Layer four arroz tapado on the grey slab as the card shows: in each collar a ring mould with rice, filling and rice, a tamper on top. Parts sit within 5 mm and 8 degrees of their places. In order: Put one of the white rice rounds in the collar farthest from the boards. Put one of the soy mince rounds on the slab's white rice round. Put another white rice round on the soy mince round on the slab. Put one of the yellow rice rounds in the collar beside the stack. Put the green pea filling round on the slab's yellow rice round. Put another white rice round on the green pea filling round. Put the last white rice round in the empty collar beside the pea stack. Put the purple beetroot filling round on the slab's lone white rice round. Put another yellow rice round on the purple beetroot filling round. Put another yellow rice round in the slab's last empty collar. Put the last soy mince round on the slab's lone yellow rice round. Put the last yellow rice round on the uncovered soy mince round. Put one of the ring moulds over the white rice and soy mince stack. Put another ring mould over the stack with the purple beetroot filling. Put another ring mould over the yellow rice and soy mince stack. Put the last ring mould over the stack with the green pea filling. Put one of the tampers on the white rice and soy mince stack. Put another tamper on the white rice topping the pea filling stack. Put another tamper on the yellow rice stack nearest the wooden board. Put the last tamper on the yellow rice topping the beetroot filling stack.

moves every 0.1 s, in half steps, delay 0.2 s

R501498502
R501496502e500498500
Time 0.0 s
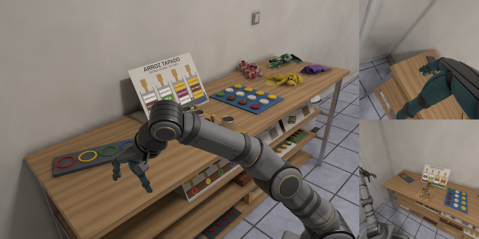C529 R465610377500600500414500551080t513490603i518589604m503590605e551610376

R501488502e500490500
R501476502e501476502
R501462502e500462500
R499450503e497454497
R499436503e483460490
R499428503e468470481
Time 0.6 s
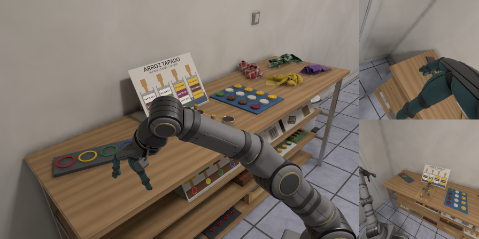C529 R465606377500600500414500551080t513490603i518589604m503590605e551606376

R501428502e471466484
R501434502e483456490
R501438502e494446496
R501438502e500440500
R501438502e501438502
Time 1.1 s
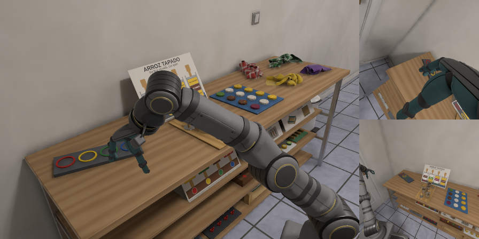C529 R465593377500600500414500551080t513490603i518589604m503590605e547598374

R501438502e500440500
R502438504e499442498
R501442502e505438502
R501442502e500442500
R501442502e501442502
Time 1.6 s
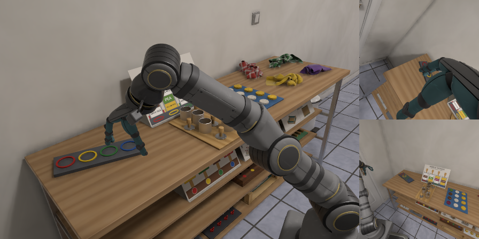C529 R465581377500600500414500551080t513490603i518589604m503590605e547586374

R499442503e500442500
R499440503e501440502
R501438502e500440500
R501438502e503438501
R502438504e502438499
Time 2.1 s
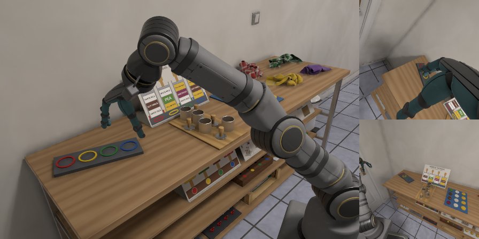C529 R465570377500600500414500551080t513490603i518589604m503590605e547574374

R502444504e514426507
R501452502e529416516
R501464502e529426518
Re520452511
hold
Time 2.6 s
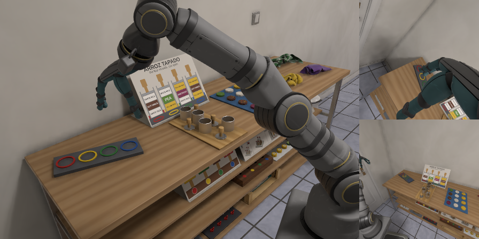C529 R465559377500600500414500551080t513490603i518589604m503590605e550560376

hold
hold
R502498504
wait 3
B501497499
B504492498
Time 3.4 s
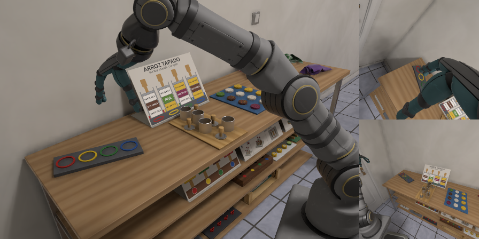C529 R465557377500600500414500551080t513490603i518589604m503590605e551557376

B507485496
B510479494
B512473492
B515467490
B518461489
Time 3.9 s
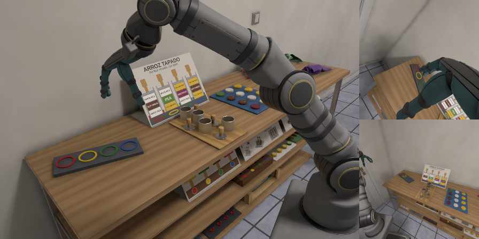C529 R467557388500600500415500553080t513490603i518589604m503590605e553557386

B520455488
B522450486
B524445484
B526442483
B528438483
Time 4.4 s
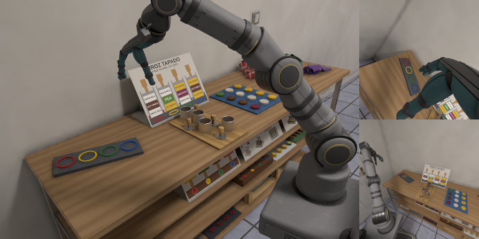C529 R471557420500600500418500557080t513490603i518589604m503590605e557557415

B529435482
B530433481
R502498504 B530432480
B531430480
B531429480
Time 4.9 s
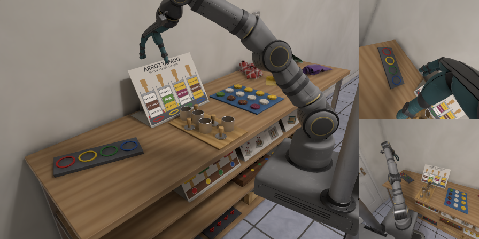C529 R479557466500600500421500562080t513490603i518589604m503590605e564557454

B531430480
B531431480
B531432481
B530434482
B528437482
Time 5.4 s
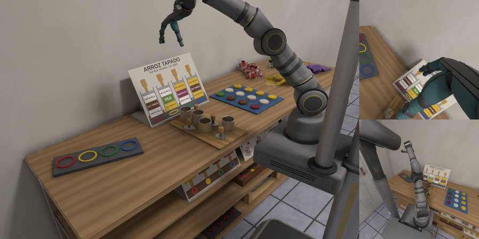C529 R492557513500600500426500567080t513490603i518589604m503590605e576558495

B526440483
B525444484
B523448485
B521453487
B519458488
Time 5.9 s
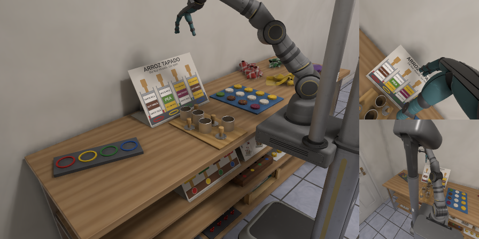C529 R505557553500600500430500572080t513490603i518589604m503590605e587558530

B517464490
B514470491
B511476493
B508482495
B505489497
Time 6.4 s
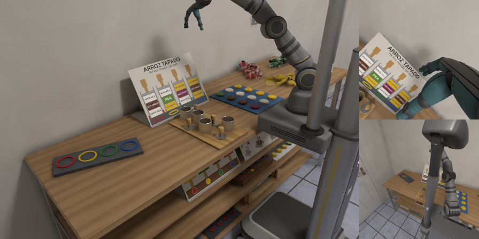C529 R514557576500600500433500574080t513490603i518589604m503590605e595558550

hold
hold
hold
hold
hold
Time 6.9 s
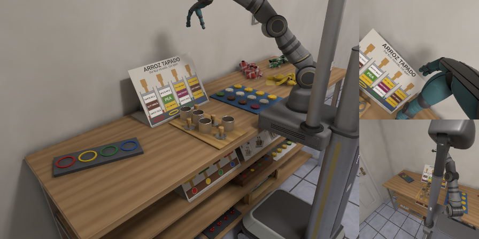C529 R515557579500600500433500574080t513490603i518589604m503590605e597558553

R509512511500498500500t500505501i500495501m500494500
R516528522500496500500t500511501i500489501m500489500
R528550536500492500500t500511501i500488501m500488500
R540568548498490501500t500505500i500496500m500495500
R551586559498486501500t500504500i500496500m500495500
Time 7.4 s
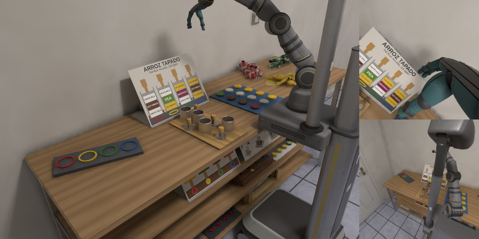C529 R517560581500600501432500573068t513499605i518579606m503580605e604553554

R557598569498484501500t500504500i500498500m500499500
R562606574500482500500t500513500i500491500m500495499
R562610576500482500500t500502500i500499500m500499500
R563612577500482500500t500511500i500494500m500495500
R563610577500482500500t500495500i500503500m500500501
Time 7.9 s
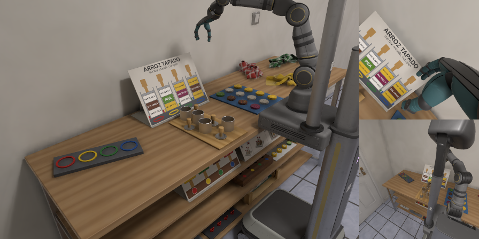C529 R527579593500600500424500565052t513508605i518572606m503575605e621546552

R563610577500480500500m500501500
R563608577500480500500m500502500
R563608577500480500500
R561608576500482500500
R561610576500482500500
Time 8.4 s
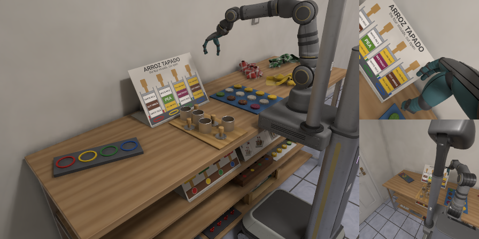C529 R539600608500600500416500554058t513504605i518575606m503575605e627545552

R561610576500482500500
R561610578500480500500
R561608578500480500500
R561608576500480500500
R562610576500480500500
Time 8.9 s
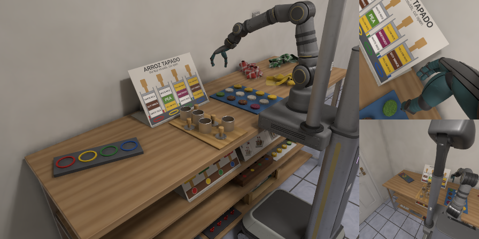C529 R550622623500600500410500543059t513504605i518575606m503575605e626547561

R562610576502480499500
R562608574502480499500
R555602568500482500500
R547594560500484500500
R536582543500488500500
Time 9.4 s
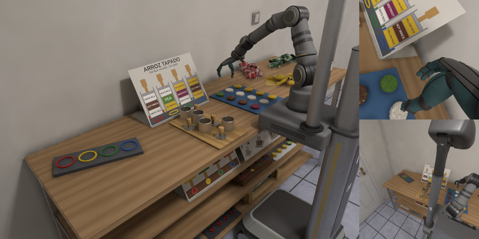C529 R562643637500600500405500531059t513504605i518575606m503575605e628555579

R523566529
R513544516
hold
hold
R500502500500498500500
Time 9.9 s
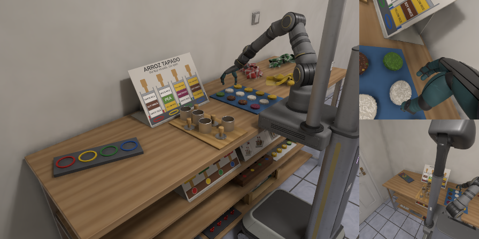C529 R567655643500600500403500526059t513504605i518575606m503575605e630562588

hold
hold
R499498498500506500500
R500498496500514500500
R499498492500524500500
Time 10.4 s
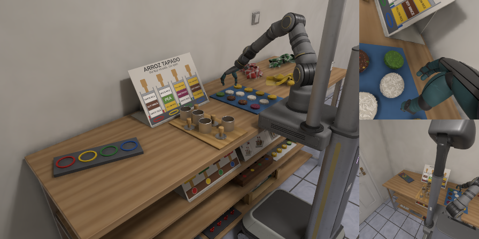C529 R567656643500600500403500525059t513504605i518575606m503575605e630562588

R500498489500530500500
R498498486500538500500
R498496486500542500500
R496496484500546500500
R497498484500548500500
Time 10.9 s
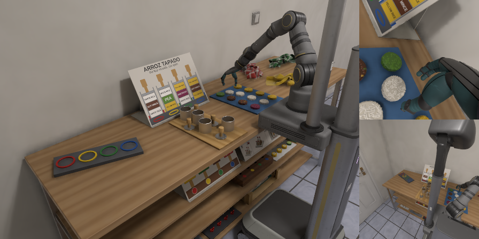C529 R567655641500600500410500544059t513504605i518575606m503575605e628559584

R497498484502548499500
R497498484502548499500
R497498484502548499500
R498498486500548500500
R497496488500546500500
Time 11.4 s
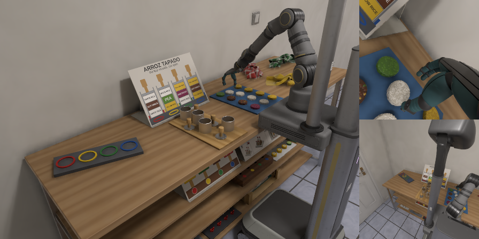C529 R566655638500600500429500570059t513504605i518575606m503575605e621554576

R498496490500542500500
R497496493502534499500
R498496494502526499500
R499496498502516499500
hold
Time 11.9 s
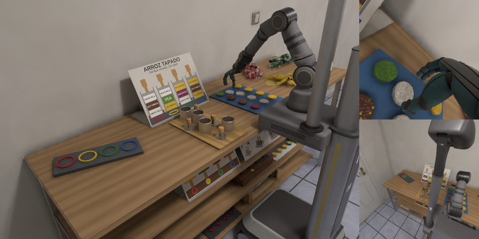C529 R566655635500600500450500587059t513504605i518575606m503575605e609554565

hold
hold
hold
hold
R501518502
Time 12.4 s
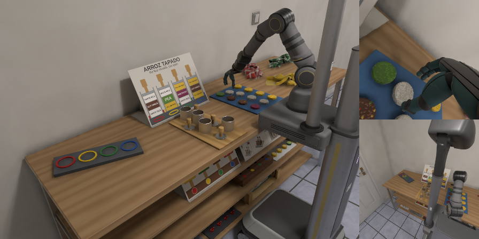C529 R566654635500600500453500589059t513504605i518575606m503575605e607554563

R501538502
R501548502
R501548502
R500540500
R500530500
R500518500
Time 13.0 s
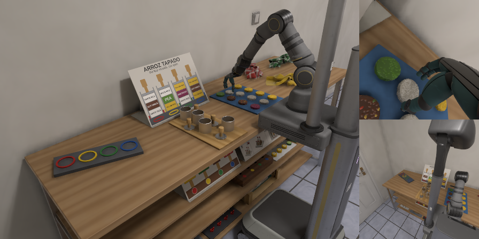C529 R566662635501600500453500589059t513504605i518575606m503575605e608556570

hold
hold
hold
hold
hold
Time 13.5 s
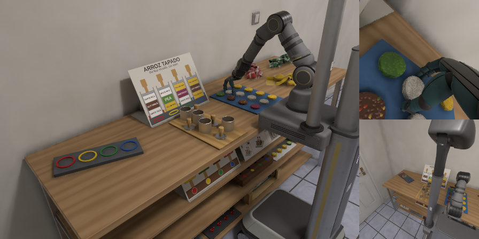C529 R566665635500600500453500588059t513504605i518575606m503575605e608557572

R501500502
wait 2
R501500502t500502500i500499500m500497500
R501500502500498500500t500504500i500497500m500495500
Rm500495500
Rt500504500i500496500m500495500
Rt500504500i500496500
Ri500496500
Rt500502500i500499500
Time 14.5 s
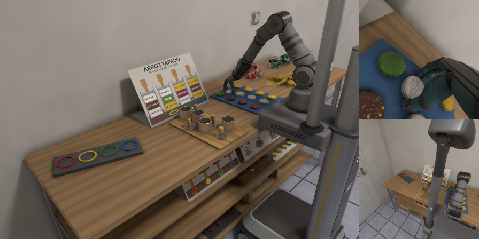C529 R566665636500600500453500588050t513508605i518571606m503569605e608557572

R501496502t500502500
R500486500t500504500i500499500m500497500
R500470500
R500450500
R502432499i500498500
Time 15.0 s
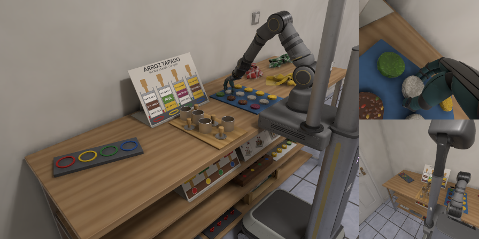C529 R566663636500600500453500588047t513509605i518569606m503568606e608557571

R500422500m500497499
R500418500t500504499
R501428502
R501442502
R501464502
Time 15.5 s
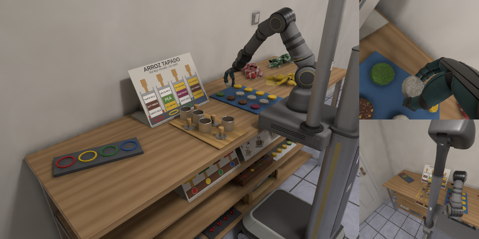C529 R566649635500600500452500588045t513510604i518568606m503567605e607553560

R501480502
Rt499503500
Rt499502500m500498500
Rt499501500
Ri500500499
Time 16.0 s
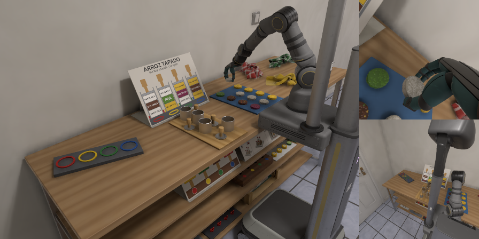C529 R566645636500600500453500588045t513510604i518568606m503567605e608552557

hold
Rt500501500i500501500m500499500 B500504500
B500511500
B500519500
Ri500499500m500498500 B500527500
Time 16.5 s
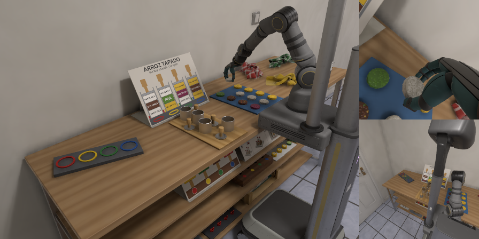C529 R565645635500600500453500588045t512510604i518569605m503567605e606552555

Rt500503501 B500535500
B500543500
Rt501504500i500498500m500497499 B499549500
Rt501503500 B499555499
B499561499
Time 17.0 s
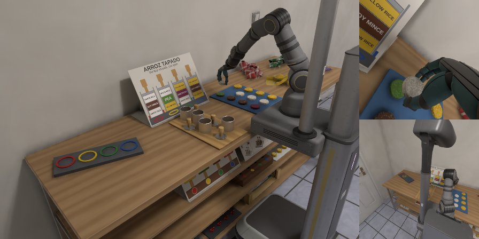C529 R551645622500600500453500588044t513510605i518568605m503567606e592552543

Rt500503500i500499500 B500566500
Rt499502500m500498500 B500569500
Ri500501500m500499500 B500572500
Rt499501500 B499574500
B499575500
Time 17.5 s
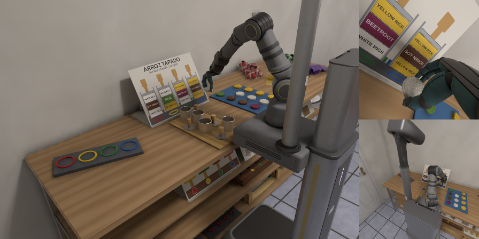C529 R526645599500600500453500588044t513510605i518567605m503566605e567552520

B499575499
Rt500503500i500499500 B500575499
Rt500504500m500498500 B500573500
Ri500498500 B499570500
Ri500499500 B499567500
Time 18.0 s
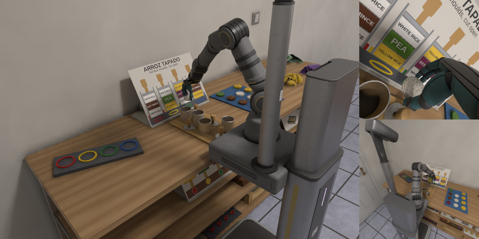C529 R497645573500600500453500588044t513510605i518567605m503566605e539552494

Rt500502500 B500563500
B500557500
Rt500501500 B500551499
Ri500501500 B499545499
B499538500
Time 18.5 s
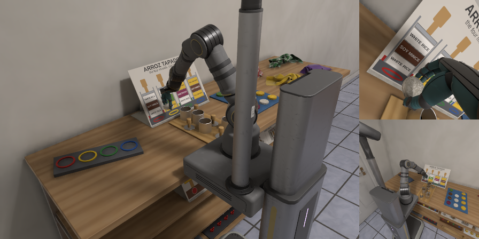C529 R474645552501600500453500588044t513510605i518567605m503566606e516552473

B500530500
Rm500499500 B500522500
B500514500
Ri500499500
hold
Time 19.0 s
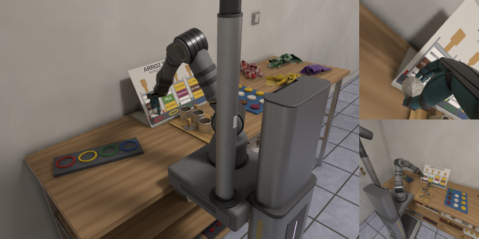C529 R463645543501600500453500588044t513510605i518568605m503567606e505552464

hold
hold
hold
R485502491500498500500
R469504478500494500500
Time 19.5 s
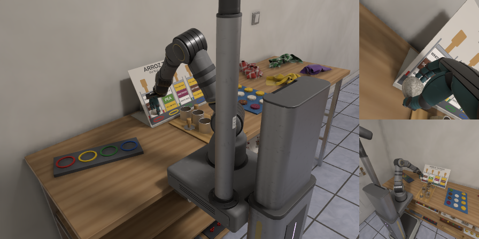C529 R463645543500600500453500588044t513510605i518567605m503567606e505552463

R443508459500488500500i500501500
R422510444500482500500
R403514430500478500500
R390516419498474501500i500499500
R381518414499470503500t500502499m500498499
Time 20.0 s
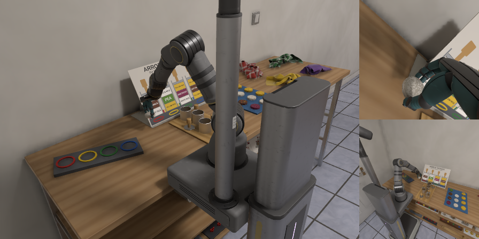C529 R453646535501600500446500584045t513510605i518568605m503567606e501553460

R377518409498468501500
R377518409501470502500
R377518409500470500500
R379518408500470500500
R379518408500470500500t500501500
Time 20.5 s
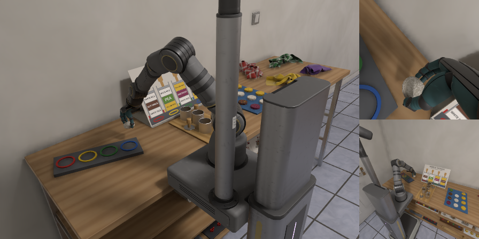C529 R429650518500600500430500572044t513510604i518567605m503566605e493557455

R377516411499470503500
R377518409499468503500e450552474
R377518411499468503500e450558475
R379518408500468500500e449564476
R377516409500470500500i500501500
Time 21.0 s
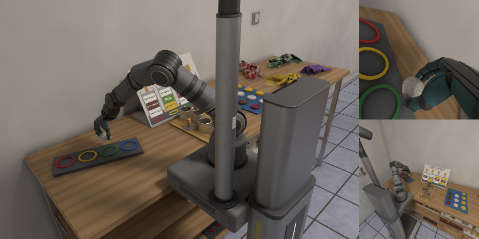C529 R405654500500600500417500556044t513510604i518567605m503566605e483567450

R380516412501470502500
R387516418499472503500
R399514426499474503500
R416512440499478503500
R435508454499484503500
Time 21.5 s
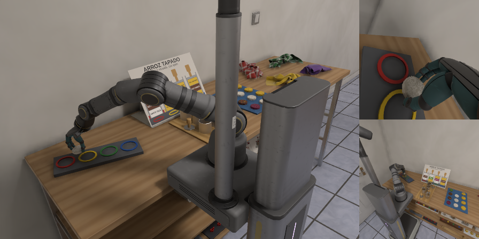C529 R381657483501600500408501539045t513510604i518568605m503566605e474581447

R460506471i500499500
hold
R494500496500498500500
hold
hold
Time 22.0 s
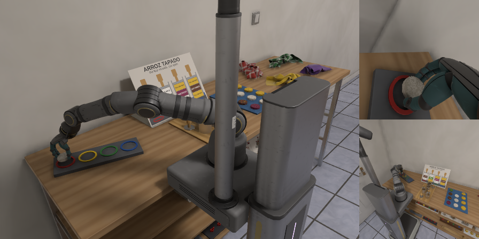C529 R373658477500600500405500532044t513510604i518568605m503566605e471590449

R501498502
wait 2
R506500500
R510504498
R510508498
R506512500
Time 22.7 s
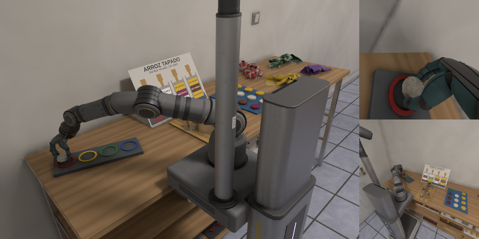C529 R373659477500600500405500532044t513510604i518567605m503566605e471590449

R503514501
R503516501
R503514501
R503510501
R501506502
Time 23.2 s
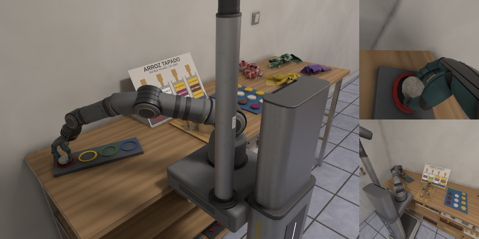C529 R374661477500600500405500532044t513510604i518567605m503566605e471590448

hold
R501500502
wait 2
Rt500501500m500499500
R501498502500502500500t501500500m500499500
Rt500499500i500501500m500501500
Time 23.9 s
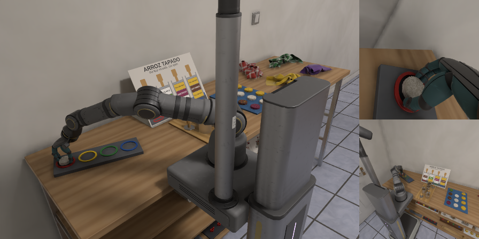C529 R374662477500600500405500532045t513510604i518567605m503566605e471591448

Rt500498500i500502500m500502500
Rt500497500i500503500m500503500
R503496501t500497500i500504500m500503500
R503480501t500495500i500506500m500507500
R506460504
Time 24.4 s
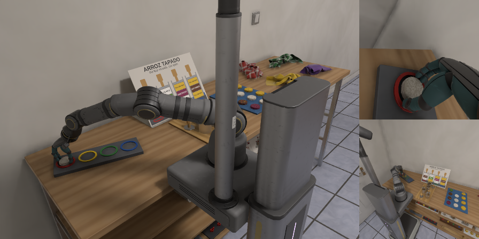C529 R374662477500600500405500533050t513507604i518570605m503569605e471591448

R526442515500502500500t500498500
R553436532500506500500
R585448551500512500500
R611462566500516500500
R628478576500518500500e561404507
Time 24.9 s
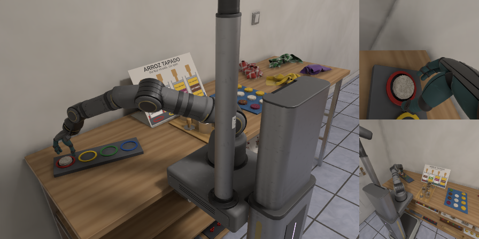C529 R380653480500600500406500535058t513504604i518575605m503575605e475580447

R635488582500518500500
R637494583499520498500
R637496583499520498500
R639496582499520498500
R639496582499520498500
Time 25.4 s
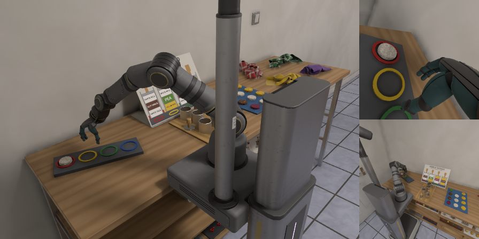C529 R405650495499600500411499546058t513504604i518575605m503575605e487563451

R637496583499520498500
R637496583499520498500
R635496584499520498500
R637496583500520500500
R637496583500520500500
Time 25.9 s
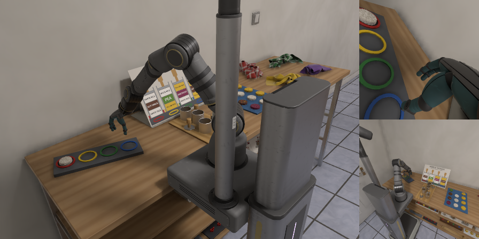C529 R431649511500600500418500558058t513504604i518575605m503575605e502553460

R637498583502520499500
R635496584501520497500
R635498584499520498500
R637496583499520498500
R637498583500520500500e555494522
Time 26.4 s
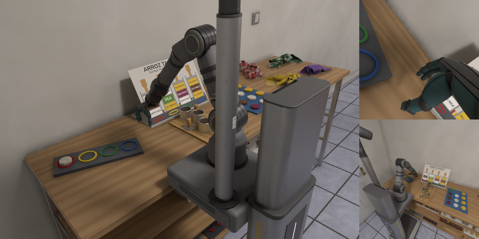C529 R457649527500600500427500568058t513504604i518575605m503575605e517548468

R637496583500520500500e546496517
R637498583500520500500
R636498581500520500500
R636498581500520500500
R635496582500520500500
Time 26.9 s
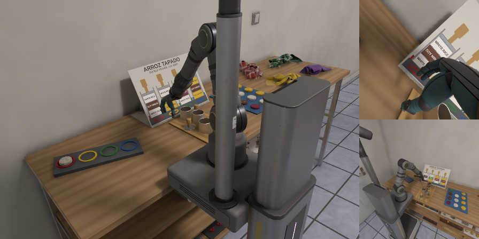C529 R484648542500600500436500577058t513504604i518575605m503575605e526548472

R635496582499520498500
R635496582499520498500
R636496581499520498500
R636496581502520499500
R636496581502520499500
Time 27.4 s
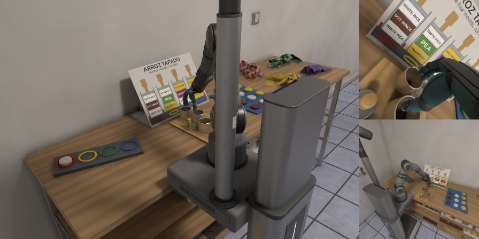C529 R510647558500600499447500585058t513504604i518575605m503575605e531550478

R635496582502520499500
R635496582500520500500
R635496582500520500500
R635496582502520499500
R635496582502520499500
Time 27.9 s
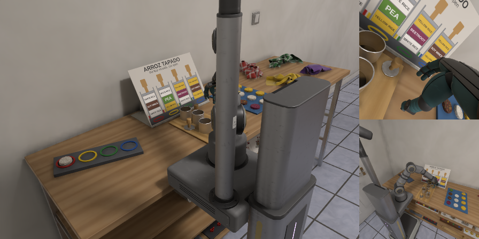C529 R536647574499600500459500591058t513504604i518575605m503575605e537556488

R634496580502520499500
R634500580500520500500
R631506579501520497500
R623516574501518497500
R605528564502516499500
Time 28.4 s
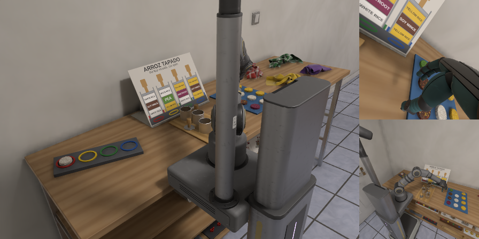C529 R563646589499600499471500596058t513504604i518575605m503575605e545568500

R579540547502512499500
R550546531502508499500
R525536518
R510522509
hold
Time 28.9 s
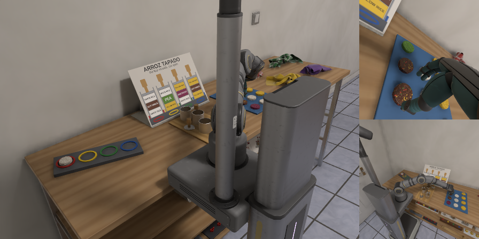C529 R578653598500600499479501598058t513504604i518575605m503575605e552584507

hold
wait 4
R496498500
hold
hold
R497498499
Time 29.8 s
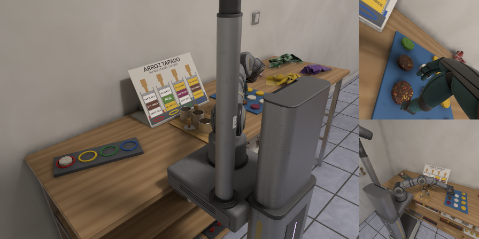C529 R579654599500600500479500598058t513504604i518575605m503575605e552584507

hold
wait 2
R500518500
R498538501
R498550501
R498550501
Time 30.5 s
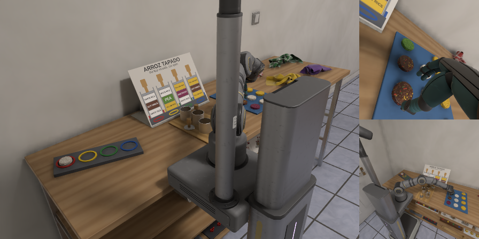C529 R578655599500600500479500598058t513504604i518575605m503575605e552585508

R500542500
R500532500
R500520500
hold
hold
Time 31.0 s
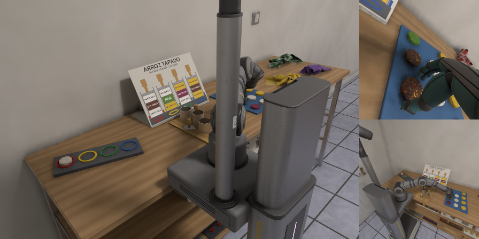C529 R578664599500600500479500598058t513504604i518575605m503575605e554589509

hold
hold
Rt500506500i500496500m500495500
R498500501500498500500
Rt500506500i500496500m500495500
Rt500505500i500496500m500495500
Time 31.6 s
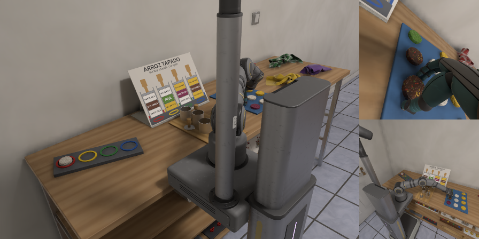C529 R578665599500600500479500598052t513507604i518572605m503572605e554589509

Ri500496500
Rt500502500i500499500m500499500
Rt500507500i500498500m501499500
R499496498i500498500
R499480498t500508500i500496500m500497500
R497458499m500496499
R497428497
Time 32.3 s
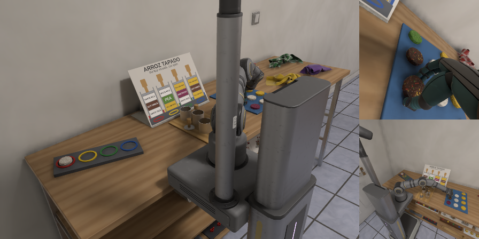C529 R578665599500600500478500598046t513511605i518569606m504570606e554589509

R488406492e477446486
R462406471500498500500t500507499
R430420447500496500500
R403446426500492500500
R389468412498492501500
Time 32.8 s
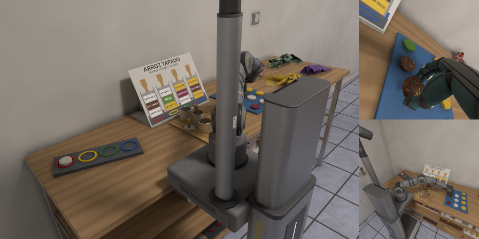C529 R576651597500600500478500598045t513511605i518569606m503569605e549577505

R381488405498490501500
R376498403498490501500
R376502403498488501500
R376504403498488501500
R378504402498488501500
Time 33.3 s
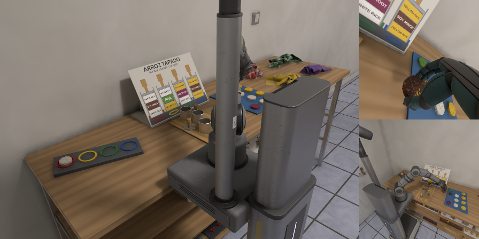C529 R554645580500600501473499596045t513511605i518569606m503569605e540558491

R376506403498488501500
R378506402497490499500
R379506404497490499500
R379504404497490499500
R379504404498490501500
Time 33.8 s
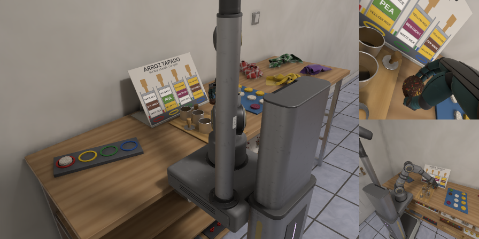C529 R530646562500600501466499594045t513511605i518569606m503569605e535549476

R379504404498488501500
R381506405498488501500
R381506405500490500500
R386506409500490500500
R407504429
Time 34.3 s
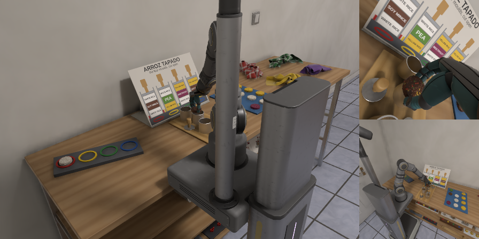C529 R507647543500600500459500591045t513511605i518569606m503569605e531545465

R434504452498494501500
R457502470498496501500
R467502479
R471500482498498501500e485500491
R471500482e480500489
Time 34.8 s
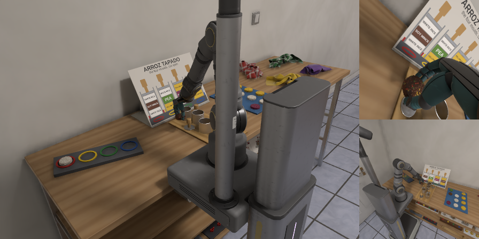C529 R491648531500600500455500589045t513511605i518569606m503569605e529544460

R471500482498496501500e477500486
R468500481t501507500e475502482
R462500477500496500500e472502479
R448500470502496499500e462504473
R435498465502494499500e453504466
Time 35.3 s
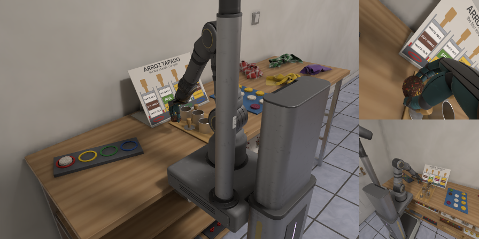C529 R486648528499600499454500589045t513511605i518569606m503569605e525544458

R421498457502494499500e443508459
R403500450502492499500e429516445
R384500443500492500500e415526432
R369502438500490500500
R362502437500490500500
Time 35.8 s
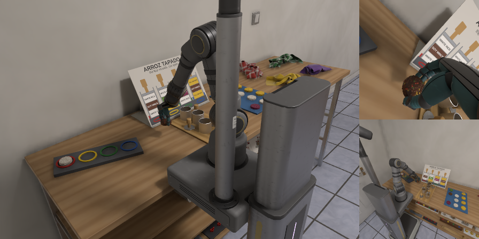C529 R472648520500600500450500587045t514511605i518569606m503569605e513546450

R360504436500490500500
R360504436498490501500
R360504436498490501500
R361504437499490503500
R361504437501490502500
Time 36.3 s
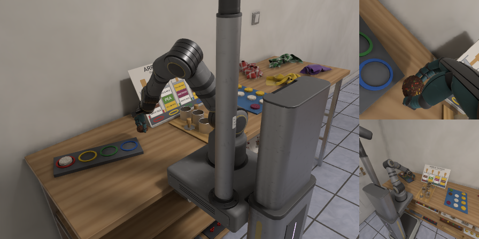C529 R445649508501600500445500583045t514511605i518569606m503569605e495558433

R361504437501490502500
R361504437500488500500e448586464
R361504437500488500500
R361504439500488500500
R361504439499490503500
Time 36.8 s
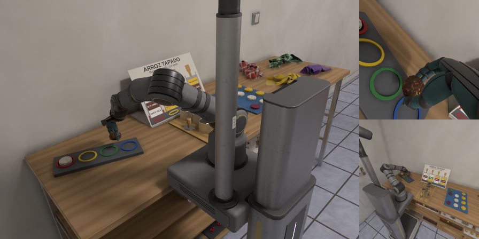C529 R417650496501600500439500580045t514511605i518569606m503569605e484574424

R361504439499490503500
R361506439499490503500
R370508444501490502500
R383512450499490503500
R407518461
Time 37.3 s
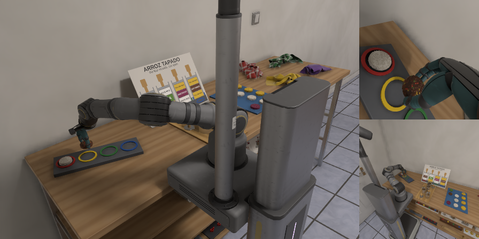C529 R390651484501600500434500575045t514511605i518569606m503569605e475591428

R431524471499494503500
R458520483
hold
hold
hold
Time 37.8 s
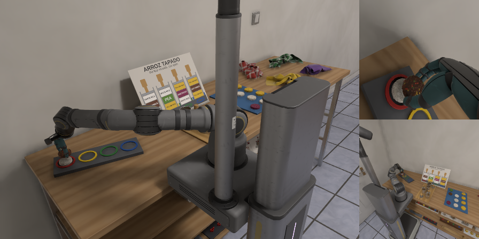C529 R374655477500600500431500572045t514511605i518569606m503569605e469601438

hold
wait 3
R503498503
hold
hold
hold
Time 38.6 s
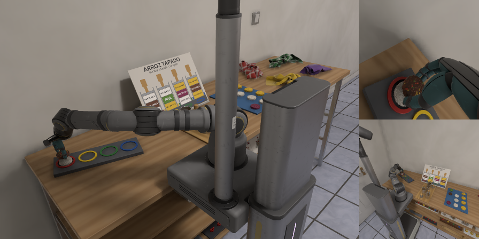C529 R374655477500600500431500572045t514511605i518569606m503569605e469601438

R503498501
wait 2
R503506501
R503514501
R503522501t499507499m500498500
R503522501
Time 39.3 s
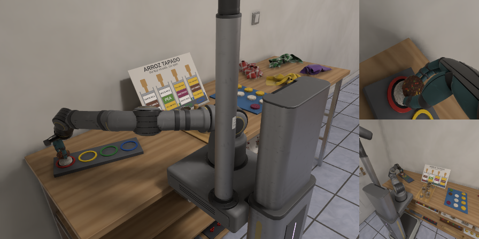C529 R374655477500600500431500572045t514511605i518569606m503569605e470601438

R501518502
R501512502
R501508502
hold
hold
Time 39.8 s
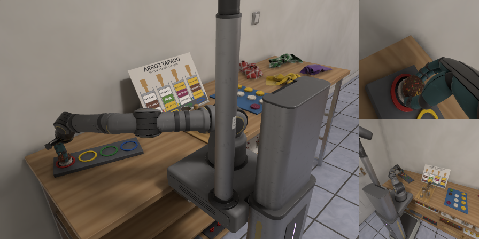C529 R374659477500600500431500572045t513512605i518569606m503569605e469603438

hold
hold
Rt501503500i500498500m500498500
R501498502500502500500t500500501i500499500m500499500
Rt500499500i500501500m500501500
Rt500499500i500502500m500502500
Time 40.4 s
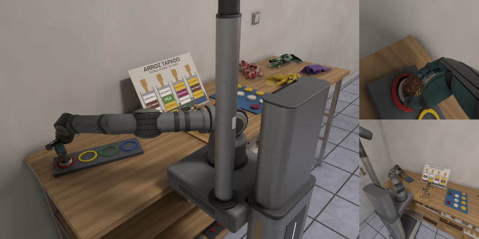C529 R374660477500600500431500572046t513510605i518569606m503569606e469603438

Rt500499499i500503500m500503500
R503496501t500498500i500503500m500503500
R505480502t500494500i500505500m500505500
R514462507i500503500m500503500
R539454520500504500500e515456459
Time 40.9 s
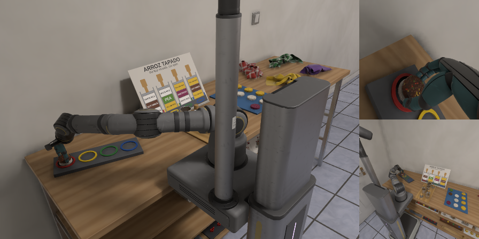C529 R374659477500600500431500573053t513507605i518573606m503573606e469603438

R570458533500508500500e525442437
R602468546500512500500e538430425
R626478555499514498500e545424431
R639488563499516498500e546424446
R645494565499518498500
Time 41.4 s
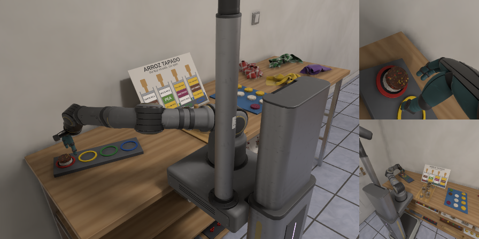C529 R387652483499600500435499576059t513504605i518575606m503575606e474592427

R647498566499518498500
R647498566501518497500
R647498566501518497500
R645496567501518497500e541436504
R645496565499518498500e540436513
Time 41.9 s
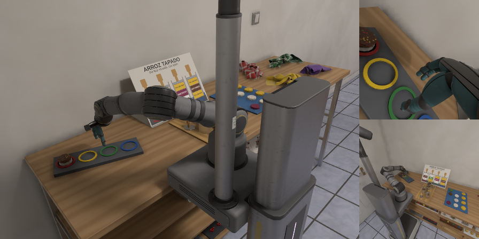C529 R415651495499600500444500583059t513504605i518575606m503575606e483577422

R644496567499518498500
R643496565499518498500
R644496567499520498500
R645498565499518498500
R645498565499518498500
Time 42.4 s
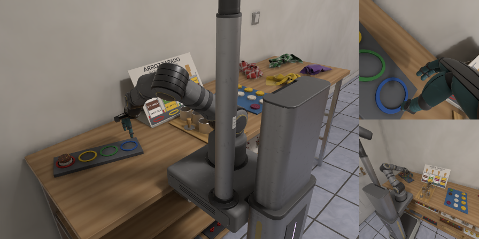C529 R442650507499600500454500589059t513504605i518575606m503575606e492563428

R645498565499518498500
R643498565499518498500
R643496565500518500500
R643496565500518500500
R642496568500518500500
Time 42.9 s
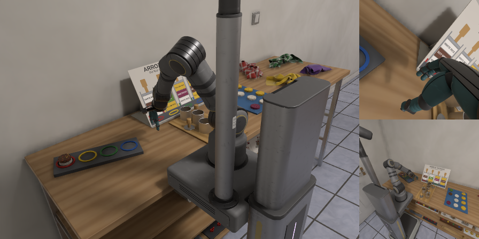C529 R470649520500600500466500594059t513504605i518575606m503575606e505550442

R637498568499518498500
R625498564501518497500
R612498559501516497500
R601498553502514499500
R586498548500512500500
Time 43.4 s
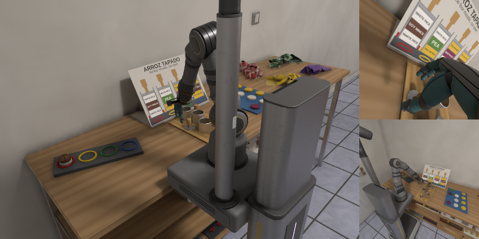C529 R496649532500600500477500597059t513504605i518575606m503575606e520545455

R575496544500510500500
R567496541500508500500
R562496539502508499500
R573498543500510500500e531504528
R588498554501512502500
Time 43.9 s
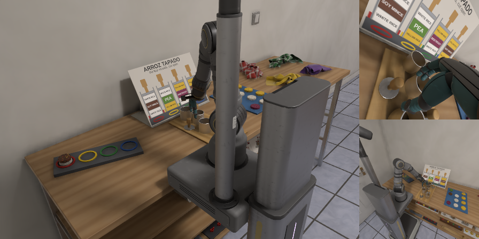C529 R511648540500600500483501599059t513504605i518575606m503575606e527545462

R608498565501514502500
R624496573501516502500e530512550
R630494577501518502500
R634494580502518499500
R635494582502518499500
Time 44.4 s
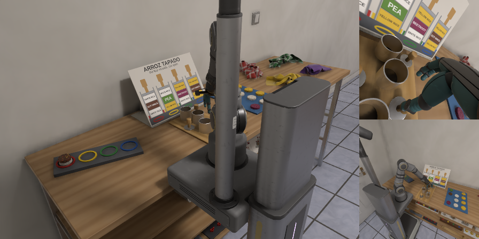C529 R531648552500600499492501600059t513504605i518575606m503575606e533547470

R635494582502518499500
R634494580502518499500
R634496580500518500500
R634496580500518500500
R634496580499518498500
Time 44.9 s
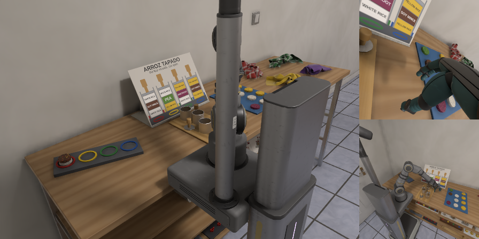C529 R557647567499600500504500600059t513504605i518575606m503575606e537553483

R634496580501518497500
R633496578501518497500
R634496580502518499500
R634500580502518499500
R629506578502518499500
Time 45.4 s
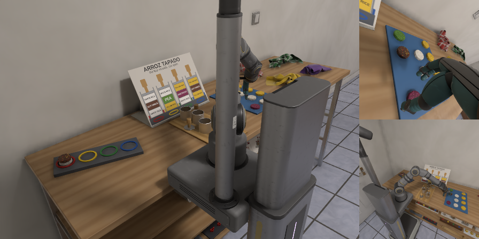C529 R583646583500600499516501599059t513504605i518575606m503575606e543565498

R617520570502518499500
R594532558502514499500
R567544541502510499500
R540544527
R519532514502504499500
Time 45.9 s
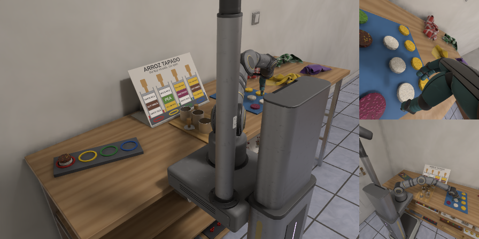C529 R605650595500600499526501597059t513504605i518575606m503575606e556588508

hold
R502506504502502499500
hold
hold
hold
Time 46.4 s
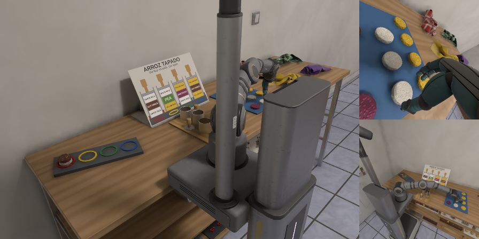C529 R608654597500600500528500596059t513504605i518575606m503575606e559594508

hold
hold
R497498499
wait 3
R497518499
R497538499
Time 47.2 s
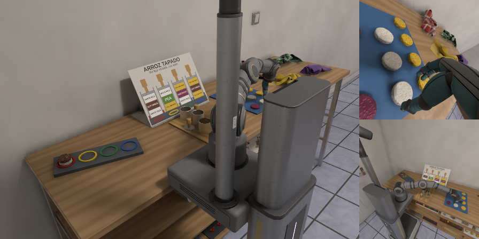C529 R608654597500600500528500596059t513504605i518575606m503575606e559594508

R497550499
R498550501
R498542501
R498532501
hold
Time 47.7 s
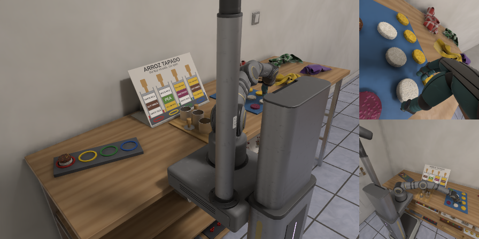C529 R607661597500600500528500596059t513504605i518575606m503575606e559597509

hold
hold
hold
R498500501500498500500t500501500i500499500m500497500
Rt500503500i500497500m500495500
hold
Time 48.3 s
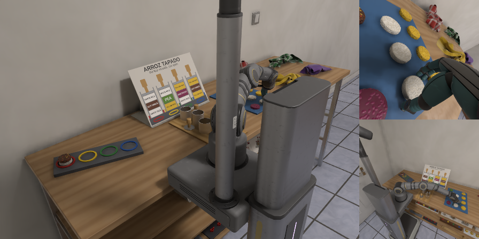C529 R607665597500600500528500596059t513504605i518575606m503575606e559598509

Rt500503500i500497500m500495500
Rt500503500i500497500
Rt500503500i500496500
Rt500503500
R499496498t500499500i500501500
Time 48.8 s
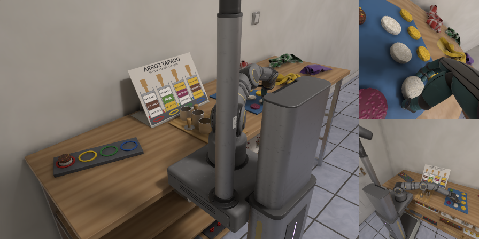C529 R607665597500600500527500596049t513507605i518570606m503568606e560599509

R499480498t500503500i500499500m500498500
R500458500
R498426501
R495402498t500504499i500498499m500497499
R477388486500496500500
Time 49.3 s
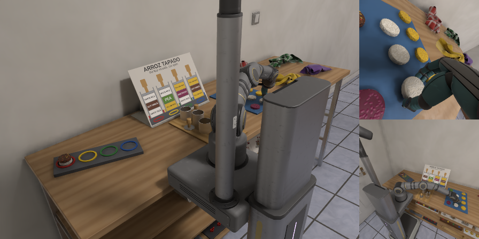C529 R607660597500600500527500596047t513508605i518568606m503568606e559596509

R453390470500492500500i500498500m500496499e448392479
R421412451500488500500i500498500
R394438434500486500500
R376466422498484501500
R366484415498482501500t499503500i500499500
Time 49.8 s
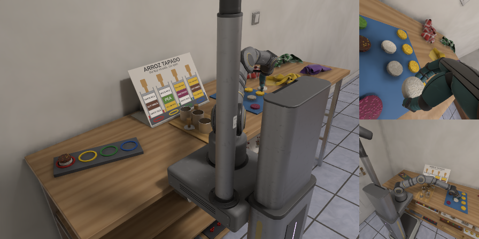C529 R598641592500600501522499597045t513509604i518567605m503567605e550576504

R364494414498482501500m500498500
R364498414498482501500t499502500i500501500
R366500415498482501500t500501500
R366500415497482499500
R366500415498482501500
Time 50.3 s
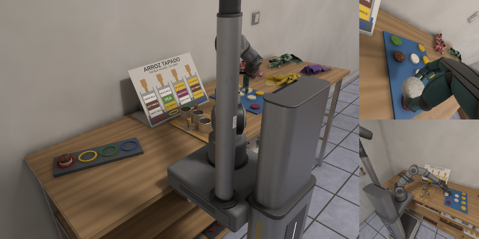C529 R573639576500600501511499599045t513509604i518567605m503566605e538556488

R365500416498482501500
R366500415498482501500
R367498417498482501500
R367498417498482501500
R367498417498482501500
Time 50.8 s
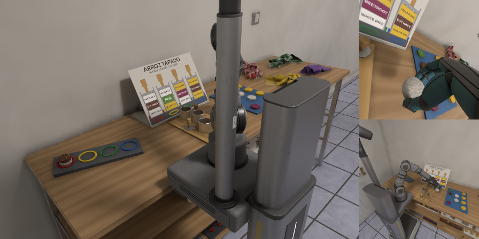C529 R547639560500600501499499600045t513509604i518568605m503566605e533547471

R367500417498482501500
R367500417498482501500
R367498417498482501500
R368496419500482500500t500501500
R367496417500482500500
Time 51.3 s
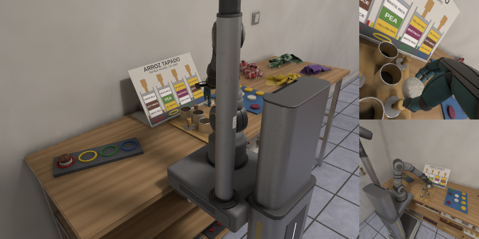C529 R521639544500600500487500599045t513509604i518568605m503566605e534544457

R367496417500484500500
R367498417500484500500
R368500419498484501500
R368500419498484501500
R368500419498482501500
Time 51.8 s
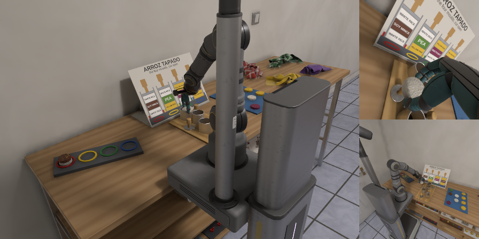C529 R495638528501600501476500597045t513509604i518568605m503566605e533543448

R367498417499482503500
R368498419499482503500
R368498419499482503500
R367498422500482500500
R365498422500482500500
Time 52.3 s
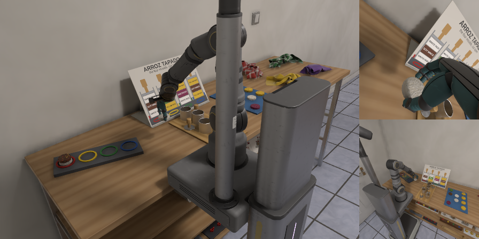C529 R469637512500600500465500594045t513509604i518568605m503566605e530543449

R362498426500482500500
R360498431499484503500
R358498436499484503500e426526562
R357498443499484503500
R356498448500482500500
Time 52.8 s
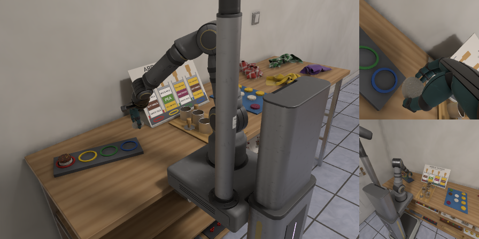C529 R442637498500600500454500589045t513509604i518568605m503566605e520546461

R354498453500482500500
R353498456501482502500
R352498458501482502500
R352498458499482503500
R352498458499482503500
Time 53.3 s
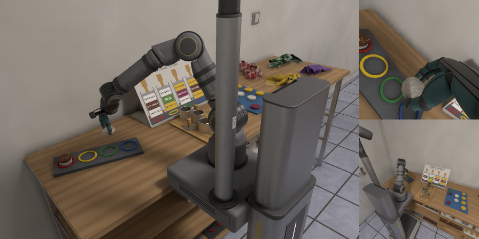C529 R414637488501600500444500583045t513509604i518568605m503566605e501556470

R353500460499482503500
R353508460501482502500
R360520462501482502500
R385546470501486502500
R418568480501488502500
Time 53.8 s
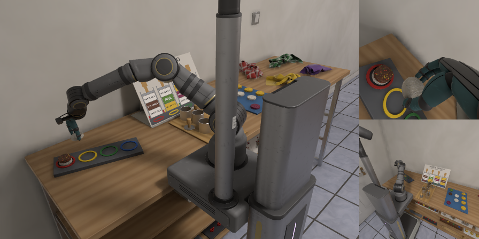C529 R384637479501600499435501576045t513509604i518568605m503566605e480575468

R454576489
R477568497
R492546501
R499524503501498502500
R501508502
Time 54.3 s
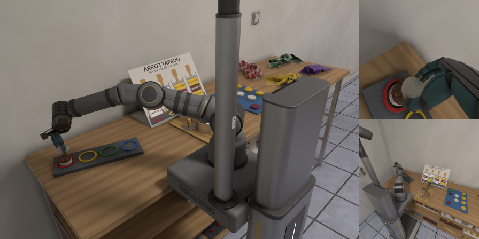C529 R374650477501600500431501573045t513509604i518568605m503566605e472592462

hold
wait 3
R503498501
hold
R503498503
hold
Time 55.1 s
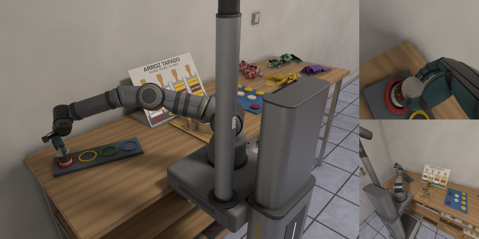C529 R374651477500600500431500572045t513509604i518568605m503566605e472592463

hold
hold
R501506502
R501514502
R501522502
R501522502
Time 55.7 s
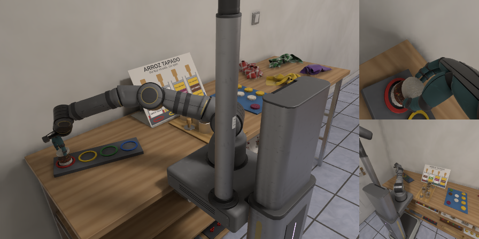C529 R374652477500600500431500572045t513509604i518568605m503566605e472592463

R501518502
R501512502
hold
hold
hold
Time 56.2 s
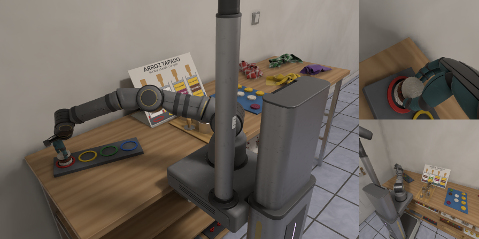C529 R374656477500600500431500572045t513509604i518568605m503566605e471594463

hold
Rm500499500
R501500502500502500500t501500500m500499500
Rt500499500i500501500m500501500
Rt500498500i500502500m500502500
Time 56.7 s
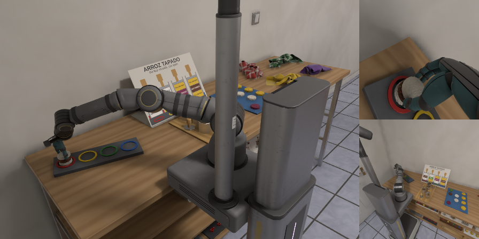C529 R374656477500600500431500572046t513509604i518568605m503566606e471594463

Rt500497500i500503500m500503500
R503494501t500497500i500504500m500503500
R503478501t500495500i500506500m500508500
R506460504t500497500
R524444516500502500500m500505500e522448527
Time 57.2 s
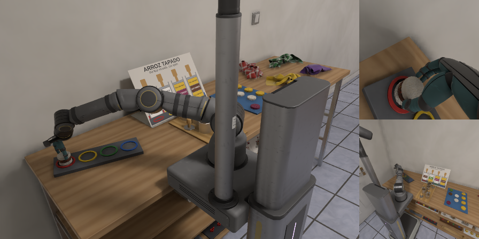C529 R374655477500600500431500573054t513505604i518572605m503571606e471594463

R551440533500506500500
R585450551500510500500
R609466567500514500500
R628484576500516500500
R635496582499518498500
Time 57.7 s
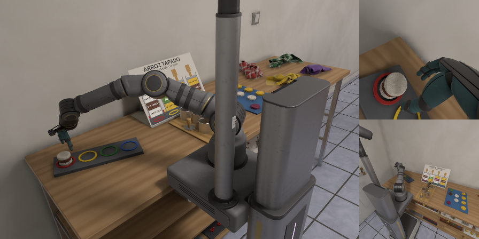C529 R383646483499600500434499575059t513503604i518575605m503575606e479579470

R638502585499518498500e589416530
R637502583499518498500e587428522
R635502584499518498500
R635504582499518498500
R635504582499518498500
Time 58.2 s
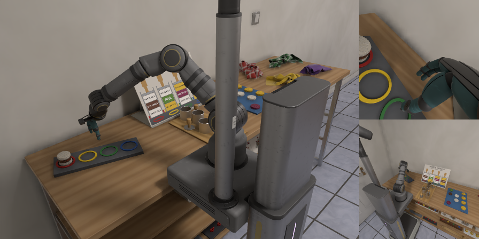C529 R409646499499600500443499582059t513503604i518575605m503575606e496562476

R635504584499518498500
R635502584499518498500
R635504582499518498500
R633504583499518498500
R633504583499518498500
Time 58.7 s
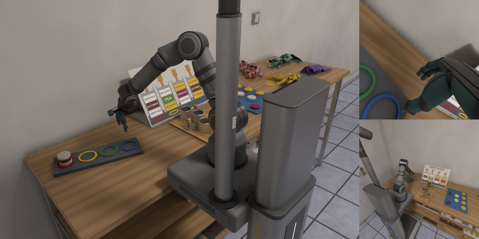C529 R435646514500600500453500589059t513503604i518575605m503575606e510553473

R633504583500518500500
R634504580500518500500
R634504580500518500500
R634502580499518498500
R632502581499518498500
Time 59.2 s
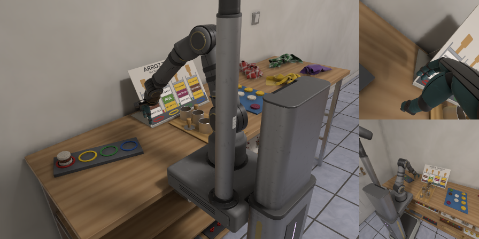C529 R461647530500600500464500593059t513503604i518575605m503575606e520548470

R632504581499518498500
R633504583500518500500
R633504583500518500500
R633502583500518500500
R632502581500518500500e546510533
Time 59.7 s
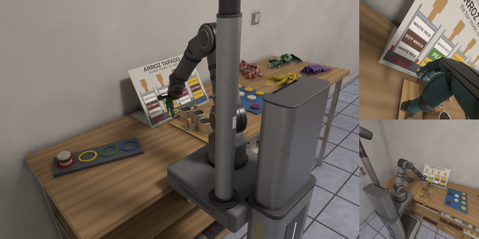C529 R487648546500600500476500597059t513503604i518575605m503575606e526548472

R633502583502518499500e555512538
R633502583500518500500e563518541
R633502583502516499500e568522543
R633502583500518500500e572526541
R634502580500518500500e575532540
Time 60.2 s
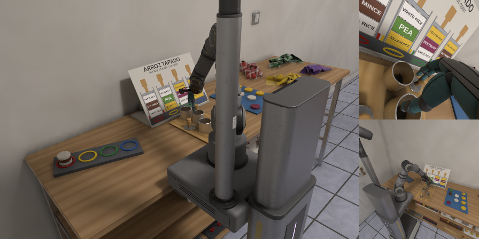C529 R512649561500600500487500599059t513503604i518575605m503575606e536551479

R634502580500518500500e577538539
R634502580500518500500e578544536
R632502581502518499500e577550537
R632502581502518499500e574556536
R632502581502518499500e569562536
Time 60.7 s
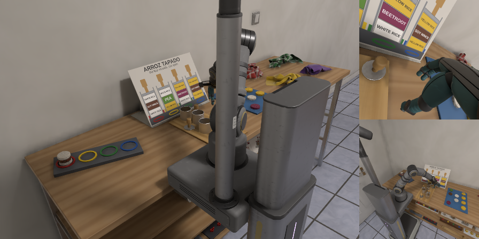C529 R538649577500600499499501600059t513503604i518575605m503575606e551558487

R634504580502518499500
R632504581502516499500
R632504581502518499500
R630506582500518500500
R621508575500516500500
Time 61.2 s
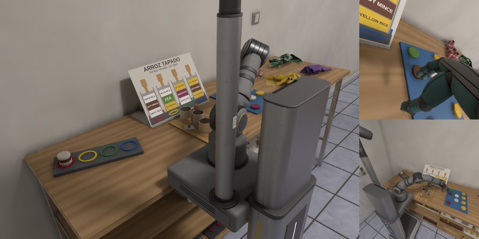C529 R564650593500600500511500599059t513503604i518575605m503575606e564572494

R609514567502514499500
R585520553502512499500
R562524539
R536520524501506497500
hold
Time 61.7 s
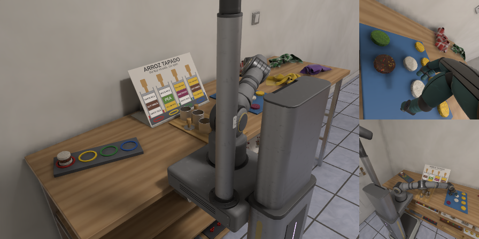C529 R585653605499600500520501598059t513503604i518575605m503575606e567591503

hold
hold
hold
R498500501
B500499500
B500491500
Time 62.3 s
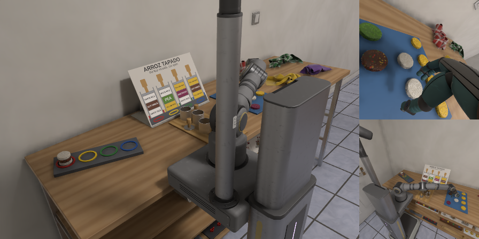C529 R587654606500600500522500598059t513503604i518575605m503575606e566595505

B500476500
B499460501
B499450501
B499447501
B499452501
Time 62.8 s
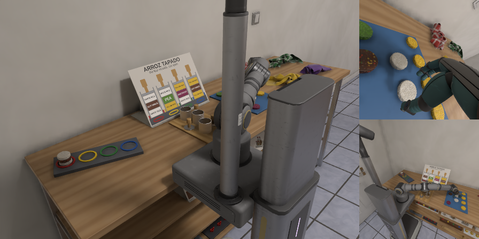C529 R595654614500600500521500598059t513503604i518575605m503575606e576595514

B499463501
B499479501
hold
hold
hold
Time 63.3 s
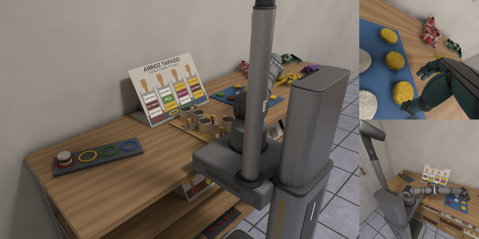C529 R610655627500600500521500598059t513503604i518575605m503575606e588595524

hold
hold
hold
R498502501
R500518500
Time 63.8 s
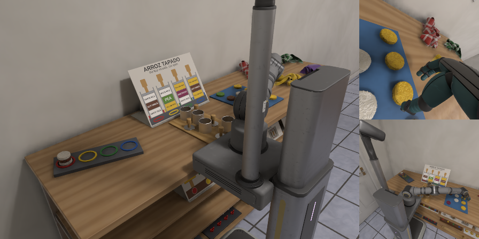C529 R609654626500600500521500598059t513503604i518575605m503575606e588595524

R501536502
R500546500
R498548501
R498538501
R498530501
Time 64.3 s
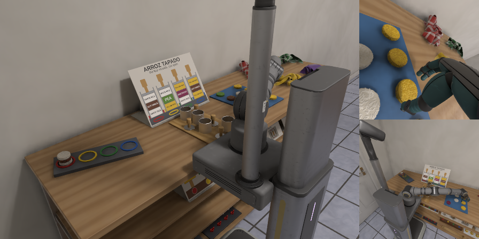C529 R609660626500600500521500598059t513503604i518575605m503575606e588598525

R500518500
hold
hold
hold
hold
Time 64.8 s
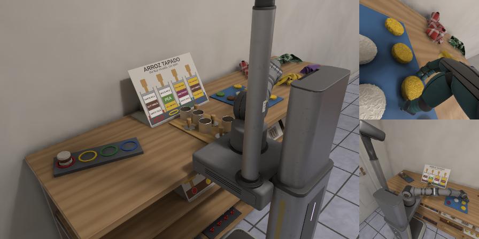C529 R609664626500600500521500598059t513503604i518575605m503575606e588600526

hold
R498498501
Rt500507500i500494500m500495499
R498498501500498500500
Rm500495500
Rt500502500i500499500m500499500
Rt500504500i500497500m500499500
hold
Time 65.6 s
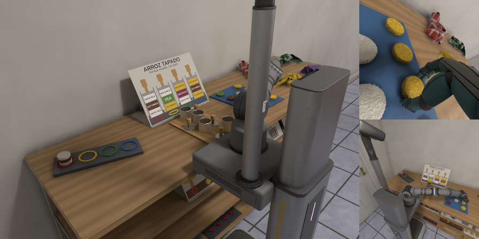C529 R609664626500600500520500598048t513509604i518570605m503570605e588601526

Rt500504500m500499500
Rt500504500i500497500m500498500
R500490500
R500472500t500504500
R497444499i499497500
R495416498
R477404486500496500500
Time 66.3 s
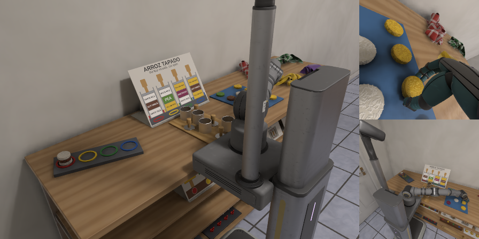C529 R609661626500600500520500598046t513511604i518568605m503569605e588599525

R446410464500490500500
R413430443500486500500
R391456427500482500500e501378435
R380478416498482501500
R374494412498480501500
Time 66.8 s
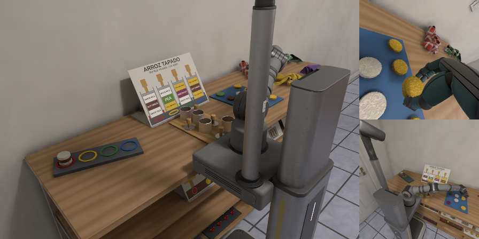C529 R599646620501600501514499599045t513511604i517568605m503569605e589580518

R372500413498480501500
R372504413498480501500
R372504413498480501500
R372504413498480501500
R373504415498480501500
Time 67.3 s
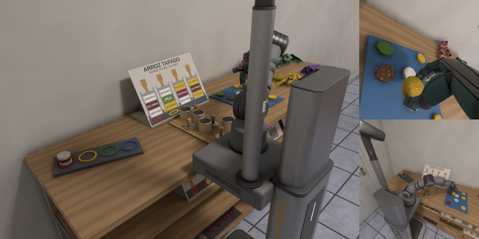C529 R575645603501600501501499600044t513511604i517568605m503569605e582562507

R371504416498480501500
R371502416498480501500
R371502416498480501500
R373502415498480501500t500504500i501497500m500498500
R374504417498480501500
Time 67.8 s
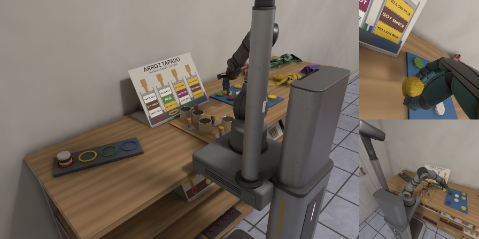C529 R550646587501600501488499599044t513511604i517568605m503569605e569552500

R374504417498480501500e442476461
R374504417498480501500t500503500m500499500e445480462
R374504417498480501500t500502500i500498500e447484462
R374504417500480500500e448488464
R374504417501480502500t500501500i500499500m501500500
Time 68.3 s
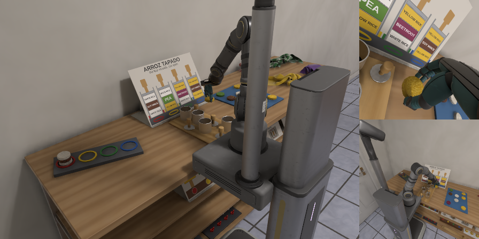C529 R525646571500600500475500597043t513512605i518567605m503568605e556547492

R374502417501480502500
R374504417498480501500
R374502417498480501500t500501500
R374504417498480501500
R375504416500480500500
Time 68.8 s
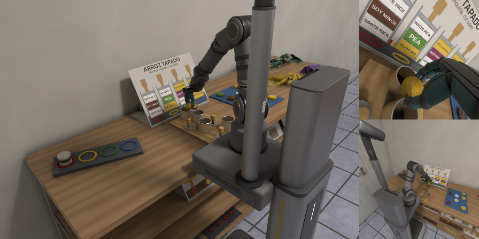C529 R500647555500600500462500592044t513511605i518567606m504568605e548546487

R375504416500480500500i499499500
R374502417500480500500t500502500
R374502417500480500500
R374502417501480502500t501503500i500498500
R374502417499480503500m499499500e451522523
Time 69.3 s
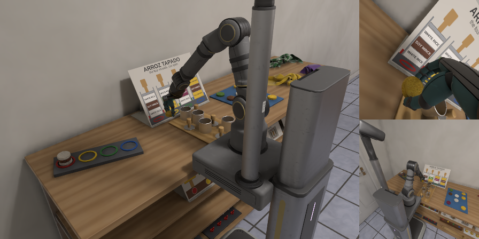C529 R476647539501600500450500586044t513511605i518568606m504568605e541548488

R375502416499480503500e448528526
R375502416498480501500t500502500
R375502416500480500500i500499500
R375502416500480500500t499501500
R374500417501480502500
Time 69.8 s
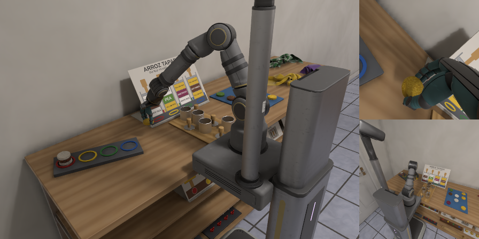C529 R451648522501600500439500579044t513511605i518567606m503568605e530553492

R375502416499480503500
R375502416499480503500
R375502416501480502500t500502500i500498500
R376502418501480502500t500503500
R376504418501480502500
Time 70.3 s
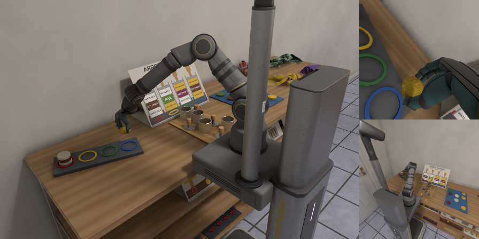C529 R426649506500600500429500570044t513511605i518567606m503568605e515564493

R374508419501480502500e417596472
R382516422501480502500
R392528430501482502500t500502500i500499500
R416540446499486503500m501500500
R443546463499490503500t500501500
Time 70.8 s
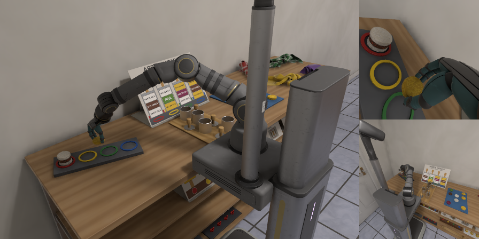C529 R402651490501600500420500560044t513511605i518567606m503568605e499582488

R467542479
R485526491501496502500
Rt501503500
Ri500498500
hold
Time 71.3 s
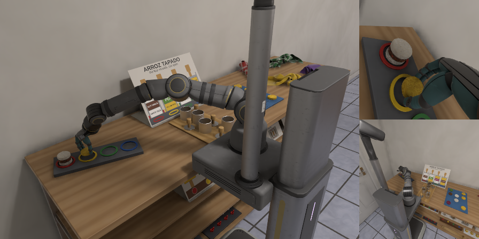C529 R394658485500600500417500556044t513511605i518567606m504568605e494593482

Rm499499500
hold
R501502502t500502499
R501510502
R503518501i500499500
R503520501t499501500
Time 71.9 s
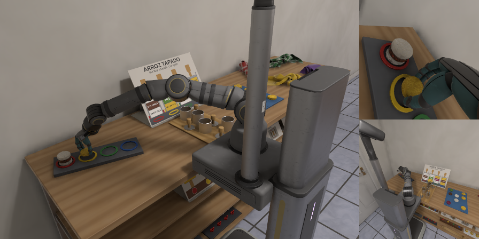C529 R394658485500600500417500556044t513511605i518567606m503568605e494594482

R503518501
R501514502
R501508502
hold
hold
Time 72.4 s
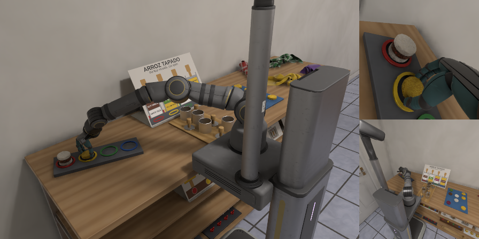C529 R394662485500600500417500556044t512511605i518567606m503568605e493595482

hold
Rt500501500
R502500499500502500500t500501500i500499500
Rt500499500i500501500m500501500
Rt500498500i500502500m500502500
Rt500497500i500503500m500503500
R501494502t500497500i500504500m500504500
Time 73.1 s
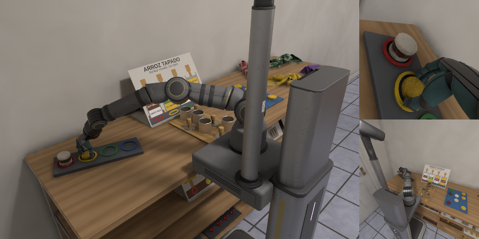C529 R394662485500600500418500557046t512510605i518568606m503569605e493596482

R501480502t500495500i500506500m500506500
R504460505
R521444519500502500500
R542436537500506500500
R570446562500510500500
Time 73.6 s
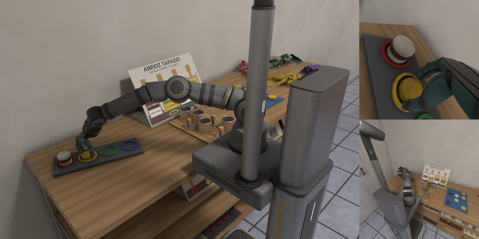C529 R395658485500600500418500557058t512505605i518575606m503575605e494593482

R593460580500514500500e565400561
R608476591499516498500
R617486596499518498500
R617492596499518498500
R617496598499518498500
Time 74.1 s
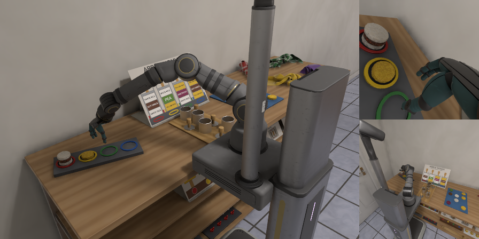C529 R411650499499600500423499564058t512504605i518575606m503575605e506574493

R618496600499518498500
R618496600499518498500
R617496598499520498500e573452513
R617496598499520498500e570458512
R616496599499520498500
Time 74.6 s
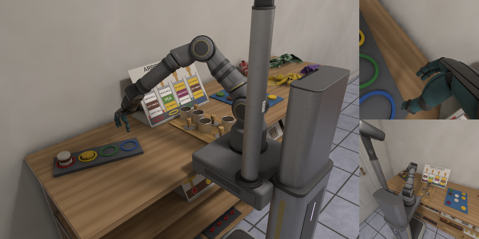C529 R434650518500600500431500573058t512504605i518575606m503575605e521561496

R615496597500518500500
R615496597500518500500
R617496596500518500500
R617496596499518498500
R615496597499518498500
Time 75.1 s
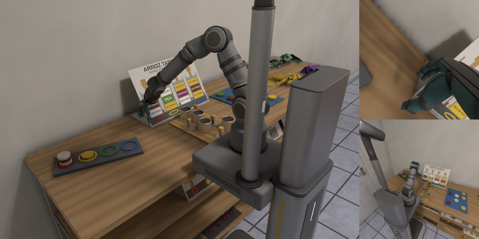C529 R456649537499600500441500581058t512504605i518575606m503575605e533554497

R615496597499518498500
R615496597500518500500
R615496597500518500500
R615496597500518500500
R615496597500518500500e546502522
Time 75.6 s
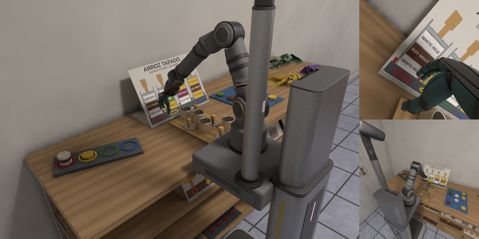C529 R479648555500600500451500587058t512504605i518575606m503575605e542551497

R615494597502518499500e548506527
R613494598500518500500
R612496600500518500500
R610496601500518500500
R609496604500518500500
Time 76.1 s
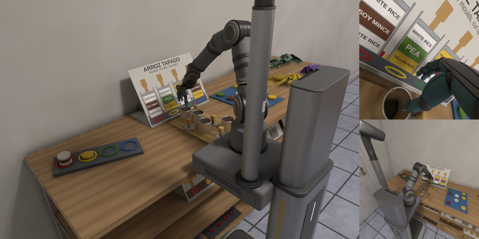C529 R501647574500600500462500592058t512504605i518575606m503575605e551552502

R606494607502518499500
R604496608500520500500
R601496611500520500500
R600496612500518500500
R598496613502518499500e549560553
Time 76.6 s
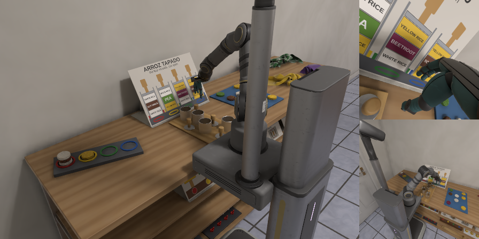C529 R521647595500600500474500596058t512504605i518575606m503575605e562559511

R598496613502518499500
R596500614502518499500
R596504614502518499500
R588516604502516499500
R575530590502516499500
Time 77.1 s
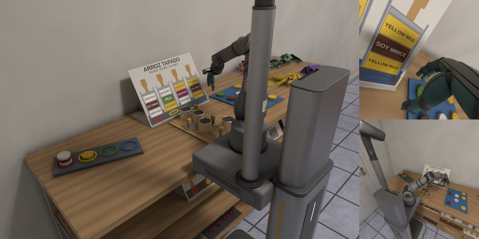C529 R540646617500600500485500599058t512504605i518575606m503575605e570572521

R554542566
R535546542502508499500
R518536523
hold
hold
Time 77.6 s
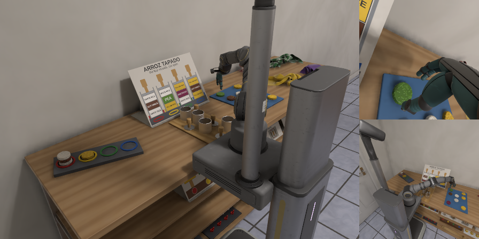C529 R551653629500600500493500600058t512504605i518575606m503575605e570586529

hold
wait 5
R497498499
hold
hold
R500500500
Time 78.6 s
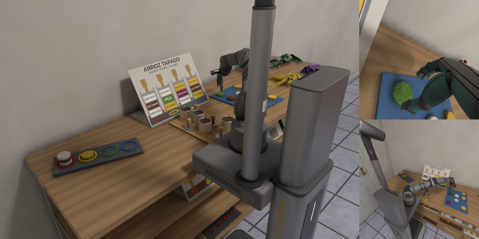C529 R551654630500600500493500600058t512504605i518575606m503575605e570587529

R500500500
hold
R500510500
R500528500
R500544500
R500550500
R500546500
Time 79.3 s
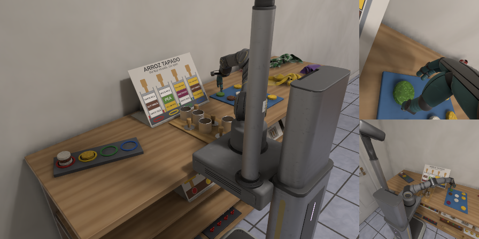C529 R551657630500600500493500600058t512504605i518575606m503575605e570588530

R498536501
R497526499
hold
R500506500
R500502500
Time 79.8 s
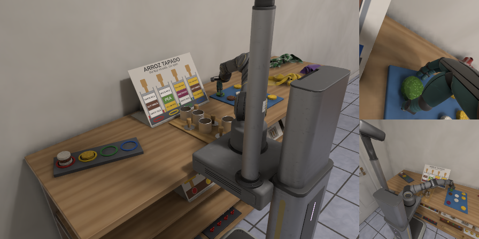C529 R551665630500600500493500600058t512504605i518575606m503575605e569592531

hold
hold
Rt501505500i500497500m501495500
R500498500500498500500i500491500
Rm500495500
Rt500504500i500497500m500495500
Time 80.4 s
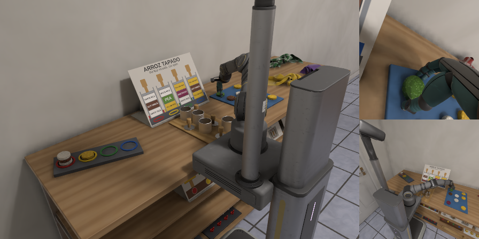C529 R551665630500600500493500600052t513507605i518572606m504572605e569592531

Rt500501500i500501500m500499500
Rt500506500i500498500m500499500
Rt500507499i499496499
R500496500i499495499m500498499
R497480499t500507499i500494499m500497499
R497458499m500496500
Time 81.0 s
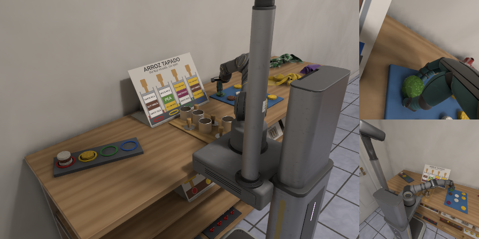C529 R552665630500600500492500600046t513510604i518569606m503570605e569592531

R497430497m500497500
R492410491500498500500e510454483
R470408465500492500500e513430469
R446420434500488500500e512410456
R422444407500482500500
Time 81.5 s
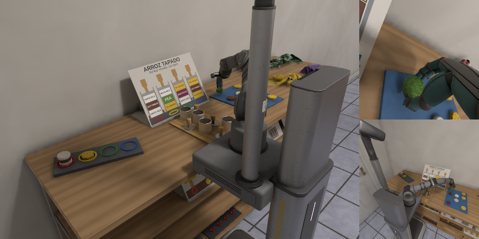C529 R551654629500600500492499600045t513510604i518568605m503568605e570585528

R410468390498480501500
R405488384497480499500
R404498382497480499500
R402504381497478499500
R400506382498478501500
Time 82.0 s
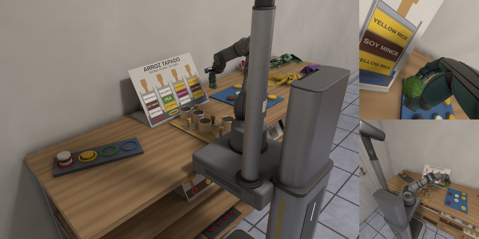C529 R536645611500600501480499598045t513510604i518568605m503568605e568566517

R398506382498478501500
R397506385498478501500
R396504388498478501500e453462455
R393504391498480501500e452468458
R390504394498480501500e451474460
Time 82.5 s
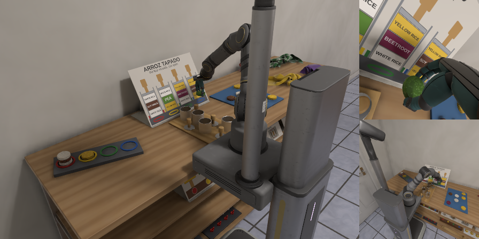C529 R516646589500600501466499594045t513510604i518568605m503568605e559556507

R386506396498480501500e448480464
R385506399498478501500e449486467
R385504399500478500500e451490471
R384504401500478500500
R384504401500478500500
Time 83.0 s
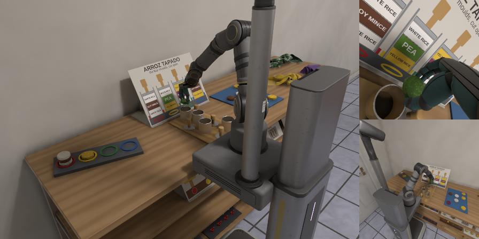C529 R494647569500600500454500589045t513510604i518568605m503568605e549552500

R384504401498478501500
R384504401498478501500
R384504401500478500500
R384504401500480500500
R385504403500480500500
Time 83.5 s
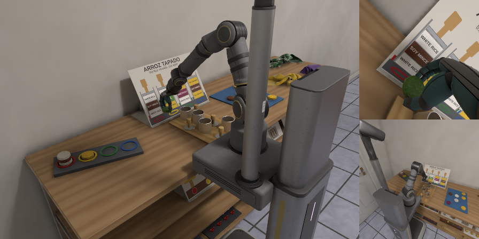C529 R471648549500600500441500581045t513510604i518568605m503568605e540552497

R384504401500480500500
R384504401500478500500e446530506
R384504401501478502500e442534507
R384504401499478503500
R384502401499478503500t501507500i499495500
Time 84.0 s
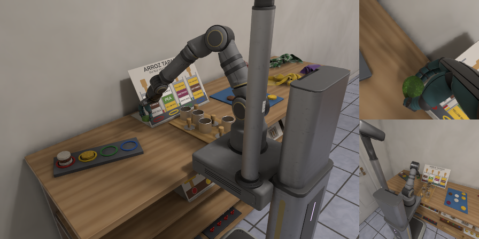C529 R448649530501600500430500572045t513510604i518568605m503568605e529557497

R384502401498478501500
R385502403500478500500
R385504403500478500500
R385504403501478502500
R384506401499480503500
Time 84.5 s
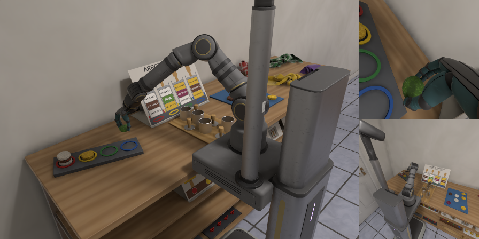C529 R426650511501600500421501561045t513510604i518568605m503568605e515566497

R387506402499480503500
R394508408499480503500
R405512419501482502500
R426520438501486502500
R446524455501490502500
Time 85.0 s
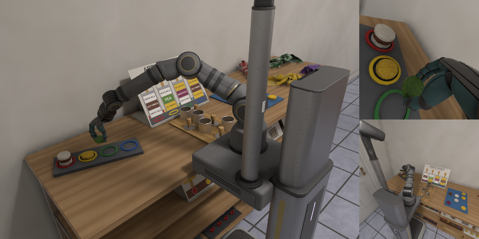C529 R403651492501600500413501549045t513510604i518568605m503568605e500582490

R469520474
hold
hold
hold
hold
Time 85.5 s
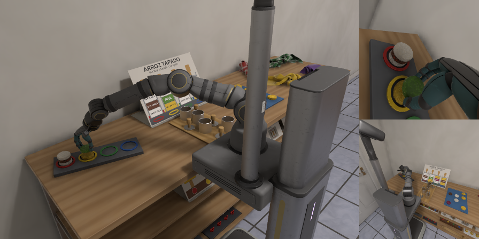C529 R394655485500600500410500544045t513510604i518568605m503568605e495590485

R501498502
hold
R501502502
R501510502
R501518502
R501520502
R501518502
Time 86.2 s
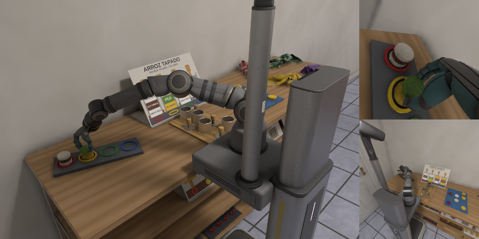C529 R394656485500600500410500544045t513510604i518568605m503568605e495591484

R501514502t499507499
R501510502e498512505
hold
hold
hold
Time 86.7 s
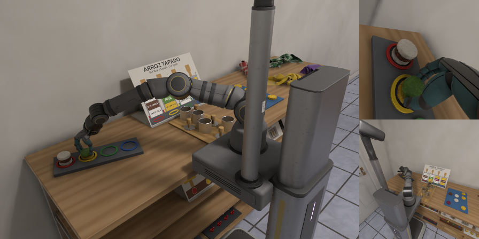C529 R394659485500600500410500544045t512510604i518568605m503568605e495593485

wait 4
R503498503
hold
hold
R503498501
hold
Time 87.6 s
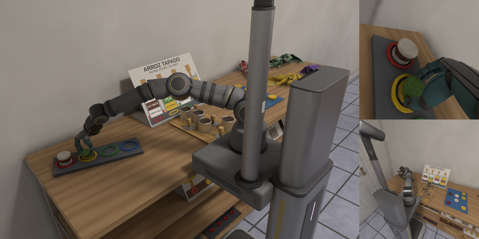C529 R394660485500600500410500544045t512510604i518568605m503568605e495593485

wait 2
Rt501503500i500498500m500499500
R501498502500502500500t500499500i500499500m500499500
Ri500501500m500501500
Rt500499500i500502500m500502500
Rt500498500i500503500m500503500
R503496501t500497500i500503500m500503500
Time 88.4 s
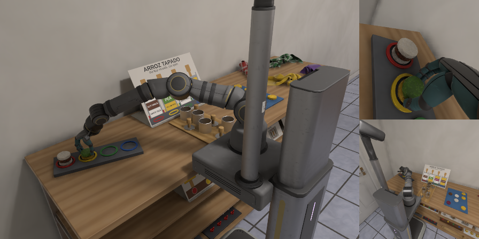C529 R394660485500600500411500545048t512508604i518569606m503569605e495593485

R505480502t500495500i500505500m500505500
R512464508
R533454527500504500500
R560458549500508500500
R588468569500514500500
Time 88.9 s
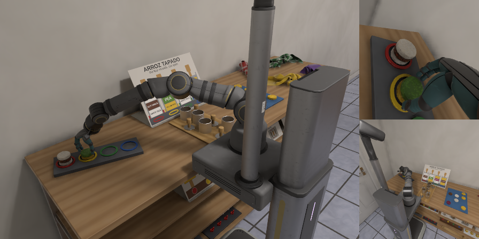C529 R395657485500600500411500545058t512504604i518574606m503574605e496589486

R607478583500516500500
R619488591499520498500e577408543
R623492596499520498500e580418536
R625494595499522498500e579426527
R625496595499522498500
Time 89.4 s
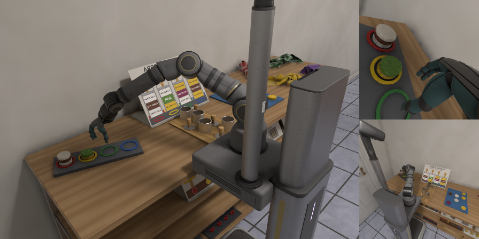C529 R412651499499600500415499553059t512503604i518575606m503575605e510571495

R625496595499522498500
R625496595499522498500
R624496597499520498500
R623496596499522498500
R623496596499522498500
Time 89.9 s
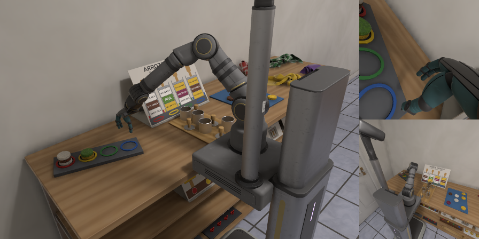C529 R436650517499600500424499565059t512503604i518575606m503575605e524558496

R622496594499522498500
R623496596499520498500
R622494594500520500500
R622494594500520500500e553482497
R622494594500522500500e550486500
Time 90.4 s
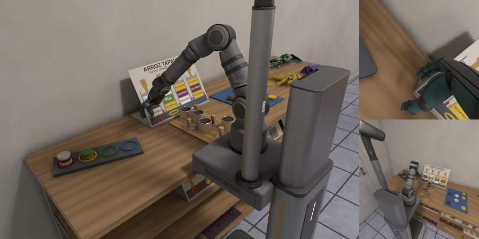C529 R460650536500600500434500575059t512503604i518575606m503575605e536552494

R620496595499522498500
R620496595499522498500
R620496595501520497500
R622496594502520499500
R622496594500520500500
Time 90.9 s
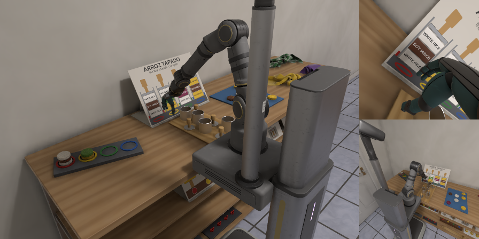C529 R483649554500600500445500584059t512503604i518575606m503575605e545550495

R623494596500522500500
R621494596500522500500
R621494596500522500500
R620494595500520500500
R622494594500520500500e572528537
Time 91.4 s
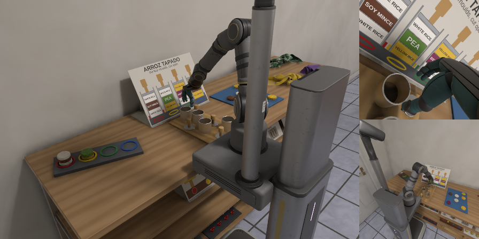C529 R507648572500600500457500590059t512503604i518575606m503575605e556551500

R622494594500520500500e574532536
R622494594502522499500e571536535
R622494594502522499500e567540535
R622496594502522499500
R622496594500522500500
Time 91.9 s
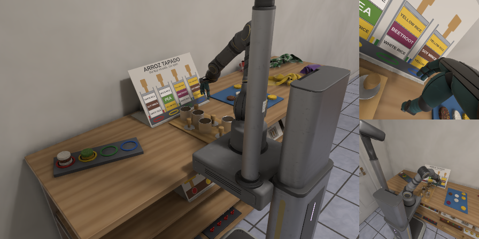C529 R531647590500600500470500595059t512503604i518575606m503575605e570557507

R620496595500520500500
R622496594500522500500
R622496594502520499500
R620500595502522499500
R618504593502520499500
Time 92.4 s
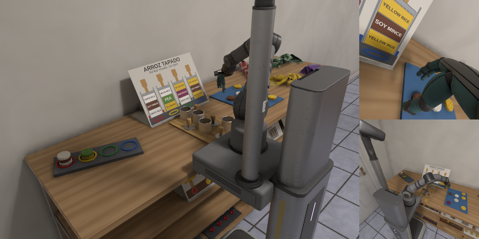C529 R555646608500600499484501599059t512503604i518575606m503575605e580568515

R608516585502520499500
R594528573502516499500
R570542553501514497500
R545546535
R523536518
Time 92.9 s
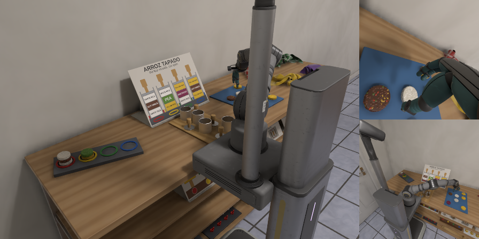C529 R576648625499600500497500600059t512503604i518575606m503575605e583584523

hold
R502508504
hold
hold
hold
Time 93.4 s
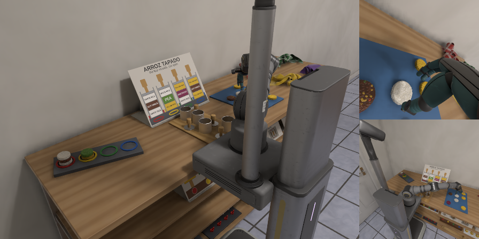C529 R581654628500600500500500600059t512503604i518575606m503575605e583589526

hold
hold
R497500499
hold
hold
R497498499
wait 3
R498518501
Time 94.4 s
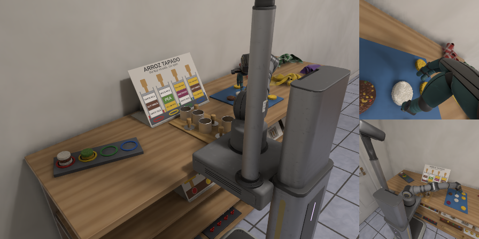C529 R580654628501600500500500600059t512503604i518575606m503575605e583589525

R498538501
R498552501
R500552500e505530507
R500542500
R500532500
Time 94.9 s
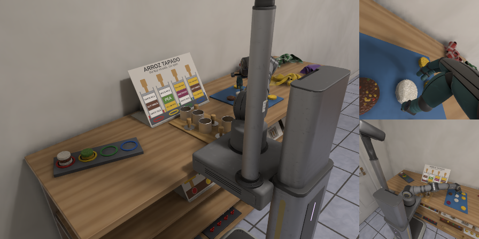C529 R580660628500600500500500600059t512503604i518575606m503575605e582592526

hold
hold
hold
hold
hold
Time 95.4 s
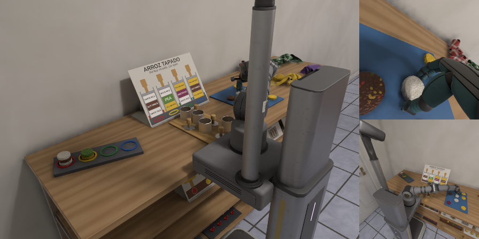C529 R580665628500600500500500600059t512503604i518575606m503575605e583594527

Rt501507500i500496500m500495500
hold
R500500500500498500500i500496500m500495500
Rt500503500i500496500m500496500
Rt500503500i500499500m500499500
Rt500504500i500499500
Rt500505500i500499500m500499500
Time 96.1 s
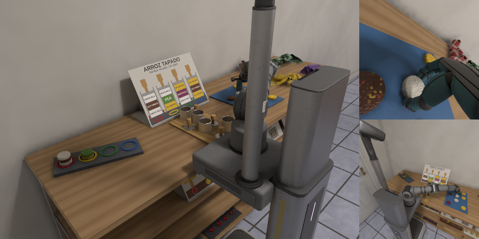C529 R580665628500600500499500600047t513510604i518570606m503570605e583595527

R498496501i500498500
R498480501m500498500
R497460499
R497430497t500504500i500497500
R490410491
R465406474500494500500
R433420450498490501500
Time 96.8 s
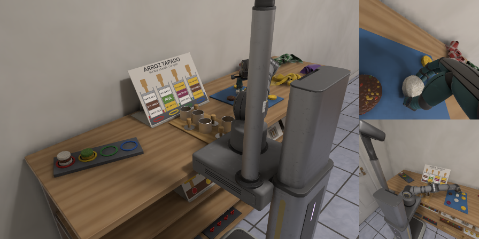C529 R580658628500600500499500600046t513511604i518570606m503569606e583590526

R407444429498484501500
R392468415498482501500m500497500e491408447
R385486408500482500500e483416451
R382498407500482500500e474426454
R380504405498480501500e462432457
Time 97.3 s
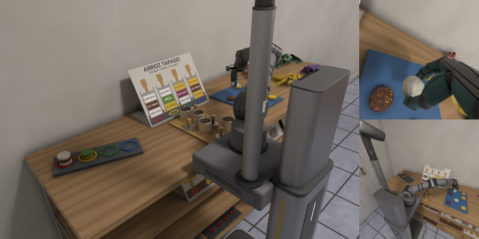C529 R566645617500600500491500600045t513512605i518569606m503569606e582572517

R380506405498480501500e455438460
R380506405498480501500
R382504407498480501500t500503500i500499500
R380504407498480501500t500502500m500499500
R382504407498482501500
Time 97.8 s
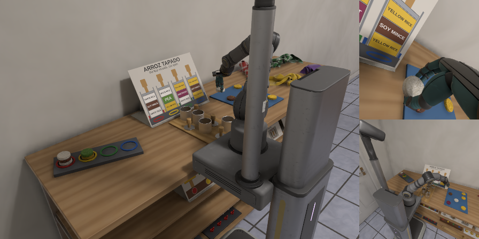C529 R543646599500600501479499598044t513512605i518569606m503568606e573560509

R380504407498482501500t500501500i500500499
R382504407498482501500
R383504408500480500500m500499499
R381504409500480500500e440480467
R381504409500480500500i500500501
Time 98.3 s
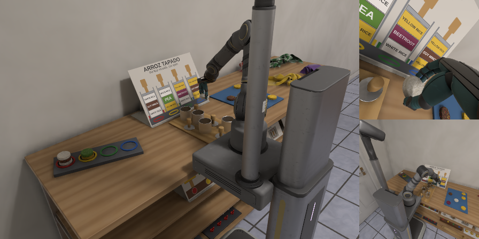C529 R520647581500600500466500594045t513511605i518569605m503568606e559552502

R380504407498480501500t500502500i500499501
R382504407498480501500t500504500
R382504407498482501500i500498500m500498500
R383504408500482500500i500498500
R383504408500482500500
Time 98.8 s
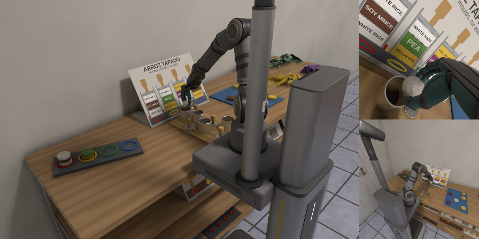C529 R496647564500600500454500589044t513512605i518569606m503568605e549550496

R383504408500480500500
R381504409500480500500t500502500i500499500m500499500e460510502
R381504409498480501500e459514506
R381504409499480503500t500501500e456518510
R383504408499480503500i500500499e452522510
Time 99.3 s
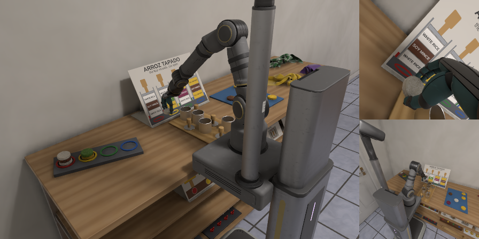C529 R473648546501600500443500582044t513512605i518569606m503568605e540551494

R383504408501482502500e447526509
R382502407500482500500
R383502408500482500500
R383502408500480500500i500500501
R383504408501480502500
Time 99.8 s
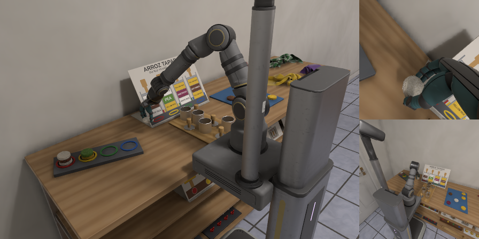C529 R450649528500600500433500575044t513512605i518569605m503568605e529556496

R383504408501480502500
R383504408501480502500t500503500i500498500
R383502408498480501500t500504499i500497499m500498499
R383502408498480501500e423570487
R383502408498482501500i500498500e422578479
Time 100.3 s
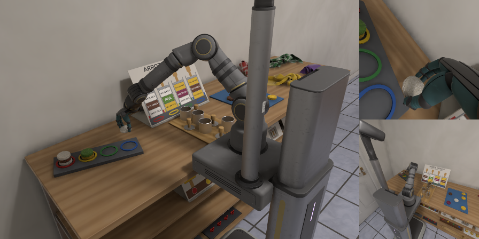C529 R427650510500600500424500565044t513512605i518569606m503568605e515566496

R386504409501482502500t500503500i500499500m501499500e421586468
R392504415501482502500t499502500
R403502424501484502500i500499500
R421502438501486502500t500501500i500500501m500499500
R438500452501490502500
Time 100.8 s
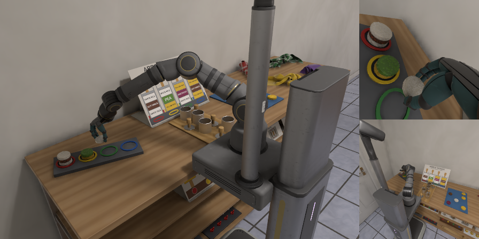C529 R404651493501600500417501555044t513512604i518568605m504568605e500582490

R462500471
Rt500503500i500498499m500498500
Rt500504500
hold
hold
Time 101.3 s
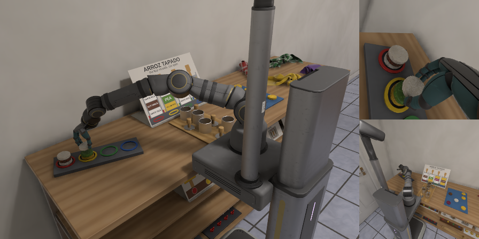C529 R394651485501600500414500550044t513512605i518568606m504568605e495591483

Rt500502500i500499500
Rm500499500
Rt500501500
R503498503i500500501
R505498502
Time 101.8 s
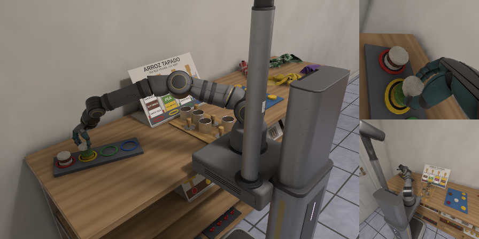C529 R394651485500600500414500550044t513512605i518569605m504568605e495591483

hold
Ri500499500
Rt500503499i500498499m500498499
Rt500504499i500497499
Ri500498500m500498500
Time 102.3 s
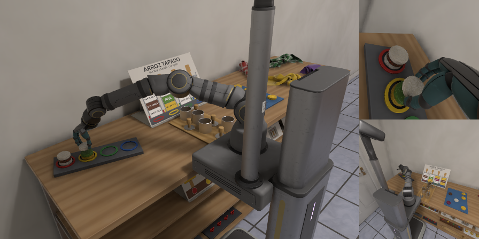C529 R394651485500600500414500550044t513512605i518569606m504568605e495590484

Rt500503500i500499500m500499500
R501502502t500502500
R501510502t500501500i499500500
R501518502
R501522502
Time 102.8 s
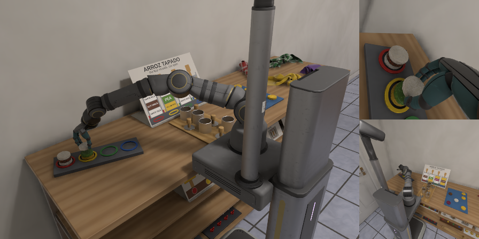C529 R394652485500600500414500550044t513512604i518568605m504568605e495590484

R501520502t500501500
R503514501i501499500
R503510501t500502500
hold
Rt500503500i500499500
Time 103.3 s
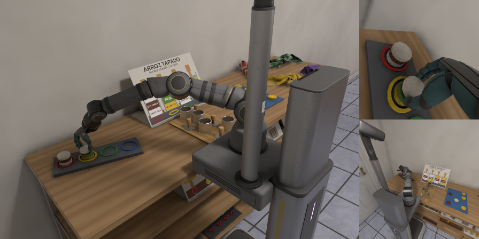C529 R394656485500600500414500550044t513512604i518569606m504568605e495592484

hold
hold
Rt500501500m500499500
R501498502500502500500t500499500i501500500m500499500
Ri500501500m500501500
Rt500498500i500502500m500502500
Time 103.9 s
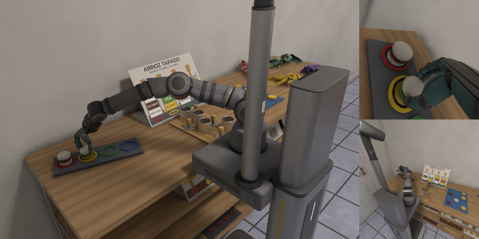C529 R394656485500600500414500550044t513512604i518569606m504568605e495592484

Rt500498500i500503500m500503500
R503496501t500497500i500504500m500503500
R503478501t500494500i500505500m500505500
R506460504
R525444518498504501500
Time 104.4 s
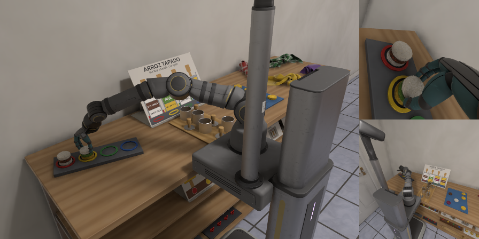C529 R394656485500600500414500551050t513509604i518572606m504571605e495592483

R549440534500510500500t500498500
R582452554500518500500e560404549
R608468570500524500500e573396549
R625484580500528500500e582400546
R632494585499530498500
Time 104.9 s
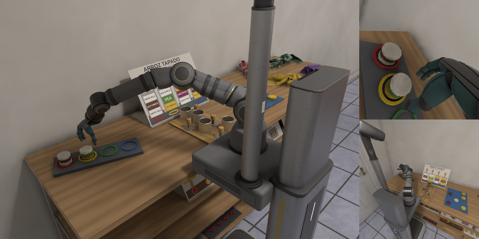C529 R402646490500600500417499556059t512504604i518575606m503575605e502578490

R634500586499530498500
R634502586499530498500
R634504586499530498500
R634504586499532498500
R632504585499532498500
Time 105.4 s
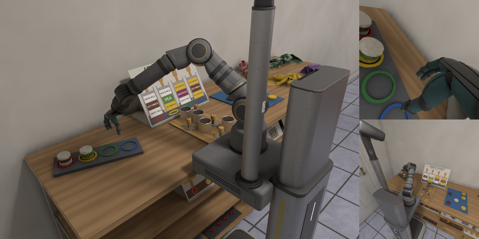C529 R427645506499600500429499571059t512504604i518575606m503575605e519561494

R632504585499532498500
R632504585499530498500
R632504585499530498500
R632504585499530498500
R632502585499532498500
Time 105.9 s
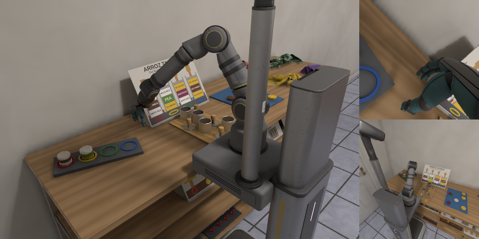C529 R452646522499600500445500584059t512504604i518575606m503575605e532552490

R632502585499532498500
R632502585500532500500
R632504585500530500500
R631504584500530500500
R629504584501530497500
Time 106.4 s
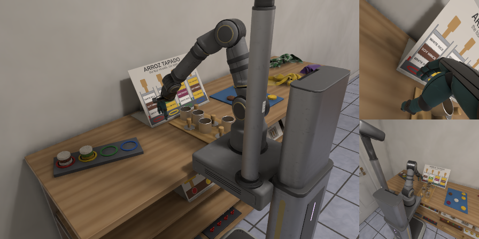C529 R478647538500600500464500593059t512504604i518575606m503575605e542547486

R629504584501530497500
R629504584499530498500
R632504585500530500500
R632502585500530500500e526502521
R632502585502530499500
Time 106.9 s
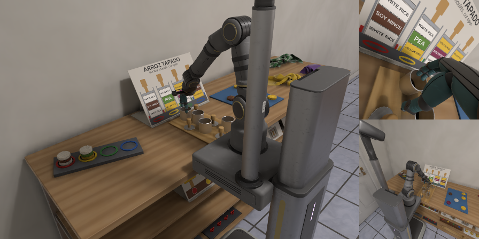C529 R503648555500600500483500599059t512504604i518575606m503575605e547546486

R631502584500530500500
R629504584500530500500
R629504584500530500500
R629502584501530497500
R632502585501530497500
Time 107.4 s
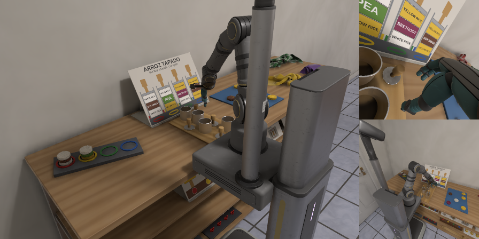C529 R528648571499600500503500600059t512504604i518575606m503575605e552548493

R632502585501530497500
R632502585500530500500
R631502584500530500500
R629502584500530500500e554538555
R629502584502530499500e556544555
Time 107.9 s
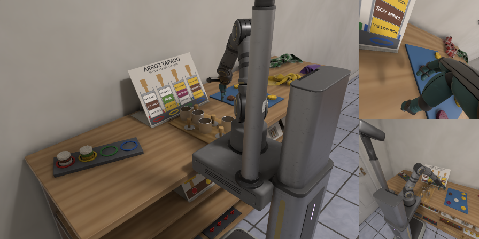C529 R554649587500600499523501597059t512504604i518575606m503575605e558553503

R629504584502530499500
R628506582502530499500
R622508577502528499500
R608512570502526499500
R586520555502520499500
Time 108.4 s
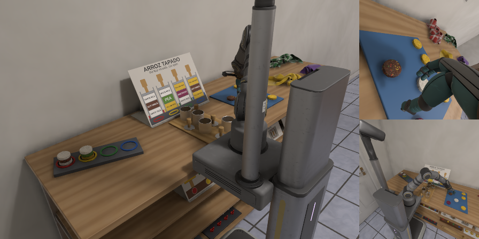C529 R579650603500600499542501591059t512504604i518575606m503575605e569562513

R563524541502516499500
R537520526
hold
hold
hold
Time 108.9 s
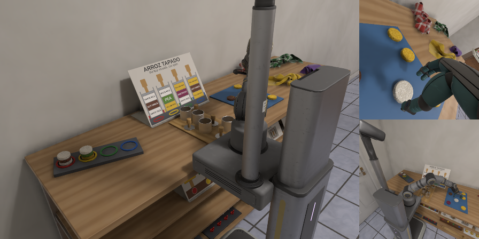C529 R594654612500600500553500585059t512504604i518575606m503575605e574571520

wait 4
R497500499
hold
hold
hold
R498518501
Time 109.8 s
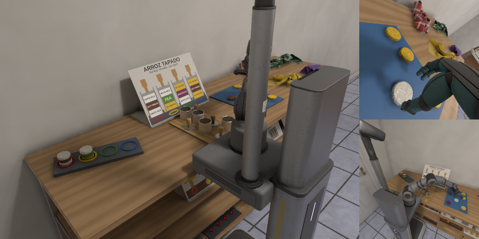C529 R594654613500600500553500585059t512504604i518575606m503575605e574571520

R498536501
R498550501
R498548501
R500542500
R500530500
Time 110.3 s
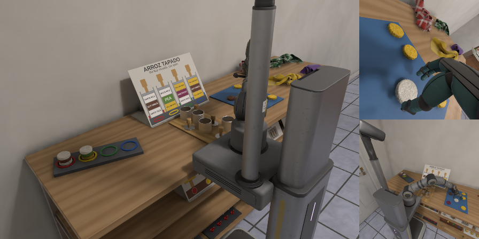C529 R594660613500600500553500585059t512504604i518575606m503575605e573574522

R500520500
hold
hold
hold
hold
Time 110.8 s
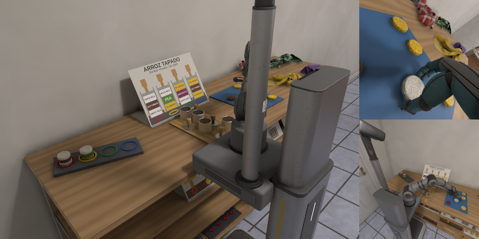C529 R594665613500600500553500585059t512504604i518575606m503575605e572576523

Rt500505500i499496500m500495500
R498498501500498500500
Rt500505500m500495500
Rt500504500i500496500m500496500
Rt500503500i500496500
R500500500t500504500i500499500m500499500
hold
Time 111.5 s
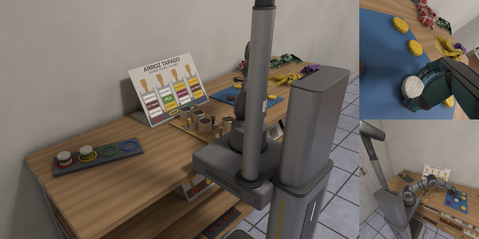C529 R594664613500600500552500585047t513509605i517570606m503569605e572576523

R500496500t500505500i500499500m500498500
R500480500t500504500i500498500
R499458498
R497428497i500497500m500497500e512466473
R487408490500498500500
R458406472500492500500t500504500
R427420451498486501500
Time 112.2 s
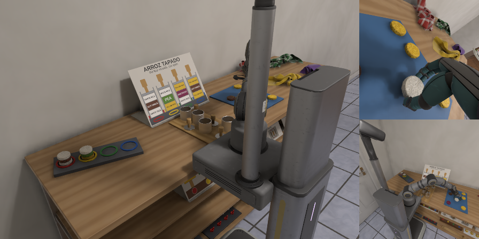C529 R594658613500600501552500585046t513510605i517569606m503569606e574572520

R397446431498482501500
R381470420498480501500
R373488415500480500500
R370498414498480501500
R369502412498478501500t500504499m500497499e450456443
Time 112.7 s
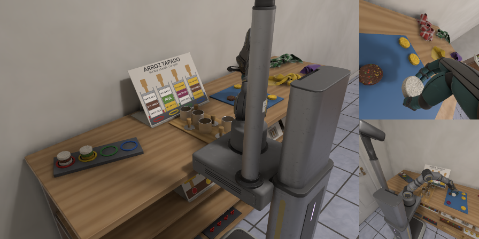C529 R578645602500600501544500590045t513511605i517568606m503568606e566557508

R369504412498478501500e454462443
R369504412498478501500e460468445
R369504412498478501500e460472447
R371504411497480499500t499502500m500498500e466478449
R371506411500480500500i500500499
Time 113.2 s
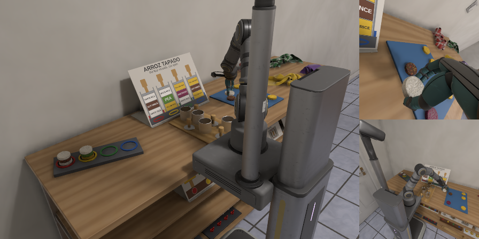C529 R553645586500600501531500595044t513511604i517568606m503568605e556550497

R372506413500480500500m500499500
R372504413500478500500t500501500
R372504413498478501500
R372504413498478501500
R372504413498478501500
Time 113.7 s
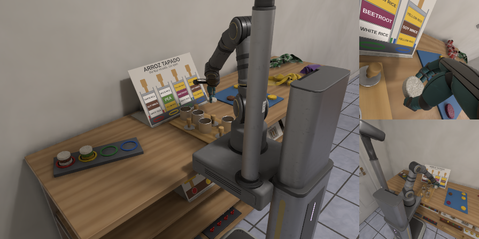C529 R527646569500600501517499599044t512511604i517568605m503568605e551547489

R373504415500478500500
R372504413500478500500
R372504413498478501500i500501501
R372504413498478501500
R370504414498478501500t500501500
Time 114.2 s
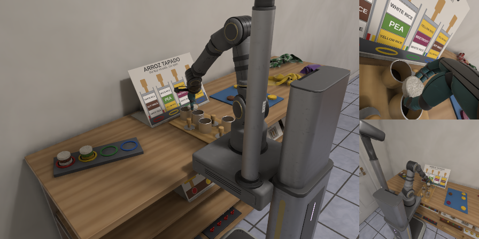C529 R502647552500600501502499600045t512511604i517568605m503568605e545547486

R371504416500480500500t500503500i500498500e459516522
R372502413500478500500t500504500i500497500m500498500
R373502415500478500500
R372502413498478501500m500497499
R372502413498478501500t500503500i500499500m500498499
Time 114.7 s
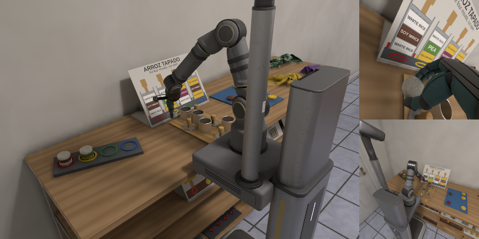C529 R477648535501600500488500599044t512511604i517568606m503568606e537550489

R372504413499478503500t500502500
R372504413501478502500i500500499
R373504415501480502500t500501500
R372502413500478500500i500501500e422556505
R375502414498478501500m500499500e421560499
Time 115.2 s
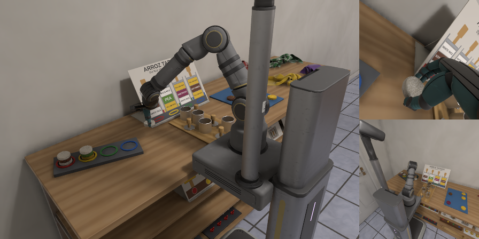C529 R452648518500600500474500596044t512511604i517568605m503567605e524557492

R375506414498478501500e418568491
R375512416499480503500t500503500i500499500m500498500e418574480
R387524422501480502500t500504500i500498500
R402534433501482502500
R430544452501486502500t500503500
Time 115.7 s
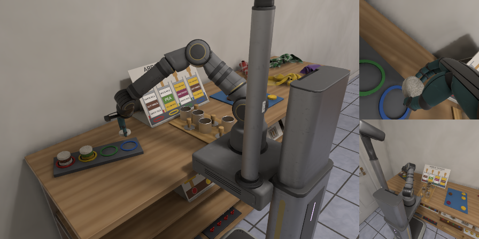C529 R427650502501600500461501592044t512511605i518569605m503568605e508570490

R453546470t500502500i500499500
R474536485
Rt500501500i501500500
R497508499m500499500
Ri500501500
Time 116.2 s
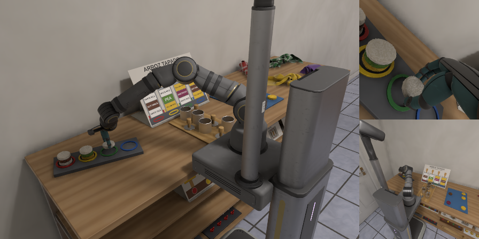C529 R415658493501600500454500589044t512511605i518568605m503567605e500580486

hold
Rt500501500
hold
hold
R503498503t500503500i500498500m500498500
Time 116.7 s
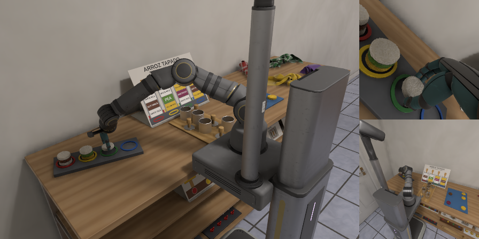C529 R414658493500600500454500589045t512511605i518569605m503568605e500580486

Rt500504500
hold
hold
Rt500502500
Ri500499500
Rt500501500
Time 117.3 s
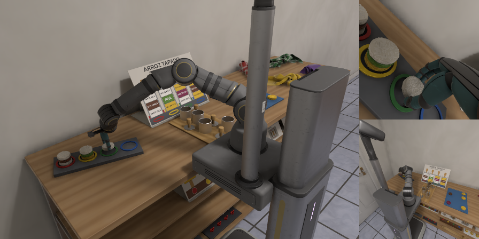C529 R415658493500600500454500589044t513511605i518568605m503568606e500580487

Ri499500500
R503502501
R503510501
R503516501i501500500
R501518502
R500516500
R501512502
R501508502
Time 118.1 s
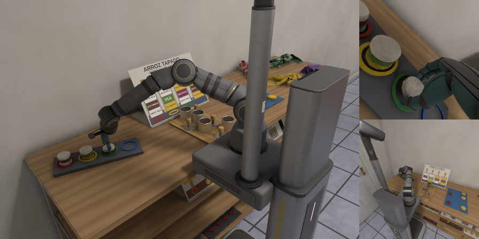C529 R415661493500600500454500589044t513511605i518568605m503567606e499581486

R501504502
hold
hold
hold
hold
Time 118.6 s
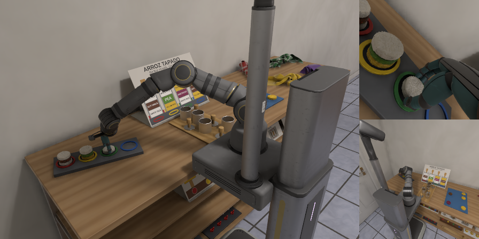C529 R415662493500600500454500589044t513511605i518568605m503567606e499582486

Rt500501500m500499500
Rt500501500m500499500
Rt500499500i500501500m500501500
Rt500498500i500502500m500502500
Rt500497500i500503500m500503500
R503496501t500497500i500504500m500503500
R503480501t500495500i500505500m500506500
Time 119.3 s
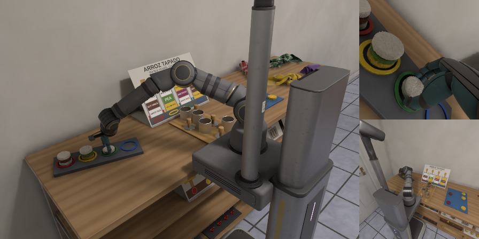C529 R415662493500600500454500589047t512510605i518569605m503569606e499582486

R506460504500502500500t500495500
R526444515500506500500
R554438529500512500500
R587446546500518500500e560424529
R612460559500522500500e572420531
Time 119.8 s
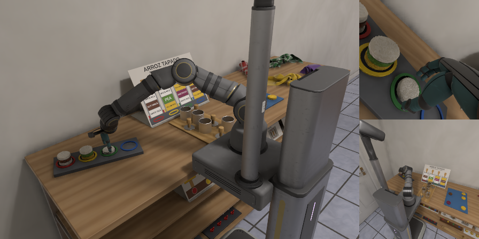C529 R416657494500600500455500589058t512504605i518575606m503575606e502577487

R628476567499526498500e579422527
R637486572499530498500e581426518
R641492573499530498500e582432509
R641494573499532498500
R641496573499530498500
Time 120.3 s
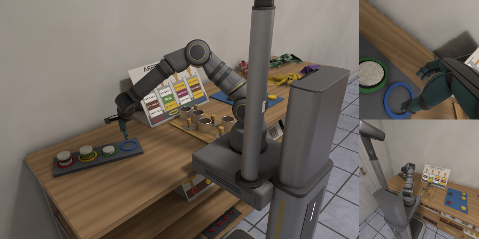C529 R438650505499600500470500595059t512504605i518575606m503575606e517561492

R641496573499530498500
R642496574499530498500
R642496574499532498500
R641496573499532498500
R641496573500530500500
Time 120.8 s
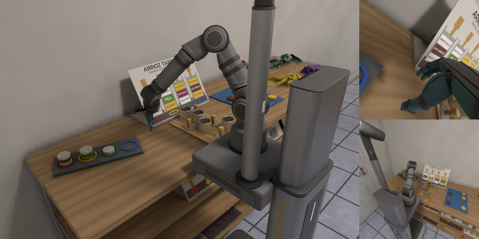C529 R465649519500600500489500599059t512504605i518575606m503575606e532551489

R639496572500530500500
R640494573502530499500
R639494572499530498500
R639496572499530498500
R639496572499530498500
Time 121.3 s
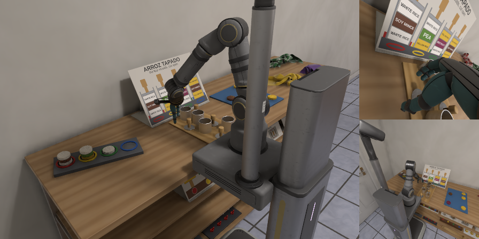C529 R492648533499600500509500600059t512504605i518575606m503575606e544546482

R639496572499530498500
R639496572502530499500
R639494572502530499500
R639496572502530499500
R639494572499530498500
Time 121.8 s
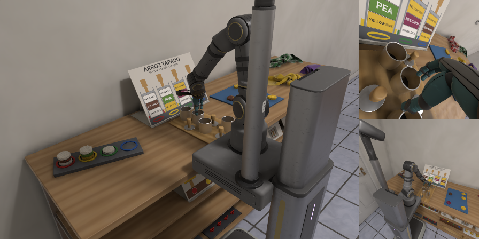C529 R519648547500600500529500596059t512504605i518575606m503575606e550544479

R639496572499530498500
R639494572499530498500
R637494572502530499500
R639494572502530499500
R639496572502530499500
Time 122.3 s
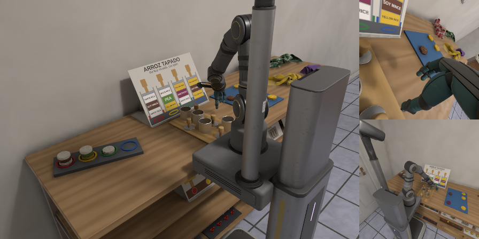C529 R546647560500600499548501588059t512504605i518575606m503575606e553545484

R640496573500530500500e528518556
R640498573500530500500e533522562
R636504570500528500500e536528565
R627514564501526497500e535532568
R610528555501524497500
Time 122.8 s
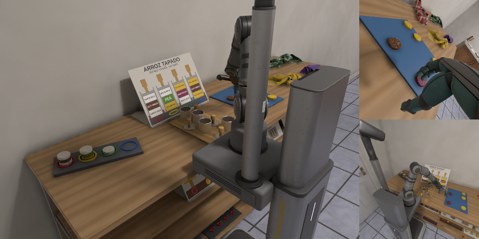C529 R573646574499600499564501577059t512503605i518575606m503575606e558549495

R581538542501518497500
R551544528502512499500
R527534517
R512520508502504499500
hold
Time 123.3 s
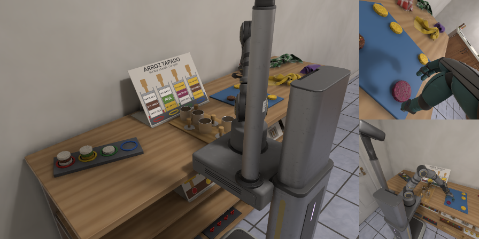C529 R592652583500600499574500567059t512503605i518575606m503575606e563555506

hold
hold
R498500501
R498504501
R496520502
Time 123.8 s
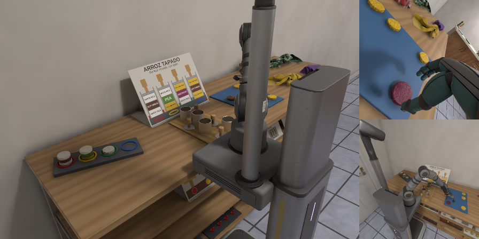C529 R593654584500600500575500566059t512503605i518575606m503575606e563555507

R496538502
R496548502
R498550501
R498542501
R500532500
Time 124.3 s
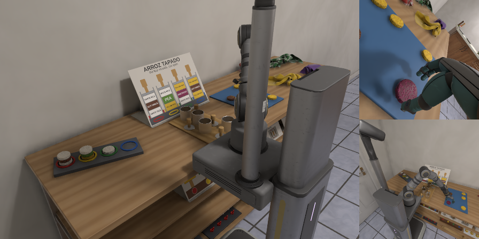C529 R592661584500600500575500567059t512503605i518575606m503575606e561558510

R500520500
hold
hold
hold
hold
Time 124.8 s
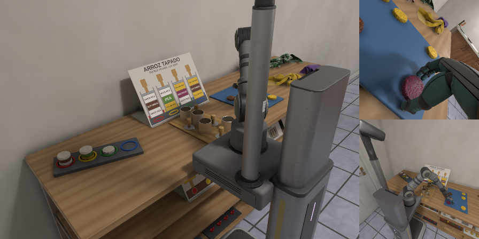C529 R592665584500600500575500566059t512503605i518575606m503575606e560560513

hold
hold
R498500501
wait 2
R498500501500498500500t500503500i500496500m500495500
Rt500509500
Ri500496500
Rt500502500i500496500m500494500
Rt500498500i500495500
Rt500501499i499498499m500498499
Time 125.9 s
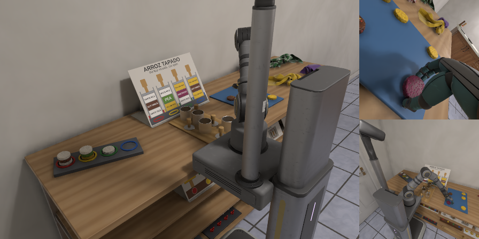C529 R592665584500600500574500567048t513510605i518571606m503571606e560560513

Rt501508499i499497500
R500496500m500501499
R500480500t500508500i500496500m500498500
R500460500i500494500m501496500
R497430499500498500500
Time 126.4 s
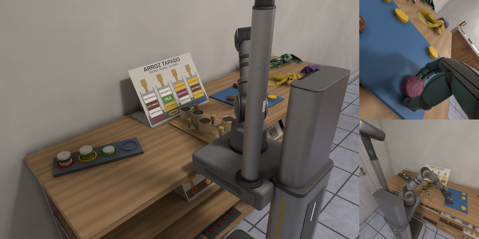C529 R592665584500600500574500567046t513511604i517569606m503570605e560560513

R489410494
R460408478500492500500t500507499
R427422461498486501500
R395446447498482501500
R376470437498478501500
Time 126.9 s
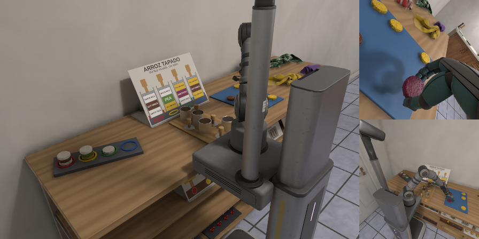C529 R589651582500600501573499569045t512510605i518567606m504568606e561552502

R369488432500478500500
R366498431500478500500
R366504431500478500500
R366506431498478501500
R365506431498478501500
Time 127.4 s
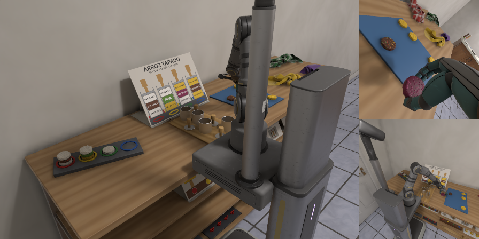C529 R566646570500600501562499578045t512510604i518567606m504568606e555546489

R366506431498478501500
R366504431498478501500
R366504431498476501500
R367504432500478500500
R367506432500478500500
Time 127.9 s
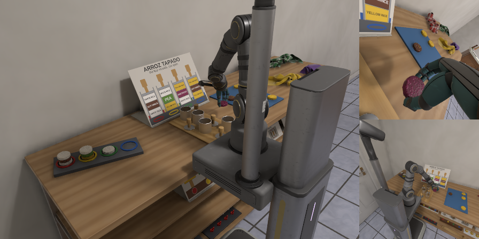C529 R539647557500600500550500587045t512510604i518567606m504568606e551545482

R367506432500478500500
R366506431498476501500
R366504431498476501500
R366504431498476501500e468512522
R367504432498478501500
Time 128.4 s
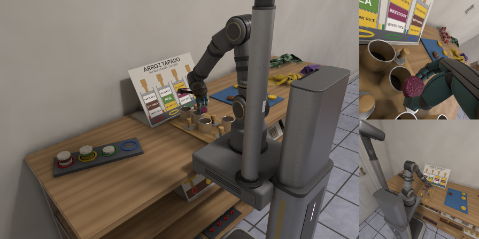C529 R513648544500600501536499593045t512510604i518567606m504568606e546545481

R367504432498478501500
R367504432498478501500
R366506431501478502500
R366506431501478502500
R366504431501478502500
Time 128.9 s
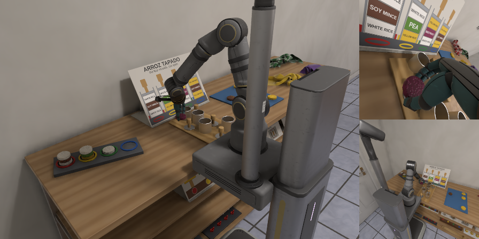C529 R487648531501600500522500598045t512510604i518567606m504568606e537549487

R366504431498476501500
R369504432498476501500t501507499i501496499m499498499
R369504432498476501500
R369504432501478502500e422558507
R367504432501478502500
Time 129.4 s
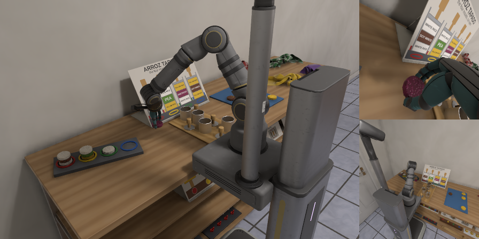C529 R461650517501600500507500600045t512510604i518567605m503568605e523557491

R367506432501478502500
R369506432499478503500
R370508434499478503500
R378510437499478503500
R392514444501480502500
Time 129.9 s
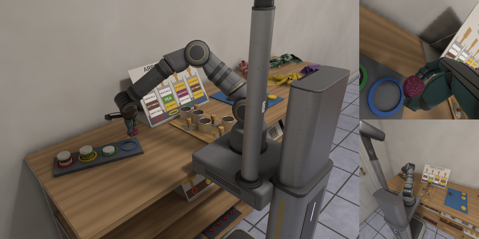C529 R435651504501600500492500600045t513511604i519568605m503568605e507570489

R414518456501484502500
R437522468501488502500
R463518483
R482510493
hold
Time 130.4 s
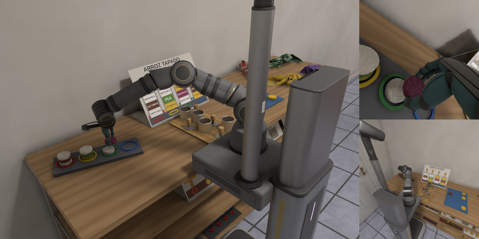C529 R416654494501600500481500598045t513511604i519568605m503568605e497584482

hold
hold
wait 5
R501506502
R501514502
R499522503
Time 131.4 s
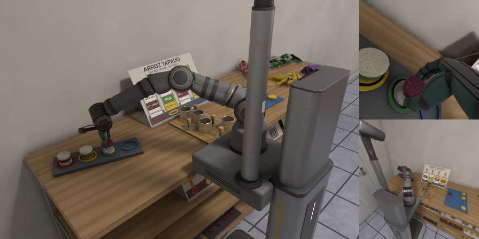C529 R414655493500600500480500598045t513511604i519568605m503568605e497585482

R501522502
R501518502
R501512502
R501508502
hold
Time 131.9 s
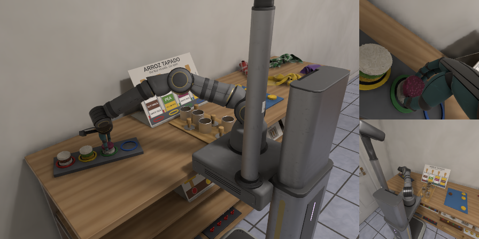C529 R414659494500600500480500598045t513511604i519568605m503568605e496587481

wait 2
Rt500505500i499497500m500498500
R503498501500502500500t500502500i500499500m500499500
Rt500499500i500501500m500501500
Rt500499500
R500498500t500498500i500502500m500502500
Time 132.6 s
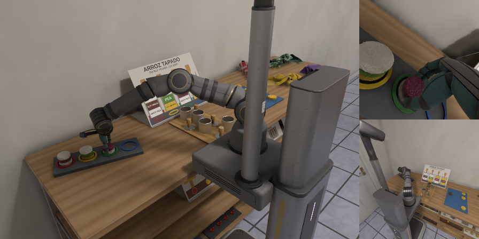C529 R414660494500600500480500598046t513510604i518568605m503569605e496587481

R500496500t500498500i500503500m500503500
R501480502t500494500i500506500m500506500
R503460503t500495500m500504500
R515436511i499503500e518460516
R535424520500502500500t500499500m501501500e533440527
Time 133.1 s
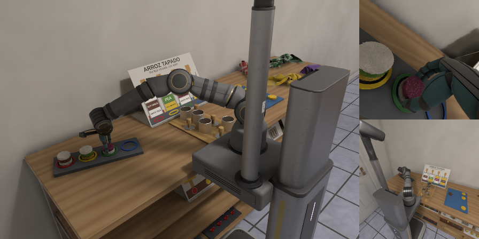C529 R414658494500600500481500598055t512506604i519573605m503573605e496586481

R567430539500506500500
R595446555500510500500
R618468567499514498500
R629484574499516498500
R632496576499516498500
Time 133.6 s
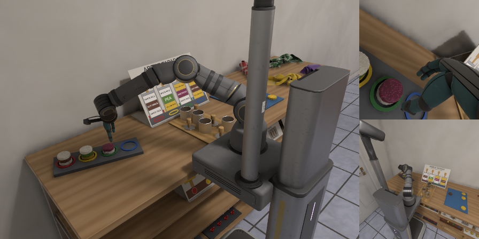C529 R424646499499600500484499599059t512503604i518575605m504575605e506571488

R634502576499516498500e586430522
R635504578499516498500e584438514
R635504578499516498500e583444506
R634504576499516498500e583450495
R634502576499516498500
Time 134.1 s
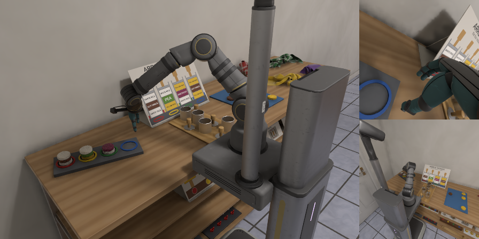C529 R449646513499600500494500600059t512503604i518575605m504575605e523557492

R634502576499516498500
R632502576499516498500
R632504576499516498500
R632504575500516500500
R632504575500516500500
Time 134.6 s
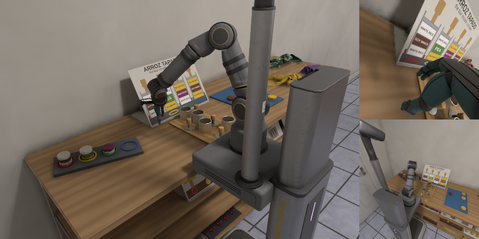C529 R475646528500600500504500600059t512503604i518575605m504575605e537549488

R632502575500516500500
R632502575499516498500
R632502575499516498500
R632504575499514498500
R632504575502514499500
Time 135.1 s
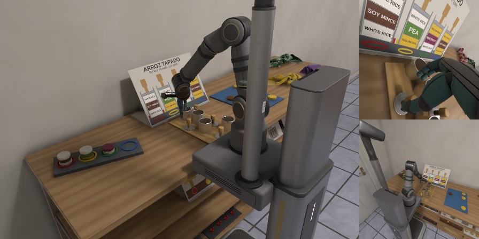C529 R501647542500600500514500599059t512503604i518575605m504575605e546546483

R632504575502514499500
R632504575502516499500
R632502575500516500500
R630502575500516500500
R632502575500516500500
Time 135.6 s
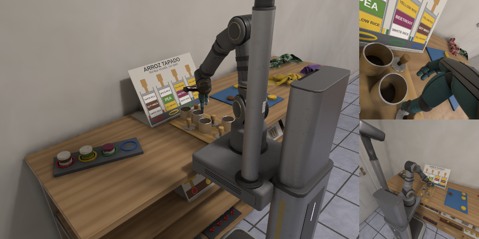C529 R526648557500600500524500597059t512503604i518575605m504575605e551545483

R630502575502516499500
R632502575502516499500
R632502575501514497500e532516550
R632502575499514498500
R632502576500514500500
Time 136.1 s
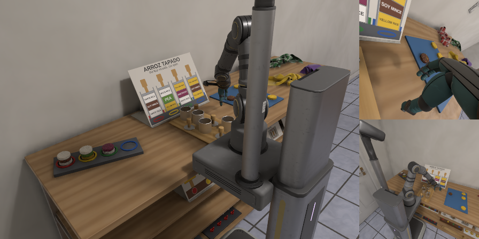C529 R551648571499600500534500594059t512503604i518575605m504575605e555547491

R630502577500516500500
R632502576502516499500
R632502575502516499500
R632502575502514499500
R632502575502516499500
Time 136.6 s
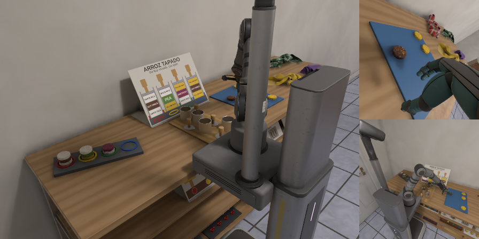C529 R577649586500600499543501590059t512503604i518575605m504575605e565553502

R630502575502514499500
R630504575502516499500e578566545
R629506574502514499500
R620508569502514499500
R608512561500512500500
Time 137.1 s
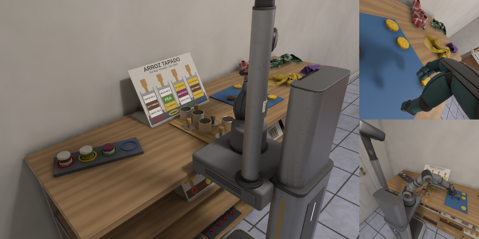C529 R603650600500600500552500585059t512503604i518575605m504575605e579564511

R586518548500510500500
R563524536502508499500
R535520522
R516512513
hold
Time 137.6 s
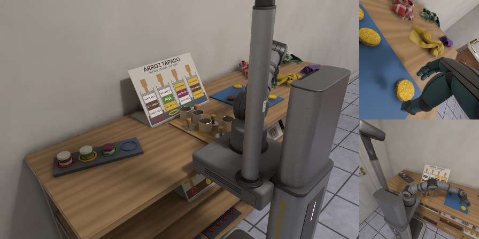C529 R622653610499600499558501581059t512503604i518575605m504575605e588578518

hold
hold
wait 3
R496500500
hold
hold
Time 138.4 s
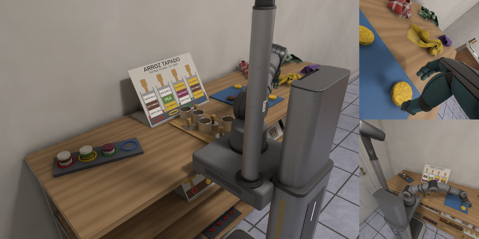C529 R623654611500600500559500581059t512503604i518575605m504575605e588579518

hold
hold
R498518501
R498536501
R498550501
R500550500
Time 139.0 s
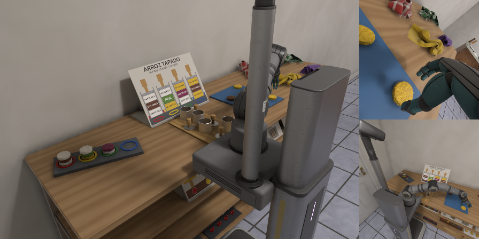C529 R622656611500600500559500581059t512503604i518575605m504575605e588580519

R497540499
R497532499
hold
R498510501
hold
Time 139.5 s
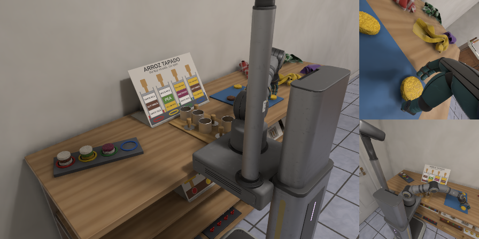C529 R622664611500600500559500581059t512503604i518575605m504575605e587583521

hold
hold
Rt500504500i500496500m500497500
R500500500500498500500t500506500i500494500m500495500
Rt500506500m500495500
Rt500505500i500496500m500495500
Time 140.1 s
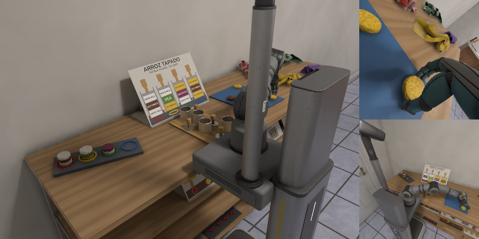C529 R622665611500600500559500581053t513506604i518572605m504573605e588584521

Rt500504500m500499500
Rt500504500i500497500
Rt500505500i500497500m500499500
R497496499
R495480498i500497500
R487462495
R464452481500496500500
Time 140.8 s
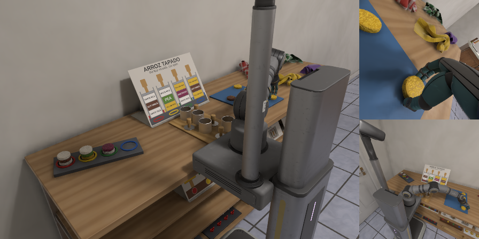C529 R622664611500600500558500581046t512510604i518569605m504570605e588583521

R435452465500492500500
R406462447500488500500e458412461
R385470434498486501500e445408456
R373478426498484501500e435414454
R368482424498482501500
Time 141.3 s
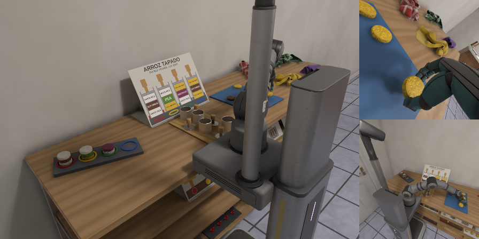C529 R610656605500600501554499584046t512511604i518568605m504569605e582570515

R367486422498482501500
R367488422498480501500
R365488422498480501500
R365488422498480501500
R365486422498482501500t501504500i500496500m500498500
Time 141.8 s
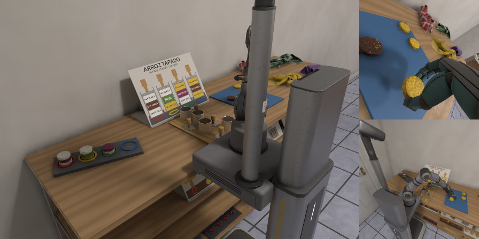C529 R585653590500600501543499590045t512511604i518568605m504569605e566556506

R365488422498482501500e443462437
R365488422498482501500e457468435
R367490422500480500500e469472437
R368488424500480500500t500503500i500498500
R368488424500480500500m499500500
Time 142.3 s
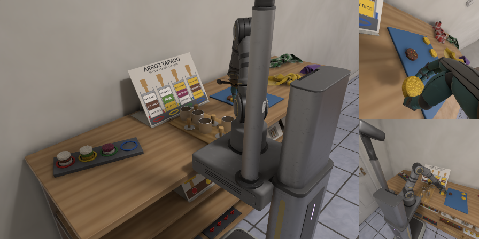C529 R558650575500600500531500595044t513511605i518567605m504568605e554548494

R366488424498480501500t500502500i500499500
R368488424497482499500t500501500
R368488424497482499500
R368488424498482501500m501500500
R370488425500480500500
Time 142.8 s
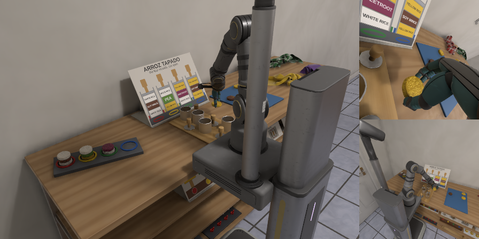C529 R532648560500600500519500598045t513511605i518568606m503568605e551545483

R368488425500480500500t500503500i500498500
R368488425500480500500m500499500
R368488425498480501500
R368488424498480501500
R368486424498480501500
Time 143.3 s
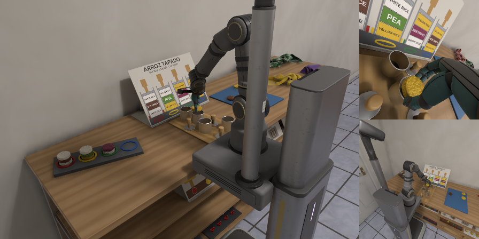C529 R507645546500600501506499600044t513511605i518568606m504568605e548545479

R368486424498482501500t500502500
R368486425498482501500
R368486425498482501500t500501500i500499500m500501500
R368486425500480500500
R368486424501480502500
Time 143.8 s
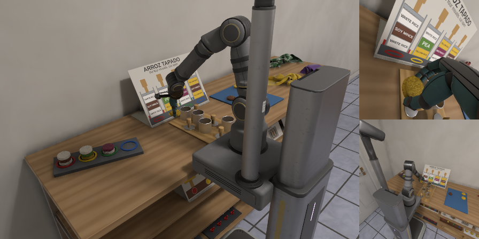C529 R481643531501600500493500600044t513511605i518568606m503568605e541546481

R370486423501480502500t500502500i500498500m500499500
R370486425499480503500t500504500i499497500
R368486425498480501500e431538523
R368488425498480501500e426546520
R368488425500482500500t500503500
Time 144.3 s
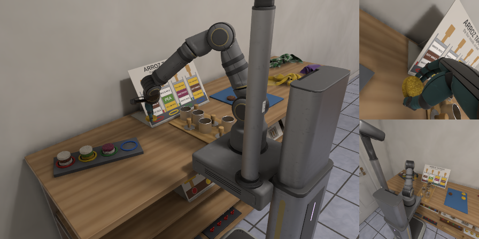C529 R455640517500600500480500598044t513511605i518567606m503568605e529551485

R370488423501482502500t500502500i500498500
R370488423501480502500
R370496425501480502500t499501500i500499500
R375510429499480503500
R397536442499484503500
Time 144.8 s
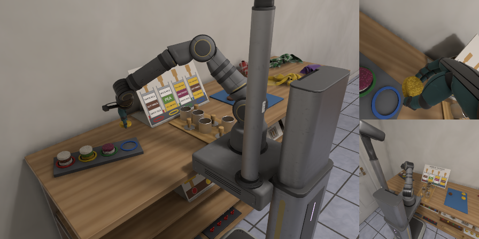C529 R429638502501600500468500595044t513511605i517568606m503568605e513563486

R426560458501488502500
R458570477501492502500t500503500i500498500
R481566491501494502500
R493546499
R500526500
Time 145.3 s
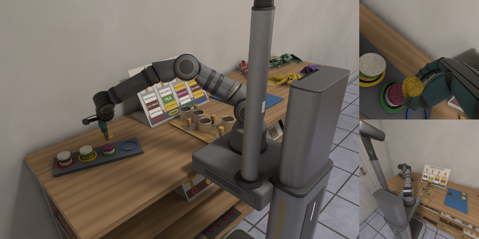C529 R414648493500600500460500592044t512511605i517567606m503568605e501576482

hold
Rt501502500
hold
Rt501501500i500499500
hold
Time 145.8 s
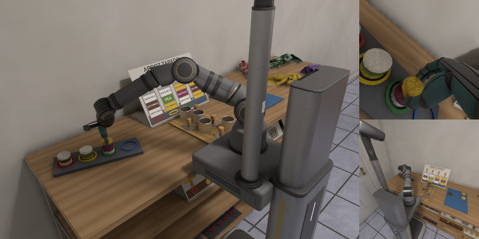C529 R414651493500600500460500591044t513511605i518567606m503568605e500577482

hold
R503498503t500502499i500498499
hold
hold
hold
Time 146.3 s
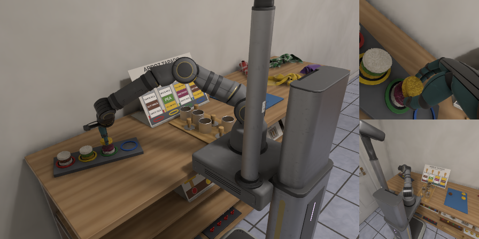C529 R414651493500600500460500591044t513511604i518567605m503568605e500577482

R503498501i500499500
hold
Rt499501500
hold
R501502502
R501510502t500501500
R501518502i500499500
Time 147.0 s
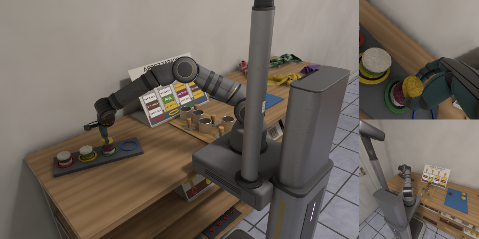C529 R414651493500600500460500591045t512511604i518568605m503568605e501577482

R501522502
R501520502
R501516502
R501510502t501502500
hold
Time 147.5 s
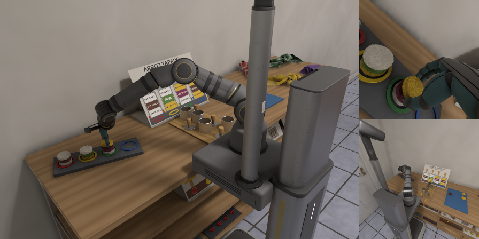C529 R414655493500600500460500591045t512510604i518568605m503568605e500579482

R503502501
Rt500502500
hold
hold
Rt500501500i500499500
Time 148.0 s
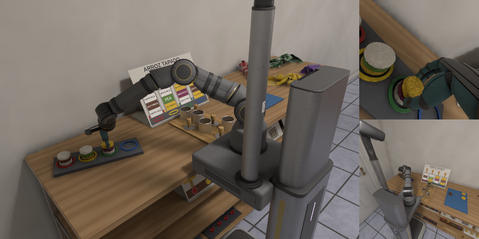C529 R414656493500600500460500591045t513511604i518568605m503568605e500579482

R500498500500502500500t500499500i500499500
Ri500501500m500501500
Rt500498500i500502500m500502500
Rt500498500i500503500m500503500
R503496503t500497500i500504500m500504500
R504480505t500495500i500506500m500506500e507492510
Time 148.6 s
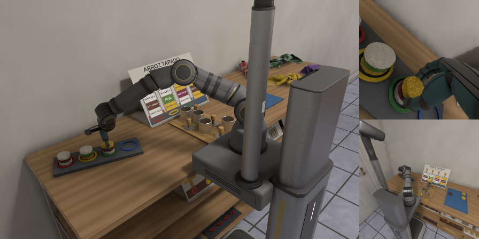C529 R414656493500600500460500592048t513509604i518569605m503570605e499579482

R511464511m500504500
R530456531
R553458554500502500500
R577466580
R593474597499506498500
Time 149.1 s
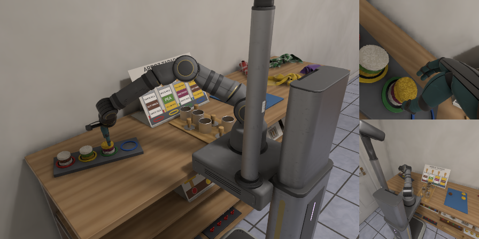C529 R418650497500600500460500592058t513504604i518575605m503575605e503574485

R604482606499506498500
R609488608499508498500
R610490610
R610492612500506500500e576452524
R610492612500506500500
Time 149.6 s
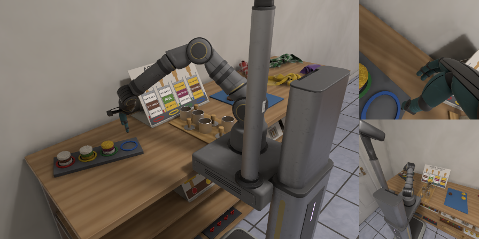C529 R437647516500600500464500593058t513504604i518575605m503575605e517561491

R610492612500508500500
R610492610499508498500
R610490610499508498500
R610490610499508498500
R610490610
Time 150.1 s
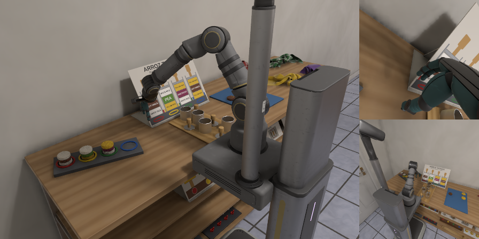C529 R458645537500600500468500595058t513504604i518575605m503575605e531554493

R610492610500506500500
R610492610500506500500
R610492610500508500500
R610490610500508500500
R610490610e545506529
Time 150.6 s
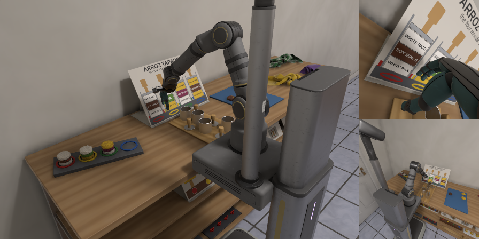C529 R479644558500600500472500596058t513504604i518575605m503575605e540551495

R610492610500506500500e545510535
R608492611500506500500e548514541
R608492611500508500500e547518545
R608492611e551522548
R610492610500508500500e555528548
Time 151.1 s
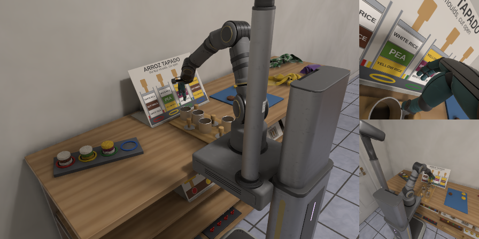C529 R500642580500600499476501597058t513504604i518575605m503575605e548553502

R610490610e559534551
R610492610502508499500e559540551
R610492610
R610496610503506501500
R609502608501506502500
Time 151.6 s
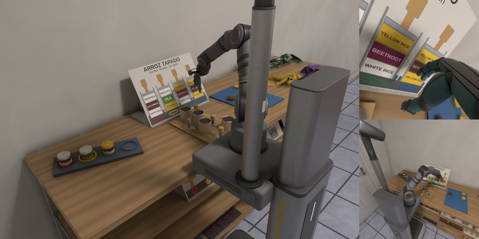C529 R522641601500600499481501598058t513504604i518575605m503575605e559560512

R605514605501508502500
R586540585
R563564562502504499500
R536574535
R516568517502502499500
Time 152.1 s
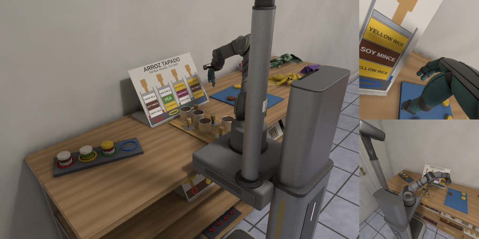C529 R540645620499600499484501599058t513504604i518575605m503575605e568573523

R505546507
hold
R500510500
hold
hold
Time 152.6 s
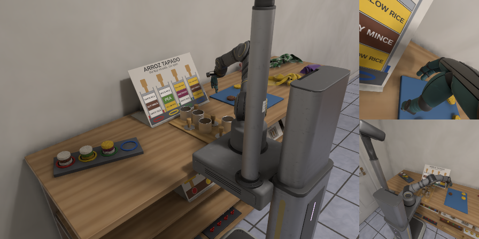C529 R543654622500600500485500599058t513504604i518575605m503575605e568578526

hold
hold
hold
R497500499
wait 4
B500497500
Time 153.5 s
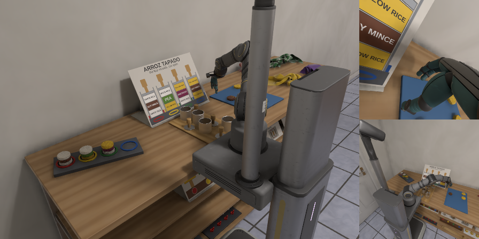C529 R542654622500600500485500599058t513504604i518575605m503575605e567578526

B500487500
B500472499
B500458499
R504502505 B501447499
B501440499
B500436498
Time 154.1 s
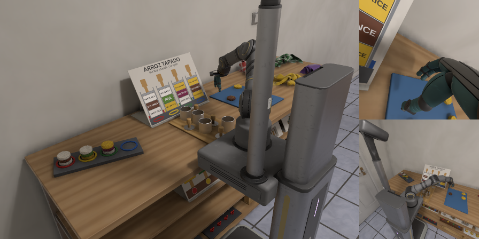C529 R552654630500600500486500599058t513504604i518575605m503575605e579578536

B500437498
B500442499
B501451499
B501462499
B500476499
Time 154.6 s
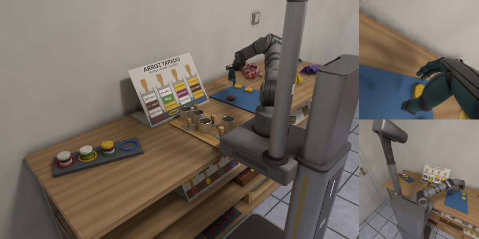C529 R576654651500600500486500599058t513504604i518575605m503575605e602578556

hold
hold
hold
hold
hold
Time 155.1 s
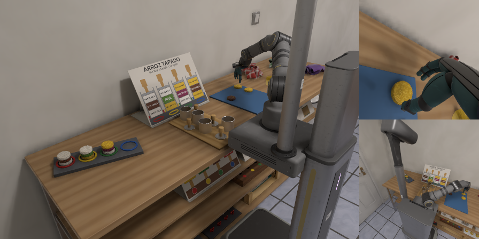C529 R582654656500600500486500599058t513504604i518575605m503575605e607578560

hold
hold
R498518501
R499536503
R499548503
R499550503
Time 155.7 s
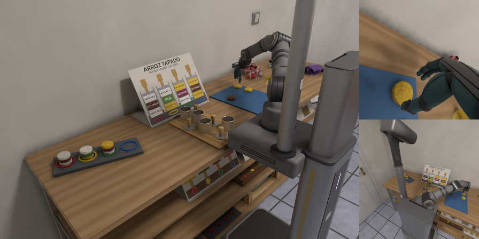C529 R582655657500600500486500599058t513504604i518575605m503575605e606579561

R498542501
R497532499
hold
hold
R500502500
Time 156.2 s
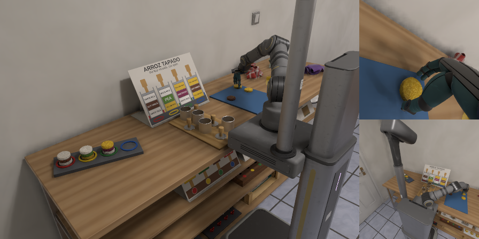C529 R582664657500600500486500599058t513504604i518575605m503575605e605583563

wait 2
R500500500t500504500i500497500m500497500
R500500500500498500500t500506500i500495500m500495500
Rt500506500i500495500m500495500
Rt500504500i500495500m500495500
Rt500504500m500499500
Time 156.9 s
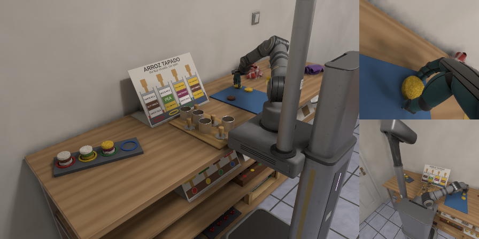C529 R582664657500600500486500599051t513508604i518572605m503571605e606583563

Rt500504500
Rt500505500i500498500m500499500
R500496500
R500480500m500498500
R496460495i500497500
R481444480500498500500m500498499
R461438458500494500500
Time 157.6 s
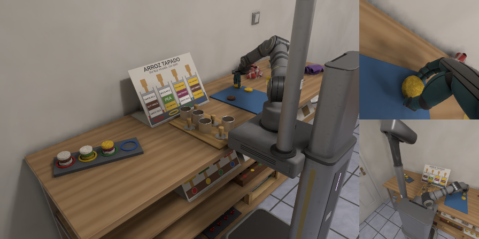C529 R582662657500600500485500599046t513511605i518569605m503569606e606582562

R434446432500488500500
R414458410499484498500
R402472396499482498500
R399484389497482499500
R396490388498480501500
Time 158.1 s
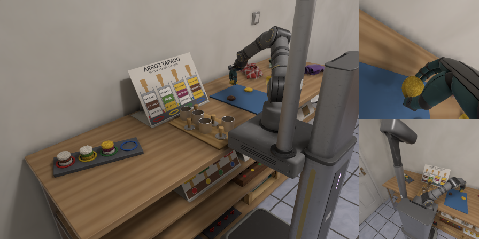C529 R570653645500600501478499598045t513511605i518568605m503569605e601568555

R395492386498480501500e453446446
R395492386498480501500e451452445
R395492386498480501500e450458443
R396492388498480501500e447464442
R396494388500480500500e447468442
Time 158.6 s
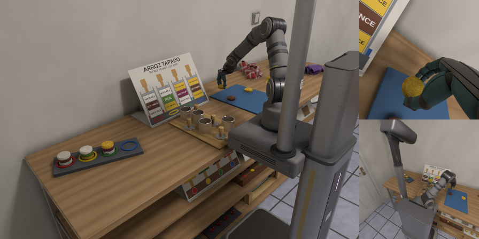C529 R549651623500600500466500594045t513511605i518568605m503569605e591557544

R396492388500480500500
R396492388500480500500
R396492388498480501500
R396494388498480501500
R396494388497480499500
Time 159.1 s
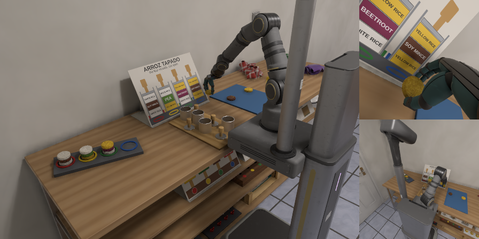C529 R529649601500600501453499588045t513511605i518568605m503569605e581551532

R396494388500480500500
R396494388500480500500
R396492388500480500500
R396492388500480500500t500504500
R396492388498480501500
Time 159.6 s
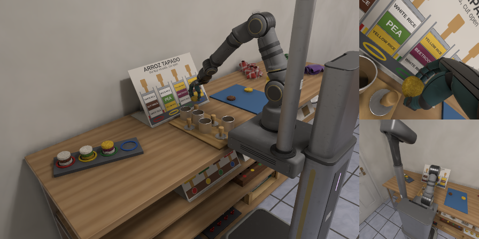C529 R508648579500600500442500581044t513511605i518568605m503569605e574550524

R396492388498480501500i500497500
R396492388498480501500m500498501e466514491
R396492388500480500500e460518493
R396492388500480500500t501502500i500498500
R396492388500480500500i500499500m500499500
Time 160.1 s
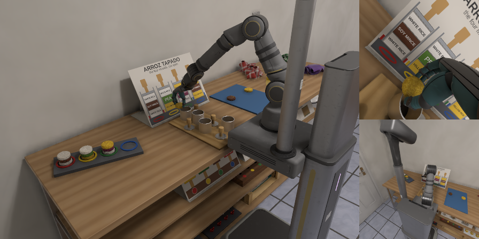C529 R488647557500600500432500573044t513512605i518568605m503568606e567552521

R396492388498480501500t500501500
R397492390499480503500
R399490389499480503500
R399490389501480502500i499500500
R398492387500480500500
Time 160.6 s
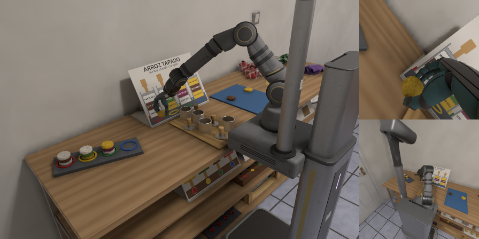C529 R467645536500600500422500563044t513511605i518568605m503568606e557558519

R396494388500480500500t500501500
R397496390499480503500
R397502390499480503500i501499500
R403514393499480503500t500503500i501498500
R419540412501482502500m500499499
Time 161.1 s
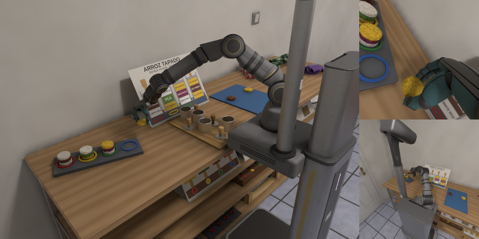C529 R447644514500600500415500552045t513511605i517568605m503568606e543570514

R444562439501486502500
R468572466
R485566485
R494546496t499502499
Ri500499499
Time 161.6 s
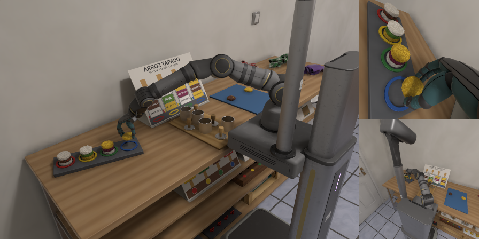C529 R435655501500600500411500545044t513511605i518568606m503568605e534585508

R501508502t500501500i500499500
hold
hold
Rt500504500
Rt500505499i499498499
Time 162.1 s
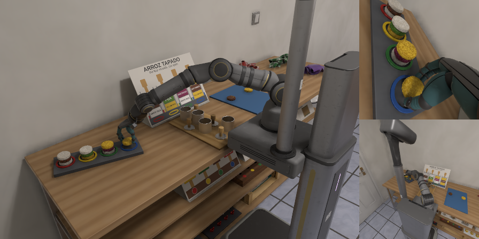C529 R435658501500600500410500544045t513511605i518568605m503568605e533587507

hold
Ri500498500
R503498503t500502500
Ri500499500
Rt500501500
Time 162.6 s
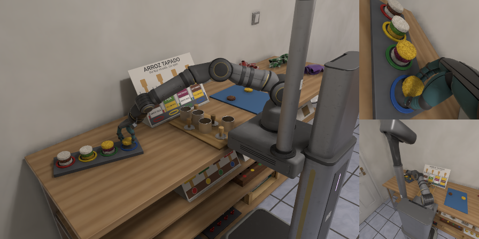C529 R435658501500600500410500545043t513512604i518568605m503568605e533587507

hold
Rt500501500
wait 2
R501506502
R503514501t500502500e496510506
R503520501
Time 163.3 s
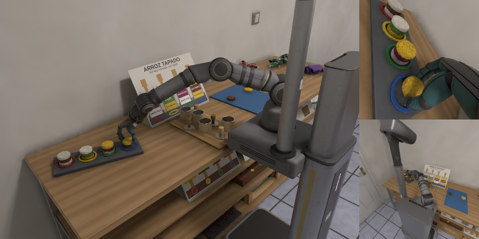C529 R435658501500600500410500545044t512511604i518568605m503568605e533587507

R503520501t500503500
R501516502
R501512502t500502500
hold
hold
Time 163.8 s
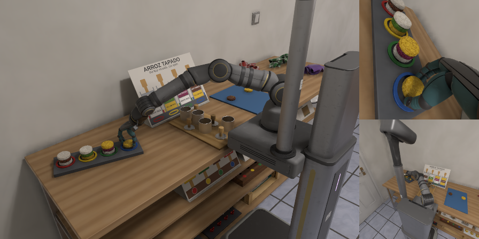C529 R435662501500600500410500545044t513511604i518568605m503568605e533589508

hold
hold
R503498501500498500500t500501500
Ri500499500m500499500
Rt500499500i500501500m500501500
R500498500500498500500t500499500i500502500m500502500
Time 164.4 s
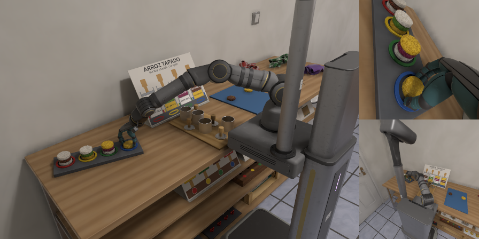C529 R435662501500600500410500544044t512511604i518568605m503568605e533589508

Rt500498500i500503500m500503500
R501496502t500497500i500503500m500503500
R501480502t500494500i500505500m500506500
R506460504t500494500m500504500
R525444509
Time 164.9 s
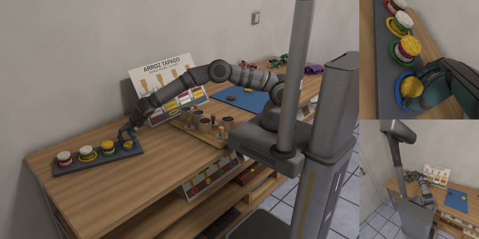C529 R435662501500600500410500543052t512508605i518572605m503572605e533588508

R554438514500498500500
R588446523500496500500
R617460531500494500500
R637476536499492498500
R646486538499490498500
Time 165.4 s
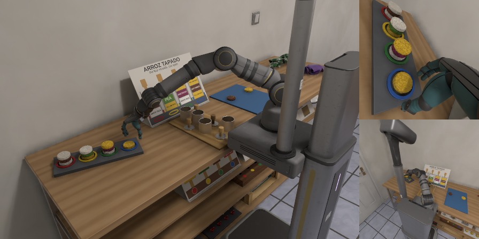C529 R446652504499600500409499542058t512504605i518575605m503575605e541572512

R650492541498490496500
R647496544499490498500
R644496554499492498500
R640496560499490498500
R633496574498490496500
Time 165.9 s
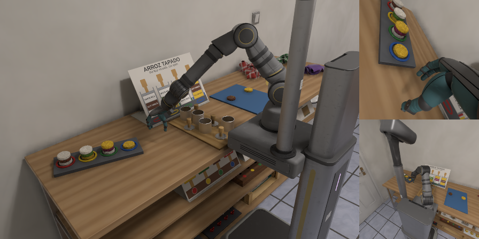C529 R473650511499600500406499535058t512504605i518575605m503575605e560554512

R625498580498490496500
R601500574
R577500565499494498500
R556500555
R546500552502496499500e532494519
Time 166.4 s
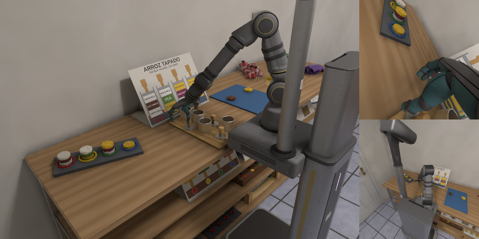C529 R495649525500600500405500530058t512504605i518575605m503575605e576546511

R543502549501496497500e532496530
R541500550499496498500e535498542
R541500550500496500500e539500546
R539498551500496500500e543504551
R537496552500496500500e546506552
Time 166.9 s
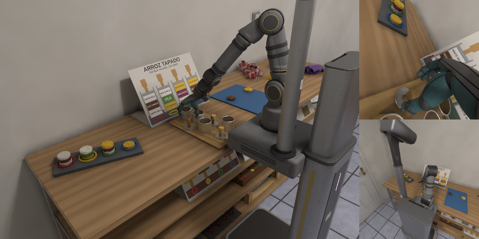C529 R504649534500600500404500527058t512504605i518575605m503575605e583546516

R544496562500496500500e560512564
R560496581498494501500e589526586
R575494601500492500500e623546606
R585490614501490502500e652570612
R588490621501490502500e661592599
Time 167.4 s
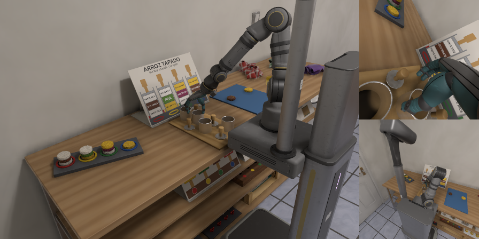C529 R514649547501600500403501524058t512504605i518575605m503575605e596549530

R591490622501490502500
R593494621500490500500
R592494620500490500500
R592496620500490500500
R592496620500490500500
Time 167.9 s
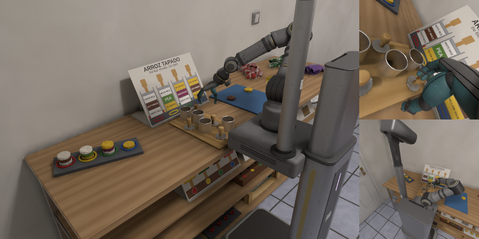C529 R531647570500600500401500517058t512504605i518575605m503575605e625568545

R592496620499490498500
R591496618499490498500e544580512
R590498616499490498500
R591502618502490499500
R587512613502490499500
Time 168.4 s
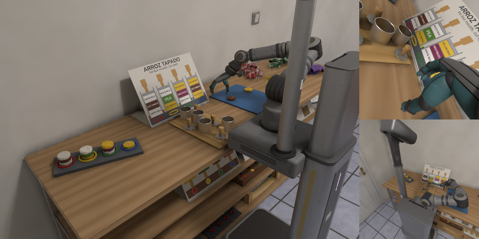C529 R549646593500600499401500510058t512504605i518575605m503575605e638586548

R578522602502492499500
R564534584500492500500
R542542558
R526542537e495536513
R512530519
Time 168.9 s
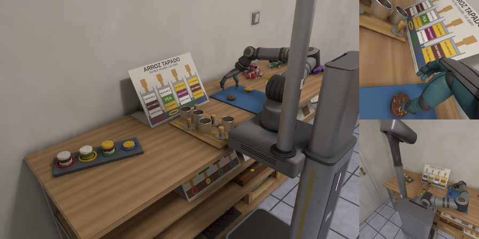C529 R564650612499600499400499504058t512504605i518575605m503575605e638596552

R505516507501500497500
hold
hold
hold
hold
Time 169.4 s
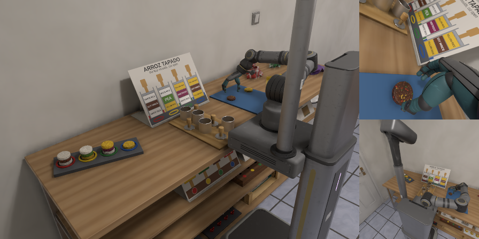C529 R566654614500600500400500504058t512504605i518575605m503575605e637598553

hold
R498500501
R497500499
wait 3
R498518501
R499538503
R499550503
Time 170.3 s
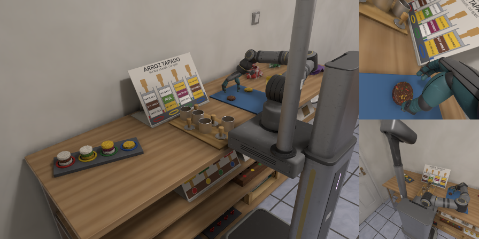C529 R565655614500600500400500504058t512504605i518575605m503575605e637598553

R498550501
R498540501
R498532501
hold
hold
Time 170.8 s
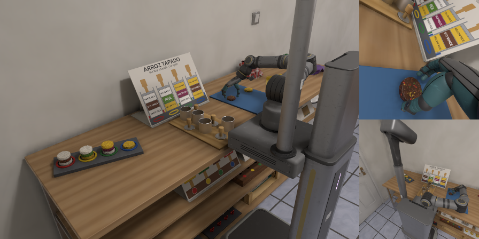C529 R565663614500600500400500504058t512504605i518575605m503575605e637602554

hold
hold
R499500498500498500500t500503500i500496500m500497500
Rt500505500i500494500m500495500
Ri500494500m500495500
R498500501t500505500i500495500m500495500
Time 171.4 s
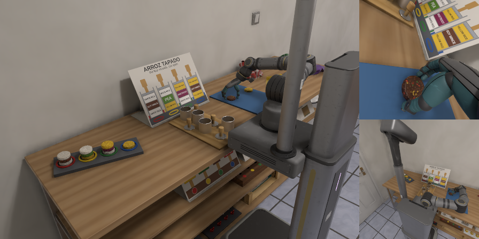C529 R565665614500600500400500503054t512506605i518572605m503572605e637603554

Rt500504500m500496500
Rt501500500i500499500m500499500
Rt500504500i500497500
R500496500t500507500i500496500m500499500
R500480500
R500460500t500507500i500495500m500497500
R497430499e502476495
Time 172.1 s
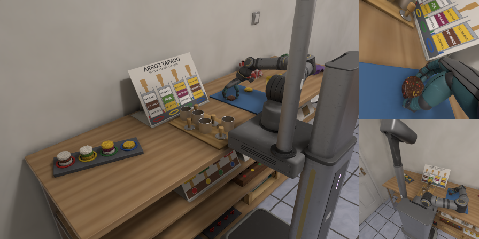C529 R565665614500600500400500503046t512509605i518568605m503569605e637603554

R492412492
R471408467t501507499
R449420437
R427446409
R414470395
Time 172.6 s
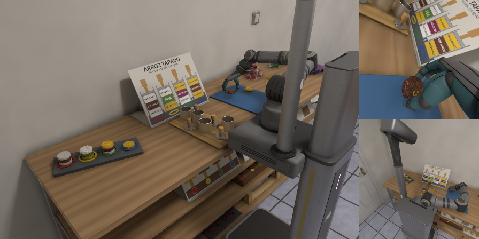C529 R563651612500600500400500503045t513510605i518567605m503568605e637595552

R409488387e495456487
R408498385
R407504383
R407506383
R407506383
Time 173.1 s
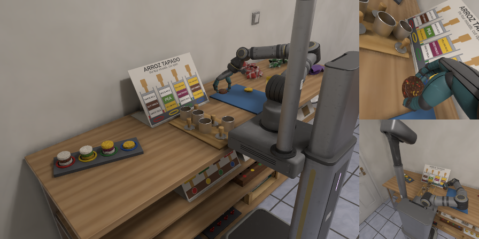C529 R547646591501600500400501503045t513510604i518567605m503568605e635585550

R407506383e441440505
R407506383
R406506386
R404504386
R401504390
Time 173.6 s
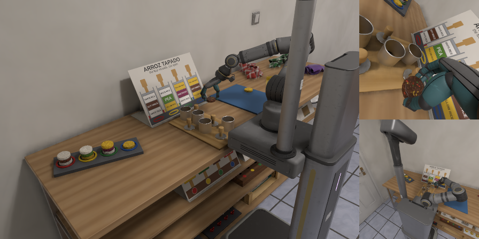C529 R528647569501600500400501503045t513510604i518567605m503568605e623572550

R398504391
R394504397
R387504402
R383502408e361464454
R378502413e367482457
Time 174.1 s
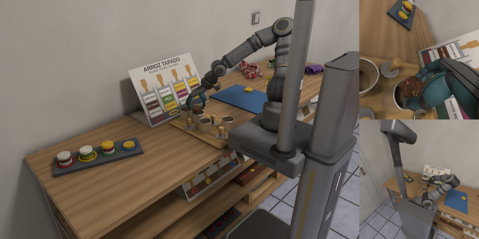C529 R508648548501600500400501503045t513510604i518567605m503568605e597558545

R376502418
R375502420
R374502423t499507499
R374504423501500502500
R375504425e393550478
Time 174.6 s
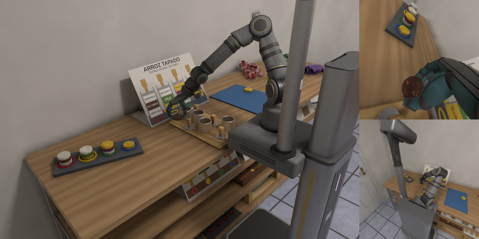C529 R484649531501600499400501503045t513510604i518567605m503568605e573558538

R374506423e396560479
R373506426e398570476
R373508426e398580465
R376508427t501506500e401588455
R384512432
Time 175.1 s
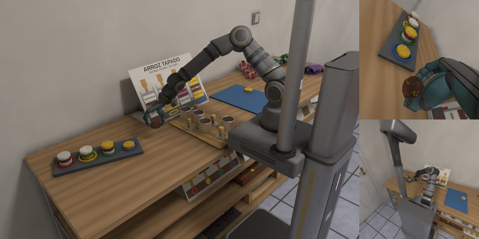C529 R459650516500600500400500503045t512510604i518567605m503568605e552569534

R396516440
R420524454
R441528468
R465524484
hold
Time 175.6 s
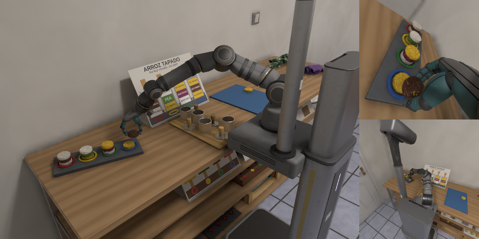C529 R438652503500600500400500503045t512510604i518567605m503568605e537586524

hold
hold
R501500502
hold
hold
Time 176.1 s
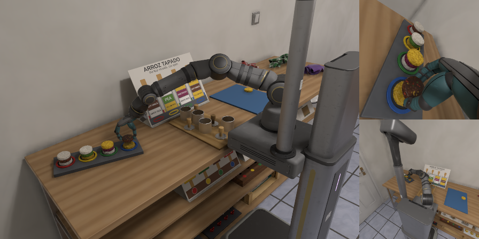C529 R435655501500600500400500503045t512510604i518567605m503568605e535589522

R503508501
R502516499
R502522499
R500522500
R501518502
R501514502
hold
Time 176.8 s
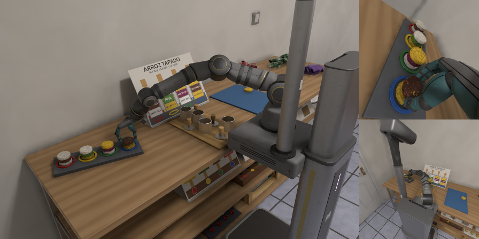C529 R435658501500600500400500503045t512510604i518567605m503568605e535590522

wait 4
R503498501
hold
R503498503
R503498503
hold
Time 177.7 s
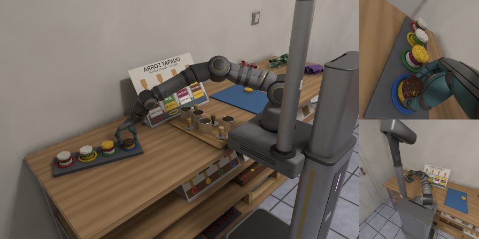C529 R435660501500600500400500503045t512510604i518567605m503568605e535591522

Rt502507500i499495499m501497499
hold
hold
Rt500504500i500498500m500499500
R503498501500502500500t499500500i500500501m499501501
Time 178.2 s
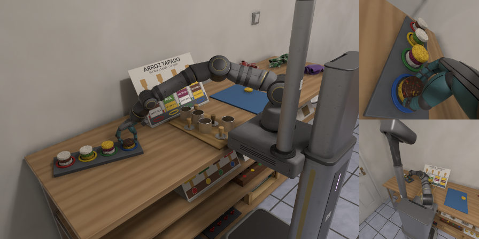C529 R435660501500600500400500503045t514509605i517566605m504567605e535590522

Rt499499499i500501500m499502500
Rt499498500i500502500m500502500
Rt500498500i500502500m500503500
R500496500t500497500i500503500m500503500
R500478500t500496500i500506500m500506500
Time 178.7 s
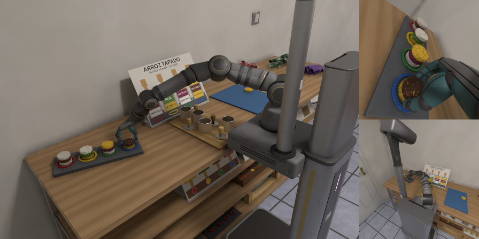C529 R435660501500600500400500504050t513507604i518569605m503570605e535590522

R503458503
R514434513t500498500m500503500
R532422530500502500500
R560430555500506500500e554422551
R587448578500508500500e574412562
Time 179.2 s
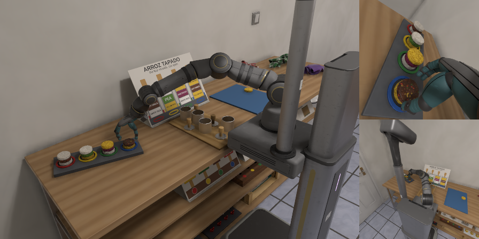C529 R437652503500600500400500504059t513504604i518575605m503575605e537585523

R607472594500510500500e589410562
R617488602499512498500e596416553
R620498603499512498500e596424542
R622502605499512498500e596432533
R622504605499512498500e595440525
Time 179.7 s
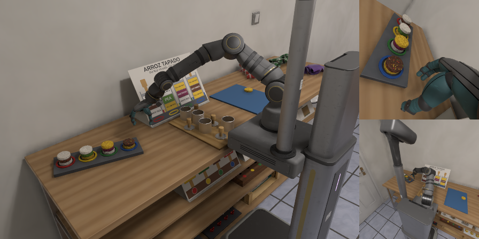C529 R455645519499600500401499510059t513504604i518575605m503575605e553568534

R622506605499512498500e595448519
R621506607499512498500e593456515
R621506607499512498500e592464513
R621504605499512498500e593472515
R621504605499512498500e594480517
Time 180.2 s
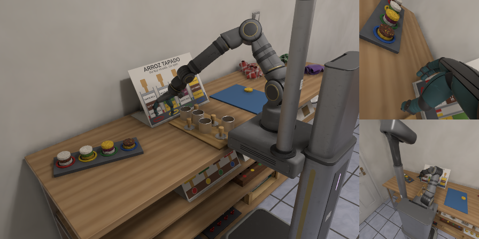C529 R479646539499600500402499518059t513504604i518575605m503575605e572557537

R618504604499512498500e596490522
R618506604499512498500e600498525
R618504604500512500500e603508528
R618504604500512500500e610518529
R618504604500512500500e614528528
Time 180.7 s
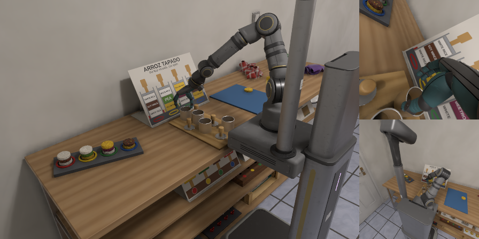C529 R502647559500600500403500526059t513504604i518575605m503575605e591555541

R619504606499512498500e615536525
R619504606499512498500e615544521
R619504606502512499500e613550515
R618504604502512499500
R618504604502512499500
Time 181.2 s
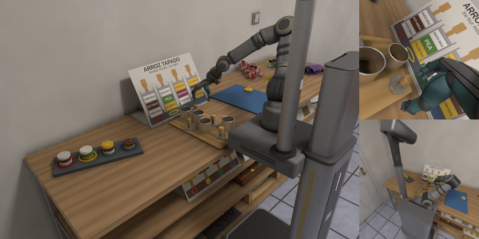C529 R525648579500600500406500534059t513504604i518575605m503575605e613562546

R618504604500512500500
R618504604500512500500
R618504604499512498500
R618504604499512498500
R617504602499514498500e549560499
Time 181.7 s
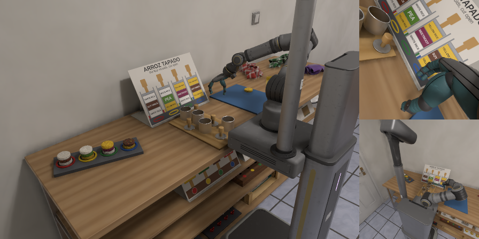C529 R548648600500600500409499541059t513504604i518575605m503575605e631574546

R617504602500514500500
R617506602500512500500
R618506604500512500500
R618506604500512500500
R617506602501512497500
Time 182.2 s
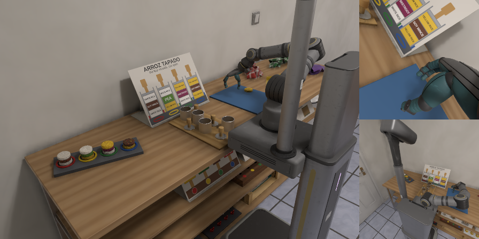C529 R571649620499600500412500548059t513504604i518575605m503575605e639585547

R608510596502512499500
R595514586501510497500
R576520568500508500500e486546528
R556524550502506499500e488538523
R534520529e495528513
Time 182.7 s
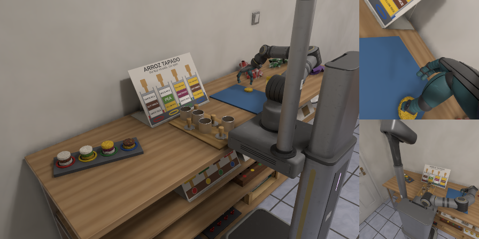C529 R592651638500600500416500555059t513504604i518575605m503575605e637594552

R517512515
hold
hold
hold
R498500501
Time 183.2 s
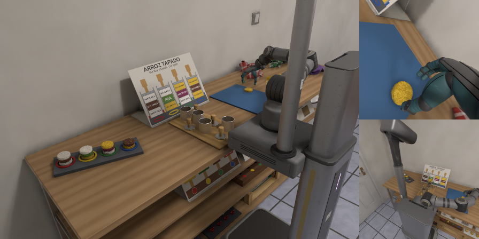C529 R596654641500600500417499556059t513504604i518575605m503575605e637598553

R498502501
R498520501
R498538501
R498550501
R498550501
R497542499
R497532499
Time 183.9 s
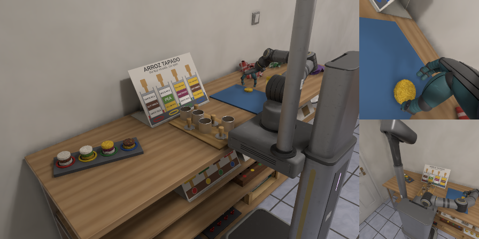C529 R596659641500600500417500556059t513504604i518575605m503575605e637601554

hold
hold
R500504500
hold
hold
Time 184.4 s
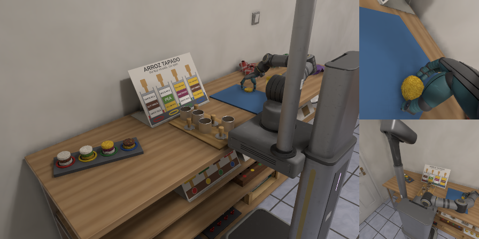C529 R596665641500600500417500556059t513504604i518575605m503575605e637603554

hold
hold
hold
hold
R496500500
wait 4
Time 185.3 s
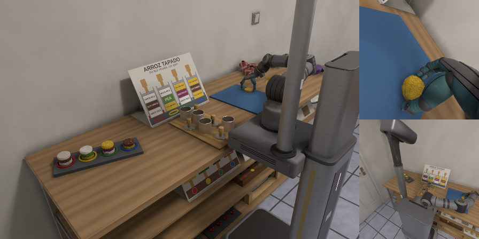C529 R596665641500600500417500556059t513504604i518575605m503575605e637603554

R500498500500502500500t500506500i500496500m500495500
hold
Rt500506500i500496500m500495500
Rt500501500i500499500m500499500
R498500501t500504500i500497500m500498500
Rt500504500
hold
R497496499t500504500
R497482497i500498500m500498500
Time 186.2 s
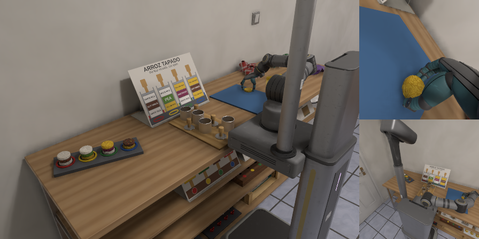C529 R596665641500600500418500557047t513510604i518570605m503570605e637603554

R491464493499502498500t500504500i500497500
R471452478499512498500
R448452459499524498500e514430470
R426460438500538500500
R409468423498546501500
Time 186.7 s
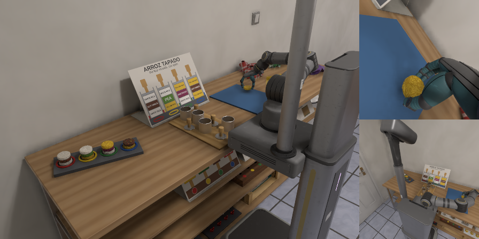C529 R592659639501600500420500561046t513510605i518569606m503569606e638596552

R401476414499550503500
R396480409499550503500
R396484407498552501500
R398486408498552501500
R403482415500550500500e302376438
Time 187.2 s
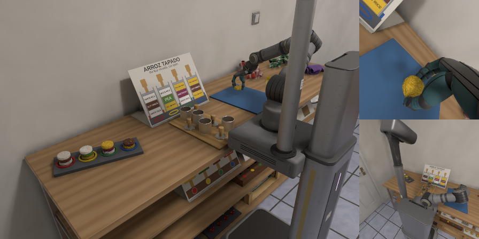C529 R574654623501600500443500582045t513511605i518569606m503569606e626569545

R408476422501550502500t501504500m500498500e315410426
R407472424502550504500e348440423
R402472422502552504500e388460430
R398474417503552501500e422476444
R395478416503554501500t500503500
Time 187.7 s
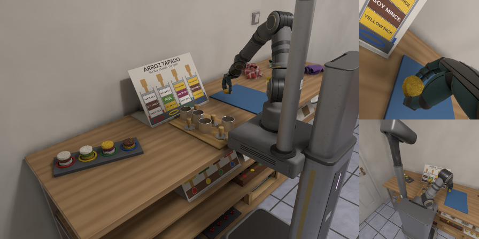C529 R555651607501600499473501596044t513511605i518569606m503568606e592550533

R400482418503550501500t499502500
R409484423500546500500
R425486436500538500500t499501500i500499500
R439488448500530500500
R459494465500522500500t500501500
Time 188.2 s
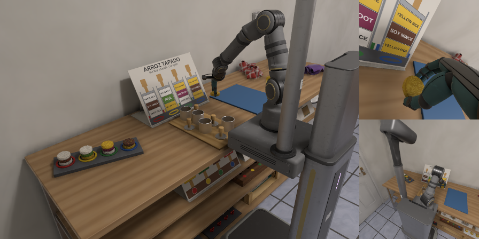C529 R536647592500600500506500600044t513511605i518568606m503568606e583549527

Rt500503500
Ri500498500
hold
hold
Ri500499500
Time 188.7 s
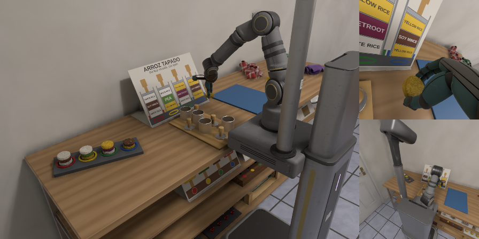C529 R531646587500600500515500599044t512511605i517568606m503568606e580549528

Rt501502500
hold
Rt500501500
R502500504
Rt500502500
Rt500503499
hold
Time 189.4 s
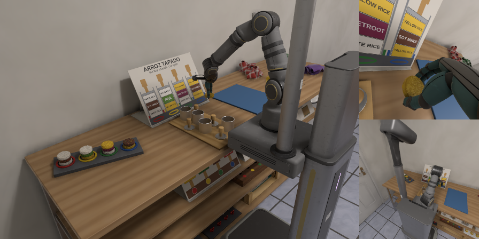C529 R531646587500600500515500599044t513511605i517568606m503568606e580549528

hold
Rt500502500
Rt500501500 B500503500
B500509500
B500518500
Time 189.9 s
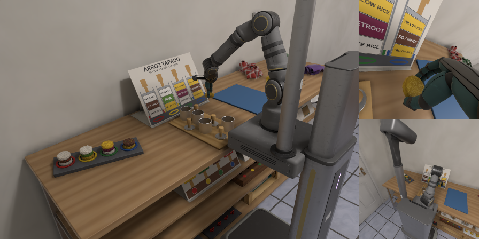C529 R531646587500600500515500599044t513511604i517568606m503568606e580549528

B500526500
Ri500500499 B500535501
B500543501
Rm500500499 B500550501
B500556500
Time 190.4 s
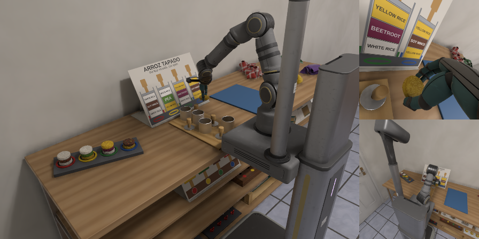C529 R520646578500600500515500599044t513511604i518568605m503568606e569549518

Ri500499501 B500562500
Rt500502500m500499500 B500566501
R499498498t500504500i500497500m500498500 B500570501
Rt500505500 B500573501
B500574501
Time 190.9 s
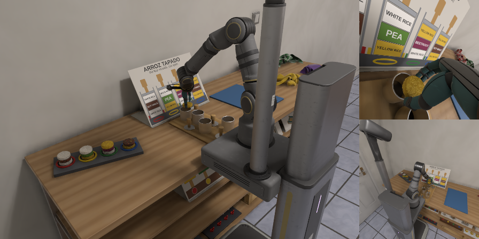C529 R495646556500600500515500599044t513511604i517568606m503568605e545549496

Rt499503500 B500574501
R501500502t499502500i500499500m500499500 B500574501
B500573501
Rt500501500 B499570500
B499566500
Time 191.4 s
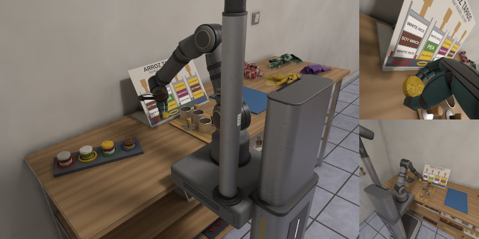C529 R467646530500600500515500599044t512511605i518568605m503568605e516549471

B500561501
Ri500500501 B500555501
B500549500
Rt501501500 B500542500
Rt501502500i500498500 B500534501
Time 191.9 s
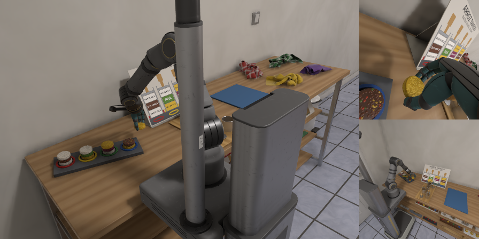C529 R444646510500600500514500599044t512511605i518569606m503568605e494549450

Rt501503500i500498499 B500525501
Rt500504500 B500516500
Rt500503500 B500508500
Ri500499500
Rt500502500
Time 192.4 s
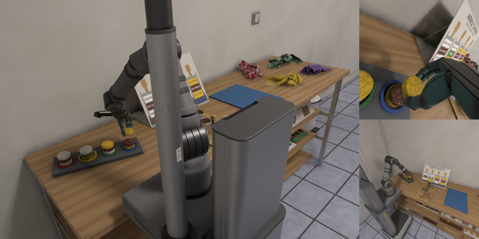C529 R435646502500600500514500599044t513511605i518568605m503568605e485549443

Rt500501500
Ri500499500
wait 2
R501518502t500503500
R500536504t500504499i500498500
R500548504
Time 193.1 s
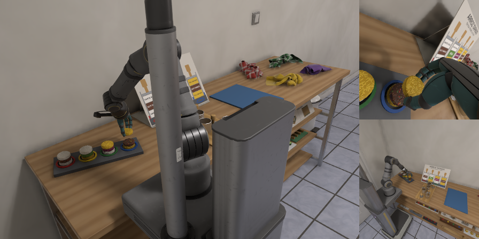C529 R435646502500600500514500599044t513511605i518568605m503568605e485550443

R499546503t499503500
R498538501t499502500i500499500
R500530500t500501500
hold
R500510500
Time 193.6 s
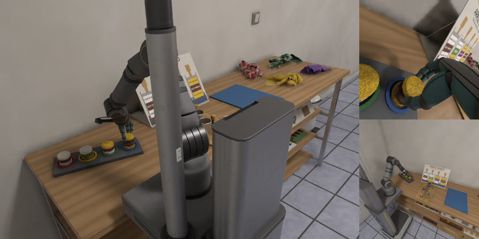C529 R435655502500600500514500599044t512512605i518568605m503568605e481553447

hold
Rt500501500
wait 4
R501500502500502500500t500501500i500499500m500499500
Rt500499500i500501500m500501500
Rt500498500i500502500m500502500
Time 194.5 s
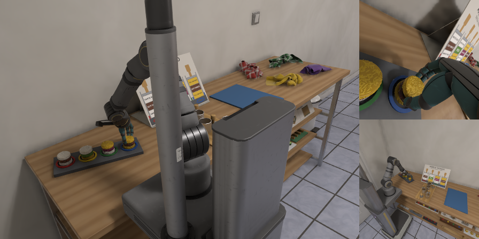C529 R435656502500600500514500599044t513511604i518568605m503568605e481553448

Rt500498500i500503500m500503500
R501496502t500497500i500503500m500503500
R501480502t500494500i500506500m500506500
R506460504t500489500i500510500m500510500
R524446516500502500500i500509500m500509500
R550442531500504500500m500506500
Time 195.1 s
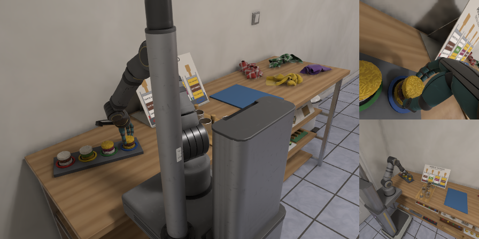C529 R435655502500600500515500599055t512506605i518574606m503573605e482552447

R581452553498506501500
R605468568498510501500
R620484579500512500500
R629494584499514498500
R632498585499514498500
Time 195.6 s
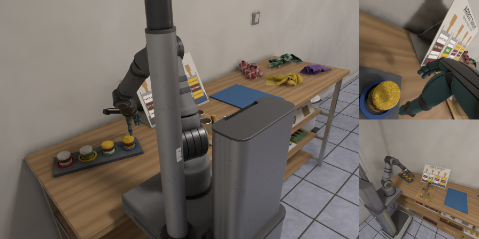C529 R447646510500600500519500598071t512498604i518581605m503581605e489548442

R632500585500512500500
R632500585500512500500
R631500584502512499500e536512535
R631502584502514499500
R631502584502514499500
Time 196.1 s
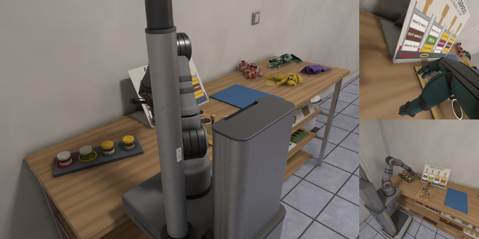C529 R472646526500600499527501596071t512498604i518581605m503581605e495549446

R631502584500514500500
R629502584500514500500
R622500579500512500500
R610500571502512499500
R591500557
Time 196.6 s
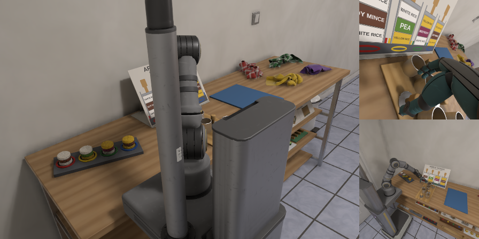C529 R498646542500600499536501593071t512498604i518581605m503581605e503554455

R571500544502508499500
R545500529
hold
hold
hold
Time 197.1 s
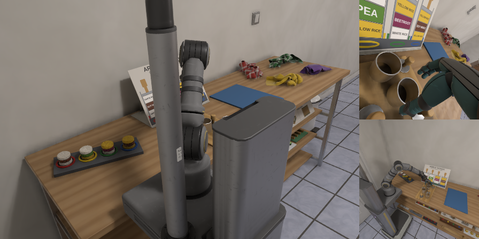C529 R513646552500600500541500591071t512498604i518581605m503581605e508559460

hold
hold
hold
hold
R497500499
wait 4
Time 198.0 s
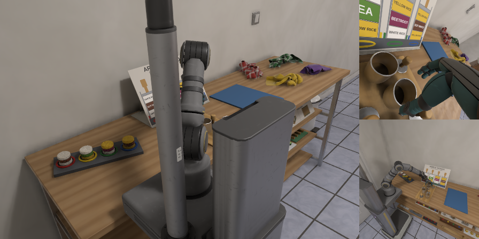C529 R514646552500600500541500591071t512498604i518581605m503581605e508559460

R498518501
R498536501
R498548501e498518520
R500548500
R500540500
R500530500
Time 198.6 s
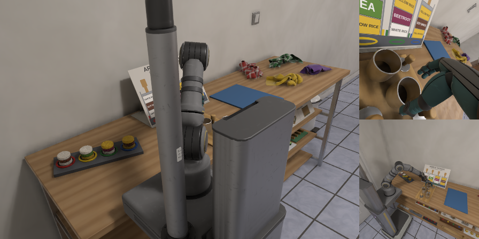C529 R514651552500600500541500591071t512498604i518581605m503581605e508561463

R498518501
hold
hold
hold
R500500500500498500500t500503500i500498500m500497500
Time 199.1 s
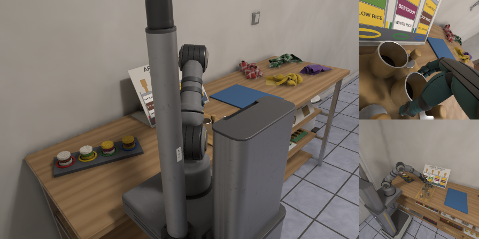C529 R514656552500600500541500591071t512498604i518581605m503581605e507562465

Rt500508500i500492500m500492500
Rt500512500i500489500m500488500
R500498500500498500500t500510500i500489500m500490500
Rt500504500i500499500m500499500
Rt501513500i500495500m500499499
Rt501522498i500490500m500496499
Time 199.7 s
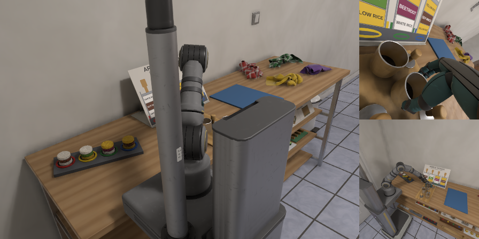C529 R514656552500600500540500592055t513505605i518572606m503572606e507562465

Ri499488500m501494499
Rt501522497i499485499m501490499
R498496501
R498482501i499484498
R498460501
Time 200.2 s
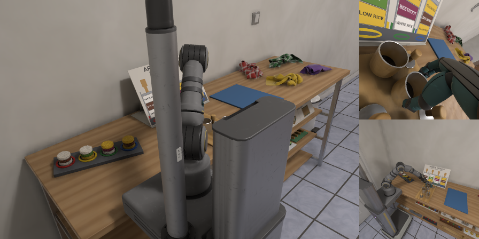C529 R514656552500600500540500592053t513508605i518573606m503573605e507562465

R500432500
R497408497
R480392489500496500500i499486499m500492499
R458390479500492500500
R427410461500488500500
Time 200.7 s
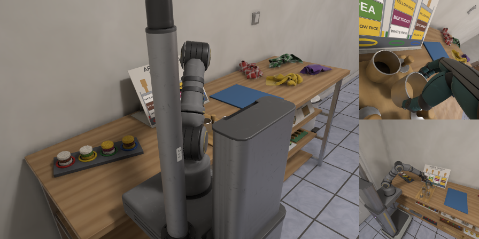C529 R513644552500600500540500592053t513507605i518572605m503572605e509558459

R401436446500484500500
R381464435497482499500
R373482432498480501500
R373490430498480501500
R370494429500480500500
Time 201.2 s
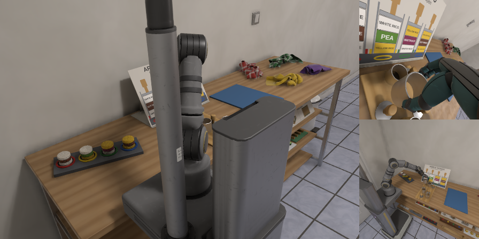C529 R495631542500600500530500595053t513507605i518572605m503572605e503550448

R370496429500480500500e475486463
R370498429500480500500
R371498431498480501500
R371498431498480501500
R370496429498480501500
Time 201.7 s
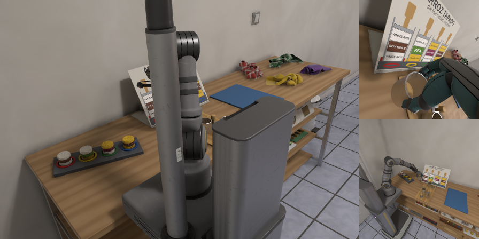C529 R470630529500600501517499599053t513507605i518572605m503572605e498547440

R370496429500480500500
R370496429500480500500
R370496429500480500500
R371498431498480501500
R371498431498480501500
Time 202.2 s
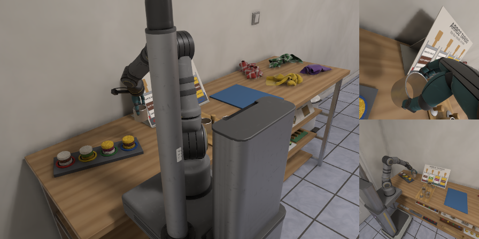C529 R444630515500600500504500600053t513507605i518572605m503572605e493546438

R371498431498480501500
R370496429500480500500e465516530
R372496428500480500500
R372496428500480500500
R373496430501480502500
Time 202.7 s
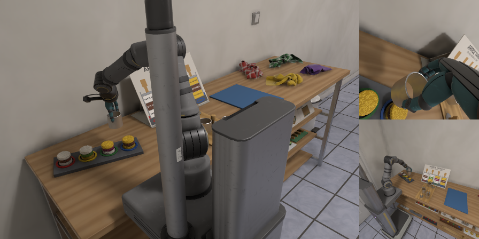C529 R419629502501600500490500600053t513507605i518572605m503572605e487549442

R370496429501480502500
R371498431501480502500t500523497m501492499
R370500429500480500500
R373506430500480500500
R378516432498482501500e419560513
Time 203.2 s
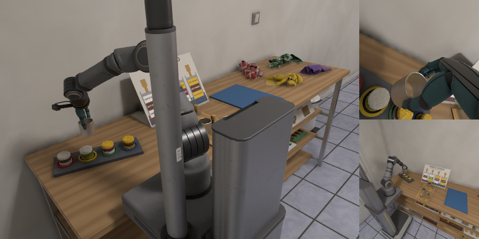C529 R393629488500600500477500597053t512507605i518572605m503572605e474555447

R398538443499484503500e426560510
R424560458499488503500e439556509
R455568476501490502500
R480564489
R494544496
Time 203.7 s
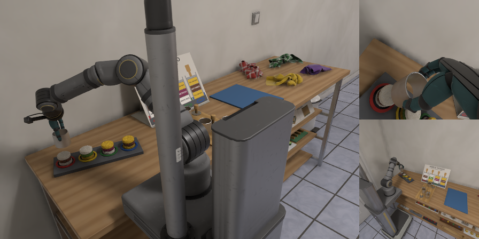C529 R374637477500600500468500595053t512507605i518572605m503572605e460566449

hold
hold
hold
hold
hold
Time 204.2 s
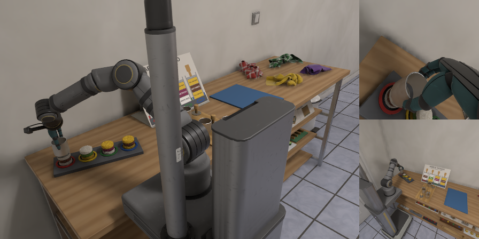C529 R373642477500600500466500594053t512507605i518572605m503572605e459568450

hold
hold
R503498503
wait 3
R503498501
hold
hold
Rt502522497
R501502502
R501506502
R501510502
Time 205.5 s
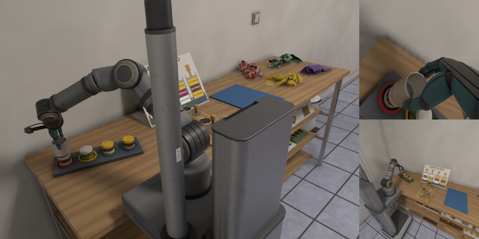C529 R374642477500600500466500594053t512507605i518572605m503572605e459568450

R503514501498500501500
R502514499499500503500
R503514501
R503514501499500503500
R503514501499500503500
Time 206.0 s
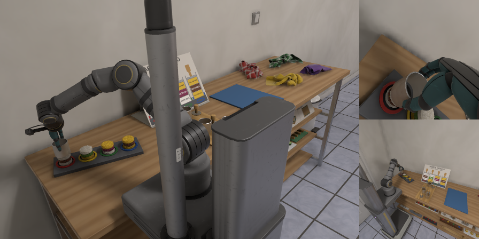C529 R374645477499600500466500594053t512507605i518572605m503572605e459569450

R503514501499500503500
R503514501499500503500
R503516501499500503500
R503516501499500503500
R503514501499500503500
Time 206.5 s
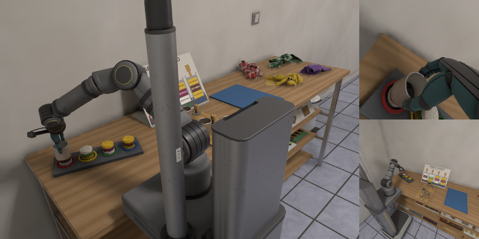C529 R374648477498600499466500594053t512507605i518572605m503572605e458569450

R501514502499500503500
R501514502499500503500
R501514502499500503500
R503514501499500503500
R503514501499500503500
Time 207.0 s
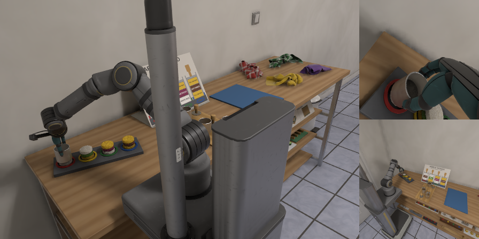C529 R374651477496600499466500594053t512507605i518572605m503572605e458570451

R505514502499500503500
R506510504
R506508504500500500500
R503506501501500497500
R498506501501500493500
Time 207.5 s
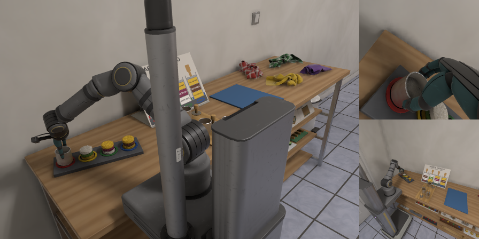C529 R374654477495600498466500594053t512507605i518572605m503572605e458570451

R495506498502500490500
R495504498503500492500
R497502499504500494500
hold
hold
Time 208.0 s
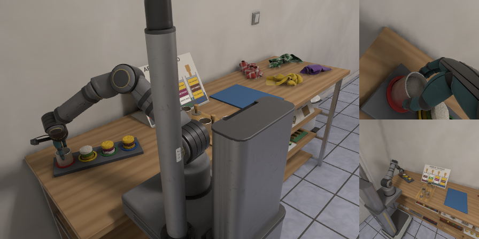C529 R374655477499600499466500594053t512507605i518572605m503572605e456572451

hold
Rt501517498i499489499m501494499
R501500502500502500500t500506500i500496500m500498500
Rt500499500i500501500m500501500
Rt500499500i500501500m500501500
R500498500t500499500i500502500m500502500
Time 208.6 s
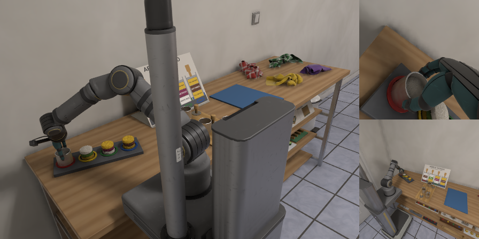C529 R374655477500600500467500594055t512506605i518573605m503573605e455573450

Rt500498500i500502500m500503500
Rt500494500i500506500m500506500
R501496502t500493500i500507500m500506500
R505480502i500505500
R516464506
R543458514500506500500e539462505
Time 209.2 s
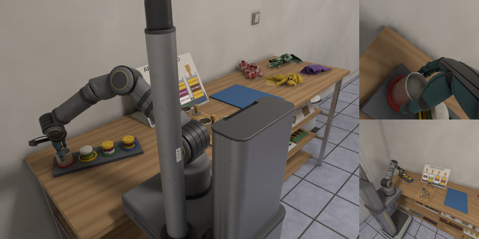C529 R374654477500600500467500594070t512498605i518581605m503580605e455572450

R576462524498512501500
R607472537500518500500
R629480543500524500500
R644490548499526498500
R648496548499528498500
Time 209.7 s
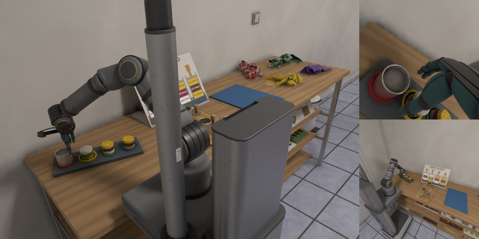C529 R388648482499600500474499597071t512497605i518581605m503581605e466563450

R651498549499528498500
R651498549499528498500e573454471
R652498551499528498500e569458469
R651498549499530498500e564464466
R651500549499528498500
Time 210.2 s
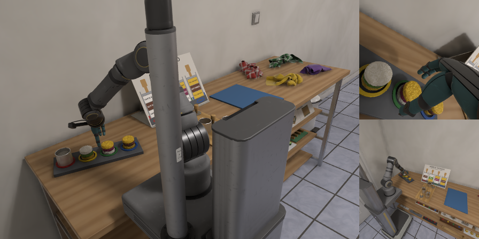C529 R416647491500600500492500600071t512497605i518581605m503581605e480552445

R650500547500528500500
R651500549500528500500
R649498550500528500500
R649498550499528498500
R648498548499528498500
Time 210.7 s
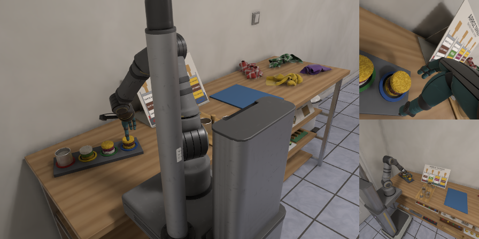C529 R446647500499600500511500599071t512497605i518581605m503581605e490547437

R648498548499528498500
R648498548500528500500
R648500548500528500500
R648498548500528500500
R648498548499528498500
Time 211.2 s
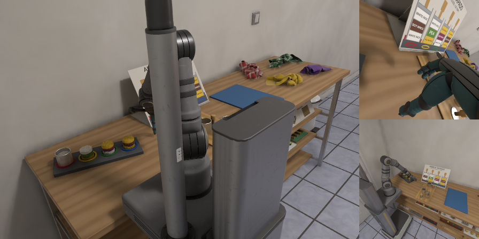C529 R474647509499600500529500596071t512497605i518581605m503581605e496545434

R649498550499528498500
R649498550501528497500
R648498548502528499500
R648498548502528499500
R648498548500528500500
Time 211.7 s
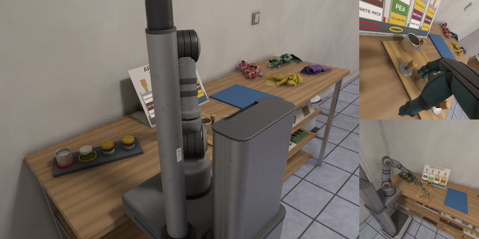C529 R503647518500600500546500589071t512497605i518581605m503581605e500546437

R648498548499528498500e543518545
R648498548499528498500
R641498545501526497500
R626498540502524499500
R603498532502520499500
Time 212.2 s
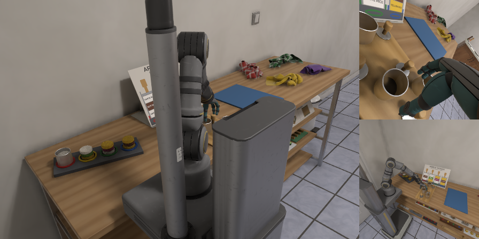C529 R532647527500600499562501578071t512497605i518581605m503581605e508549446

R578498526502514499500
R551498518
R525498509500504500500
hold
R501500502
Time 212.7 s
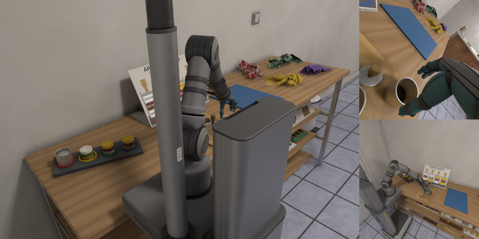C529 R547646532500600500569500572071t512497605i518581605m503581605e513553451

hold
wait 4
R496500500
hold
hold
hold
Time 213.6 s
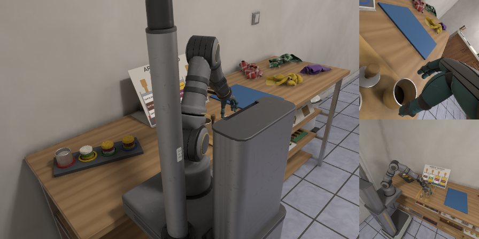C529 R547646532500600500570500572071t512497605i518581605m503581605e514553451

hold
R501518502
R501536502
R501548502
R498548501
R498540501
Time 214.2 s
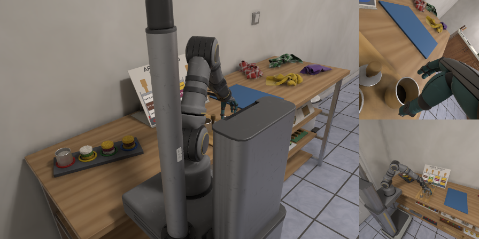C529 R548651532500600500570500572071t512497605i518581605m503581605e513554453

R498530501
R500518500
hold
hold
hold
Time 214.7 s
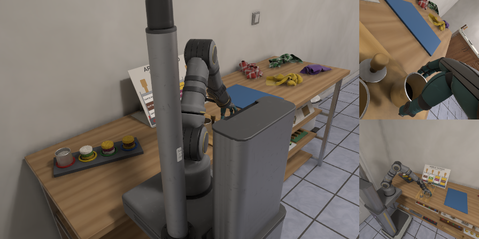C529 R548656532500600500570500572071t512497605i518581605m503581605e512557457

hold
Rt500505500i500495500m501495500
R498500501500498500500t500511500i500489500m501489500
Rt500511500i500489500m500488500
Rt500504500i500501500m500500499
Rt501505500i500499500m500500499
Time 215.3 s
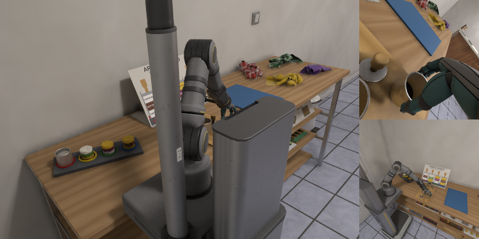C529 R547657532500600500569500572055t512505605i518573606m504573606e512557457

Rt501514500i499493500m500497500
Rt501521498i499486499m500492499
hold
Rt501521497i500485499m500490499
R500496500t501521497
R500478500
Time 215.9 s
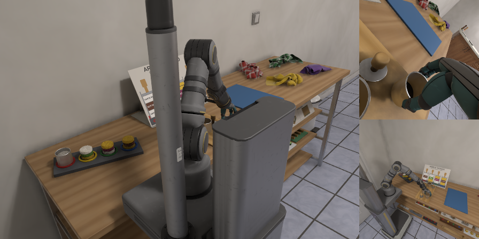C529 R547657532500600500569500572053t513507605i518572605m503573605e512557457

R498456501t500522497
R496426500
R486406497500496500500
R453404487500488500500
R416414475500480500500
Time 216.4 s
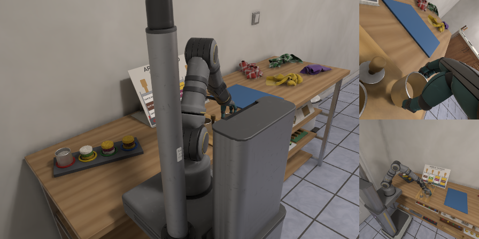C529 R547650532500600500569500572053t512507605i518572606m503573605e513553451

R381438466500472500500
R361458459500470500500
R353476456500468500500
R351486455498468501500
R349490455498466501500
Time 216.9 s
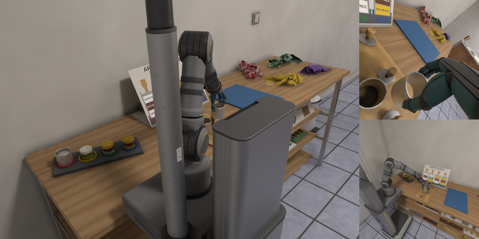C529 R529636527500600501558500582053t512507605i518572606m503573605e505546437

R349492455498466501500
R347492456498466501500
R349492455500468500500
R349492455500468500500
R349492455500468500500
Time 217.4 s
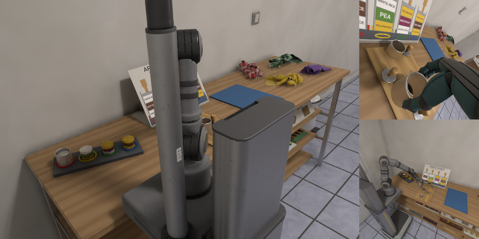C529 R500633519500600500538500592053t512507605i518572606m503573605e499544427

R349492455498466501500
R349492455498466501500
R349492455498466501500
R351492455498468501500
R351492457498468501500
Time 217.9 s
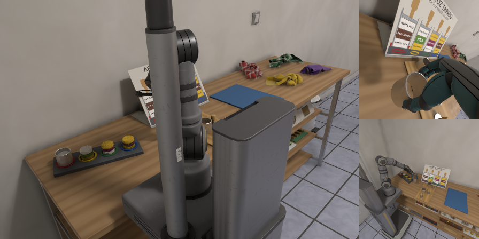C529 R471632510501600500517500599053t512507605i518572606m503573605e496543423

R351492457501468502500
R349490457501466502500
R349492455501466502500e484510555
R349498455498466501500e479516570
R356508457499468503500
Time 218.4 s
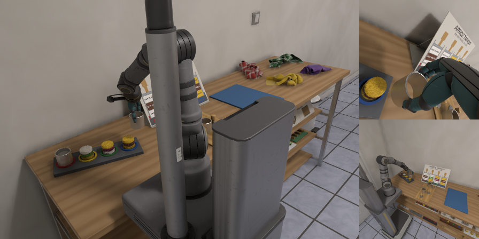C529 R441630501500600500495500600053t512507605i518572606m503573605e493544429

R377530465499472503500
R406554473501478502500
R443566483501484502500
R473566492
R490546498
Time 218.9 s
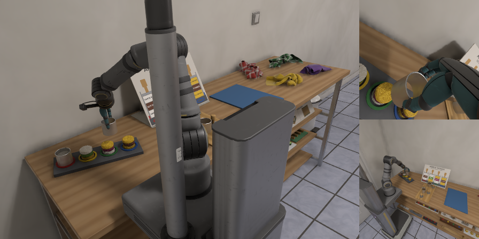C529 R416635494500600500476500597053t512507605i518572606m503573605e487549443

hold
hold
hold
hold
hold
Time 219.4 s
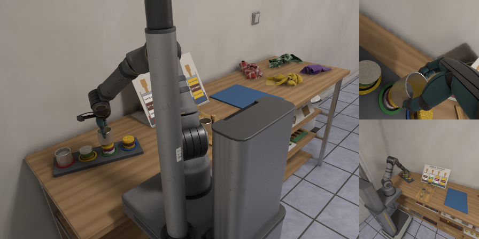C529 R414642494500600500473500596053t512507605i518572606m503573605e485551446

hold
Rt502522497i498485498m501491498
R503500501
hold
hold
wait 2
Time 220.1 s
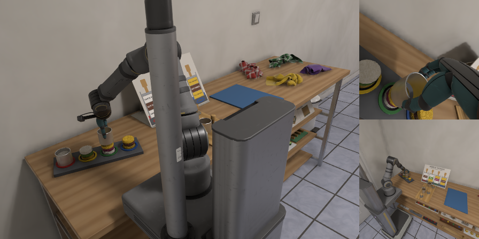C529 R414642494500600500473500596053t513506605i517571605m503572605e485551446

R501502502i500487499m501492499
R501506502
R501512502
R502514499
R502514499498498501500
R502514499499500503500
R501514502
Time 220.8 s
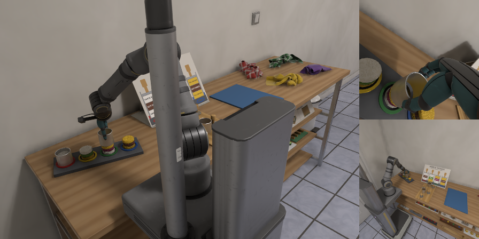C529 R415644493500600500473500596053t513506605i518571605m504572605e484552447

R501516502499500503500
R501516502499500503500
R503516501499500503500
R503514501499500503500
R503514501499500503500
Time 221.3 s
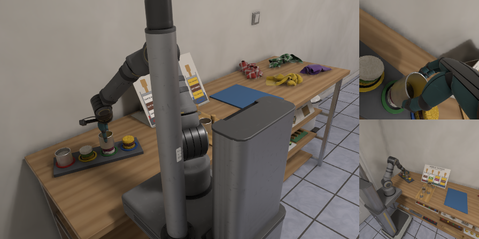C529 R415648494498600499473500596053t513506605i518571605m504572605e484552448

R501514502499500503500
R501516502499500503500
R501516502499500503500
R501516502
R503516501499500503500t500523497
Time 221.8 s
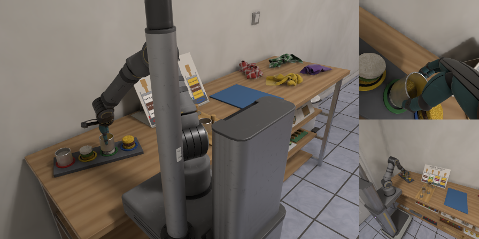C529 R415651494496600499473500596053t513506605i518571605m504572605e483553449

R503514501
R503512501499500503500
R505510502
R505508502500500500500
R503506501503500497500
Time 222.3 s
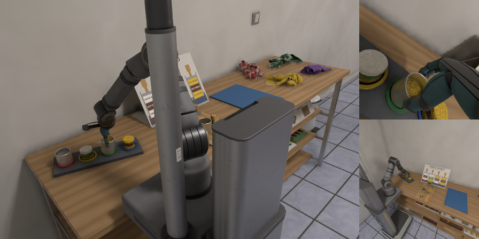C529 R415653494495600498473500596053t512506605i518571605m504572605e482554450

R498506501503500492500
R493506499502500490500
R493506499
R496502500502500495500
hold
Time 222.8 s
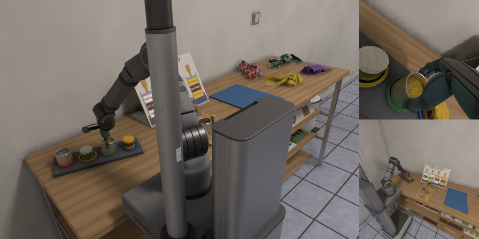C529 R415655494499600499473500596053t512506605i518571605m504572605e480555451

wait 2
R500500500t501522497
Rt500510500i500494500m500496500
R500500500500502500500t500499500i500501500m500501500
hold
Rt500499500i500502500m500502500
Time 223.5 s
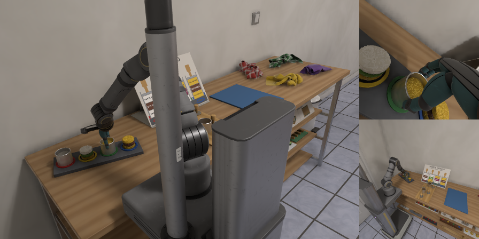C529 R414655494500600500473500596054t512505605i518572605m504573605e480556452

Rt500498500i500502500m500502500
Rt500497500i500503500m500503500
Rt500493500i500507500m500507500
R501496502t501494500m500506500
R503482503
R511466506e523486488
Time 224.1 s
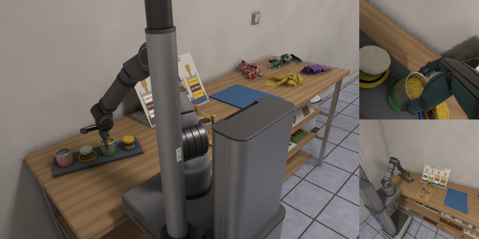C529 R414655493500600500474500597066t512499605i518578606m504579605e480556452

R536458513500506500500
R567460524500514500500
R597472535500522500500
R618482543500528500500
R631490547500532500500
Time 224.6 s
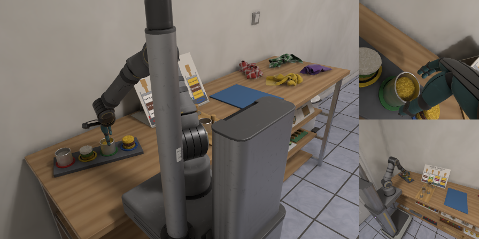C529 R420649496500600500477500597071t513497605i518581605m504581605e486551447

R636494549500534500500
R638496548499534498500
R638498548499534498500
R636498549499534498500
R636498549500534500500
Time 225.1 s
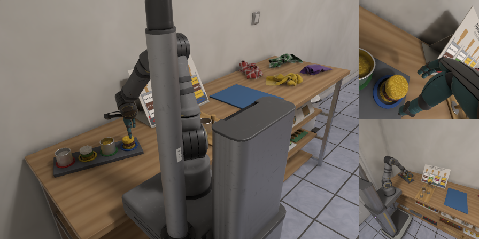C529 R446647504500600500498500600071t513497605i518581605m504581605e493547439

R636498549500534500500
R638498548500534500500
R638498548499534498500
R638498548499534498500
R636498549500534500500
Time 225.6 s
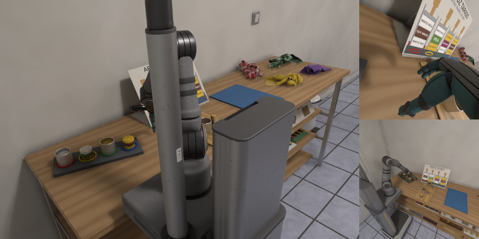C529 R472647514500600500521500598071t513497605i518581605m504581605e497546438

R636498549500534500500e532506524
R638498548500534500500
R636498549499534498500
R628498546501532497500
R615498540502530499500
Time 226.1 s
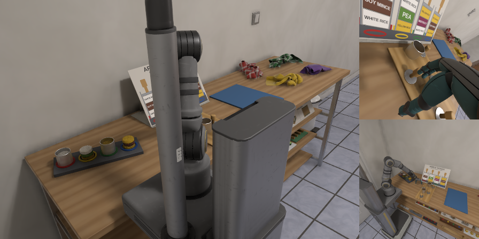C529 R499647523499600500543501590071t513497605i518581605m504581605e503547442

R595498534502524499500
R574498525500518500500
R546500515
R524498510
hold
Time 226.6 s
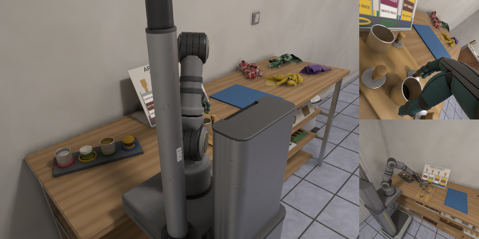C529 R519647530500600500558500582071t513497605i518581605m504581605e507550447

hold
R500500500
hold
R500504500
R498518501
R498536501
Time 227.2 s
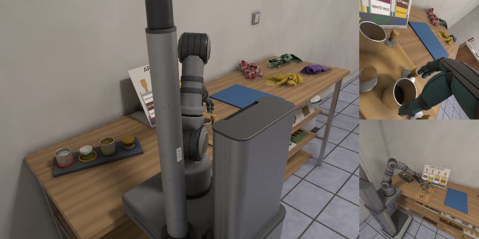C529 R521647530500600500559500581071t513497605i518581605m504581605e507550447

R498546501
R498546501
R498540501
R500530500
R500518500
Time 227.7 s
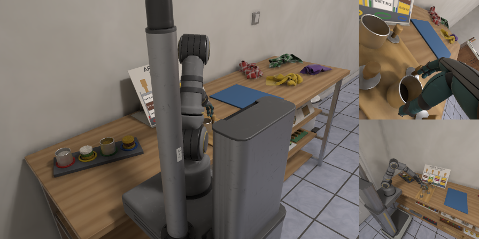C529 R521653530500600500559500581071t513497605i518581605m504581605e507552452

R500510500
hold
hold
hold
Rt500503500i500498500m500497500
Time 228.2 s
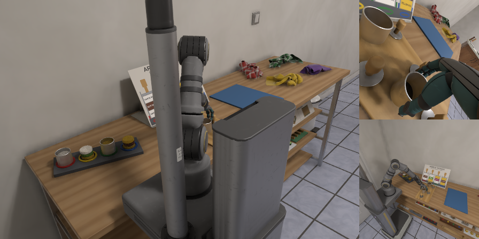C529 R521657530500600500559500581071t513497605i518581605m504581605e507553453

Rt500508500i500492500m500491500
Rt500511500i500489500m500488500
Rt500511500i500489500m500490500
Rt500504500i500498500m500499500
Rt500512500i500495500m500499500
Rt501521498i499489499m500496499
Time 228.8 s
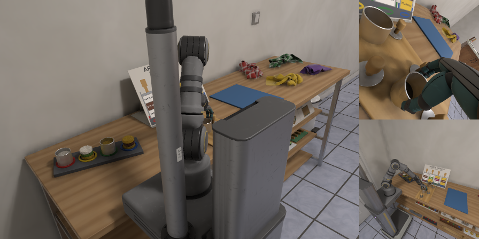C529 R521657530500600500559500581055t513505605i518573605m503573605e507553453

Rt501522498i499488499m500494499
Rt501523497i499485499m500491499
R501496502i500484499m500490499
R500480500
R496460500500498500500
R477442492500496500500
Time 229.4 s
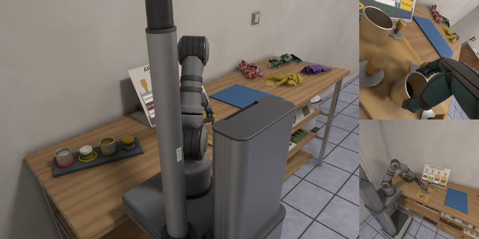C529 R521656530500600500559500581053t513506605i518572605m503572605e507553453

R454432485500492500500
R419436473500486500500
R394444465500482500500
R374456458500478500500
R366464455500476500500
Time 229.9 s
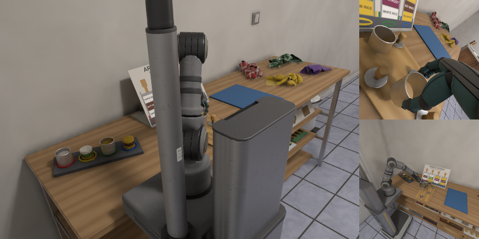C529 R511644527500600500554500584053t513506605i518572606m503572605e504548443

R363470454500474500500
R360472453498474501500
R361472454498474501500
R361472454498476501500
R361472454500476500500
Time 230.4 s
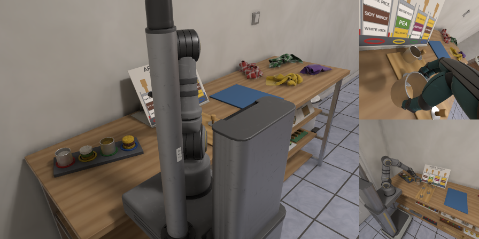C529 R484638518500600500539500592053t513506605i518572606m503572605e498545434

R361472454500476500500
R360474453500474500500
R360476453498474501500
R360482453498474501500
R366492455498474501500e484510533
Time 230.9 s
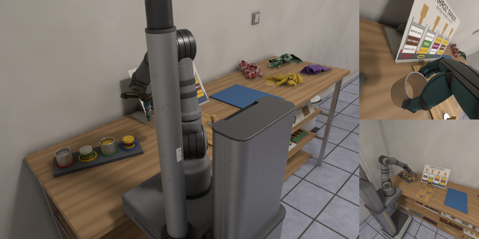C529 R457633509500600501523499597053t513506605i518572606m503572605e494544431

R386518461500478500500
R414544471500482500500
R447560483
R473560492499492503500
R490544498
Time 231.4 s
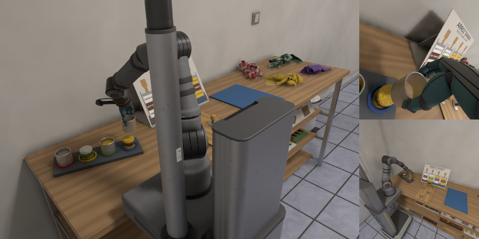C529 R436637502501600500509500600053t513506605i518572606m503572605e491547439

hold
hold
hold
hold
hold
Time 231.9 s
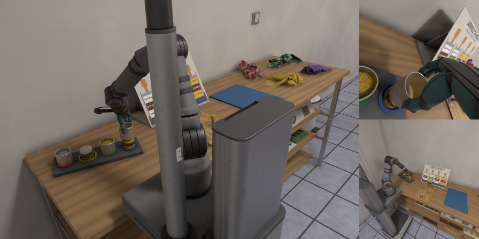C529 R435642502500600500507500600053t513506605i518572606m503572605e489548442

R501502502
R501504502
R501508502t502523497i498485498m501492498
R503512501
R503514501501500502500
R503516501
R500516500
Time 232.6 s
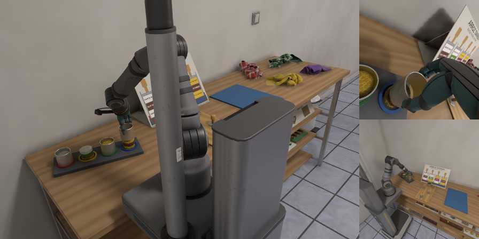C529 R435644502500600500507500600053t513506605i517572605m503571605e489549443

R500516500501500502500
R501514502501500502500
R501514502500500504500
R501514502
R501514502
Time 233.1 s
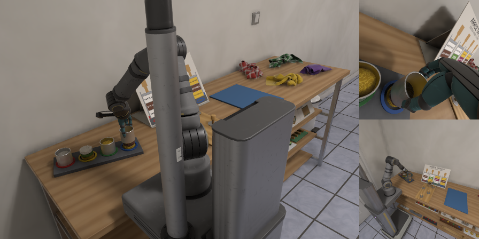C529 R435647502498600500507500600053t513506605i517572605m503571605e488550445

R503516501501500502500
R503516501501500502500
R502516499
R502516499499500503500
R500514500
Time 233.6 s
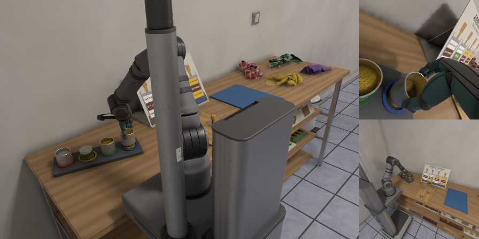C529 R435650502496600500507500600053t513506605i517572605m503571605e488550446

R501514502500500504500t500523497m501492499
R501514502
R503514501
R504510500
R504508500499500498500
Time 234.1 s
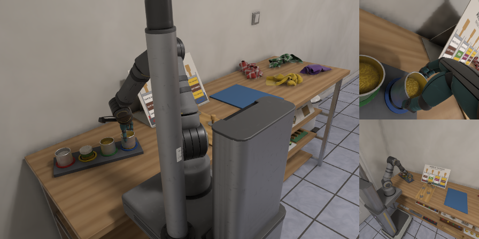C529 R436653502495600500507500600053t513506605i517572605m504571605e487551448

R502506499500500496500
R498506501499500492500
R494506500500500489500
hold
R496504502
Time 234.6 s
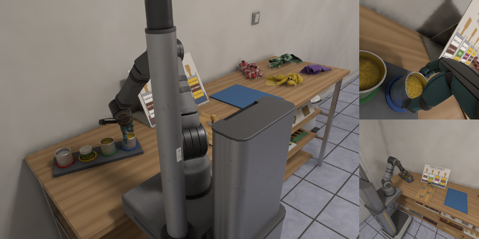C529 R436655502498600500507500600053t513506605i517572605m504572605e486552449

hold
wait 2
R500500500500502500500t500515499i500490500m500495500
Rt500504500i500498500m500499500
Rt500499500i500501500m500501500
Rt500498500i500501500m500501500
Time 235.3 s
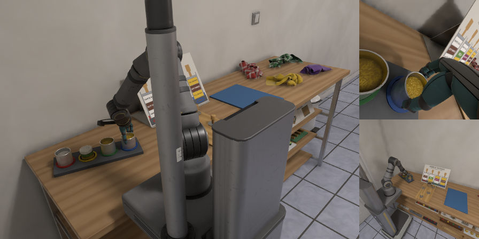C529 R435655502500600500507500600053t513506605i517572605m504572605e485553450

Rt500498500i500501500m500502500
R501500502t500498500i500502500m500502500
Rt500494500i500507500m500507500
R501496502t500494500i500507500m500507500
R501480502
R504462505
R519448518
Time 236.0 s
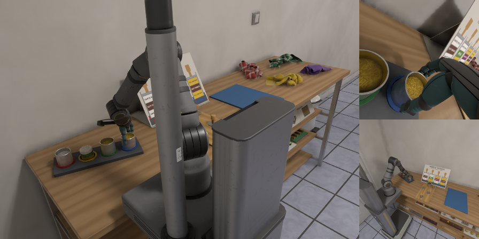C529 R435655502500600500508500600069t512498605i518581605m503580605e486553450

R538444538
R564454564
R583468584
R597482596e539500510
R604494602
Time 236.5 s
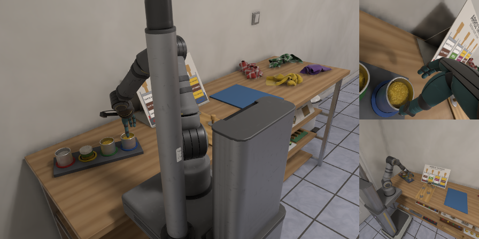C529 R441646508500600500508500600071t512497605i518581605m503581605e491549445

R605500603
R606502603
R606502603
R606504603
R605504605
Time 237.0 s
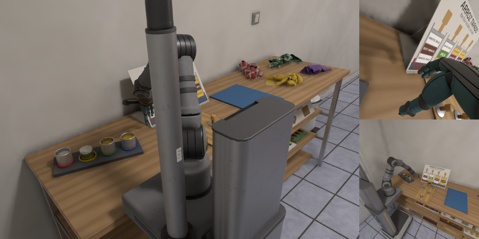C529 R461645527500600499508501600071t512497605i518581605m503581605e498551450

R605504605e555538553
R605504603e559544553
R606504601e563550551
R599502595e558554549
R589502586e553554543
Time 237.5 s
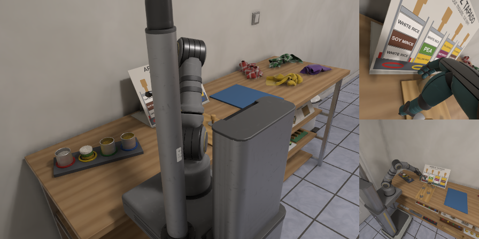C529 R482646548500600499508501600071t512497605i518581605m503581605e508559460

R573502571
R558502554
R536500535
hold
hold
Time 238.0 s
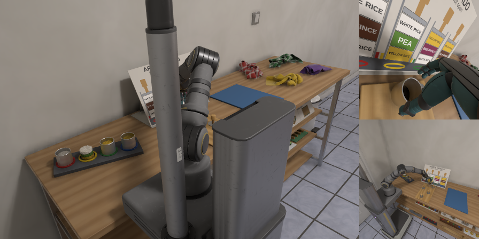C529 R497646562500600500508500600071t512497605i518581605m503581605e517568467

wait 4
R498500501
R497500499
R496500500
hold
hold
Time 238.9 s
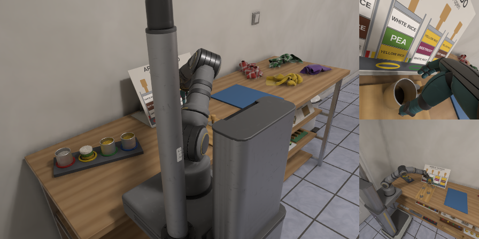C529 R499647564500600500508500600071t512497605i518581605m503581605e517568468

hold
R502518499
R502536499
R502548499500498500500
R500546500
R500538500
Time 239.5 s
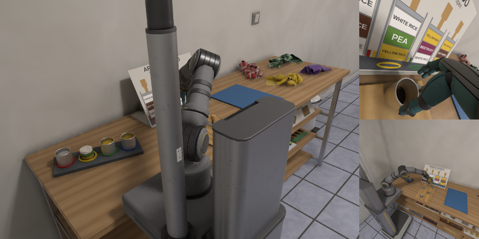C529 R499650564500600500508500600071t512497605i518581605m503581605e516569469

R498530501
hold
hold
hold
hold
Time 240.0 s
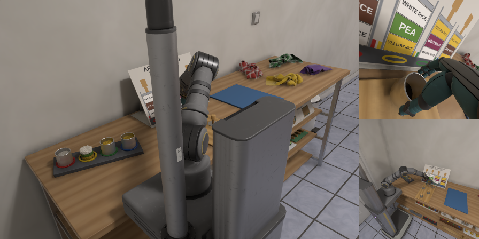C529 R499656564500600500507500600071t512497605i518581605m503581605e515571470

R500500500t500502500i500497500m500497500
R500500500500498500500t500508500i500492500m500492500
Rt500511500i500488500m500488500
Rt500511500i500489500m500489500
Rt500503500i500495500m500495500
Rt500506500m500499500
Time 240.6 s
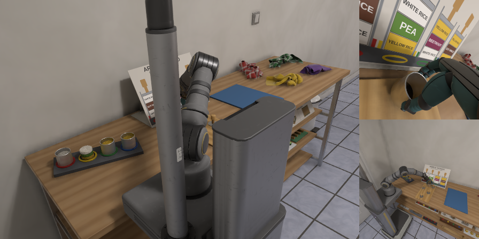C529 R499656564500600500506500600055t513504605i518572605m503572606e516572470

Rt501516499i500492500m500497499
Rt501524498i500487499m500494499
hold
R498496501t501523497i499485498m500491498
R497482499
R491464493m501491499
R468452476
R443448459500498500500e480454467
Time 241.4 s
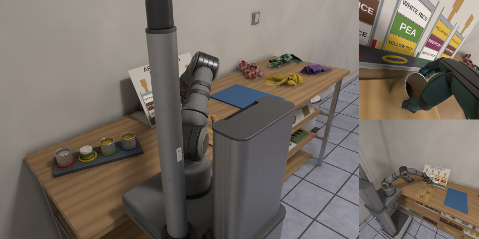C529 R498655563500600500506500600052t513506605i518571605m503572605e516571470

R417454437500496500500e468444459
R398462424499494498500
R385468414499492498500
R382472411499490498500
R381476409498490501500
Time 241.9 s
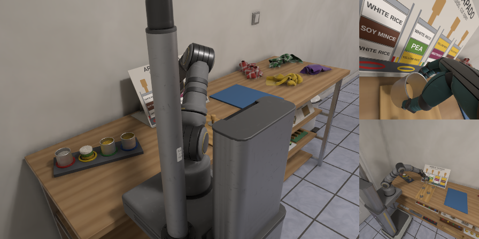C529 R483646552500600500504499600053t513506605i518571605m503572605e509560462

R383476408498490501500
R381478409498492501500e460470456
R381476409500492500500e463474459
R381476409500492500500
R381476409500490500500
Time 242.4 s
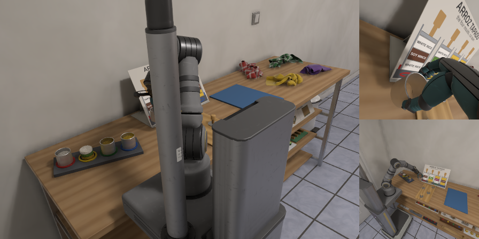C529 R460641535500600500497500600053t513506605i518571605m503572605e499553453

R381476409498490501500
R381476409498490501500
R379476410498490501500
R381476409500490500500
R379476410500490500500
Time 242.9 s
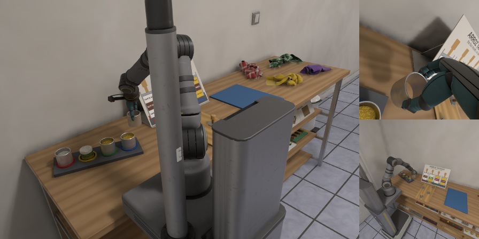C529 R436637517500600500491500600053t513506605i518571605m503572605e492550447

R382476411500492500500e464508502
R382476411498492501500
R382478411498492501500
R381484409500490500500
R384496410500490500500
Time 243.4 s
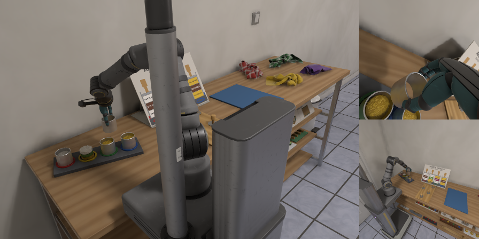C529 R413632500500600500486500599053t513506605i518571605m503572605e485551447

R403522424500492500500
R426546442500494500500
R456560467e457534521
R478560483e470528521
R493544494499498503500e485518515
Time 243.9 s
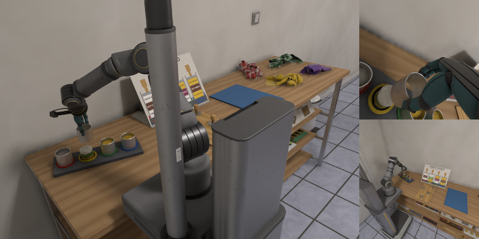C529 R395637486501600500480500598053t513506605i518571605m503572605e473557450

hold
hold
hold
R502498504500500500500
hold
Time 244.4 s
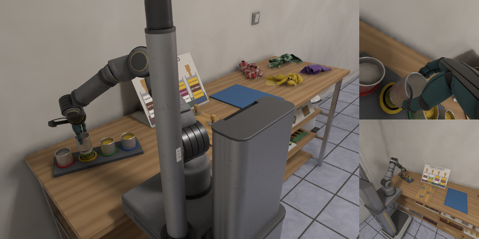C529 R394642485500600500480500598053t513506605i518571605m503572605e471559451

hold
R501500502
R501504502
R502508504
R503510503
R503512503
R503514501501500502500
R502514499
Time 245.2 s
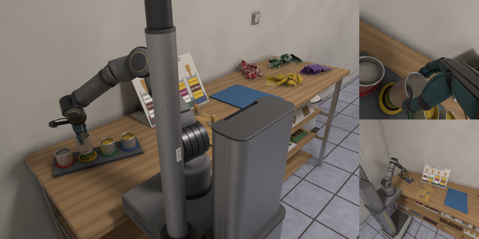C529 R394643486500600500480500598053t513506605i518571605m503572605e471560452

R502516499499500503500
R503514501499500503500
R503516501
R501514502499500503500
R501516502
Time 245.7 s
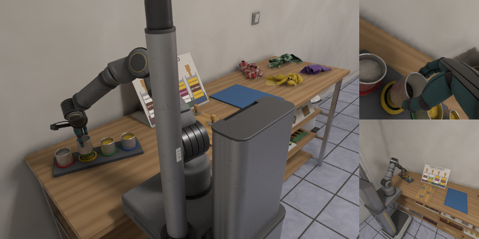C529 R394646485499600500480500598053t513506605i518571605m503572605e471561452

R501514502499500503500
R503514501
R503514501499500503500
R503514501
R501516502499500503500
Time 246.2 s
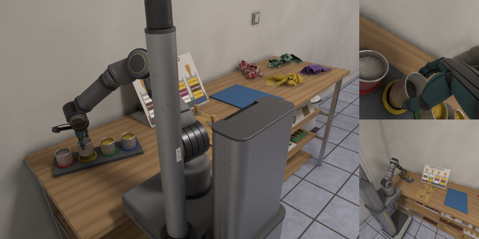C529 R394650486497600499480500598053t513506605i518571605m503572605e470561453

R501516502
R503516501501500502500
R504512500501500502500
R505510502
R505506502
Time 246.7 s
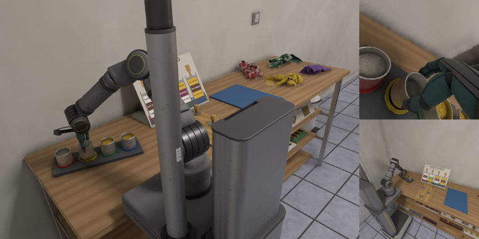C529 R394653486496600499480500598053t513506605i518571605m503572605e469562453

R501506502501500497500
R498506501501500493500
R495506498501500491500
R496504500501500493500
hold
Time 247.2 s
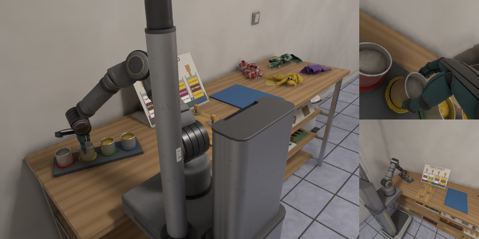C529 R395654486497600500480500598053t513506605i518571605m503572605e468563454

R498500501
hold
hold
hold
hold
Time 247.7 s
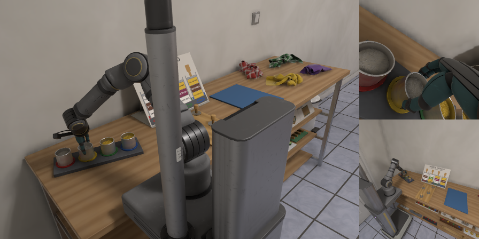C529 R394655486500600500480500598053t513506605i518571605m503572605e467564454

hold
R503498503
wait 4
Rt501516499i499490499m501494499
R500500500500502500500t500505500i500497500m500498500
Rt500499500i500501500m500501500
Rt500499500i500501500m500501500
Rt500499500i500502500m500502500
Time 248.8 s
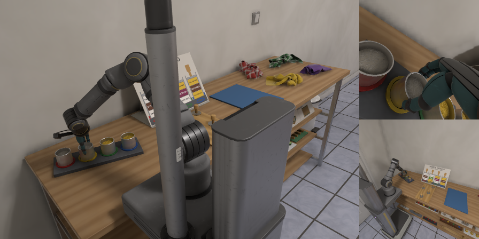C529 R394655486500600500480500598054t513505605i518572605m503572605e467564454

Rt500498500i500502500m500503500
Rt500494500i500507500m500507500
R503496501t500493500i500508500m500507500
R503480501t500495500i500506500
R506462504
R522446517
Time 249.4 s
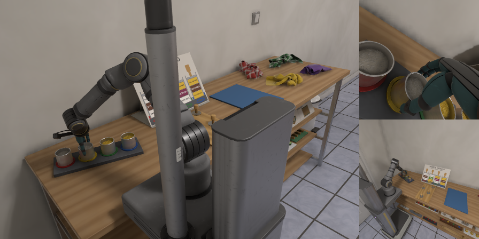C529 R394655486500600500480500598070t512498605i518580605m503580605e467564454

R543442536500502500500t500501500
R572452558500504500500e562462493
R597466574500508500500e568464495
R612482585500510500500
R618492589499510498500
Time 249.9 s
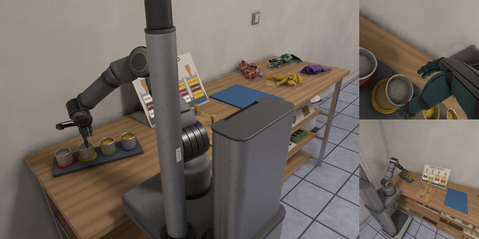C529 R401646491500600500482500598071t512498605i518581605m503581605e476557452

R619500591499510498500
R619502591499510498500
R620502593500510500500
R619502591500510500500
R621502590500510500500e545496509
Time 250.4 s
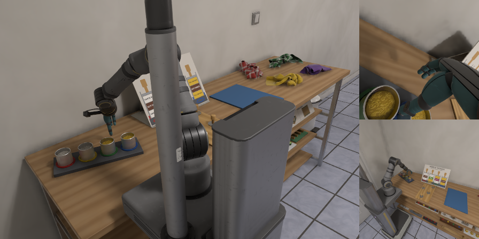C529 R424644508500600500488500599071t512498605i518581605m503581605e487553451

R621502590500510500500
R619502591500510500500
R620502593500510500500
R620502593500512500500
R620502593500510500500
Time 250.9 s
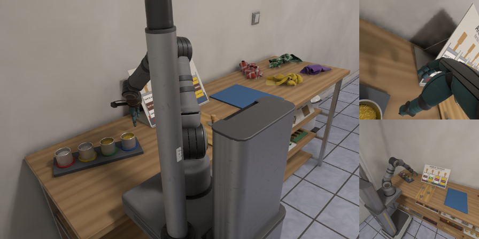C529 R447645526500600500495500600071t512498605i518581605m503581605e495553453

R621502590500510500500e548522532
R621502590502510499500e552528535
R621502590502510499500
R619502591502510499500
R619502591500510500500
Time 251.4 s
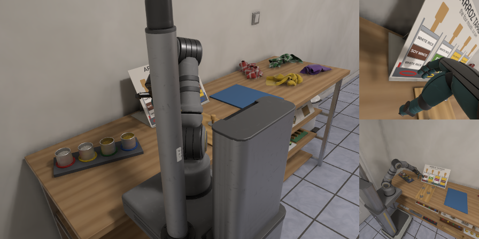C529 R470646543500600500502500600071t512498605i518581605m503581605e504557459

R619502591500510500500
R619502591500510500500
R618502589502512499500e555566542
R611504583502510499500e549568540
R600502577502510499500
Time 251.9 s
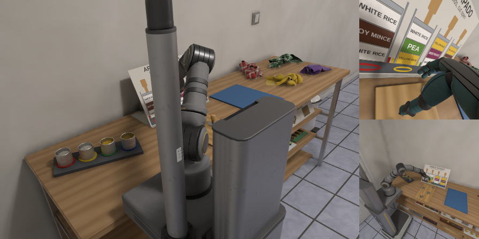C529 R493646561500600499508501600071t512498605i518581605m503581605e515567467

R583502563
R564502549500506500500
R541502530
R521500515
hold
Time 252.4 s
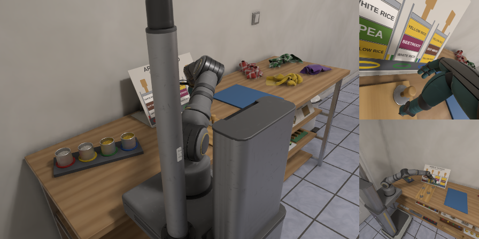C529 R511646574500600499514501599071t512498605i518581605m503581605e521579473

hold
hold
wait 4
R496498500
hold
hold
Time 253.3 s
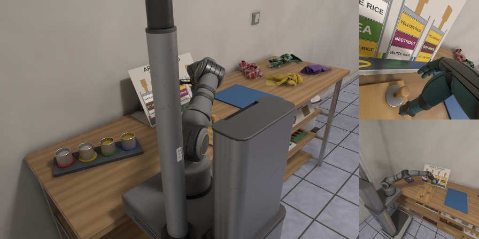C529 R513646575500600500514500599071t512498605i518581605m503581605e521579474

R498500501
hold
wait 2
R500518500t500505500i500494500m500495500
R500534500t500510500i500488500m500489500
R500548500t500511500i500488500m500488500
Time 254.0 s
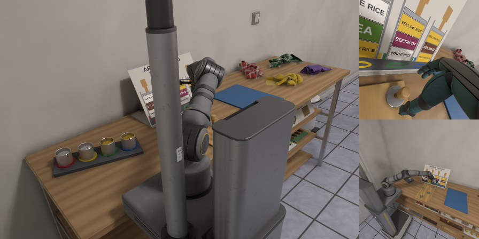C529 R512647575500600500514500599069t512499605i518580605m503580605e521580474

R500548500t500510500i500488500m500488500
R500540500t500510500i500495500m500495500
R498530501t500503500i500495500m500495500
Rt500503500m500497500
R500510500t500500499m500498500
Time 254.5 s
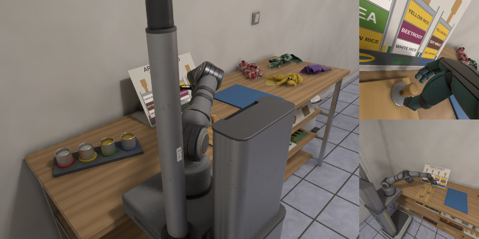C529 R513655575500600499514501599040t512513605i518566605m503566606e520583475

Rt501508499i500494499m500497499
Rt500501500i500499500m500499500
Rt500508499i500495499m500496499
Rt500498500i500502500m500501500
Rt500501500i500498500m500498500
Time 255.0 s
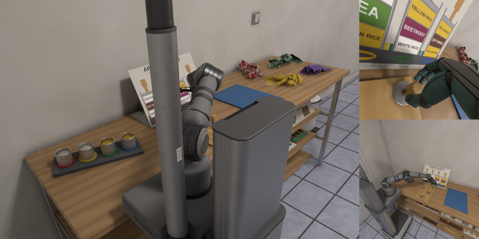C529 R513656575500600499514501599031t513518604i518561605m503562605e520583476

Rt500503501i500497501m500493501
R498498501502498499500t500508500i500493500m500490500
Rt500504500i500496500m500495500
Rt500505500i500495500m500496500
Rt500502500i500499500m500499500
R500500500t501509497i500495498m500496498
Rt501516495i499491497m500495498
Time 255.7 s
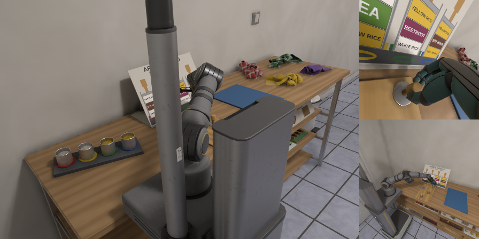C529 R513656575500600500513500599019t513523605i518554605m503554606e520583476

Rt501518494i499490496m500494497
Ri499489497m501493498
R497496499t500511497i500493498m501495498
R497482497
R489464494
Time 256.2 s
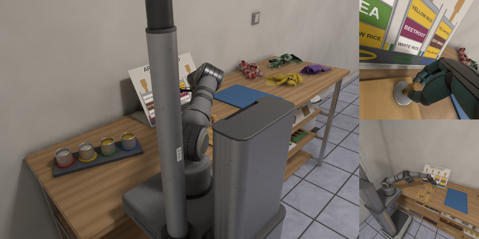C529 R513656575500600500513500599016t513525604i518553605m504553605e520583476

R469452478500498500500
R442452460500494500500e492444471
R415460438498490501500t501513496i499492498m500494498e483430464
R396468424498488501500t501515495i499491497m500493498e474426459
R385474418498486501500t501517494i499490496m500493497
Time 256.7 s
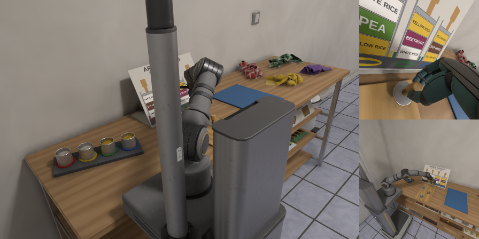C529 R506649571500600500511500599016t513525604i518553605m504554605e519575472

R381480414498484501500
R378482413500484500500i499490497
R378482413500484500500
R378482413500484500500
R378484413498484501500e457460460
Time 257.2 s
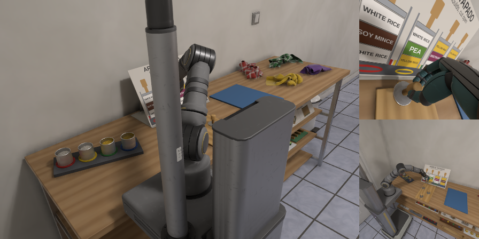C529 R483645554500600501501499600015t513525604i517553605m503553605e510561463

R380484412498484501500e459468461
R380484412498484501500e461472464
R378484413498484501500e459476465
R378484413498484501500e461478469
R379484414500484500500e462484473
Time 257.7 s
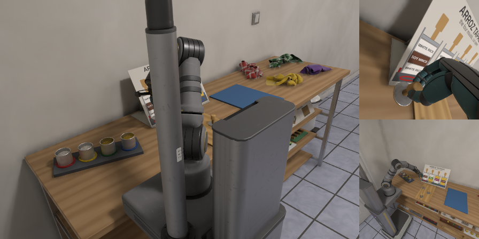C529 R459642538500600500490500600015t513525604i517553605m503553605e501554455

R379482414499484498500
R381482414500484500500
R378482413500484500500
R380484412498484501500
R378484413498484501500
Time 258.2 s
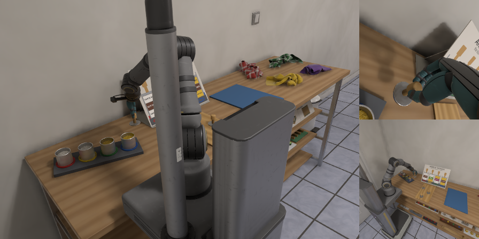C529 R435639521500600500480500598015t513525604i517553605m503553605e494552450

R379482414498484501500
R379482414500484500500e459512506
R381484414500484500500
R381484414500484500500
R381482414500484500500
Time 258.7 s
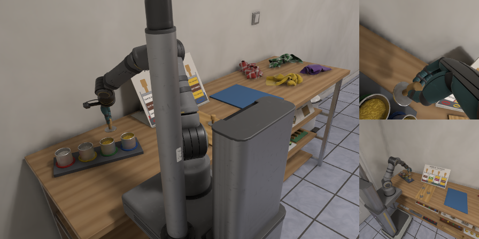C529 R412636504500600500469500595015t513525604i517553605m503553605e486553450

R379482414500484500500
R379486414501484502500
R381492414501484502500e429540506
R390506420501486502500
R405518429498488501500
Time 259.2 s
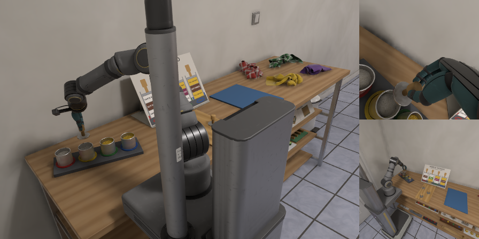C529 R388633487500600500459500591015t513525604i517553605m503553605e473558451

R430532447498490501500
R455540465
R477532482501496502500
hold
R497506499
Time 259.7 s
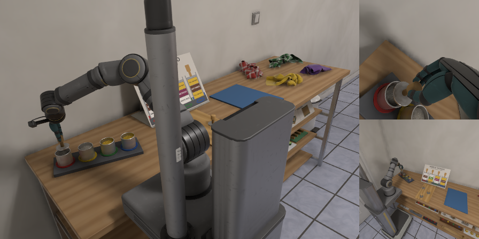C529 R374638477500600500454501589015t513525604i517553605m503553605e463566452

hold
hold
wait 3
R503498503t500516495
hold
hold
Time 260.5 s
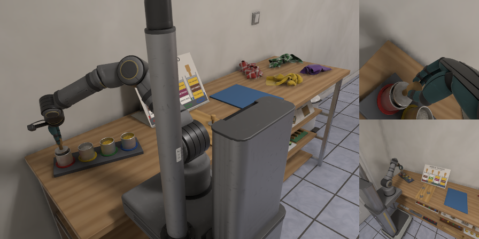C529 R373639477500600500453500589015t513525604i517553605m503553605e462566452

hold
R503498501
hold
hold
hold
R501502502
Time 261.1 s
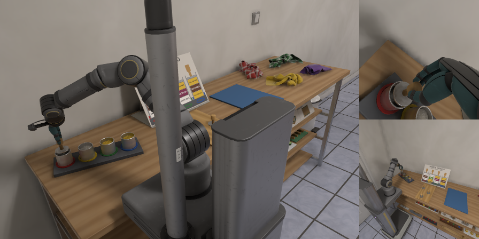C529 R374639477500600500453500589016t512525604i517552605m503553605e463566452

R499506503
R499510503
R501512502
R503514501
R503514501
R501514502
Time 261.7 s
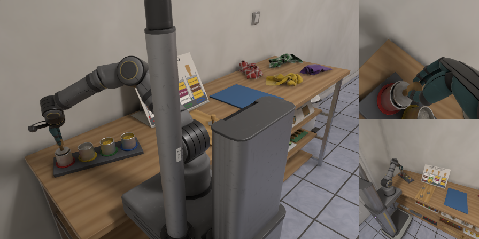C529 R374641477500600500453500589016t512525604i517552605m503553605e462567452

R500514500
R500514500
hold
hold
hold
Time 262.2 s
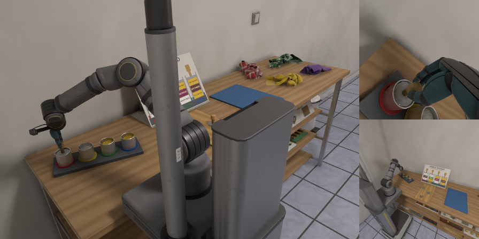C529 R373644477500600500453500589016t512525604i517552605m503553605e461568452

R503500501
hold
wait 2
Re496496491
Re492490477
Re490484465
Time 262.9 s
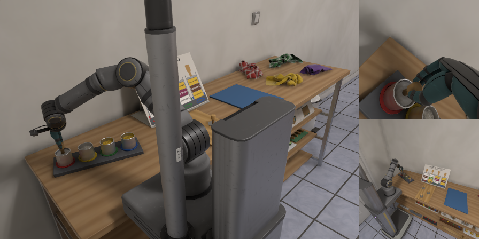C529 R374644477500600500453500589016t512525604i517552605m503553605e461568452

Rt501512497i500493498m500495499e489484463
R501498502500498500500t500503499i500498499m500499499
Rt500499500i500501500m500501500
Rt500499500i500502500m500501500
Rt500499500i500502500m500502500
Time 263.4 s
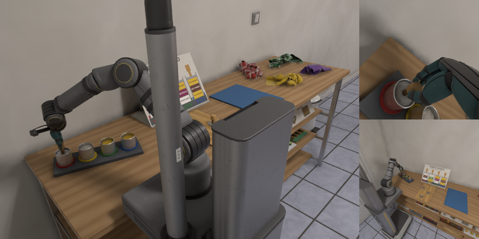C529 R374645477500600500453500588017t512524604i518553605m503554605e460565447

Rt500498500i500502500m500503500
Rt500494500i500506500m500507500
Rt501493500i500508500m500507500
R503496501
R505480502
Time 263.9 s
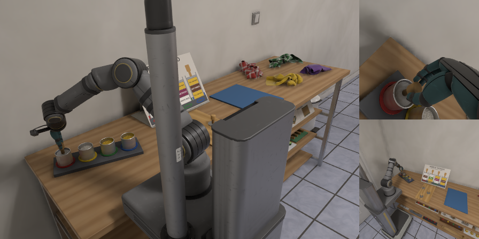C529 R374644477500600500453500588029t512518604i518559605m503561605e460565447

R515464505t500499500
R546460511500498500500
R579466518500496500500
R613480526500492500500
R633490533499490498500
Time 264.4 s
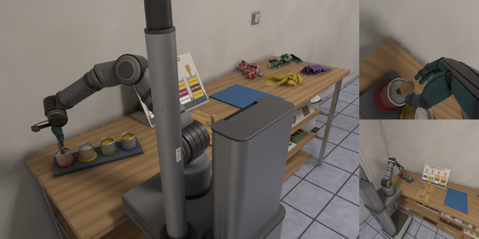C529 R379639478500600500452500588035t513515604i518563605m503563605e465560446

R645500534499490498500
R650504536499490498500
R652508536499490498500
R652508536499490498500
R652510536499490498500
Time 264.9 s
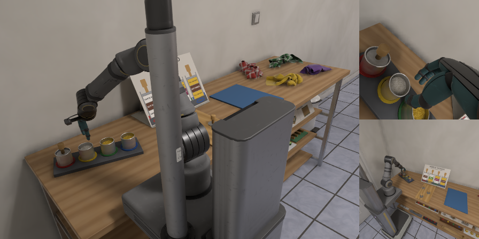C529 R406639484500600500446499584035t513515604i518563605m503563605e483549438

R645508534500490500500
R621508529500492500500
R595506525500494500500
R576504520499494498500
R566504518
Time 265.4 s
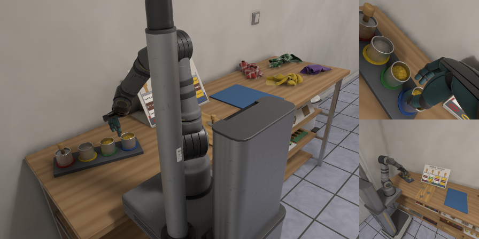C529 R432640490499600500441500581035t513515604i518563605m503563605e493544428

R565504516499496498500
R568504517500496500500
R571502520500494500500
R573502519500494500500
R581502522502492499500
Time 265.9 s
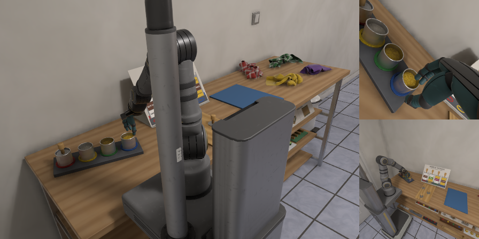C529 R445641493500600499439501579035t513515604i518563605m503563605e495543424

R602506526502492499500
R624508532501490502500
R641508536501488502500
R648508537500488500500
R650508536502488499500
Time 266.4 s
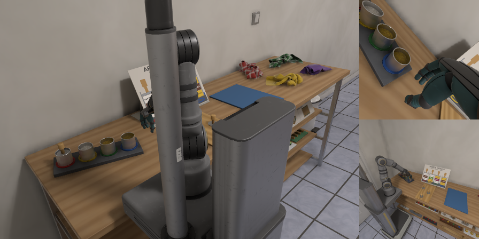C529 R466642498500600500434500575035t513515604i518563605m503563605e498543424

R650510536501488497500
R650510536499490498500
R650510536499490498500
R650508536499490498500e544518562
R649508535500488500500
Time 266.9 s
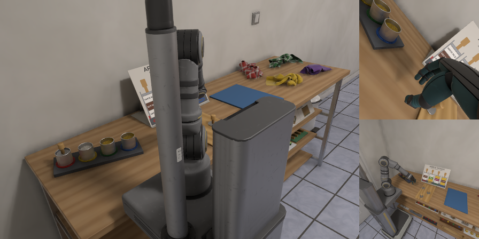C529 R495644505500600500429500570035t513515604i518563605m503563605e503545432

R651508534500488500500
R647510533500490500500
R637508531499490498500
R618508528501492497500
R596506522501494497500
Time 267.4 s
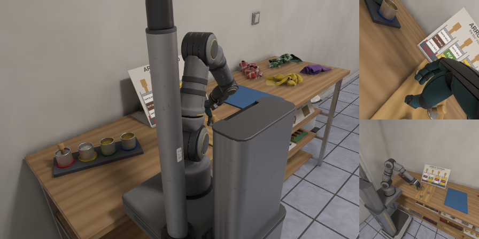C529 R523646512499600500423499564035t513515604i518563605m503563605e513550445

R572504515502496499500
R543502510500498500500
hold
hold
hold
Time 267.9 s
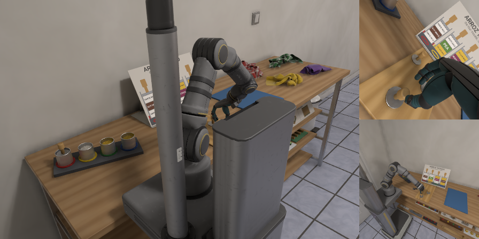C529 R537646514499600500421500562035t513515604i518563605m503563605e519555451

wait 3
R496500502
hold
hold
R496500502
hold
hold
R498518501
R498536501
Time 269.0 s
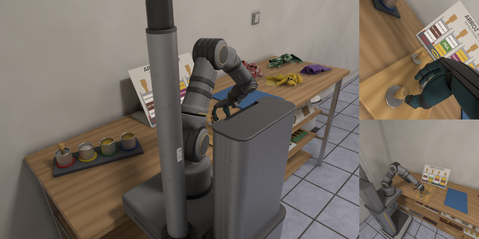C529 R537647515500600500422500562035t513515604i518563605m503563605e519555451

R500548500
R500546500
R500538500
R498530501
R498520501
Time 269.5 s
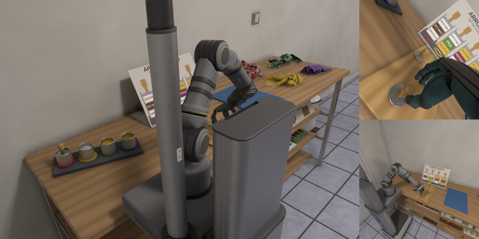C529 R537653515500600500421500562035t513515604i518563605m503563605e521558454

hold
hold
hold
hold
Rt500506500i500495500m501495500
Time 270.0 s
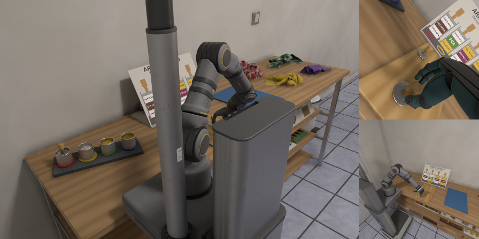C529 R537657515500600500422500562035t513515604i518563605m503563605e522559455

R498498501500502500500t500511500i500490500m501489500
Rt500503500i500499500m500499500
Rt501509498i500495499m500498499
R500500500t500499500i500497500m500496500
Ri500497500m500495500
Ri500502501
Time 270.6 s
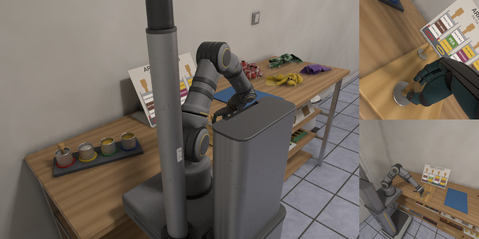C529 R537656515500600500422500563020t513524604i518556605m504556605e522559455

Rt500506499i500498499m500500499
Rt501512497i500494498m500499498
R498496501t501508498i500496499m500500499
R496482500t500507498i500496499m500498499
R487464499t501508498i499495499m500497499
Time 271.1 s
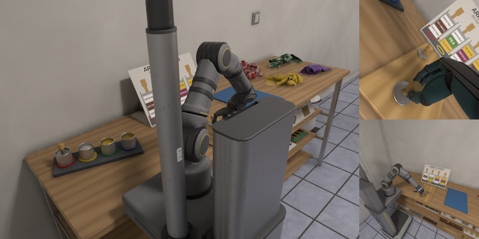C529 R537657514500600500422500563017t513525604i518555605m503555604e522559455

R462454492t501509497i499493498m500496499
R431452486500502500500t501510497
R398458480500506500500t501512497i500492498
R374464475500508500500t501513496i500490497m500496498
R362472472500510500500t501515495m500495498
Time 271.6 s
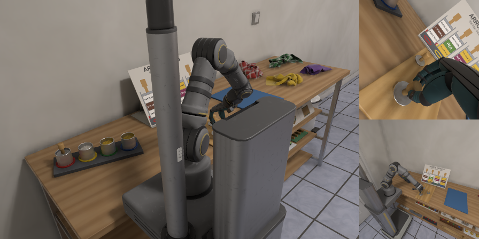C529 R529649513500600500423500563017t513525604i517555605m503554604e516553449

R357476469500510500500t501516495i499488496m501494498
R357480469500510500500
R355480470498508501500
R354480468498508501500
R354480468498510501500
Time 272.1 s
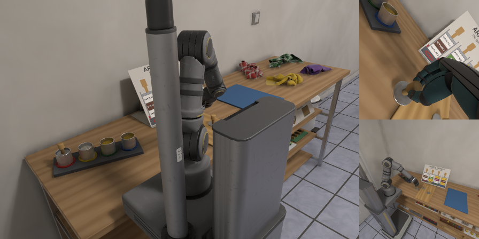C529 R502644507500600501427500569016t513525604i517554605m504554604e505546436

R356480468500510500500
R357480469500510500500
R357480469501510502500
R355480470501510502500
R355480470501510502500
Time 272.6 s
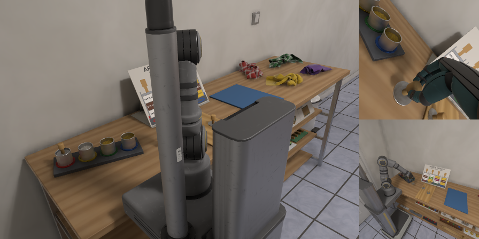C529 R473641502501600500432500573016t513525604i517554605m504554604e499543425

R357482469500510500500
R366482472500508500500
R377482476501508502500
R384482477499508503500
R388482478499508503500
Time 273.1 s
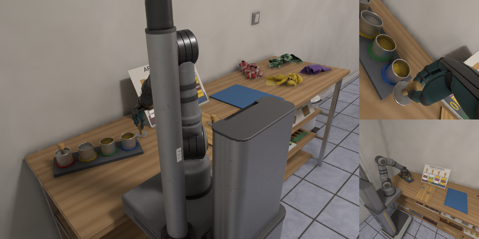C529 R447638496501600500436501577016t513525604i517554605m504554604e496543423

R388484478501508502500
R382484478501510502500
R373482478503510503500
R364482477502512504500
R359486475503512501500e446526568
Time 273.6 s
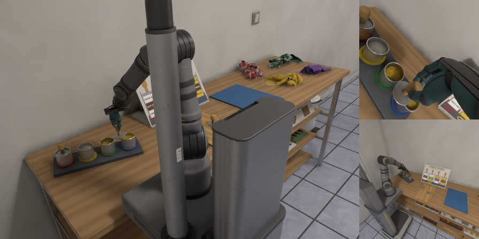C529 R425635491501600499440501580016t513525604i517554605m504554604e492545430

R363496473501510502500
R374508475501510502500
R401524481501508502500
R432536488
R462536492
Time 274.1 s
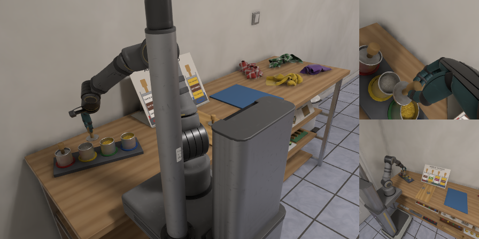C529 R399634486500600500446501584016t513525604i517554605m504554604e481551443

R481524497501502502500
hold
hold
hold
hold
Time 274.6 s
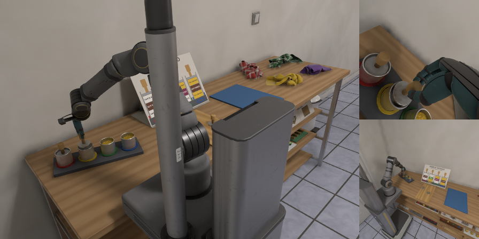C529 R394639485500600500447500585016t513525604i517554605m504554604e476554445

hold
hold
R503498501
R505498502
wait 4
R501502502
R501504502
R501510502
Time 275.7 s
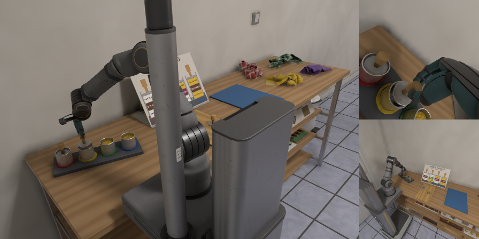C529 R394639485500600500447500585016t513525604i517554605m504554604e476554445

R501512502
R501514502
R501514502
R501514502
R501514502
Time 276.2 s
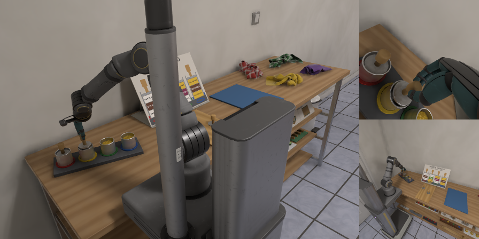C529 R394641485500600500447500585016t513525604i517554605m504554604e475554446

R503516501
R502514499
hold
R500502500
hold
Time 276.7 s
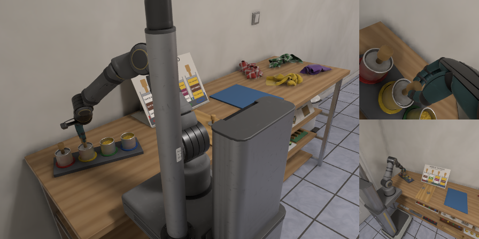C529 R394644485500600500447500585016t513525604i517554605m504554604e474555446

hold
R501500502t501509497i500494498m500497499
R501500502500502500500t500501500i500499500m500499500
Rt500499500i500501500m500501500
Rt500499500i500502500m500502500
Rt500499500i500502500m500503500
Rt500498500i500503500m500503500
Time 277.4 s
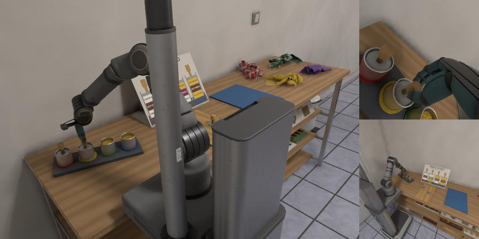C529 R394645485500600500448500585020t513523604i517555605m504555605e474555446

Rt500493500i500507500m500507500
R501496502i500506500
R503482503
R511464506
R538460519
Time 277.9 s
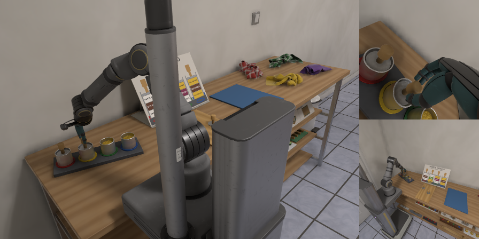C529 R394644486500600500448500586033t512517604i517562605m504562605e474555446

R570468533
R602482550
R622494561
R633502568499502498500
R638508570
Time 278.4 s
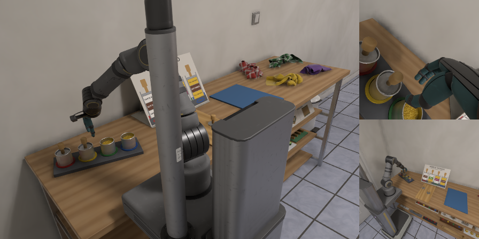C529 R407639492500600500448500585034t512516604i517563605m504563605e483550442

R638510570
R638512570500504500500
R638512570
R637512568e559498510
R639512567
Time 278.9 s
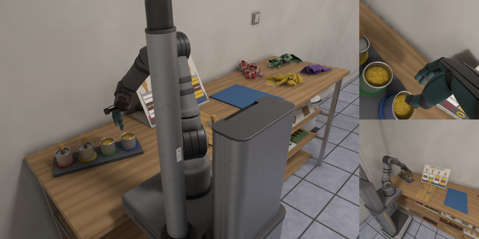C529 R434641505500600500449500586034t512516604i517563605m504563605e493547438

R640512569500502500500
R641510571500504500500
R641510571
R641510571
R640510569500504500500
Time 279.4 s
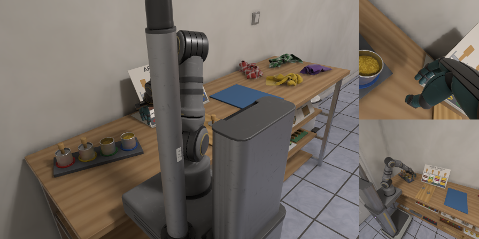C529 R461643518500600500451500587034t512516604i517563605m504563605e508548443

R640510569
R637510568
R629510563
R617510557501502497500
R596510546e563548510
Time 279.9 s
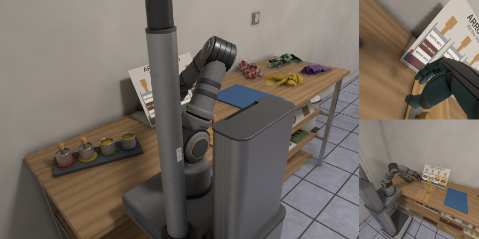C529 R488645531499600500452500588034t512516604i517563605m504563605e528557448

R574508536
R547504524500502500500
hold
hold
hold
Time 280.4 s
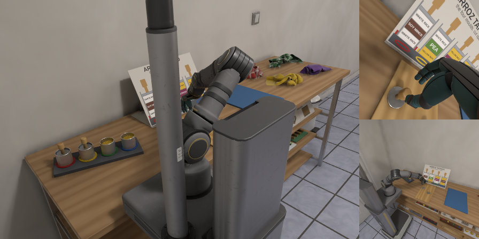C529 R502646538500600500453500588034t512516604i517563605m504563605e538565449

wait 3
R496500502
hold
R496500502
hold
hold
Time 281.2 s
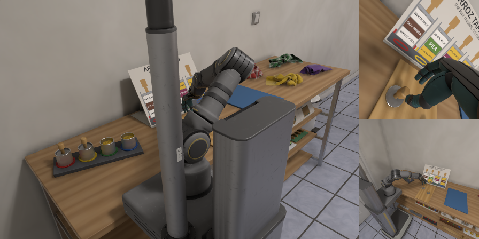C529 R502646538500600500453500588034t512516604i517563605m504563605e538565449

R499520498
R499536498
R500548500
R498548501
R498540501
R498530501
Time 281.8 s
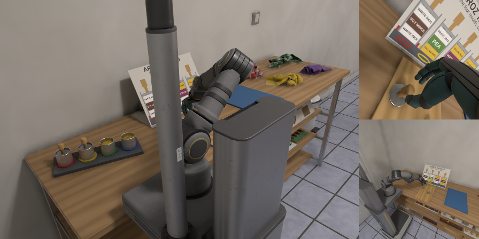C529 R502653538500600500453500588034t512516604i517563605m504563605e538566452

R500518500
hold
hold
hold
R498500501
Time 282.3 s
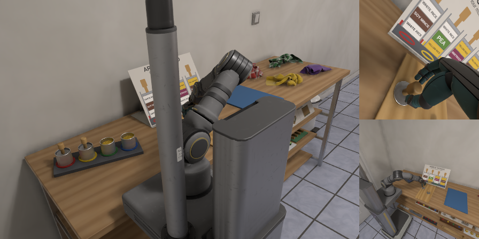C529 R502657538500600500453500588034t512516604i517563605m504563605e538568453

hold
Rt500503500i500498500m500498500
Rt500508500i500493500m500493500
R500500500500498500500t500503501i500496501m500497501
Rt501505499i500497500m500499500
Rt500501500m500499500
Rt500504500i500494500m500495500
Ri500496500m500496500
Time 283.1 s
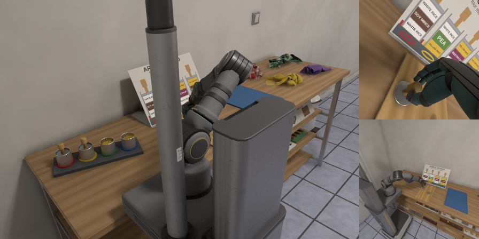C529 R502657538500600500453500588024t513522604i517558605m504559605e538568453

Rt500504500i500496500m500495500
Rt500503499m500499499
Rt501510497i500493498m500497499
R498496501t502517494i500489496m500496498
R496482500t502518494i500488496m500495498
R490464498500498500500i499488496m500494498
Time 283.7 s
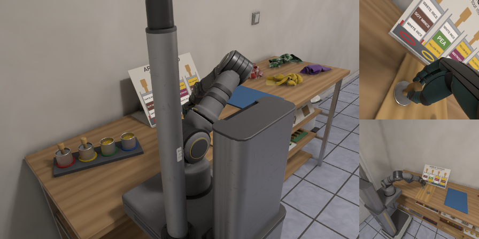C529 R502657538500600500453500588017t513524604i518554605m504555605e538568453

R469452483500492500500t501514496i499490497
R444450470500484500500t501511497i499492498m500495499
R412454452500474500500t501513496i499491497m500495498
R393460443500466500500t501515495i499490497
R381466435500460500500t501517494i499489496m501494497
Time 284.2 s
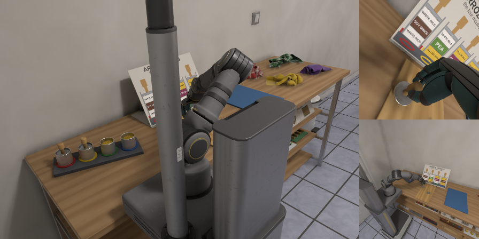C529 R497650535500600500448500586016t513525604i518553605m503555605e537564450

R378470432500458500500m501494498
R375474431500458500500
R375474431498458501500e484494509
R375476431498458501500e482498514
R375474431498460501500e480500519
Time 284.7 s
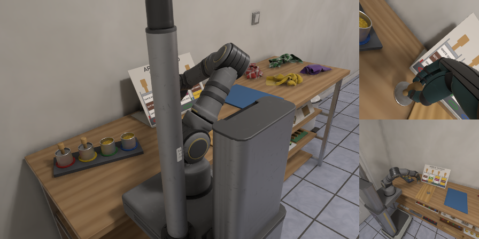C529 R474643523500600501428500569015t512525604i517553605m503555605e533560449

R375476431500458500500
R376476433500460500500
R384482436500462500500
R395488442498466501500
R415500453498472501500
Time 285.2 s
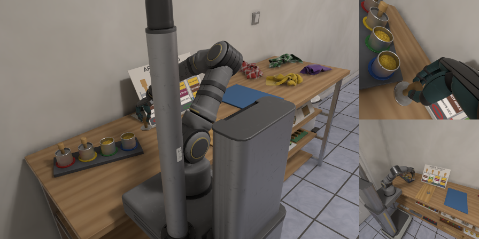C529 R450639510500600500412500547015t512525604i517553605m503555605e527560453

R438508466498478501500
R462510477
R480506489
hold
hold
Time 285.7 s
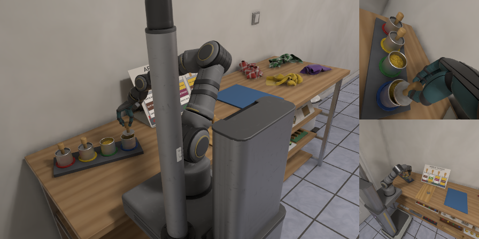C529 R436639502500600500405501532015t512525604i517553605m503555605e522561458

hold
hold
R501504502
R503508501
R502512499
R500514500
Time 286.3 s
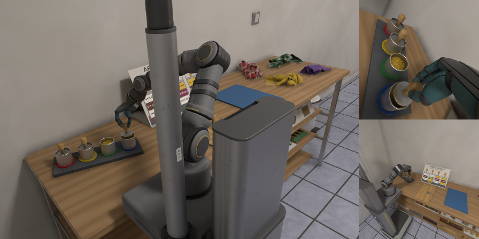C529 R435640501500600500405500532015t512525604i517553605m503555605e522561459

R500514500
R500514500
R500514500
R500514500
R500514500
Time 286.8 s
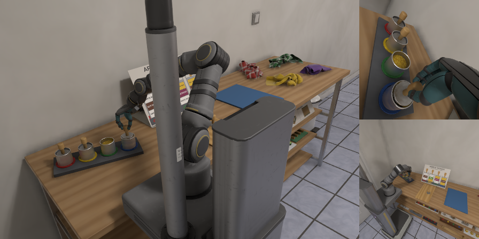C529 R435643501500600500405500532015t512525604i517553605m503555605e521562459

R500510500
hold
hold
hold
hold
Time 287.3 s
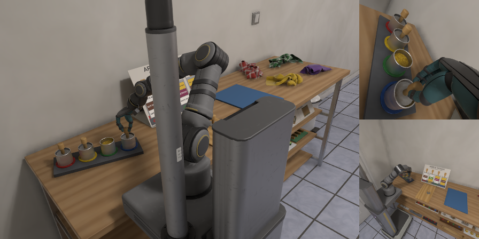C529 R435645501500600500405500532015t512525604i517553605m503555605e521562460

hold
R501500502
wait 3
Rt501508498i500494499m500496499
Rt501500500i500499500m500499500
R501500502500502500500t500499500i500501500m500501500
Rt500499500i500502500m500502500
Rt500499500i500502500m500503500
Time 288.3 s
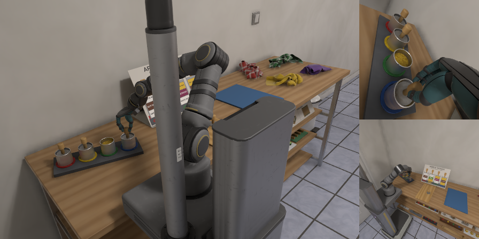C529 R435645501500600500405500532018t513523604i518554605m503555605e521562460

R498500501t500498500i500503500m500503500
Rt500493500i500509500m500507500
R498496501i500508500
R500480500i500505500m500504500
R505462502
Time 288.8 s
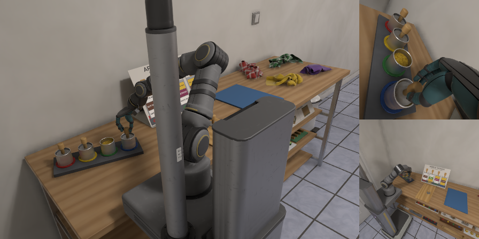C529 R435645501500600500405500532031t513518604i518562606m503562605e520562460

R527450512500506500500
R555448527500512500500t500499500
R590464542500522500500
R616482553500530500500
R632500559500536500500
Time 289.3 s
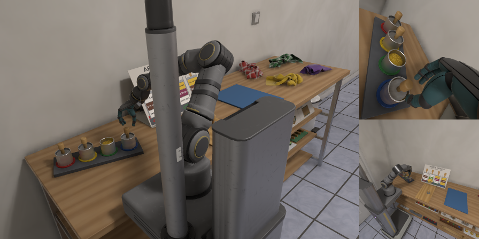C529 R442637504500600500407500537034t512516604i518563606m503563605e526560455

R637510562500538500500e556508457
R639516563500538500500
R640518564500538500500
R640518564499538498500
R640518564499538498500
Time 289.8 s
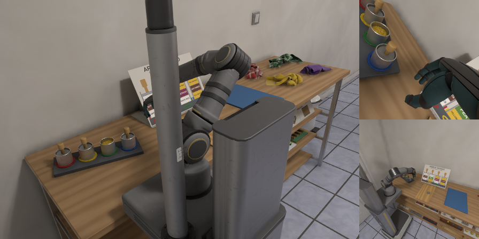C529 R468638516499600500419499559035t512516604i518563606m503563605e537562446

R640520564501538497500
R640520564502538499500
R640520564502538499500
R640518564499538498500
R638520563499538498500e523528508
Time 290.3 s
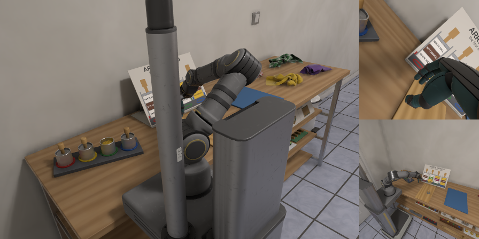C529 R496642528499600500437499577035t512516604i518563606m503563605e542565443

R638518563499538498500
R629518558500536500500
R617516555502532499500
R595514545501526497500
R573510534501520497500
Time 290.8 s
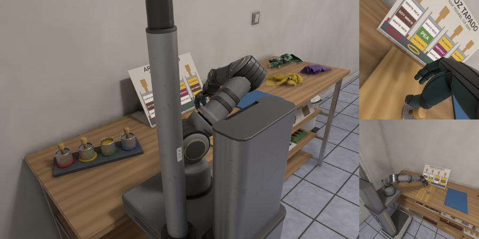C529 R522645540499600500457500590035t512516604i518563606m503563605e547571445

R546506522
R524502511500508500500
hold
R501500502
hold
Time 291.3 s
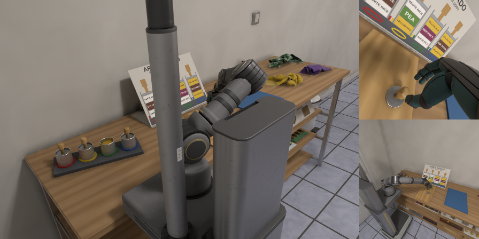C529 R532647545500600500466500594035t512516604i518563606m503563605e547574447

hold
hold
hold
hold
R496498500
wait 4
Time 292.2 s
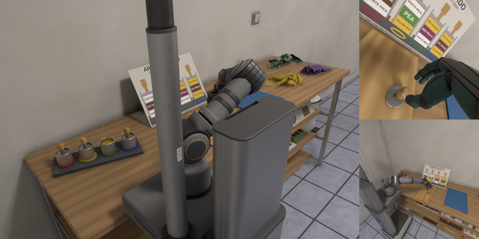C529 R531646544500600500466500594035t512516604i518563606m503563605e547573447

R500518500
R500536500
R500548500
R498548501
R498540501
R498530501
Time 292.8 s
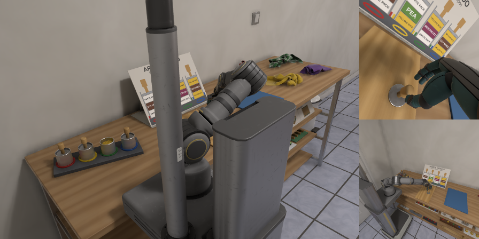C529 R532652544500600500466500594035t512516604i518563606m503563605e548575449

R500518500
hold
hold
hold
R498500501
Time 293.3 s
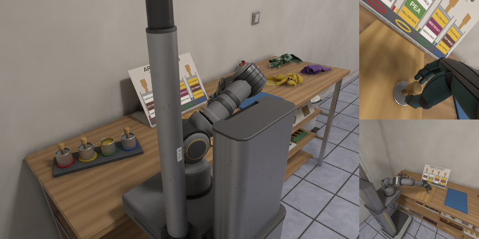C529 R532656544500600500466500594035t512516604i518563606m503563605e548577450

hold
Rt500502500i500497500m500497500
R498500501500498500500t500508500i500491500m500491500
Rt500502500i500498500m500499500
Rt501508499i500495499m500498499
Rt500502501i500495500m500496500
Rt500503500m500495500
Rt500497500m500495500
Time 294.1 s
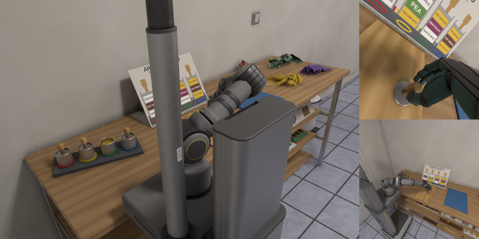C529 R532657544500600500465500594022t513522604i518556605m503558605e548577450

Rt500503499i500498499m500500499
Rt501508498i500495498m500499499
Rt501509498
R498496501i499495499
R496482500t500508498i499494498m500498499
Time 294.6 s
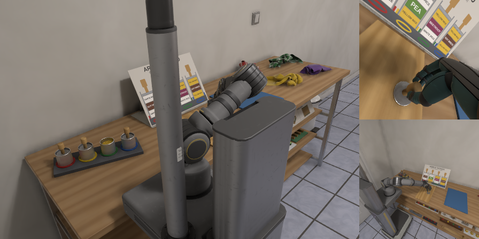C529 R532657544500600500465500594017t513524604i518553605m503555605e548577450

R488464498500498500500t500510498i499493498m500497499
R463454494500492500500t501511497i500491497
R433454489500486500500
R398460485500480500500t502513496i499490497m501496499e478472499
R375468481500474500500t502515495i499489496e474474506
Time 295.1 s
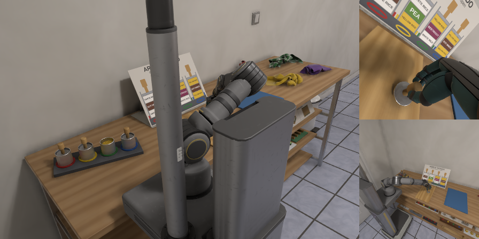C529 R527651544500600500463500593016t512524604i518553605m503554604e547574449

R361476479500470500500t502516495i499488496m500495498e471478512
R356480478500468500500m500495498e467480520
R354484477500466500500e465484526
R354484477500466500500e464486528
R354484477500468500500e462490533
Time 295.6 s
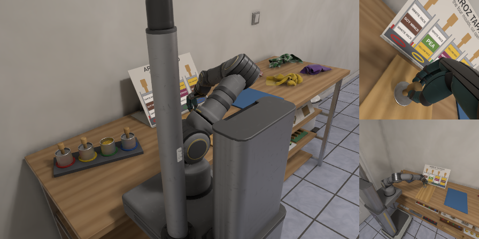C529 R502646540500600500446500584016t513525604i518552605m503554604e541569451

R354484477500468500500
R354484477500468500500
R354484477500468500500
R354484477500468500500
R355484475500466500500
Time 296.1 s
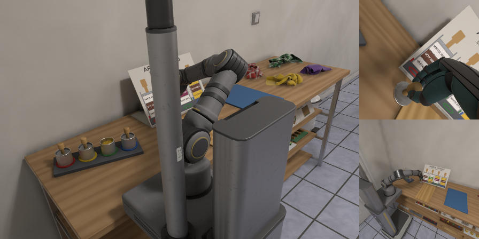C529 R473643536500600500429500570016t513525604i518552605m503554604e533567458

R356484468498466501500
R360484457500466500500
R367484441501468502500
R374484427501468502500e453498518
R385484412501468502500e460494508
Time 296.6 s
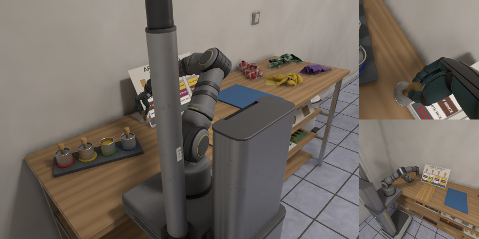C529 R446640529501600500415501552016t513525604i518552605m503554604e522568466

R394484399500468500500e464490502
R407486387500468500500
R416486384500468500500
R427492385498470501500
R436498395498472501500
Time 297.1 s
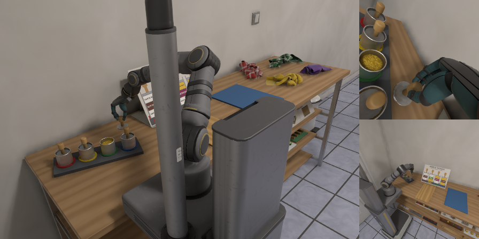C529 R425637510500600500406500533016t513525604i518552605m503554604e514565466

R451508414498478501500
R463516438500482500500
R478514464
hold
hold
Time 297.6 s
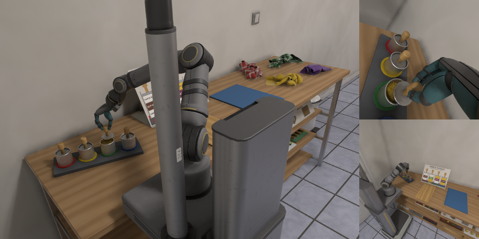C529 R415639494500600500402500519016t513525604i518552605m503554604e509564465

R499500498
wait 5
R503498501
hold
hold
R500500500
hold
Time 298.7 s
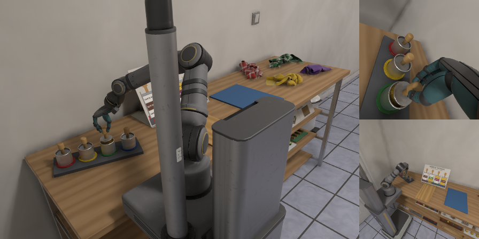C529 R415639493500600500402500518016t513525604i518552605m503554604e509564465

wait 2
R500502500
R502506499
R502510499
R500514500
R500516500
R500516500
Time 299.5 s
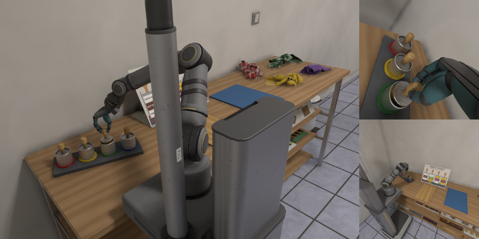C529 R415640493500600500402500518016t513525604i518552605m503554604e509564466

R500514500
R500514500
R500514500
hold
hold
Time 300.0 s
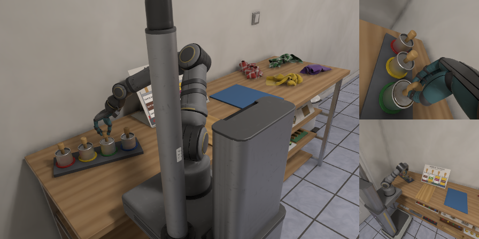C529 R415644493500600500402500518016t513525604i518552605m503554604e508564466

hold
hold
R501500502500498500500t501509498i499495498m500497499
Rt500501500i500499500m500499500
Rt500499500i500501500m500501500
Rt500499500i500502500m500502500
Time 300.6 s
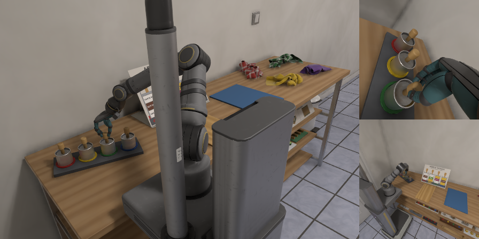C529 R415645493500600500402500517016t512524604i518553605m503554604e508565467

Rt500498500i500502500m500503500
Rt500498500i500503500m500503500
Rt500491500i500510500m500509500
R500496500t500490500i500512500m500510500
R500482500
R503464497t500495500m500505500
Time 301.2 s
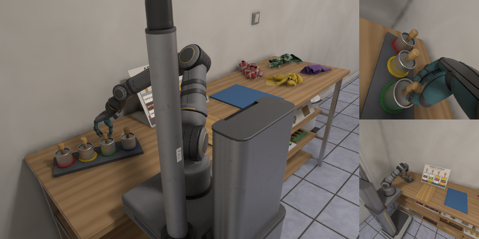C529 R415645493500600500401500517034t512516604i518563605m503563605e508565467

R518444486
R535430470
R556422452e571470446
R570422440e585472434
R575426436e589480432
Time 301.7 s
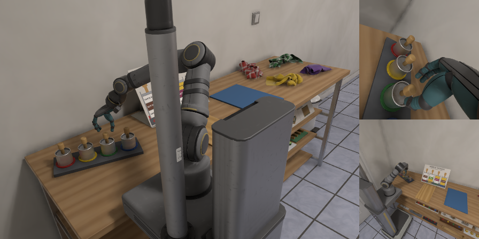C529 R419634489500600501401500517044t512511604i518567605m503568605e514561461

R572434439e584490432
R561446448e572498444
R548460460e556506457
R530474474e537506474
Re519504488
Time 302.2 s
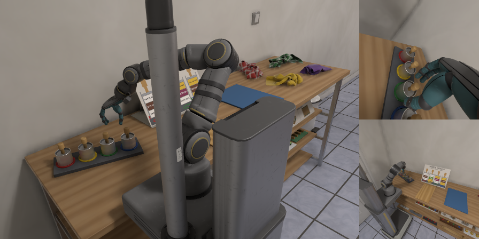C529 R432622478500600501401500517044t512511604i518567605m503568605e529558449

hold
hold
hold
hold
hold
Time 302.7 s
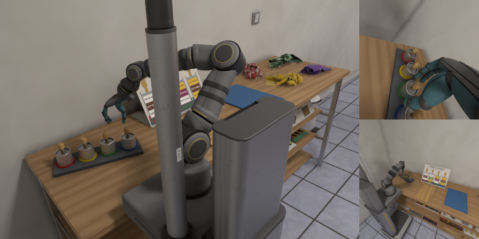C529 R434620476500600500401500517044t512511604i518567605m503568605e532559447

hold
hold
hold
hold
hold
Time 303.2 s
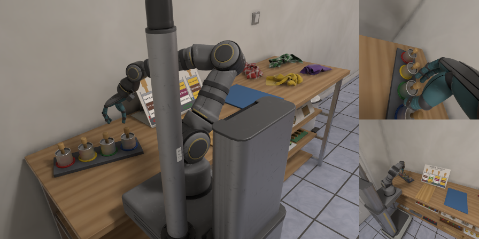C529 R434620476500600500401500517044t512511604i518567605m503568605e532559447

done
